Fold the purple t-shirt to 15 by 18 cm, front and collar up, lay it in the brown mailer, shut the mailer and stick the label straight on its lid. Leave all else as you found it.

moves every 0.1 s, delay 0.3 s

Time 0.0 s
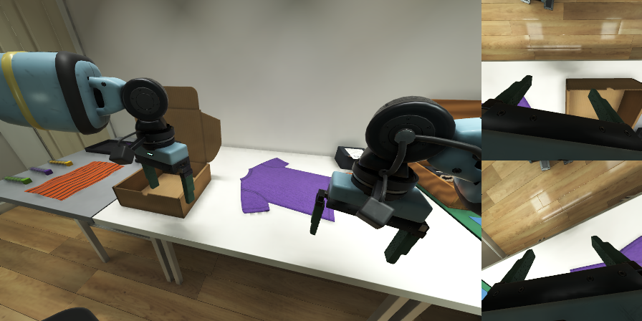C527 R545567302500600499411500546110e597524247 L454563333500600501411500546110e384503300 E527528

hold
E491510
E468536
E440568
E417593
E412599
E425584
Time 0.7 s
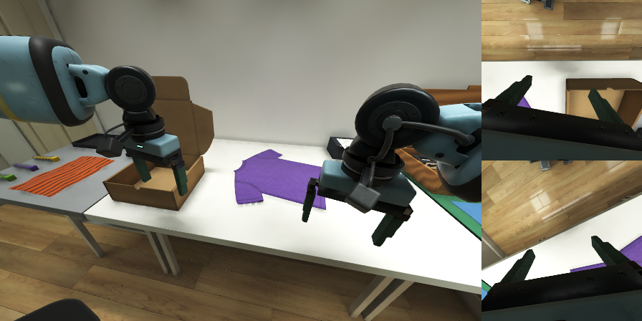C532 R540566306500600499408500539110e596522255 L447561331500600501408500540110e379501293 E523532

E453553
hold
hold
hold
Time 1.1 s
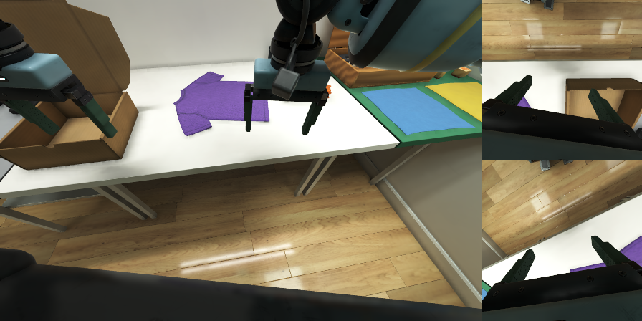C554 R512560322500600499400500506110e582516293 L416555313500600500400500506110e366495254 E503555

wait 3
B501500500
B507497501
B519491503
B531485504
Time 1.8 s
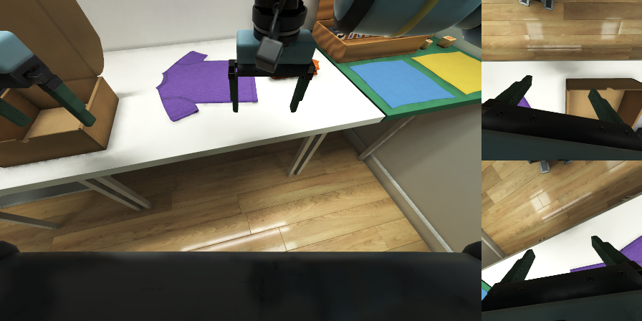C557 R508559324500600499400500501110e580516298 L413555310500600500400500501110e365495249 E500558

B542480505
B550476506
B554475508
B556474508
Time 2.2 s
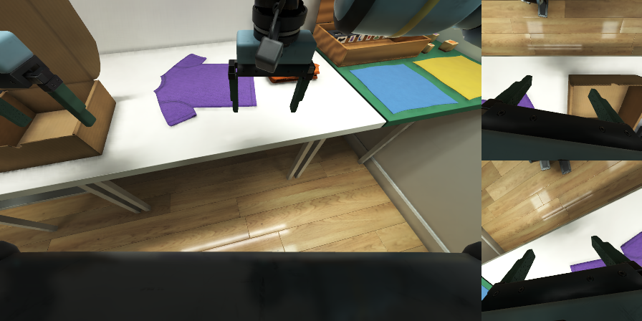C557 R508559324500600500400500501110e580516298 L413555310500600501400500501110e366495249 E500558

B555474507
B551476507
B543480506
B533484504
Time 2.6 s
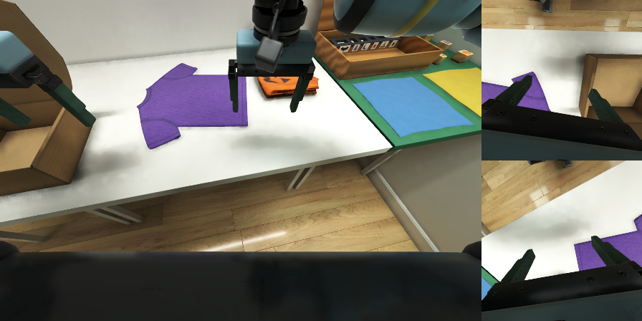C557 R508559324500600500400500501110e580516298 L413555310500600500400500501110e365495248 E500558

B522489503
B510495502
hold
hold
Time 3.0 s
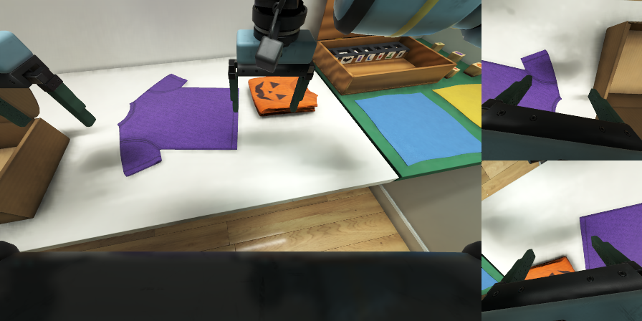C557 R508559324500600499400500501110e580516297 L412555310500600500400500501110e365495248 E500558

hold
hold
hold
hold
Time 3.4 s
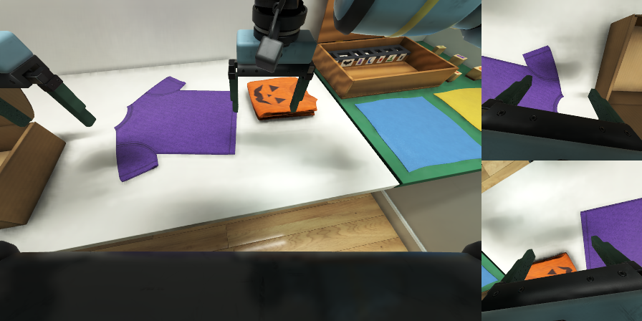C557 R508559324500600500400500501110e580516298 L413555310500600500400500501110e366495249 E500558

hold
E514492
E538479
E562465
E569461
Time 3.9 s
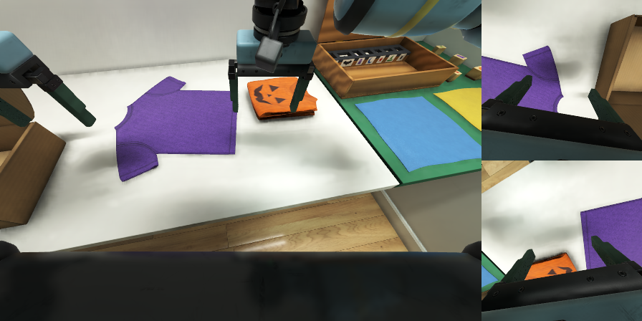C557 R508559324500600500400500501110e580516298 L413555310500600500400500501110e365495249 E500558

E554470
hold
hold
hold
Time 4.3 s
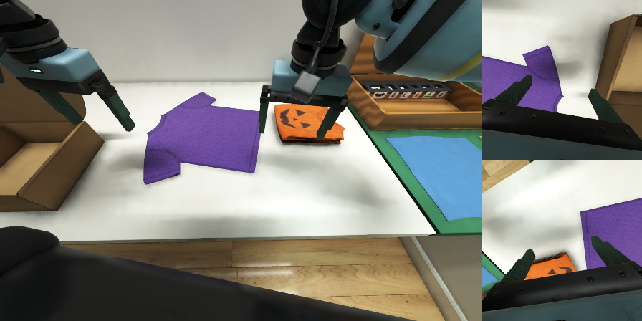C551 R525561317500600499402500521110e590517277 L429556323500600500402500522110e370496273 E512551

hold
hold
hold
R498502500500500500497 L501503499500500500497
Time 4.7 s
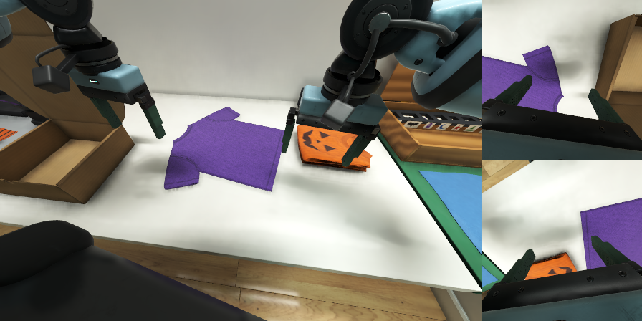C547 R534561313500600499405500532110e594518266 L439557329500600500405500532110e375497286 E518548

R494505500 L503506498500500500486
R489510500500500500489 L506511495
R485513500500501500475 L509516493500500500486
R481517500 L511521492
R477520500500500500485 L512524490500501500485
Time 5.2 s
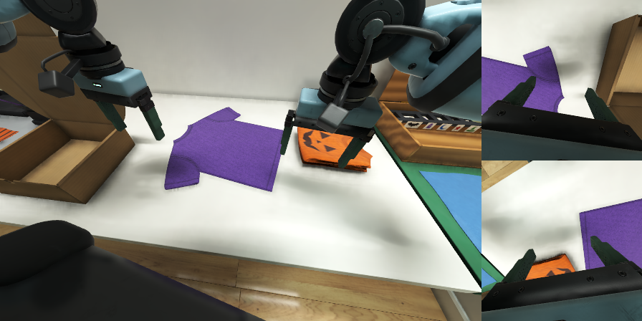C547 R532563313500600499405500532100e593518267 L439559329500600500405500532096e375497286 E518548

R476521500 L513525489
R476520500501501500485 L513525490500501500485
R477521501 L513525490
R477520500500501501489 L513524490500500499489
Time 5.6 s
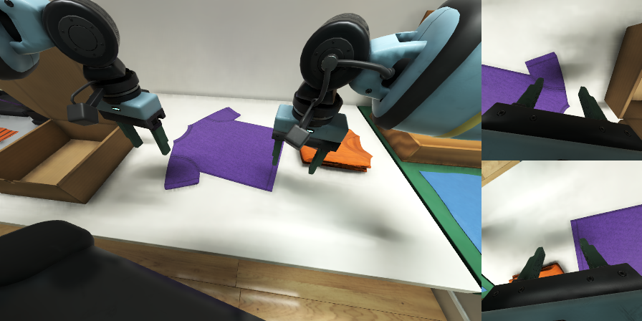C547 R523571313500600499405501532068e588522270 L444568324500600500405500533067e377497288 E518548

R479518500 L511522490
R483515500500500500497 L509518492500500500497
R488511500 L507513495
R493507500 L504508497
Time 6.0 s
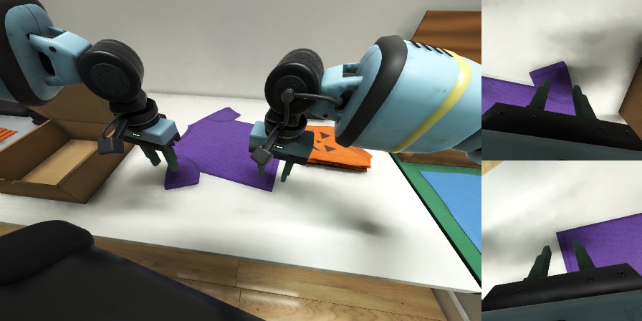C547 R513579313500600500406500534043e581526275 L450579320500600500406500533043e382497293 E518548

L502503498
R499500500
hold
hold
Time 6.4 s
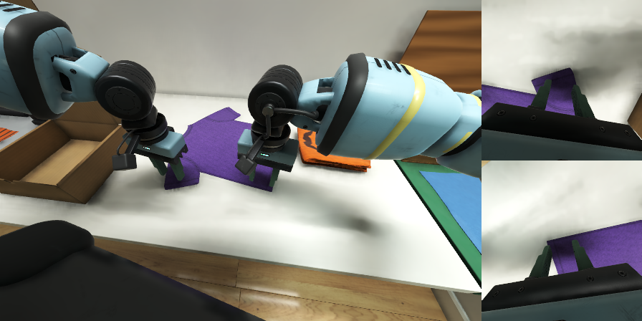C547 R508584313500600500406500533040e577528277 L452584317500600500406500533040e385497296 E518548

R500502500 L500503500500501500500
R499505501 L500506500
R499509501500501500500 L501508500
R499510501 L501509500
R499509500 L501509499
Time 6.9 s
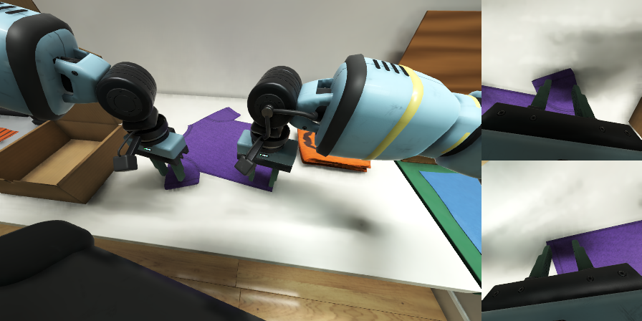C547 R508584313500600500406500533040e577529277 L452585317500600500406500534040e385497296 E518548

R499507500 L501507500
R500504500501500500500
L500501500
hold
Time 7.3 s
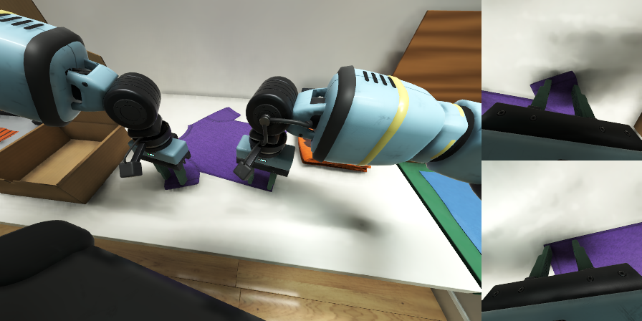C547 R508588313500600500406500534040e576531277 L453588317500600500406500534040e386498297 E518548

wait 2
R500501500 L500501500
R500502500 L500502500
R500504500 L500503500
R500504500 L500503500
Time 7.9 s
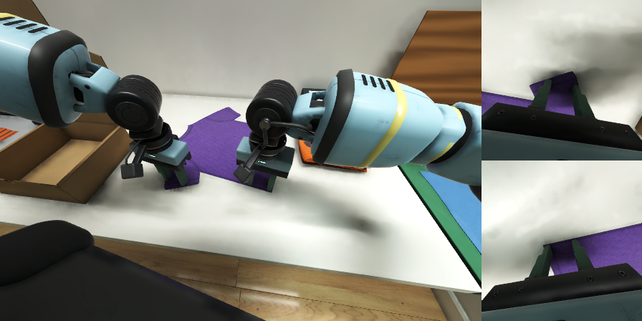C547 R508589314500600501406500534040e577531277 L453589317500600500406500534040e387498298 E518548

R500503500 L500503500
R500503500 L500503500
L500503500
hold
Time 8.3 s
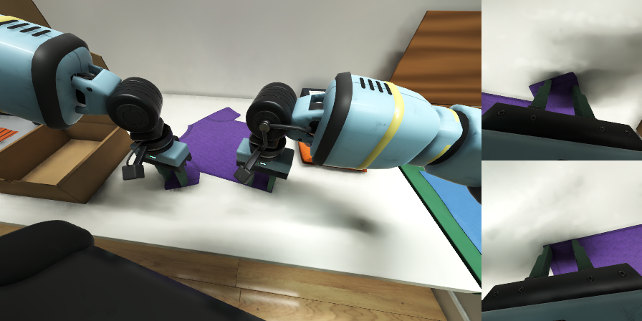C547 R508590314500600501406500534040e577532278 L453590317500600500406500534040e387499298 E518548

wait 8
R499503501499500500492 L500503500500500500492
hold
R498503501500500501495 L499503501500500501495
R497503501
R497503501500500500494 L499503501500500500494
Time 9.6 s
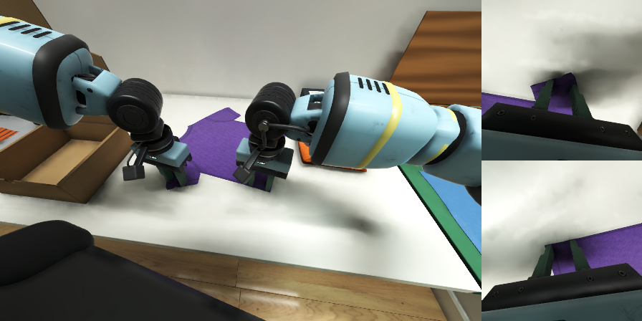C547 R508590314500600500406500534032e576532278 L453590317501600500406501534032e387499299 E518548

R497504501
R497503501500500500496 L499503500500500501496
R497503501
R497503501499500501494 L499503500500500501493
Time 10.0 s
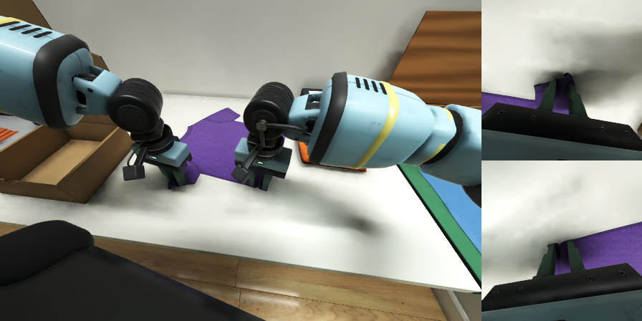C547 R507590314500600501406500535023e575532278 L453590317501600500406501534023e387499299 E518548

R497503501
R498503501500500500496 L499503500500500500497
R497503501
R497504501500500500497 L499503501500500500497
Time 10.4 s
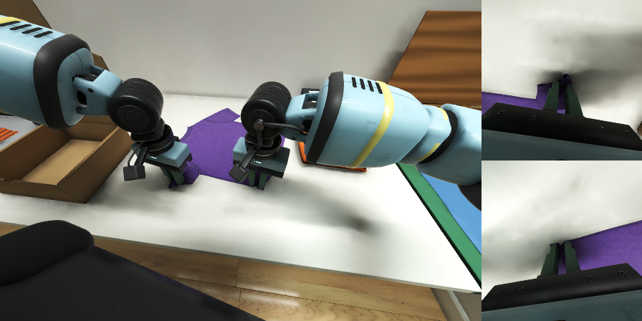C547 R506590315500600500406500535014e574532278 L453590317500600500406500534012e387499299 E518548

R497503501
R498503501
R497504501
hold
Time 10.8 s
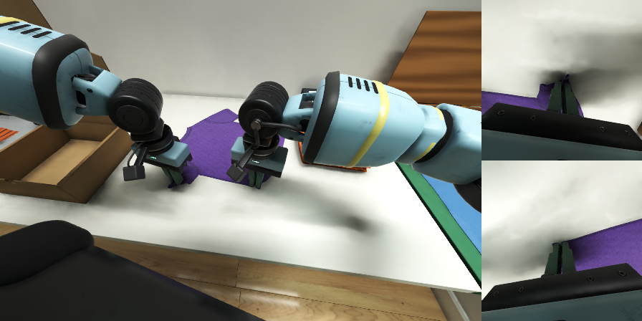C547 R505590315500600501406500535005e573532279 L453590317501600500406501534005e387499299 E518548

hold
R499503500
hold
hold
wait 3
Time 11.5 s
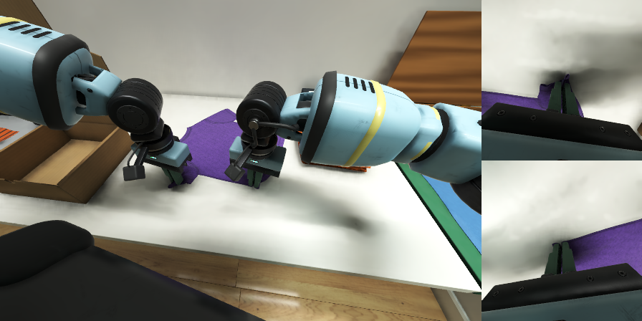C547 R504590315500600501406500535005e573532279 L453590317501600500406501534005e387499299 E518548

R499502501 L499501501
R500501501 L499499501
R500498501499499500500 L499495502500500501500
R500495501 L500491502
R500493501 L502487503
R501492501499500501500 L502485505
R501492503498500501500 L503483508498501501500
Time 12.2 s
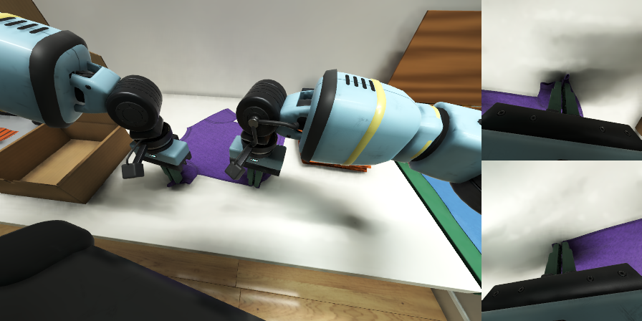C547 R504589315500600500406500534005e573532279 L453588318500600500406500534004e387498298 E518548

R502493505497500501500 L505483511
R502494506497500501500 L506485514497500501500
R502495506496500501500 L506486515496500501500
R502496506496500501500 L506488516496500501500
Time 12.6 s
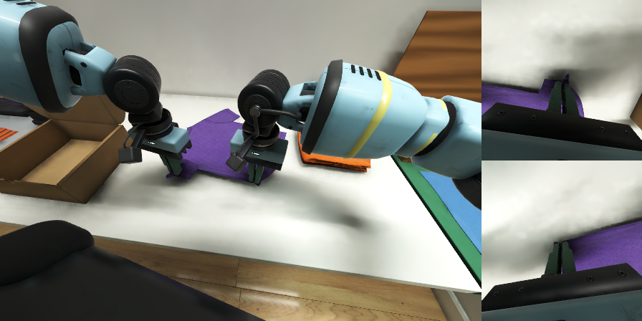C547 R504586316499600498406500534005e572531279 L454582321499600499406500535004e387496297 E518548

R503497506496500502500 L507490516497500501500
R503497507496500502500 L507492516497500501500e510505510
R503498507496500501500 L506493517497500501500e508512513
R502498508496500501500 L506495518497500501500e508514514
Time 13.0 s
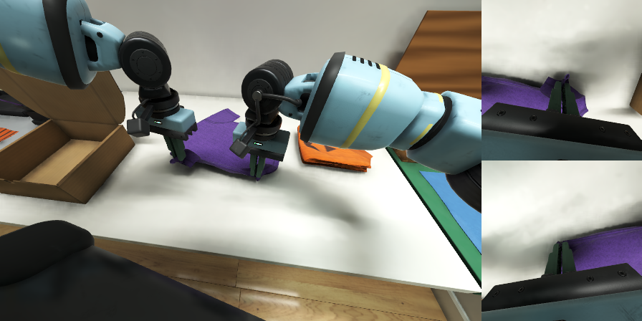C547 R506584319497600492406500534005e571531279 L457576327497600494406500534004e392495299 E518548

R502498508496500501500 L506495518497500501500e511512513
R503498507497500501500 L507496517497500501500e513508511
R503499506497500501500 L506497516497500501500e513509511
R503499506497500501500 L505498513498500501500e510510510
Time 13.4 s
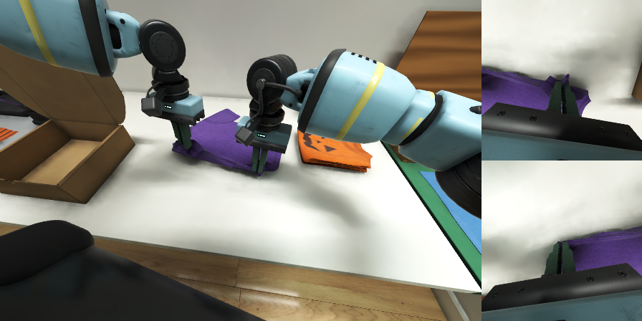C547 R507583322495599486406500534005e569532280 L460573335496599489406500534004e396499304 E518548

R502500505498500501500 L504499511498500501500e508509508
R501500503499500501500 L503500508
R500501501499500500500 L502500504
R500500501
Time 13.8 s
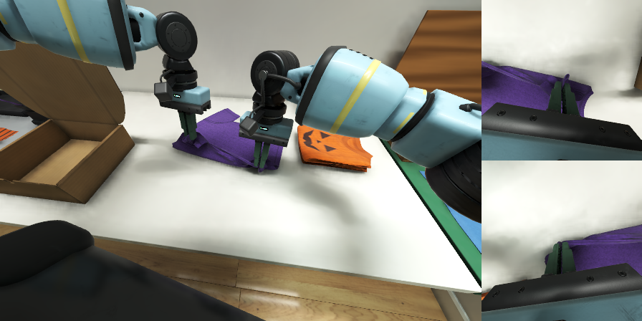C547 R508582325493598481406500534005e566532280 L462572341494599485406500534004e401503308 E518548

L500500501
hold
L500500500
hold
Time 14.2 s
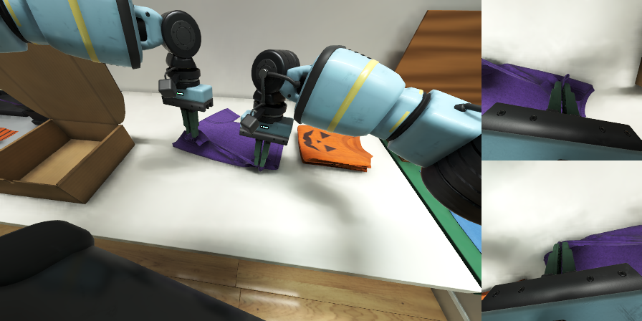C547 R508582325493598480406500534005e565532281 L463571343494599484406500534004e403504310 E518548

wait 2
R501501500499500500500 L500500502499500500500
R501500501499500501500 L501501504e502506504
R502500503498500501500 L503502507e503510506
R503501504497500501500 L505503510e506510507
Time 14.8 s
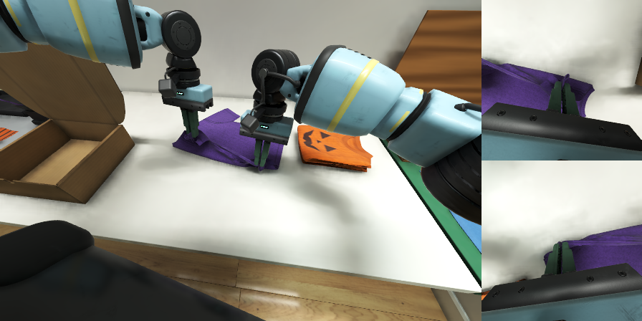C547 R508582326493598480406500534005e565532281 L463571343494599484406500534004e403504310 E518548

R504502505495500502500 L506505513499500500500
R505501506494500502500 L507506515
R504502506495500502500 L507508514499500501500e513511508
R503502504495500501500 L506509513e511515509
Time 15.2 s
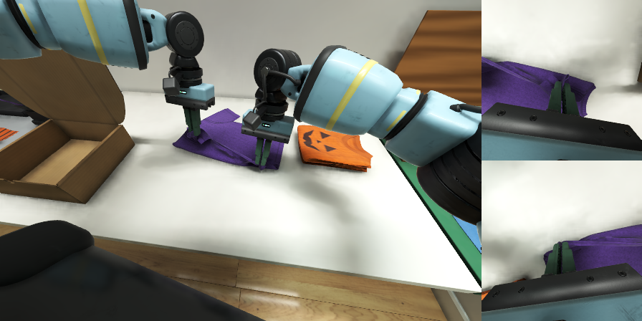C547 R509582327492597477406500534005e564533281 L464572346494598483406500534004e405507312 E518548

R504503504495500501500 L505511512499499500500e509515508
R503504504495500502500 L505512511
R503505504495500502500 L504514510499500500500e508514506
R503505503495500502500 L504515509e507521508
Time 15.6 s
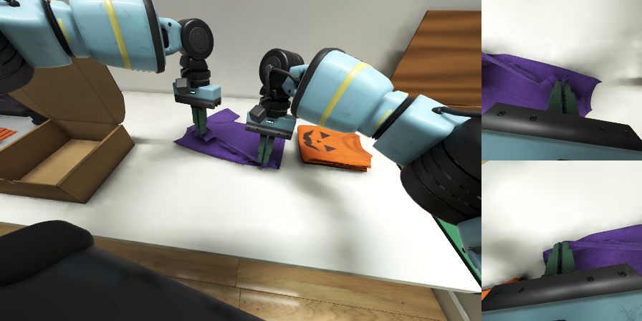C547 R511583329489595469406500534005e560535282 L467575352493598482406500534004e410512315 E518548

R502505502496500501500 L503515507e503523507
R502505501497500501500 L502513505500500501500e503520506
R501503500498500500500e497502499 L500508503e502514503
R501503500498500500500e494502500 L501506502e501509502
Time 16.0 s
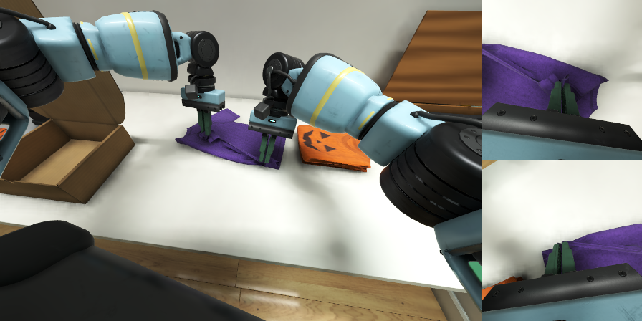C547 R512585330486592462406499534005e555537282 L469581356493598480406500534004e414519318 E518548

hold
hold
hold
hold
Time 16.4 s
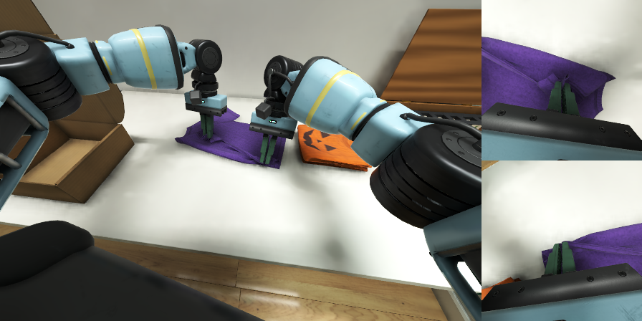C547 R512586331485590459406500534005e552538282 L470585358492598480406500534005e414525320 E518548

R500500500 L499499500
R500499500501500500500 L499496499
R499498499502500499500 L498493497
R499496498503500499500 L498490495501500499500
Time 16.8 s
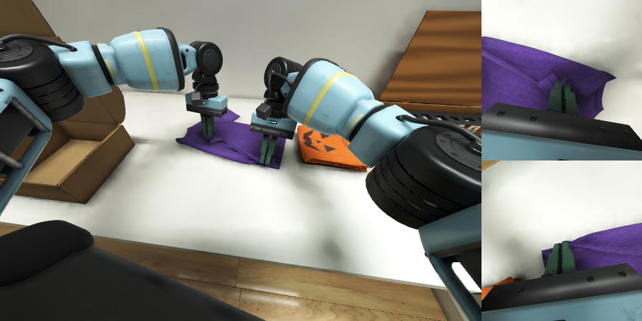C547 R513586331485590459406500534005e551538283 L470585358492598480406500534005e415526320 E518548

R498495498504500499500 L496487493
R498494498505500498500 L495485491501500500500
R498495497505500498500 L495485489501500500500
R498495496505500498500 L495486487502500499500
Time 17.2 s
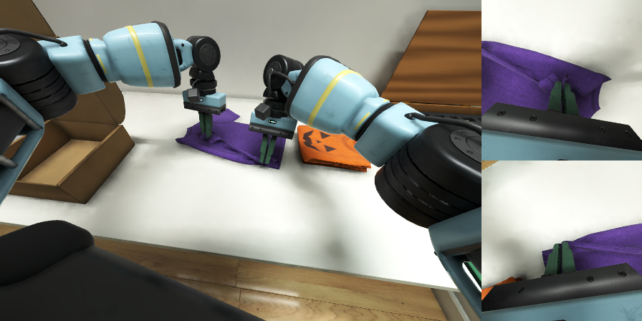C547 R512585330486591462406500534005e554537282 L469582356493598481406500534004e413524319 E518548

R497496495506500498500 L494489486502500499500
R496497494506500498500 L493492485502500499500
R496499493505500498500 L493494483
R497499492506500498500 L492495482502500499500
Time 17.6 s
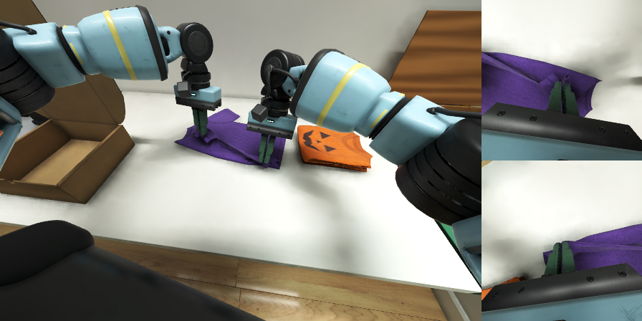C547 R511583329489594469406500534005e559535282 L467576351494598483406500534004e407520317 E518548

R496499492506500498500 L491496481502500499500e480501492
R496499491506500498500 L491496480503500500500
R495500491505500498500 L492498481503500500500
R497500491505500498500 L493499481502500499500
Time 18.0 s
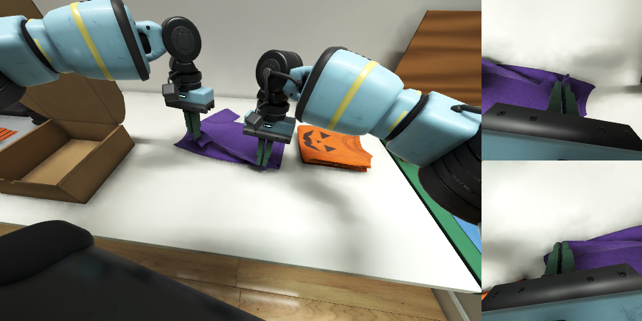C547 R510582326492597478406500534005e565533281 L464573344496599487406500534004e400518314 E518548

R496501492505500499500 L493502482502500499500
R497502492506500499500 L493505482503500499500
R497503493506500498500 L494508483504500499500
R497503493506500498500 L494509484504500498500
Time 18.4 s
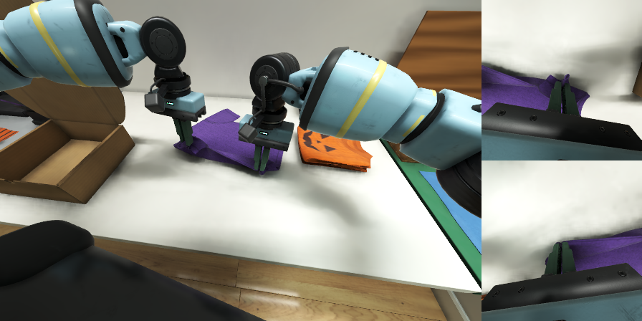C547 R508582322495599486406500534005e569531280 L460573335497600491406500534004e392518310 E518548

R496504493505500498500 L494511484504500498500
R497505492505500498500 L494513483503500499500e486509493
R497505491504500499500 L494513483502500500500
R497504491502500499500 L494512483501500500500
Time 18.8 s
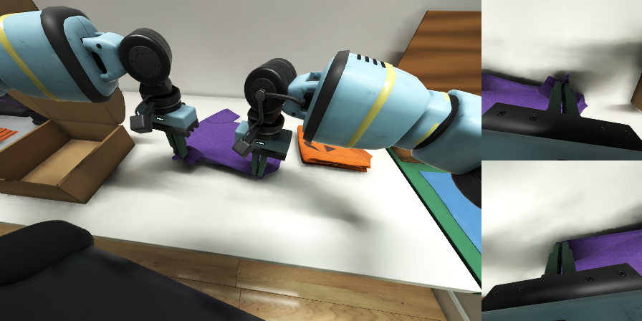C547 R506584319498600495406500534005e572530279 L457576328499600497406500534004e385519307 E518548

R496503490 L494511483
R496503489 L494512482
R497503489 L495511482
R498503487 L495509482500500500500
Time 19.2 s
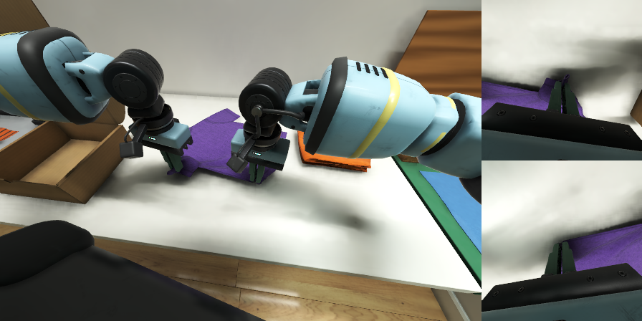C547 R505585315500600500406500534005e573530278 L455581320500600500406500534004e380522304 E518548

R498503485 L495507481
R498503483 L497505481
R499502482 L499504481e495506498
R500502483 L499503482e496504498
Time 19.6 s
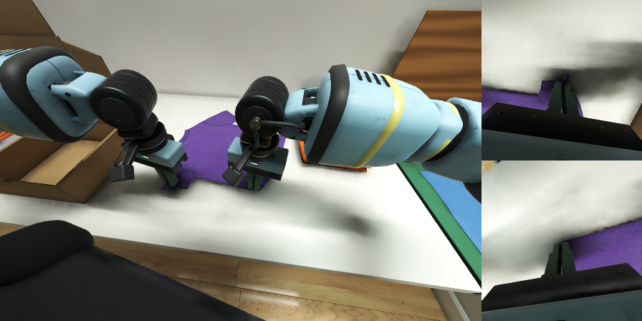C547 R504587309500600500406500534005e574530278 L452586312500600500406500534004e376524302 E518548

R500501485e505496498 L500502485e500501500
R500501487 L501501489
R501500491 L500501492
R501501495 L500500495
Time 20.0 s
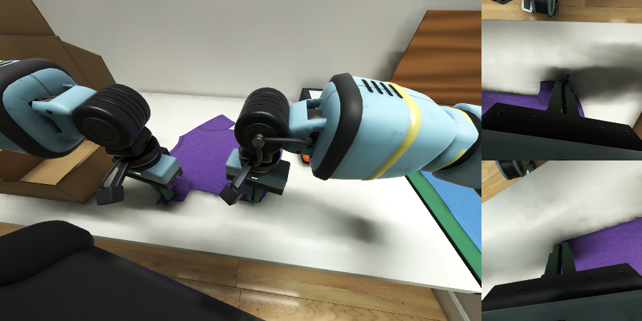C547 R503587302500600500406500534005e576530277 L451587304500600500406500534004e374525300 E518548

R500500498
hold
hold
hold
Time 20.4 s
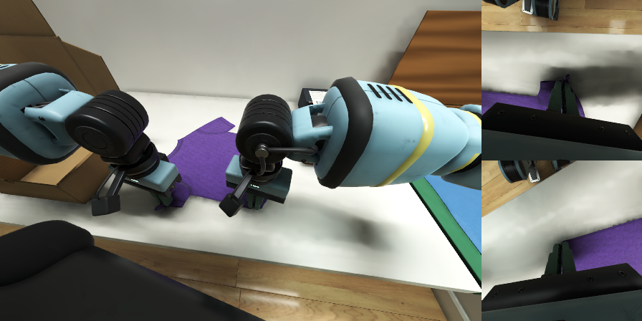C547 R503588299500600500406500534005e577529277 L452588301500600499406500534004e374525300 E518548

R500502500 L500503500501500500500
R500503500 L500505500
R500504500 L500505500
R500504500501500500507 L500504500500499500507
R501503499 L500503500
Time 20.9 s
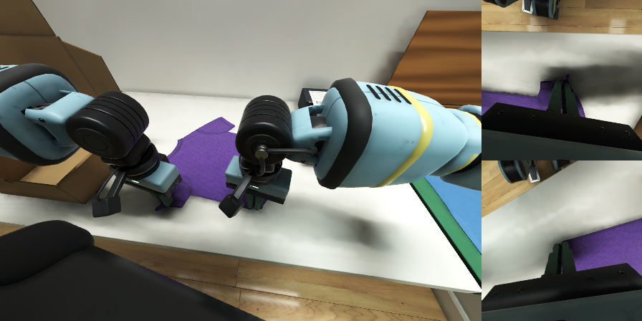C547 R503588299500600500406500534005e577530277 L452588301500600500406500534004e375526300 E518548

R503501499500500500507 L500502500500500500513
R504501499 L500501500
R503501499500500500507 L500501500500500500506
R503501499
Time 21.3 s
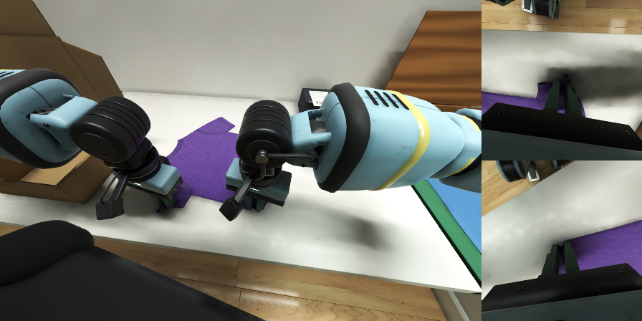C547 R503589298500600501406500534017e578530277 L452590301500600500406500534017e375526301 E518548

R503500499500500500506 L500501500500500500506
R503501499
R503501499499500500506 L500501500500500500507
R503501498
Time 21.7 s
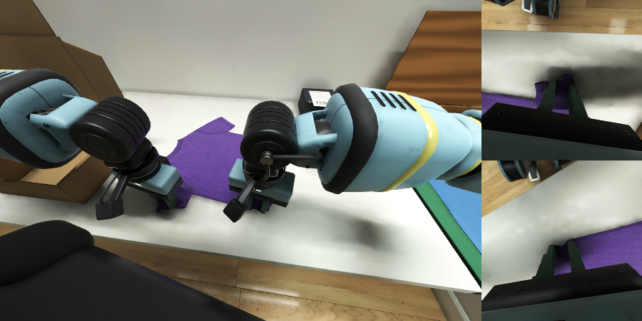C547 R505589298500600501406500534029e579530277 L452590301500600500406500534029e375526301 E518548

R503501498500500500506 L500501500500500501506
R503501499
R503501500 L500501500500500500500
R502501500
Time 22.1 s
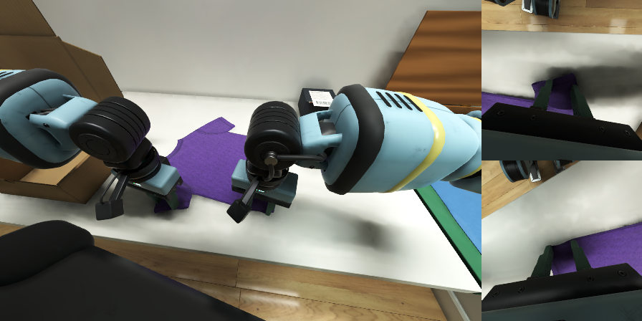C547 R506589297500600500406500534041e580530276 L452590301500600500406500534041e375526301 E518548

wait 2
R501499500 L500500501
R501497500 L500498501
R500494500 L500494500
R500492500 L500491500
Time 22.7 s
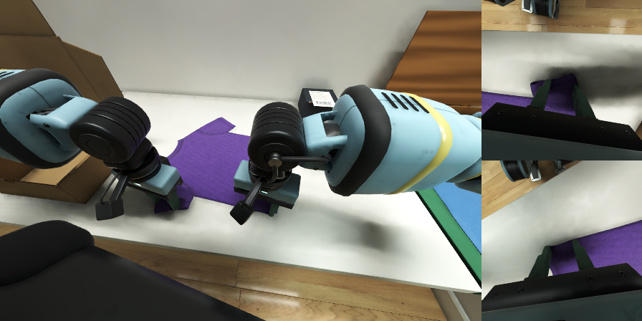C547 R507589297500600500406500534042e581530276 L452590301500600500406500534042e375526301 E518548

R500491500 L499490500
R501491500500501500500 L499492500500500500497
R501494500 L500495500500501500500
R501497500499502500497 L500497500500502500500
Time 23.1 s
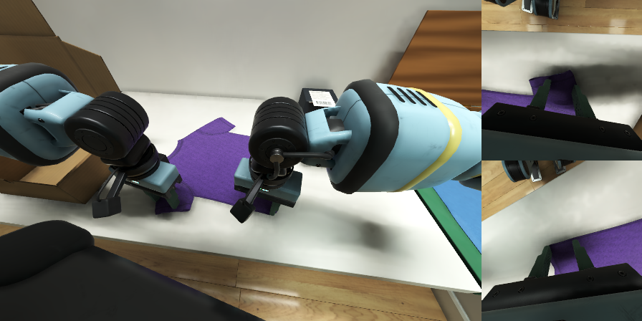C547 R507587297500600500406500534042e582529275 L452587301500600500406500534042e375525300 E518548

R501499501499504500500 L500498501500504500500
R501499501500505500500 L500498500500505500500
R501499500501506500500 L500499500500506500500
R501498500500508500497 L500499500500508500497
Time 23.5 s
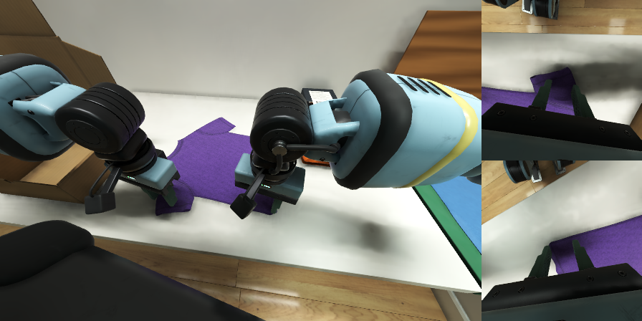C547 R508585297500600500406500535042e582528275 L451585301500600500406500535039e374524300 E518548

R502499500500510500500 L499499500499510500500
R502499500500511500500 L499499500499511500500
R501499500500512500500 L500499499500512500500
R501499500500514500497 L500499499500514500496e501504501
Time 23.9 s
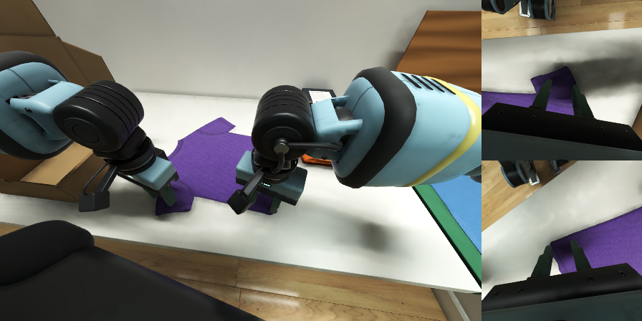C547 R508584297500600500410500544036e582528275 L451584301500600501410500544036e374524300 E518548

R501499500500516500500e500495499 L499499500500516500500
R502499501500517500500 L499500500500517500500
R502499501500519500500 L500499499500519500500
R502500500500521500497 L500500499500521500500
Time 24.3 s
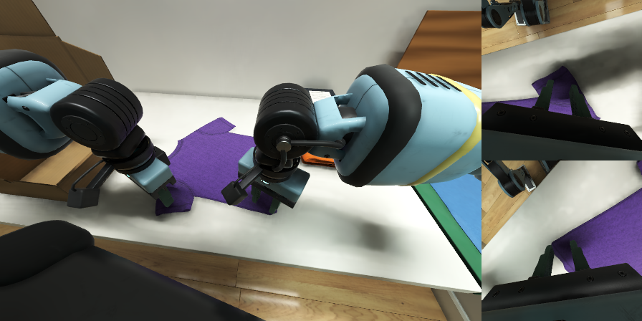C547 R509583297500600500420500560033e583527275 L451584301500600500420500560032e374524300 E518548

R501500500500522500500 L500499500500522500500
R501500500500524500500 L499499500500524500496
R502499500500526500500e502494498 L499500499500526500500e500504500
R502499500500527500497 L500500499500527500494
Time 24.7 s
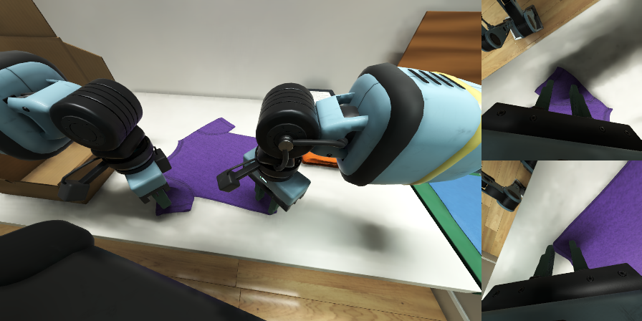C547 R510584297500600500441500580030e583526274 L451584301500600500440500580032e374524299 E518548

R502500500500528500500 L500500499500528500500
R502500501500528501500 L499500499500528500500
R503500500500527501500 L499500499499527500500
R502500500500526500500 L500500499500526500500e501504501
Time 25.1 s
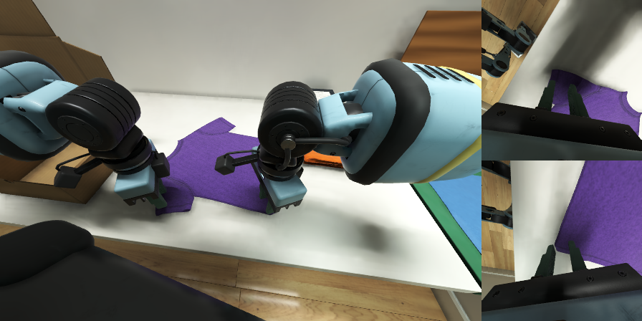C547 R510583297500600500475500597027e583523273 L451583301500600500475500597026e374525299 E518548

R501500500500521500500 L500500499500522500500
R501500500500516500497 L499500499500516500500
R501500500500511500500 L500500500500511500500
R501500500500507500500 L500500500500507500500
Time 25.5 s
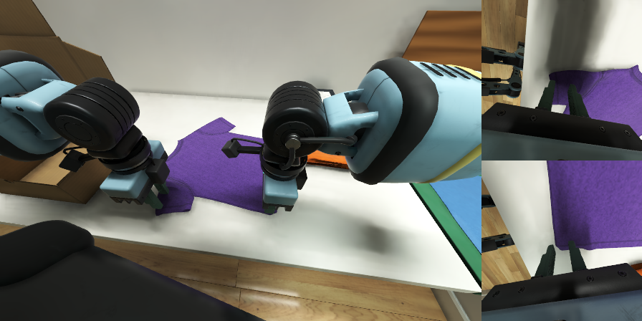C547 R511583297500600500516500599027e584523273 L451583300500600500515500599026e373526299 E518548

hold
hold
hold
hold
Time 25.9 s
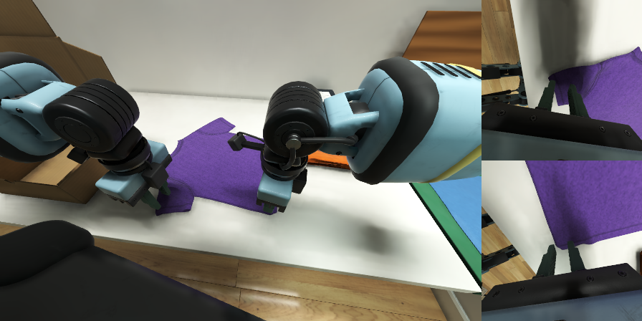C547 R512583298500600500534500594024e585522273 L451583300500600500534500594026e373526299 E518548

hold
R500502500 L500502500
R500504501500499500500e498497500 L501504500500499500500
R499506501500498500500e498499501 L501506499500498501500
R499508501500497500500 L501508499500497501500
R500510501500497500500 L501509499500497500500
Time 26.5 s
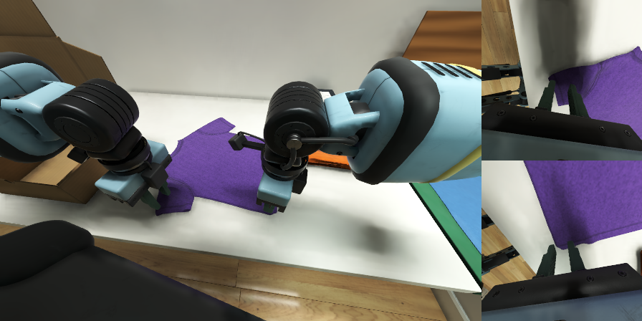C547 R512583298500600500534500594024e585522273 L450584300500600500534500594026e373526299 E518548

R500509502500497500500 L501509499500497500500
R500507502 L501507499500498500500
R500505501500499500500 L501505500
hold
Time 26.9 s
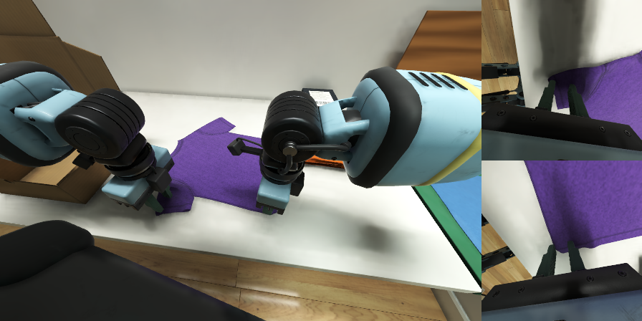C547 R511587298500600500530500595024e584523273 L451587300499600500530500595026e374527300 E518548

hold
R500500500
hold
hold
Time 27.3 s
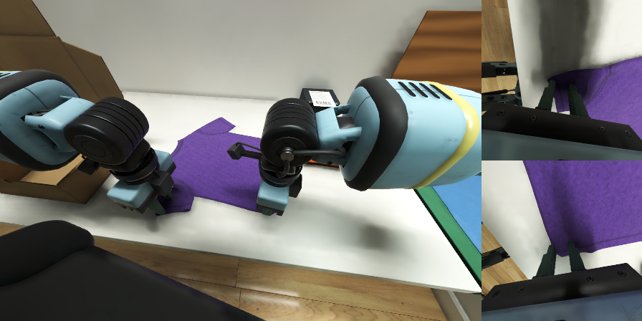C547 R511589298500600500528500596024e584524273 L451589299499600500529500596026e375527301 E518548

R500501500 L500501500
R500502500 L500502500
R500503500 L500503500
R500503500 L500503500
R500503500 L500503500
hold
R500503500
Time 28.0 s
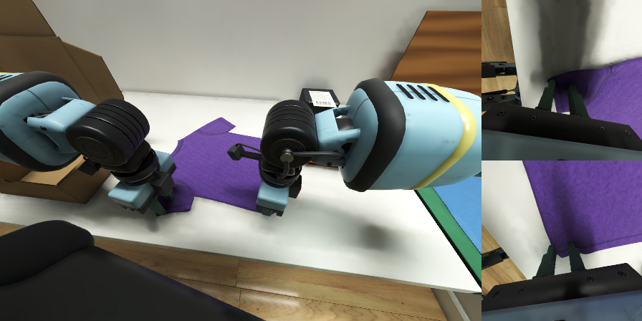C547 R511590299500600500528500596024e584525274 L451590299500600500529500596026e375528301 E518548

hold
L500503500500499500500
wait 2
R500503500499500500495 L500503500500500500493
R500503501 L500503501
R500503501500500500495 L500502502500500500490
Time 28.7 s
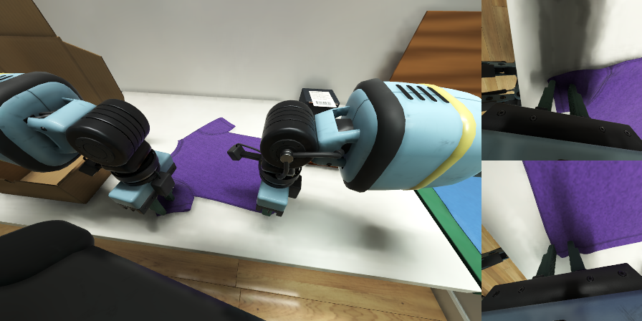C547 R511590299500600500529500596024e584525274 L451590300500600500528500596026e375528301 E518548

R501503502 L500503502500500500497
R501503502500500500496 L500503502500500500497
R501503502 L500502502
R501503502499500500497 L500503503500500500492
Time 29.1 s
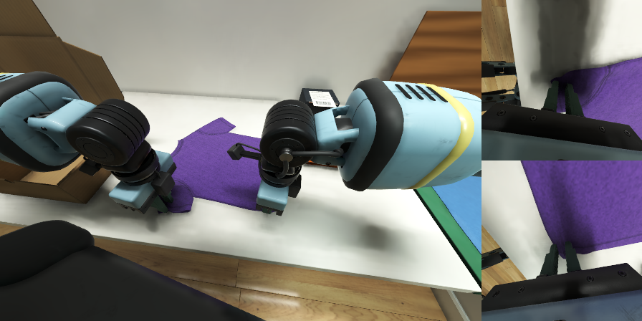C547 R511590299500600500529500596015e584525274 L451590300500600500528500596014e375528301 E518548

R501503502
R501504502500500500497 L501503502499500500497
R501503502 L501503503
R501503502 L500502503
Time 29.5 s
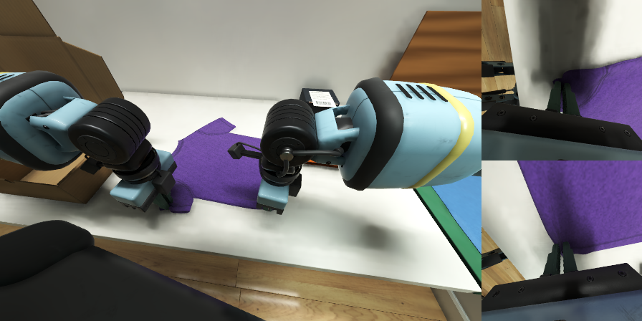C547 R512590300500600500529500596007e584525274 L452590301500600501528500596006e375528301 E518548

R501504503 L500503503
L501503503
R501503502
hold
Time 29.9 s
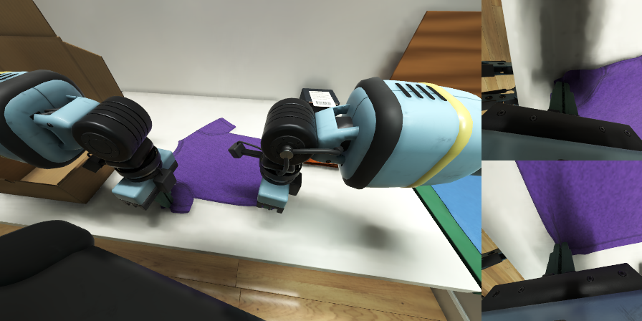C547 R512590300500600500529500596003e584525274 L452590301500600500528500596002e375528301 E518548

hold
hold
hold
L500501501
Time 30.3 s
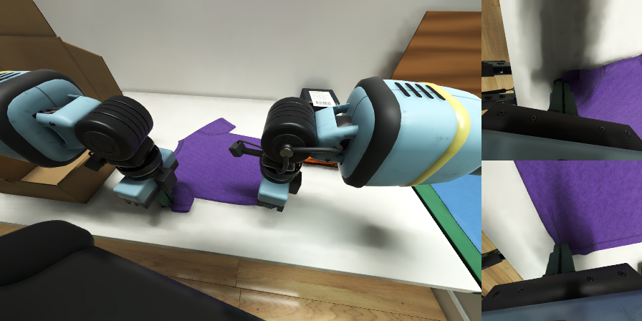C547 R512590301500600500529500596003e584525274 L452590302500600500528500596002e375528301 E518548

R500502501 L500499501
R500500501 L500495502501500500500
R501498501499499500500 L501490503
R501496501 L502487504500500500500
R501494502499500500500 L502485507499500500500
R501494503496500501500 L503484511497500501500
R501495503494500502500 L504484513496500501500
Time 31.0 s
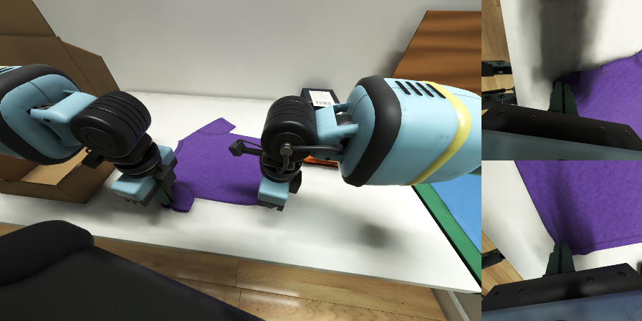C547 R512589301500600500528500596003e584525274 L452587302500600501528500596002e375526301 E518548

R501496504492500502500 L505486515495500501500
R502497504492500502500 L505487517495500501500
R501498504492500502500 L505490518495500501500
R502498505493500502500 L505492517495501502500e512499509
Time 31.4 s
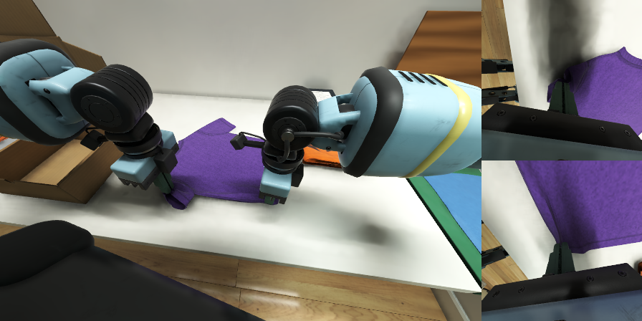C547 R512587302498600494528506596003e584525274 L453581307499600497528503596002e377523302 E518548

R502498505493500502500 L505494518495500502500e511501509
R502498505493500502500 L506494518495500501500
R501499505493500502500 L506495518496500501500
R501499505494500502500 L505496516496500501500
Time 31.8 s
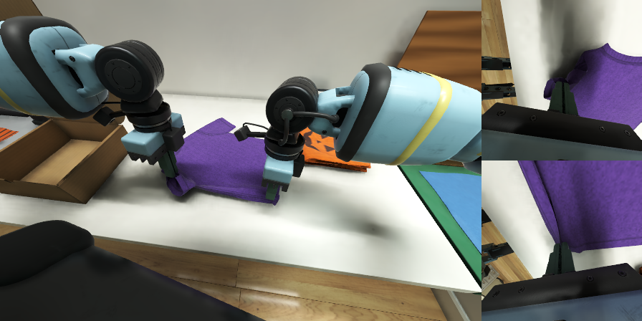C547 R513585304495598483528518594002e583528275 L456576314496599489528511595002e382521305 E518548

R501499505495500501500 L504498514496500501500
R501499504496500501500 L503499511497500501500
R501500502 L502500508
R501500501499500500500 L502500505499500500500
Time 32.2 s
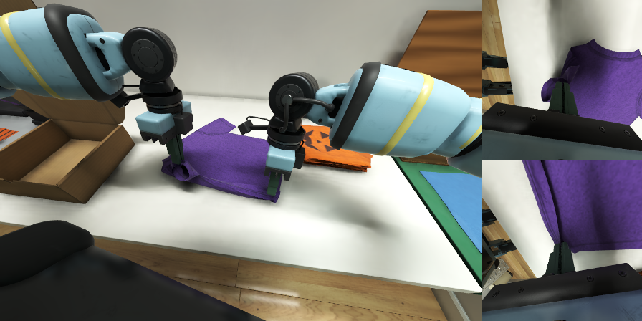C547 R514585306492596473527528592002e581530276 L458574322495598482528519594002e387520308 E518548

R500500501499500500500
hold
hold
hold
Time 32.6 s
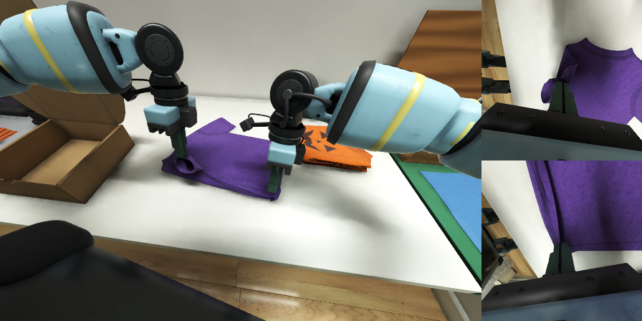C547 R514584307491595469527532591003e580531276 L459573326494598479527522594002e390520310 E518548

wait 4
R501500501499500500500 L500500502499500501500
R501500502498500501500 L501501504498500501500
R502500504496500502500 L502502507496500501500
R502499506495500502500 L503503509495500501500
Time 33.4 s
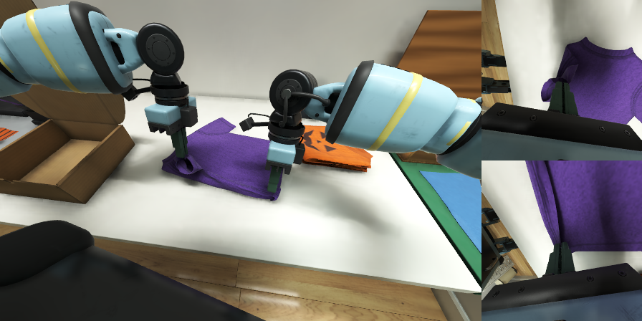C547 R514584307491594468527533591003e579531276 L459573326494598479527522594002e390520310 E518548

R503498507493500502500 L504505512495500501500
R503499508492500502500 L504506514494500502500
R503500508492500502500 L503508513494500502500
R503500508493500502500 L503509512495500502500
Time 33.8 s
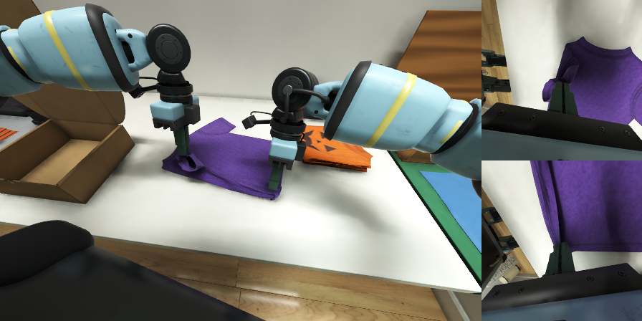C547 R515584309489592464526538589003e578532277 L460574328492596474527527592002e394520312 E518548

R502501508493500502500 L503510511495500501500
R502503507493500502500 L503512510496500501500
R502504505494500502500 L503513509497500501500
R502504504495500501500 L502511507497500501500
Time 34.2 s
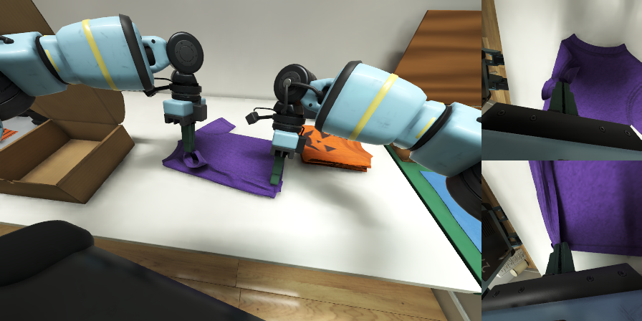C547 R516584312486587453524549584003e573535279 L462577334489593466526536590002e400522315 E518548

R501503503497500500500 L501508504e506508503
R500502502498500500500 L501505503499500500500
R500501501
hold
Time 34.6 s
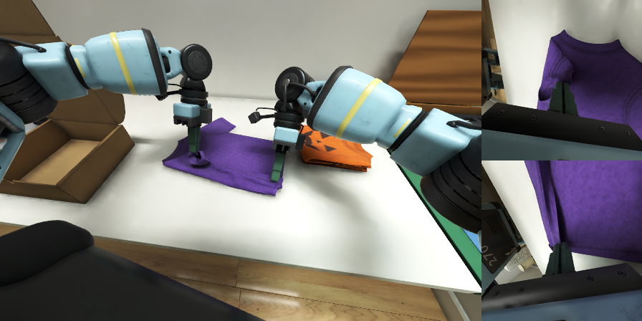C547 R517585315484582445523557579002e568538280 L463582338488591460525542587002e405525318 E518548

hold
hold
R500500501
R501500502 L500501500
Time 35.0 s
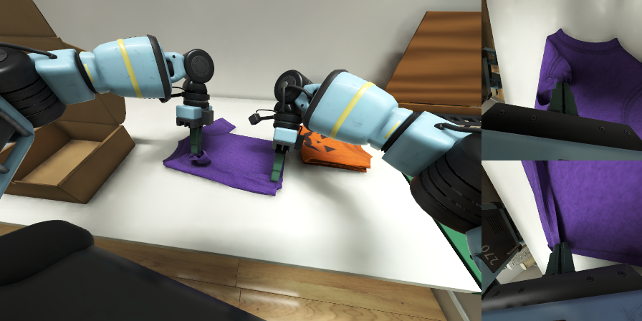C547 R517586316484581444523559578002e567539281 L463584339488591460525542587002e406527318 E518548

R501500504501499500500
R501500505502499500512 L500502501500500500512
R501499507502500500500 L501501504
R502498508503500500520 L502500507501500500513
R503498509505500499500 L503499509503500499500
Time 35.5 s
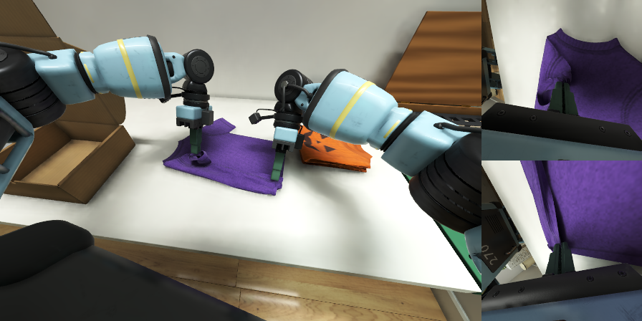C547 R518586317484581444523558578002e566539281 L463584339488591460525542587002e406527318 E518548

R503499509506500498500 L503499510504500499500
R503499508507500498500 L503499510505500498500
R502498508508500498500 L504499511506500498503
R503498509508500498500 L504498512507500498500
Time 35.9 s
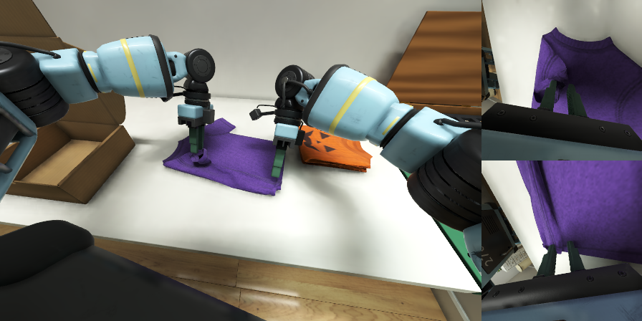C547 R518586320484584448523554581022e565537281 L464585342488592461526540588022e407527319 E518548

R502498509508500498503 L504498512506500498500
R503498510508500497500 L503498512506500499500
R503497509508500497500 L503497511506500499500
R503497508507500498500 L503496509506500498500
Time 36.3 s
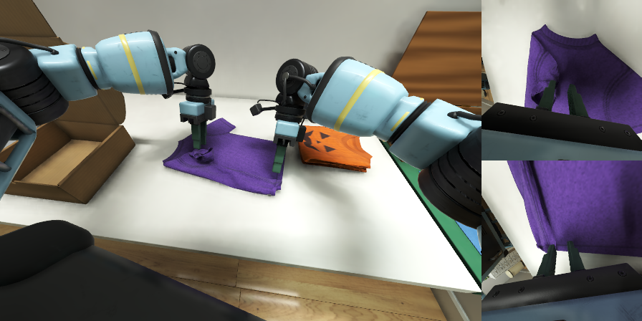C547 R520585324487590458524544587022e567535281 L466584346491595469527532591025e408526319 E518548

R502496507507500499500 L502496507505500498503
R501495507507500498500 L501496504505500499500
R501494506507500498500 L501495502505500499500
R501493505507501498503 L500493501505500499500
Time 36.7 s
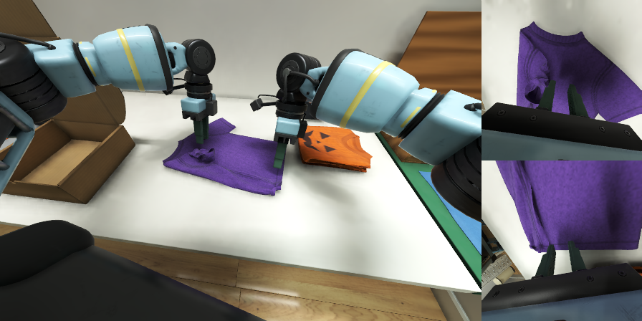C547 R521584328491594469526533591025e568532280 L467583351493597478527523593025e408524318 E518548

R501492504507501498500 L500492501505500498500
R501490504507500498500 L501492501505500498500
R501490505507500498500 L500491501505500499500
R501489504507500498500 L501489501505500499500e495499498
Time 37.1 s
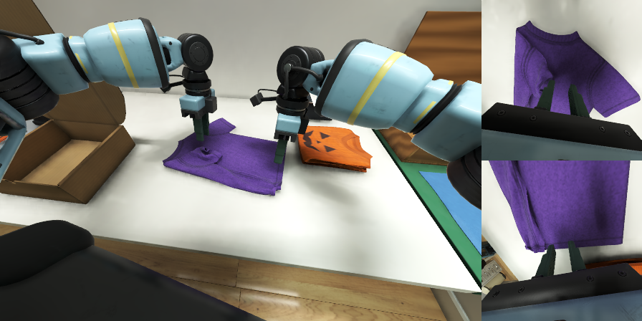C547 R521581330493598479527522594028e570529279 L468580352495599485528516595028e406523317 E518548

R501488503507500498500e505486496 L501489501505500499500e495499498
R501488503506500499500 L500490500504500499500e495496497
R501487503505500499500 L501489500504500499500
R500490502504500499500 L501491500503500499500
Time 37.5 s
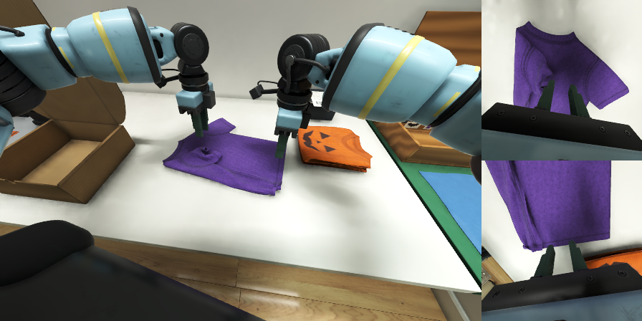C547 R522577332497599489528511595028e572525278 L468576353498600493528508596028e403521316 E518548

R500492501504500499500 L501492500502500499503
R500495501 L500495500
R500496501501500499500 L500497500501500500500
hold
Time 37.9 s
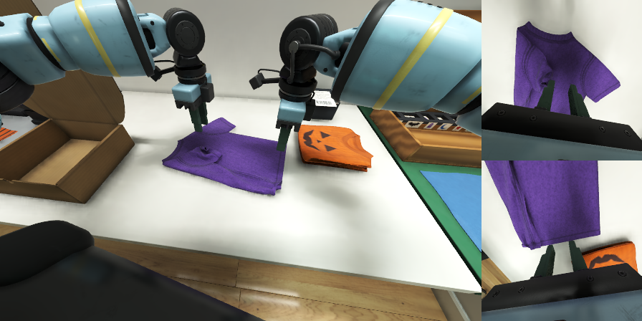C547 R522571333499600497528503596028e574520276 L468571353499600498528502596028e402518315 E518548

L500500500
hold
hold
R500501500 L500501500
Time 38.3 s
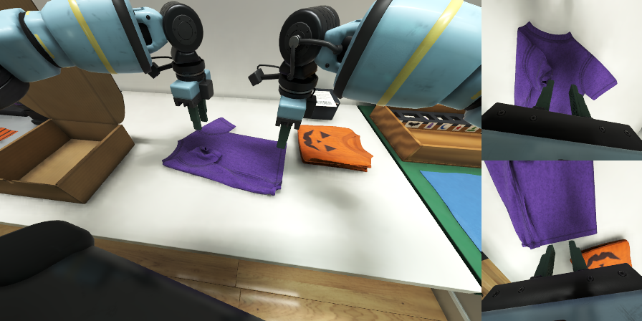C547 R522569333500600500528500596028e574518276 L468569353500600500528500596031e401518314 E518548

Re501498499 Le500499500
Re501496499 Le501497500
Re501495499 Le501496500
R500502500e500496499 L500501500e501494500
Re500494499 Le500492499
Re500493499 L500502500e500491499
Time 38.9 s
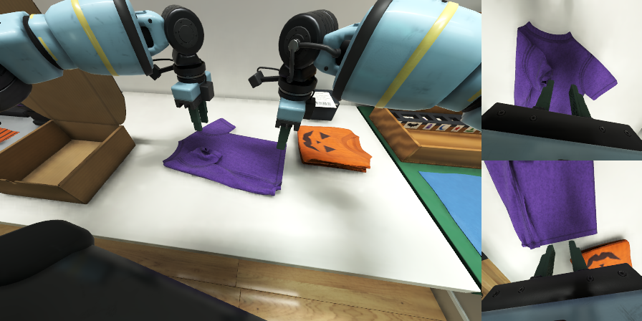C547 R522571334500600500528500596028e574519276 L468571353500600500528500596031e401518315 E518548

Re500492499 Le501490499
Re499492499 Le501490499
Re499492499 Le501491500
Re499490499 Le502489500
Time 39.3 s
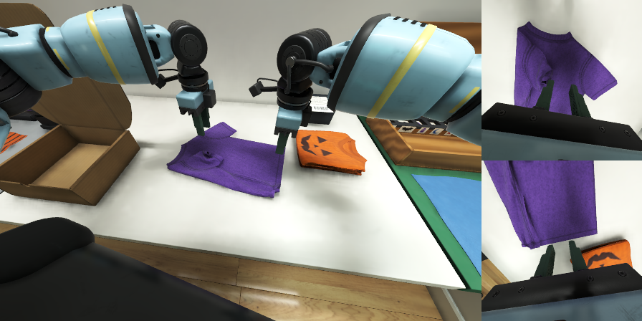C547 R523577335500600500528500596028e574523278 L469577355500600500528500596031e402521316 E518548

Re499490499 Le501487499
Re499491499 Le502489500
Re499491499 Le502489500
Re499492499 Le501489500
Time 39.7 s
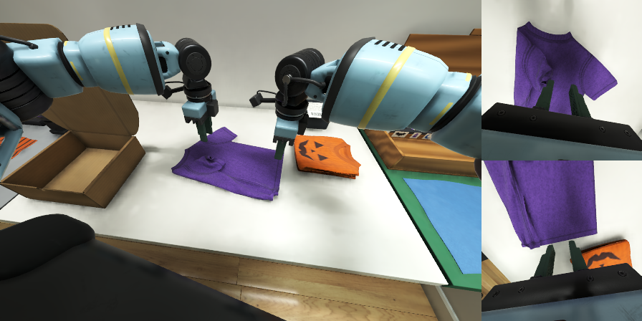C547 R523585337500600500528500596028e574526279 L470585357500600500528500596031e403524318 E518548

Re498492499 Le501489500
Re498491498 Le502488500
R500500500e497490498 L500500501e503488499
Re496488498 Le504488499
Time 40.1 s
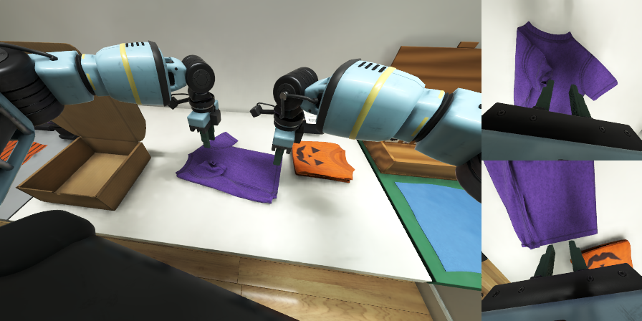C547 R524593339500600500528500596028e574531281 L470593359500600500528500596031e405528320 E518548

Re497490498 Le504490499
R500500500e498493498 Le502492499
Re498495499 Le502494499
Re499496498 L500498500e501495499
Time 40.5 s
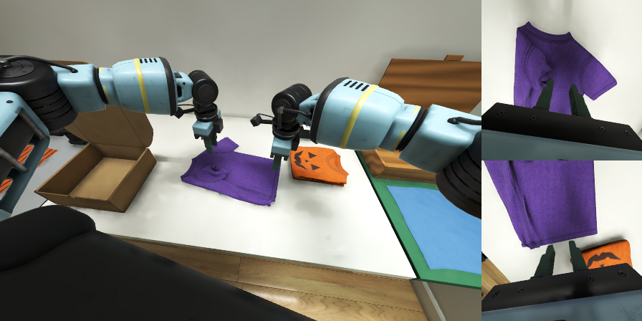C547 R525603342500600500528500596028e573536283 L471603362500600500528500596031e407532322 E518548

R500499500 L500498500e500497499
hold
L500500500
hold
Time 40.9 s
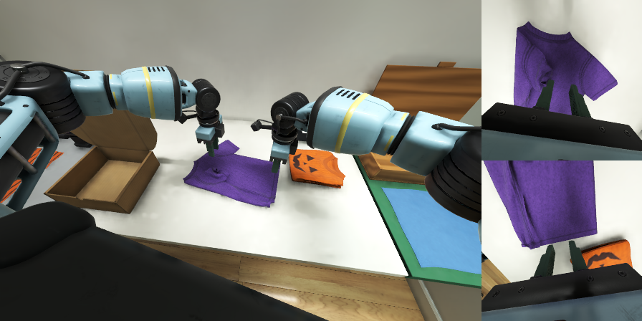C547 R525608343500600500528500596028e573539284 L472608363500600499528501596031e408534323 E518548

hold
hold
B507496500
B520488500
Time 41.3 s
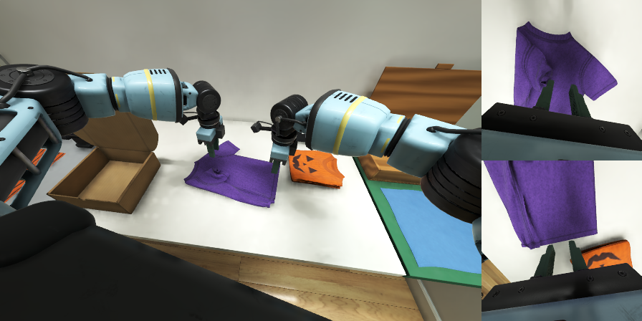C547 R525609344500600500528500596028e572540284 L472609363500600500528501596031e408535324 E518548

B534480500
B544474499
B547472499
B543474500
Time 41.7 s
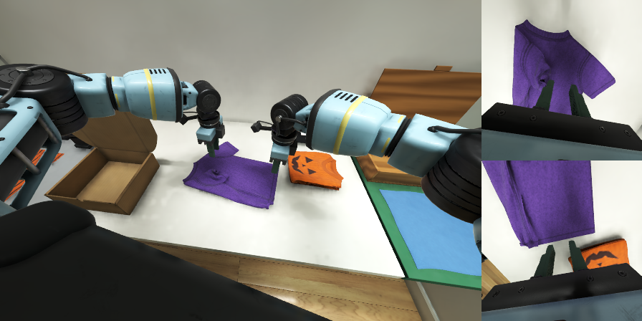C547 R526608344500600500528500596028e574540285 L472609364500600500528500596031e410535325 E518548

B535480500
B523487500
hold
hold
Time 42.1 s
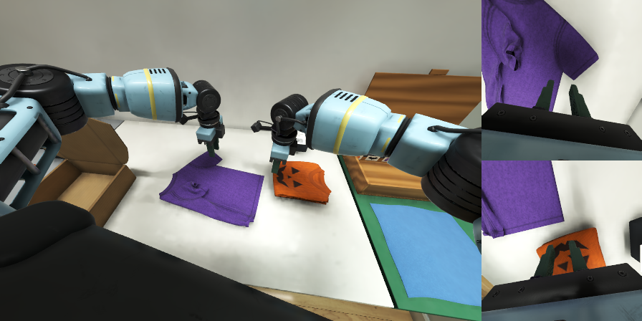C547 R525609344500600500528501596028e572539283 L472609363500600499528501596031e408535323 E518548

hold
hold
hold
hold
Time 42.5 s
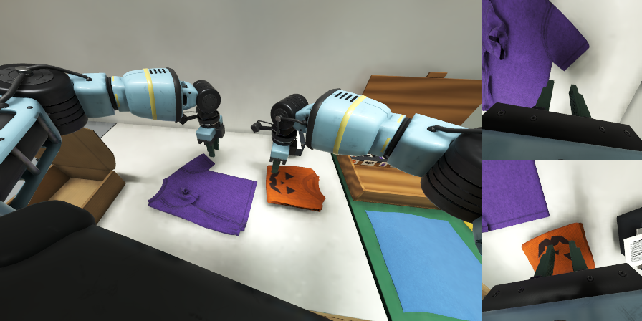C547 R525609344500600500528501596028e572539284 L472609363500600499528501596031e408535323 E518548

hold
hold
hold
hold
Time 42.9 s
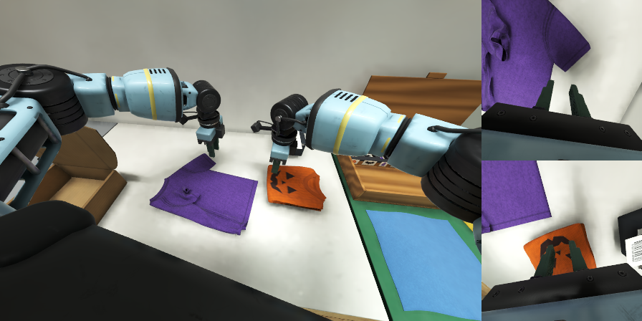C547 R525609344500600500528500596028e572539284 L472609363500600500528500596031e408535323 E518548

R498502500 L498502501500501500500
R494504499 L494504503500503500500
R489507498 L489507506500507500500
R485510498 L485510509500509500500
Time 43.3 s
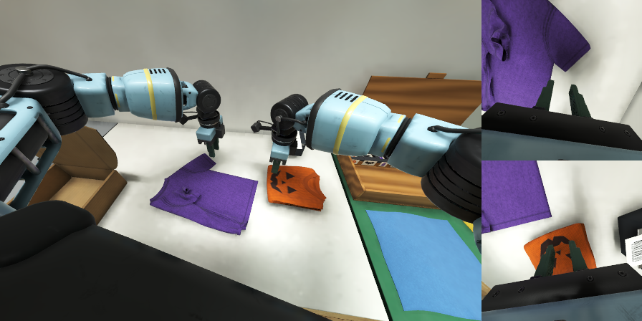C547 R525609344500600500528500596028e572539284 L472609363500600500528500596031e408535324 E518548

R482513498 L482513511500511500500
R480514497500500500497 L480514512500512500500
R480514497 L479514512500512500500
R480514497 L480514512500512500500
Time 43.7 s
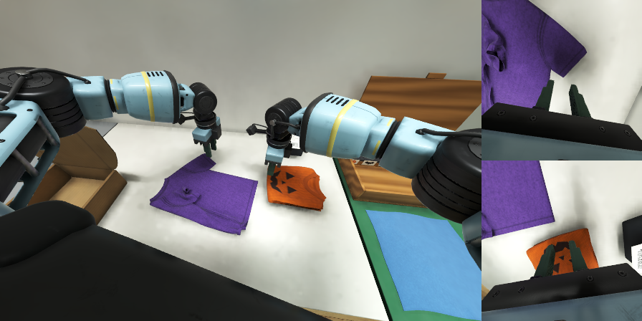C547 R521612343500600500528500596028e569541285 L468612366500600500537500593031e407536323 E518548

R482513497 L481513511500512500500
R484512497 L483512510500511500500
R488508498 L488508508500507500500e499500499
R493505499 L493505505500504500500e501497500
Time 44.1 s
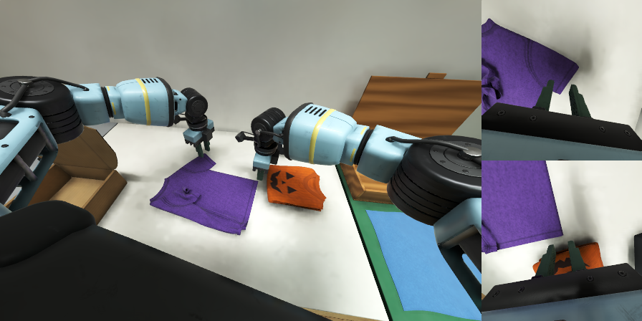C547 R513618342500600500528500596025e563545286 L459618371500600500553500585031e404540323 E518548

R497502500
hold
hold
R500500500 L500500500
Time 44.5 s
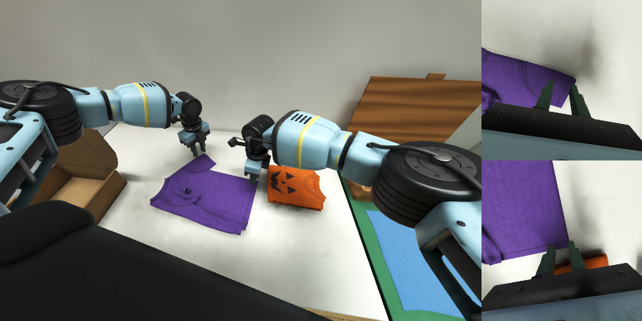C547 R507622341500600500528500596025e558548286 L454622375500600499563501578031e404541322 E518548

hold
R500502500 L499502500
R500504500 L499504501501501499500
R501507499 L498507501501502499500
R501508499 L497508501500502500500
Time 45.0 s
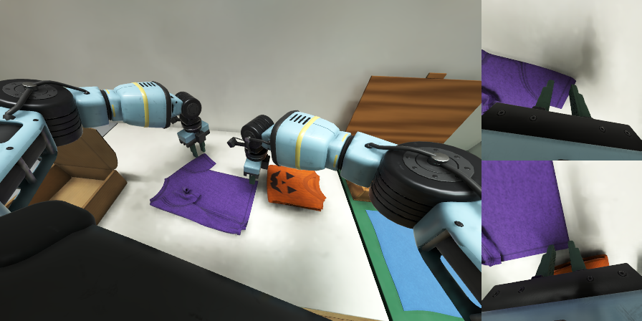C547 R507622341500600500528500596025e558548286 L453622375500600500563501577031e404541322 E518548

R501509500 L497509502500502500500
R500509500 L498509502500503500500
R500507500 L498508502
R500505500501500499500 L498505501500501500500
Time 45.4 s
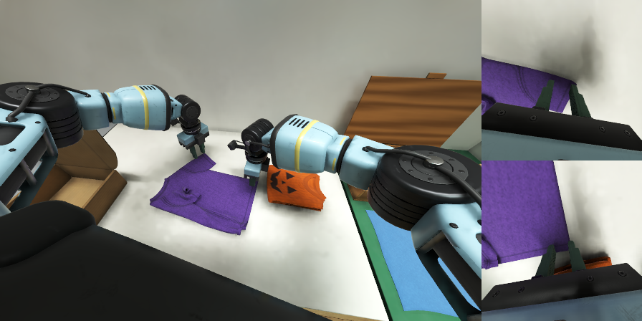C547 R507625341500600500528500596025e558549286 L453625375500600500565500576031e403542322 E518548

hold
R500500499500500500500
R500500500
hold
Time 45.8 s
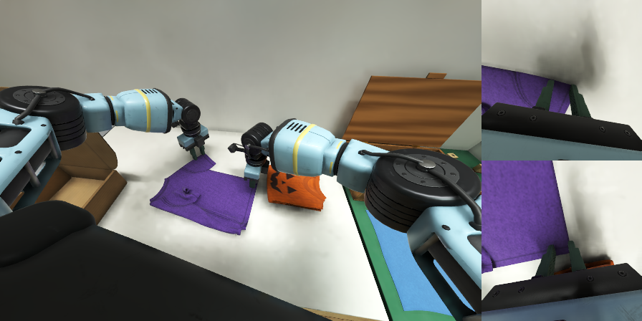C547 R507628341501600500528499596025e557551286 L452628376500600500567500574031e404543322 E518548

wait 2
R500501500 L500501500
R500502500 L500503500
R500503500 L500504500
R500503500 L500504500
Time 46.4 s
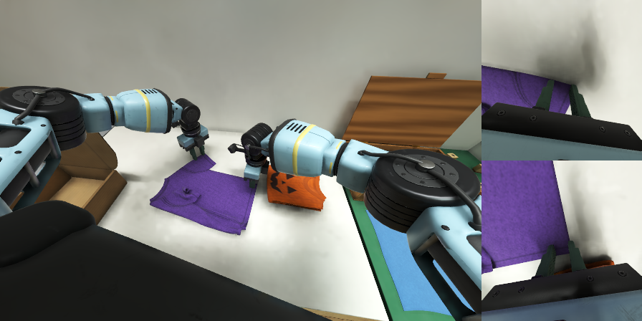C547 R507628341500600500528500596025e557551286 L452628376500600500567500574031e404544322 E518548

R500503500 L500504500
R500504500 L500504500
hold
hold
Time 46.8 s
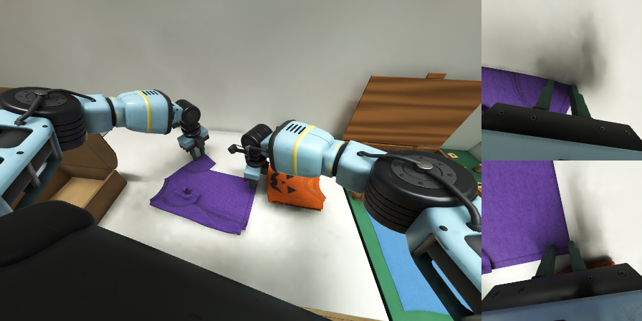C547 R507629341500600500528500596025e557552286 L452629376500600500567499574031e404544323 E518548

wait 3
R500503500500500500495 L500504500500500500493
R500503499 L499504499
R500503499500500500495 L498504499500500500496
R500503499 L498503498
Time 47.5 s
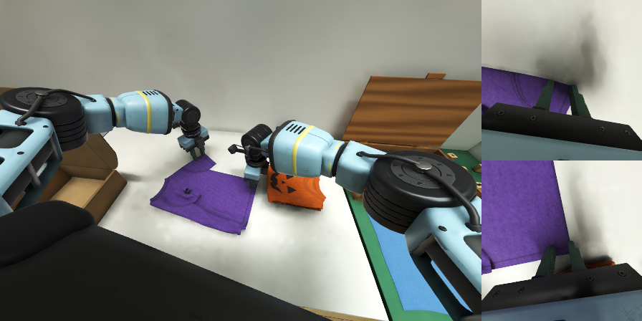C547 R507629341500600500528500596025e557552287 L452629376501600500567499574030e404544323 E518548

R500503499500501500496 L498504498500500501495
L497504498
R500504499500500500497 L497504498499500500496
R499503498
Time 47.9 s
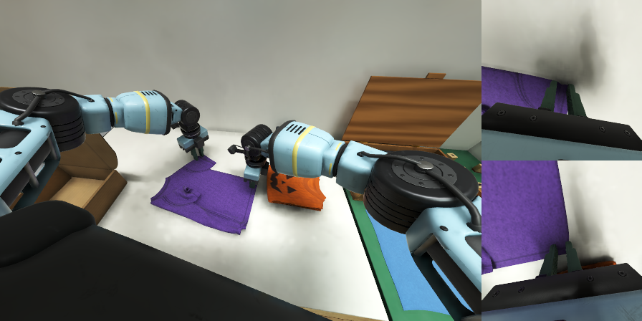C547 R507629340500600500528500596014e557552286 L452629376501600501567499574016e403544322 E518548

R499503498500500500497 L497504499500500501497
L497504498500500501500
R500504499500500500497 L497504498500500500497
L497504498
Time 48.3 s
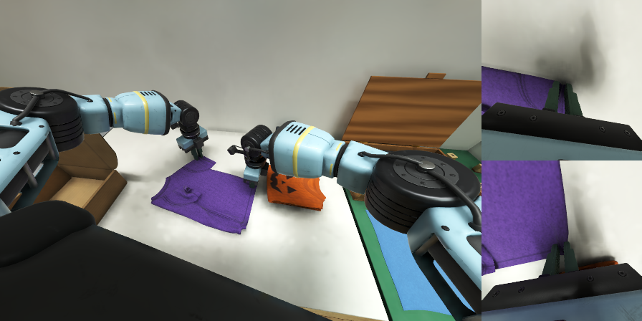C547 R507629340500600500528500596006e558551286 L451629375501600501567499574008e403544322 E518548

R500503498 L497504498
L497504498499500501500
L497504498
R500504499 L498504499499500501490
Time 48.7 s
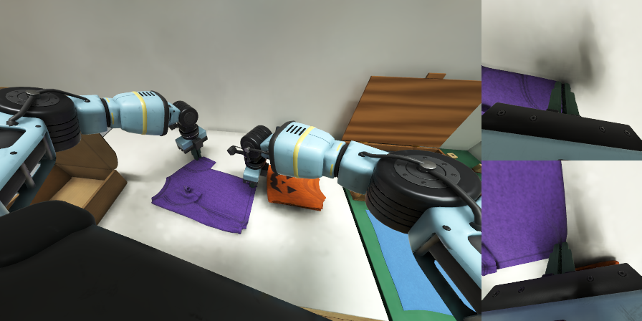C547 R507629339500600500528500596003e558551286 L450629375501600501567498574004e401544322 E518548

L498504499
R500503499
hold
hold
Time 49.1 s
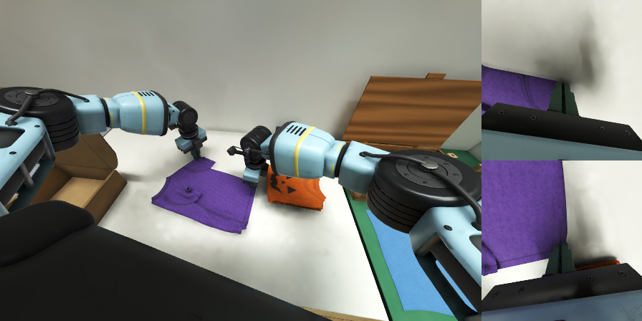C547 R507629339500600500528500596003e559551286 L450629374501600500567499574003e401543322 E518548

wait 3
L498502499
R500501499 L498500499e501494500
R500499499 L499497499e502491501
R500498499 L499492498500500501500e500490500
R500495499 L499489497500499501500
R500493498 L498485496500498500500
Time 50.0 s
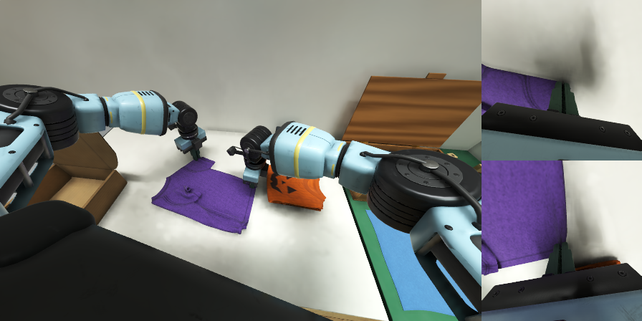C547 R506629339500600500528500596003e559551286 L450629374500600500567500574003e401543322 E518548

R499494497502499499500 L497486492501497500500
R499494497504499498500 L497485491502495499500
R498494496505500498500 L497485488504493499500
R499495495506501498500 L496486487505492499500
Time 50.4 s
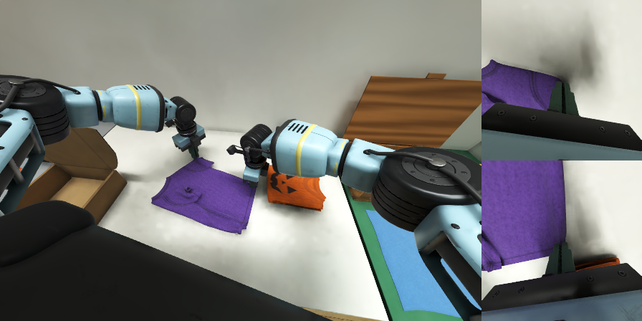C547 R506626338500600500528500596003e560550286 L449623372500600500566500575003e400539321 E518548

R499496495507500498500 L496488486505493498500
R498496495507500498500 L496490486505493498500
R497497494507500498500 L495491486505492498500
R498498494507500499500 L495493485505492497500
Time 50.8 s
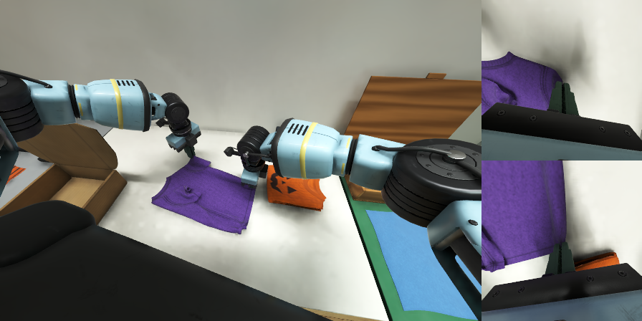C547 R506624336504600509528490596003e562546286 L448617367501600507558493582003e393534317 E518548

R499498495506500499500 L495494484506493497500
R499498495506500498500 L495494484507493497500
R498498494507500498500 L494494484507493497500
R497498493507500498500 L494495483506493497500
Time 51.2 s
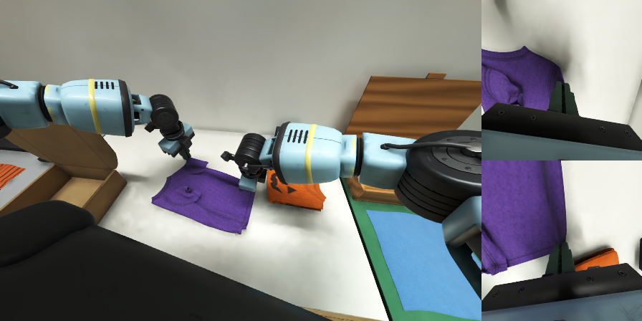C547 R505623334506598519528480594003e564542286 L445613360504599515548484587003e384531312 E518548

R498498494507500497500 L494497483506493496500
R498499494507500497500 L495498484507493496500
R498500494507500498500 L495499485507493496500e482511484
R498500494508500498500 L495501485507493496500
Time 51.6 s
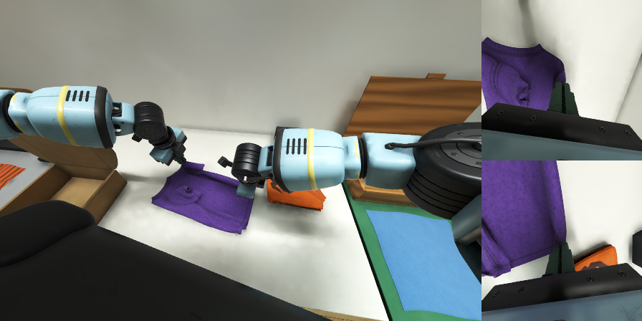C547 R504622331509595529527470591003e564539286 L443611353507596526537473589003e376532305 E518548

R498500494508500498500 L495504486507493496500
R498501494508500497500e492496501 L495506486507493495500
R498503494508500497500e490496501 L495509486507493495500
R498503494508500498500 L495510487507493494500
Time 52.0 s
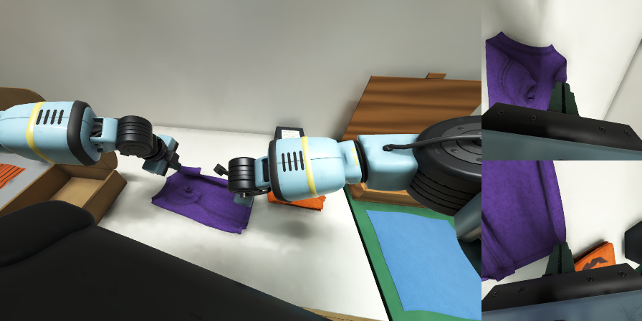C547 R503621328512591540525458587003e563537286 L441610346510592537526462589003e368536298 E518548

R498503494508500498500 L496511488507494494500
R499504494508500498500 L496512489506495495500
R498503495507500498500 L496511491505495496500
R499503497505500498500 L498509494504496497500e498503497
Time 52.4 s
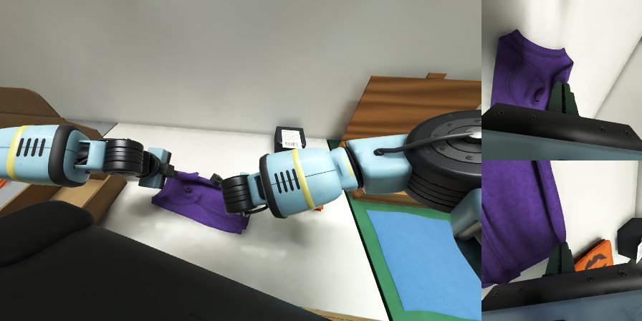C547 R502622326515585551524447581003e560536286 L439614340514587547513451586003e363540292 E518548

R499502498503500499500 L499506496503498498500e499500499
R500501499 L499503497502499498500
R500501499501500500500 L499501499501499499500
R500500500
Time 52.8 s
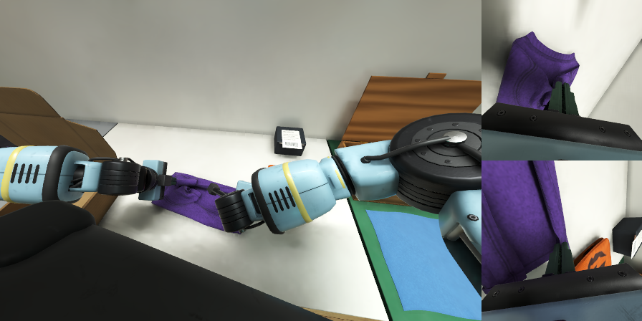C547 R502624324518579558522439576003e557537287 L438618337516583554504445583003e360543288 E518548

hold
L500500500
hold
L500501499501499499500
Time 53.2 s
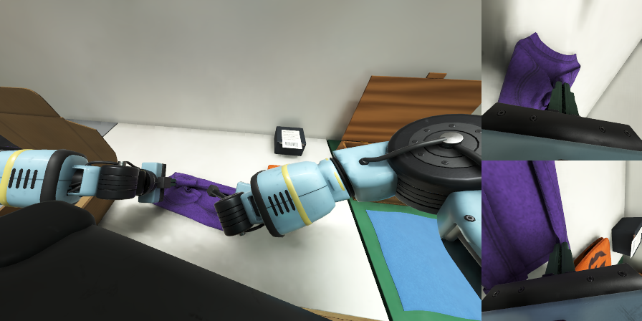C547 R502624324518579559522438576003e556537287 L437619336516582555503444583003e360543287 E518548

R500500500501500499500 L500502499
R500501499502500499500 L500503499503498498500
R499501497503500499500 L501504498504497497500e501500502
R499501495 L500506496504496496500e501499502
R498501494502499500510e501507500 L500505494503497496510e501500501
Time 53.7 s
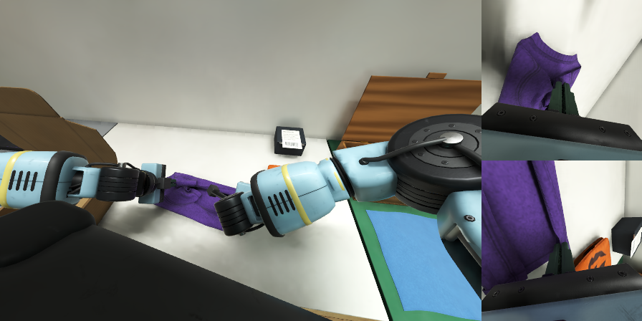C547 R502624324518578560522438575003e556537287 L437619336516581556502443582003e360543287 E518548

R498501493501499500505 L500504493502497497504e500501500
R498500492500500500509 L500502492501498499509e499502499
R497499491498500500500 L499501490498499500500e499500498
R497499490496500501507 L498501489495500501510
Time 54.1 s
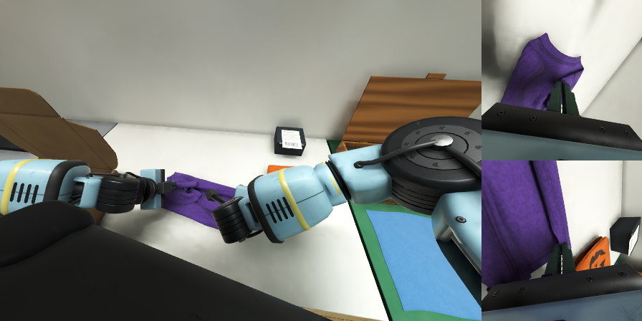C547 R501624322518576562521435573011e555539287 L438621334518578560495439579011e360543288 E518548

R497499490494500502500 L498500490494501502500
R497499491493500502500 L498500492494502503500
R498499492493500502500 L499499493493502503500
R498498493493500502500 L499498494493502504503
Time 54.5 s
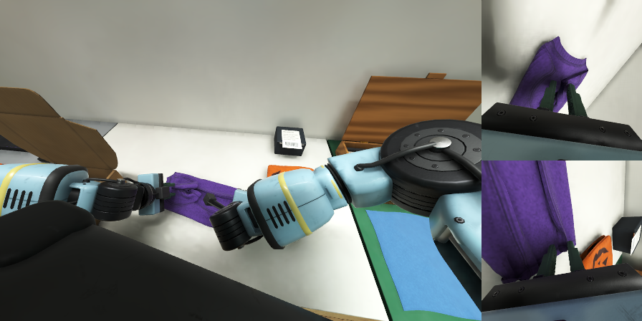C547 R500624318518578560521437575023e556539287 L437622330517579559493441581022e360543287 E518548

R498497493492500502500 L499496494493503504500
R498496493492500502503 L500495495493503503500
R498494494492501502500 L500493495494503503500
R499493494493500502504 L500492496494503503500
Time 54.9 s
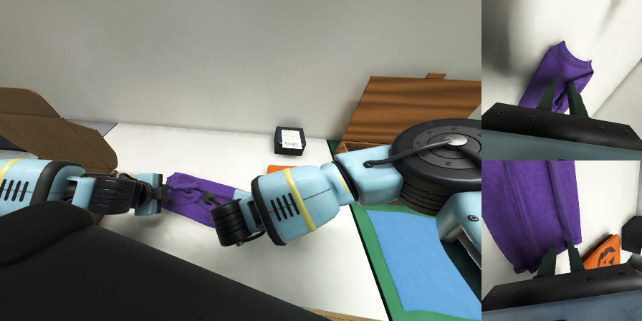C547 R499623315515584552523446581023e558539287 L436621327514585551498449586025e359542286 E518548

R499492496493500502500 L500492497494503503500
R499492497493500502500 L500493498494503503500
R500491499494500502500 L501493499494503503500
R500491499494500502500 L501492499494503503503
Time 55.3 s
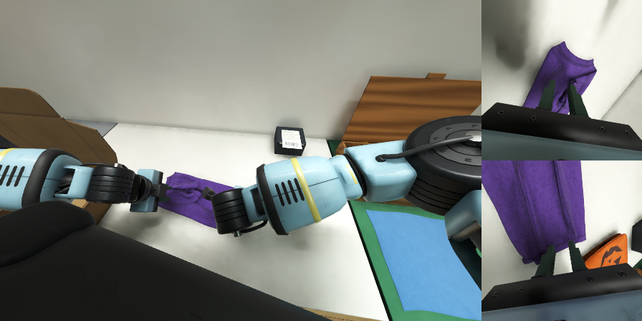C547 R498621312512590542525456587027e561537286 L436619325512590542505457590025e359541286 E518548

R500491499494500502500 L501492499494503503500
R500491499494500502503 L502491500494503502500
R500490499494500502500 L502491501494503502500
R500490499494500501500 L502492501494503502500
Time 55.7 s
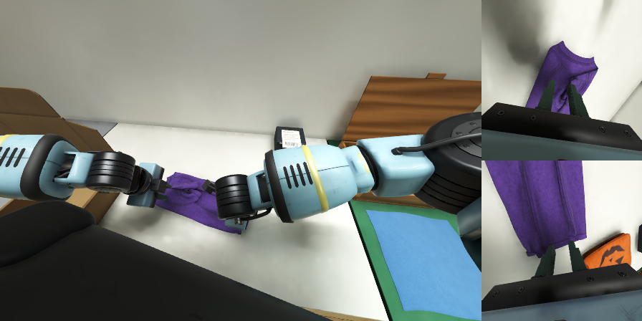C547 R498617311510594533526466590027e564536286 L436615324510594533511466593028e360538288 E518548

R501490500494500501500 L503492502494503503500
R501489500494500502500 L503491502495503503500
R501489501495500502500 L503491502495502502500
R501490501495500501500 L503492503495502501500
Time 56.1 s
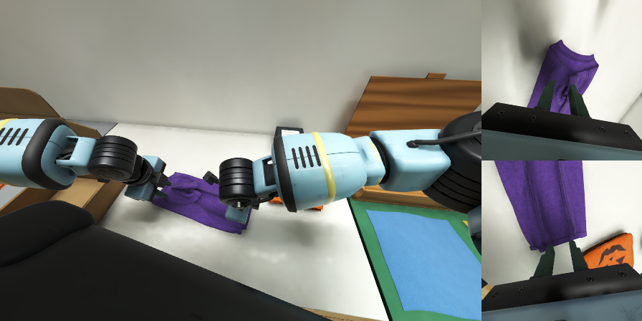C547 R498613310507597524527475593030e566535285 L437612324507597524516475595028e362535290 E518548

R501492501496500500500 L502493503496502501500
R501494501497500500500 L502495502497502501500
R501496501 L502497501
R501497501 L501498501
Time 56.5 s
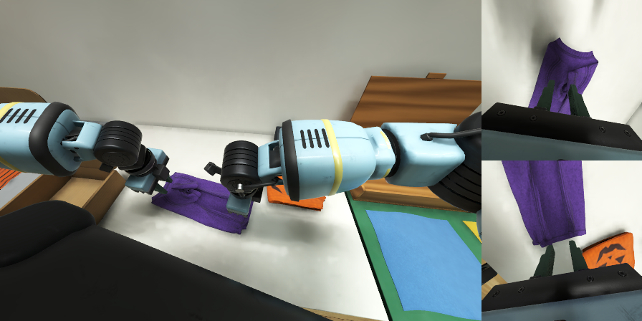C547 R498608311505599516527483595030e568534285 L438608325505598517521483596028e365531294 E518548

L500499501499500500500
hold
L500500500500500500500
hold
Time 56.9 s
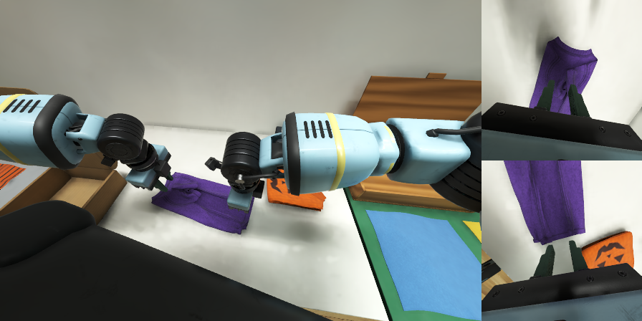C547 R499606311505599513527486595030e569533284 L439606326504599514523486596028e366529295 E518548

hold
R500500501500501501500
R501500501499503501500 L500500499500499500500
R502500502499505500500 L501499499500498500500
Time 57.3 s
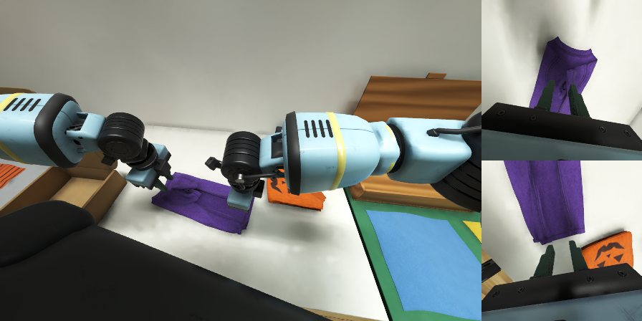C547 R499606311505599513527486595030e569533284 L439606326504599513523486596028e367529295 E518548

R503500504499506500500 L502498499500497500500
R504500505499509501500 L502497498500496499500
R505500506499512501500 L503497497500495499500
R506500507499514501500 L503497496500494499500
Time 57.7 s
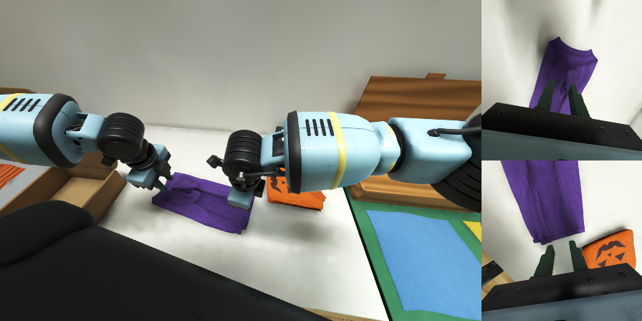C547 R499606312504599512531487594030e569533284 L439606326504599513521486597028e367529295 E518548

R506501508498515501500 L503497496500493499500
R506501508498515501500e500499500 L503497497500493499500
R506500508499516501500 L504496497499494499500
R507499508499517501500 L504496496499494499500
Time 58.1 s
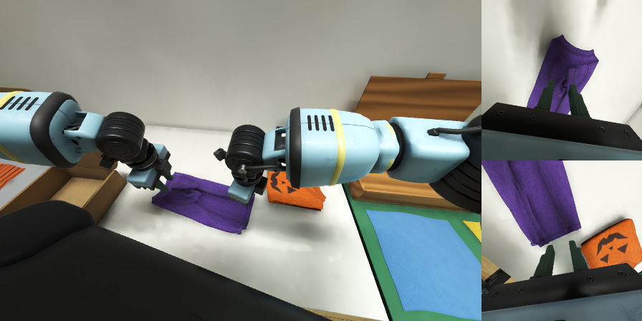C547 R501606314505599510546489588030e570534284 L440605325504599514514486598028e367528295 E518548

R507500508498517501500 L503496496500493499500
R506501508498517501500 L503497497500493499500
R506500507498517501500 L503497497500493499500
R506500507498517501500 L503496496500493500500
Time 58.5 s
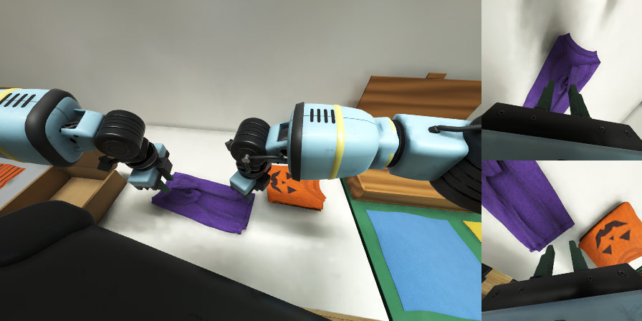C547 R504606318506600506567491574030e570534284 L442603323504599513504487599028e368527296 E518548

R507500508498517501500 L503496496500494500500
R507500508498518501500 L504497497500494499500
R506500508498518501500 L504497497500493499500
R506500508498518501500 L503496496500493499500
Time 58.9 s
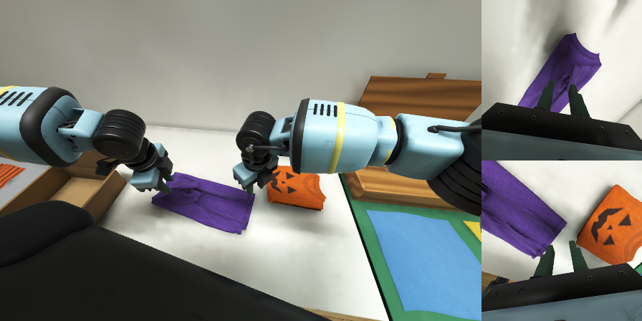C547 R507606321505600502584495555030e571535284 L443602321504599514493487599028e368526296 E518548

R506500508499518501500 L503496496500493499500
R506500508499518501500 L503497496499493499500
R506500508498518501500 L504497497499494499500
R506500508498518501500 L504496497500494499500
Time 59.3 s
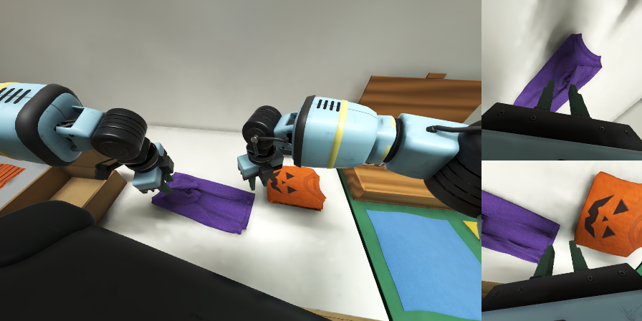C547 R510606324504600497595497530030e571536284 L444600320503599514483487598028e369525297 E518548

R505500508498518501500 L503496496500493499500e501500501
R505500508498518501500 L503496496500493499500e500502501
R506500508498517501500 L503497496500493499500
R506500508498517501500 L503497497500493499500
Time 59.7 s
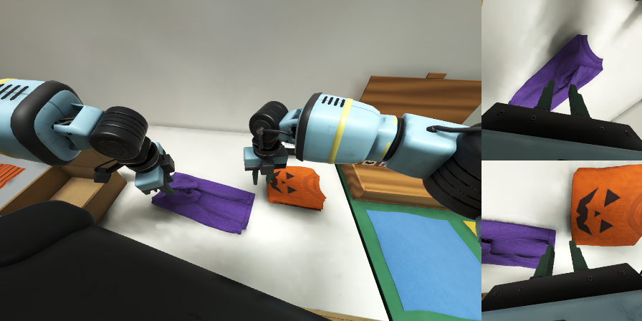C547 R512606328501600494600499503030e572537284 L446599318504599514473488596028e370524298 E518548

R506500508498517501500 L504496497500494499500
R505500508499516501500 L504496496500494499500
R506500509499516501500 L503497496500493499500
R506500509498516501500 L503497497500493499500
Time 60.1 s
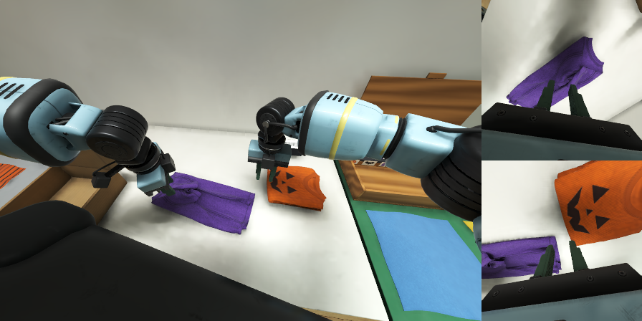C547 R515606331498600491597500477030e572539284 L447597317504599514463488592028e371524298 E518548

R505501508498515501500 L503496497499494499500
R505501507499513500500 L503496497499494499500
R505500507499512500500 L503497497500494499500
R504500506499510501500 L503498497500496499500
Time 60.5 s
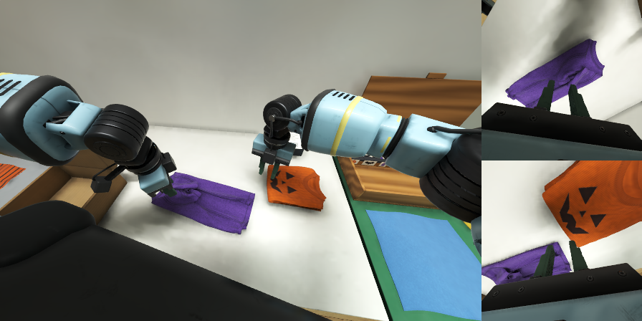C547 R517606335494599490588501453030e572540284 L448596315504599514453489588028e372522299 E518548

R503500505499508501500 L502498498500497499500
R502500503500505500500 L501499499500498500500
R501500502500503500500 L501499499500498500500
hold
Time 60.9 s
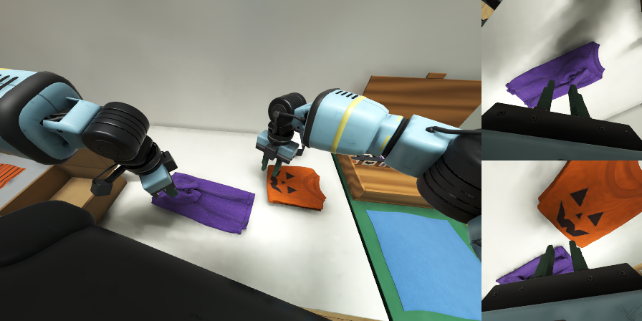C547 R519606338491599489578500438030e572540284 L450594314504599514446490584028e373521300 E518548

L500500500
hold
hold
hold
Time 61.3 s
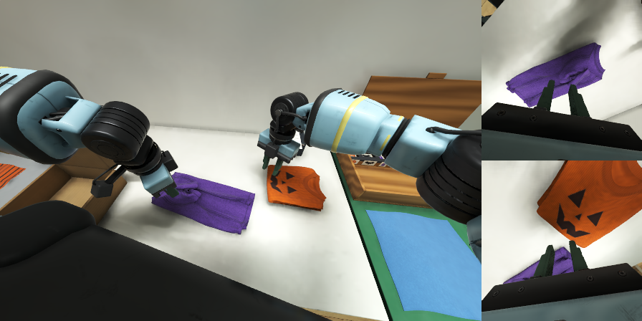C547 R520607339490599489575500434030e572541284 L450594313504599514444491582028e373520300 E518548

L499500500
L498500501500499500500
L496499502500498500500
L495499503500497500500
L493499503501496500500e495499494
L492499503501495500500e494498493
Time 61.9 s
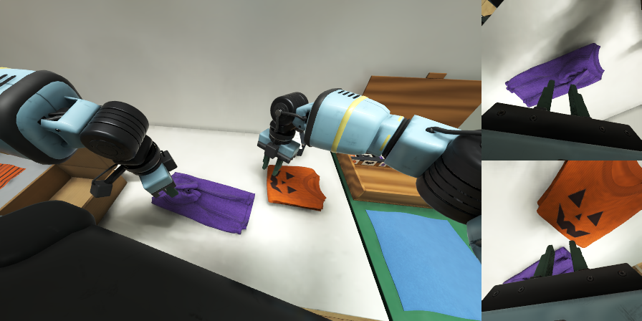C547 R520607339490599489575500434030e572541284 L449594314504599514443491582028e373521299 E518548

L491498503501494499500e493499491
L490498504500494499500e491500490
R500500500 L489499504500493499500e491501490
L488499504500492499500e491502489
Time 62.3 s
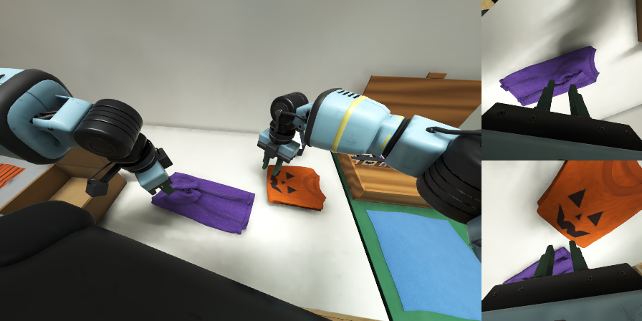C547 R520606339490599489575500434030e572541284 L446593315503599515438490578028e370521297 E518548

L488499504501492499500e489503488
L487499504500491498500e490505487
L488499504500491497500e489506486
L488500503500491497500e489508486
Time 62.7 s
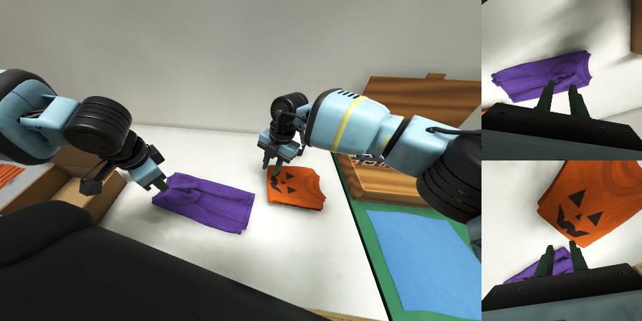C547 R520607339490599489575500434030e572541284 L441593317503599516430491571028e367521292 E518548

L489501502500490497500e488509486
L491502502499490496500e489511487
L492503501499490495500e491512487
L494503500498490494500e491515487
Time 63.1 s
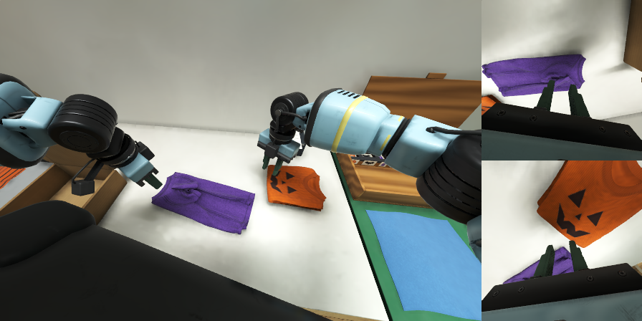C547 R520606339490599489575500434030e572541284 L436592318506599516420494560028e362524286 E518548

L497504500498491494500e491518489
L500505499498492493500e493521490
L502505499498492493500e495521491
L506506499497493493500
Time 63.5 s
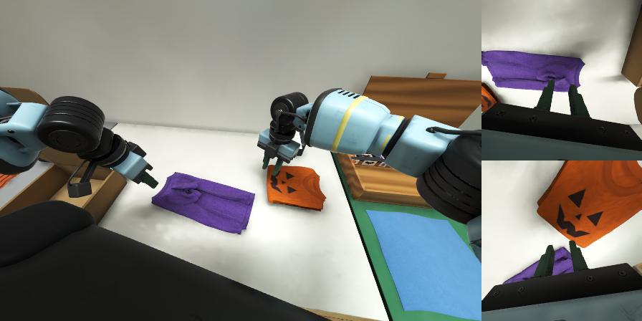C547 R520606339490599489575500434030e572541284 L433593319511598515412503547028e357530281 E518548

L509506498496494492500e498524497
Re500499500 L512506498496495492500e499531499
L516506498497496491500e502531501
L522505498497497491500e506527507
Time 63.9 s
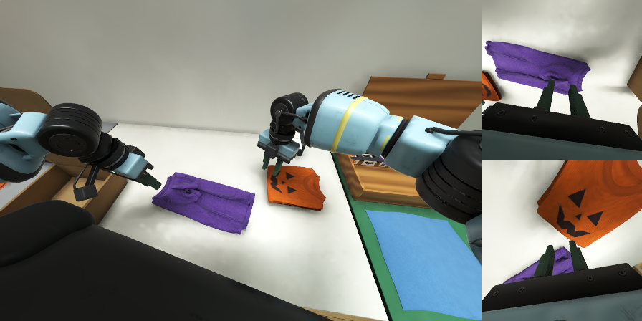C547 R520607339490599489575500434030e572541284 L435596319520597513408514537028e355538278 E518548

L524505497496498492500e506524509
L525502498496499492500e509523511
L527502496496500492500e511522513
L529501495496502493500e513520516
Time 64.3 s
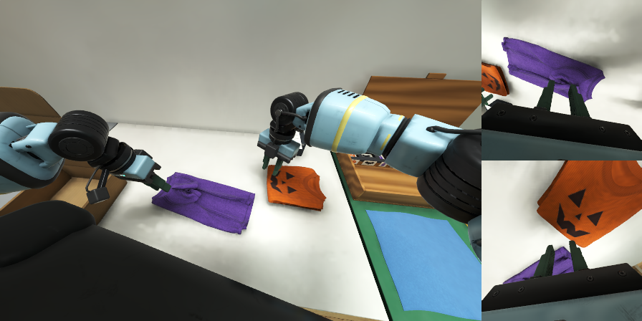C547 R520607339490599489575500434030e572540284 L443598317532594509409528531028e356551278 E518548

L531500495497503494500e515517519
L532498494497504495500e517514521
L532497493497505496500e519511523
L531496492498506497500e520507524
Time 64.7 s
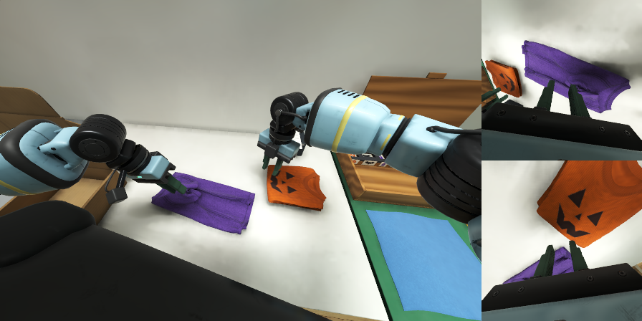C547 R520606339490599489575500434030e572540284 L455599315542591503413539530028e360561284 E518548

L530496491499506498500e521504524
L529496491499506499500e521502524
L527496490500507500500e522498524
L525496490500507501500e523494524
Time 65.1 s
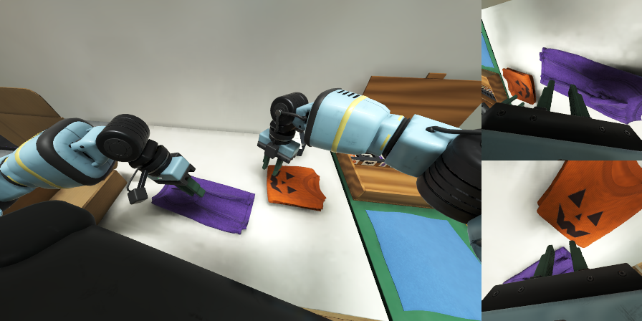C547 R520607339490599489575500434030e572540284 L468598312547588496418545535028e369566294 E518548

L523496490501507502500e522491523
L521497491502507503500e522489522
L518498491502507504500e523485521
L515498492503506505500e522481520
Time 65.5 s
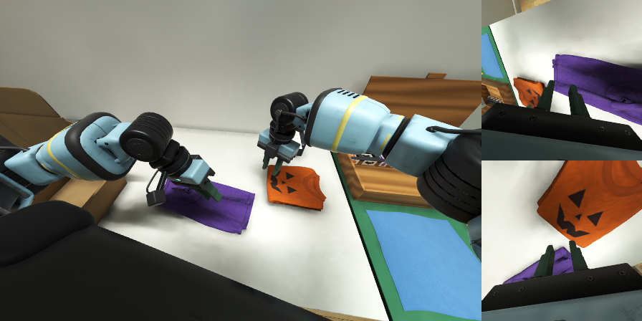C547 R520607339490599489575500434030e572540284 L480596308545589491421544543028e379565304 E518548

L512498493504506505500e521481517
L510499494504505505500e520480515
L508500495504505506500e520479514
L506501497504504507500e519479512
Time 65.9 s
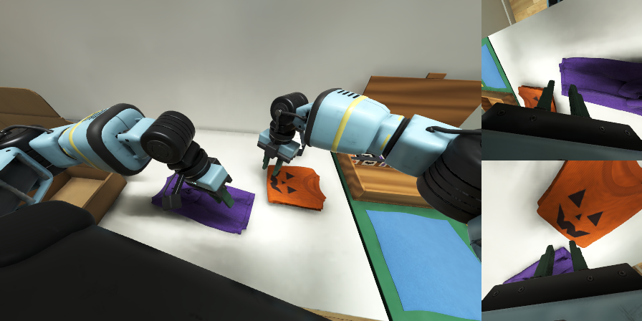C547 R520607339490599489575500434030e572540284 L487595304538592491423537552028e389558314 E518548

L504501498504504507500e518479510
L502501500505503506500e515479508
L500501501505503506500e514480506
L500500501505502506500e514479505
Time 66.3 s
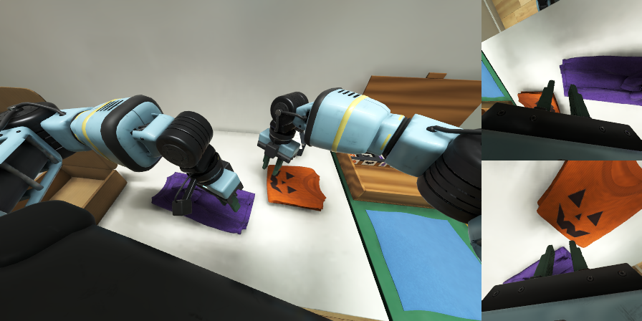C547 R520606339490599489575500434030e572540284 L490595302529596495424527559028e398550320 E518548

L499500502505502506500e513480504
L498501503505501506500e510483504
L498500504504501505500e510484502
L498500503504501504500e508485501
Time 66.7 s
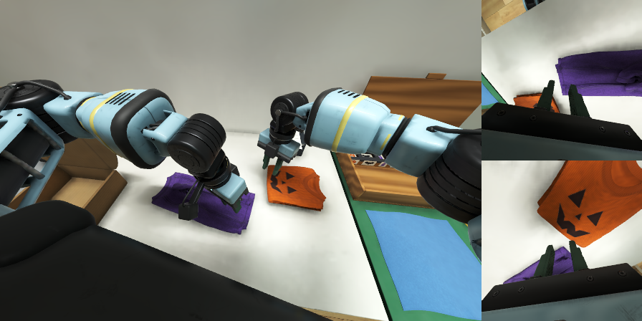C547 R520607339490599489575500434030e572540284 L490596302520598501425515564028e404541323 E518548

L498500503504501504500
L497501503503500504500e506491501
L498499503502500502500e505489499
L499500502501500502500e503490500
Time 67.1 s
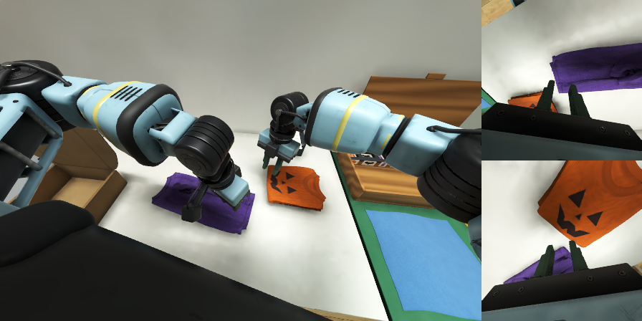C547 R520607339490599489575500434030e572540284 L489596304513599507425505566028e409534324 E518548

L499500501501500501500
L499501501501500501500
hold
L500500500
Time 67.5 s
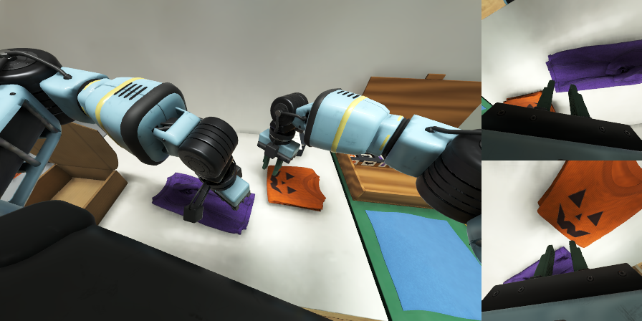C547 R520607339490599489575500434030e572540284 L488597305509599510425501566028e411529324 E518548

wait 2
B500501502
B501505511
B502512527
B503519543
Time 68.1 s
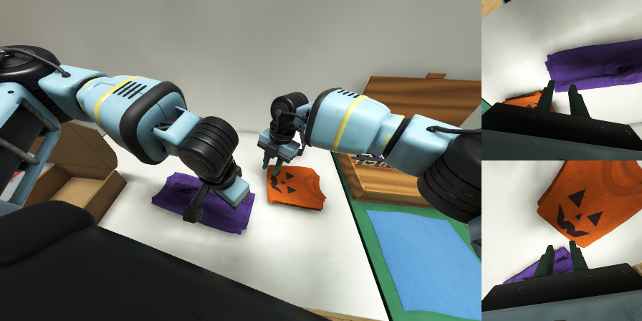C547 R520606339490599489575500434030e572540284 L488596305509599511425500566028e411529324 E518548

B504524556
B505528564
B505530568
B505530568
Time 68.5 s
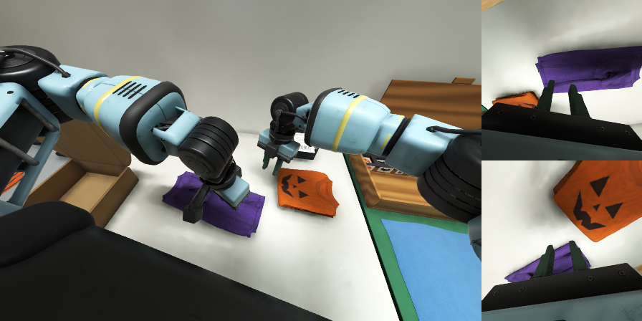C547 R520606339490599489575501434030e571540284 L488596305509599511425499566028e411529324 E518548

B504527563
B504523553
B503517540
B502510524
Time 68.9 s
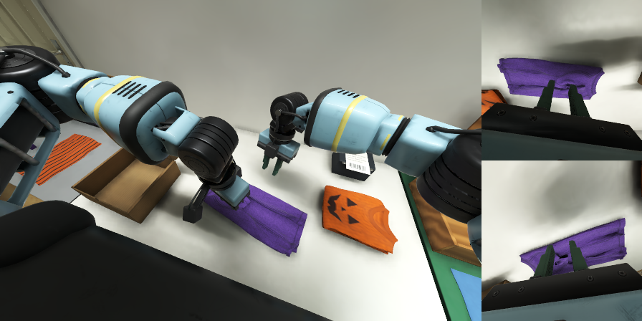C547 R520607339490599489575500434030e572540284 L488596305509599511425500566028e411529323 E518548

hold
hold
B500500500
E488501
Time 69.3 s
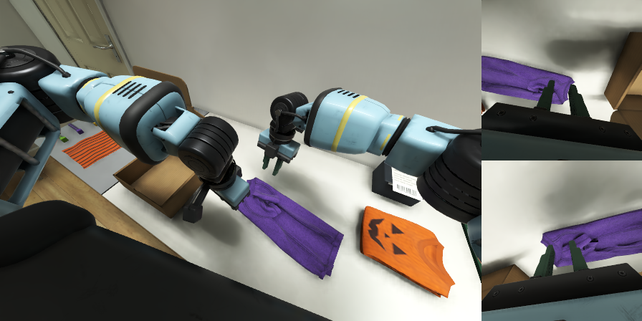C547 R520607339490599489575500434030e572540284 L489596305509599510425500566028e412529323 E518548

E465504
E440507
E430508
E443506
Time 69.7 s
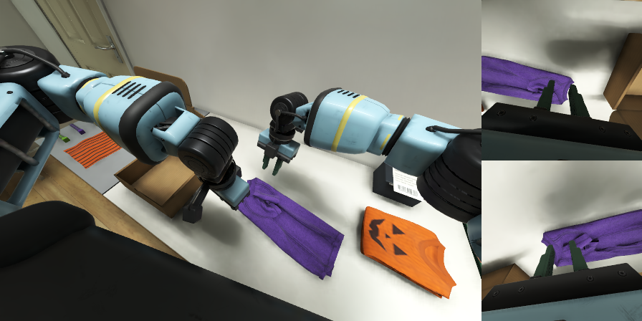C547 R519606339490599489576500435030e571540285 L488596305509599511424500565028e410529323 E517548

hold
hold
hold
hold
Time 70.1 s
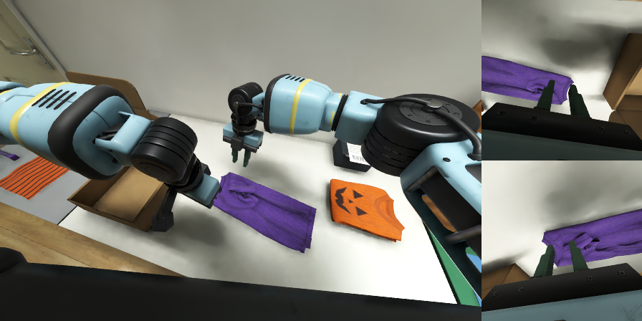C549 R492606342493599487590500456030e556540303 L470596301506599513410500544028e391528299 E503550

hold
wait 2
R499501500 L500502501
R499503500 L500505503
R498506500 L500510506
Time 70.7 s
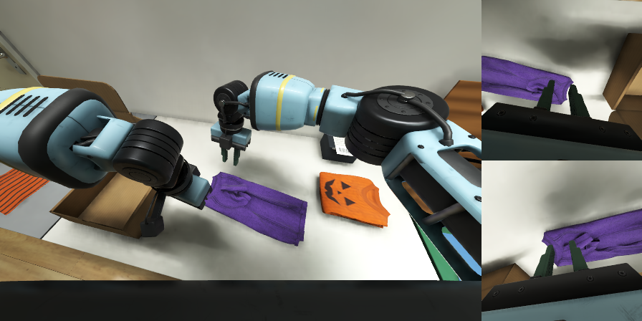C549 R487606342494599487592500460030e553540306 L467596300505599513408500540028e388528294 E500550

R496508501 L500514509
R495510501 L500518511
R495511501 L500521513
R495512501500500499500 L500521514
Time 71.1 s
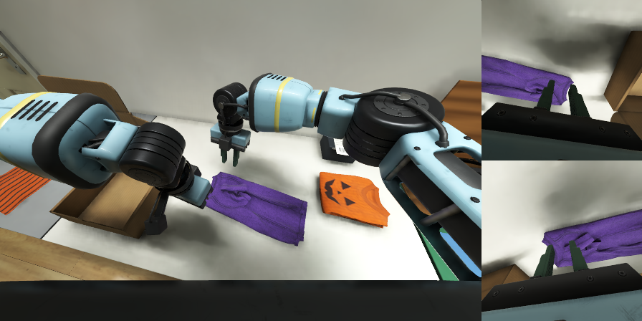C549 R486608342494599487592500460030e553541306 L467599302505599513408500540028e388530294 E500550

R494512501 L499522514
R494512501 L500522513
R495512501 L500521513e505510503
R496510501 L500519512e502508502
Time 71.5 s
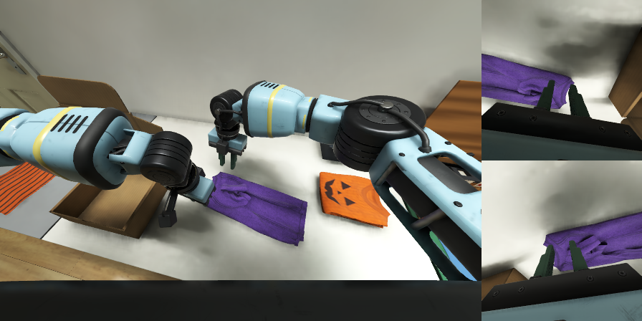C549 R484613343495599487592500460030e549543306 L467608307505599513408500540028e389535295 E500550

R496509501 L500515510e503506502
R496506500 L500511507
R498504500 L500506504
L500502502
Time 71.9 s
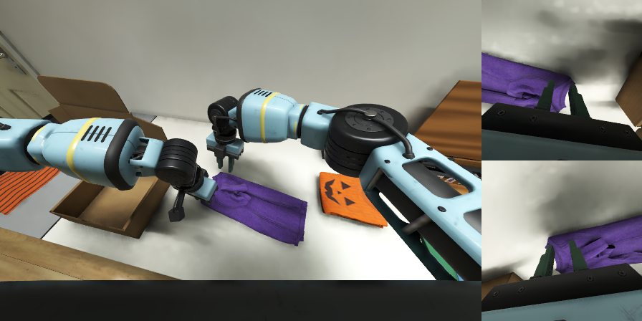C549 R482617343495599487592500460030e545547305 L467616313505599513408500540028e391540297 E500550

hold
hold
R500502500 L500502500
R500505500 L501505500
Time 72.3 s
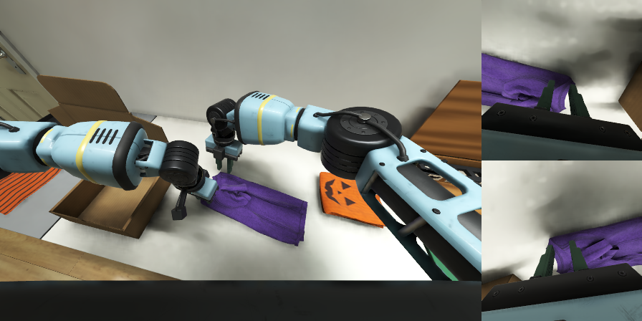C549 R481619343495599487592500460030e544548305 L467619314505599513408500540028e392541297 E500550

R500508500501500500500 L502508500
R500510500 L502511500
R500512500 L502512500
R500512499 L502512500
R500509499 L501509500
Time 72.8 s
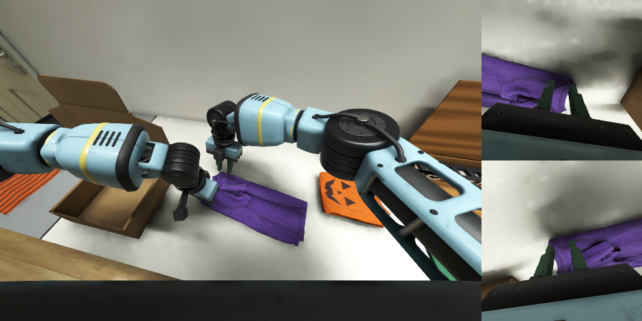C549 R481620343495599487592500460030e544549305 L468620314505599513408500540028e392543297 E500550

R500506500 L501506500
hold
L500501500
hold
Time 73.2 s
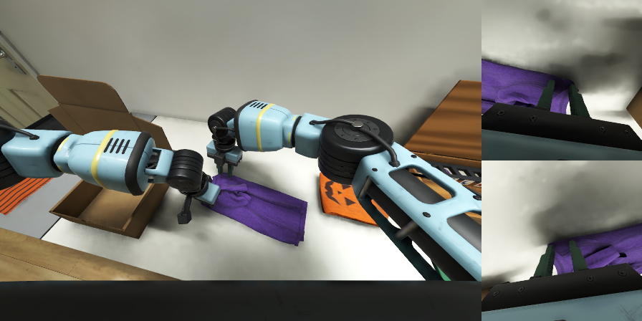C549 R481625343495599487592500460030e544551304 L469625314506599513408500540028e393546298 E500550

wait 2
R500501500
R500502500 L500502500
R500503500 L500503501
R500503500 L501503501
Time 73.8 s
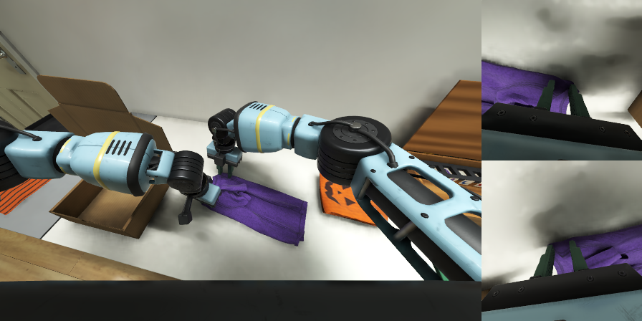C549 R481626343495599488592500460030e543552304 L469626314506599513408500540028e394546298 E500550

R500504499 L501503500
R500504499
R500503500
R500503500
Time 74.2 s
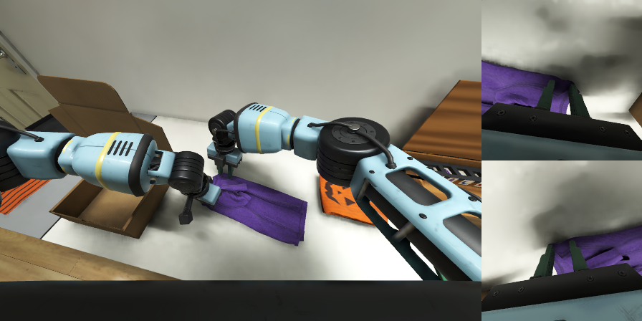C549 R481627343495599488592500460030e543552304 L469627315506599513408500540028e394547298 E500550

L500503500
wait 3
R500503499500500500494 L500503500500500500494
R501503499
R501503500500500500495 L501503499500500500491
R502503500 L501503499500500500497
R502503499500500501495 L501503499499500500497
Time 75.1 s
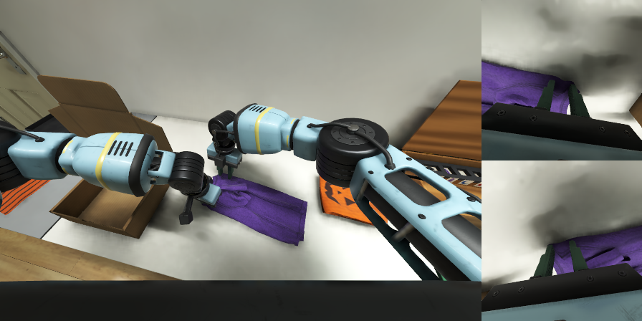C549 R481627343495599488592500460025e543553304 L469627315506599513408500540026e394547298 E500550

L502503499
R502503499499500500495 L502503500500500501496
hold
R502503499500500500497 L501503499500500500497
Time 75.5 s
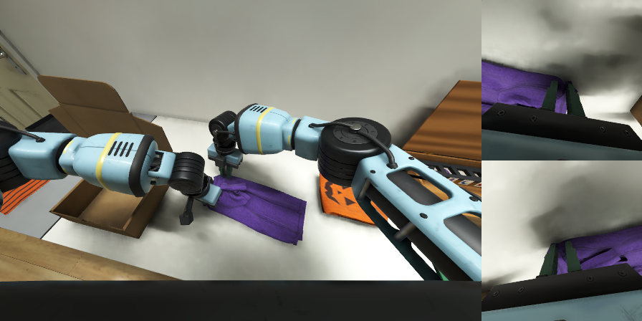C549 R481627342495599488592500460016e544552305 L470627315506599513408501540014e394547298 E500550

hold
R502504499500500500497 L501503499500500500497
R502503499 L501504499
R502503499 L501503499
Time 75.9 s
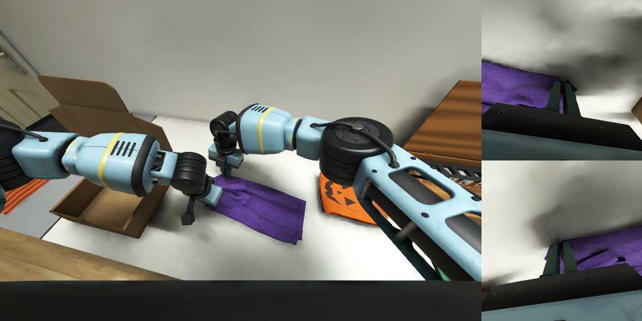C549 R482627342494599488592500461008e545552305 L470627314506599513408500540007e395547299 E500550

R503504499 L502503499
hold
R502503500 L501503499499500500490
hold
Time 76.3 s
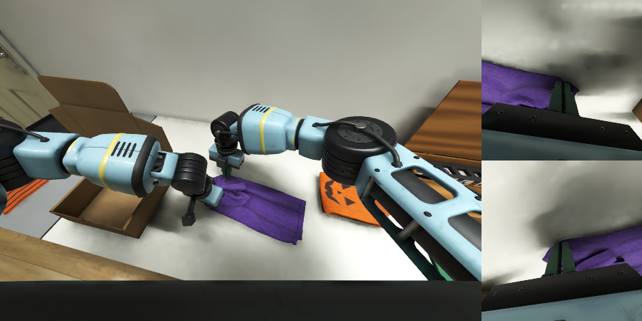C549 R482627342494599488592501461004e546552305 L471627314506599513408500540003e395547299 E500550

L500504500
hold
hold
R501502500 L500502499
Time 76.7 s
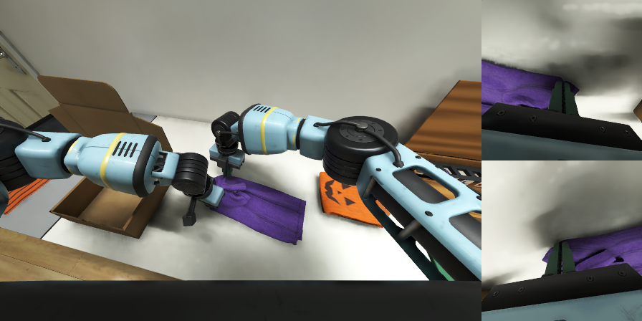C549 R483627342494599488592501461004e547552305 L471627314506599513408500540003e396547299 E500550

R501499500 L500500499
R502495499499501499500 L501496499
R503490499 L502491498
R505485499 L504486498
R507482498 L506483497500499501500
R509481497499500501500 L508481496
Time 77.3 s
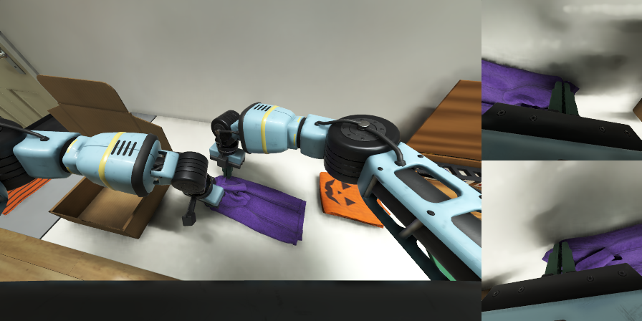C549 R483626341495599487592500460004e547551305 L471625313506599512408500540003e396547299 E500550

R511480496 L511481495500500501500
R514480494500500501500 L514481494501500501500e514486506
R515481493501500501500 L516482494501500501500
R517483493501500502500 L516484493500500502500
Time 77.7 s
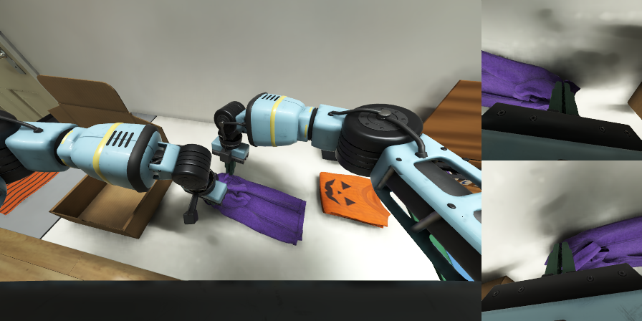C549 R487618340494599487592500460004e552547306 L474618312505599513408499539003e397543300 E500550

R517485493 L517486493
R518487493500500502500 L517487493501500501500
R517489493500500502500 L517489492501500502500
R518490492501500502500 L518490491501500502500
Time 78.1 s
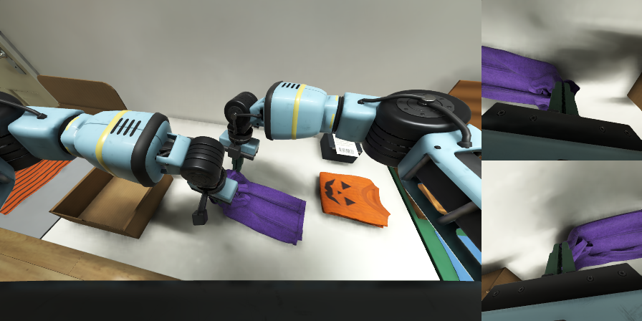C549 R493610338492599488592503460004e562541306 L481611309502599513408497539003e404538302 E500550

R519490492501500502500 L520491492501500502500
R520491492500500502500 L520492491501500502500
R520492491500500502500 L521492491501501502500
R520494491501500502500 L520494492501500503500
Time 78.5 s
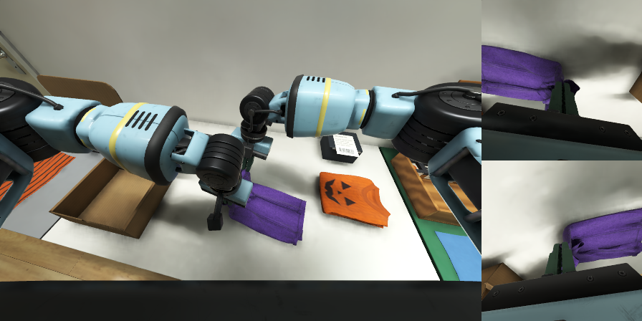C549 R501605334489599490591506460004e573538305 L488606306500599515408494539003e412536305 E500550

R519496492501500502500 L518496492501500503500
R516497493500500502500 L515497493e520494501
R512498495500500502500 L512498494500500501500
R508499496 L508499496
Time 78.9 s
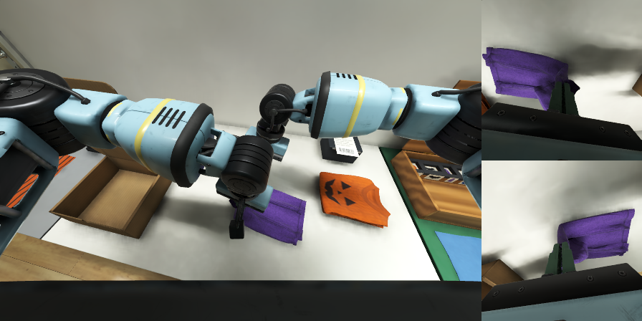C549 R510602330486599491591509460004e584536302 L497603302496599516409490539003e424534307 E500550

R505500498 L506500498
L503500499501500500500
R500500500
hold
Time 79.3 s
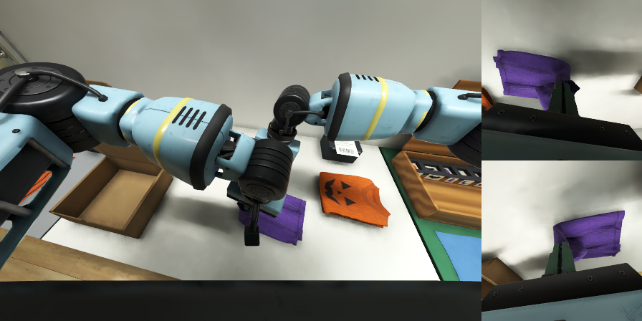C549 R515601328484598491591511460004e591536299 L502602300495598517409488539003e431532307 E500550

hold
R500500500
hold
R500500500501500500500
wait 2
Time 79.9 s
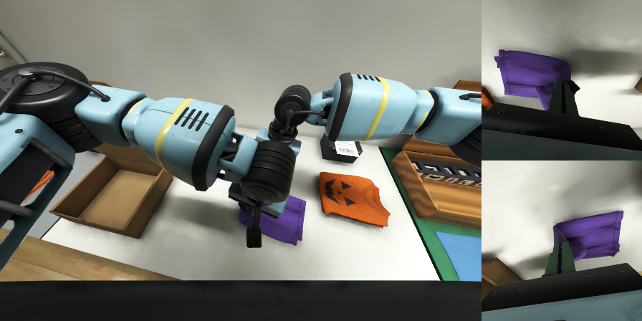C549 R515601328484598491591511460004e592536299 L502602299495598518409488539003e432532307 E500550

hold
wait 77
Le498508501
Le499515501
Le498519501
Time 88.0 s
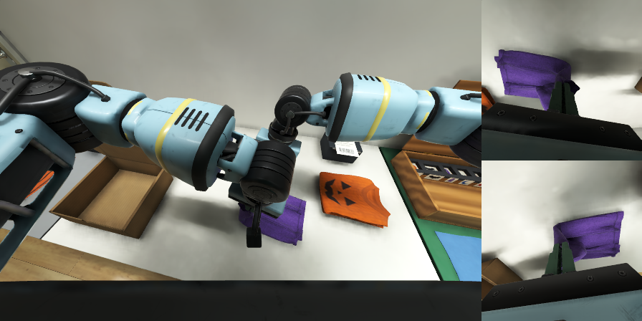C549 R515601328484598492591511460004e592536299 L502602299495598518409488539003e432532307 E500550

R501500500 L500500500500500501500e498517501
R502501499500500501500 L501501500
R504501498 L504500499
R507501497500500501500 L506501497
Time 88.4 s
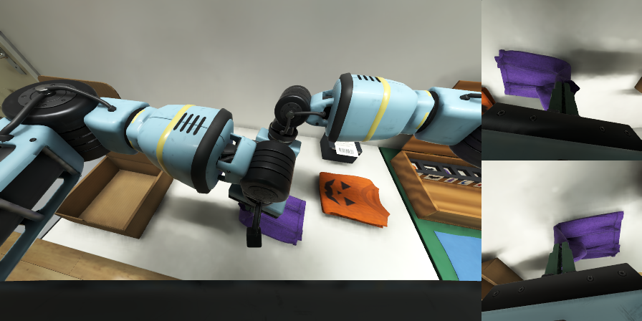C549 R515602328484598492591511460004e592536299 L502602300495598518409488539003e431538307 E500550

R510502496501500501500 L509502495500500501500
R513504494501500502500 L512504494
R515505493501500503500 L515505494501500502500
R516507493502499503500e519500489 L516506493
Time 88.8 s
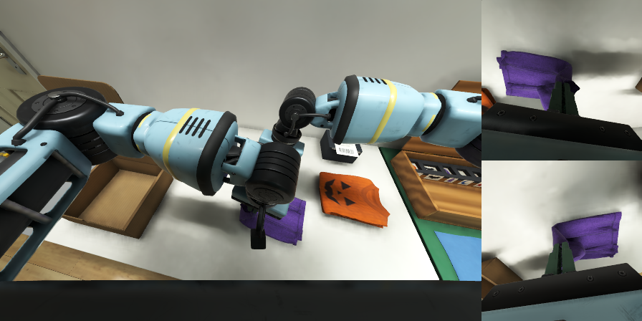C549 R517602327483598492591513460004e594536298 L504603299494598518409487539003e433540307 E500550

R516508493502499503500e518501489 L516506493501501502500
R515508493501500503500 L515507493
R515509493501500503500 L515508494501500502500
R515509494501500503500 L515509494
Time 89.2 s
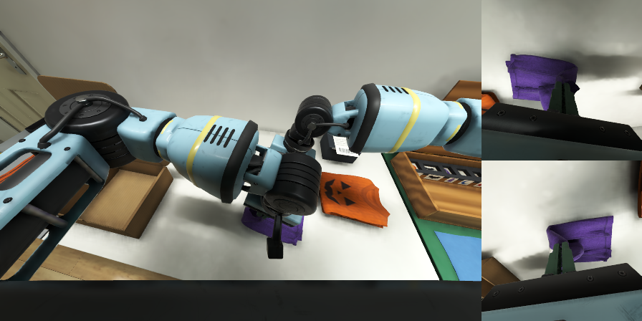C549 R523604324479598495591517461004e602537293 L510605296491598519409484539003e441541307 E500550

R514510494501500503500 L514510494501500502500
R513511495502500503500 L513511494501500502500
R512513495502500503500 L512512494501500502500
R512515495501500503500 L512514495
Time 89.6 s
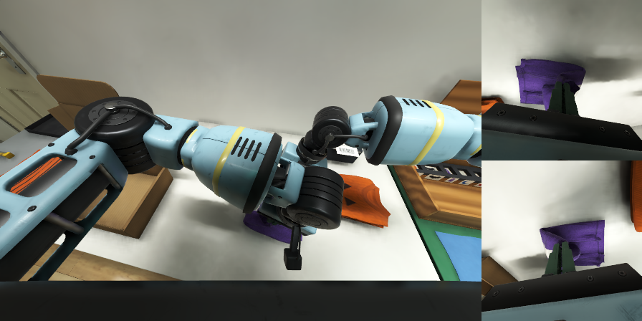C549 R530608321474597496590522461004e610539288 L517608293489597520410482539003e450543305 E500550

R511515496501500503500 L512515496501500501500
R509515496501500503500 L510515496501500502500e514513494
R508514497501500503500 L508514496e512513494
R506513498501500502500 L506512497500500501500e508513495
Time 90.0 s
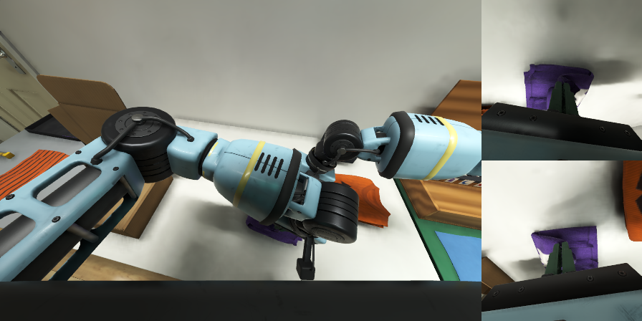C549 R535614319470595498589527462004e616543283 L522614291486597521410479539003e457546303 E500550

R505510499 L504509498500500501500e506511496
R503506499 L503506498e506507497
R501503499500500501500 L502503499e503503499
hold
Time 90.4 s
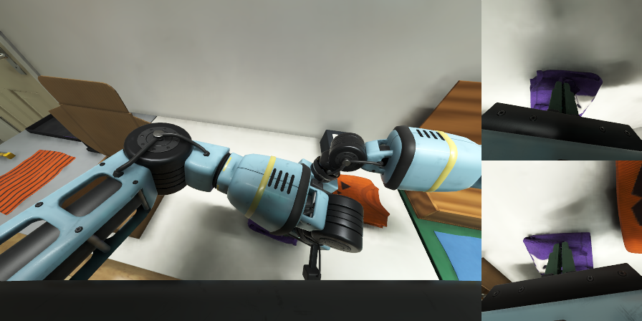C549 R538620318467594500587531462004e619546279 L526620289484596522411476539003e462552301 E500550

L500500500
R500499501
hold
R501500500
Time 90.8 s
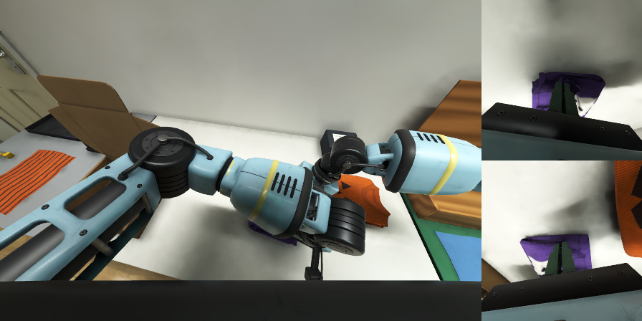C549 R539621317466594500587532462004e620547278 L526621289484596522411476539003e463554300 E500550

R501501500500500499500 L500501500
R502502499500500498504 L502502499500500499510
R504502498499500498500 L504503498500500497505
R507502497498500497515 L506503497499500496513
R511502496498500495500 L510502496498500495500
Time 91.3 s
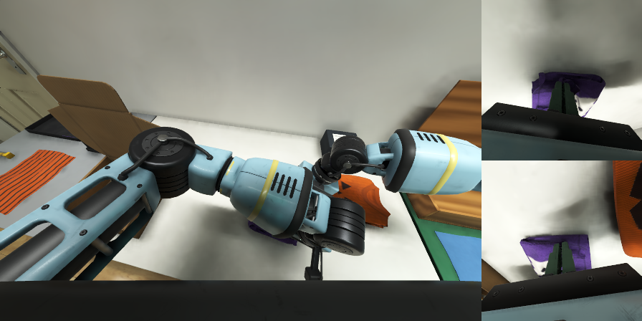C549 R539621317467594500587531462004e620547278 L526621289484596522411476539003e463554300 E500550

R513502495498500494500 L513501495497500494500
R513501494497500493500 L514501494497500493500
R513501493496500492500 L513501495497500492500
R511501494496500492500 L511501496497500493500
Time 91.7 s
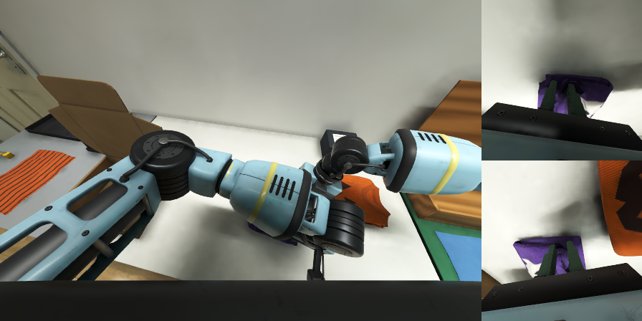C549 R543622316472596497589525462021e620547278 L530622287490598520410483539021e463555300 E500550

R509499496497500492500 L509499496498500494500
R506493497497500493503 L508494496498500495503
R504487498498500494504 L505488497498500496504
R502485499498500495500e497487504 L503485499
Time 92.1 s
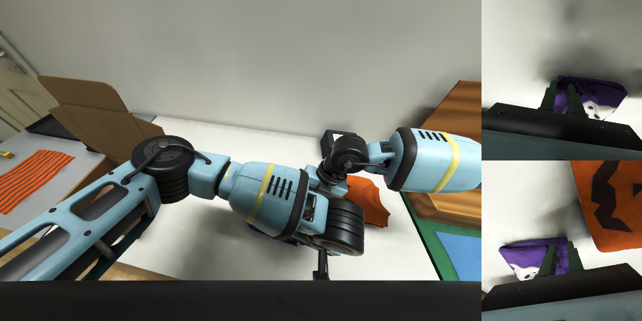C549 R548622313483598492591513461021e620545278 L535622285500599515408494540021e462558300 E500550

R500485500 L500485500
R497486501499500498500 L496487501
R493488503499500498504 L492488503500500500504
R488489505499500498500 L488489505
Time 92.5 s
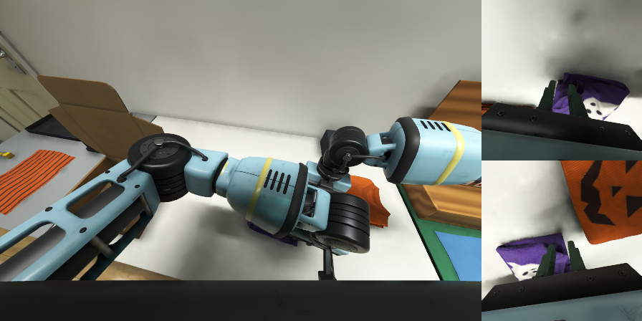C549 R550617313491599489592504461025e618542280 L537617284505599513408499540025e462557300 E500550

R486491506 L485491506
R485492506 L484492507e483492506
R485493506500500499503 L484493507500500500503
R485495507 L485495507
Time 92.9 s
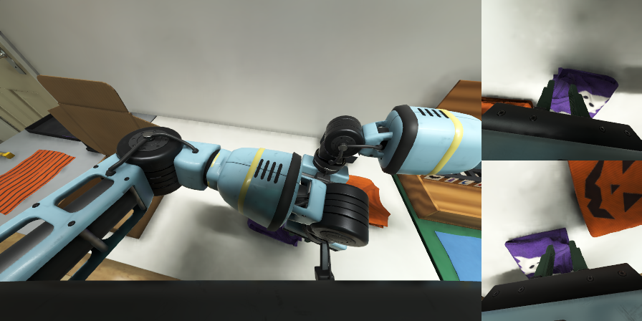C549 R546612314494599488592501461029e615539283 L533612285505599513408499540029e458555302 E500550

R485498507 L485498507
R486500506 L485499506
R486500506500501500503 L486500505500500500503
R486500506 L486500506
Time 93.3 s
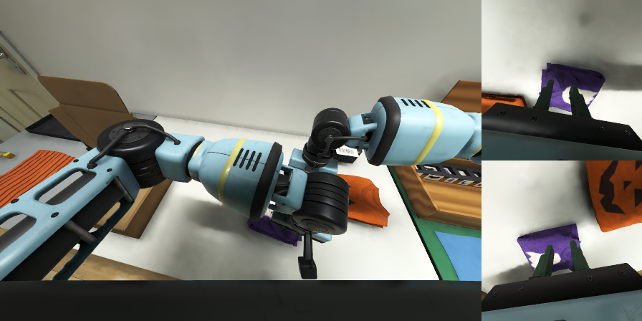C549 R540609317495599488592500461032e610537288 L526610289505599513408499540032e451552304 E500550

R486500506 L485501506
R485501506 L485501506
R485501506500500500503 L485501506500500500503
R485501506 L485501507
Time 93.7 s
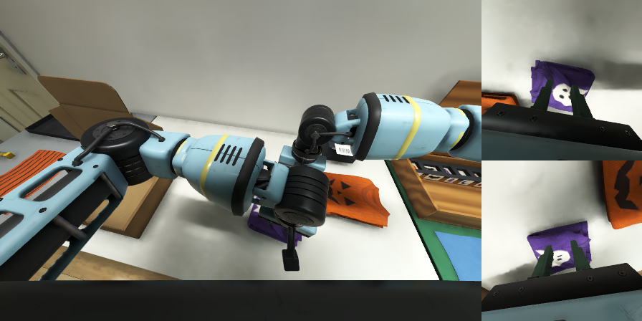C549 R533609320495599488592500460035e604538292 L520610291505599513408499540035e444552306 E500550

R486501507 L485501506
R486502506 L486501506
R487502505 L488502505e487497501
R489501505e489498505 L490502504
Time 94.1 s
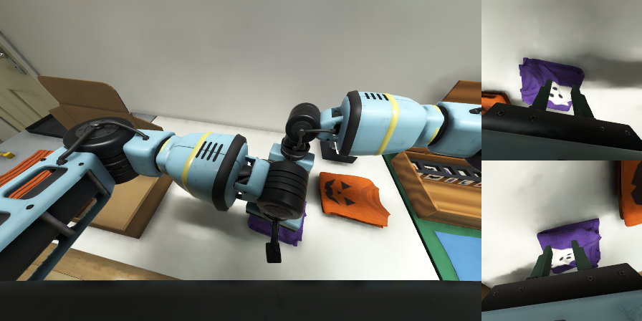C549 R527610323495599488592500460038e598538296 L514610294505599513408500540038e437553306 E500550

R492501503500499501503 L492501503500500500503
R495500503 L495500502
R498501501500500500500 L497501501
hold
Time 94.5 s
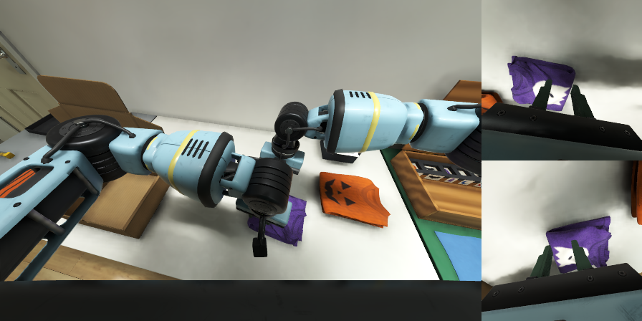C549 R522611325495599488592500460038e593539299 L509611296505599513408500540038e431552307 E500550

R500500500
hold
hold
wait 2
R501499500500499500500
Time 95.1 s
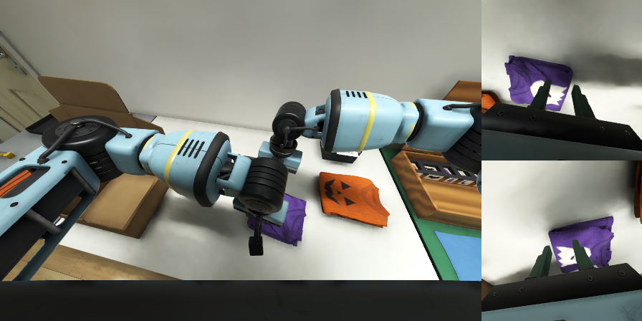C549 R521611325495599488592500460041e592539299 L507611296505599513408500540041e430552307 E500550

R504496501500498500500
R507492502500496500500 L500500501
R510489502501494501500
R514486503501492501500 L500500501
R518483504502490501500 L500500501
R520480504502488501500 L500500502
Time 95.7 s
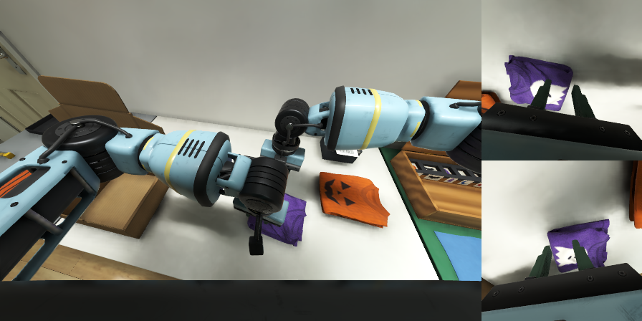C549 R523609326495599488593500465041e593538299 L508611297505599513408500540041e430552307 E500550

R521479504502486500500 L500501502
R520480504502486500500 L500501502
R518481503501487501500 L500501502
R517482501501487501500 L500500503
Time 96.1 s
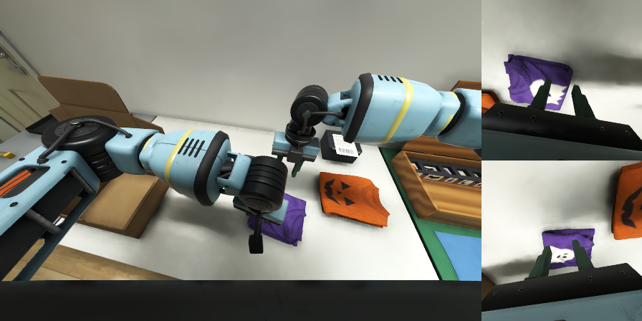C549 R531601328495599490598503480041e599535295 L507611297505599513408500540041e430552307 E500550

R516483500502486500500 L500500503499500500500
R514485499502486500500 L500501503
R512486499501486500497 L500501503
R512487498501486500500 L501501503
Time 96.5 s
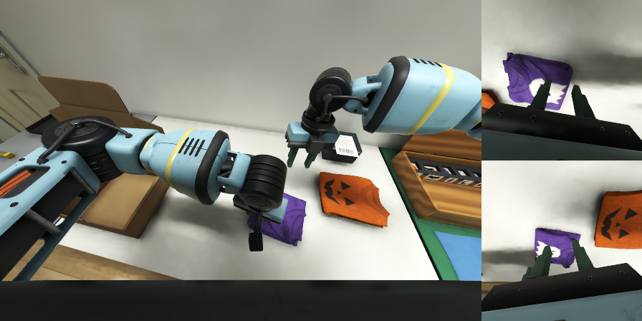C549 R539593328496600491600504501041e605532291 L507611298505599513408500540041e429552307 E500550

R512486498501486500500 L501501504499500499500
R512486497501486500500 L501502504
R511487497501486500500e507492492 L501502504499501499500
R511488498501485500500 L501502504498501499500
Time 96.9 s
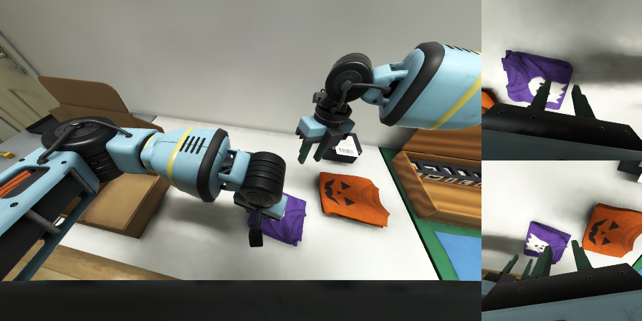C549 R544586328497600493597504522038e609530288 L508612300505599512408500540041e429552307 E500550

R511487498501485501497 L501502504
R511487498501485501500 L501502505499501499500
R511488498501484500500 L501502505498501499500
R510489497501484500500 L501502506497501499500
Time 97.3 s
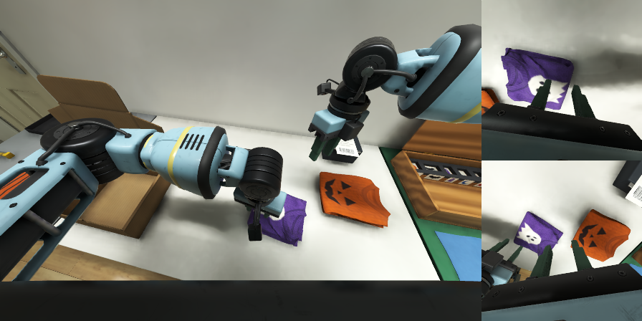C549 R549580326498600494590504543037e612527284 L508612301507599510409503541041e428553306 E500550

R509490497501484500500 L501503505498501499500
R509490498501483500500 L502503505498501499500
R509489498501483500497 L502503506497501499500
R509490498501483500500 L502503507497502498500
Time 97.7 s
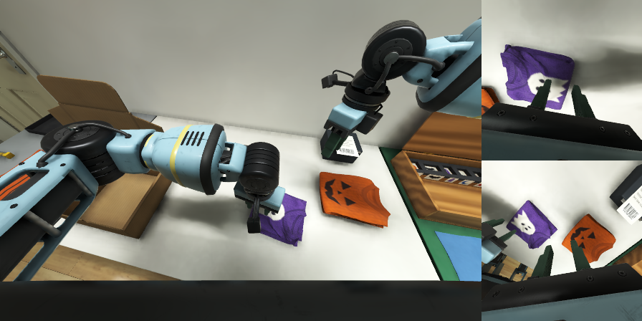C549 R554575325499600496577504563035e615526281 L509613304508599507409505542041e428554306 E500550

R508491498501482500500 L502503506497502498500
R507492498501481500500 L502503506497501499500
R507493498501482500500e505497494 L502503507497501499500
R507494498501482500500e504495494 L503503507497502498500
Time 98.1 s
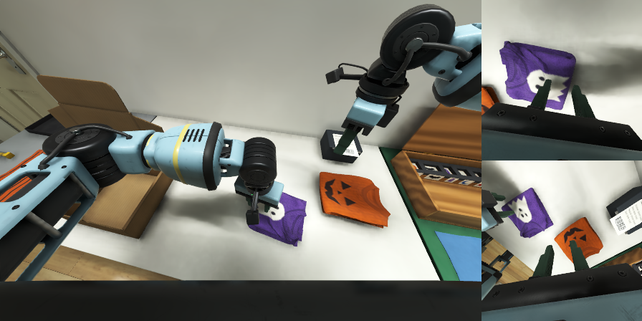C549 R558571324499600497558503581032e618525279 L510614306511599502411509544041e427556306 E500550

R506494498501481500500e505498494 L502503507497502498500
R505495498501482500500 L502504506497502498500
R504495499501483500500 L502502506497502498500
R503498499500486500500 L502503505497501499500
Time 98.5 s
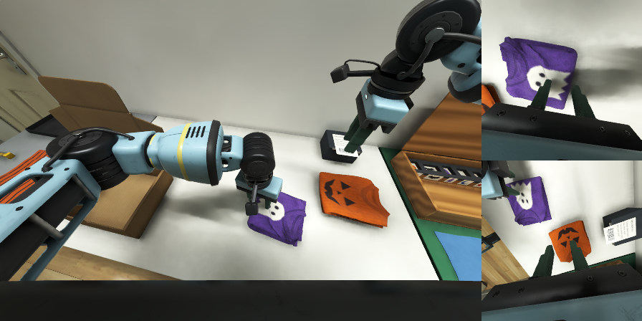C549 R561568324500600498533502594032e620524276 L511616309513599497412513545041e427557306 E500550

R502498499500490500500 L502502505498501499500
R502499499500493500500
R501499499500496500500 L500501501499500500500
R500500500500498500500
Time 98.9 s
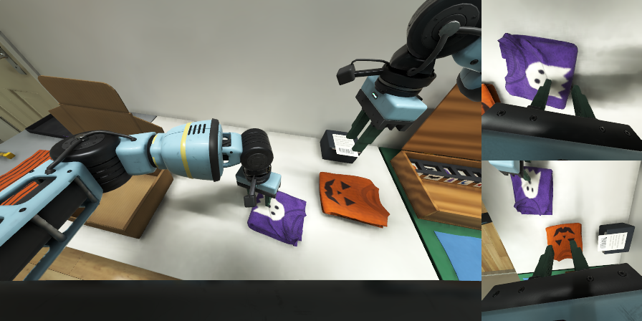C549 R562566323500600499510501599032e621525275 L512617312515599493413516547041e427559305 E500550

hold
hold
hold
R499502499500499500500 L500499501
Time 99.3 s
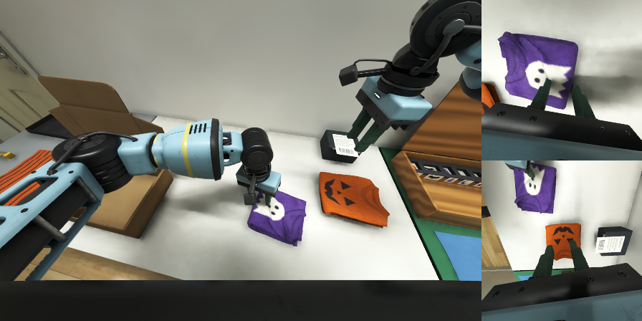C549 R562566323500600500504500600032e621525275 L512618312515599492413517547041e428559305 E500550

R497504498500497500500
R495508496500494500500 L499498501
R493512494500491500497 L498497501500500499500
R491517492500488500500 L497495501
R489521491501485500500 L497495501
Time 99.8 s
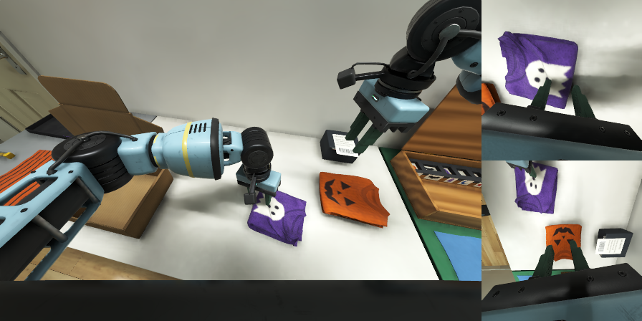C549 R562567322500600500501500600032e621526275 L512617313515599492413517547041e428559305 E500550

R487524489501482500500 L497495501
R485526488500481500500 L496495502499500499500
R484527487500481500500e497507505 L495495503
R484528487500482500500 L495495503500500499500
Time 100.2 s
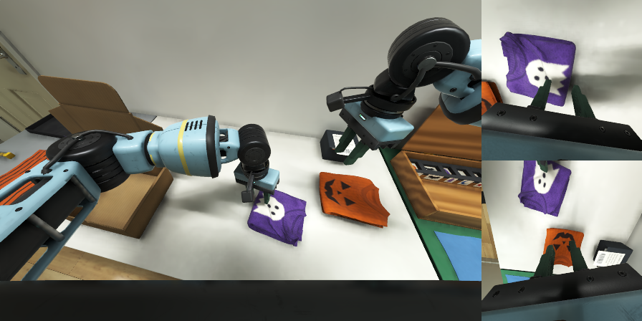C549 R557575319500600500481500598029e621529276 L510615313516598492413518547041e426559305 E500550

R485528487500482500500 L495495502500501499500
R485529486500481500500 L495496502499500499500
R484529486500481500500 L495497502499500499500
R484529487500482500497 L494498503499500499500
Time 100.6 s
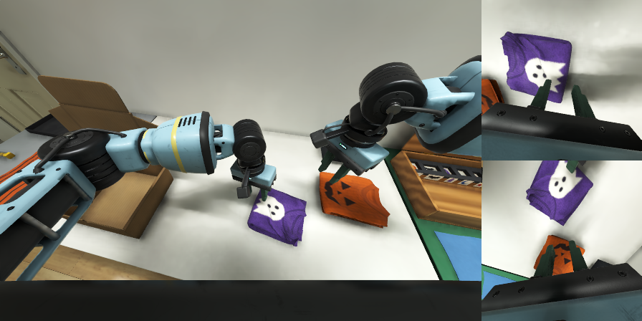C549 R551587313500600500455500589029e620533278 L509613314517598491414519547041e424558305 E500550

R484529486500482500500 L494498503499500498500
R484529486500481500500e490511510 L494498503
R485528487500482500500 L494498503500500499500e493495500
R486525488500484500500 L494498503500500499500e494495500
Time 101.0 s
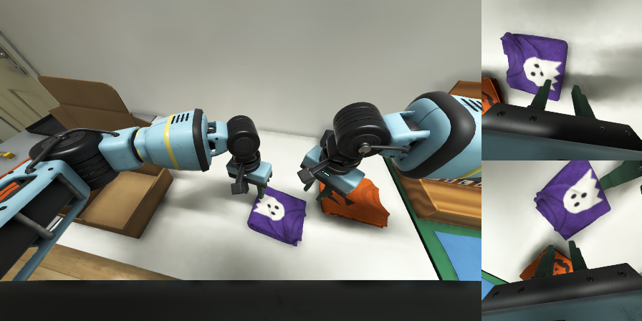C549 R544600307500600500432500573026e617539282 L506612315519598490414521547041e421558305 E500550

R488521489500487500500 L495498503499500499500
R491517492500490500500 L495500502499500499500
R494511495500493500500
R497506497500496500500 L499500500
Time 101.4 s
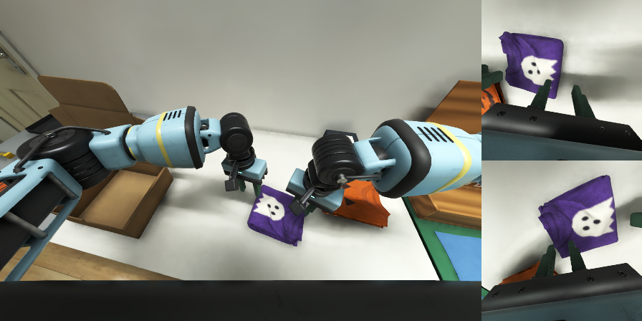C549 R537611301500600500415500553026e612543286 L504611317521597489415523547041e418556305 E500550

R498503498
hold
R500500500
hold
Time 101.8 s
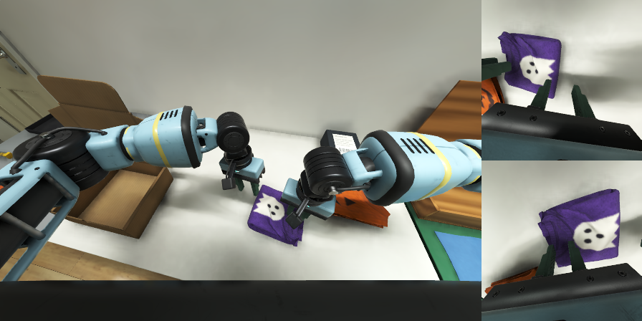C549 R535616299500600500411500545026e610546288 L502611317521597489415524546041e416557304 E500550

hold
R500502500
R500506500501500501500
R499510500501500502500
R499513499501500503500
R499515499501499503500
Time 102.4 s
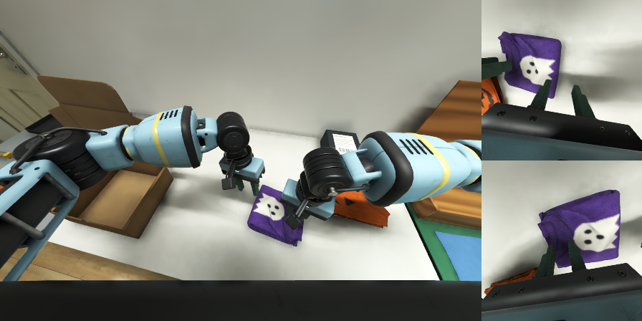C549 R535616299500600500411500545026e610547288 L502611317521597489415524546041e416557304 E500550

R499515499501499503500
R499512500501500503500
R500507500
R500503500
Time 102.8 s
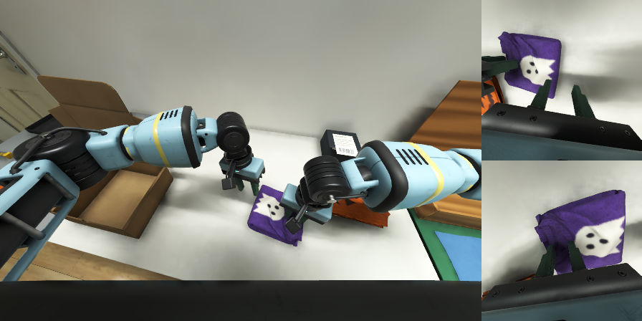C549 R534621299496600502410496544026e611550286 L502611317521597489415524546041e416557304 E500550

hold
hold
hold
R500501500
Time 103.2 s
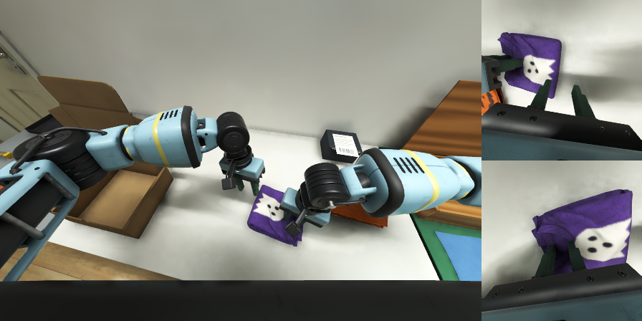C549 R534625299494600503411493544026e612553285 L502611317521597489415524546041e416557304 E500550

R500502500
hold
R500502500
hold
R500502500
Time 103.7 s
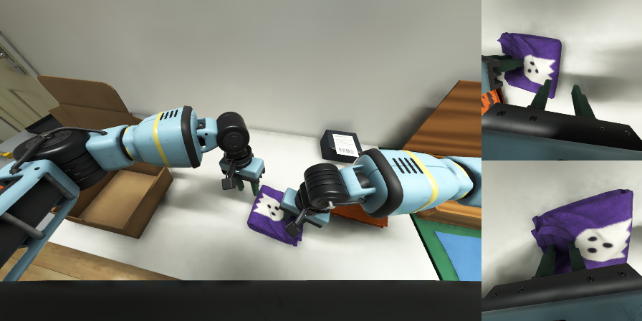C549 R534625299494600503411493544026e612553285 L502611317521597489415524546041e416557304 E500550

hold
R499502500
hold
R500501500
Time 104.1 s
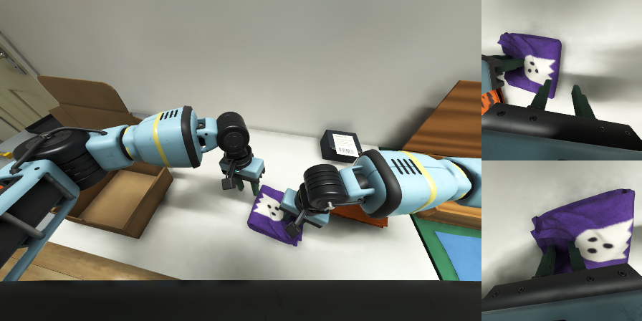C549 R534626299494600503411493544026e612553285 L502611317521597489415524546041e416557304 E500550

hold
R500501500
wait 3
R500501500500500500493
R501501499
R502501499500500500495
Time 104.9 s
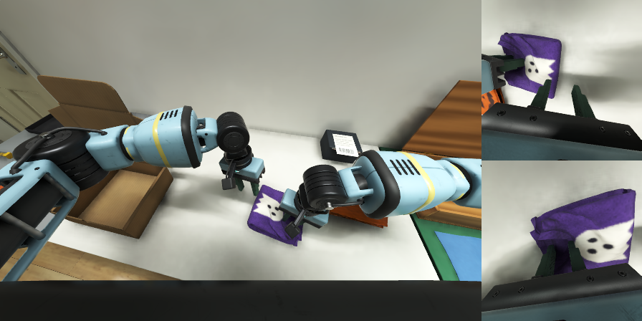C549 R534626299494600503411493544026e612553286 L502611317521597489415524546041e416557304 E500550

R502502499
R502502499500500500496
R502502499
R502502499500500500497
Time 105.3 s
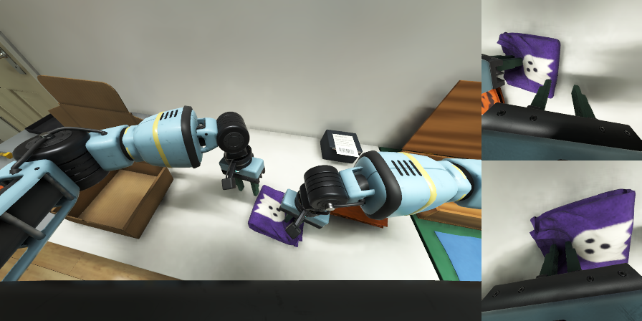C549 R534627299493600503411493544016e612554285 L502611317521597489415524546041e416557304 E500550

R503502499
R503502499500500499497
R503502499
R503502499
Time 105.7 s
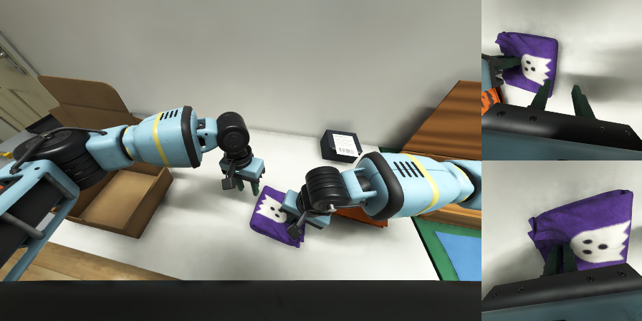C549 R535627298493600503411492544008e613554284 L502611317521597489415524546041e416557305 E500550

R503502499
R502502499
R502502499
hold
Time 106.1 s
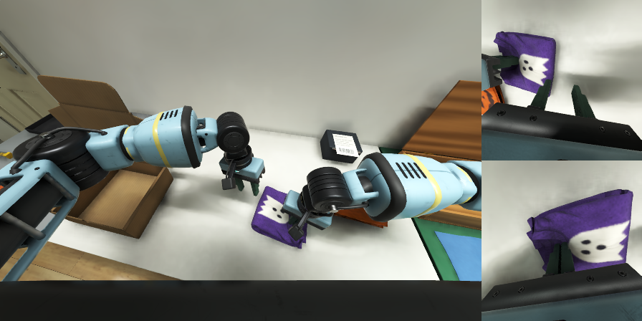C549 R536627298493600503411493544002e613554284 L502611317521597489415524546041e416557305 E500550

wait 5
R500500500
R500499500499500500504
R501496499
R501493499500501499505
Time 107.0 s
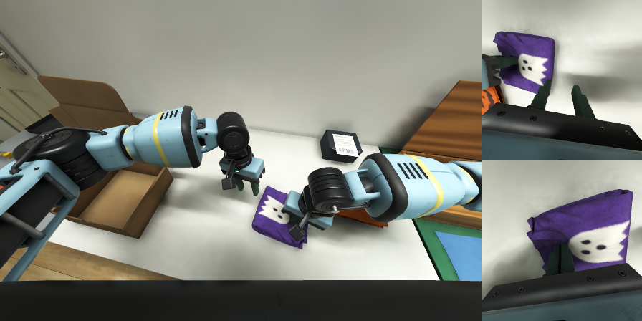C549 R536627298493600503411493544002e614554284 L502611317521597489415524546041e416557305 E500550

R500489499500502499500
R500487500499503499505
R501488500499503499500
R501491500499504499500
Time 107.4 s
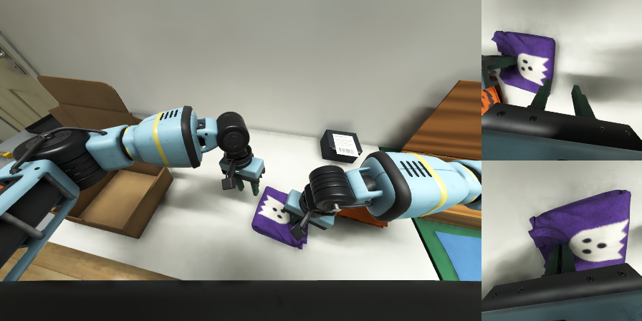C549 R536625298494600503411493545004e614553283 L502611317521597489415524546041e416557304 E500550

R501494500499507499500
R501496500499509499503
R502497499499511499500
R502498499499513499500
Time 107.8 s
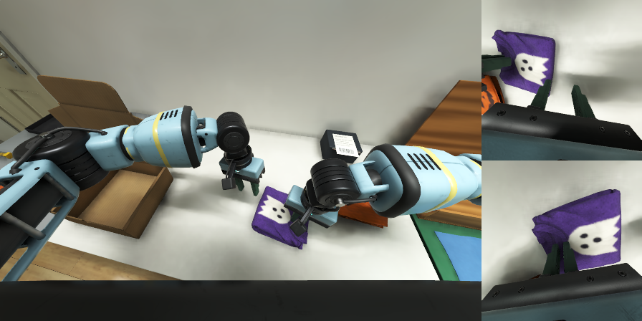C549 R537620297495600502413495549009e614550284 L502611317521597489415524546041e416557304 E500550

R502498499499516499500
R501498500499517499504
R501498500499518499500
R502499500499518499500e499498501
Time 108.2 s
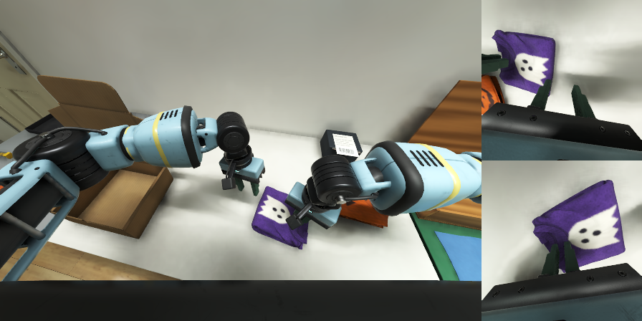C549 R537619297497600501422497563012e614550284 L502611317521597489415524546041e416557304 E500550

R502499500499518499500
R501499500500518499504
R501499499500518499500
R501500499500517500500
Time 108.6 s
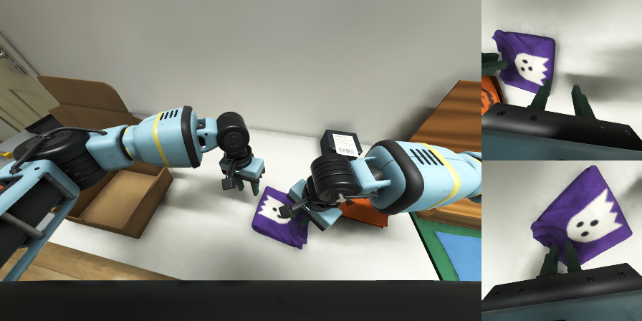C549 R538618297499600500442499581016e614550284 L502611317521597489415524546041e416557304 E500550

R501500500500515500500
R501500500500514500500
R501500500500515500500
R501500500500515500504
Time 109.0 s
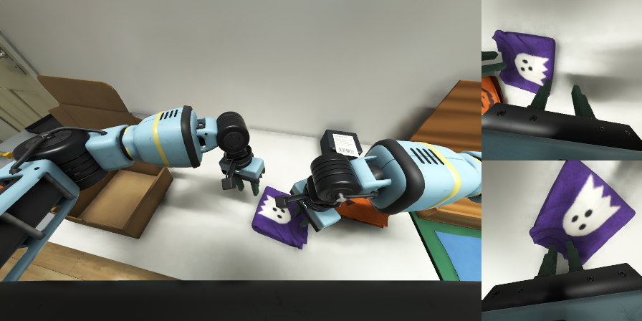C549 R539617297500600500466500594020e614551284 L502611317521597489415524546041e416557304 E500550

R500501500500515500500
R500501500500515500503e500499500
R501501500500515500500
R501501500500515500500
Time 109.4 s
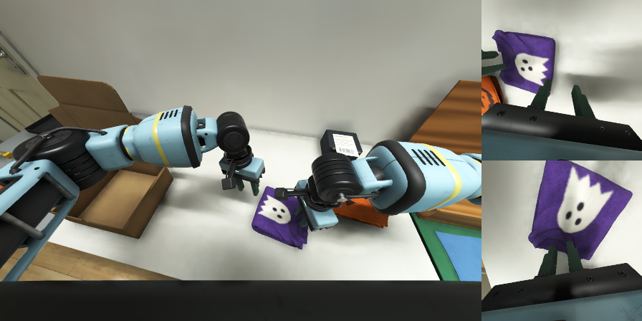C549 R539617297500600500488500599022e614552283 L502611317521597489415524546041e416557304 E500550

R501501500500515500500
R500501500500515500500
R500501500500515500500
R500501500500514500503
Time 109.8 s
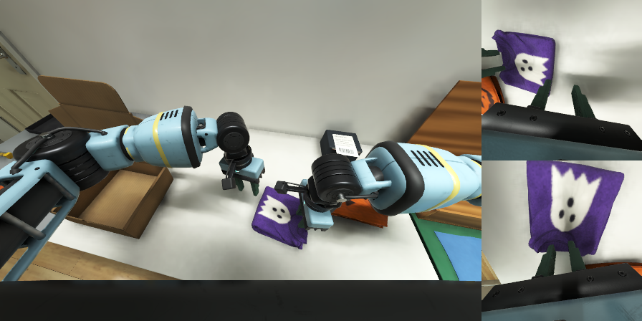C549 R539618297500600500511500599025e614552283 L502611317521597489415524546041e416557304 E500550

R501501500500511500500
R501501500500508500500
R500501500500506500500
hold
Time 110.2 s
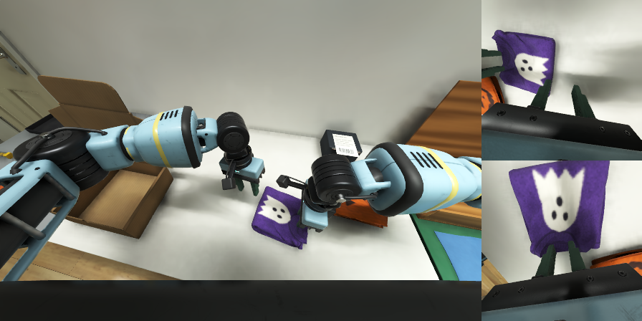C549 R539618297500600500532500595025e614554283 L502611317521597489415524546041e416557304 E500550

R500500500500501500500
hold
hold
R500503500
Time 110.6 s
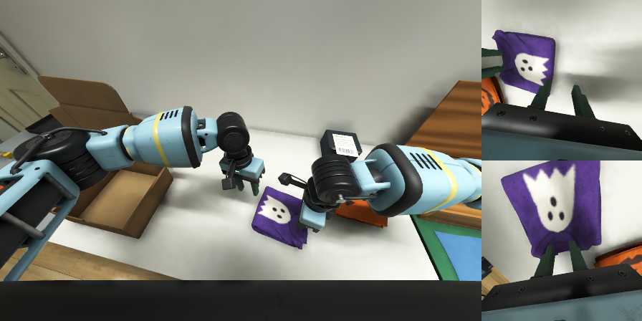C549 R539619297500600500541500591028e615554283 L502611317521597489415524546041e416557304 E500550

R501505500500500500497
R502508500
R502511500500500500497
R502512501e501503499
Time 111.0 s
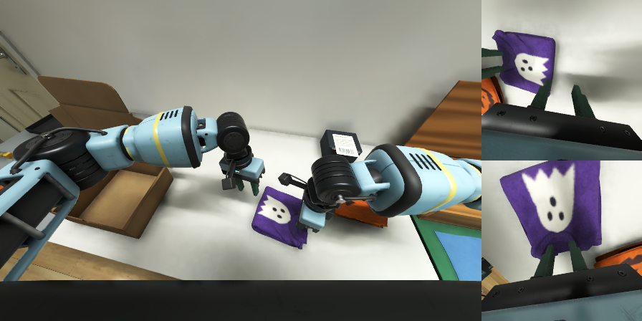C549 R539620297500600500541500591028e615555283 L502611317521597489415524546041e416557304 E500550

R502512501e501502499
R501509501
R501506500
R500503500500500501497
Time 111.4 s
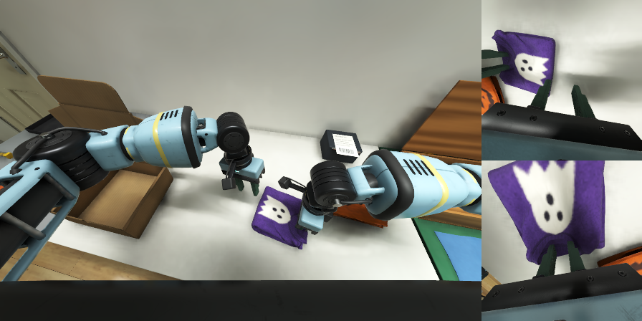C549 R540624297500600500541500591023e615556282 L502611317521597489415524546041e416557304 E500550

R500501500500500500508
hold
hold
hold
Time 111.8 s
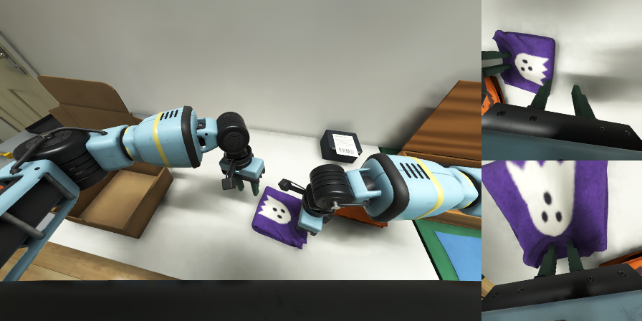C549 R541626297500600500541501591021e615557282 L502611317521597489415524546041e416557304 E500550

hold
R500501500
R500502500
R500503500
R500503500
R500503500
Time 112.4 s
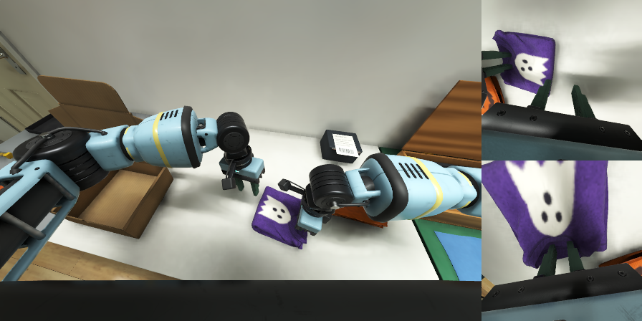C549 R541627297500600500541500591021e615557282 L502611317521597489415524546041e416557304 E500550

R500503500
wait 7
R500503500500500501496
hold
hold
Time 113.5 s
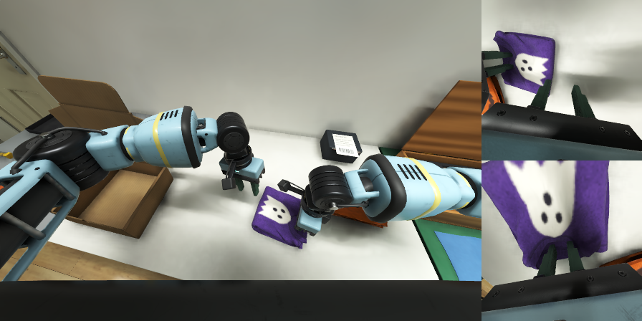C549 R541627297500600500541500591021e615558282 L502611317521597489415524546041e416557305 E500550

hold
hold
hold
R501503499499500500496
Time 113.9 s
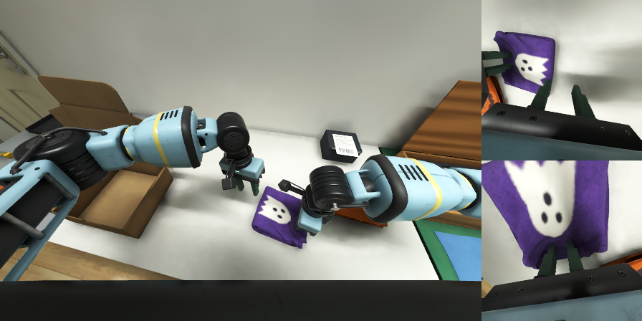C549 R540627298499600500541500591018e615558281 L502611317521597489415524546041e416557305 E500550

hold
R500503499500501499496
hold
R500503499499500500497
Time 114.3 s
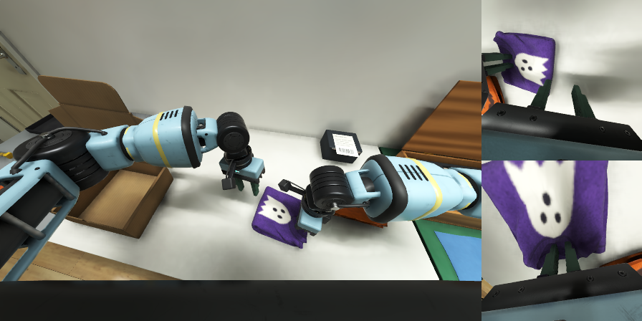C549 R541627298499600500541500591014e615558281 L502611317521597489415524546041e416557305 E500550

hold
R501503499499500500497
hold
hold
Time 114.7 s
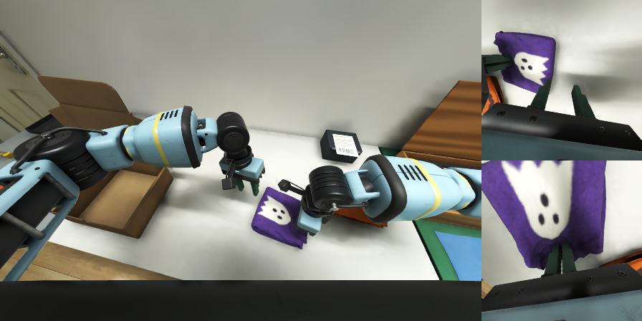C549 R541627298500600500542500591005e615558282 L502611317521597489415524546041e416557305 E500550

hold
hold
R500504499
hold
R501503498
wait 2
R500500499
R500499499
R501496499499499500500
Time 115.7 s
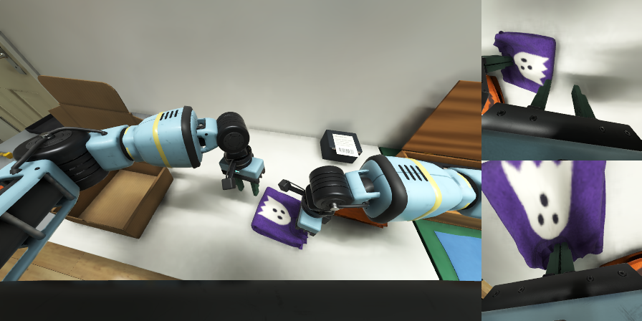C549 R541627298500600501542500591002e615558281 L502611317521597489415524546041e416557305 E500550

R502492498
R502490498
R503490498
R505493497
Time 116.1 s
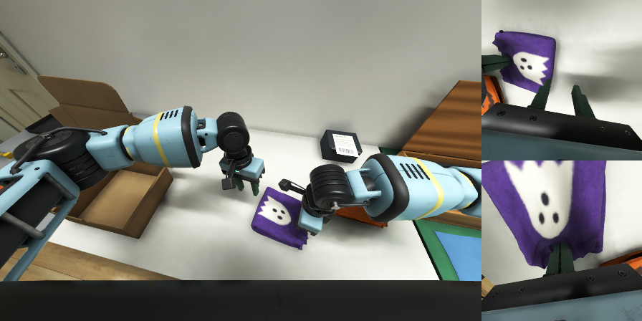C549 R541626297500600499541501591002e615557281 L502611317521597489415524546041e416557304 E500550

R506495496
R508496495
R510497494
R511498494
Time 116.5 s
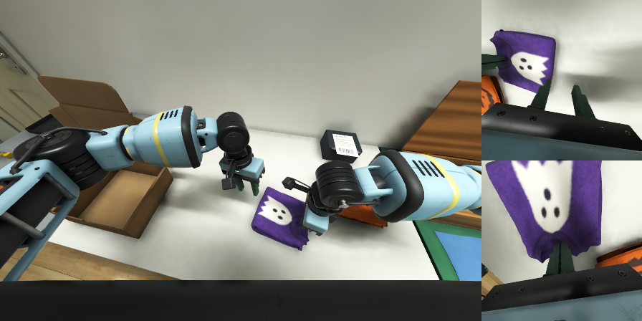C549 R543622296500600499541501591002e617556280 L502611317521597489415524546041e416557304 E500550

R510499495
R507500496
R505500497
hold
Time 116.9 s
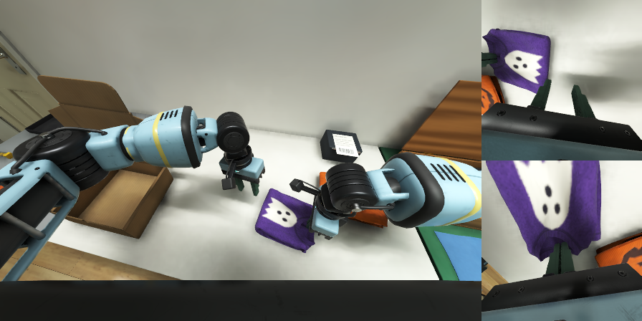C549 R547621293500600499541501591002e621554276 L502611317521597489415524546041e416557304 E500550

hold
hold
hold
hold
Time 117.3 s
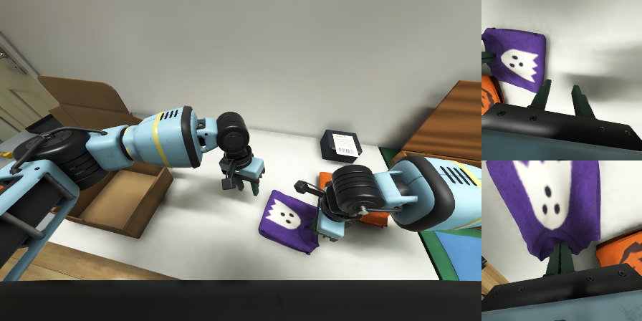C549 R548621292500600499541501591002e623554274 L502611317521597489415524546041e416557304 E500550

R500499500
R499497501
R498494501
R498492501
R497489501
R496487502
R495485503
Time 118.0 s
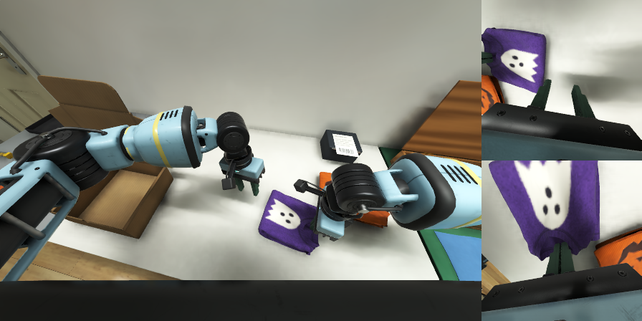C549 R548620293500600499541501591002e622554274 L502611317521597489415524546041e416557304 E500550

R494484503
R493484503501500501500e496490506
R492484504502500502500
R491483505502500504500
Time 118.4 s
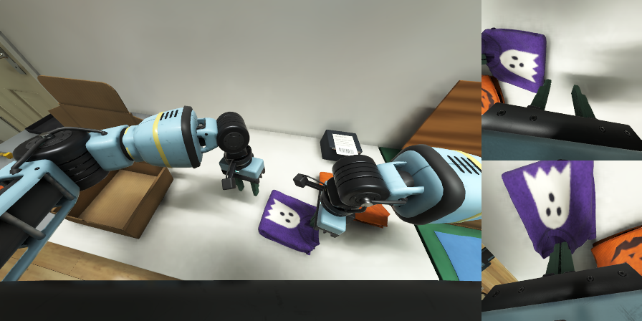C549 R546614294500600499541500591002e621551276 L502611317521597489415524546041e416557304 E500550

R491483505502500505500
R493484503502500506500
R495484502503500506500
R498484501503500506500
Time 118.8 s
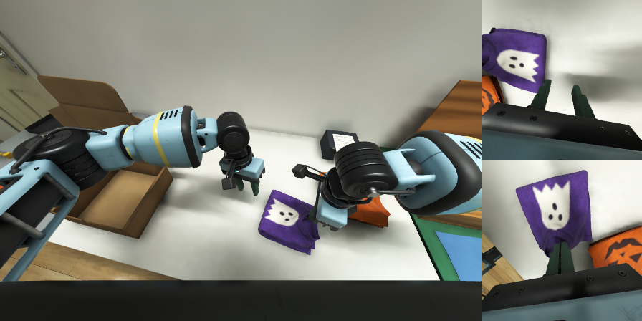C549 R543607295497600502541500591002e620548278 L503611317521597489415524546041e416557304 E500550

R500485500503500506500
R501488499502500505500
R501491498502500504500
R501494499
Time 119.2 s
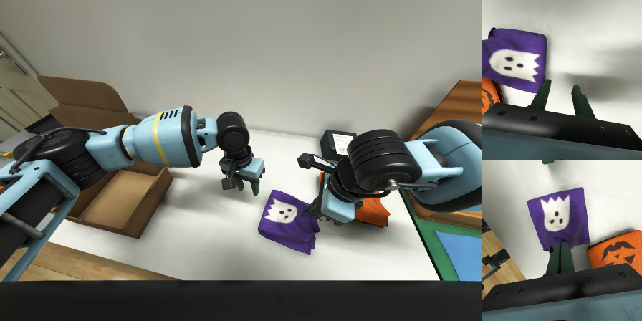C549 R541600296488599506541499591002e623545275 L502611317521597489415524546041e416557304 E500550

R501496500501500502500
hold
hold
R500500499
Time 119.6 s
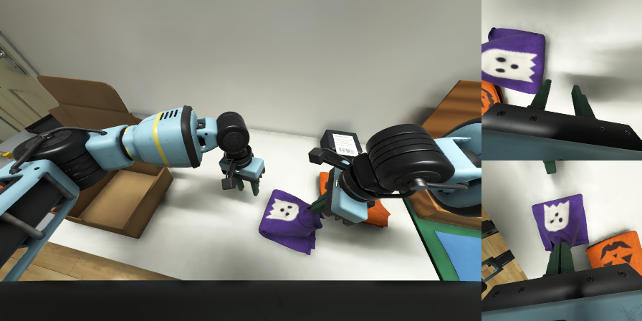C549 R541595296482598509541499591002e626544271 L502611317521597489415524546041e416557304 E500550

hold
hold
hold
hold
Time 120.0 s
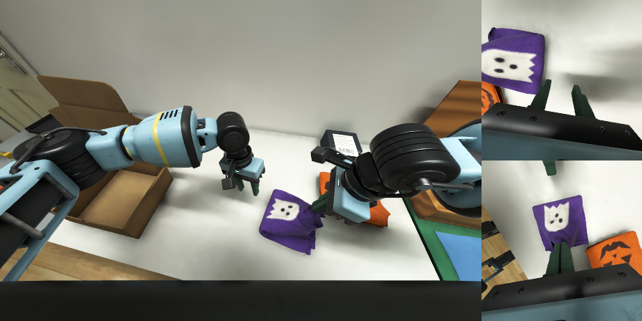C549 R541595296481598509541499591002e626544270 L502611317521597489415524546041e416557304 E500550

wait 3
R501501500500500499500
R503502499499500498500
R505503498499500498500
R507505496499500497500
R509508495498500495500
R511510494498500494500
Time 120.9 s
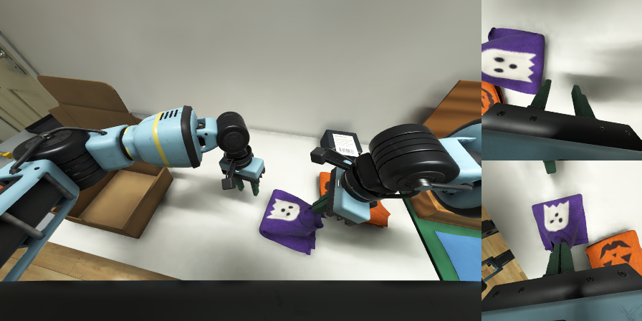C549 R542595296483598509541499591002e626544271 L502611317521597489415524546041e416557304 E500550

R511512494498500494500
R511514494497500495500
R511514495496500496500e502501497
R510515495496500497500
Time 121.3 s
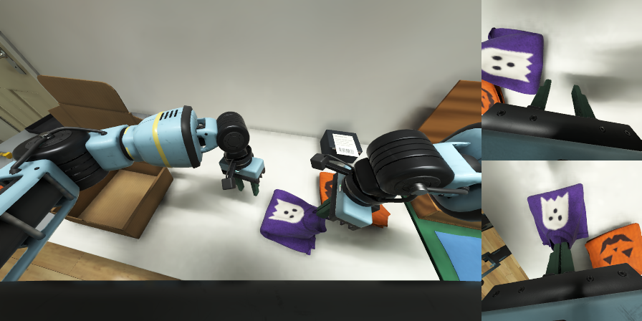C549 R546598294489599506541499591002e626545270 L502611317521597489415524546041e416557304 E500550

R509515495496500497500
R508516495496500498500
R507516496496500498500
R506517497497500499500
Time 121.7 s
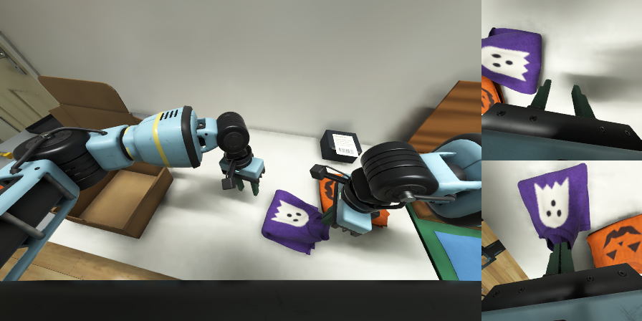C549 R550605291495600501541501591002e627547269 L502611317521597489415524546041e416557305 E500550

R504517498
R503517498
R503517499
R502515500
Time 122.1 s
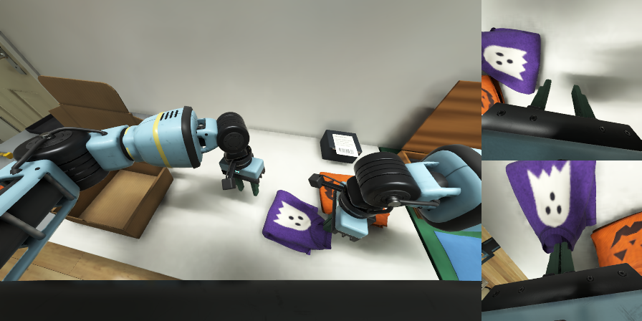C549 R553612289498600495541505591002e628550268 L502611317521597489415524546041e416557304 E500550

R501512500
R501510499
R500507499
R500504500
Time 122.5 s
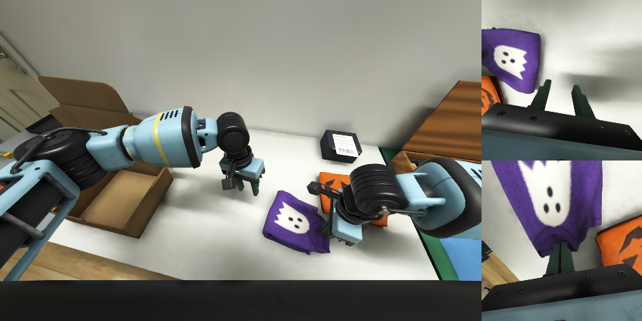C549 R554619289498600495541505591002e628553267 L502611317521597489415524546041e416557304 E500550

hold
hold
hold
hold
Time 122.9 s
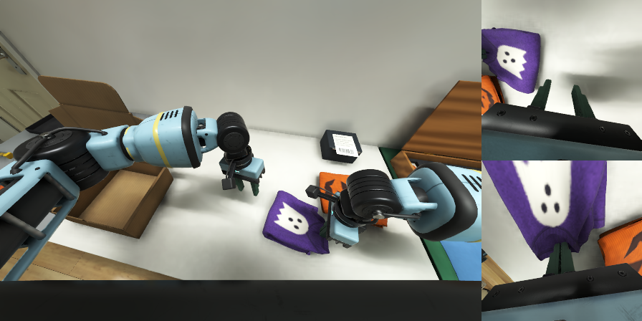C549 R555622289498600495541505591002e628554266 L502611317521597489415524546041e416557305 E500550

hold
R500503500500500499500
R500506500501500499500
R500508500502501499500
R500509499503501499500
R501509499503500499500e499501501
R501507499502500499510
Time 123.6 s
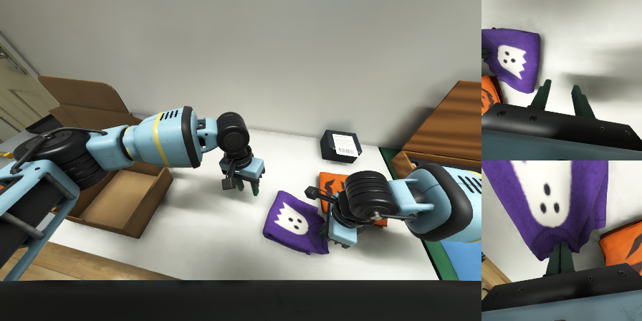C549 R555624289498600496541504591002e628555267 L502611317521597489415524546041e416557304 E500550

R500503500501500499508
hold
hold
R500500500500500500507
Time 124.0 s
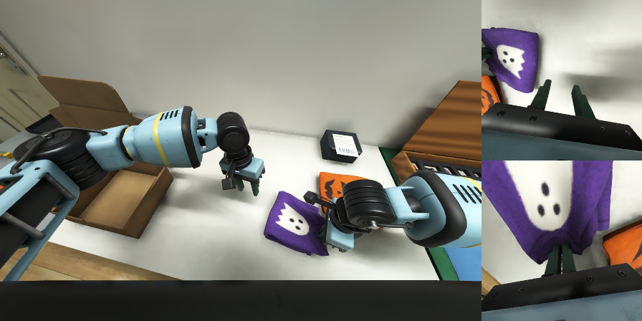C549 R555627288500600500542500591011e627556267 L502611317521597489415524546041e416557304 E500550

hold
hold
hold
hold
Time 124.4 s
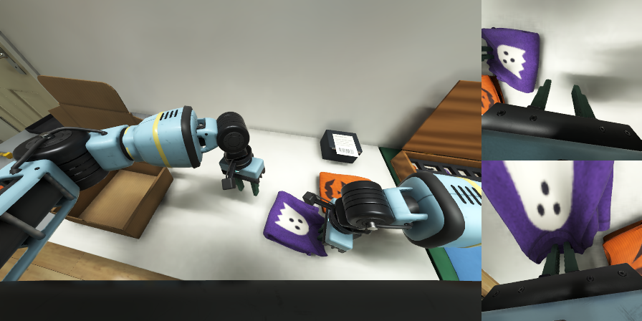C549 R555627288501600500542500591016e627556267 L502611317521597489415524546041e416557304 E500550

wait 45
R500500500500500500506
hold
R500500500500500500506
hold
R500500500500500500506
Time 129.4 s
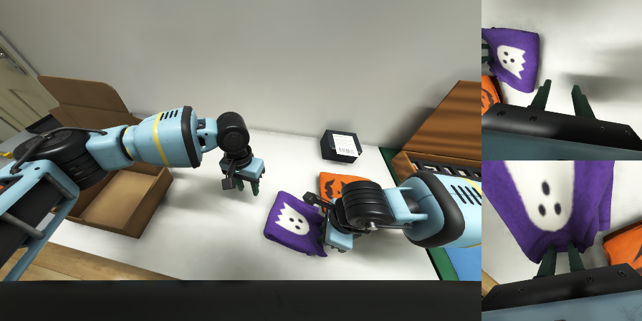C549 R555627288501600500542500591022e627556267 L502611317521597489415524546041e416557304 E500550

hold
hold
hold
hold
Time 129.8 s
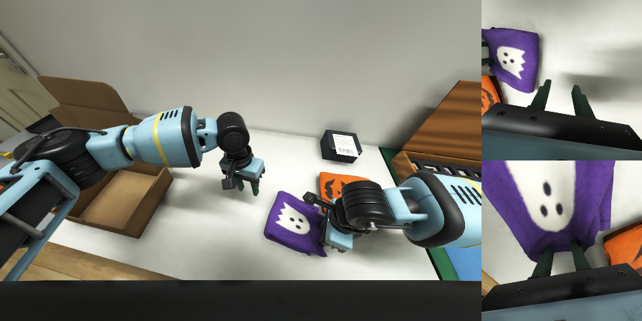C549 R555627288501600500542500591034e627556267 L502611317521597489415524546041e416557304 E500550

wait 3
R500498500
R500494501 L502500499
R501488501 L504499498
R501483502 L506499497500500501500
R502477503 L508499496
R502472505500499501500 L510499495501500501500
R503468507 L511499494501500501500
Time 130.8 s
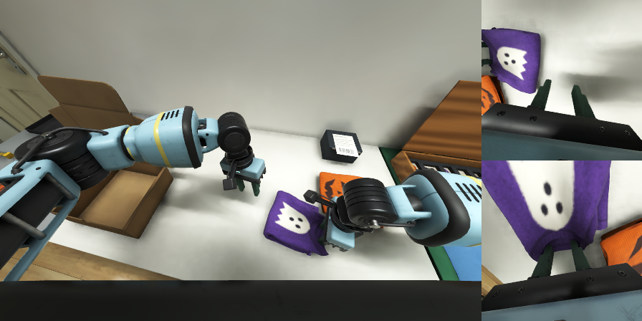C549 R555625289500600500542500591034e627555267 L503611317521597489415524546041e417557305 E500550

R504466510500498500500 L512500493501500502500
R504466514500496500500 L512501493
R505467517500494500497e499484502 L512501493500499501503
R505468519500493500500e497483504 L512501493500499501500
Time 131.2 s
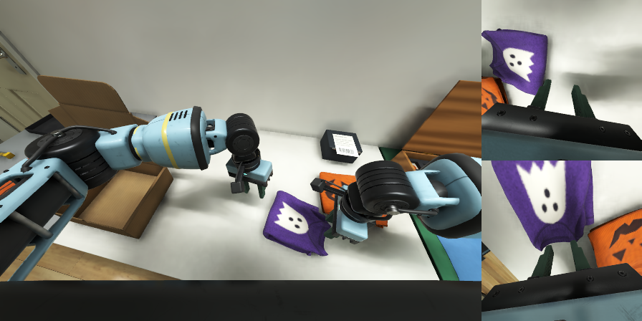C549 R556613291500600500541500591034e629550266 L507610314520597489414522547041e421556305 E500550

R505468520500493500500 L512501492501499501500
R505468520500493500500 L512501492501499501500
R505469520500493499500 L511501493
R505470520500493499500 L511503494500499501500
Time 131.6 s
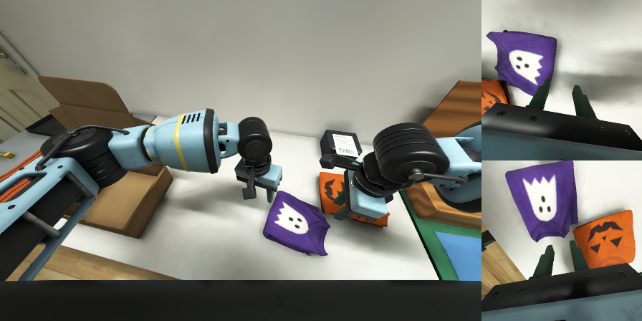C549 R558598298500600500534500594031e629543266 L513611311518598490413520546044e427556306 E500550

R505471521500493500500 L510505494
R505473521500494500500 L510506493501499501500
R504475520500494500500 L509507494
R503480516500495500500 L507506495
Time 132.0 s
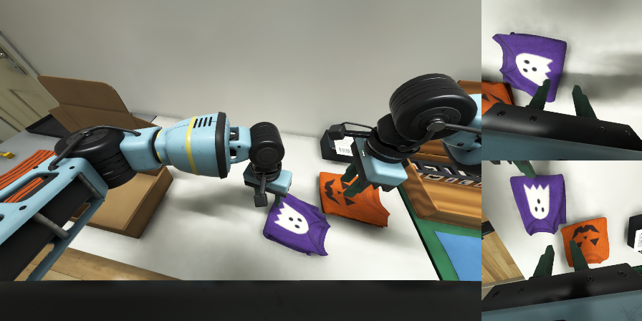C549 R560584306500600500523500597031e627538269 L518611308516598491413519545044e432557306 E500550

R502485513500496500500e495490505 L505505496
R502491509500497500500e497494503 L504503498
R501494505e498497502 L503502499
R501498502500499500500
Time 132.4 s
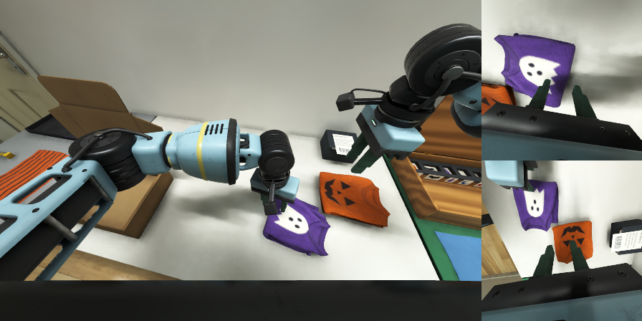C549 R562574315500600500514500599031e625534272 L521614305516598492412518544044e436558306 E500550

hold
hold
L500501500
L500503500
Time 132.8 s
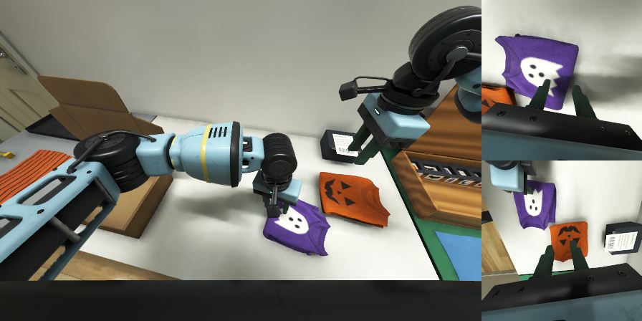C549 R563571317499600500511501599031e624532273 L522615305516598492412518544044e437559305 E500550

L500506500
L500508500
L500510499
L500511499
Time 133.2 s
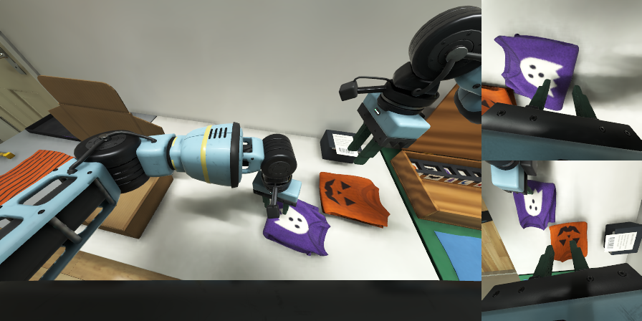C549 R563571317500600500511500599031e624532273 L523616305516598492412518544044e437559305 E500550

L501511500500499499500e500503499
L501511500
L500510500
L500509499
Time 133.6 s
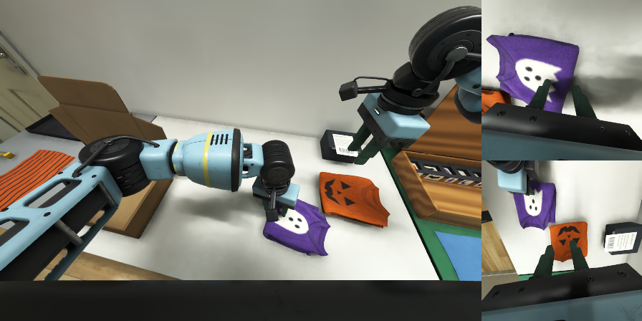C549 R563571317500600500511500599031e624533273 L523620305516598492412518544044e437561305 E500550

L500506500
L500504500
L500502500
hold
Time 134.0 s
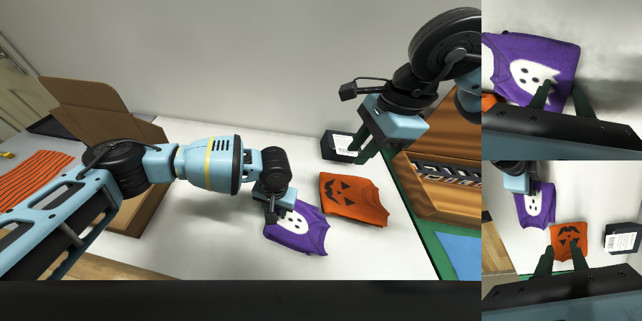C549 R563571318500600500511500599031e624533273 L523625304517598492412519543044e437563304 E500550

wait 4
L500501500
L500502500
L501502500
L501502500
L500502500
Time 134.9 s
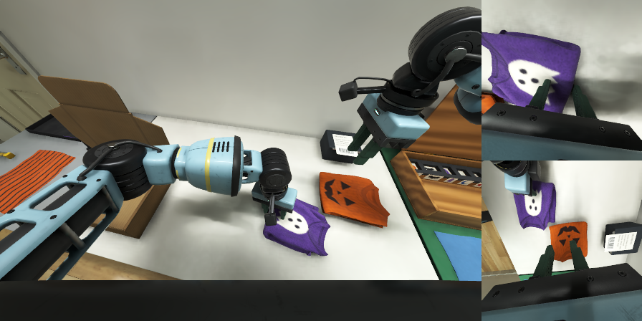C549 R563571318500600500511500599031e624533273 L523625305517598492412519543044e437564304 E500550

L500502500
L500502500
L501502500
L500502500
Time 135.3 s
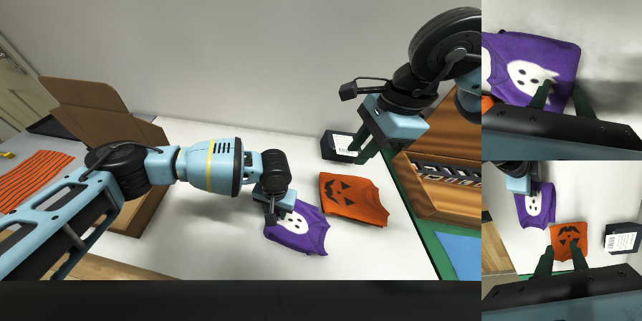C549 R563571318500600500511500599031e624533273 L523626304517598492412519543044e437564304 E500550

hold
L500501500
hold
hold
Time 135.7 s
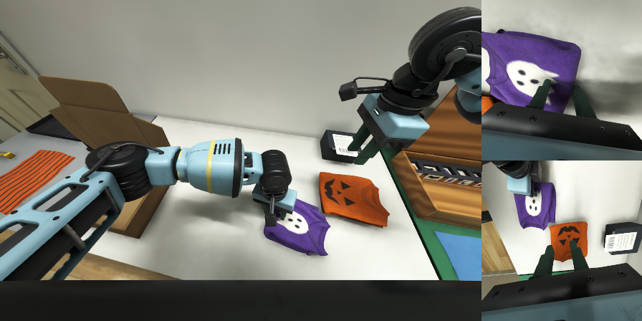C549 R563571318500600500511500599031e624533273 L523627304517598492412519543044e438565304 E500550

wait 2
L500502499500501502500
L500503499501501503500
R500500500 L501502500502500504500
L500502500502500504500
L500503499501500504500
L500503500501500503500
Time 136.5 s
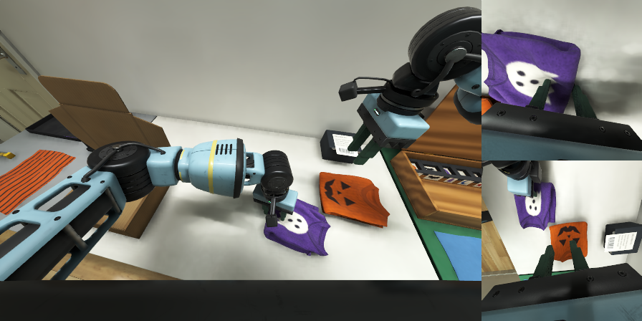C549 R563571318500600500511500599031e624533273 L523627304515599493412517544044e439564304 E500550

hold
hold
hold
hold
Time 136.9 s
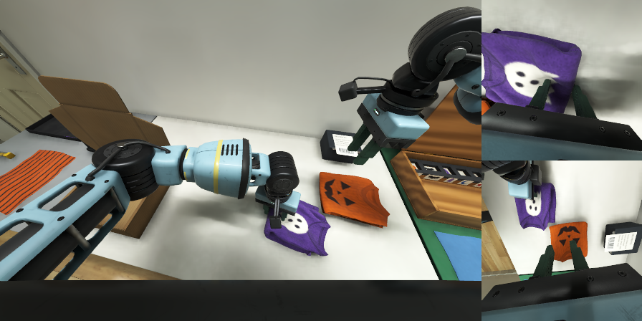C549 R563571318500600500511500599031e624533273 L523627304510599495411512544044e441563304 E500550

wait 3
L500503499500500501492
hold
L501503499500500501490
L501503500500500501495
L501503500500500501490
L500503499
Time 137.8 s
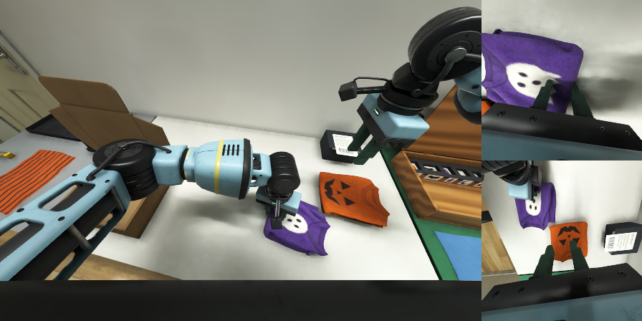C549 R563571318500600500511500599031e624533273 L524627304510599495411511544034e442563304 E500550

L500503499500500501496
L501503499
L501503500500500501492
L501502499
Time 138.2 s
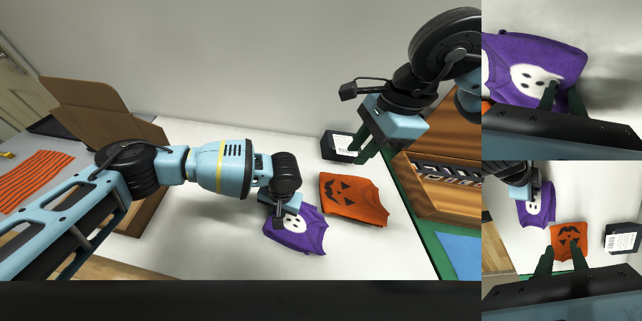C549 R563571318500600500511500599031e624533273 L524627304510599495411511544021e443563304 E500550

L500503500500500500495
L501503500
L501503499500500500494
L501503499500500501494
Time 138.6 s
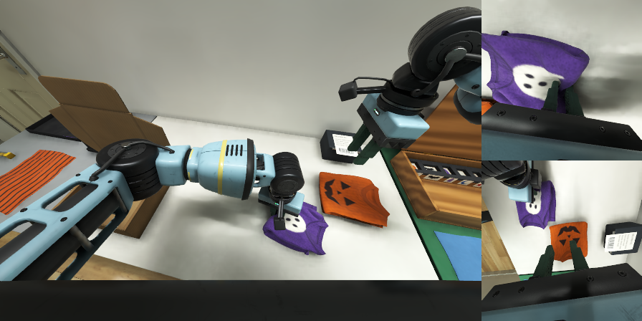C549 R563571318500600500511500599031e624533273 L525627303510599495411511545011e443563304 E500550

L502503499
L502502499
hold
L501503499
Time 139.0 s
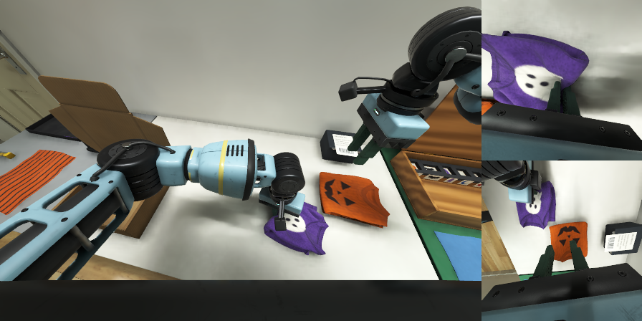C549 R563571318500600500511500599031e624533273 L526627303510599495411511545007e444563304 E500550

hold
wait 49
L500500500
L499498500
L497495500500500499500
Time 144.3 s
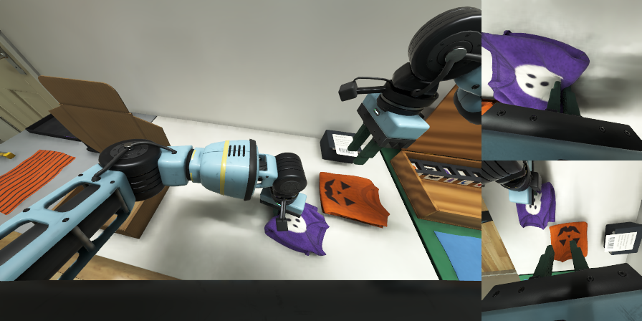C549 R563571318500600500511500599031e624533273 L526626303509599495411511545007e445563304 E500550

L496491501
L495486502499500498500
L494483502
L493480501499499498500
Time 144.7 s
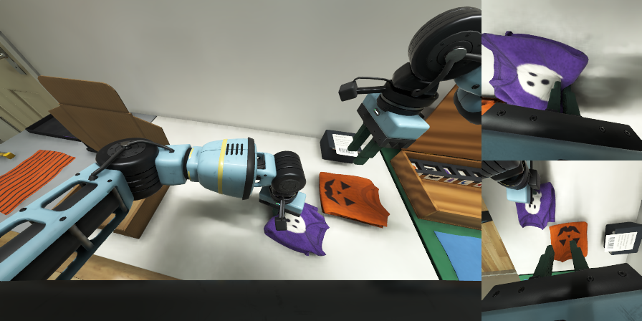C549 R563571317499600500511500599031e624533273 L525625303510599495411511545006e444562304 E500550

L492479501499499498500
L490478501498499498500
L489478500498499497500
L489479499498499497500
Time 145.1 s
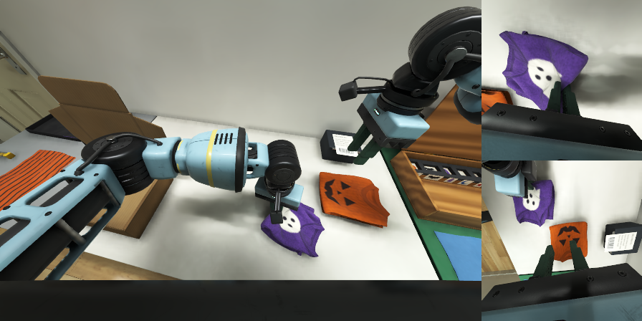C549 R563571317499600500511500599031e624533273 L523617304513599494411514544006e439560305 E500550

L489479498498499497500e484489502
L488479498498498498500
L488479497498498498500
L487481497498499498500
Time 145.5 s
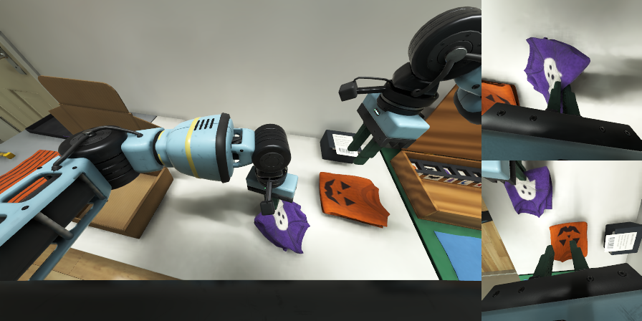C549 R563571317499600500511500599031e624533273 L518607304517598491411519542006e432557306 E500550

L486482498499499498500
L486483498499498498500
L486483499499498498500
L484484499499498498500
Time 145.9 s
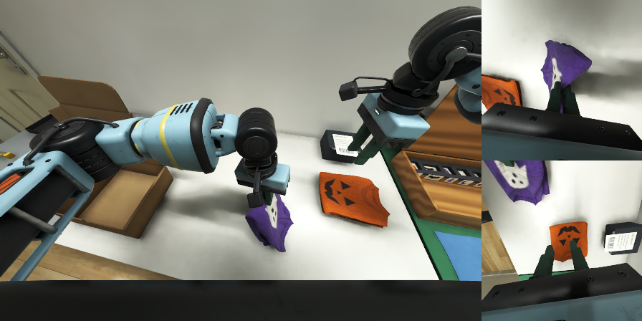C549 R563571317499600500511500599031e624533273 L512599303521597490411523539006e425553306 E500550

L484484499499499498500
L484484499499499498500
L483484499499498498500
L482485499
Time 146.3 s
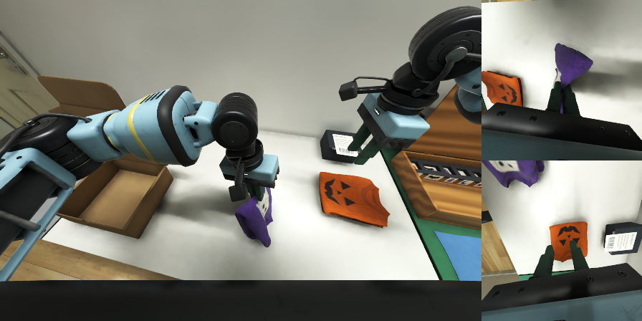C549 R563571317499600500511500599031e624533273 L506591302524596489411526536006e417550306 E500550

L482486499499499499500
L482486499499498498500
L482486499499498498500
L481486499499498499500e480492493
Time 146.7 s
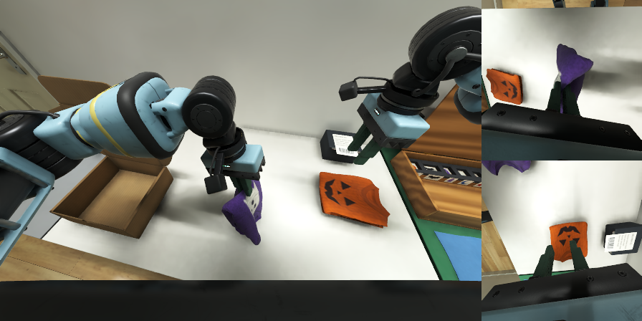C549 R563571317499600500511500599031e624533273 L498584302526596489411529534006e409548304 E500550

L480486499499498499500e479492492
L479487499500498499500e480494491
L479488499500499499500e479496490
L478488500500499498500
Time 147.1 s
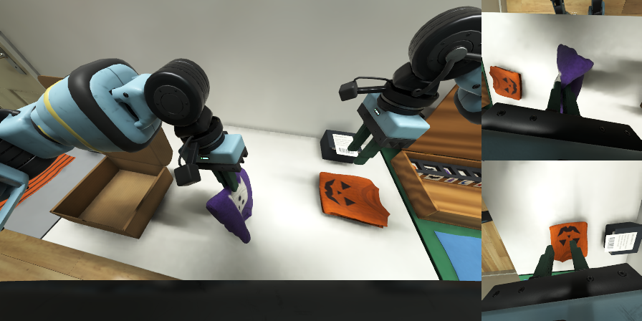C549 R563571317499600500511500599031e624533273 L490578301529595489410531531006e401545301 E500550

L478489500500498498500
L479490499
L481492499500498500500
L484493500
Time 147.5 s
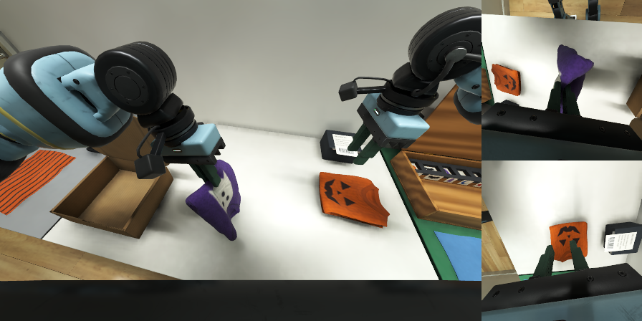C549 R563571318499600500511500599031e624533273 L480573301532594489410533529006e391544297 E500550

L487495500499499499500
L491497500
L495498500
hold
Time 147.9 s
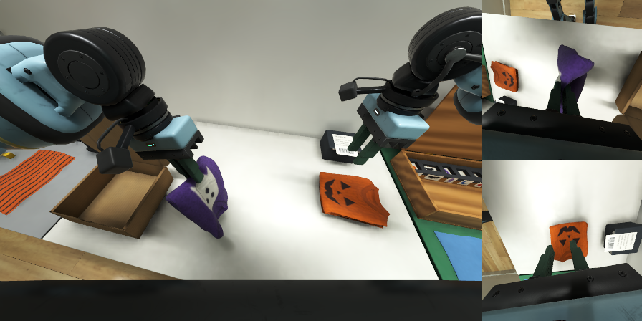C549 R563571317499600500511500599031e624533273 L473570301532594490410534527006e384543292 E500550

hold
L500500500
hold
hold
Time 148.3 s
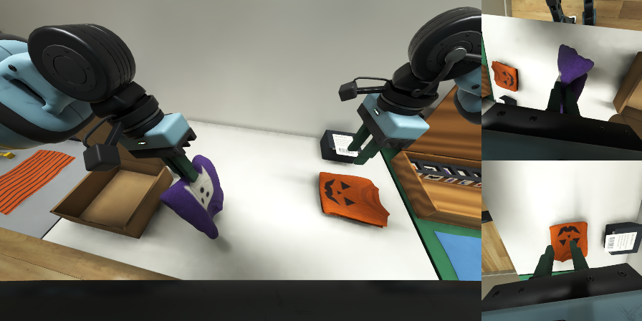C549 R563571317500600500511500599031e624533273 L471569301533594490410535526006e382543291 E500550

hold
hold
E502500
E517500
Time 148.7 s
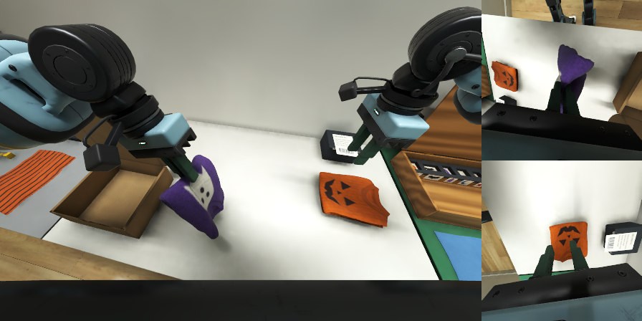C549 R563571317500600500511500599031e624533273 L471569301533594490410535527006e382543291 E500550

E545500
E577500
E600500
E602500
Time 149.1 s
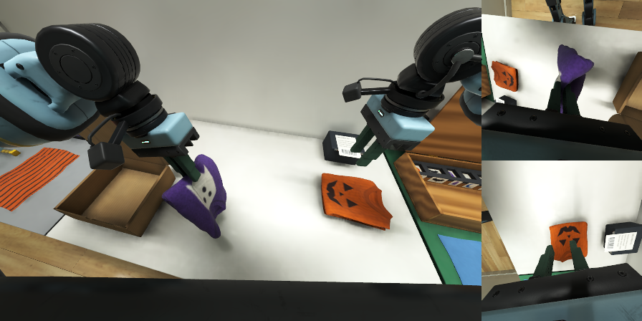C549 R565571315500600500515500599031e625533268 L473569302533594489411535530006e384543295 E502550

E583500
E551500
hold
hold
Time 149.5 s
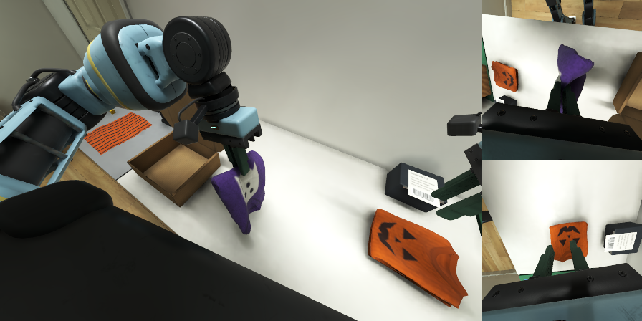C549 R590571282499600500552500586031e627533216 L500569305526594477429535562006e415543333 E525550

hold
hold
hold
hold
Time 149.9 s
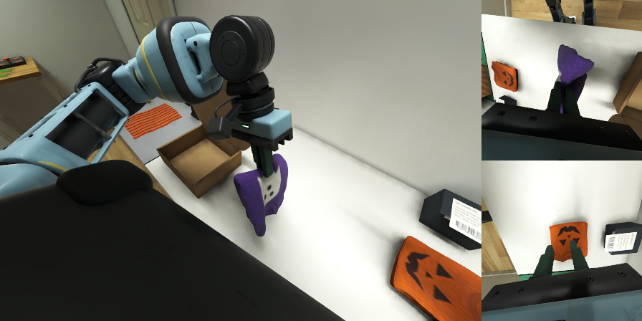C549 R595571269499600500562500578031e624533199 L509569304523594474438535570006e428543342 E532550

hold
hold
hold
hold
hold
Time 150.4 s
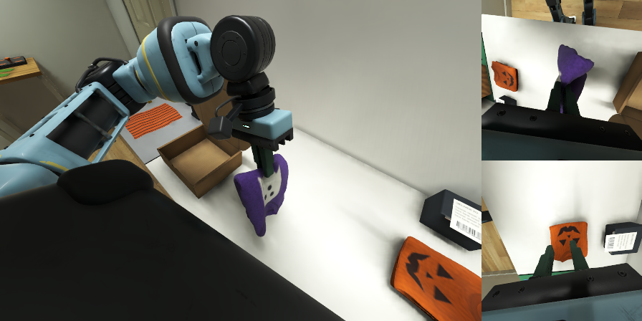C549 R595571269499600500562500578031e624533199 L509569304523594474438535570006e428543342 E532550

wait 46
L499499501
L497499503500499500500
L495498506
L493498508500499499500
L490497510
L487496513500499500500
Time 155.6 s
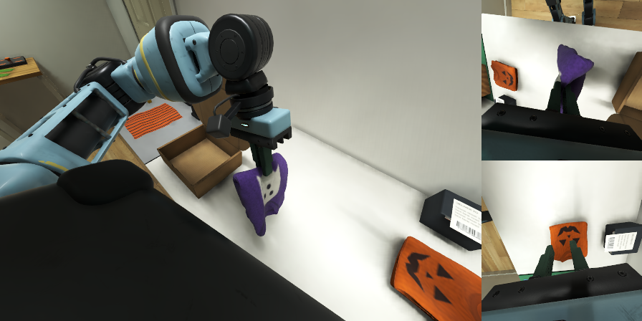C549 R595571269499600500562500578031e624533199 L508569305523594474437535570006e427543342 E532550

L486496515500498500500
L485496516
L484496516499498500500
L484496517
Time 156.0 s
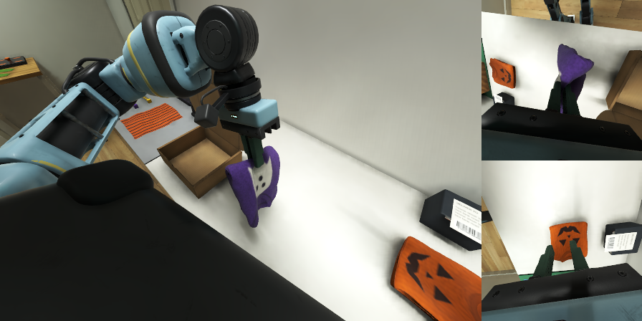C549 R595571269499600500562500578031e624533199 L504567310524594475436535569006e421543342 E532550

L485497517500498499500e479496494
L485497517e480497494
L484497516499499499500
L484498516
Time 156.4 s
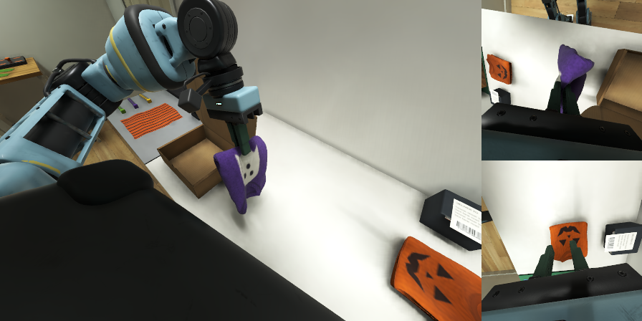C549 R595571269499600500562500578031e624533199 L497566317525593474435536567006e413543340 E532550

L484499517
L484499516
L484499516500499500500
L484500517499499499500
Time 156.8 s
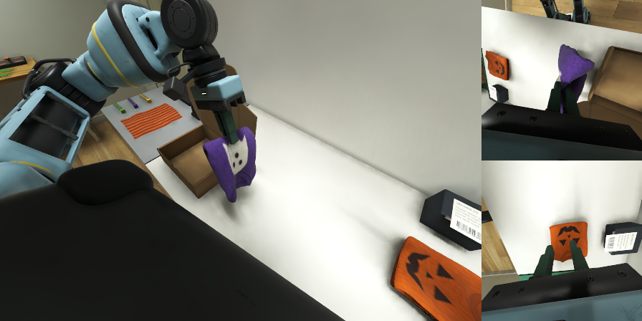C549 R595571269499600500562500578031e624533199 L490565325526593474434537566006e405542337 E532550

L483501517
L482501518
L483500517
L483500517500500499500
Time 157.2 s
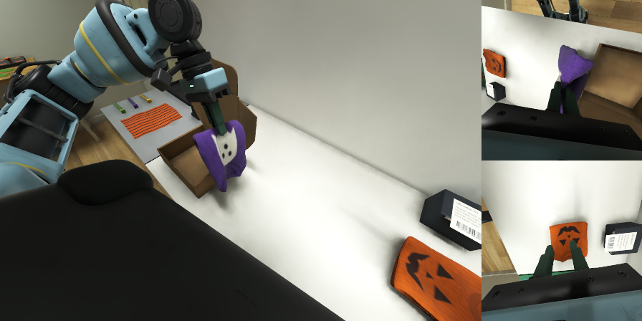C549 R595571269499600500562500578031e624533199 L483565332527592474434538565006e399543335 E532550

L483501517499500499500
L483502517
L484502517
L484502515500500499500
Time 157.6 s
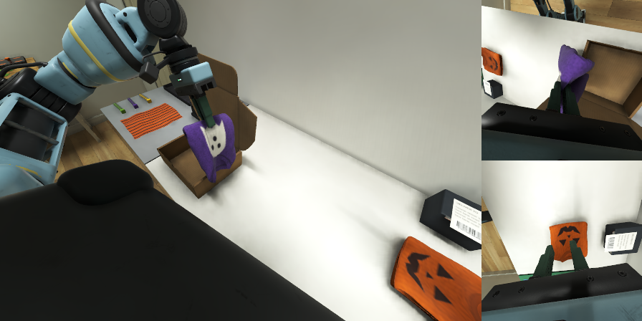C549 R595571269499600500562500578031e624533199 L476565340528592473435539565006e393543332 E532550

L485502514499500499500
L486503513e494497496
L487507513
L488511512499500499500
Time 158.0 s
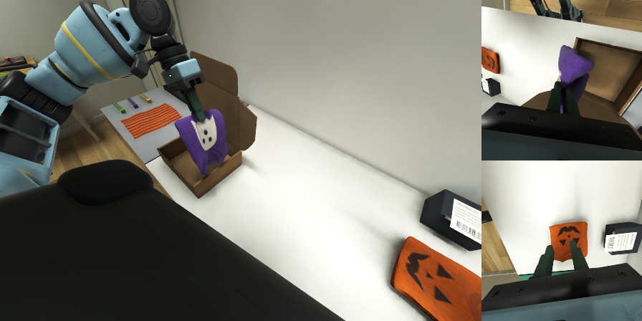C549 R595571269499600500562500578031e624533199 L468566347529592472435540565006e389544329 E532550

L489517511
L491521510
L494522506
L497521502500500499500
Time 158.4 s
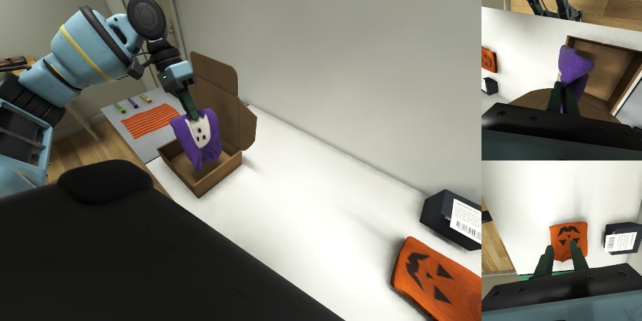C549 R595571269499600500562500578031e624533199 L463569352530591471435542564006e387544328 E532550

L500520500
L502519499
L503516498
L502512497
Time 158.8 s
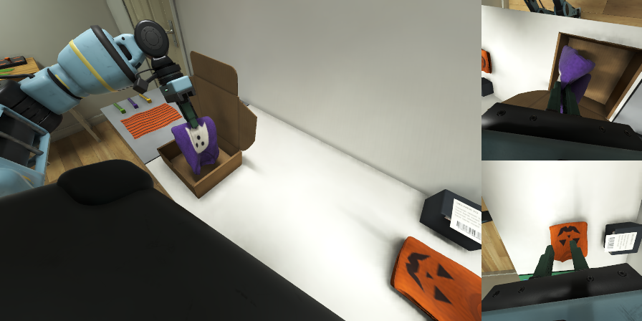C549 R595571269499600500562500578031e624533199 L461579354530591471436542564006e384546326 E532550

L502508498
L501505499
hold
hold
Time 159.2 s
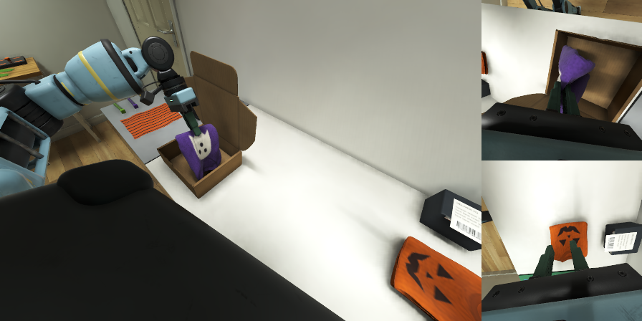C549 R595571269499600500562500578031e624533199 L462585353530591471436542564006e384547325 E532550

L500500500
hold
hold
hold
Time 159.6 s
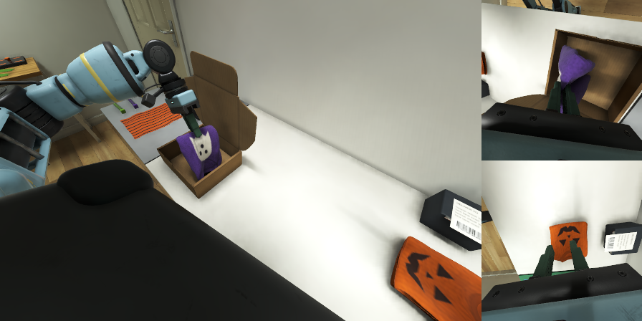C549 R595571269499600500562500578031e624533199 L462586353530591471436542564006e384548325 E532550

hold
hold
hold
hold
hold
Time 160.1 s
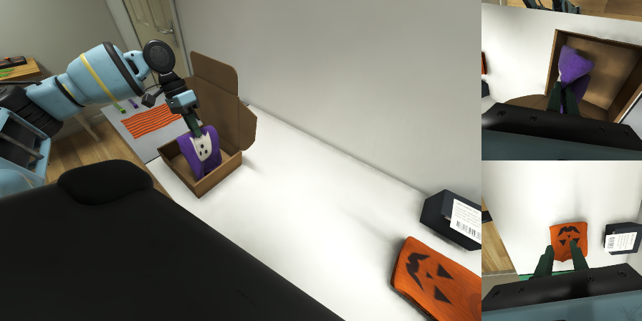C549 R595571269499600500562500578031e624533199 L462586353530591471436542564006e384548325 E532550

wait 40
L501501500
L501503500
L501506500499500500500
L500508500
L501511500
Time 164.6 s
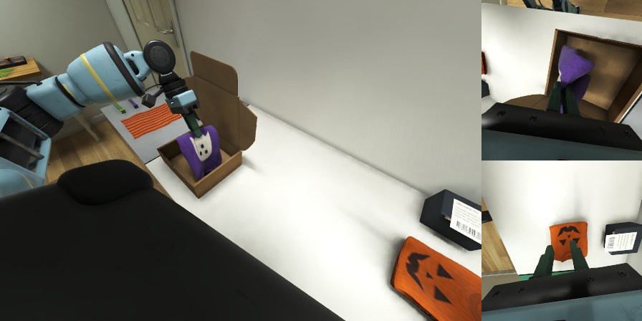C549 R595571269499600500562500578031e624533199 L462587353530591471436542564006e384548325 E532550

L501513500499500499500
L500515500
L499515501
L497514504
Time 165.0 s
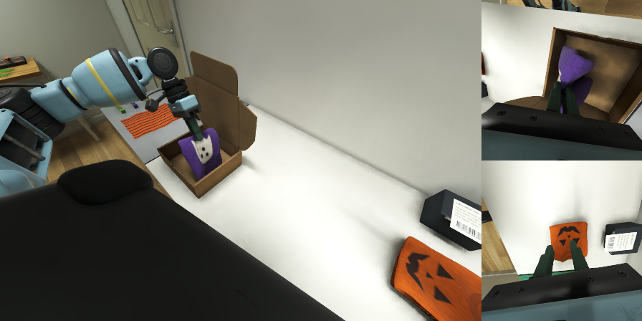C549 R595571269499600500562500578031e624533199 L463591353530590470436543564006e384549325 E532550

L495513506500500501500
L492513508
L491513510501500501500
L491513510
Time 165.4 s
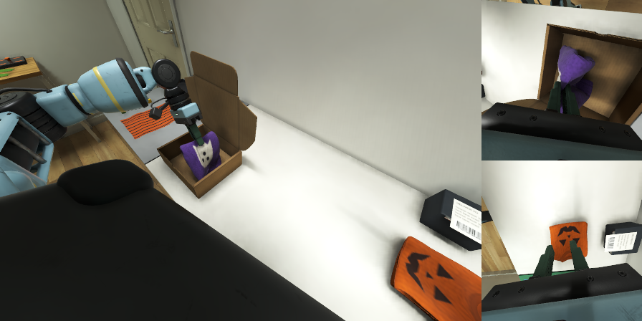C549 R595571269499600500562500578031e624533199 L462597355531590469436544564006e384550325 E532550

L491512509501500501500
L491512508502500502500
L492513508502500502500
L492513509502499502500e500498500
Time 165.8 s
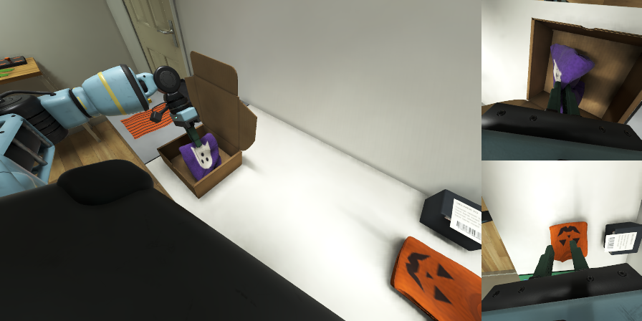C549 R595571269499600500562500578031e624533199 L458603359530591470436542564006e384551325 E532550

L492513509503499503500
L492513509503500503500
L492514507502500503500
L492514507503500503500
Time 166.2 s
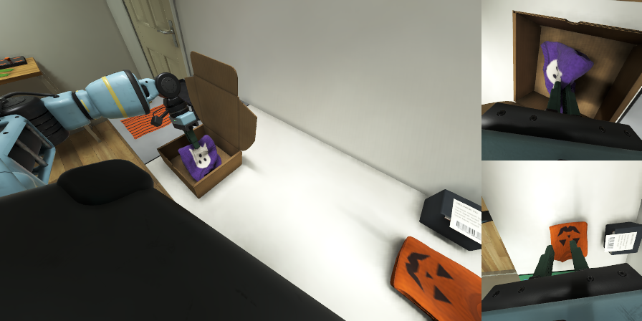C549 R595571269499600500562500578031e624533199 L455608362527592473434538565006e384552325 E532550

L492514508503500503500
L492514508503500503500
L493514507504500504500
L493514506505500505500
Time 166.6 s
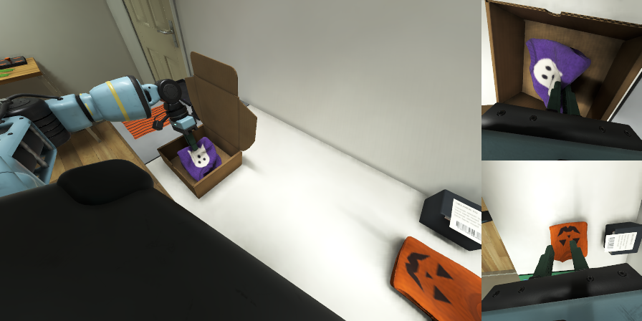C549 R595571269499600500562500578031e624533199 L451614366523595477433532567006e384553325 E532550

L494513505505500505500
L496511504504500504500
L497509503503500503500
L498506502502500503500
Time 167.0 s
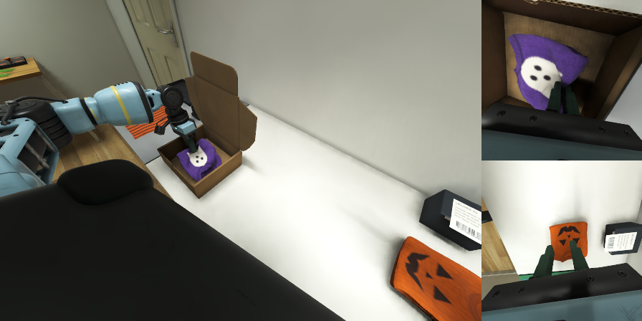C549 R595571269499600500562500578031e624533199 L448620369517597483431524569006e385554325 E532550

L499504501502500502500
hold
hold
hold
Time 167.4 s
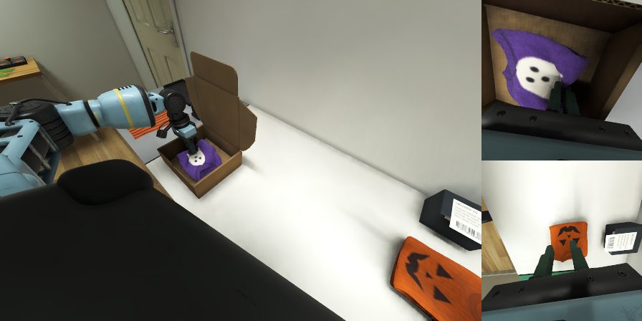C549 R595571269499600500562500578031e624533199 L447624370512598487430518570006e385555325 E532550

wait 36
L500501501501500501500
L500501501502500502500
L500501501503500502500
L500501501503500503503
L499500502503499503500
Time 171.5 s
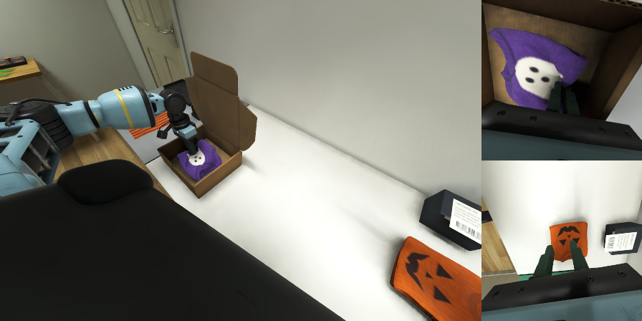C549 R595571269499600500562500578031e624533199 L447624370512599488430517570006e385555325 E532550

L498500502503500503507
L497500503503500503500
L498500503503500503508
L498500502502500502500
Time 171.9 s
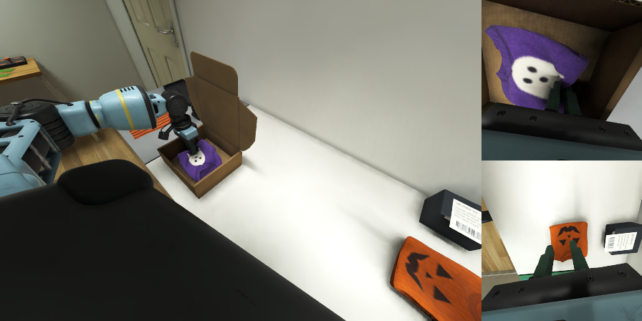C549 R595571269499600500562500578031e624533199 L447624371508599492429511570009e385555325 E532550

L498500501502500502509
L498500501502500502500
L499499501502500502504
L499498501
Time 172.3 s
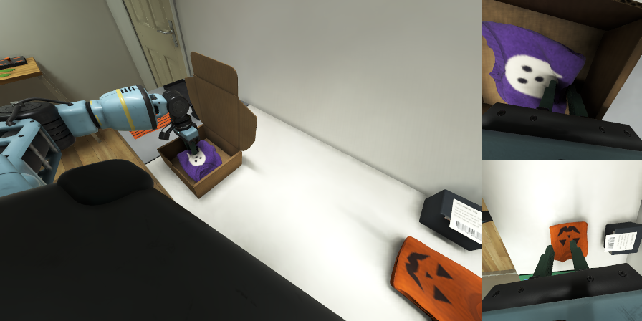C549 R595571269499600500562500578031e624533199 L446624372504600496429506570024e385555325 E532550

L500497501501500501500
L500494500501500501500
L500492500501500501500
L500492500
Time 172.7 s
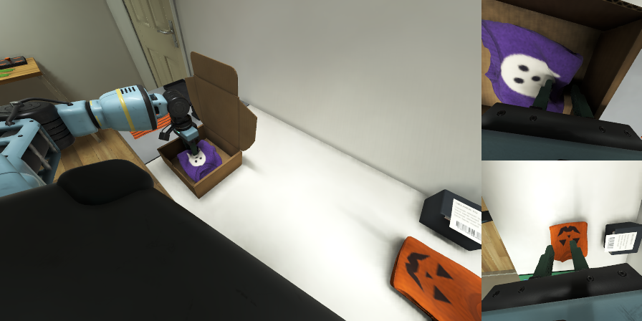C549 R595571269499600500562500578031e624533199 L445624372502600499429502570037e385555325 E532550

L500493499500500501503
L501490498
L501486498
L501481498
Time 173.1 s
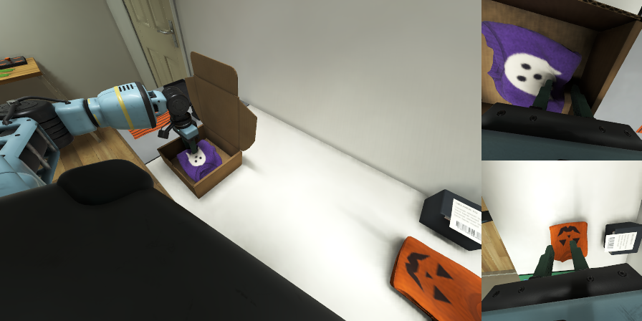C549 R595571269499600500562500578031e624533199 L445621372500600500429500570037e385554325 E532550

L501477497
L501476496
L500475496500500499497
L500476496499500499500
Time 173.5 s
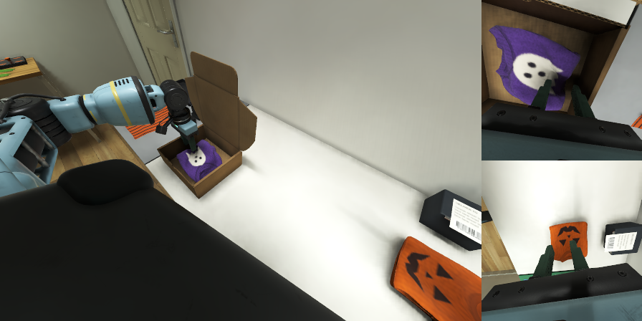C549 R595571269499600500562500578031e624533199 L446615371500600500429499570040e385552325 E532550

L498476495499500499500
L497476494498500498500
L496477493497500498500
L496481493497500498500
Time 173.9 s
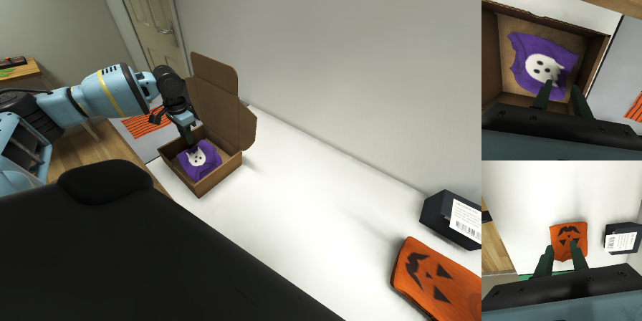C549 R595571269499600500562500578031e624533199 L446604370500600500429500570037e383550324 E532550

L496485494498500498500
L497489496499500498500
L498493498499500499500
hold
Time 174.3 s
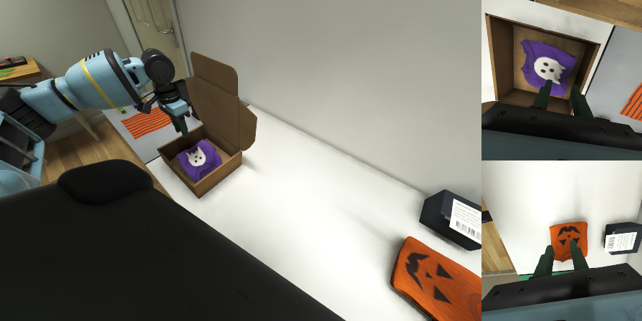C549 R595571269499600500562500578031e624533199 L444595367503600497429504570037e381547323 E532550

hold
hold
L501500499
hold
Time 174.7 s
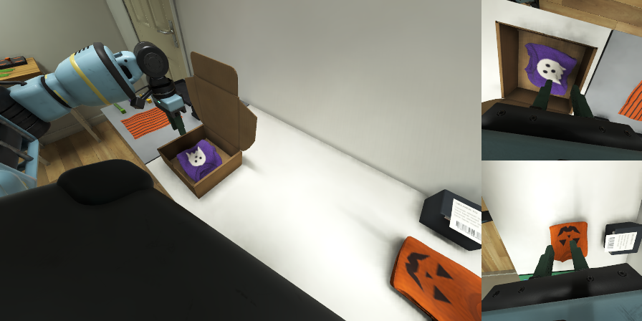C549 R595571269499600500562500578031e624533199 L443591366505600496429507570037e380546322 E532550

B500501500
L501500500 B500502499
L502500499 B499502499
B499503499
L502500498 B499503500
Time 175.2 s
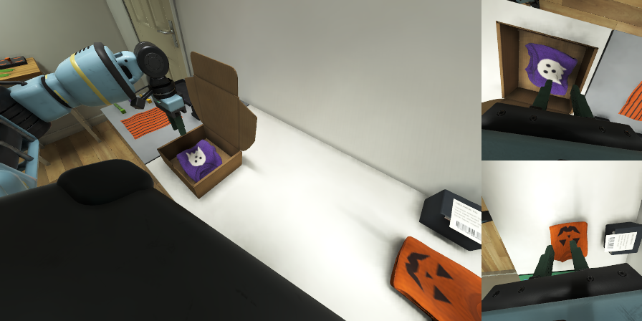C549 R595571269499600500562500578031e624533199 L443591366505600496429507570037e380546322 E532550

L503500498 B500504499
L503501498 B500504499
L503500499 B499505499
L504500498 B499505499
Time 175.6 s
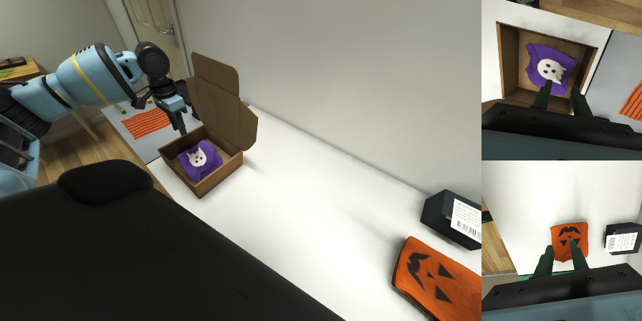C549 R595571269499600500562500578031e624533199 L444591365505600496429507570037e380546322 E532550

L504499497500499500500 B499506498
L504500497 B499507498
L505501497e502497502 B498507498
L505501497 B498507498
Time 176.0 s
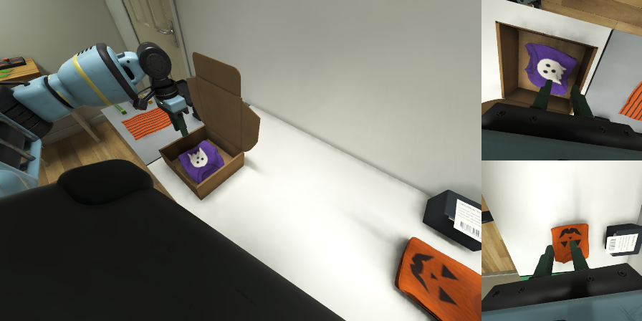C549 R595571269499600500562500578031e624533199 L446591364505600496429507570037e381547323 E532550

L505499496 B499508498
L506499496 B499508498
L506501497500499500500 B498509498
L506501497 B498509497
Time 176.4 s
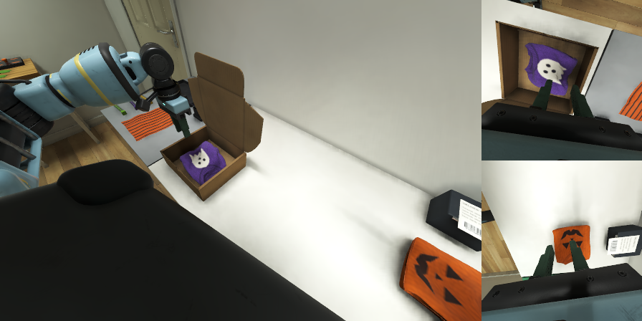C549 R595571269499600500562500578031e624533199 L448591363505600495428507570037e381546323 E532550

L506500496 B498510497
L507500495 B498510497
L507500495 B498511497
L507500495500499500500 B498511497
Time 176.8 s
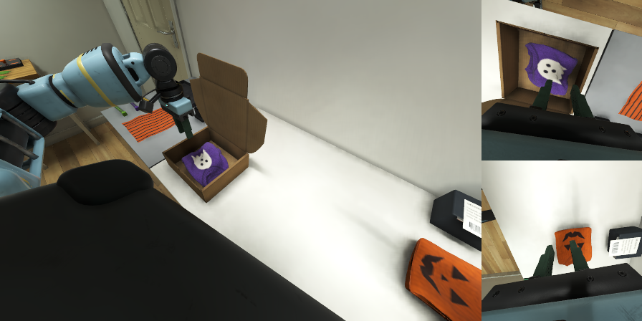C549 R595571269499600500562500578031e624533199 L450591361505600496428507569037e382546324 E532550

L508500496 B498511497
L509500495 B498512497
L509500495500499500500 B498512497
L508500495 B498513497
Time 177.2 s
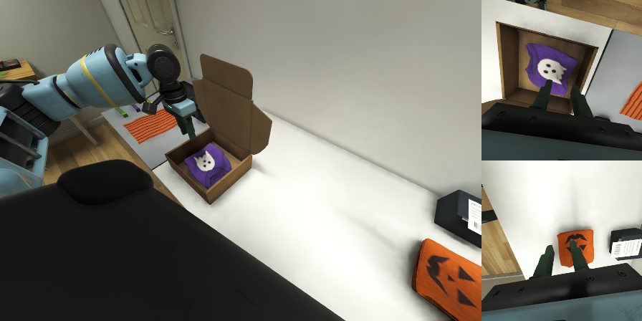C549 R595571269499600500562500578031e624533199 L453591359505600496427507568037e383547325 E532550

L509500494 B498513497
L509500494 B498513496
L510500495500499500500 B497514496
L510500494 B497514496
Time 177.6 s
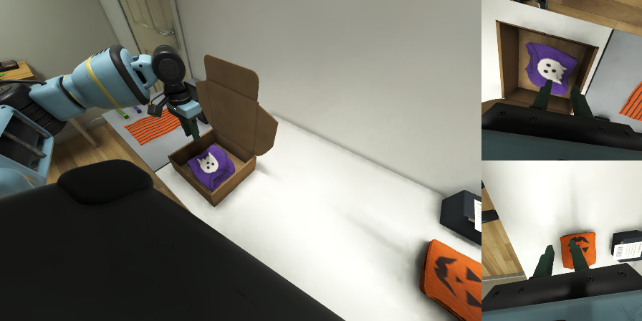C549 R595571269499600500562500578031e624533199 L457591357505600496427506568037e385547326 E532550

L510500494 B497514496
L510500494500499500500 B497515496
L511500494 B497515496
L510500494 B498515496
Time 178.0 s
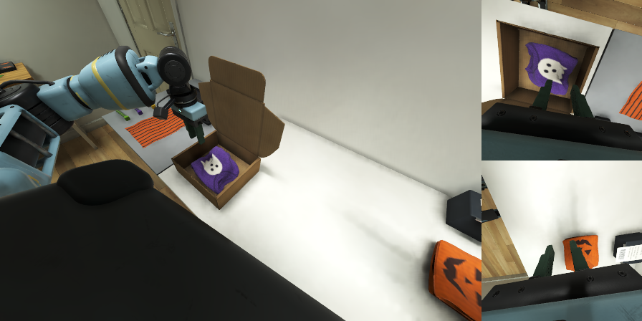C549 R595571269499600500562500578031e624533199 L461591354505600496426506567037e388548328 E532550

L510500494500499500500 B498515496
L511500494 B497516496
L512500494 B497516496
L511500494500499500500e508498505 B497516496
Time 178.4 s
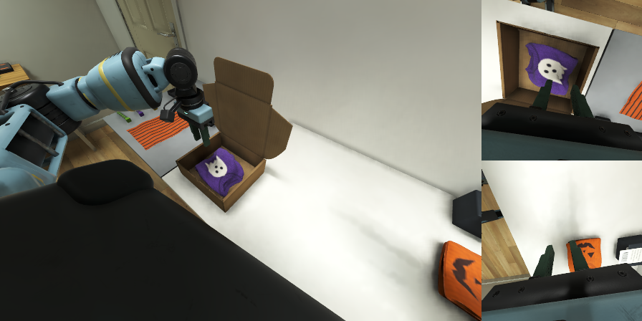C549 R595571269499600500562500578031e624533199 L466591351505600496425507566037e391549330 E532550

L512500493 B497517496
L512500493500499500500 B497517495
L511500494 B497517495
L512500494500499500500 B497517496
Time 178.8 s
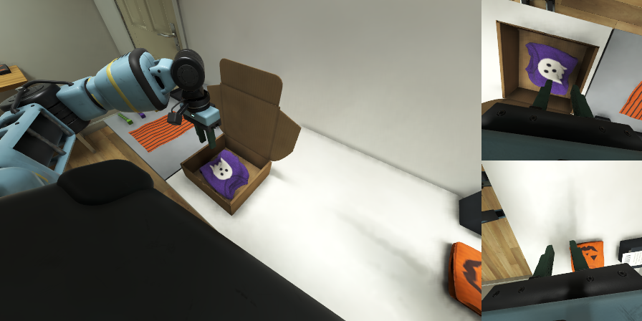C549 R595571269499600500562500578031e624533199 L471591349505600496424506565037e394549332 E532550

L512500493 B497517496
L512500493500499500500 B497517495
L512500494 B497517495
L513500494500499500500 B497517495
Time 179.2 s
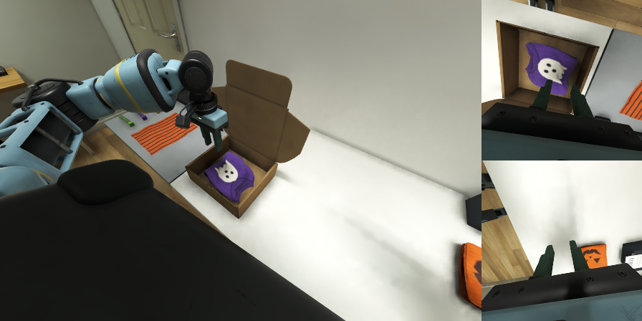C549 R595571269499600500562500578031e624533199 L476591346505600496424506564037e398549334 E532550

L513500494 B497517496
L513500493 B497517496
L512500493500499500500 B497517495
L512500493 B496518495
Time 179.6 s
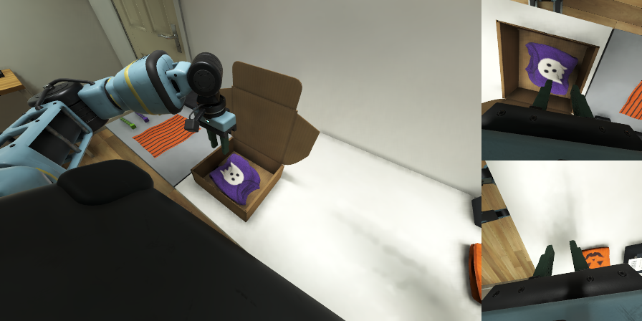C549 R595571269499600500562500578031e624533199 L481591343505600496423506563037e403550336 E532550

L513500494500499500500 B496518495
L513500494 B497518495
L513500494500499499500 B497517495
L513500494 B497517496
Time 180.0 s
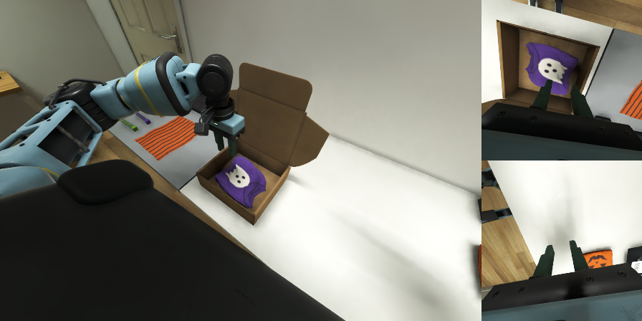C549 R595571269499600500562500578031e623533199 L486591340505600496422506562037e408551338 E532550

L512500493500499500500 B497517496
L512500494 B497517495
L513501495500499500500 B497517495
L513500494500499500500 B497517496
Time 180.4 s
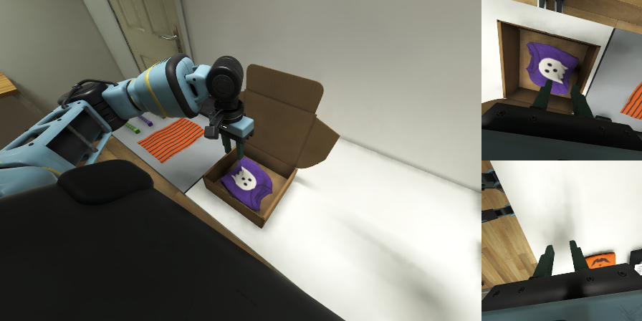C549 R595571269499600500562500578031e624533199 L492591337506600496421507561037e413552339 E532550

L512500494e512496503 B497517496
L511500494500499500500e511498502 B497517495
L512500494e512500502 B497517495
L513500494500499500500 B497516496
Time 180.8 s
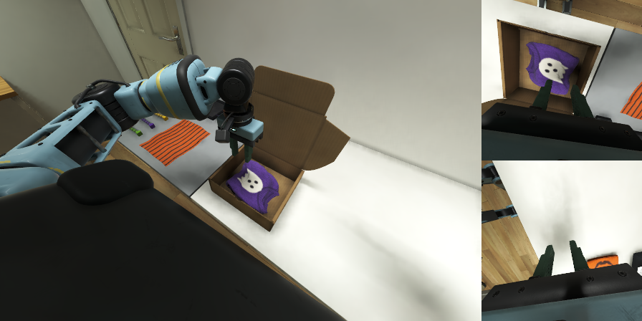C549 R595571269499600500562500578031e624533199 L497591334506600496420507560037e419553341 E532550

L512500495 B497516496
L512500495500499500500 B497516496
L511500494 B497516496
L511500495 B497515496
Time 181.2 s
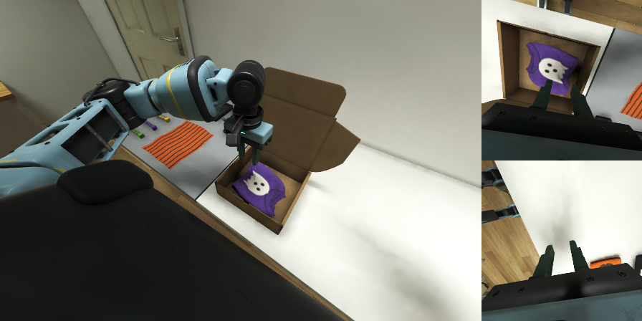C549 R595571269499600500562500578031e624533199 L503591332506600496419507559037e425552341 E532550

L511500495500499500500 B497515496
L511500495 B497515496
L511500495 B498515496
L510500496500499500500 B498514496
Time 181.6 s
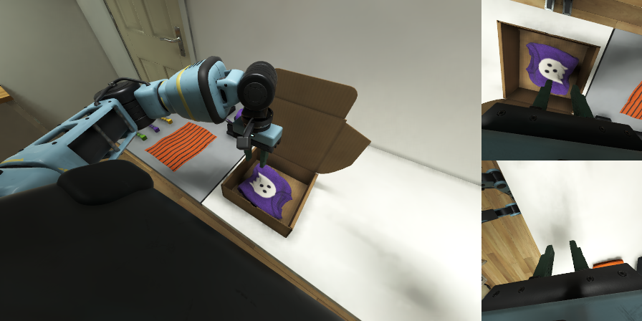C549 R595571269499600500562500578031e624533199 L508591329506600496419507558037e430552342 E532550

L511500496 B498514496
L511500496 B497513496
L510500495 B497513496
L509500496500499500500 B497513497
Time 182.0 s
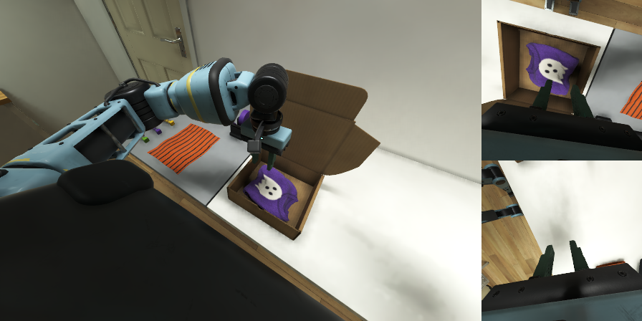C549 R595571269499600500562500578031e624533199 L512591327505600496418507557037e435553342 E532550

L509500496 B498513497
L509500496 B498512497
L509500496 B498512497
L509499496500499500500 B498511497
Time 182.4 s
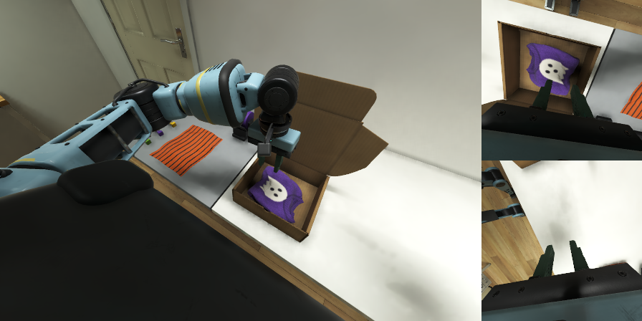C549 R595571269499600500562500578031e624533199 L517591325505600496417506556037e440553342 E532550

L508499497 B498511497
L508500497 B498510497
L508501497 B498510497
L507500497500499499500 B498510497
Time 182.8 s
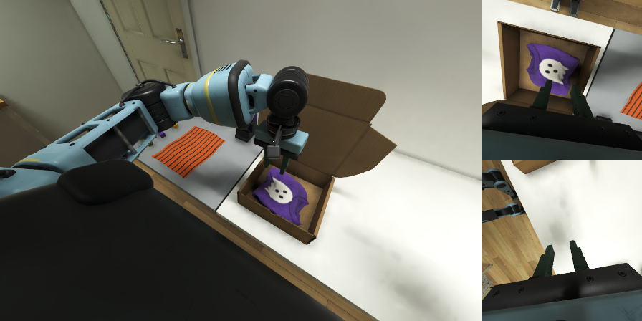C549 R595571269499600500562500578031e624533199 L520591324505600496417506555037e444553342 E532550

L507500497 B499509498
L506500498 B499508498
L506501498 B498508498
L506500497 B498508498
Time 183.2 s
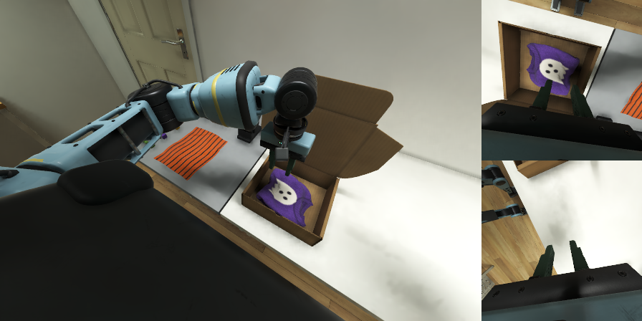C549 R595571269499600500562500578031e624533199 L524591322506600496416507555037e447553341 E532550

L505499497 B499508498
L505500499500499500500 B499507498
L505501499 B499506498
L505500498 B499505499
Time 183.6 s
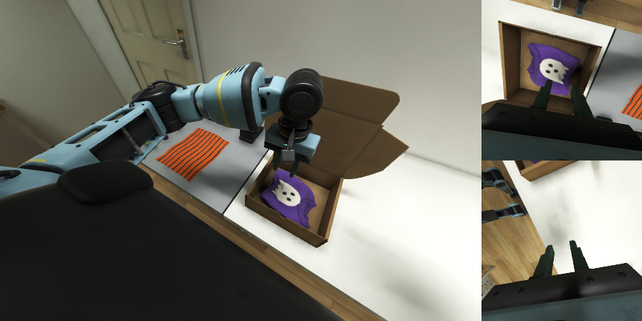C549 R595571269499600500562500578031e624533199 L526591321506600496416507554037e450553341 E532550

L504500498 B499505499
L503500499 B499505499
L503500499 B499504498
L503500499 B499503499
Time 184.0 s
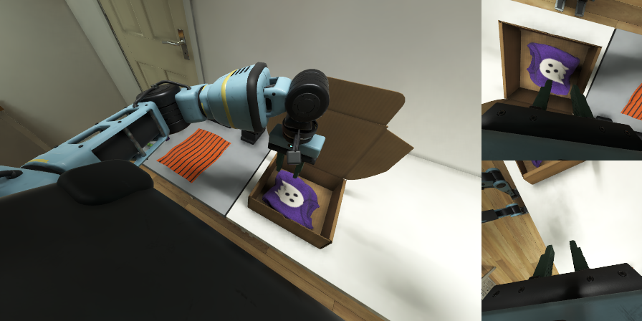C549 R595571269499600500562500578031e624533199 L529591320506600496416507553037e452553340 E532550

B500503499
L502500499 B500503499
hold
L501500500 B499501500
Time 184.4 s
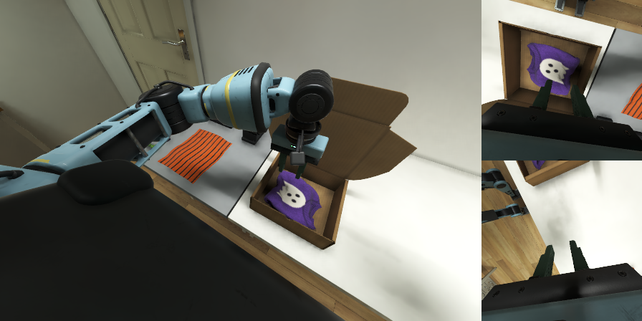C549 R595571269499600500562500578031e624533199 L530591320506600496416507554037e454553340 E532550

hold
hold
L500500500
hold
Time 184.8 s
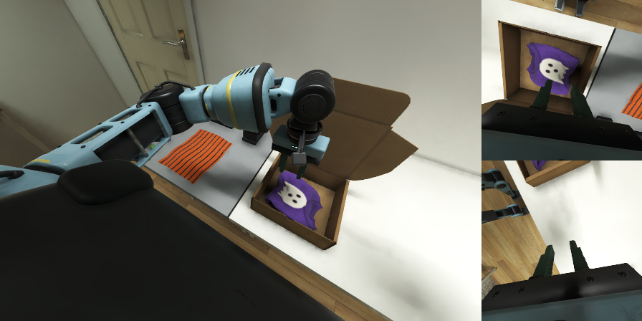C549 R595571269499600500562500578031e624533199 L530591320506600496416507553037e454553340 E532550

hold
hold
E491496
E467486
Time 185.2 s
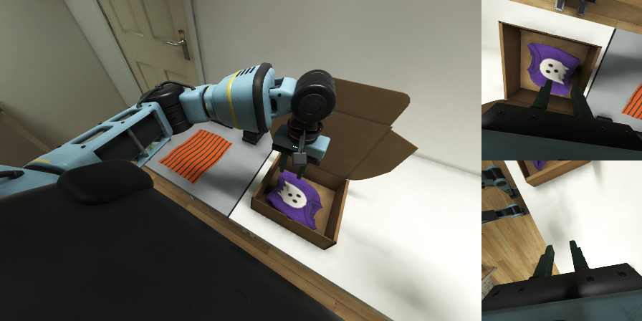C549 R595571269499600500562500578031e624533199 L531591320506600496416507553037e454553340 E532550

E435472
E407460
E396455
E407459
E437472
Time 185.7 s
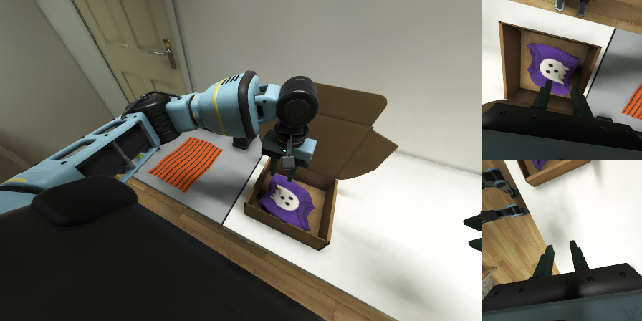C547 R591572280499600500553500585031e627533213 L521592322507600497410507544037e443554334 E526547

hold
hold
hold
hold
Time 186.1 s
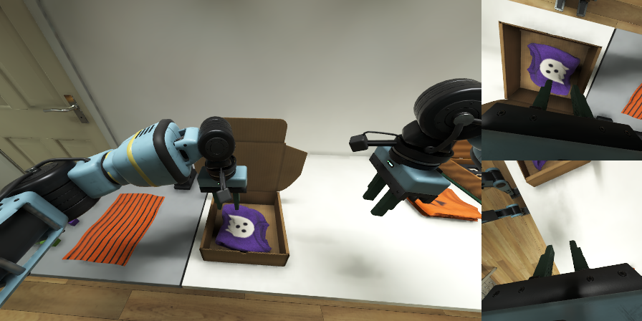C536 R566574312500600500516500599031e625536264 L485594324507600500400507505037e409556304 E503537

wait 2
R499499500500500501500 L499498500500501500500
R497497501 L497496501501503499497
R493494502500500503500 L494493502502506499500
R490491503500500505500 L491491502502509498500
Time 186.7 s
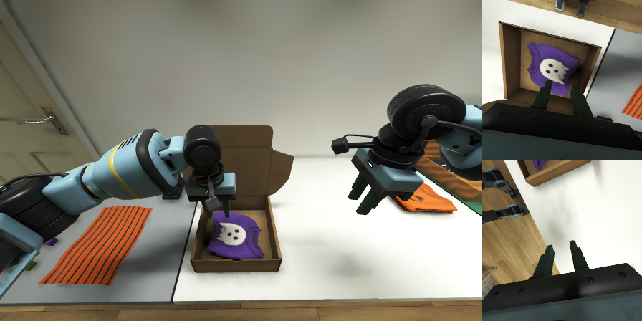C535 R563575314500600500511500599031e624536270 L481595323507600500400507501037e406557300 E500536

R487488504500500506500 L488487502503512498500
R484486505501499507500 L486484503504514497500
R482484506501499509500 L484481504504516497500
R482484508500499510500 L484480504504517497500
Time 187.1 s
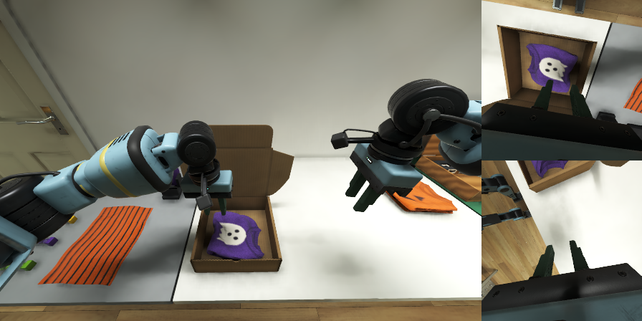C535 R560572315495600500511501599031e623536271 L479592324509600501401509510034e403556299 E500536

R482484509500499511500 L484481504504518496500
R482484510501499511500 L483482504504518496500
R482484511501499510500 L483482504505517497500
R482486512501499510500 L484482504505517497497
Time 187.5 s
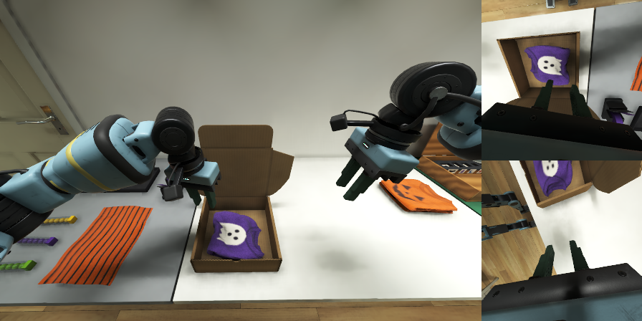C535 R553566318482598500510501599031e621535273 L472584325514599505406512533034e396553296 E500536

R483487512501499511500 L485484503504517497500
R484487513501499511500 L485485504504517497500
R483487514501499511500 L485485504504516497500
R483488513500498511500e494500506 L484485504504516497500e487494491
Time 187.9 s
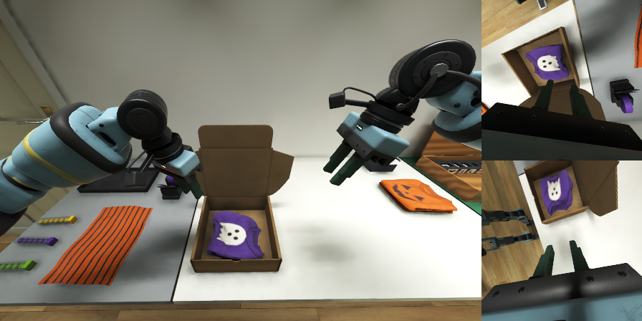C535 R545559323467594501508502600031e618535276 L465576327521598507419513557031e389551293 E500536

R484489514500498511500 L484486503504516497500
R485490514501499511500 L485486503504516497500
R485492515501499511500 L486488504504516497500
R485491515501499511500 L487488505504516497500
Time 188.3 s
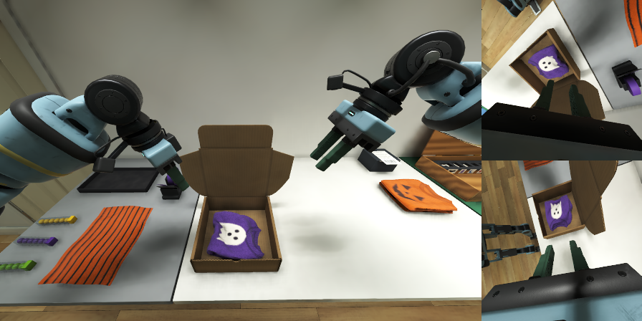C535 R538554329452588501506502600031e616535279 L458570329527596507436512576031e383549289 E500536

R486492517501499512500 L488489510504515497500
R487492519501499512500 L490490517504515497500
R488493522501499512500 L492490525504516497500
R489493525501499512500 L494490530504516497500
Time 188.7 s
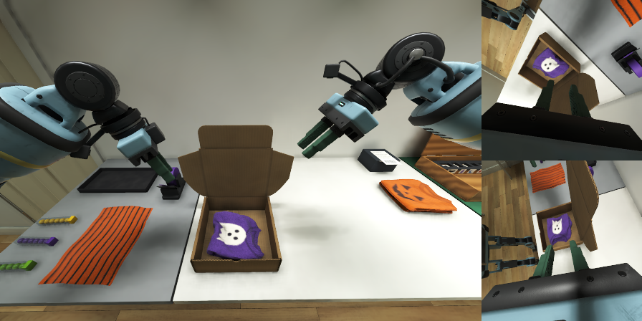C535 R531549335438579501504502600031e612537282 L452564331533594506457509590031e380548286 E500536

R490494524501499512500 L495492532504515497500
R491495522501499511500 L496494531504513497500
R493496519500499509500 L497495526503511498500
R495497515500499507500 L498496521503509498500
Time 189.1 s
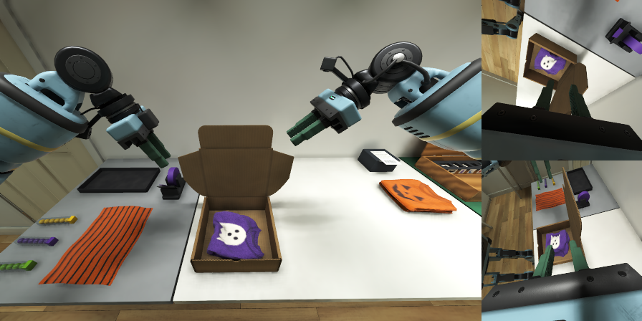C535 R526546345425566501502501600031e608541287 L448559341538592503480505598031e383547289 E500536

R497498510501499504500 L499497514502506499500
R498499506501500503500 L499498508502503500500
L500499504501501500500
hold
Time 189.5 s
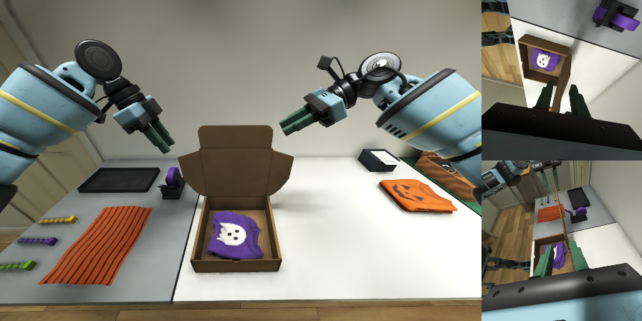C535 R523544353417555500500501600031e602544290 L447557352542591500497501600031e391545294 E500536

hold
hold
R498501500
R496502500
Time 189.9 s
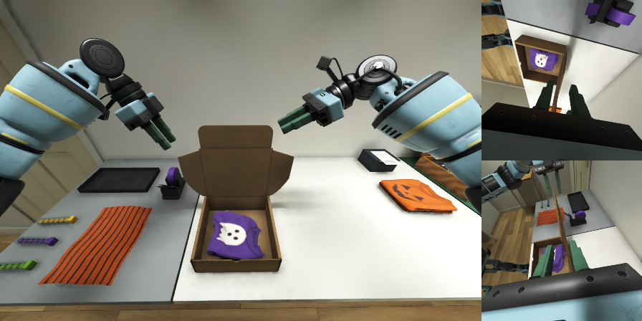C535 R522544355415553500500500600031e601545291 L447557355542591500500500600031e393544295 E500536

R493504500
R490506500
R487508500
R485508500
R484508500
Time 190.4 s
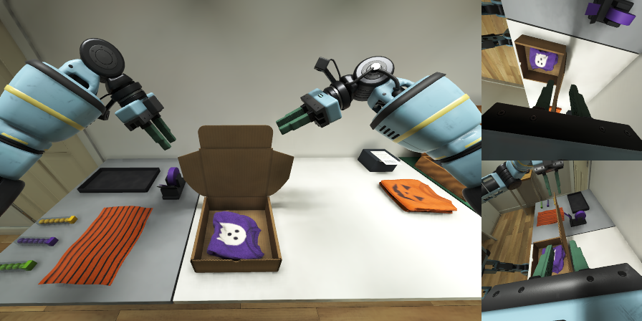C535 R521545355415553500500500600031e601545291 L447557355542591500500500600031e392544295 E500536

R484509500499500500492
R485510500
R485510500500500500489
R487509500
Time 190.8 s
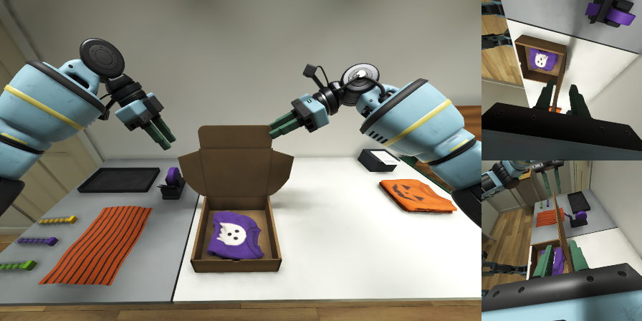C535 R514548355415553500500500600031e598547293 L447557355542591500500500600031e392544295 E500536

R489507499
R492504499e499497501
R495503500e499497501 Le498497499
hold
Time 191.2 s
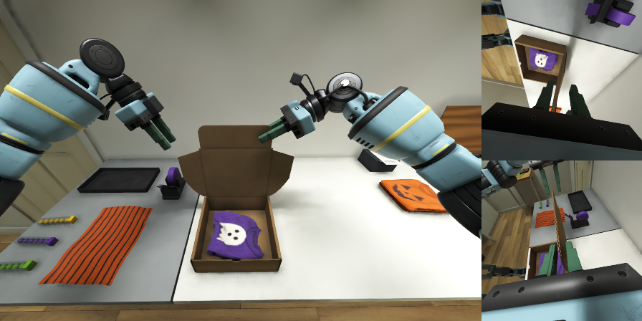C535 R508553355415553500500500600018e595549294 L447557355542591500500500600031e392544295 E500536

R500500500500500500497
R500500500500500500497
R500500500500500500491
hold
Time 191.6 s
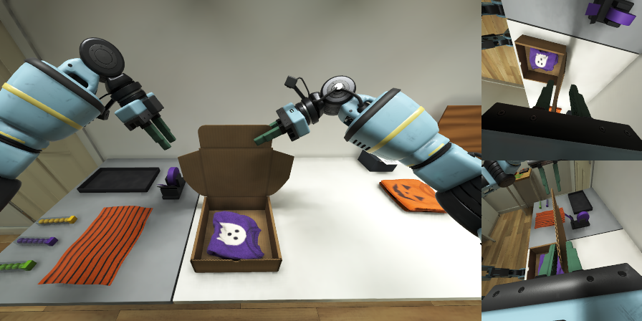C535 R506554354415553500500500600018e595548295 L447556355542591500500500600031e392543294 E500536

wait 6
R500500500501500500500
R500500499503500500500
R500500498507501500500
R500500498510501500500
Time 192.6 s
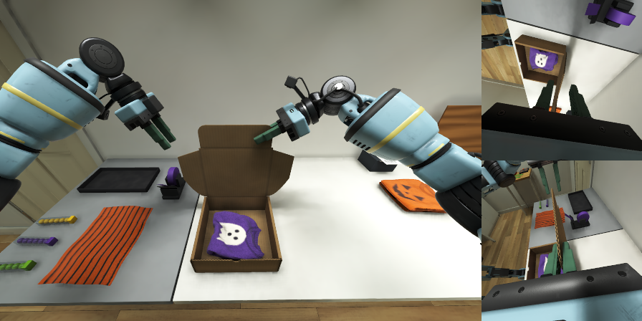C535 R506554354415553500500500600006e595548295 L447556355542591500500500600031e392543294 E500536

R500500497513500500500
R500500496515500500500
R500501496517500500500
R500501496518500500500
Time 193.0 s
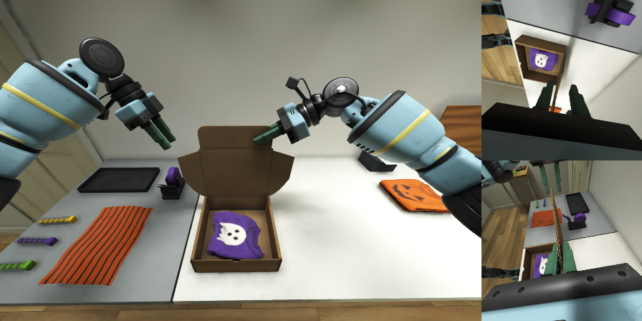C535 R506554354415553505501491600006e597549293 L447556355542591500500500600031e392543294 E500536

R500502496518500500500
R500503496519500500500
R500504497519500500500
R501504497518500500500
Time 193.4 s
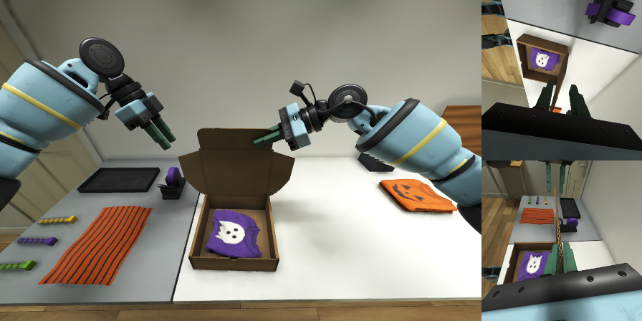C535 R506554352415550518500467594007e603551290 L447556355542591500500500600031e392543295 E500536

R501505497518500500500
R501506498517500500500
R500506499514500500500
R500506500511500500500
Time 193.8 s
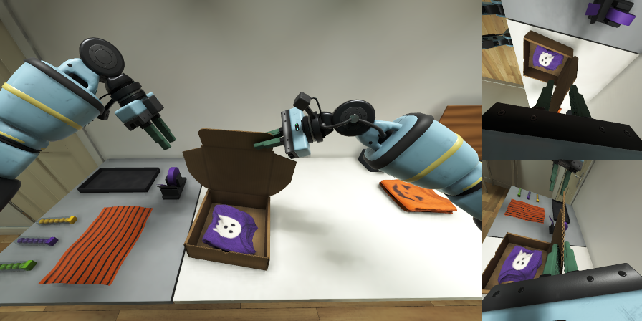C535 R505554350415543530500442582009e608554286 L447556355542591500500500600031e392543295 E500536

R500506500508500500500
R501506501504500500500
R501505501502500499500
hold
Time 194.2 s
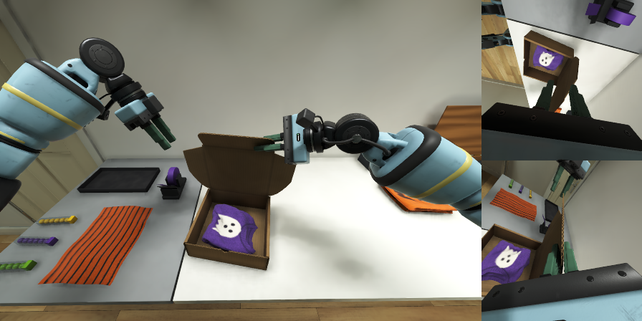C535 R505555349415536539500426567009e611557283 L447556355542591500500500600031e392543295 E500536

hold
R501504502499500500497
hold
R501502502
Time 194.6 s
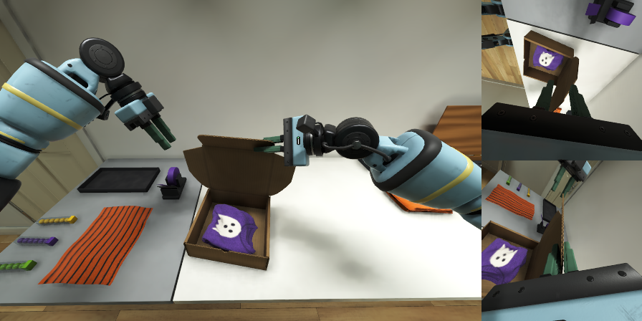C535 R505555349415534541500423564008e612558282 L447556355542591500500500600031e392543295 E500536

hold
hold
R500500500501500499497
hold
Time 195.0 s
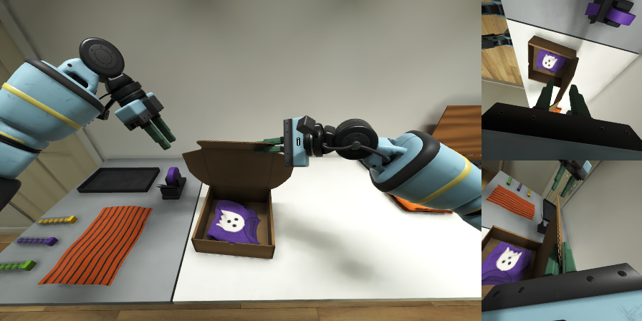C535 R506556349415534540500424565005e612558282 L447556355542591500500500600031e392543294 E500536

hold
hold
hold
R500500500500501500504
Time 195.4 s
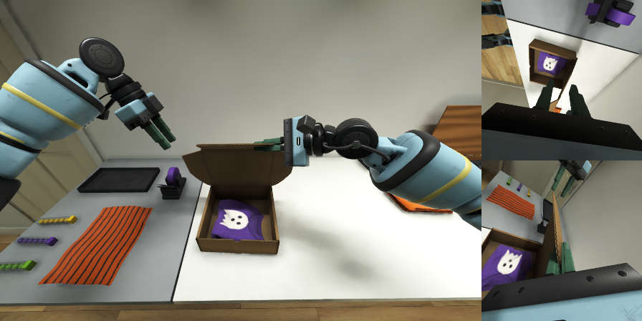C535 R506556349415534540500424564003e612558282 L447556355542591500500500600031e392543294 E500536

hold
R500500500501500499500
hold
hold
hold
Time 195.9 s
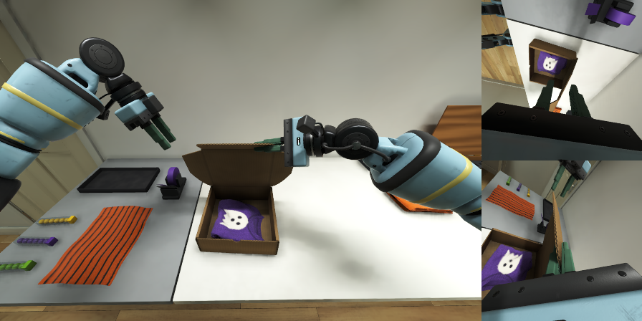C535 R506556349415534541500424565003e612558282 L447556355542591500500500600031e392543294 E500536

hold
L500501500501500499500
R500501501 L499503500502501497500
L498506501504501494500
R500502500 L499508501506501492500
R500503500 L498510501508502491500
R499504500 L498510502508502490503
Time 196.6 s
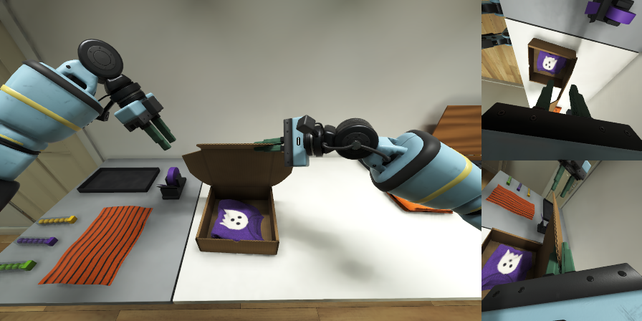C535 R506556349415534541500424565003e612558282 L447557355544590501500499600031e391544294 E500536

R499504501 L498511502508502489500
R499505501 L498510502508502489500
R500505501 L497510501507502489500
R500505500 L498508501507501490500
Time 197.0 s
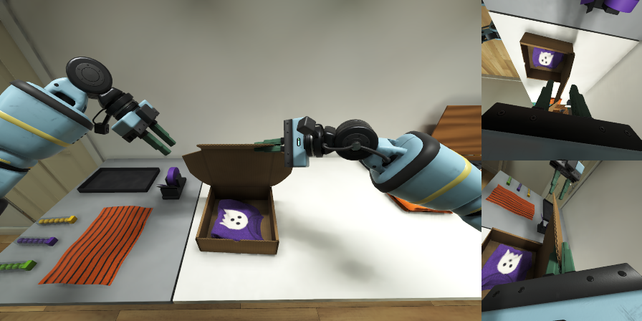C535 R506556349415533541500423564003e612559282 L446561355556583509502488599034e384551290 E500536

R500505500 L499506501505501493500
L499504501503501496500
hold
hold
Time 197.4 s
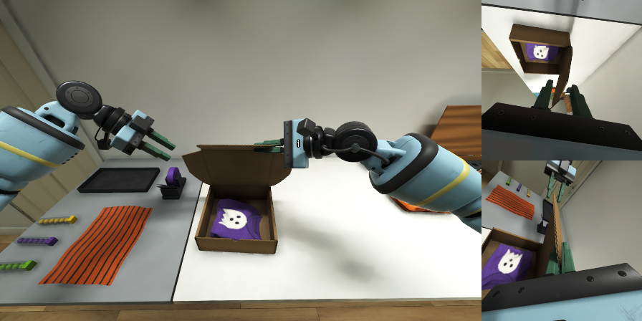C535 R506557349415533541501423564003e612559282 L445565356568571516502477597034e379560284 E500536

R499504501
hold
hold
R500505501 L501501501
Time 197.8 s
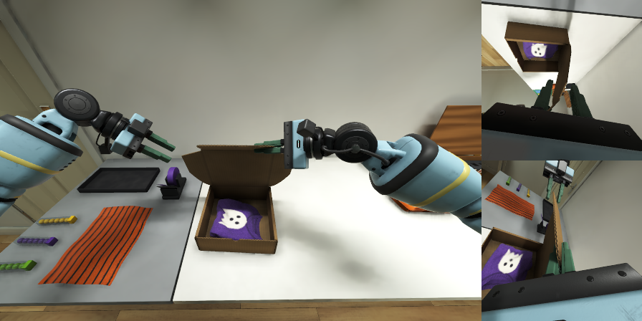C535 R506557349415533541501423564003e612559282 L445566356571568517502474597034e378561283 E500536

R501505500500500499500 L503502502
R503506500500499500500 L506503504500501500500
R504506499500499500500 L508504505500502500500
R505505499501499500500 L510506506501502500500
R504505499501499500500 L511507506501502500497
L512508505
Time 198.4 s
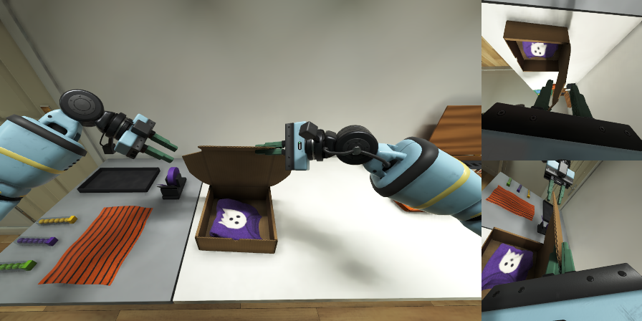C535 R507558349414531540502423564003e613560281 L447567357571568516503474597034e379562284 E500536

L512509504
L511511504
L511511504500500500496
L510510503
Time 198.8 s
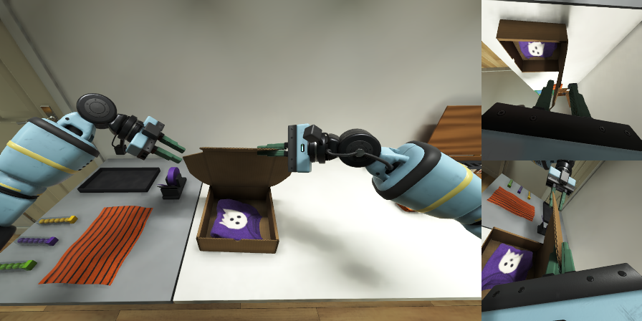C535 R508558348413530540502422563003e614562280 L452569359572568515505473596031e382563286 E500536

L508508501
L505506501
L503504501
L502502501
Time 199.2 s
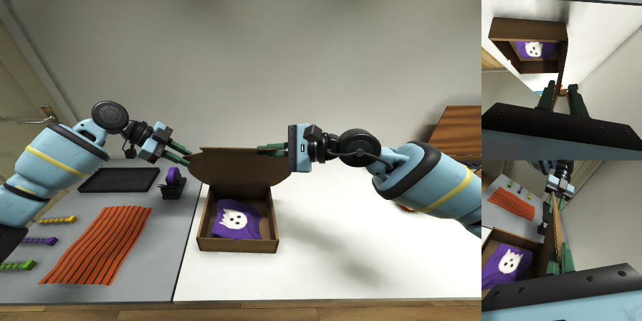C535 R508558348413530540502422563003e614562280 L456574360572568515505473596027e385565288 E500536

hold
hold
hold
L500501498500500500494
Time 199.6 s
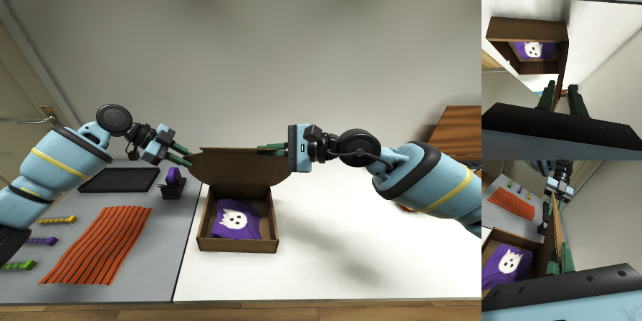C535 R508558348413530540502422563003e614562280 L457575360572568515505473596027e386566288 E500536

L500502496
L500502497500500500494
L500501499500500500494
hold
L500500501499500500495
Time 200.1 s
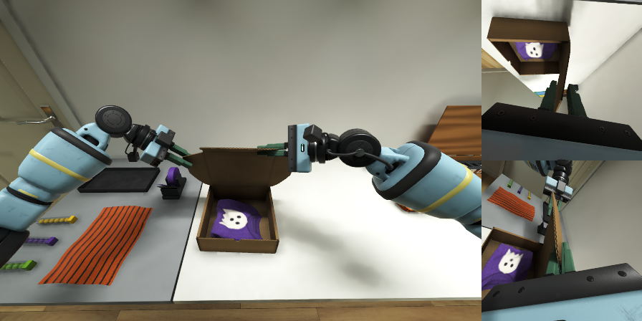C535 R508558348413530540502422563003e614562280 L457576359572568516505473596020e385566287 E500536

hold
L500500501500500500497
hold
L500500500500500500497
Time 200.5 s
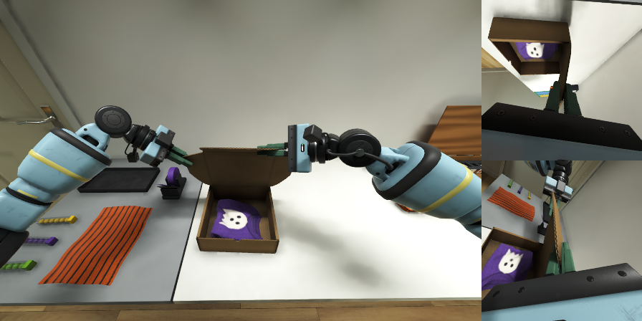C535 R508558348413530540502422563003e614562280 L457576359572568515505473596010e385567287 E500536

hold
hold
hold
hold
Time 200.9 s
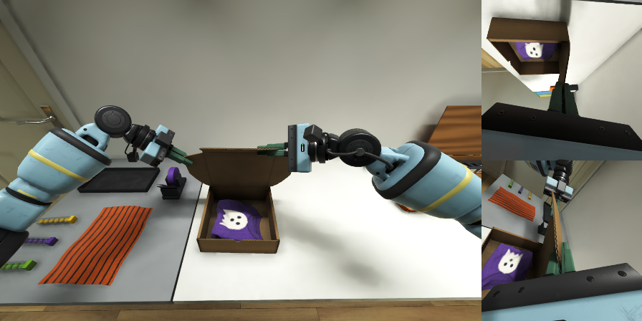C535 R508558348413530539501422563003e614562280 L457576359572568516505473596002e385566287 E500536

L500501500499500500504
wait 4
Re503493499
Re504488499
R502504501e504487499
Re504488499
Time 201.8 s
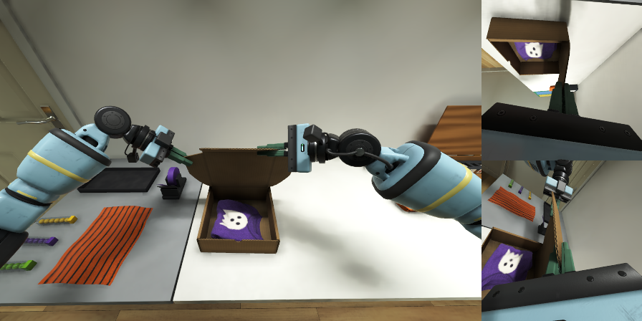C535 R508558348413530539501422563003e614562280 L457576359572568516504473596002e384567287 E500536

R502504501501501499500
R502505501503501499500
R502505501506501499500
R502506500510501499500
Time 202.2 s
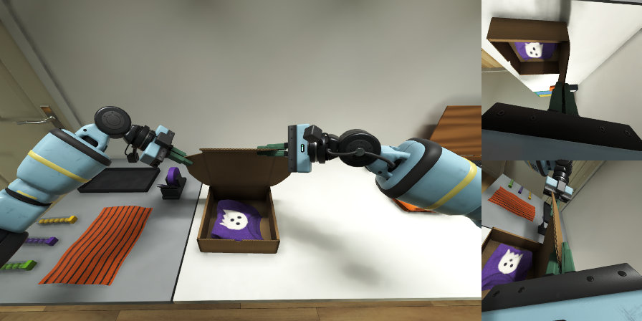C535 R508558348413530539501422562003e615557280 L457576359572568516504473596002e385567287 E500536

R502507500513500499500
R502507500515500498500
R502507500516500498500
R502508500517500499500e504506494
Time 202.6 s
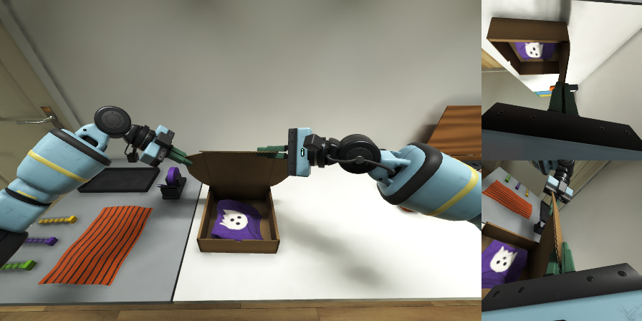C535 R508559347413525543501415552003e616558278 L457576359572568516505473596002e385567287 E500536

R502508500517500499500
R501508500516500498500
R501508500516500498500
R501508500516500498500e502503497
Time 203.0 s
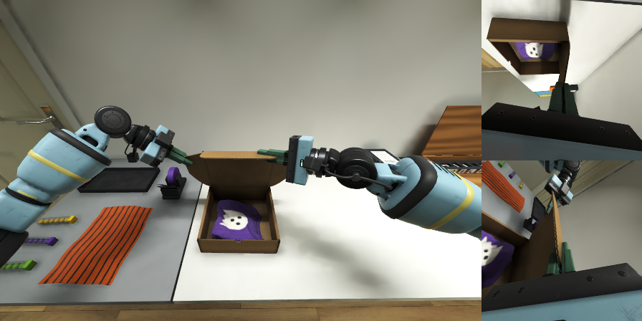C535 R508561347413514547500404529003e618561276 L457576359572568516505473596002e385567287 E500536

R501508500516500498500e503491500
R501508501516500498500e502482503
R502508501516500498500e501483503
R502508501516500497500e499491503
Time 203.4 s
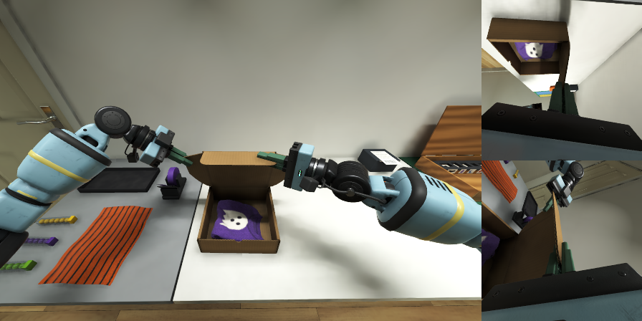C535 R508562347413503550499400504003e618564275 L457576359572568516505473596002e384567287 E500536

R501508502516500497500
R501508501516500497500
R501508502516500497500
R501508502516500497500
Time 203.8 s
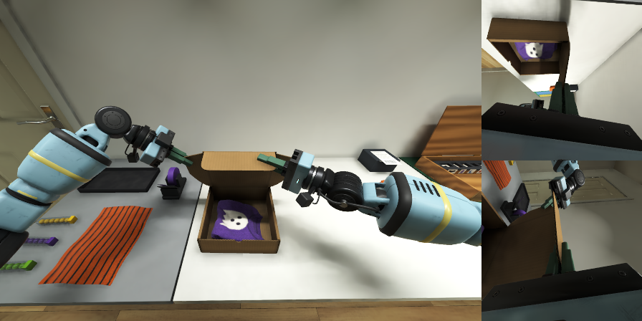C535 R508564347413491549498402479003e618558276 L457576359572568516505473596002e385567287 E500536

R501507502516500497500
R501507502516500497500
R501507502515500497500
R501507502513500497500
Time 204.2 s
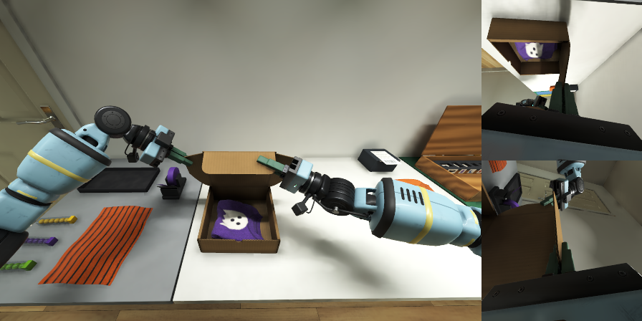C535 R508565347413480545498410456003e617561277 L457576359572568516505473596002e384567287 E500536

R501506502510500497500
R502505502506500497500
hold
hold
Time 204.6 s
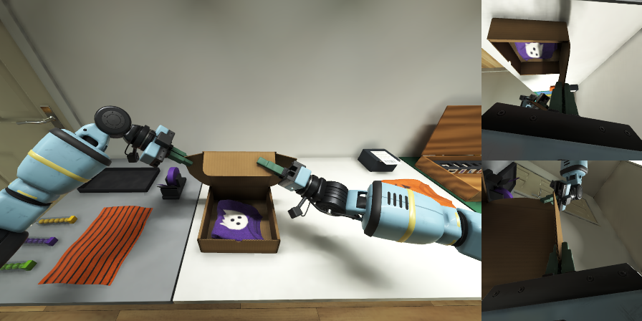C535 R508567348413472539497422438003e614563279 L457576359572568516505473596002e384567287 E500536

hold
R501504500498501498510
R501503500496501498505
R501502499494500498503 L500500500
R501501499491500498500
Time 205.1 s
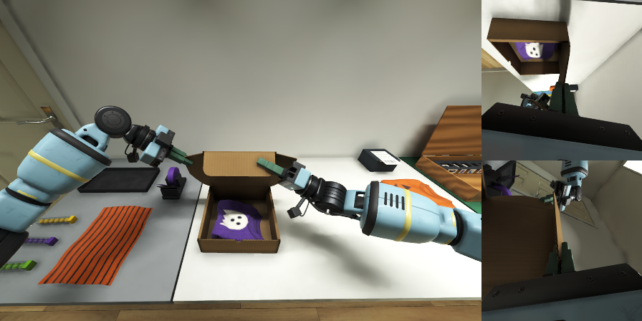C535 R508567348412470538497424435003e614564279 L457576359572568516505473596002e385567287 E500536

R501500499489501499507
R501498500488501500500
R503498500487500501506
R509497499487500501500
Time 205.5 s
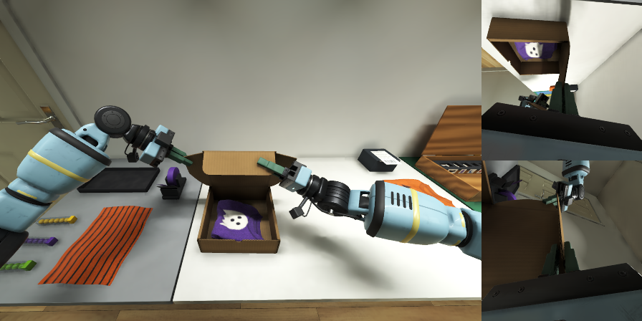C535 R508567348412476542495418444018e615563278 L457576359572568516504473596002e385567287 E500536

R515498498486501500505
R519497498487501500500
R519497498489500501500
R519497498491500501500
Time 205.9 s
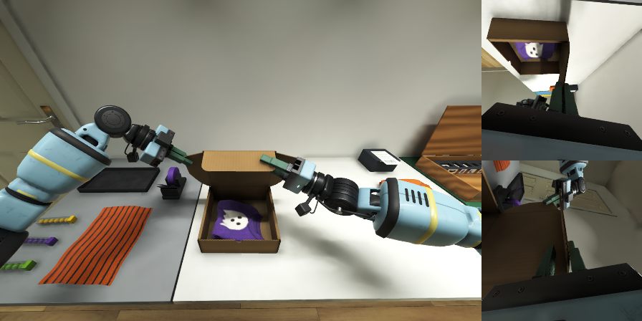C535 R511566347413484546496408461030e618560276 L457575359572568516504473596002e385566287 E500536

R519498498492500500503
R519498499493500500500
R518498499495500500500
R515499499496500500500
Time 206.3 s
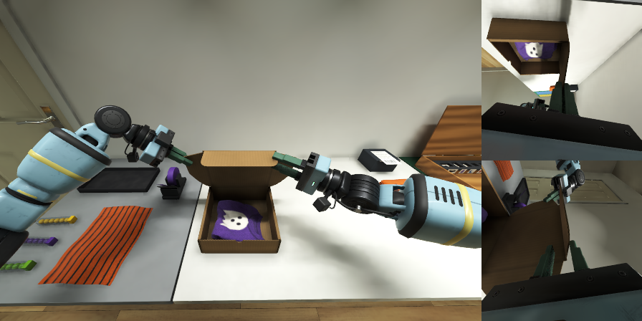C535 R519565346413491549496403476033e623554271 L457575359572568515504473596002e385566287 E500536

R511499500
R507499500499500500500
R504499500
R502500500
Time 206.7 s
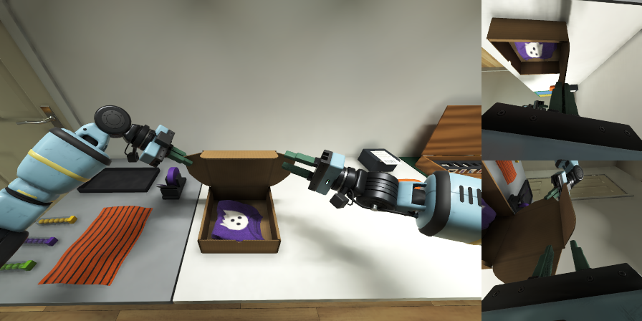C535 R526564346413495550496401484033e627547266 L457575359572568515504473596002e385566287 E500536

hold
hold
hold
R508500499
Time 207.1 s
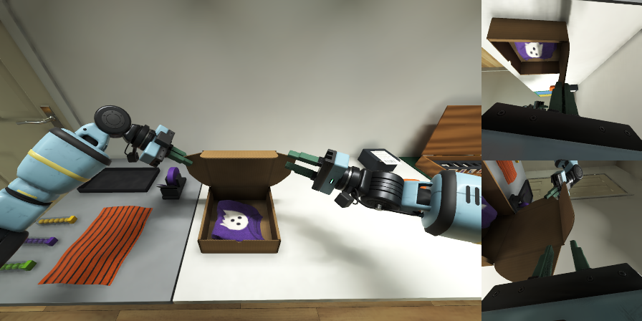C535 R528564346413495550496401484033e628546265 L457575359572568515504473596002e385566287 E500536

R516499498
R519498498
R519498498
R519498498
R518498498e504491492
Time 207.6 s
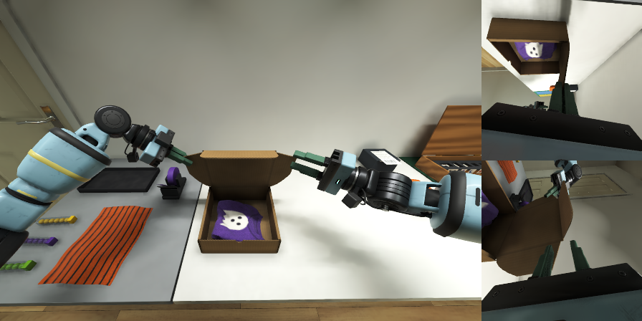C535 R532563345414495550496401484033e629545263 L457575359572568515504473596002e385566287 E500536

R511499499e502493495 Le498497500
Re501497498
hold
hold
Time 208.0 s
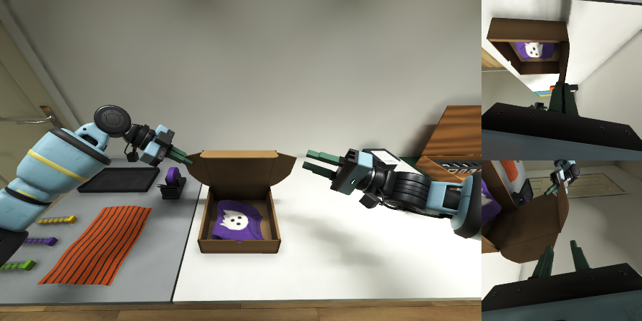C535 R540562344414495550496401484033e632541258 L457575359572568516504473596002e384566287 E500536

hold
R500500502499500500500
R502500505498502500500
R505501509498504501500
R507502514497506501500
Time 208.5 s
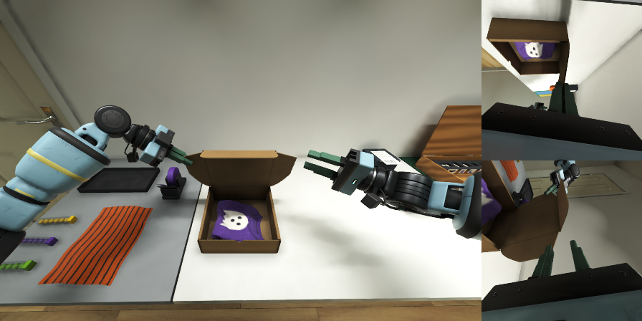C535 R540563344414495550496401484033e632541258 L457575359572568515504473596002e384566287 E500536

R510503519495508500500
R513504522493510500500
R515506525492511501500e498500504
R517508527491512501500e498499504
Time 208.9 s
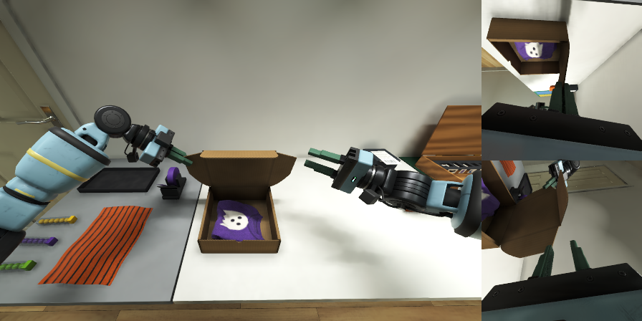C535 R542563348416496555497401488033e632542258 L457575359572568515504473596002e384566287 E500536

R520509527489513500500e497501505 L500501500
R521513526487513500500e497502505
R522515525485513501500e497503505
R521518522483512502500e498503505
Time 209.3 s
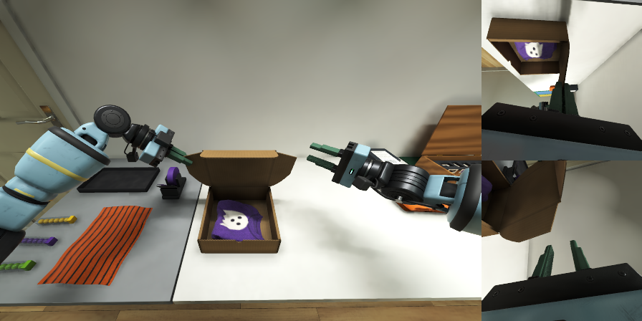C535 R549565358426503567496400500033e631541260 L457575359572568516504473596002e384565287 E500536

R520520518481511502500e496503504
R517521514480509502500e496503505
R514521509479507503500e497504505
R509521504479504505500e496503506
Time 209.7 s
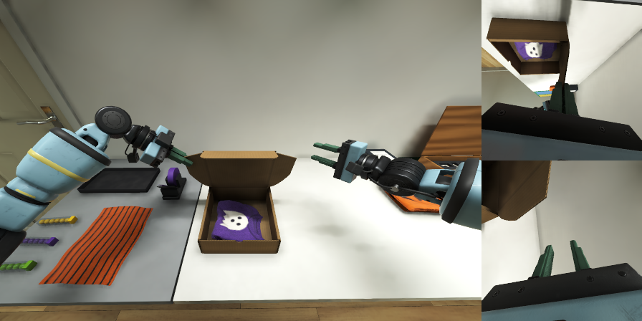C535 R558572369440518578500403523033e630543262 L457576359572568515504473596002e384566287 E500536

R504518500479502507500
R499516495478500508500
R494512491479498509500
R490506488481496510500e496501506
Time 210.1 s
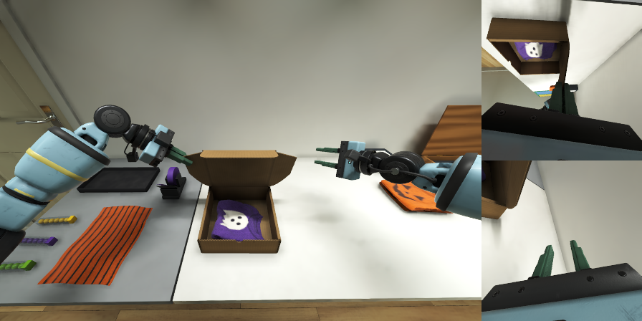C535 R564581373446539575508414551033e628544265 L457575359572568515504473596002e384566287 E500536

R487501486482494512500e496500506
R484495485484492513500e496502506
R483493484486490513500e495503507
R483490484488489513500e495503506
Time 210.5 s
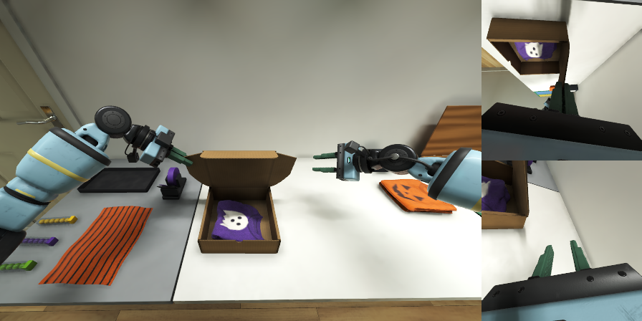C535 R561587369438552558517436575033e626546267 L457576359572568515504473596002e384566287 E500536

R484487485490489513500e495503506
R484487486492489513500e494503508
R486486487494489512500e494502508
R489486489495490511500e495502505
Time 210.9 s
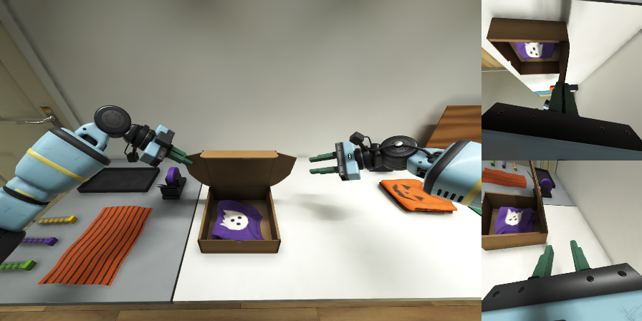C535 R554583362421549538516457589033e625547270 L457576359572568515504473596002e384566287 E500536

R491487491497491510500e495502505
R493488492498493509500e496501505
R495490494499494507500e496501505
R496492496499496505500e497501504
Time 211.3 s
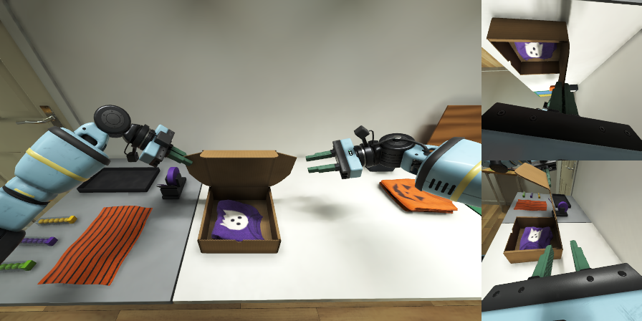C535 R548577357409536520508469595033e622547273 L457575359572568516504473596002e384566287 E500536

R498496498499498503500e498500503
R499498499500499502500
hold
hold
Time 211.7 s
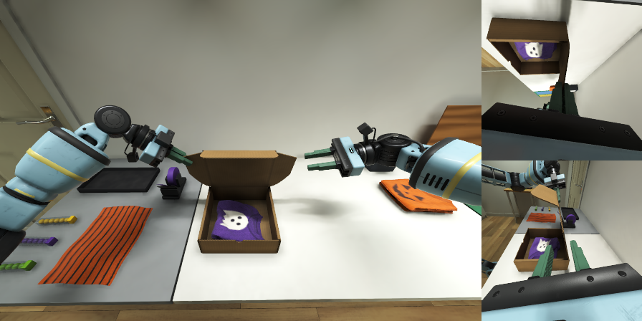C535 R546572354404526511503471596033e621548275 L457575359572568515504473596002e384566287 E500536

hold
R497502500
R494503501500500499496
R488504501
R483504502
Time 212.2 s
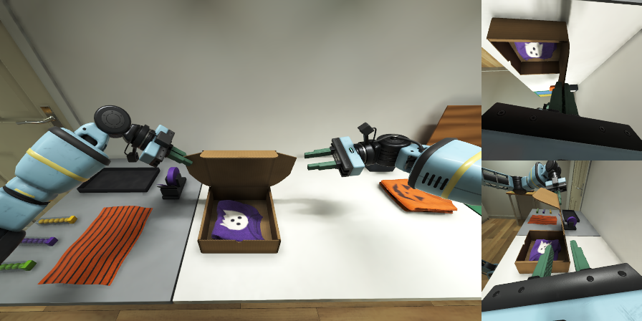C535 R546572354404524510502471596033e621548275 L457575359572568515504473596002e384566287 E500536

R480505502
R480506502500500500493
R481506502
R482505502500500500493
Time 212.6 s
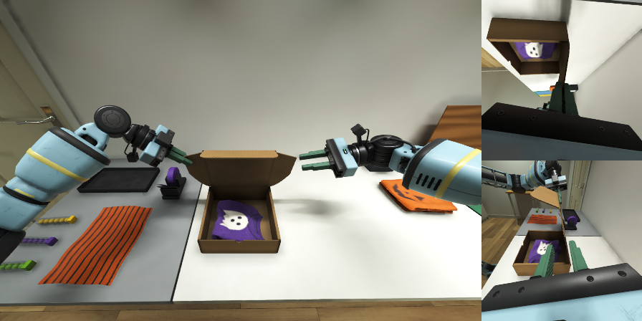C535 R541573354404525510502471596029e619548276 L457575359572568516504473596002e384566287 E500536

R486503501
R491502501
R496501501
R499501501
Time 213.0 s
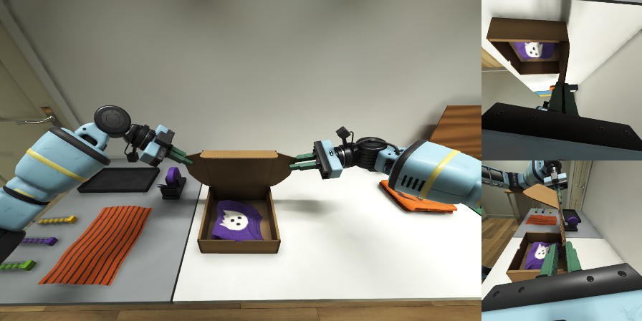C535 R533575355404525510502471596015e616550280 L457575359572568515504473596002e384566287 E500536

hold
R500500500500500500494
hold
hold
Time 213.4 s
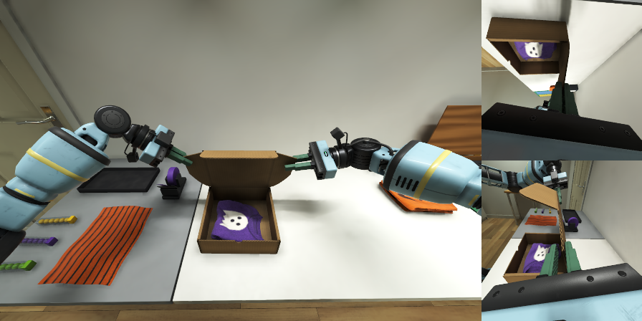C535 R530576355404525510502471596015e615550280 L457575359572568515504473596002e384566287 E500536

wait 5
R500500500500501501500
R500500500500502501500 L500501499500499500500
R501501499500504501500 L500501499500497500500
R500500499500506502500 L500502498500495499500
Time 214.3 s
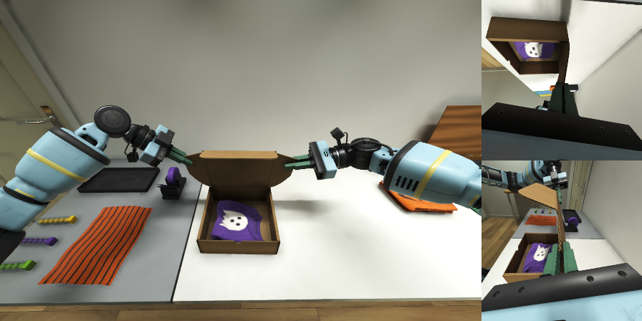C535 R530576355404525510502471596009e615550280 L457575359572568515504473596002e384566287 E500536

R500500498500509503500 L500502497500493499500
R500501498501511504500e512502487 L500502497500492498500
R500501498501513504500 L500502496500490498500
R499501497501515504500 L500503496500488498500
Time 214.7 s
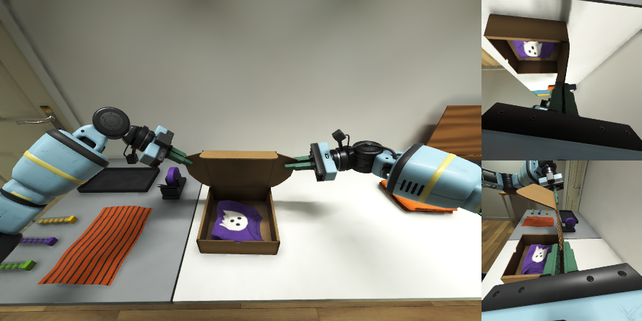C535 R530576355404523515508471595009e617551278 L457575358572567518500473596002e383566285 E500536

R499501497502517505500 L500503495500487497500
R499501497502518505500 L500503495499486497500
R499502497501517505497 L501503496499486497500
R499502497501516505505 L501503496499486497500
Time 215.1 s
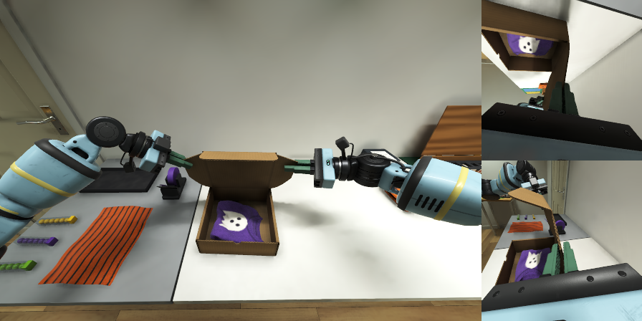C535 R530577354408517534528471591009e623553272 L457576356571564529486473595002e378569281 E500536

R499502497500515504507 L502503496500485497500
R499501498500515503500 L502503496499485497500
R498501497501514504500 L502504496499486497500
R497501497501514504500 L502504496500486497500
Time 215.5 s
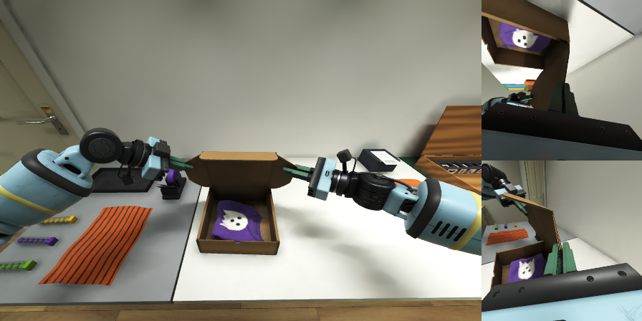C535 R529577352418510556552473581006e626561265 L458577354568560542466475591002e374570276 E500536

R497502498500514504500 L503504496500485497500
R497501498500514504500 L503504496499485497500
R497501499501514504500 L503504497499486497500
R496501499501514504500e486526501 L504504497499486497500
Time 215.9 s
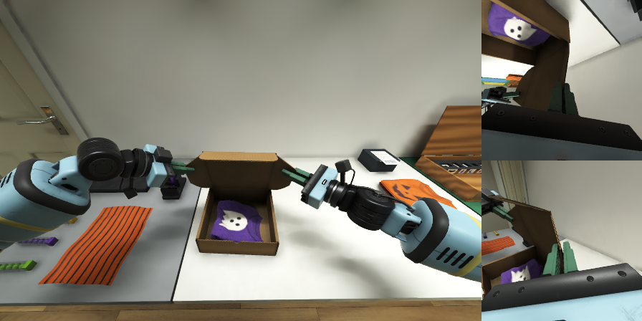C535 R529578351431506572569476568008e626571261 L459577352561556556447477582002e371572273 E500536

R496501498500513504500e484526502 L504504497499486497500
R496501498500513504500e483524504 L504503497499486497500
R496501499501514504500 L505503498499486497500
R496501499501514504500 L505503498500486497500
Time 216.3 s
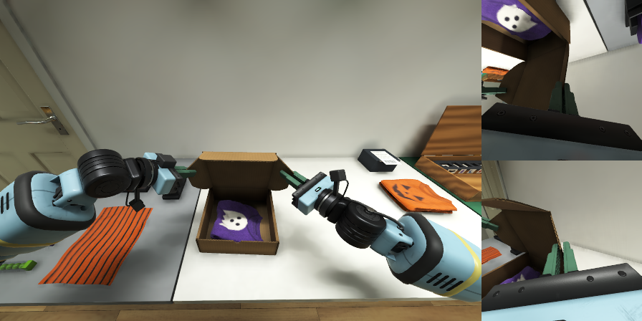C535 R528578350447502585583480552008e621581261 L461578350551553567430481569002e373575272 E500536

R496501499500514504500 L505503498500486497500
R496500499500514504500 L506503498500486496500
R496500499500514504500 L506503498500486496500
R496500499500514504500 L506503498500486497500
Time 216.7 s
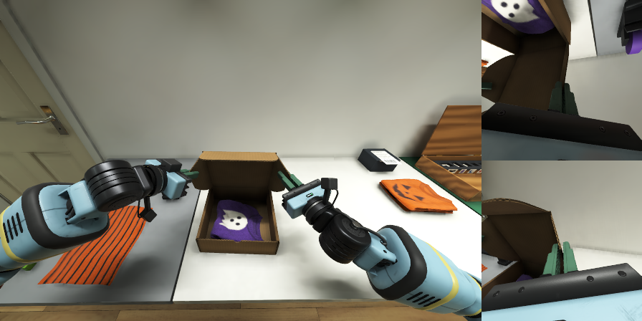C535 R526578348465499594593486535008e614591262 L463578348540551576417485553002e377580274 E500536

R495500499500514504500 L506502498499486497500
R495501499500514504500 L506502499499486497500
R496501499500513503500 L506502499500486497500
R496500499500513503500 L506502499500486497500
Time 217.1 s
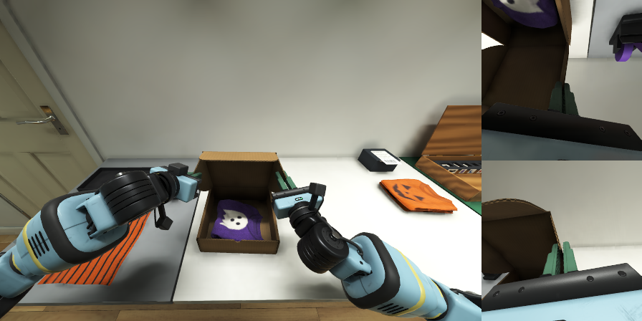C535 R525578348485498599599492515008e602599265 L465578347526548583407491535002e385585278 E500536

R496500500501513504500 L506502499500487497500e522504510
R495500500501512504500 L506502500499488497500
R496500500500511503500 L505502500499490498500
R497500500500509502500 L504502500500491498500
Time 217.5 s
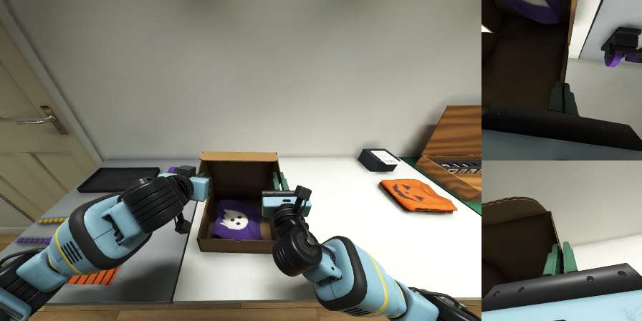C535 R523579347505498600600497495008e589606268 L467578346512548587401496515002e395589282 E500536

R497500500500507502500 L503502500500492499500
R498500500500505501500 L503502500499494499500
R499499500500504501500 L502502501499496500500
R499499500 L501502501499497500500
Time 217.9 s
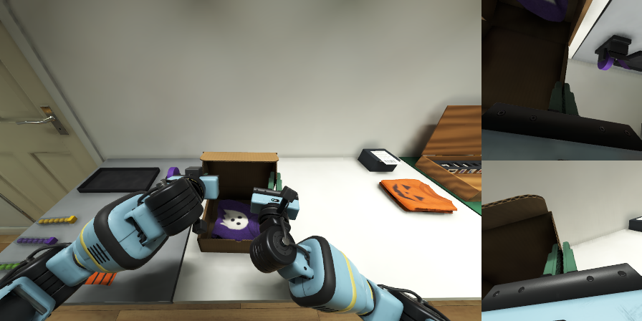C535 R522579347521497598598502479007e577609270 L469579346500547588400501500002e403591285 E500536

R499499500500501500500
R500500500
hold
L500502500
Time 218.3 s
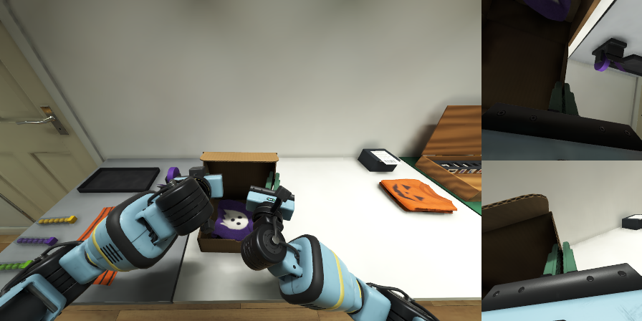C535 R521579347527498596596504473007e573610271 L470579346495548588400503493002e407591287 E500536

hold
R499500499500501500500 L500503499501500501500
R499501498 L500504498502500501500
R499502497499501500500 L500504497502500501500
R500503496499500501500 L500504497503500501500
R500503496499500501500 L500505496503499501500
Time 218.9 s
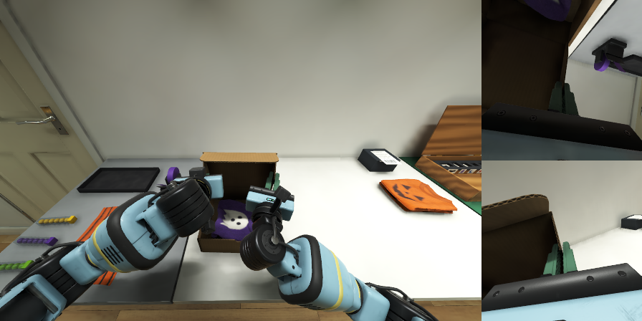C535 R521579347528498596596504472007e573610271 L470579346495546588400503493002e407591286 E500536

R500503496 L500505496503499501500
R500503496499500500500 L500505496503500501500
R500503496 L500504496502500501500
R500504496499500500500 L500504496502500500500
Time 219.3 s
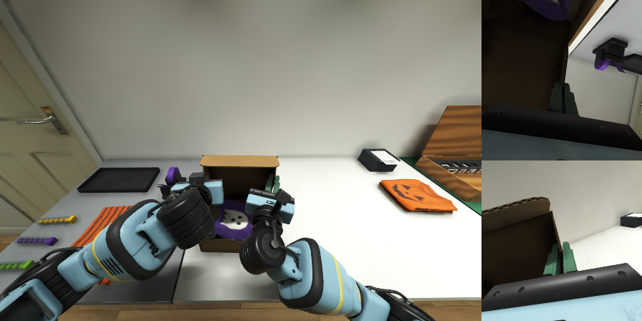C535 R521580345528499596596505472007e573611270 L470580344495542591400503493002e406593285 E500536

R500504496 L500505496503500500500
R500504496499500501500 L500505496503500501500
R500503497499500501500 L500504497502499501500
R500504497 L500504497502499501500
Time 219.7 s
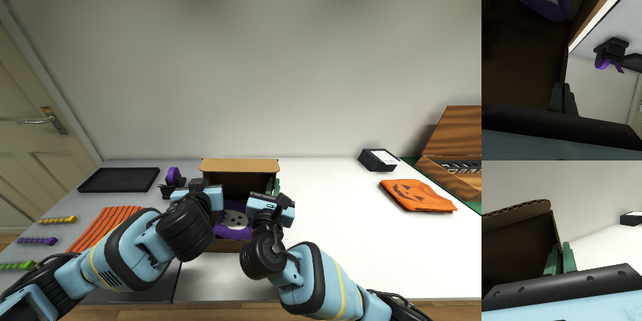C535 R521581343527500596596505473007e573611269 L470581342496537593400504494002e404595283 E500536

R500504497499500500500 L500505496503500501500
R500504496498500500500 L500505496503500501500
R500504497 L500505497503500501500
R500504497 L500505497503499501500
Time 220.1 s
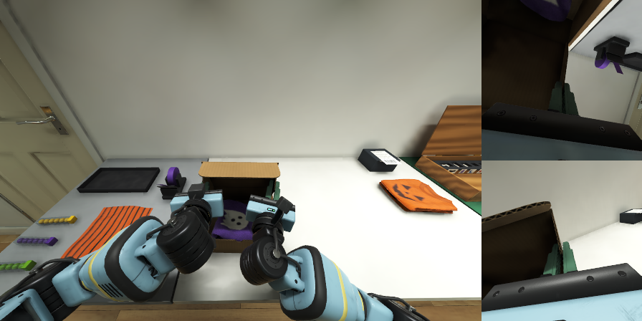C535 R521583342527501596596505473007e573612267 L470583341496532595400504494002e403596281 E500536

R500504497499500501500 L499505497503499500500
R500504497 L499505497502500500500
R500504497 L499505497502500501500e496500498
R500504496499500500500 L500505497503499501500e498500498
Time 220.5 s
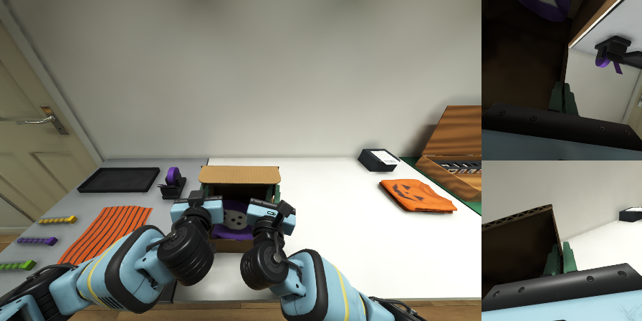C535 R521585340526503596596505473007e574613266 L470584339496527596400505494002e402598279 E500536

R500504496 L500505497503499501500e499502497
R500504497499500500500 L500505497502499501500
R499504497498500500500 L499505497503499500500
R499504497 L499505497503500500500
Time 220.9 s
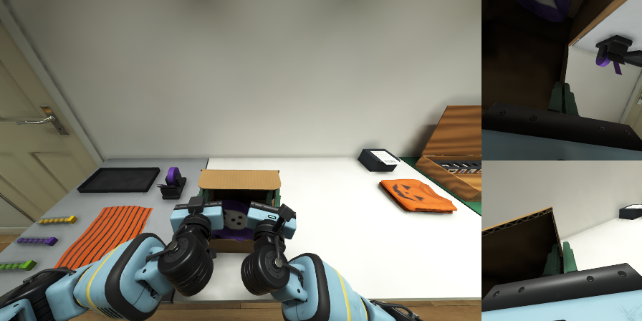C535 R521587339526504597596506474007e574614265 L470586338496522597400505495002e400599277 E500536

R500504497 L499505497503500501500
R500505497499501501500 L500505497502499501500
R500504497 L500505497502499500500
R500505497499500500500 L499505497503499500500
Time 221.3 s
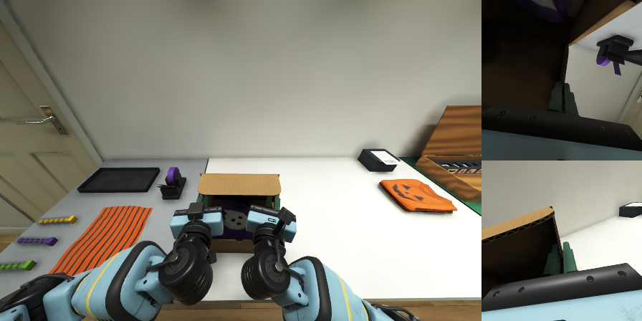C535 R520588337525505597596506474007e574615264 L470588336497517599400506496002e399600275 E500536

R500505497499500500500 L499505497503499501500
R500504497498500500500 L499505498503499501500
R500504497 L499505498503499500500
R500505498499500500500 L499505498503499500500
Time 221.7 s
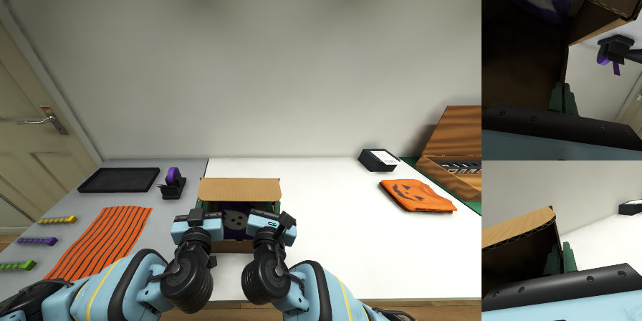C535 R520590336525506597596507474008e575615262 L470589335496512599400506496002e398601273 E500536

R500505498499500501500 L499505498503499501500
R500505497 L499505498503499501500
R500504497499500500500 L500505497503499500500
R500504498 L500505497502499500500
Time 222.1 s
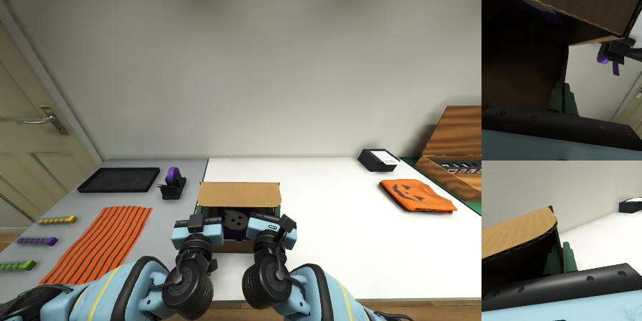C535 R520592335524508597597507475008e575616261 L470591334496506600400506496002e397603271 E500536

R500505498499500500500e501500501 L500505498502499501500
R500505498498500500500e501500501 L499506498503499501500
R500505498e500500499 L499506498503500500500
R500504498 L499505498502500500500
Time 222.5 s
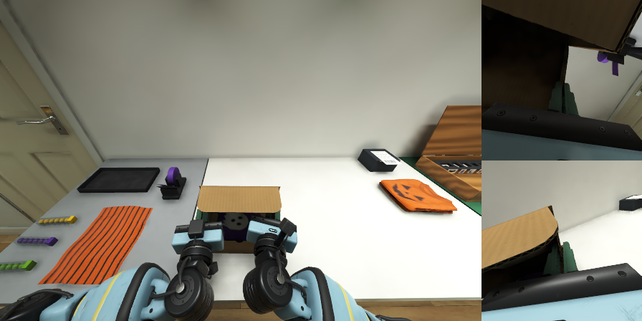C535 R520594334524509597597507476008e576617260 L470593333496502600400507496002e397604270 E500536

R500505498499500501500 L500505498503499500500
R500506498 L500506498503499500500
R500505498 L500506498503499500500
R500505498498501500500 L500505498503499501500
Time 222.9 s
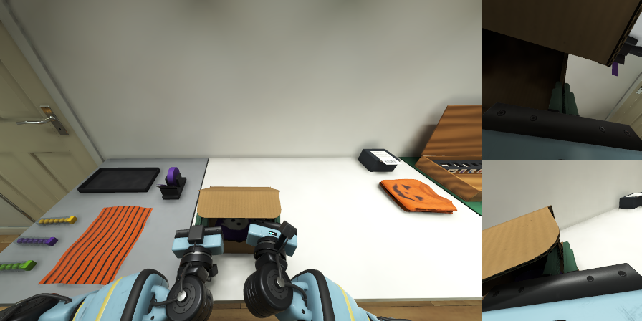C535 R520596333523510597597507476008e577617259 L470595332497496600400507497002e396604268 E500536

R500504498498500500500 L500505498502499501500e500500501
R500504498 L500504498502499500500
L500504499
hold
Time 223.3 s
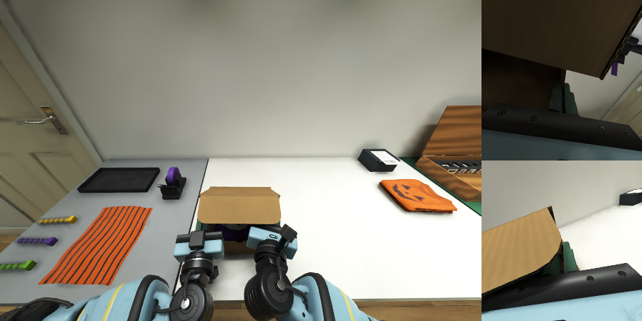C535 R520598332523512597597508476008e577617258 L470597331496491599400507497002e396606267 E500536

hold
R499500500499499499504
R499500500499497499505
R500500499500494498500
R500500498500491497507
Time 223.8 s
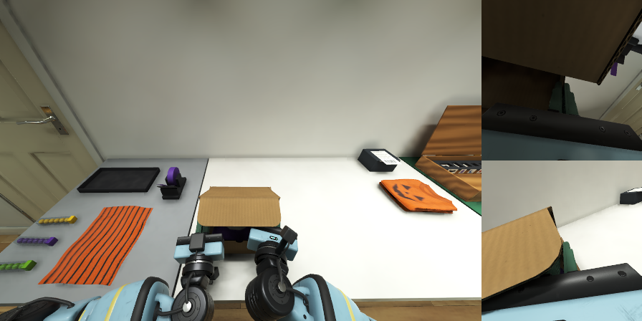C535 R520599332522512597597508477008e578617257 L470597330496489599400507497002e396606267 E500536

R500500496500490497500 L500501500
R500500492500490497503
R500499483500494498500
R500498476500498499500
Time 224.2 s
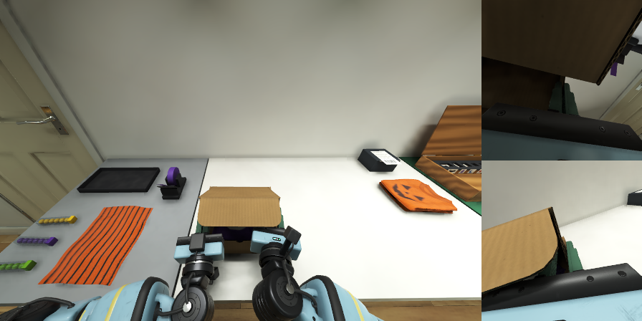C535 R520599331514512598599505485020e583616257 L470598330496489599400507497002e396606267 E500536

R502497474
R506497477500499500504
R516497488499494501500
R525497500498488502503e553472493
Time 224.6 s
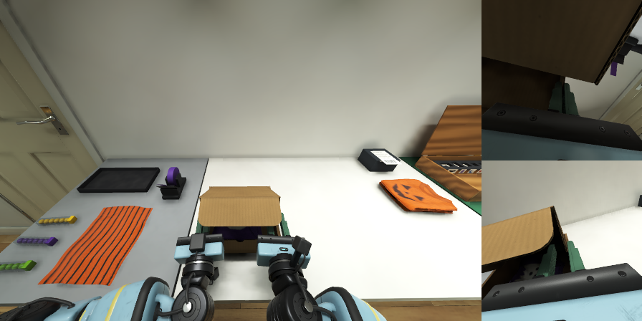C535 R520598324505512599600502495023e589615253 L470598330496489599400507496002e396606267 E500536

R531497507497484504500 L500500500500500500500
R531497509495483504503
R522496510494488503500
R512496512493494502500
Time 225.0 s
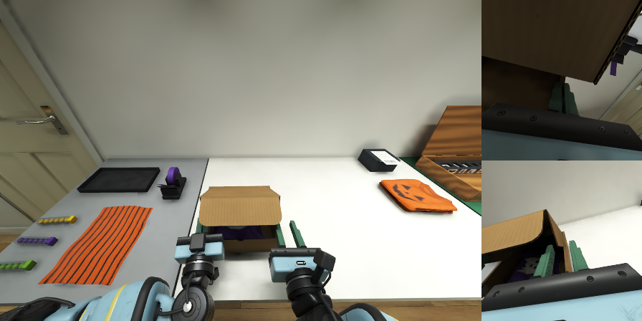C535 R526597319496513599600504504030e602611248 L470598330496489599400507496002e396606267 E500536

R506496514492498502500
R505496514491501502505
R504495514489504503500
R504494514487505504500
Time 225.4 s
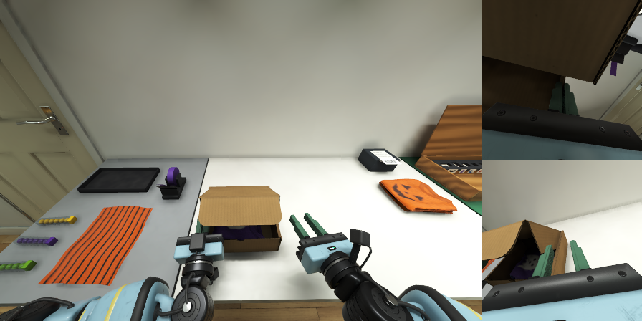C535 R536596323477521595597510521033e621593246 L470598330496489599400506496002e396606267 E500536

R504494513485505505500
R504494513485506505505
R503494512484507506500
R503493511484508506500
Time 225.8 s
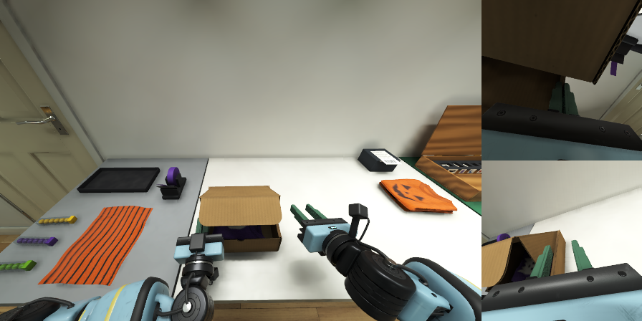C535 R538593329480535592597518515038e620590253 L470598330496489599400506497002e396606267 E500536

R503493509484508507500
R503493508485508507504
R503492507485508507500
R501492506486508507503
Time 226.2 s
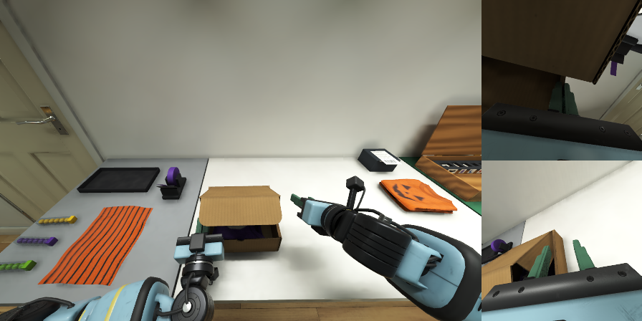C535 R540590334485553583596528500043e616587263 L470598330496489599400506497002e396606267 E500536

R500493503487508506500
R500493501488508506500
R500492500489508506500
R499492499490509506503
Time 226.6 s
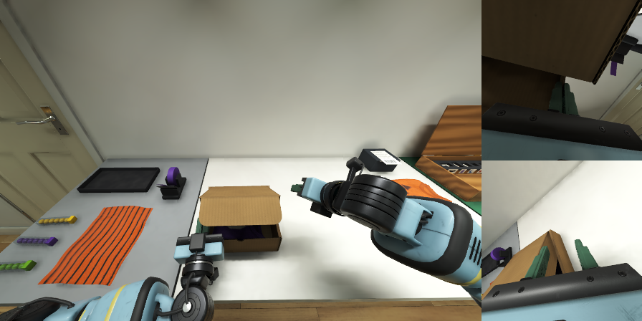C535 R541587337487569571591536481050e611584271 L470598330496489599400506496002e396606267 E500536

R497491498490509506500e491489514
R496491497490509505500e495482514
R495490497490510505500e495480514
R494490497490511505503e494480514
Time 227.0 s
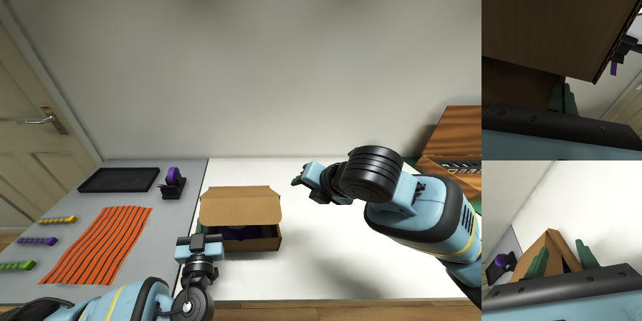C535 R540584337488579560584540464053e606582277 L470598330496489599400506496002e396606267 E500536

R493491496490511505500e493480514
R492490496490511505500e493481513
R491490495489511505500e492480512
R490490495489512505504e492480511
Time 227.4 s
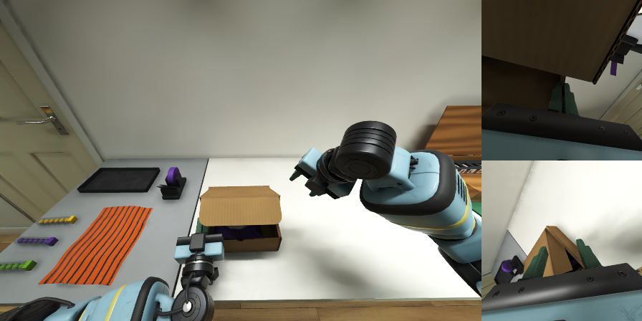C535 R538580336490587549574539445056e603574284 L470598330496489599400506496002e396606267 E500536

R489491495490512505500e492481510
R488492495490511505500e492482509
R488493495490511505500e493483508
R487494495491511505503e493484507
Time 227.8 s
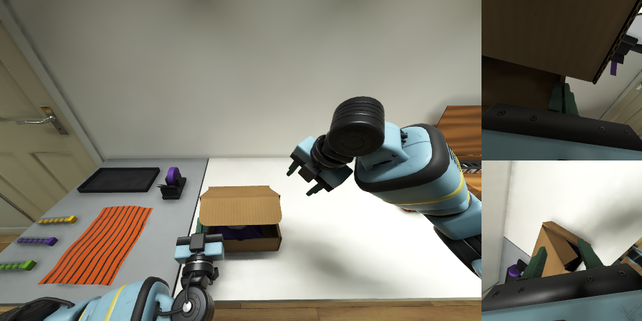C535 R535575334491593536560534428060e600565289 L470598330496489599400506496002e396606267 E500536

R486495495491511505500e493485506
R486495494491511506500e496485504
R485497494491510506500e495487504
R483499495492510506500e496489503
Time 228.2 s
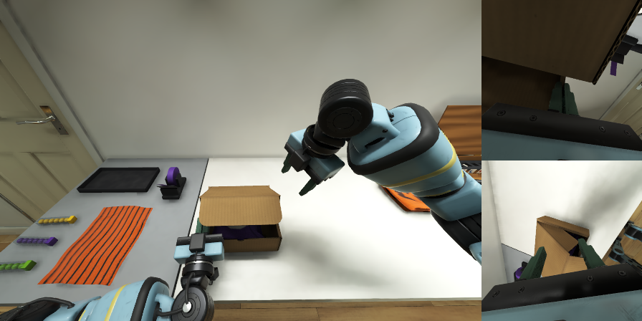C535 R529572332489596524544526414063e597558293 L470598330496489599400506496002e396606267 E500536

R480501494492510507500e496490503
R477502493492510507500e495492503
R473505492492510507500e489500505
R469507492493510507500e485506506
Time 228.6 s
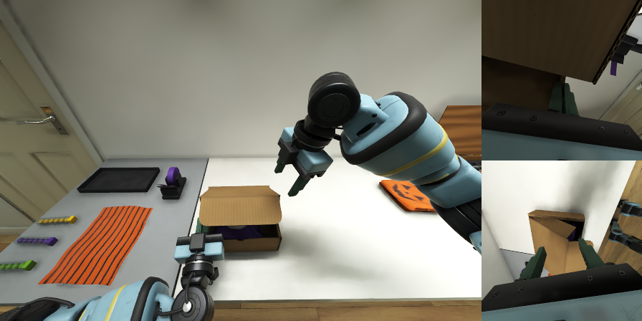C535 R522571329484598513528518406063e594552295 L470598330496489599400506496002e396606267 E500536

R468509491493509507500
R470508492494509506500
R475507493495508506500
R480506494496506504500
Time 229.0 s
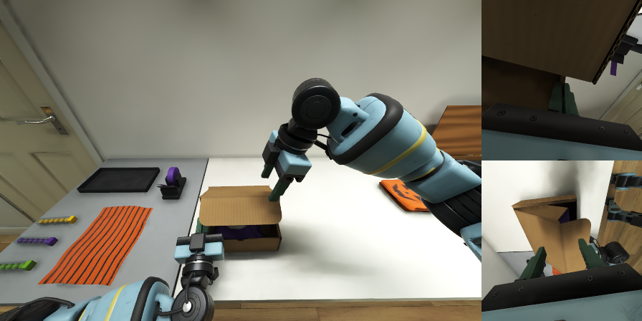C535 R511573326475597505511508401063e590551297 L470598330496489599400506496002e396606267 E500536

R486504496497504503500
R492503498
R497502500499501501500
R499500500
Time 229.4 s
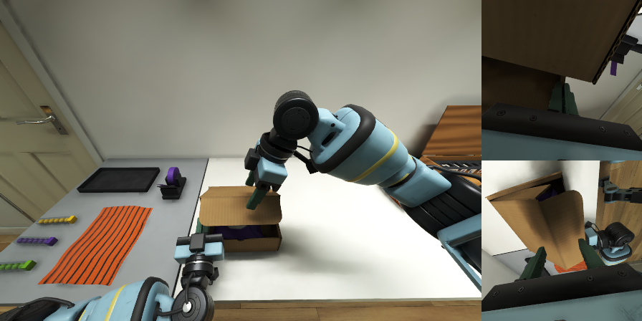C535 R500576323468595501499501400063e584555298 L470598330496489599400506496002e396606267 E500536

hold
hold
R500501500
R500502500501499500500
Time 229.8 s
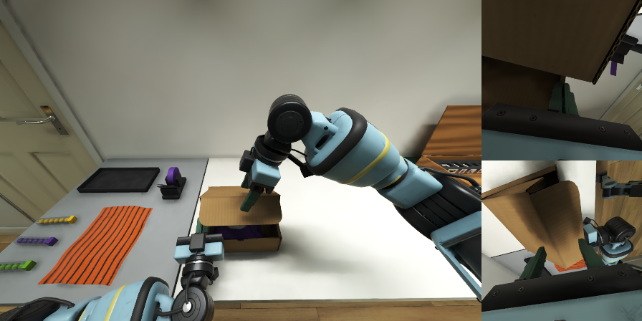C535 R498577323466594500497499400063e583556299 L470598330496489599400506496002e396606267 E500536

R501504500
R501505500501499500500
R501506500501499500500
R501506500501499500500
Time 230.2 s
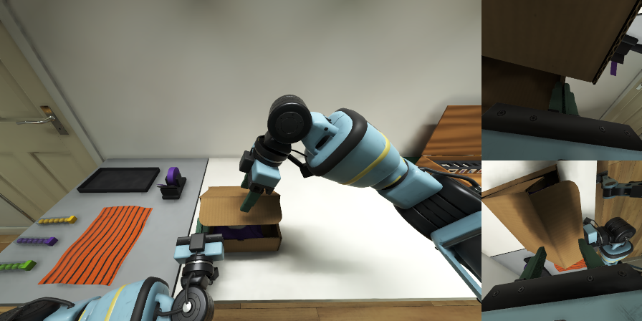C535 R498577323466594500498500400063e583556299 L470598330496489599400506496002e396606267 E500536

R501506500501499500500
R501506500
R501506500502499500500
R500505500
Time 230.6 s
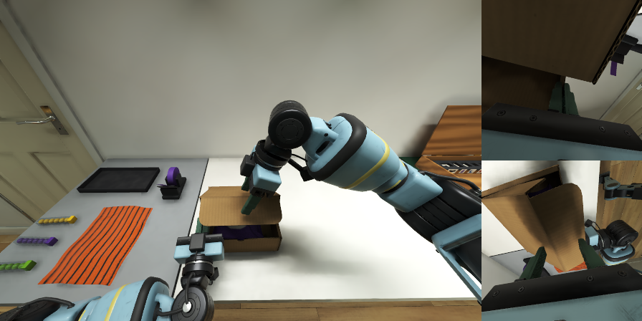C535 R498579323466594501499501400063e584557298 L470598330496489599400506496002e396606267 E500536

R500505500
R501505500501499500500
R501505500
R500500500499501500500 L500500500500500500500
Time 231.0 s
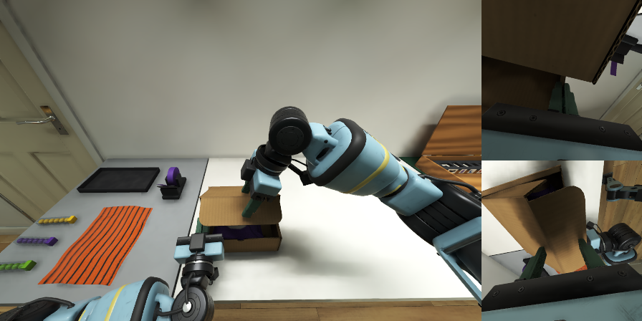C535 R498582322466594503500503400063e585559298 L470598330496489599400506496002e396606267 E500536

R500499500499501500500
hold
hold
hold
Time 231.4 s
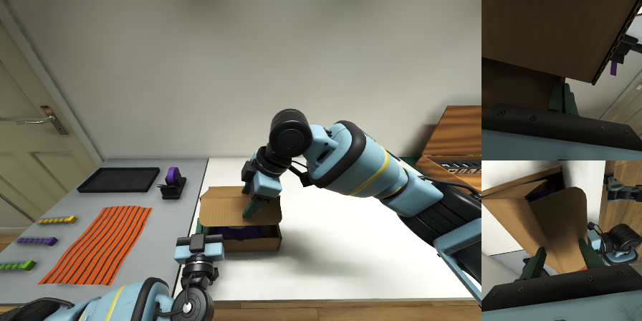C535 R498582323466594503500503400063e585560297 L470598330496489599400506497002e396606267 E500536

hold
R500502500500499500500 L499501498500500500510
R500503500 L498501495499500500520
R500503500 L497501488499500501500
L497501482500501501503
L498501475500503500500
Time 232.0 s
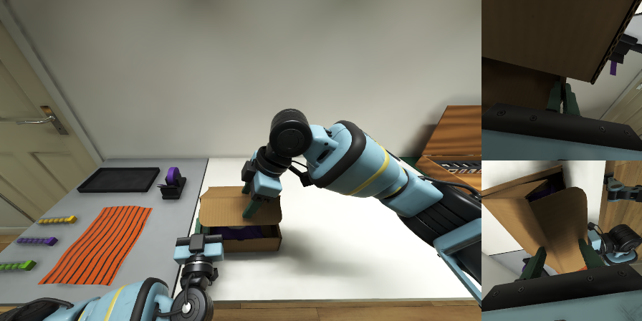C535 R498583323466594503501504400063e585560297 L470598329496489599400506497013e396606266 E500536

L499499473500505500500e488499490
L497497483499507500500e482491494
R500501500 L491496499498509500505e474482497
L481494512496511500500e460469496
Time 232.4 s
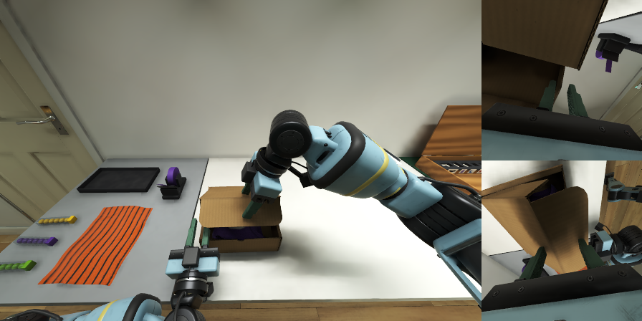C535 R498583323466594503501504400063e585560297 L469598321499490600400505500024e393607263 E500536

L472492520494513500503e451457494
L469490524493512501500e453451492
L472489525491509502503
L481489522490506503500
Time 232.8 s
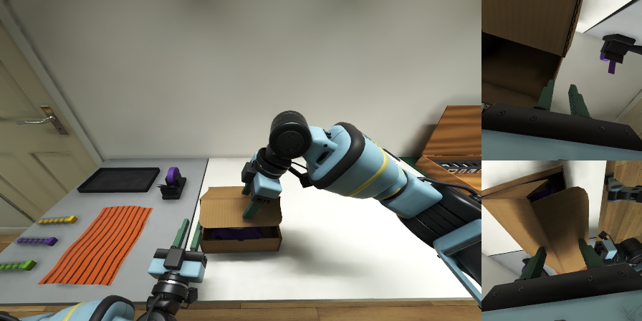C535 R498584323466594503501504400063e585560297 L463596321514495599401505514032e381599261 E500536

L490491518490504504503
L494491517488503505500
L495491517486502505503
L497490516485502505500
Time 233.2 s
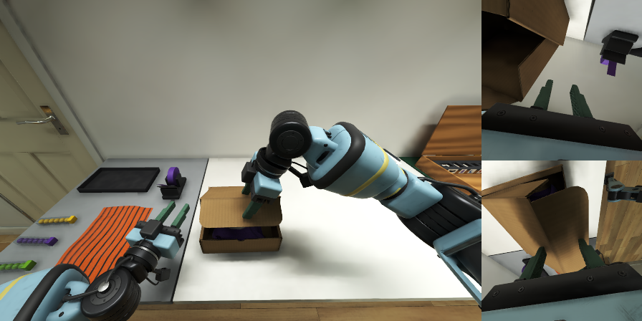C535 R498583323466594503501504400063e585560297 L453592331526508596403504526038e365580258 E500536

L497492516484502506503
L498492516483502506500e502472517
L499493515482502505504
L500494515482501505500
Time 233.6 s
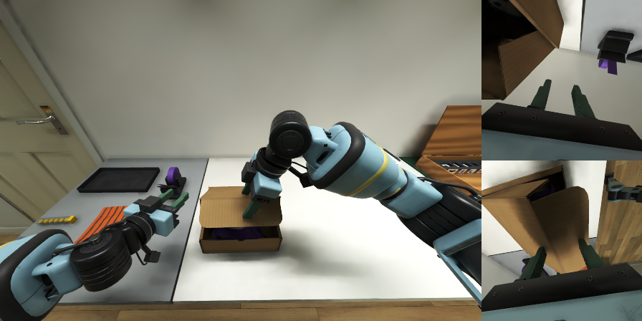C535 R498583323466594503501504400063e585560297 L451588338528530591404502529044e363570262 E500536

L502497515482501505503
L503499516483501504500
L504500516483500504503
R500502499502500500500 L507502517484499504500
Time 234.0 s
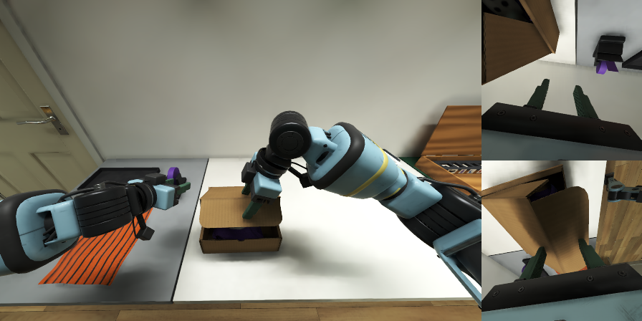C535 R498584323466594503501504400063e585560297 L451585345526554580405501530051e365560270 E500536

R500505497505500500500 L511504518484497504503e527487529
R500506496506500500500 L516505519483495504500
R500506497505500500500 L520504520483494504500
R500506498505500500500 L522504519483493504500
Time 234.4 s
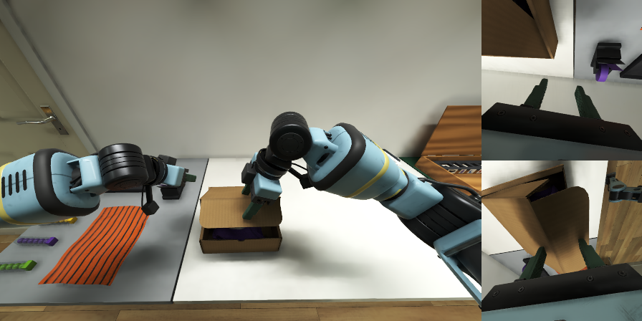C535 R498584322466594505501506400063e585560297 L453586353521573565404502530057e373554279 E500536

R501506498506500500500 L524505518484492504506
R500506498506500500500 L526504517485492504500
R500506497506500500500 L526505516486492504500
R500506497505500500500 L525505514489493503500
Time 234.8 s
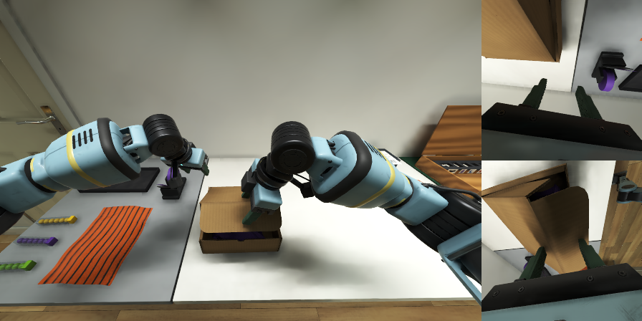C535 R498586321466593514501515401063e587562296 L462587362511588546402502520062e390549293 E500536

R500506498505500500500 L524506511492494501504
R500506498506500500500 L523509509494495501500
R500506498506500500497 L523513508495496501500
R500507498506500500497 L524519506495497500500
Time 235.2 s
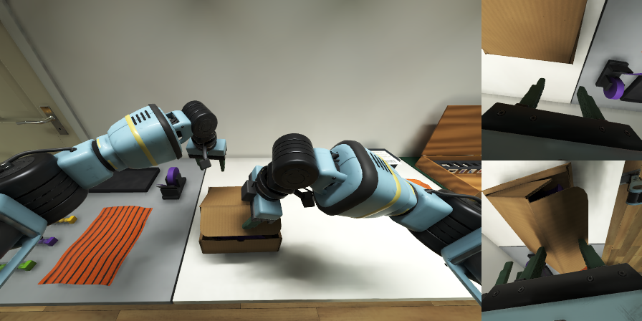C535 R498589320466592521501523403063e589563295 L473590368502596528400499509067e412547302 E500536

R500507499506500500500 L524523505496497500500
R500506499505500500500 L523525504497497500500
R500506499505500500500 L522525502498497500503
R500504499 L518523501499498500500
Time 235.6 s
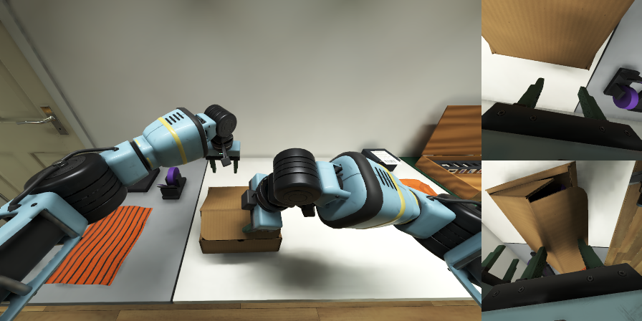C535 R498592319466589530501532405061e590565294 L483596371500598520400499503067e429548305 E500536

L514518500499499500500
L509512500
L505507500
hold
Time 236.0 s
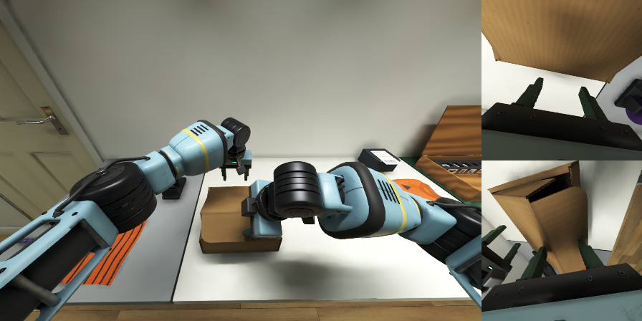C535 R498593319466587535501538407060e591567293 L492606372499599517400499499070e442553304 E500536

hold
L500500501
hold
hold
L500500500
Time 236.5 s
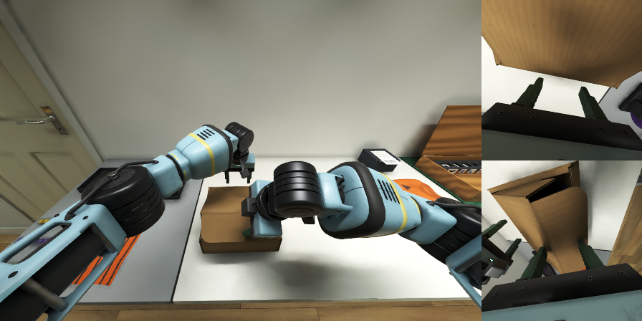C535 R498593319466587535501537407060e591567293 L494609372499599517400499499070e446554303 E500536

L500502501
L500504502
L500506503
L500506502501500500500
L500506502
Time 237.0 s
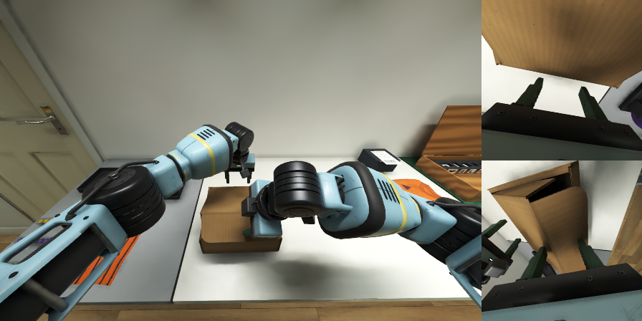C535 R498593319466587535501537407060e591566293 L494609372499599517400499499070e447554303 E500536

L500505502
L501505502500500499500
L501506501
L500506501
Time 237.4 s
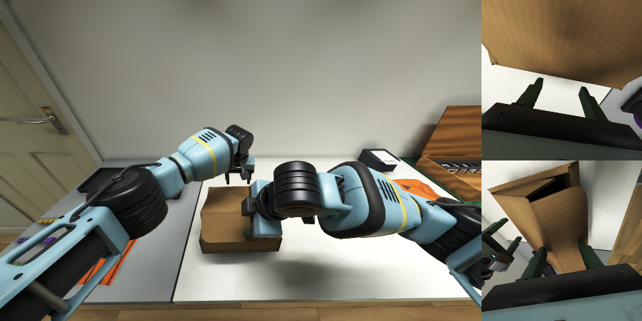C535 R498593319466587535501537407060e591566293 L494612373499598518400499499070e448555302 E500536

L500505500
L500505500
L500506500
L500506499
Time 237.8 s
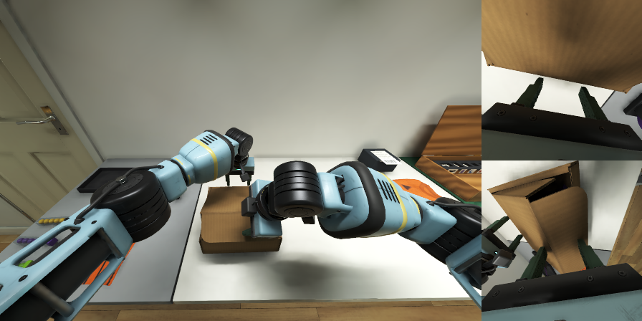C535 R498593319466587535501537407060e591566293 L495614374500598517400500499070e449556302 E500536

L500506499
L500506499e498500500
L500505498
hold
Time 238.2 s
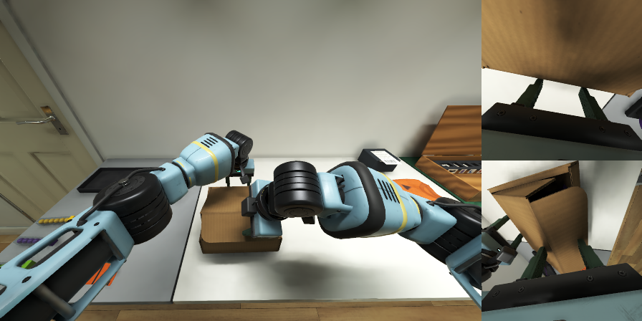C535 R498593319466587535501537407060e591566293 L495616374500598517400500499070e449558302 E500536

hold
hold
R500501500501500501500
R500501501503500501500
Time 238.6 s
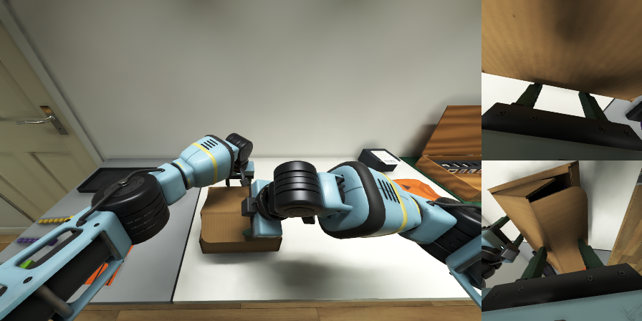C535 R498593319466587535501537407060e591566293 L494618373500598517400500499070e448558302 E500536

R501501501505500500500
R501502502506500500497
R500503502508500500500
R500503502511500500500
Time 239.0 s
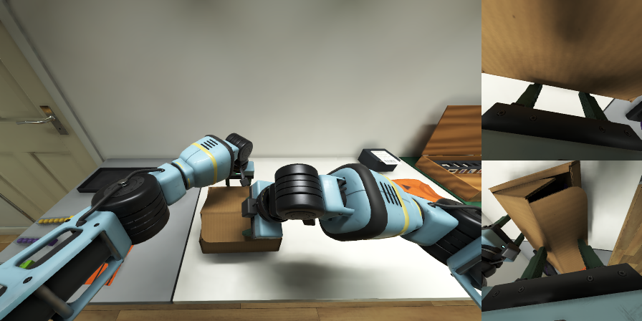C535 R498593319465586537501540408060e592567293 L494618373500598517400500499070e448558302 E500536

R500503502512500500500
R500503503512500501496
R500503503512500500500
R500503503513500500500
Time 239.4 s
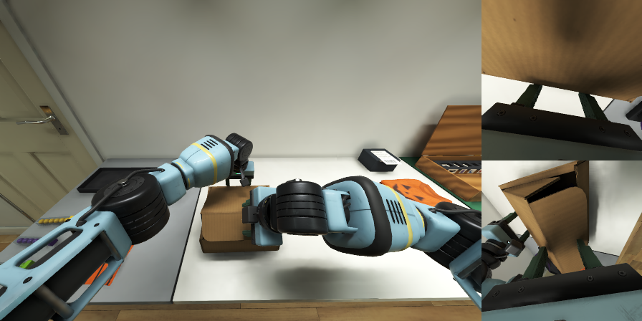C535 R499594319465580549501552415057e593568292 L494618373500598517400500499070e448558302 E500536

R500503502513500500500
R500503502512500500496
R500502503512500500500
R500502503511500500500
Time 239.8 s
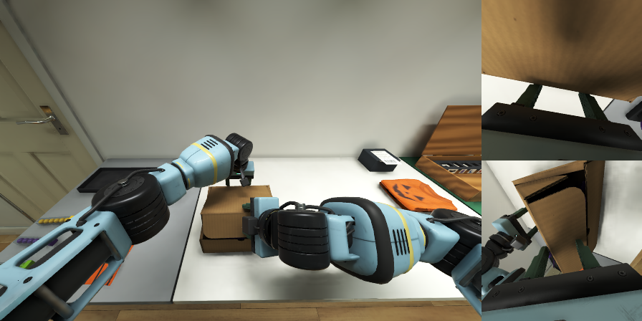C535 R499595320465570563500567426053e594571291 L494618373500598517400500499070e448558302 E500536

R500502503509500500500e501504498
R500501503508500500500
R500501502506500501500
hold
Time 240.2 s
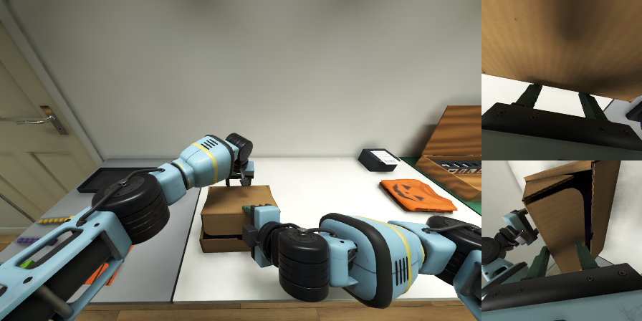C535 R499596321465558573501578438050e594575289 L494618373500598517400500499070e448558302 E500536

R500500502501500500500
hold
hold
hold
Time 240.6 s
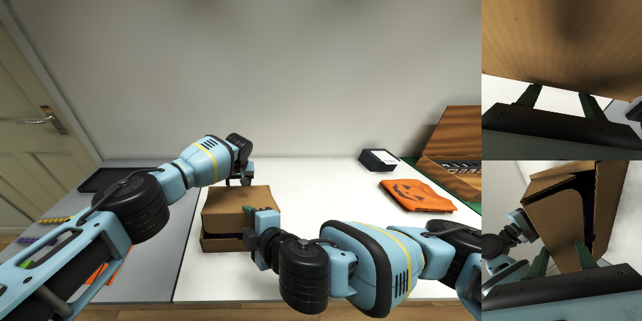C535 R499596321464553577500582443050e594576288 L494618373500598518400500499070e448558302 E500536

R499501501501500500497
R499502501503500500500
R499504501504500500500
R500506501504501500500
R500506502505501500500
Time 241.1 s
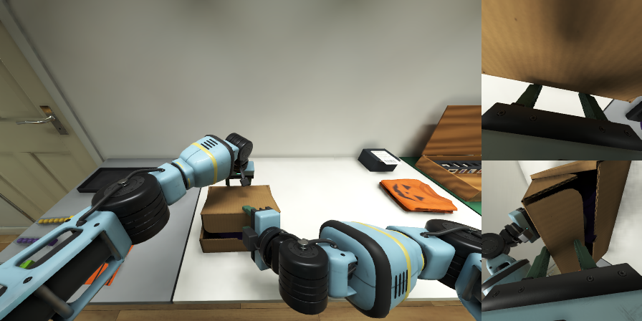C535 R499596322465552578500583445047e594576288 L494618373500598518400500499070e448558302 E500536

R500506502505500499500
R500506501504500499500
R500506501503500500500
R499507501503500500500
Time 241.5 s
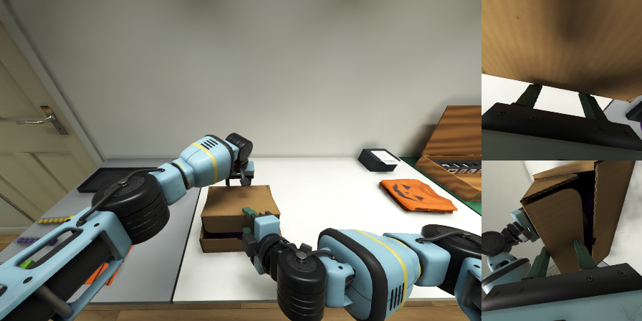C535 R499598322465546582500587451047e594579287 L494618373500598518400500499070e448558302 E500536

R500507501503500500500
R500506500
R500506500
R500507500
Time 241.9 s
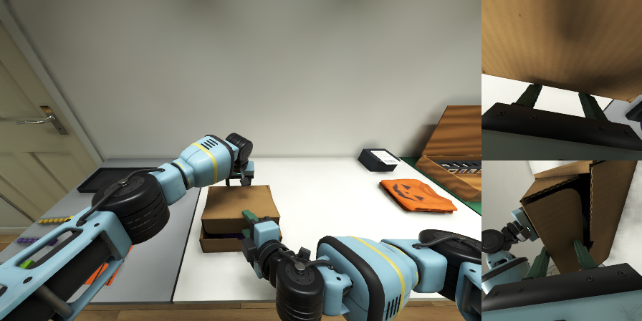C535 R498601321465542584500589455047e594581286 L494618373500598518400500499070e448558302 E500536

R500507499
R500506499498500500500
R500505499497500500500
Re499497502
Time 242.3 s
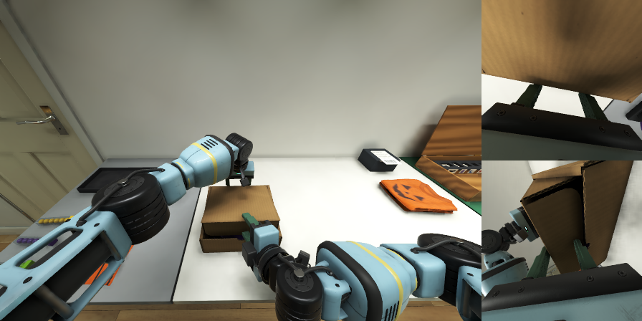C535 R498603321465541584500590456047e594583285 L494618373500598518400500499070e448558302 E500536

hold
hold
R500500501499500500500
hold
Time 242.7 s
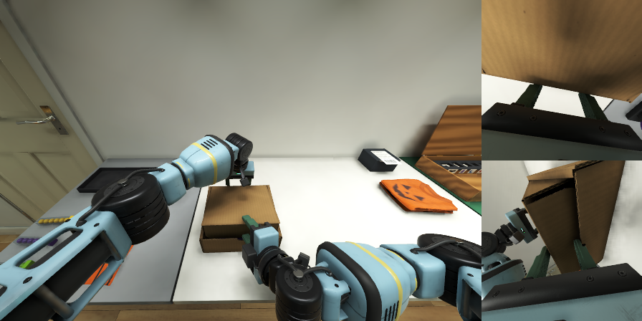C535 R499604320465543583500589454047e594583285 L494618373500598518400500499070e448558302 E500536

R500500501498500500500
R500500501496500500500
R500500501493500500500
R499499500491500500500
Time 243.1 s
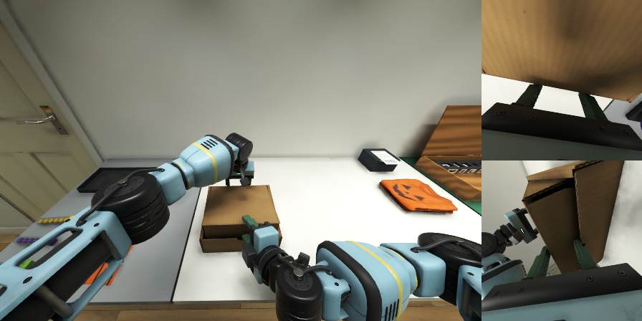C535 R498604320465544582500588453047e594582285 L494618373500598518400500499070e448558302 E500536

R499499499489500500500
R499500499488500500500
R499500499487501500500
R498501498486501499500
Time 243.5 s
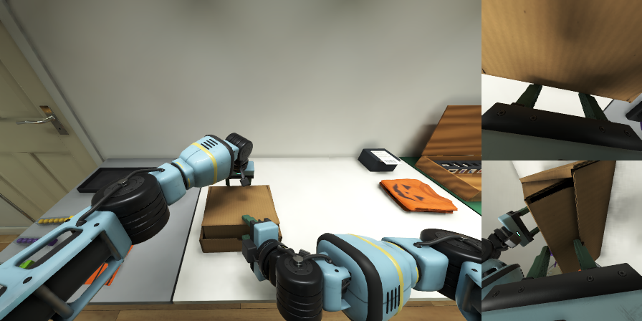C535 R498604320465553577500582443047e594580286 L494618373500598518400500499070e448558302 E500536

R498502497486501499500
R499503497486501498500
R499503498486501498500e494491506
R498503498486502498500
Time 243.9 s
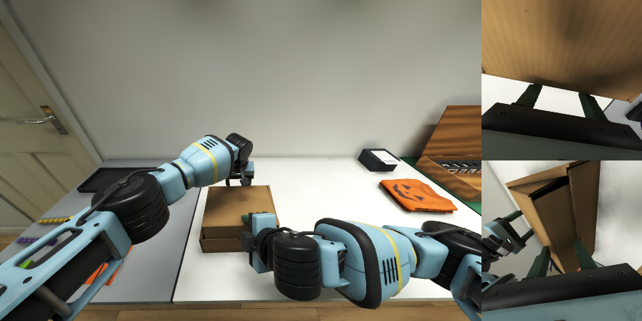C535 R498604319466568565500569428047e593577288 L495618373500598517400500499070e448558302 E500536

R498504497486502497500
R499505497487501497500
R500506498487501497500
R500507498489501497500
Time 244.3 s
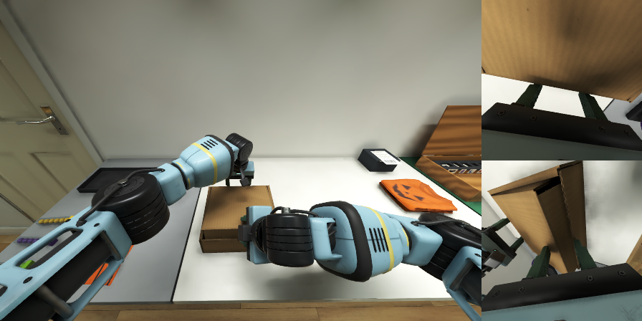C535 R497606318470581550500553415047e591574291 L494618373500598517400500499070e448558302 E500536

R500508499492501497500
R500508499494501498500
R500507499495501498500
R500507499496501498500
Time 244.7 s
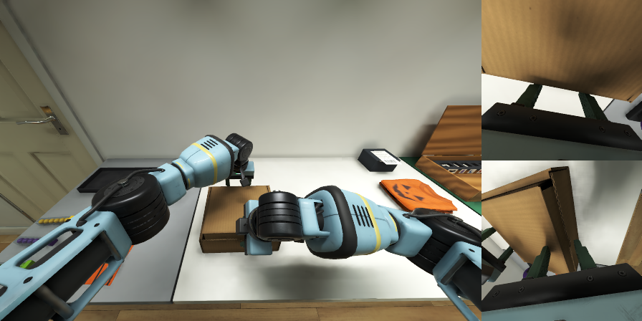C535 R497608317474590536501537407047e587573293 L494618373500598517400500499070e448558302 E500536

R500507499497501498500
R500506499498501498500
R500505500498500499500
hold
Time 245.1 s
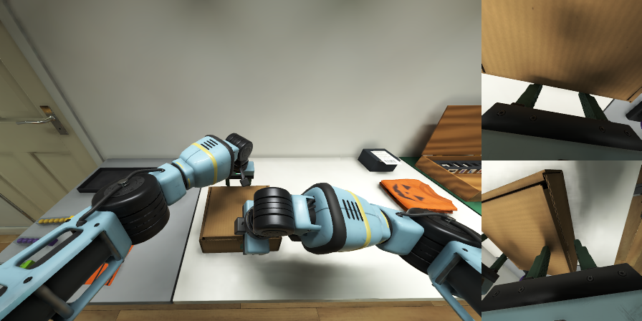C535 R497611316478593530500531405047e585574293 L494618373500598517400500499070e448558302 E500536

hold
hold
R500501500
R500502500
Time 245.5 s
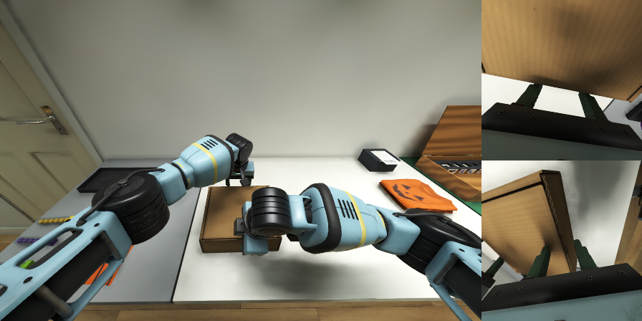C535 R497612316479594528500529404047e585574293 L494618373500598517400500499070e448558302 E500536

R500503500
R500504500
hold
R500503500
R500504499
R500504499
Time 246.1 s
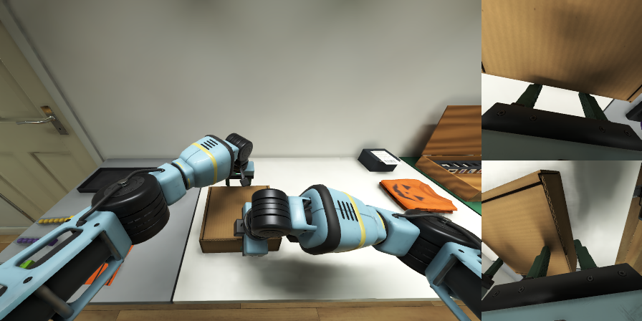C535 R497613316479594528500529404047e585575293 L494618373500598517400500499070e448558302 E500536

R500503500
R500503500
R500504500500500499500
R501505500
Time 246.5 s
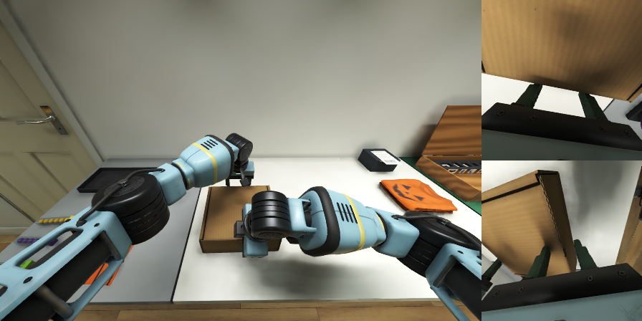C535 R497614316479593529500529404047e585575293 L494618373500598517400500499070e448558302 E500536

R500500500500500500500
R500500500499500500500
hold
hold
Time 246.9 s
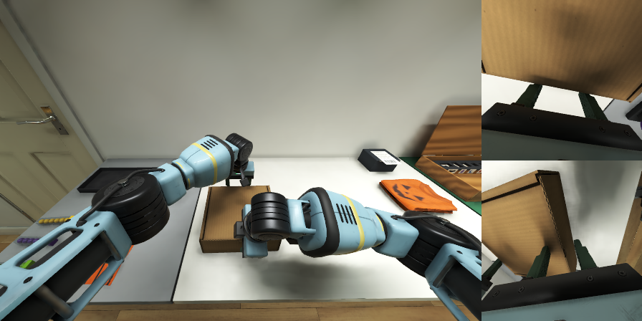C535 R497615316479593530501530405047e585575293 L494618373500598517400500499070e448558302 E500536

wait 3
R500497500 L500498501
R501492500 L500495501500500500496
R502483501 L500489501
R503476501501500500500 L500484502500500500494
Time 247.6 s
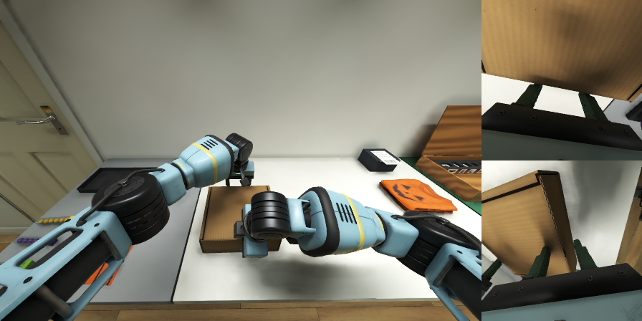C535 R497614316480594529501530404047e584575293 L494618373500598517400500499070e448558302 E500536

R504471500 L500481503500500500495
R507470501502500500500 L500480503500500500494
R511479503503501499500 L500482501
R515489507504501499500 L500484500500500500496
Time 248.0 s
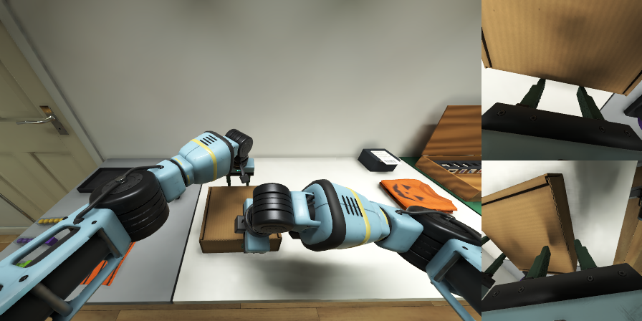C535 R498608316479593529501530405047e585572294 L494614374500598517400500499061e448556302 E500536

R521493512505501499500 L500487498
R528494517505501499503 L500488498500500500496
R533495521506501500500 L500489497
R537496524507501500500 L500489496500500500495
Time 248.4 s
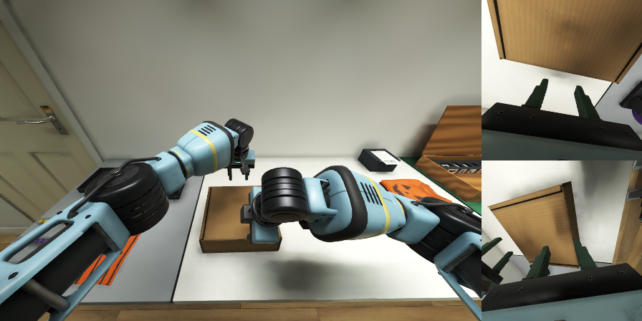C535 R503599318481592533500534406047e588567294 L495606374500598518400500499051e449552303 E500536

R540496527507501499500 L500491495
R543496530507501498500 L500492495500500500496
R545497532508501498500e532492478 L500493495
R546498532508501499500 L500493494499500500495
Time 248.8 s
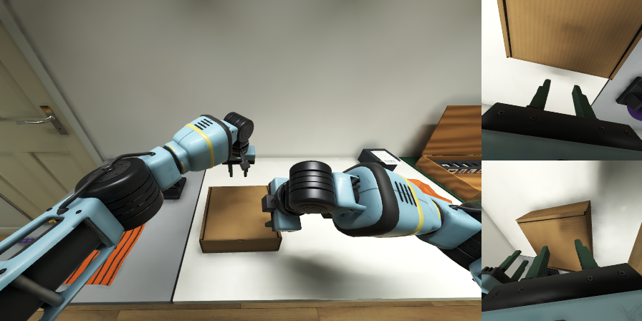C535 R516596326482589542499542409050e600566289 L494601373500598518400500499042e446550303 E500536

R546498530508501499500 L500494494
R545498529509502499500 L500495494500500500496
R543497527510502499500 L501496494
R542498525509501499500 L500496495500500500495
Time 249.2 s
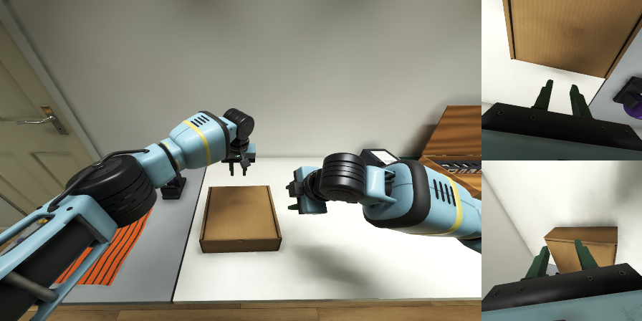C535 R536595340484584552499552415050e613563279 L494598370500598517400500499033e443549304 E500536

R541500522509501498500 L500497495
R540500521510502498500 L500497494500500500496
R539501520510502499500 L500498494
R539501520510502499500 L500498494500500500495e494496501
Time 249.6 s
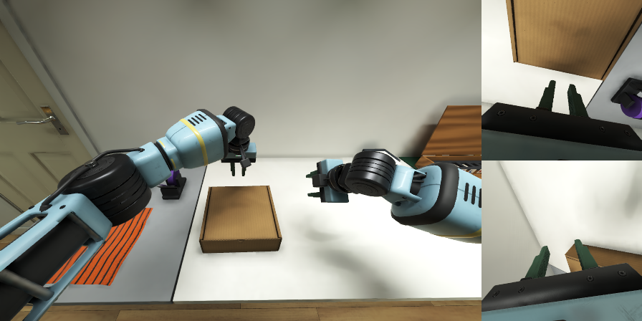C535 R555594351486577563498563423050e623562270 L494596368500598518400500499024e440548304 E500536

R539503519511501498500e511497483 L500498494
R540504518512501498500 L500497493500500500496
R540505518512502499500 L500498493
R541507517512502499500 L500499493499500500497
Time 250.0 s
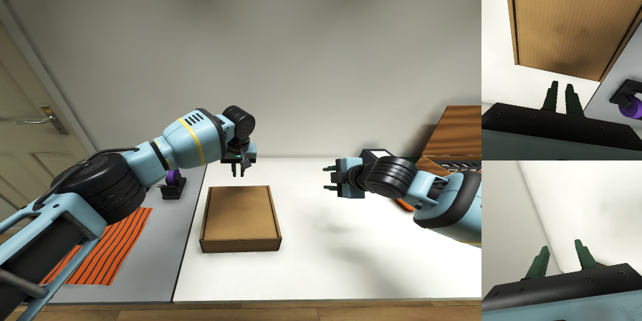C535 R572595360490567574498574433050e628562261 L495595365500598518400500499015e437548304 E500536

R541506517513502498500 L500499493
R540506516513502498500 L500499493
R538507515512502498500 L501499493
R535506513512502499500 L500499493500500500497
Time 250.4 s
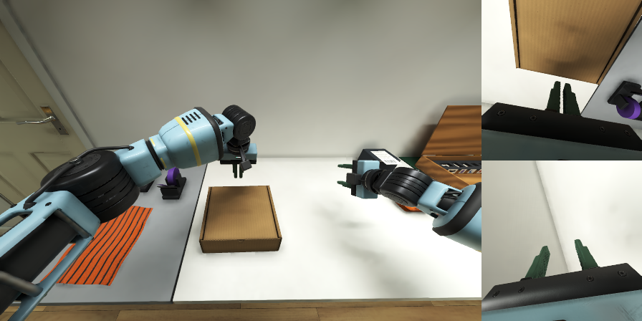C535 R590597368493553585498585447050e632562255 L494594362500598517400500499007e435547305 E500536

R528506510510502499500 L500500495
R522505508508501499500 L500500496
R515503506505501499500 L500500497
R509502503503501499500 L500500498
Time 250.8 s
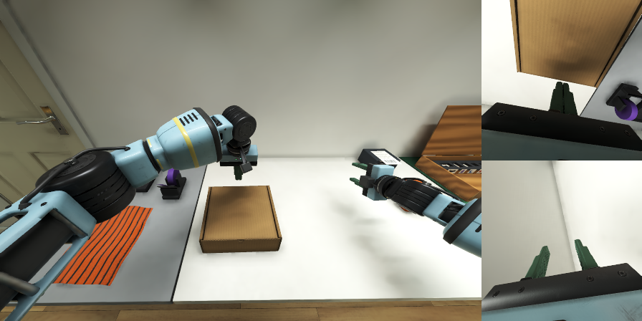C535 R606599374497536593500593464050e632567251 L495593359500599517400500499000e433547305 E500536

R504501501
hold
hold
R500500500 B500499500
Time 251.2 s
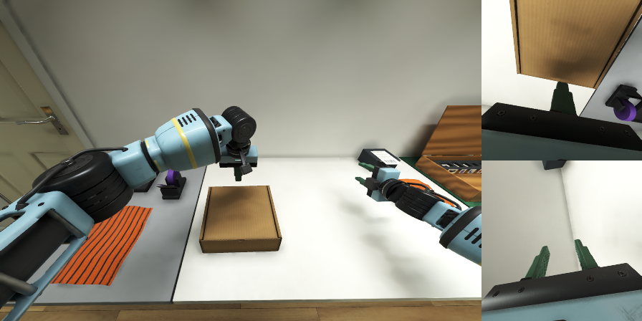C535 R613601377499529596501596471050e631571250 L495593358500599517400500499000e432548305 E500536

B501496500
B502491500
B502486500
B503482500
B504478500
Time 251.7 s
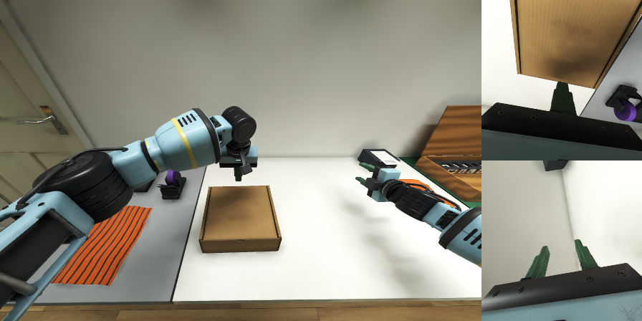C535 R614601377499528596501596472050e631571250 L495593358500599517400500499000e432548305 E500536

B504474500
B504470500
B505468500
B506466500
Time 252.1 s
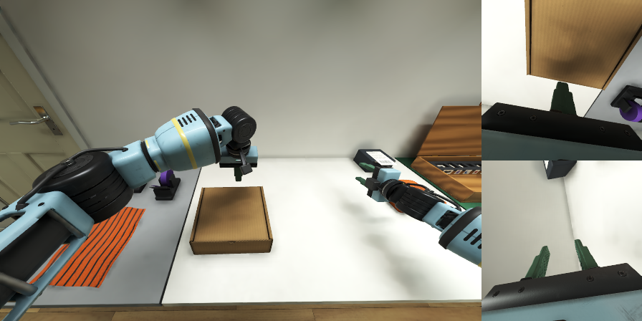C535 R614601377499528596501596472050e631571250 L495593358500599517400500499000e432548305 E500536

B506464501
B506463501
B506463500
B506463500
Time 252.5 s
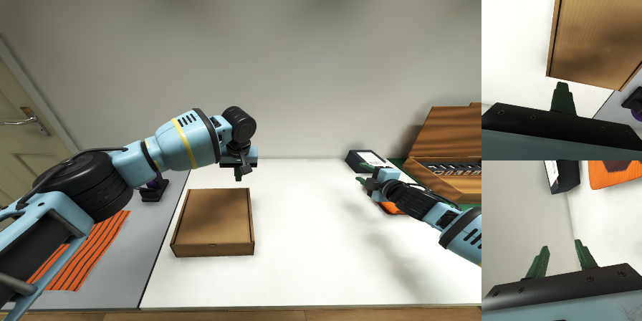C535 R614601377499528596501596472050e631571250 L495593358500599517400500499000e432548305 E500536

B506464500
B506465500
B506467500
B505469500
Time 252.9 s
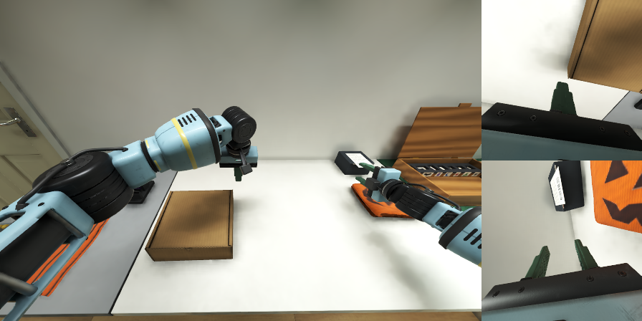C535 R614601377499528596501596472050e631571250 L495593358500599517400500499000e432548305 E500536

B504472500
B504476500
B504480500
B503484500
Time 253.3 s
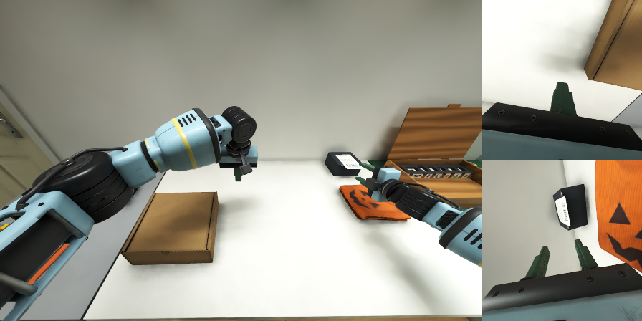C535 R614601377499528596501596472050e631571250 L495593358500599517400500499000e432548304 E500536

B502489500
B501493500
hold
hold
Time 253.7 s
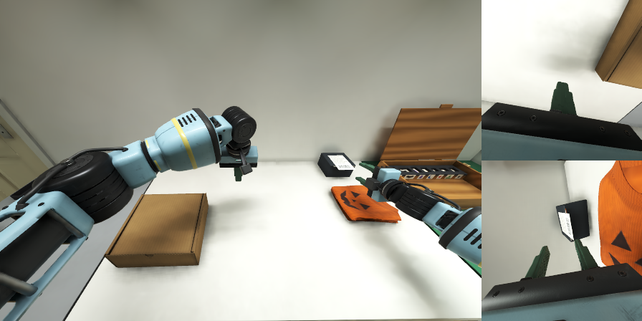C535 R614601377499528596501596472050e631571250 L495593358500599517400500499000e432548304 E500536

hold
R500502504
R500505509501500500500
R500508515
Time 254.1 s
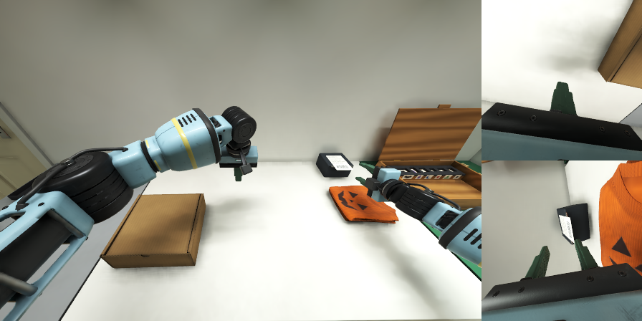C535 R614601377499528596501596472050e631571250 L495593358500599517400500499000e432548305 E500536

R500511520502500500500
R499512522
R499512521502500501500
R500508517
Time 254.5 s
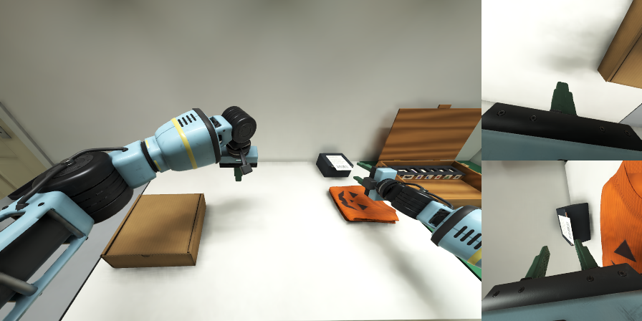C535 R614603381499527596501596473050e629573253 L495593358500599517400500499000e432548305 E500536

R500507511
hold
R500500501
R501500500
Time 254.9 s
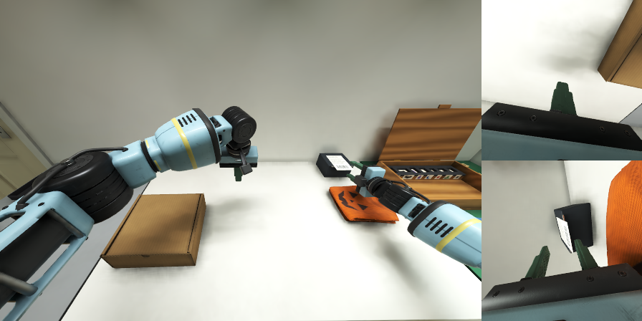C535 R614608389498525597500597475050e622579261 L495593358500599517400500499000e432548304 E500536

hold
hold
R500500501
R500500503501501500505
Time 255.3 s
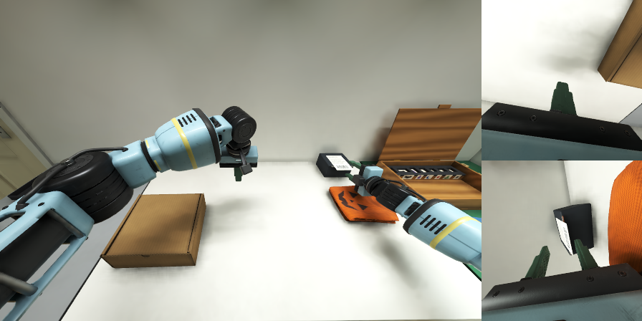C535 R614609391498525597500597475050e621579262 L495593358500599517400500499000e432548305 E500536

R500500504
R500501505501501499500
R500500506501500499503
R500501506501500500500
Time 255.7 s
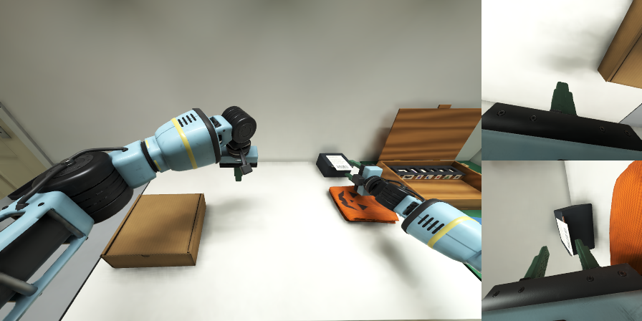C535 R614609392499524597500597476055e621580263 L495593358500599517400500499000e432548305 E500536

R501499506
R500500505
R500500505
R500501506
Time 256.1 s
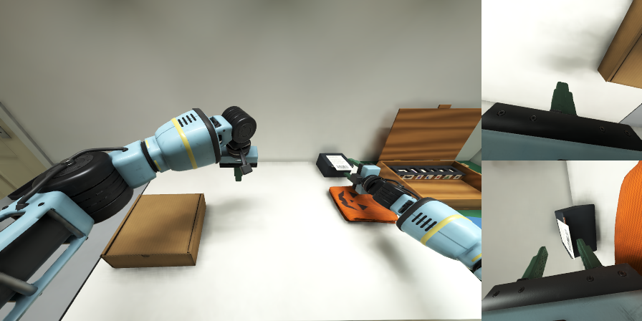C535 R614609394500523597500597477058e619581265 L495593358500599517400500499000e432548305 E500536

R500500506
R500499506
R500500506
R500500506
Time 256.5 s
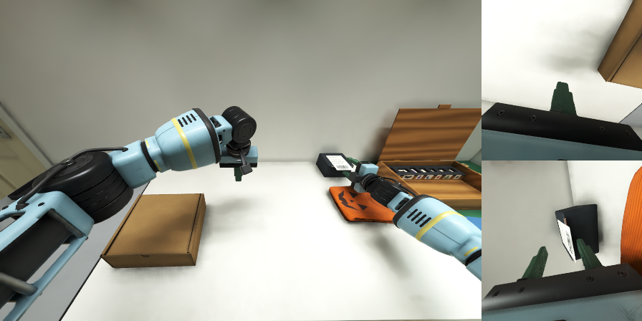C535 R614609397500522597500597478058e617581267 L495593358500599517400500499000e432548305 E500536

R500500504
R500500503
hold
hold
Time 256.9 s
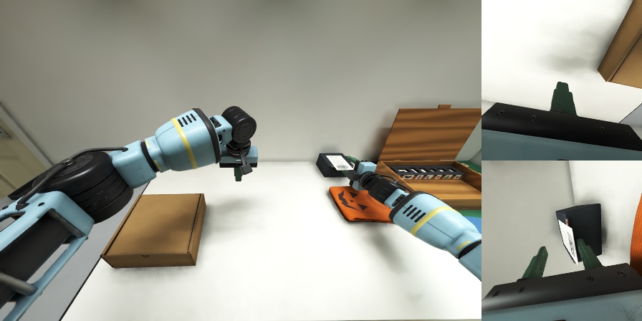C535 R614609399500522597500597478058e615580270 L495593358500599517400500499000e432548305 E500536

hold
R499500500500500500496
R499499500
R499499500500500500496
hold
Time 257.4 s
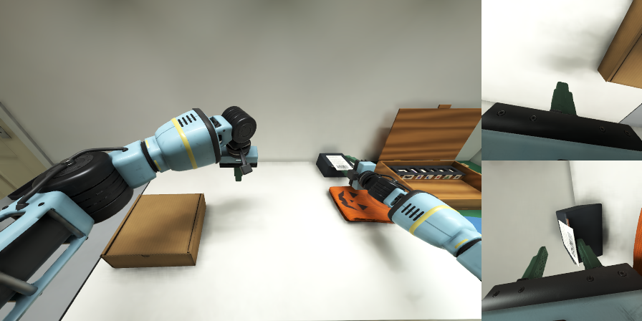C535 R614609400500522597500597478058e614580271 L495593358500599517400500499000e432548305 E500536

R500500500500500500496
hold
R500500500500500500496
hold
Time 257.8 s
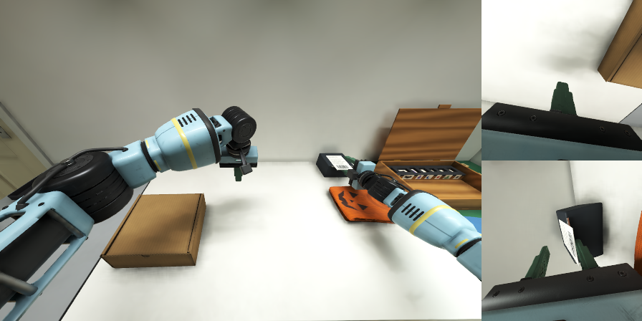C535 R614609400500522597500597478046e615579271 L495593358500599517400500499000e432548305 E500536

hold
R500500500500500500496
hold
R500499500
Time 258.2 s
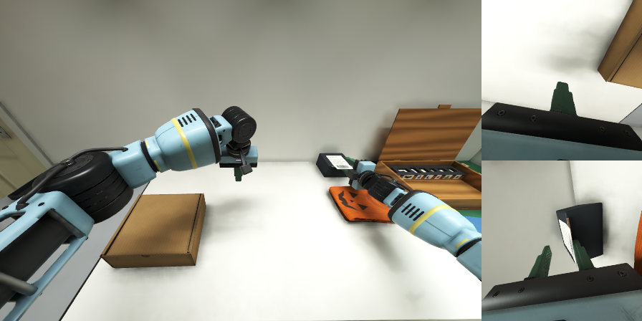C535 R614609400500522597500597478042e615579271 L495593358500599517400500499000e432548305 E500536

hold
hold
hold
R500502500499500500495
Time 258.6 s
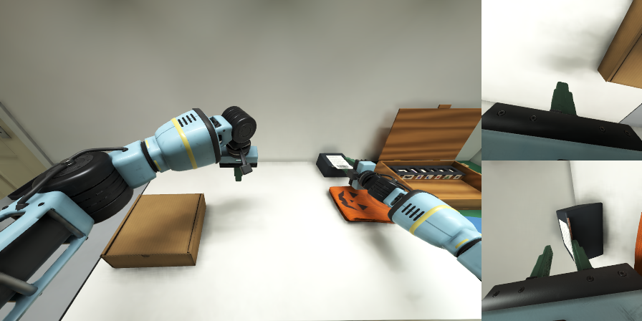C535 R614608400500522597500597478038e615579271 L495593358500599517400500499000e432548305 E500536

R501503500497500501500
R501503500496500501495
R501503500496500500500
R500503500496500499495
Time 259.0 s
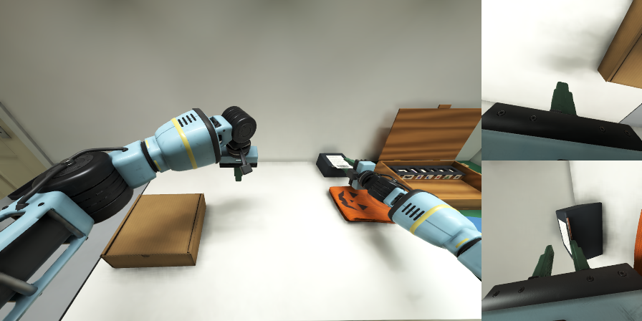C535 R614609400500524597500597476033e615579271 L495593358500599517400500499000e432548305 E500536

R500503500496500500500
R500503500496500500495
R500502500496500500500
R500502500496500500495
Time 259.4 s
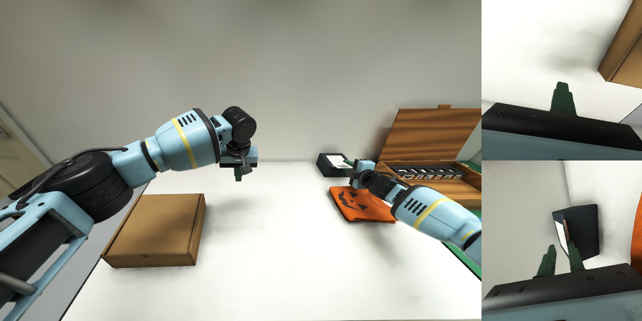C535 R614610400500529596500596471023e616574272 L495593358500599517400500499000e432548305 E500536

R500503500496500500500
R500503500496500500496
R500502500496500500500
hold
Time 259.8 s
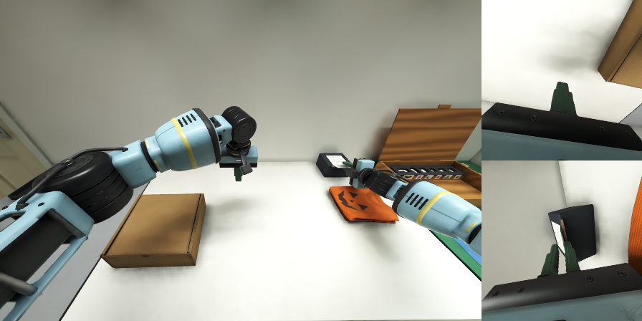C535 R614611400500535594500594465013e616569274 L495593358500599517400500499000e432548305 E500536

hold
hold
R500500500500500500497
hold
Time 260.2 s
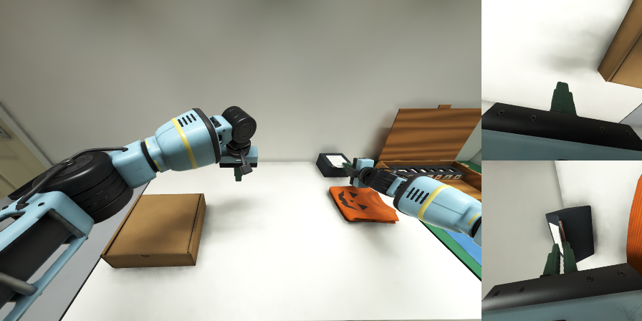C535 R614612400500539592500592461008e616565276 L495593358500599517400500499000e432548305 E500536

R500500500
hold
hold
hold
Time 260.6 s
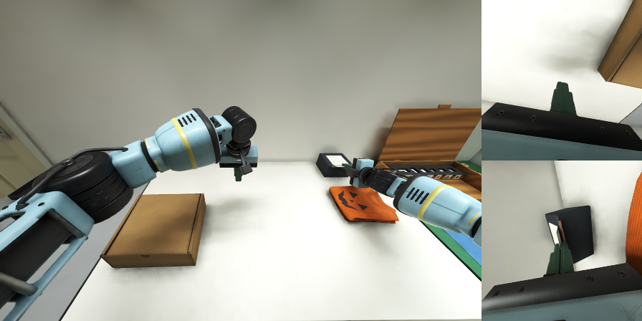C535 R614612400500539592500592461000e616565276 L495593358500599517400500499000e432548305 E500536

hold
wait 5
R500499500499500500500
R499499500498500500500
R499498501498500500500
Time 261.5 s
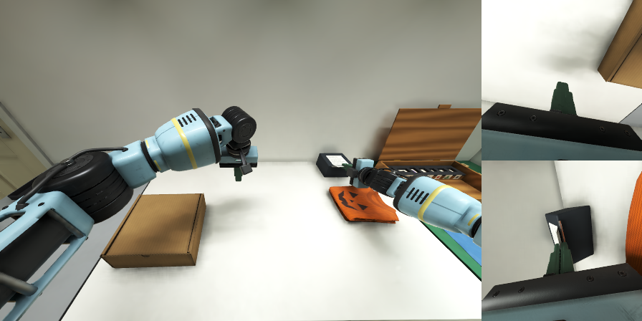C535 R614612400500539592500592461000e616565276 L495593358500599517400500499000e432548305 E500536

R499497501497500500500
R499495501496500500500
R498495502496500500500
R498496502497500500500
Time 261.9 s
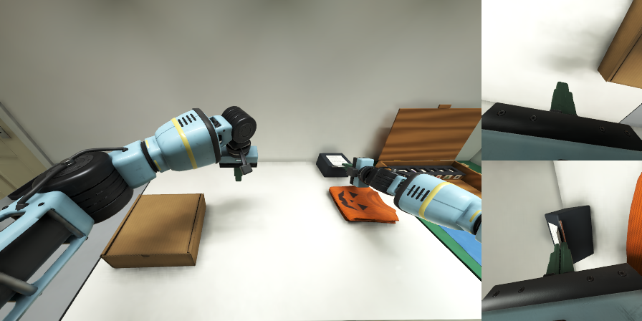C535 R614612400500541591500591459000e616562277 L495593358500599517400500499000e432548305 E500536

R499496502497500500500
R501496501496500500500
R500494502497500500500
R500494502497500500500
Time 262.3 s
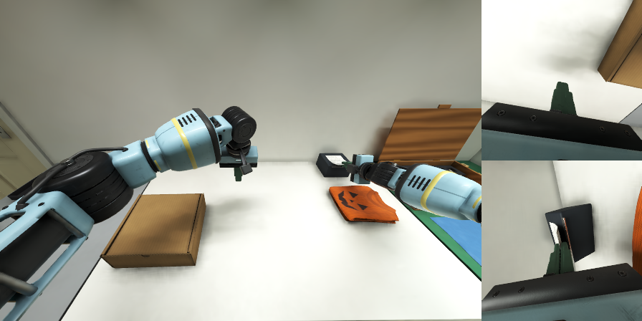C535 R613610400500545589500589455000e615555280 L495593358500599517400500499000e432548305 E500536

R500496501497500500500
R501495501
R500498501499500500500
R500498501499500500500
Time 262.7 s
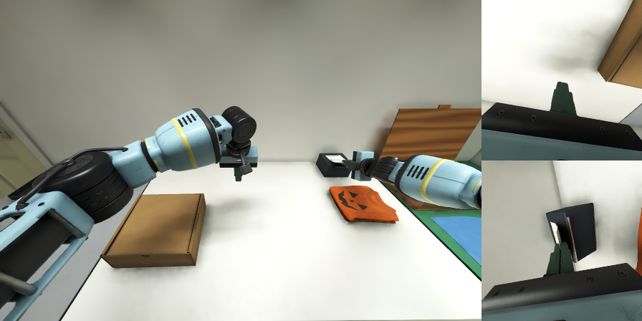C535 R613608401500550587500587450000e611547284 L495593358500599517400500499000e432548305 E500536

hold
hold
hold
R500497500
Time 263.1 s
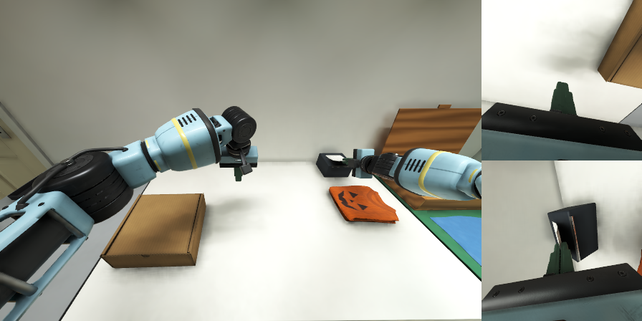C535 R614606401500551586500586449000e609542286 L495593358500599517400500499000e432548305 E500536

R500494501
R500492501
R500492501 L499499500
R500492501
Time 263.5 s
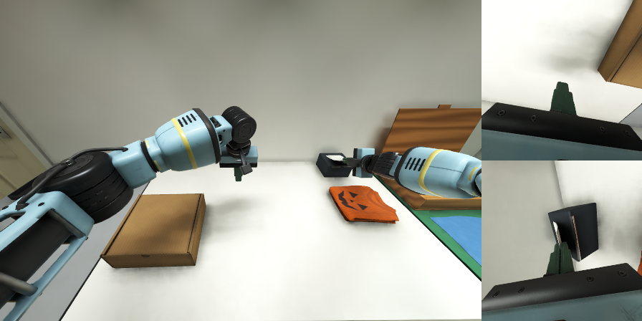C535 R614605401500552586500586448000e608542286 L495593358500599517400500499000e432548305 E500536

R500493501 L500498501499500500500
R500493499501500499500
R500493497 L500498501
R501491493503500500500e517502488 L499498501
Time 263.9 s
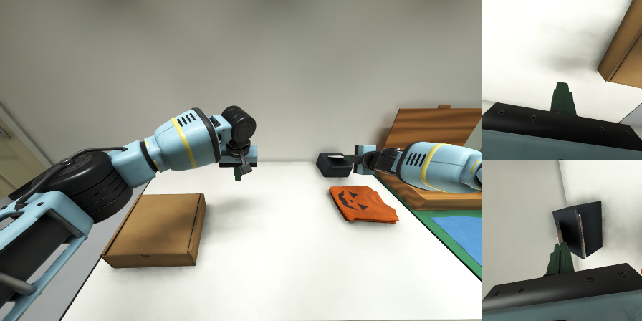C535 R614602402500552586500586448000e607538287 L494593358500599517400500499000e432548305 E500536

R498485490505500501500e525506480 L499498501499500500500
R494482484506500501500e534514470 L499499501
R491481479507500500500e533515467 L500498500
R483483475507499500500e528517469 L499498500
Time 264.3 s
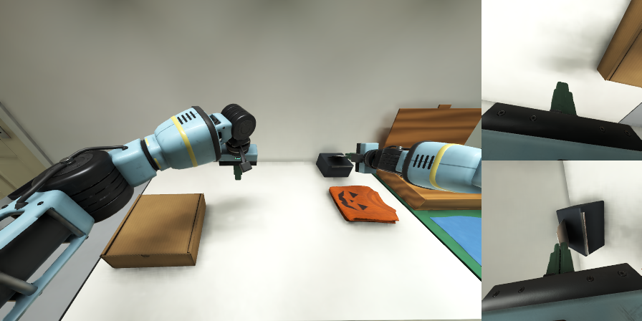C535 R614599400500550587501587450000e610537284 L494592358500599516400500499000e432547305 E500536

R476483473508499500500 L499499501499500500500
R472485473507500500500 L499498501
R470491473505500500500
R470495474503499500500 L499498501
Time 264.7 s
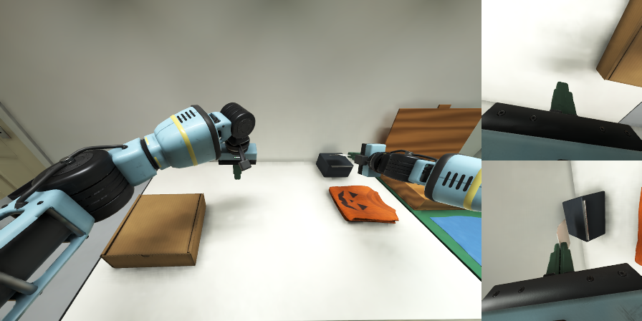C535 R608591391500540591500591460000e624544271 L494592359500599515400500499000e432547305 E500536

R471498476502499500500 L499498501499499500500
R471500477502500500500 L499498501
R470501476 L499499501499500500500
R471500477501499500500e502500497 L499499501
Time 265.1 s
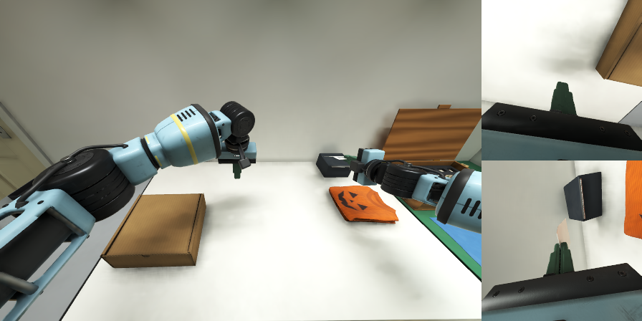C535 R595587379500534594501594466000e630548262 L494591359500599514400500499000e433546305 E500536

R470501477501499500500e500501500 L499498501
R469501478e498502504
R469501479501500500500e496502507 L500498501499500500500
R468501479 L499499501
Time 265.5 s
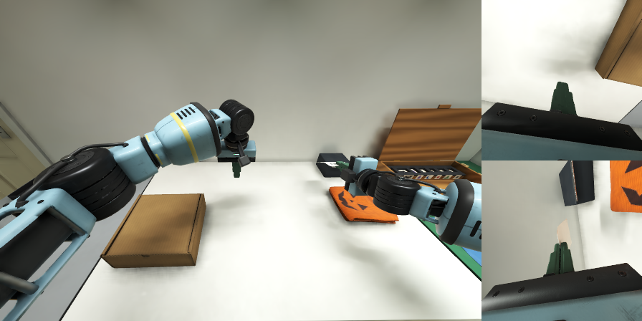C535 R582587369499532595501595468000e631549259 L493590359500599513400500499000e434546305 E500536

R467501479 L500497501
R467502479 L499499500
R466502480501500500500 L499499500499500500500
R466502481 L499499501
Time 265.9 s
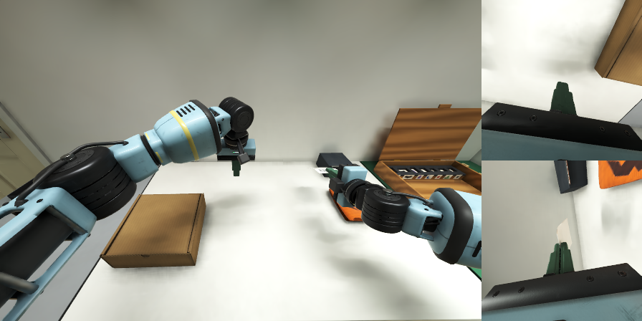C535 R568587359499531595501595469000e630550262 L493589360500599512400500499000e434545305 E500536

R465503481e484505521 L500498501
R464503481 L500498501
R464503482501499500500 L499498501499500500500
R463505483
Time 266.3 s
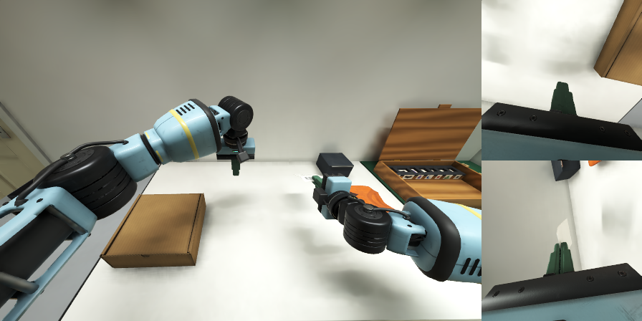C535 R554588350499530595501595470000e625553269 L493589360500599511400500499000e435545304 E500536

R463505484e469510526 L500499500
R462505484 L499499500
R462505485 L499498501499500500500
R463506486 L499498501
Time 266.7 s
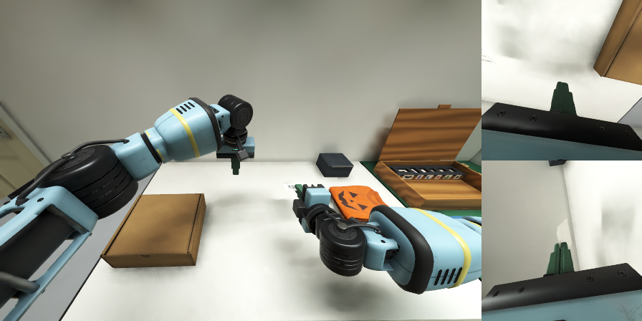C535 R538590343498530596501596470000e615558279 L492588360500599510400500499000e435544305 E500536

R466506488e464512518
R472505491e470508514 L499499501
R478504493e476507510
R485503495e484505506 L500499500
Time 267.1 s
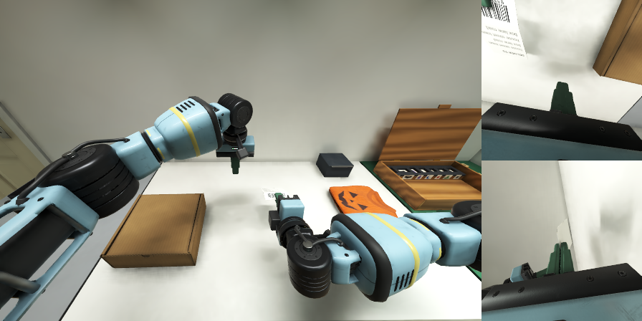C535 R522592336498529596501596471000e601563289 L492587361500600509400500499000e436544304 E500536

R491502497
hold
hold
hold
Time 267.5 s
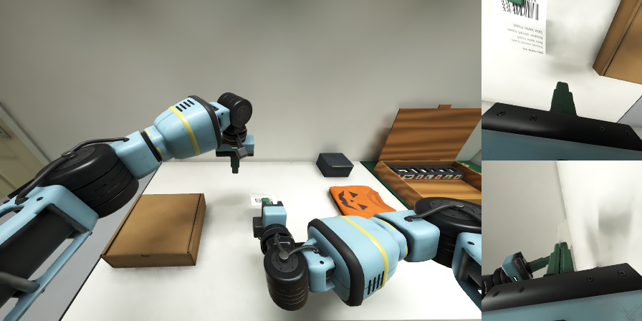C535 R513593334498529596501596471000e590566294 L492587361500600509400500499000e436544304 E500536

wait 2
B499502500
B498506500
B498511500
B497516500
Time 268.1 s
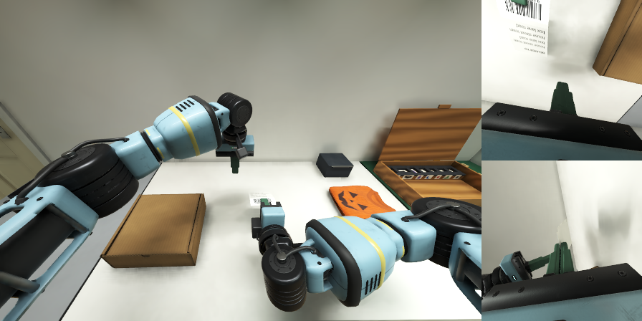C535 R513594334498529596501596471000e589567294 L492587361500600509400500499000e436544304 E500536

B495520500
B494524500
R499499499 B493527501
B493531501
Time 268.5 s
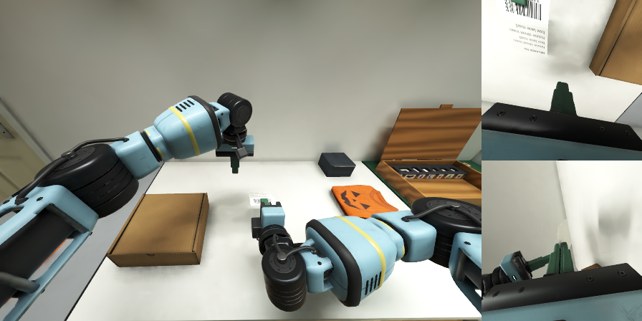C535 R512594334498529596501596471000e589567294 L492587361500600509400500499000e435544304 E500536

B492533500
B492535500
B491536500
B491537501
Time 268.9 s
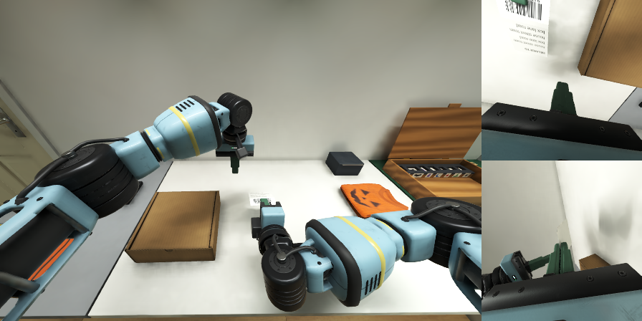C535 R512594334498529596501596471000e588567294 L492587361500600509400500499000e435544305 E500536

B491537501
B491537500
B491536500
B492535500
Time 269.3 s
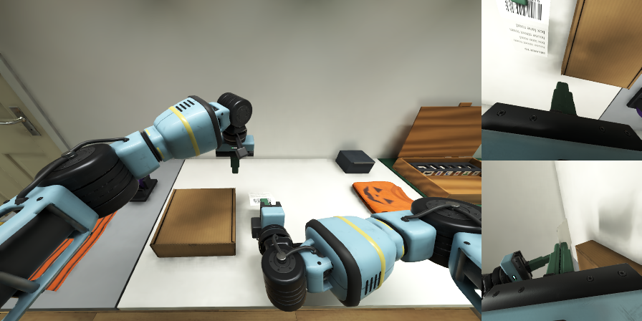C535 R512594334498529596501596471000e589567294 L492587361500600509400500499000e436544304 E500536

B492533501
B493530500
B493527500
B494523500
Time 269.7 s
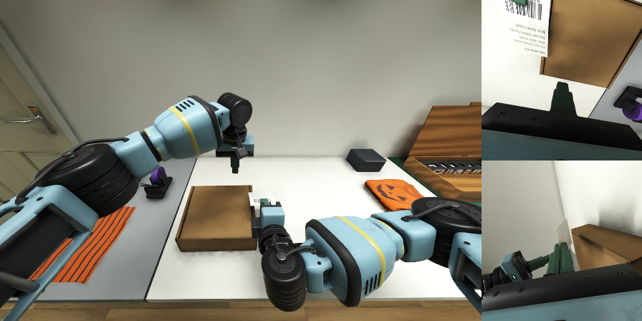C535 R512594334498529596501596471000e589567294 L492587361500600509400500499000e436544305 E500536

B495519501
L501500501499500500500 B497515500
B498511500
B499506500
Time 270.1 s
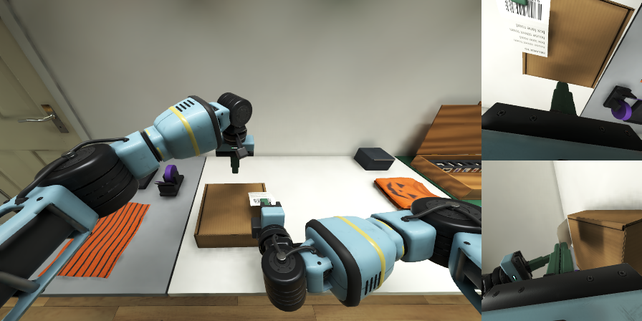C535 R513594334498529596501596471000e589567294 L492587361500600509400500499000e436544305 E500536

hold
hold
hold
hold
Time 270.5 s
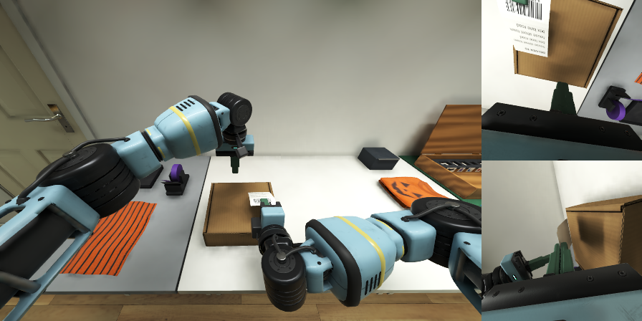C535 R513594334498529596501596471000e589567294 L492587361500600508400500499000e437544304 E500536

hold
R499500501
R497500501 L502501500500500500507
R494500503 L503501499
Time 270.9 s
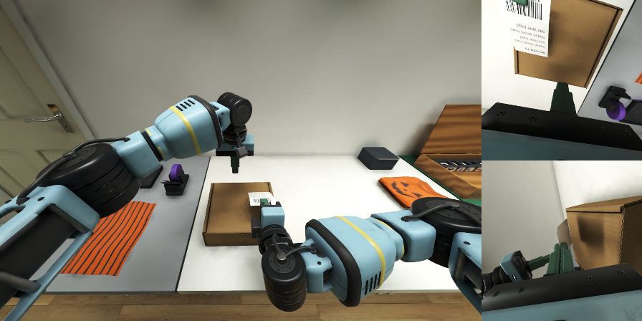C535 R512594334498529596501596471000e589567294 L492587361500600508400500499000e436544304 E500536

R492500504 L504502498500500500507
R489501505 L505502498
R487501506 L506503498499500500507
R486501507 L506504498
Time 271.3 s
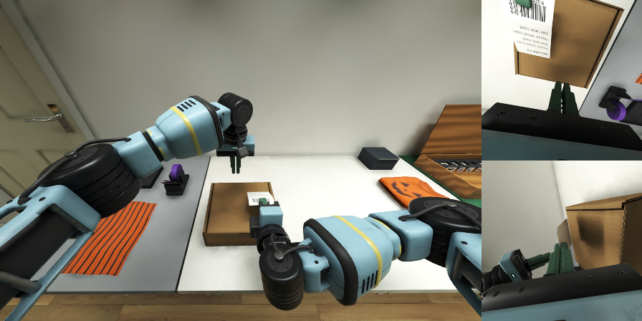C535 R511594334498529596501596471000e587567295 L492587361500600508400500499004e437544304 E500536

R486502507 L506505498499500500503
R487502506500501501500 L504506499
R488502505 L503506499
R489503505 L502505499
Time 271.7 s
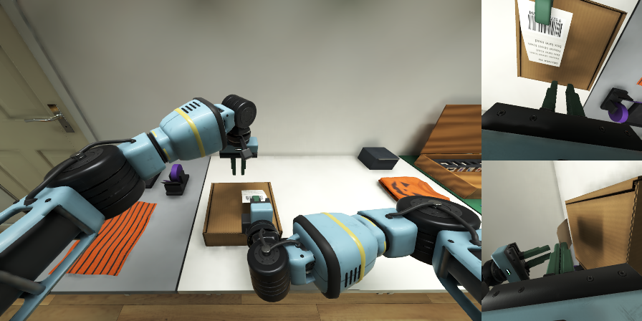C535 R506594337499529596501596471000e582568296 L495588360500600508400500499018e439544304 E500536

R491504505 L502505499499500500503
R493504504e493499502 L502506499
R495505503 L501507499
R496507503 L500508499
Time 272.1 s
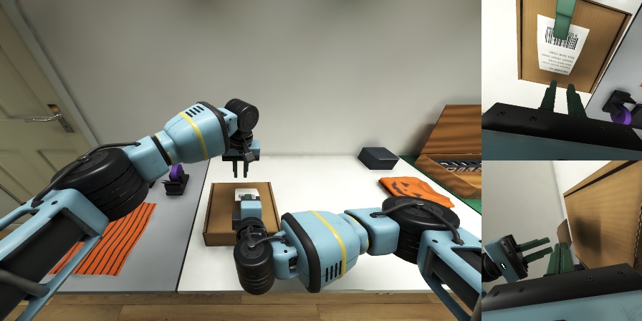C535 R501595339499529596500596471000e577569297 L496591359500600507400500499021e440546304 E500536

R497509502 L501508499499500500503
R498511501 L501508499
R499513499 L501508499
R500514497 L500509499
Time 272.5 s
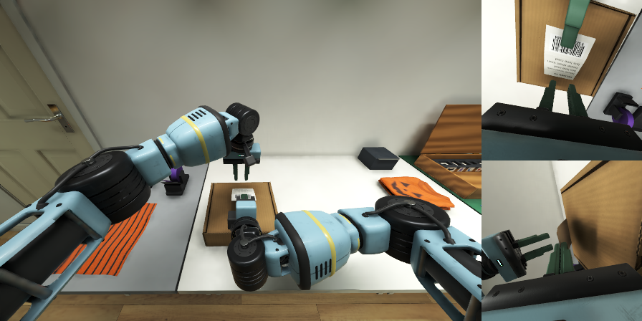C535 R498597341499529596500596471000e574570298 L497594359500600506400500499024e440547304 E500536

R501513496 L500509499499500500500
R501512496 L500509499
R500510497 L501508499499500500503
R500508498 L500507499
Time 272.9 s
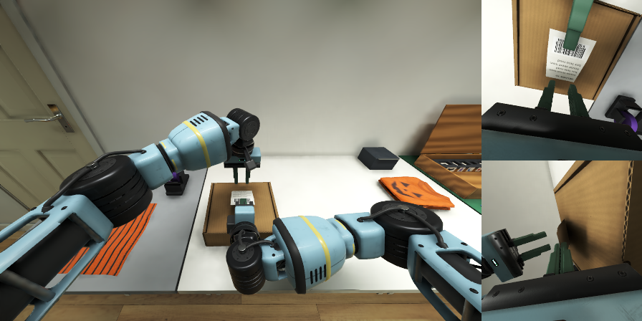C535 R498603341499529596500596471000e574573297 L497597358500600505400500499027e441549304 E500536

R500507498 L500505499
R500505499 L500503500
R500503500e499498501 L500502500
hold
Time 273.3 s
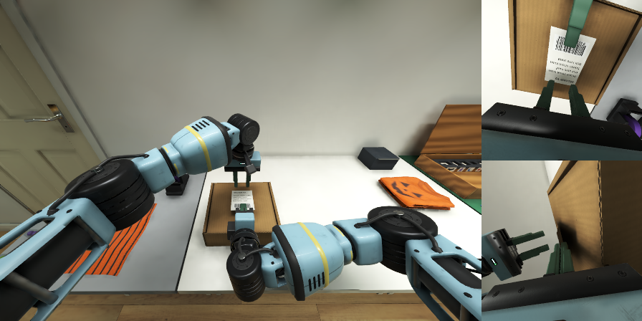C535 R498607339499529596500596471000e573576296 L498601358500600504400500499030e441551304 E500536

hold
hold
L500506500
L501511500499500500500
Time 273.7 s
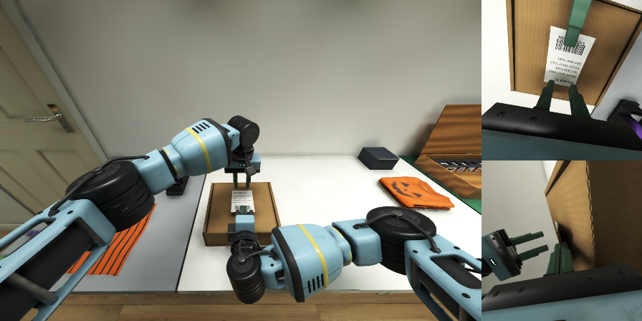C535 R498609339499529596500596471000e573576296 L497602358500600504400500499030e441552304 E500536

L501514500
L501513501499501499500
L501513500
L501512500499500500500
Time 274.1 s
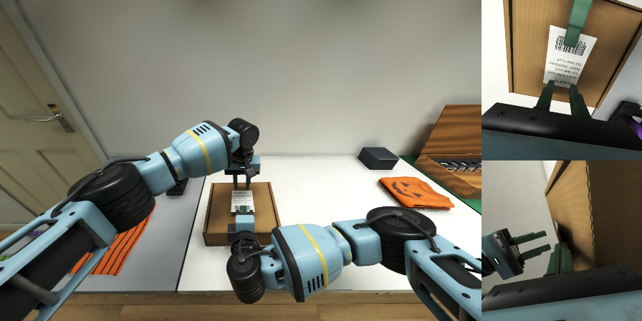C535 R498609339499529596500596471000e573576296 L498604358500600503400500499030e442553304 E500536

L501507500
hold
hold
L499500500
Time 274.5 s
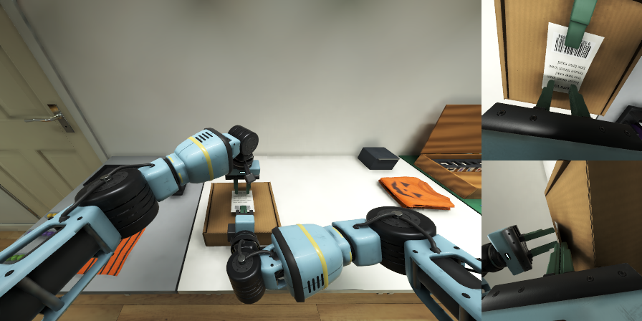C535 R498609339499529596500596471000e573576296 L498610358500600502400500499030e443556303 E500536

hold
hold
L500501500
L500503500
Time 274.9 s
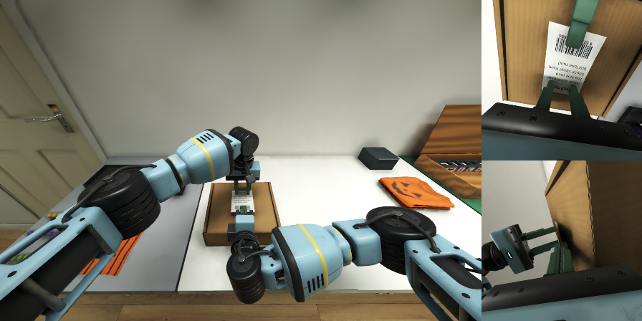C535 R498609339499529596500596471000e573576296 L498611358500600502400500499030e443556303 E500536

L500504500
L500503500
L500503500
L500503500
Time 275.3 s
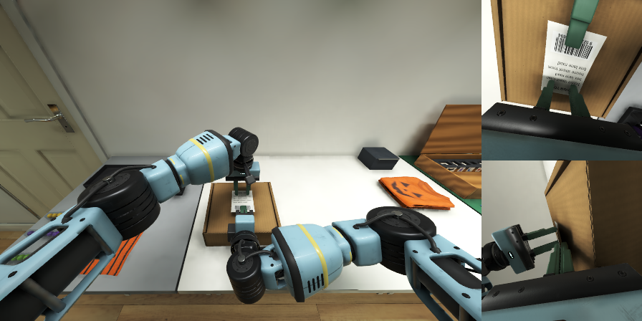C535 R498609339499529596500596471000e573576296 L498611358500600502400500499030e443557303 E500536

L500504500
L500500500
hold
hold
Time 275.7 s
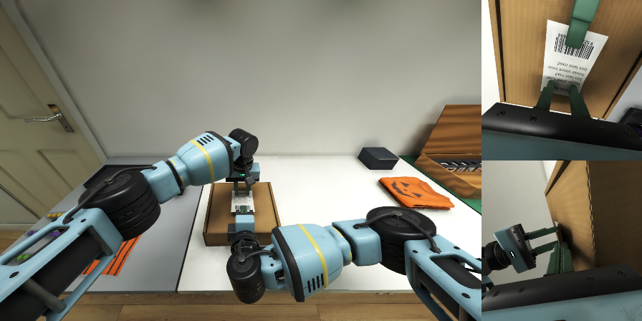C535 R498609339499529596500596471000e573576296 L498612358500600502400500499030e443557303 E500536

hold
hold
hold
L501501500
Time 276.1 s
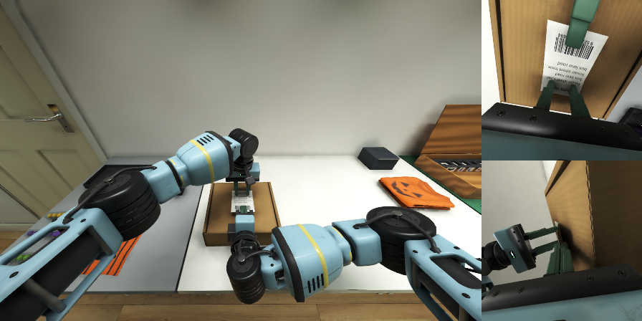C535 R498609339499529596500596471000e573576296 L498612358500600502400500499030e443557303 E500536

L501503500
L500504500
L500505500
hold
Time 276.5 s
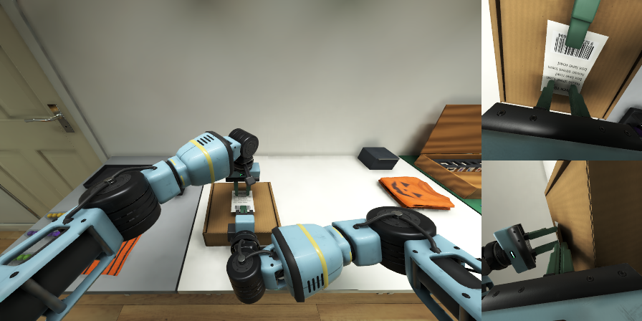C535 R498609339499529596500596471000e573576296 L498612358500600502400500499029e443557303 E500536

hold
hold
hold
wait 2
L500504500
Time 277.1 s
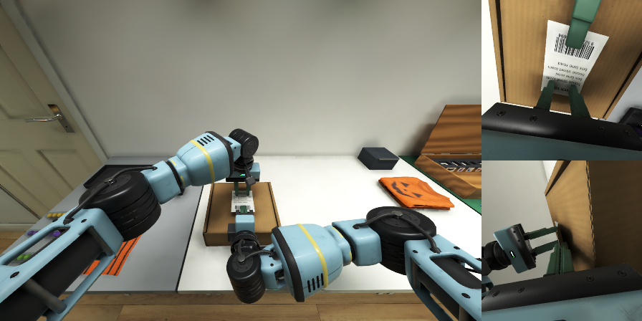C535 R498609339499529596500596471000e573576296 L498612358500600502400500499029e443557303 E500536

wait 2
R500499500500500500506
R500498501500500500510
R500497501
R500497501500500500504 L500505500
R501498502
R501498501
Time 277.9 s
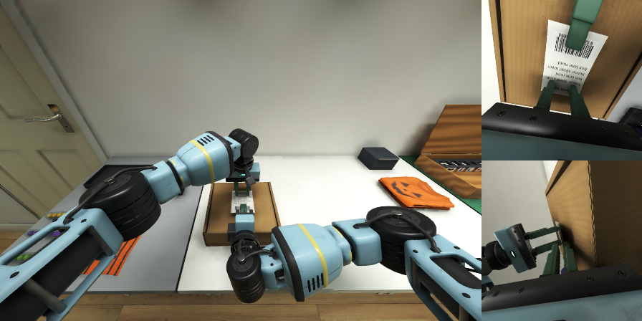C535 R498608339499529596500596471011e573576296 L498612358500600502400500499029e443557303 E500536

R500499497
R500499492
R500500490
R500500490
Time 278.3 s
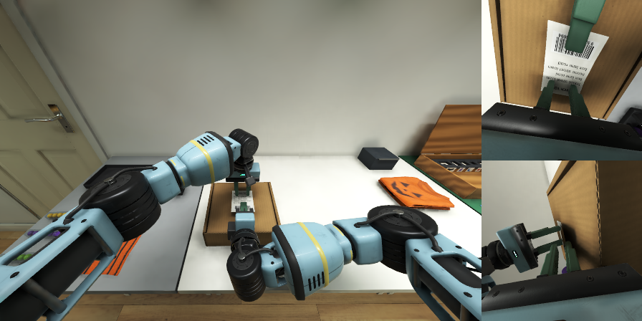C535 R498607340499529596500596471015e573575297 L498612358500600502400500499029e443557303 E500536

R500500491
R500500491
R501500490
R501500491500500500503
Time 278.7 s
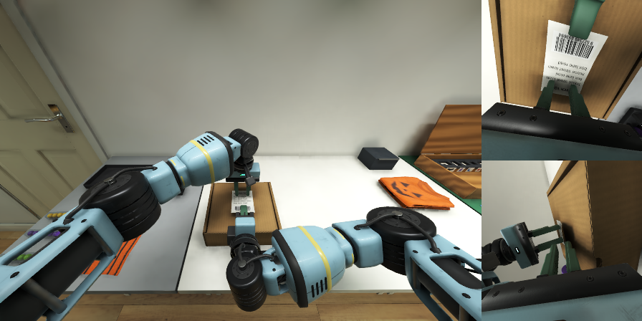C535 R498607336499529596500596471015e573576296 L498612358500600502400500499029e443557303 E500536

R502499495
R505497498
R511493499e510492501
R516490499500500500507
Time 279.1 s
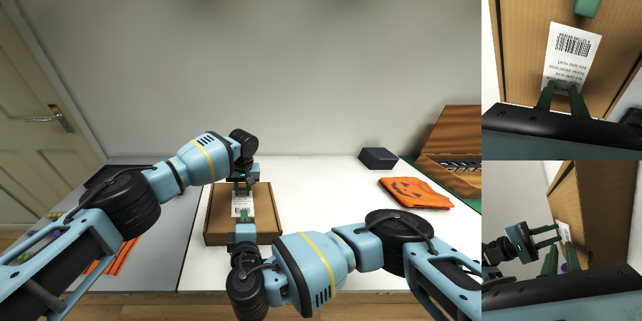C535 R498607331499529596500596471018e573577296 L498612358500600502400500499029e443557303 E500536

R522487500
R527485500500500500504
R532485501
R534487502499500500505e536484492
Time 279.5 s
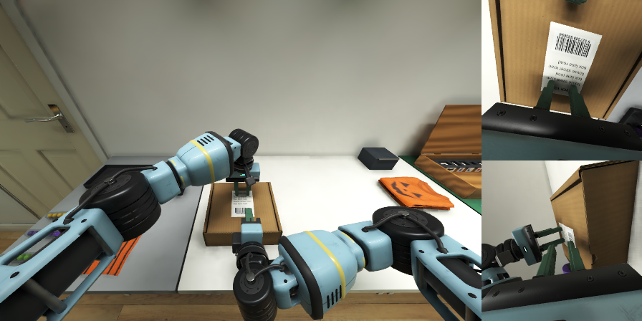C535 R502604330499529596500596471025e577575296 L498612358500600502400500499029e443558303 E500536

R536487505e537482489
R536488507499500500505e538482485
R537489509e539482481
R537490510498501500505e538482479
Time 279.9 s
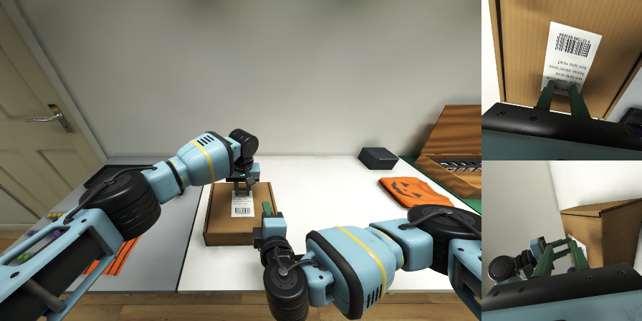C535 R515597330499530595500595470034e591569293 L498612358500600502400500499029e443557303 E500536

R537492512497500500500e537483475
R537493514497500500503e536482473
R536494515497500500500
R533496515498500500503
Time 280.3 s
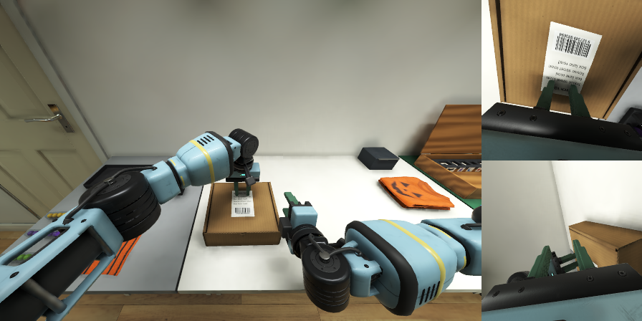C535 R531592333499532595500595468044e608561285 L498612358500600502400500499029e443557303 E500536

R527498514498500500500
R522499512498500500500
R515500508
R509501505499500500500
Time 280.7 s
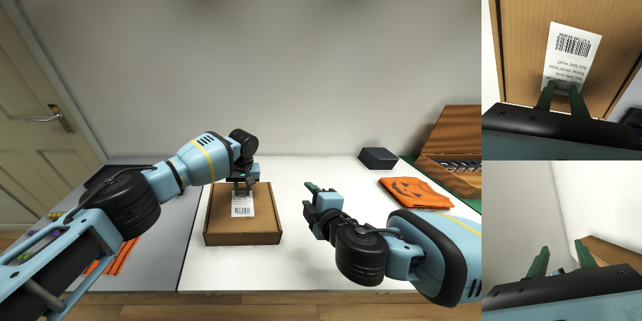C535 R547590339499535594500594465050e622555273 L498612358500600502400500499029e443557303 E500536

hold
hold
hold
hold
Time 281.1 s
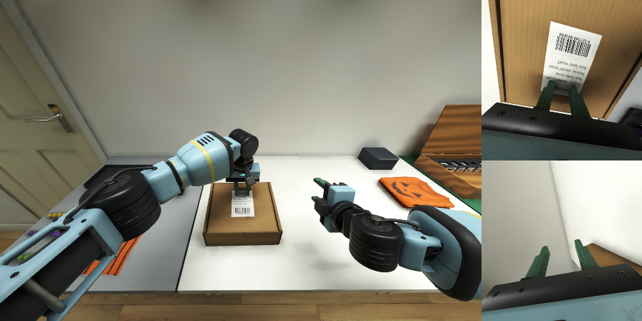C535 R554589343499537593500593463050e626553268 L498612358500600502400500499029e443557303 E500536

hold
R500501501
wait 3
L500499499
L500497497
R500500501 L500495491
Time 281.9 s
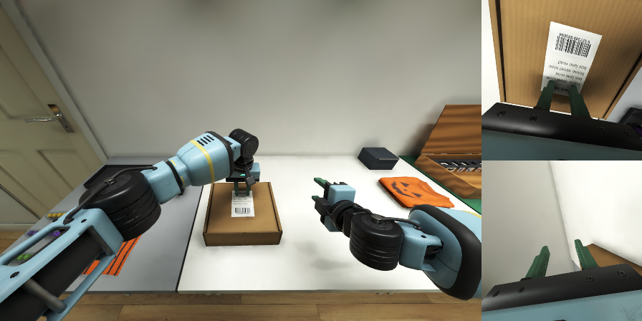C535 R554590343499537593500593463050e626553268 L498612358500600502400500499029e443557303 E500536

L500495485
L500497482
L500500483
L500504488
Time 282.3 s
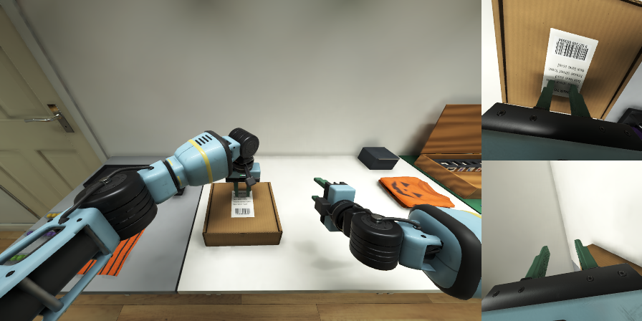C535 R554590343499537593500593463050e626553267 L498611355500600502400500499030e441557303 E500536

L500506493
L500504497
hold
hold
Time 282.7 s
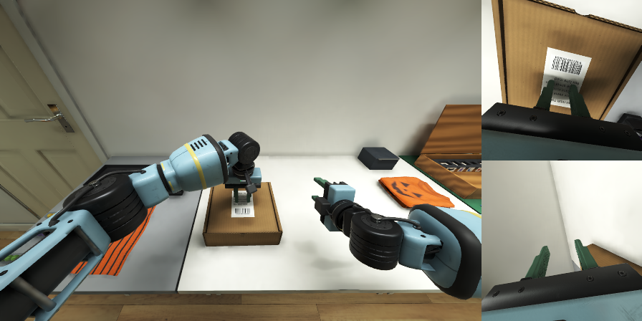C535 R554590343499537593500593463050e626553267 L498611349500600502400500499030e436559303 E500536

L500502500
L500504500
L500505500
L500505500
L500506500
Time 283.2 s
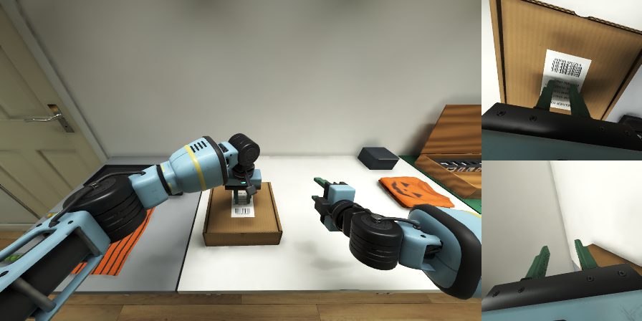C535 R554590343499537593500593463050e626553267 L498612349500600501400500499030e435560303 E500536

hold
hold
hold
L500505500
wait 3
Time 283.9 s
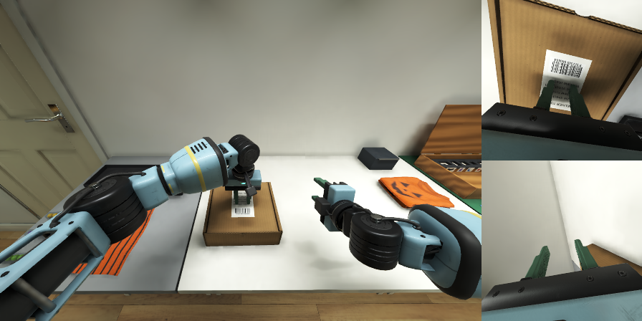C535 R554590343499537593500593463050e626553268 L498612349501600502400501499029e435561303 E500536

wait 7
L500506500
hold
hold
L500500499
L500500498
L500497495500499501500
L500494491
L501495487
L500498485
L500501485
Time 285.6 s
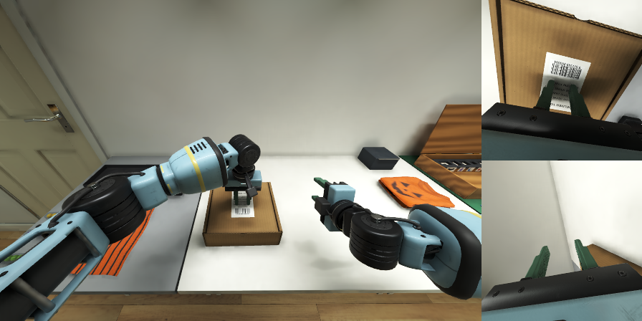C535 R554590343499537593500593463050e626553267 L498611347500600502400500499030e435561303 E500536

L500502487
L500503491
L500504496
L500504498
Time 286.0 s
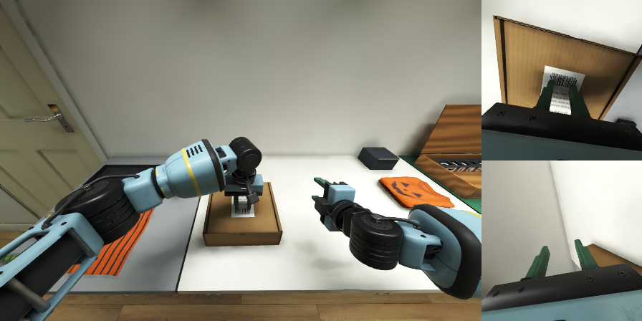C535 R554590343499537593500593463050e626553267 L498611341500600502400500499030e431561303 E500536

hold
L500500500
hold
hold
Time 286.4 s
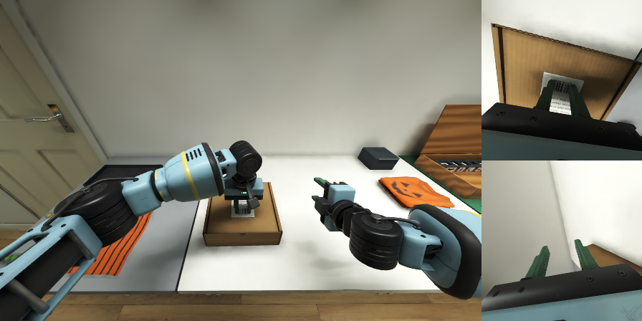C535 R554590343499537593500593463050e626553267 L498612339500600502400500498030e430563303 E500536

L500502500
L500504500
L500506500
L500507500
hold
L500506500
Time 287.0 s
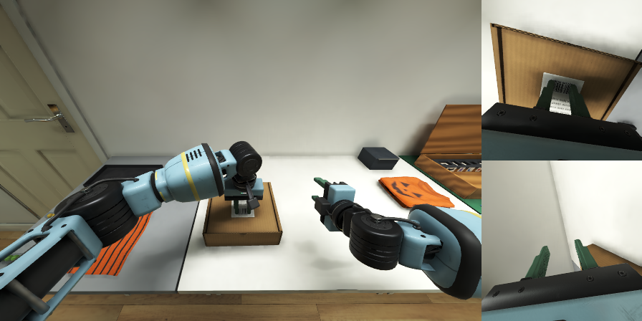C535 R554590343499537593500593463050e626553267 L498613339500600502400500499029e430563303 E500536

L500505500
hold
hold
hold
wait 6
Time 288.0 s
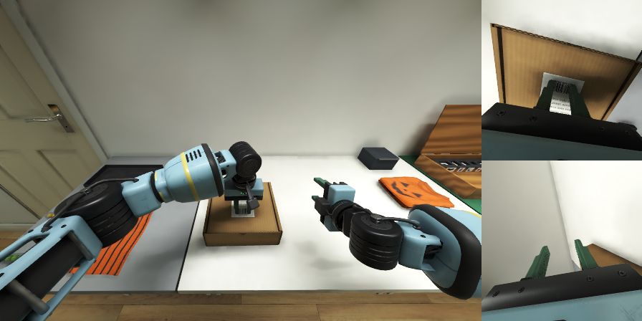C535 R554590343499537593500593463050e626553268 L498613339500600502400500499029e430563303 E500536

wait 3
L500499500
L500497500499500501503
L500489500499501500500
L498480500499501500506
L494472499500500500500
L491468498501500500509
L484464497503500500500e482480502
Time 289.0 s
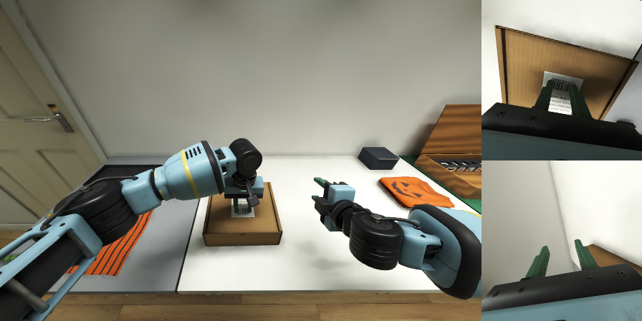C535 R554590343499537593500593463050e626553267 L498609339500600501400500499038e430562303 E500536

L476462496504500500509e473470501
L471465494504500500500e468473498
L469469493504500500507e467477495
L467475493503500501500e467479493
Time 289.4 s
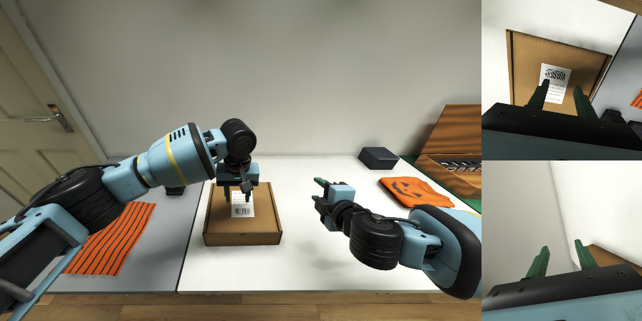C535 R554590343499538593500593462050e626553267 L493595338500600504400500499054e426555304 E500536

L466477494503500501506e465475490
L463481493503500500500e463480487
L462482492503500500506
L462485492502500500500
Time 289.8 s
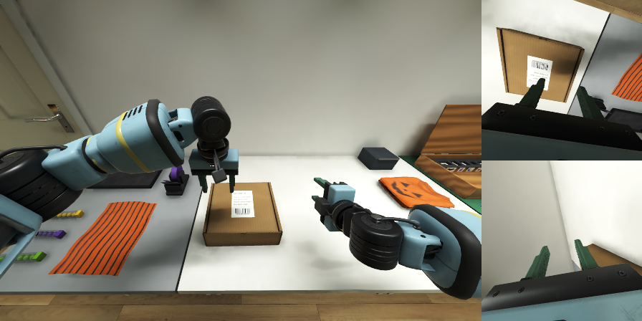C535 R554590343499538593500593462050e626553267 L479582335499600510400499499069e411544302 E500536

L463489492502500500504
L468492494502500500500
L474495495
L483498497
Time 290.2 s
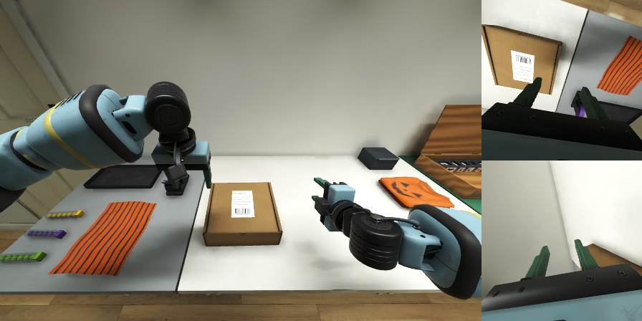C535 R554590343499537593500593463050e626553267 L462575332500599514400500499079e395539296 E500536

L490500498501500500500
L495500499
hold
hold
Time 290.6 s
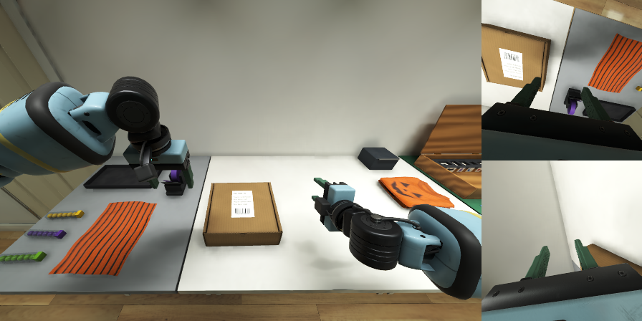C535 R554590343499537593500593463050e626553267 L452573330500599516400500499079e386539290 E500536

hold
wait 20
L503501502
L506501505
L510502510502500501500
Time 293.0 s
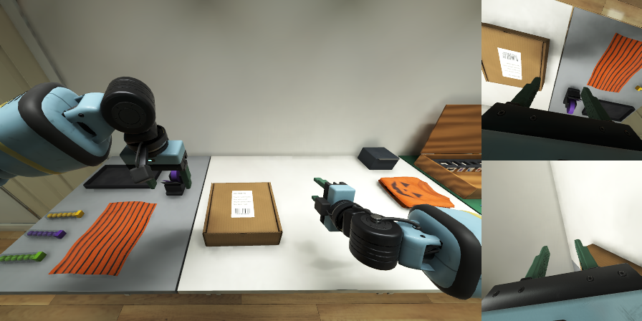C535 R554590343499537593500593463050e626553267 L452573330500599517400500499079e384539290 E500536

L514504514503500501500
L520506519503500500500
L524508523504500500500e523499513
L527511526505500500500
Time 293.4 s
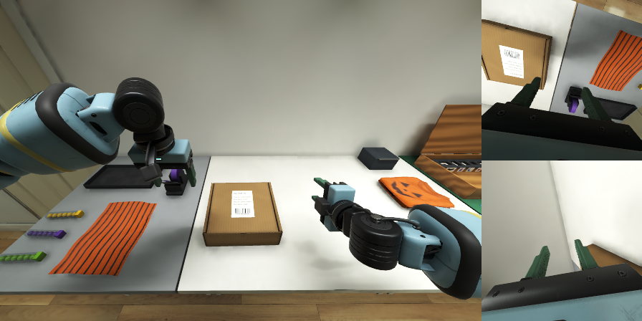C535 R554590343499537593500593463050e626553267 L455574333499598519400499499079e387539291 E500536

L528512527505500500500
L527514527504500500500
L526516527504500500500
L525517527504500500500
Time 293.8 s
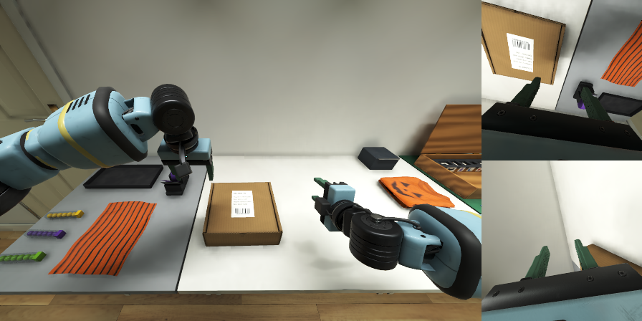C535 R554590343499538593500593462050e626553267 L466578343499597524400499499079e396539297 E500536

L524518527504500499500
L523519526504500499500
L522520526503500500500
L520521525502500500500e530506505
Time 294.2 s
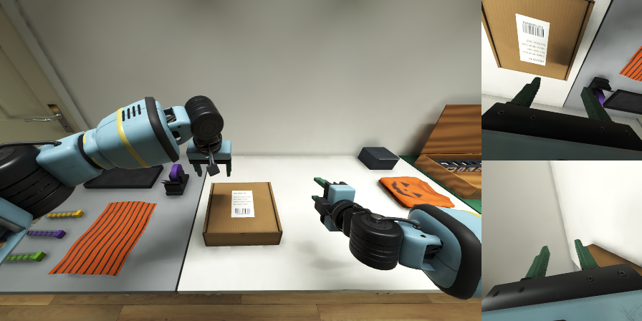C535 R554590343499538593500593462050e626553267 L477584355499596529400499499079e409542301 E500536

L519522525502500500500
L518522525
L518524524
L517524525
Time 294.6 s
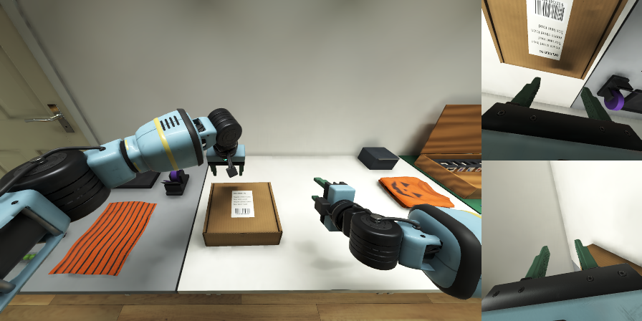C535 R554590343499537593500593463050e626553267 L486594366499595532400499499079e422546304 E500536

L516526525
L512528519
L507527512
L503525505
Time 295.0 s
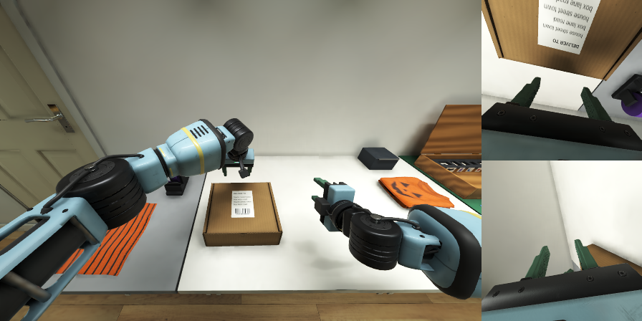C535 R554590343499538593500593462050e626553268 L494604377499594533400499499079e438551304 E500536

L501520501
L500515499
L499509499
hold
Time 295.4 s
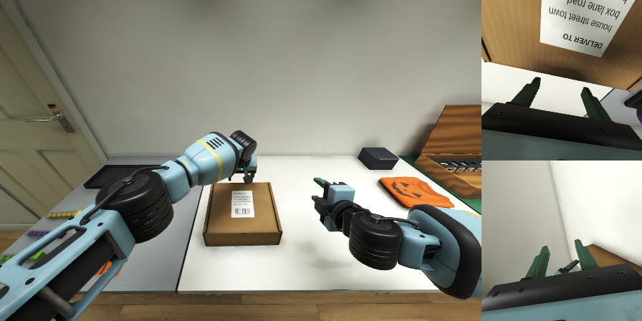C535 R554590343499538593500593462050e626553267 L497615381499594533400499499079e451556302 E500536

L500501500
hold
hold
L500500499
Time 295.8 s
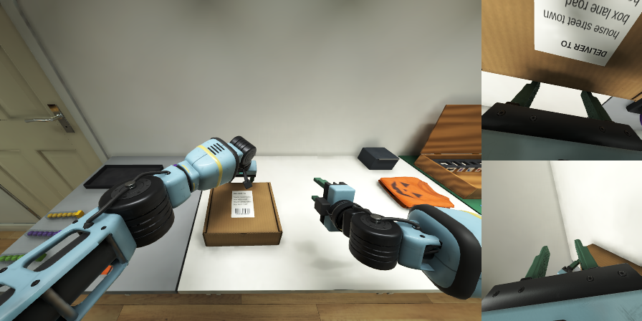C535 R554590343499537593500593463050e626553267 L497618381499594534400499499079e451559301 E500536

L500500498
L500500496
L500500494
L500500491
L500500489e483498503
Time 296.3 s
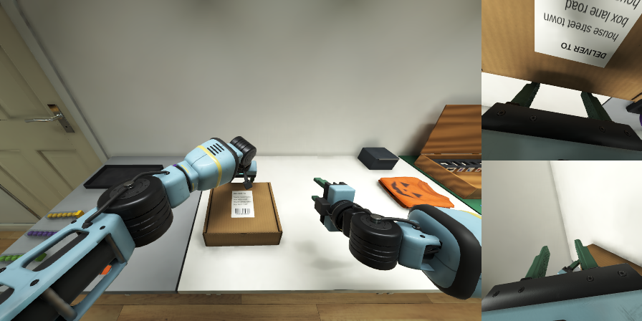C535 R554590343499537593500593463050e626553267 L497618380499594534400499499079e450559302 E500536

L501500488500500500500
L501500488
L501500488
L500501488500500499500
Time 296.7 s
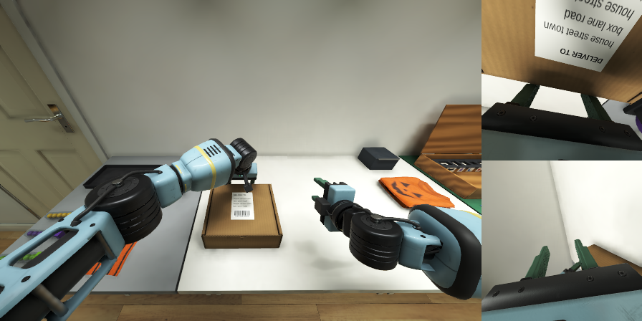C535 R554590343499538593500593462050e626553267 L497618376499594534400499499079e444558302 E500536

L500500488
L500501487
L501501489
L501501492
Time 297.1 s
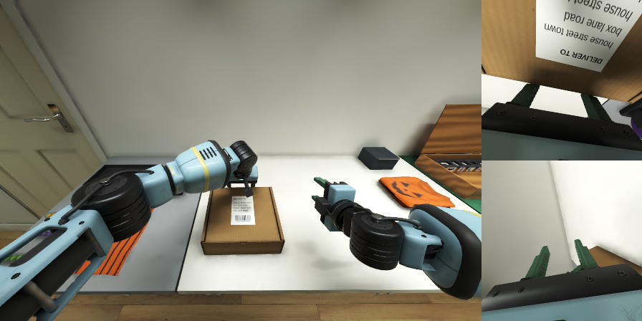C535 R554589343499537593500593463050e626553267 L497618371500594534400500499079e439558303 E500536

L500501495
L500501497
hold
hold
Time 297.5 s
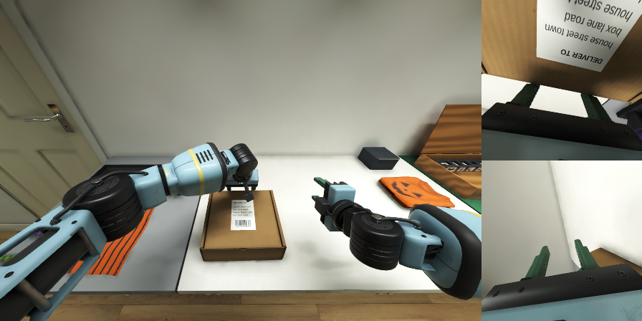C535 R554589343499537593500593463050e626553267 L497617367500594534400500499079e435559303 E500536

L500500500
L500500500501500500500
L500498502
L500494504
L499487505
L497480503
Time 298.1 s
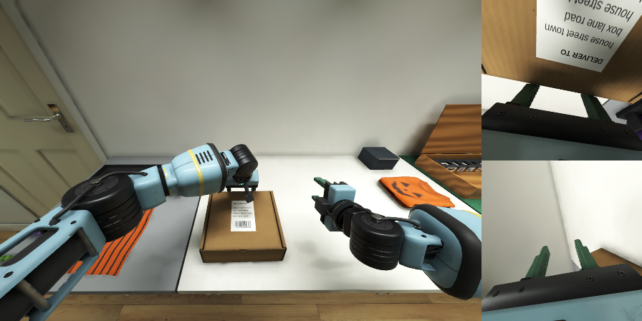C535 R554589343499537593500593463050e626553267 L497618366500594534400500499079e434559303 E500536

L495471500
L493465496e489480502
L489464493e485479502
L486466490499500501500e482481500
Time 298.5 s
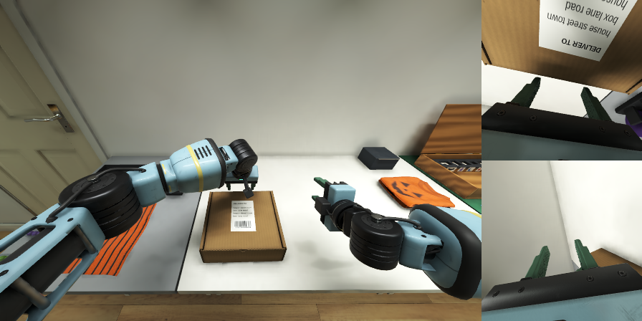C535 R554589343499537593500593463050e626553267 L497612368500594535400500499079e434556304 E500536

L483469487e478484499
L481470485498500500500
L477472482497500500500
L475472478497500500500
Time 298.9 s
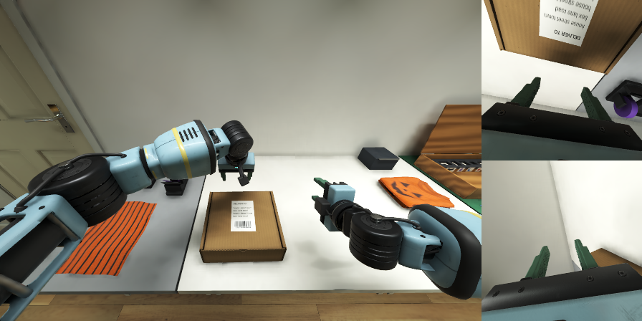C535 R554590343499537593500593463050e626553267 L492598365500594535400500499079e428549304 E500536

L472474474496500500500
L469477472496500500500
L466480469495499500500e464489488
L464482467494500500500
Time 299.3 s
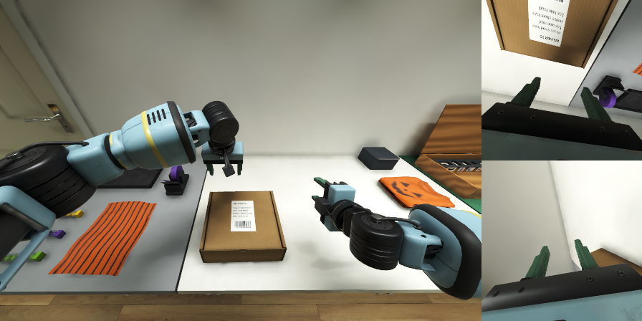C535 R554590343499537593500593463050e626553267 L483585357500595532400500499079e416543303 E500536

L463485466494500500500
L464490467495500500500
L470494471496500500500
L476497476496500500500
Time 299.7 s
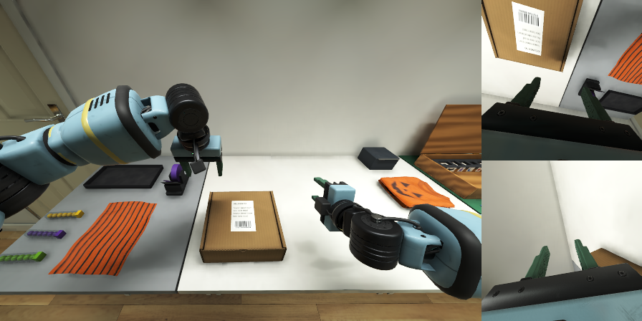C535 R554590343499537593500593463050e626553267 L468576344500597526400500499079e400539298 E500536

L483498484496500500500
L490499491
L495500496
hold
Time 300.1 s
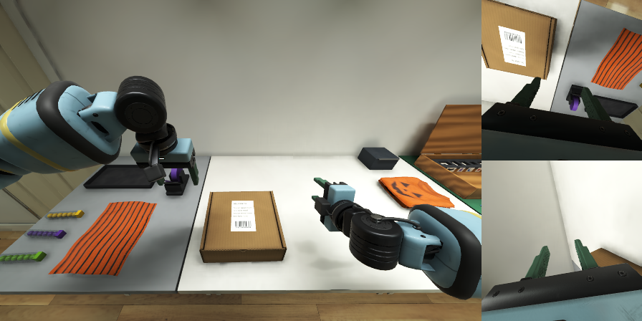C535 R554590343499537593500593463050e626553267 L455573331500598520400500499079e387539291 E500536

hold
hold
hold
hold
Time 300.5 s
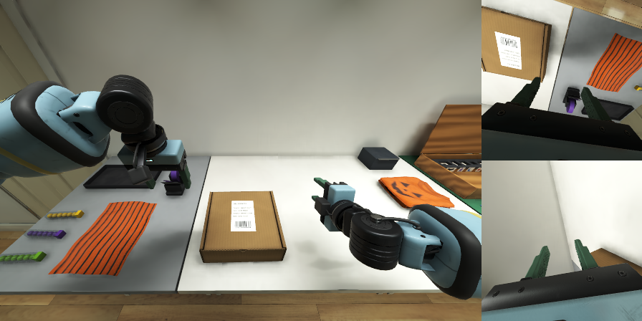C535 R554590343499537593500593463050e626553267 L452572329500598518400500499079e384539289 E500536

hold
hold
hold
hold
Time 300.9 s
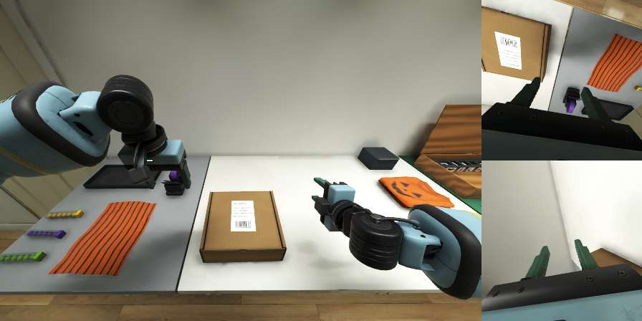C535 R554590343499537593500593463050e626553267 L452572329500598518400500499079e384539289 E500536

hold
hold
hold
hold
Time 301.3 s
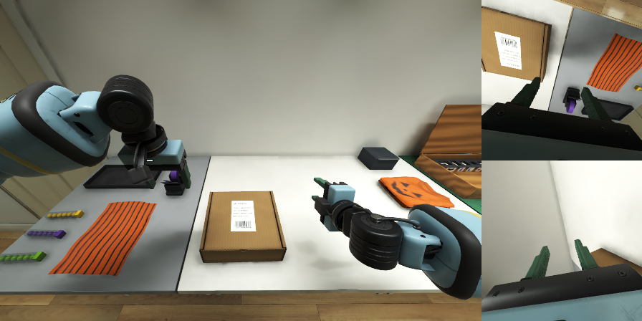C535 R554590343499537593500593463050e626553267 L452572329500598518400500499079e384539289 E500536

done
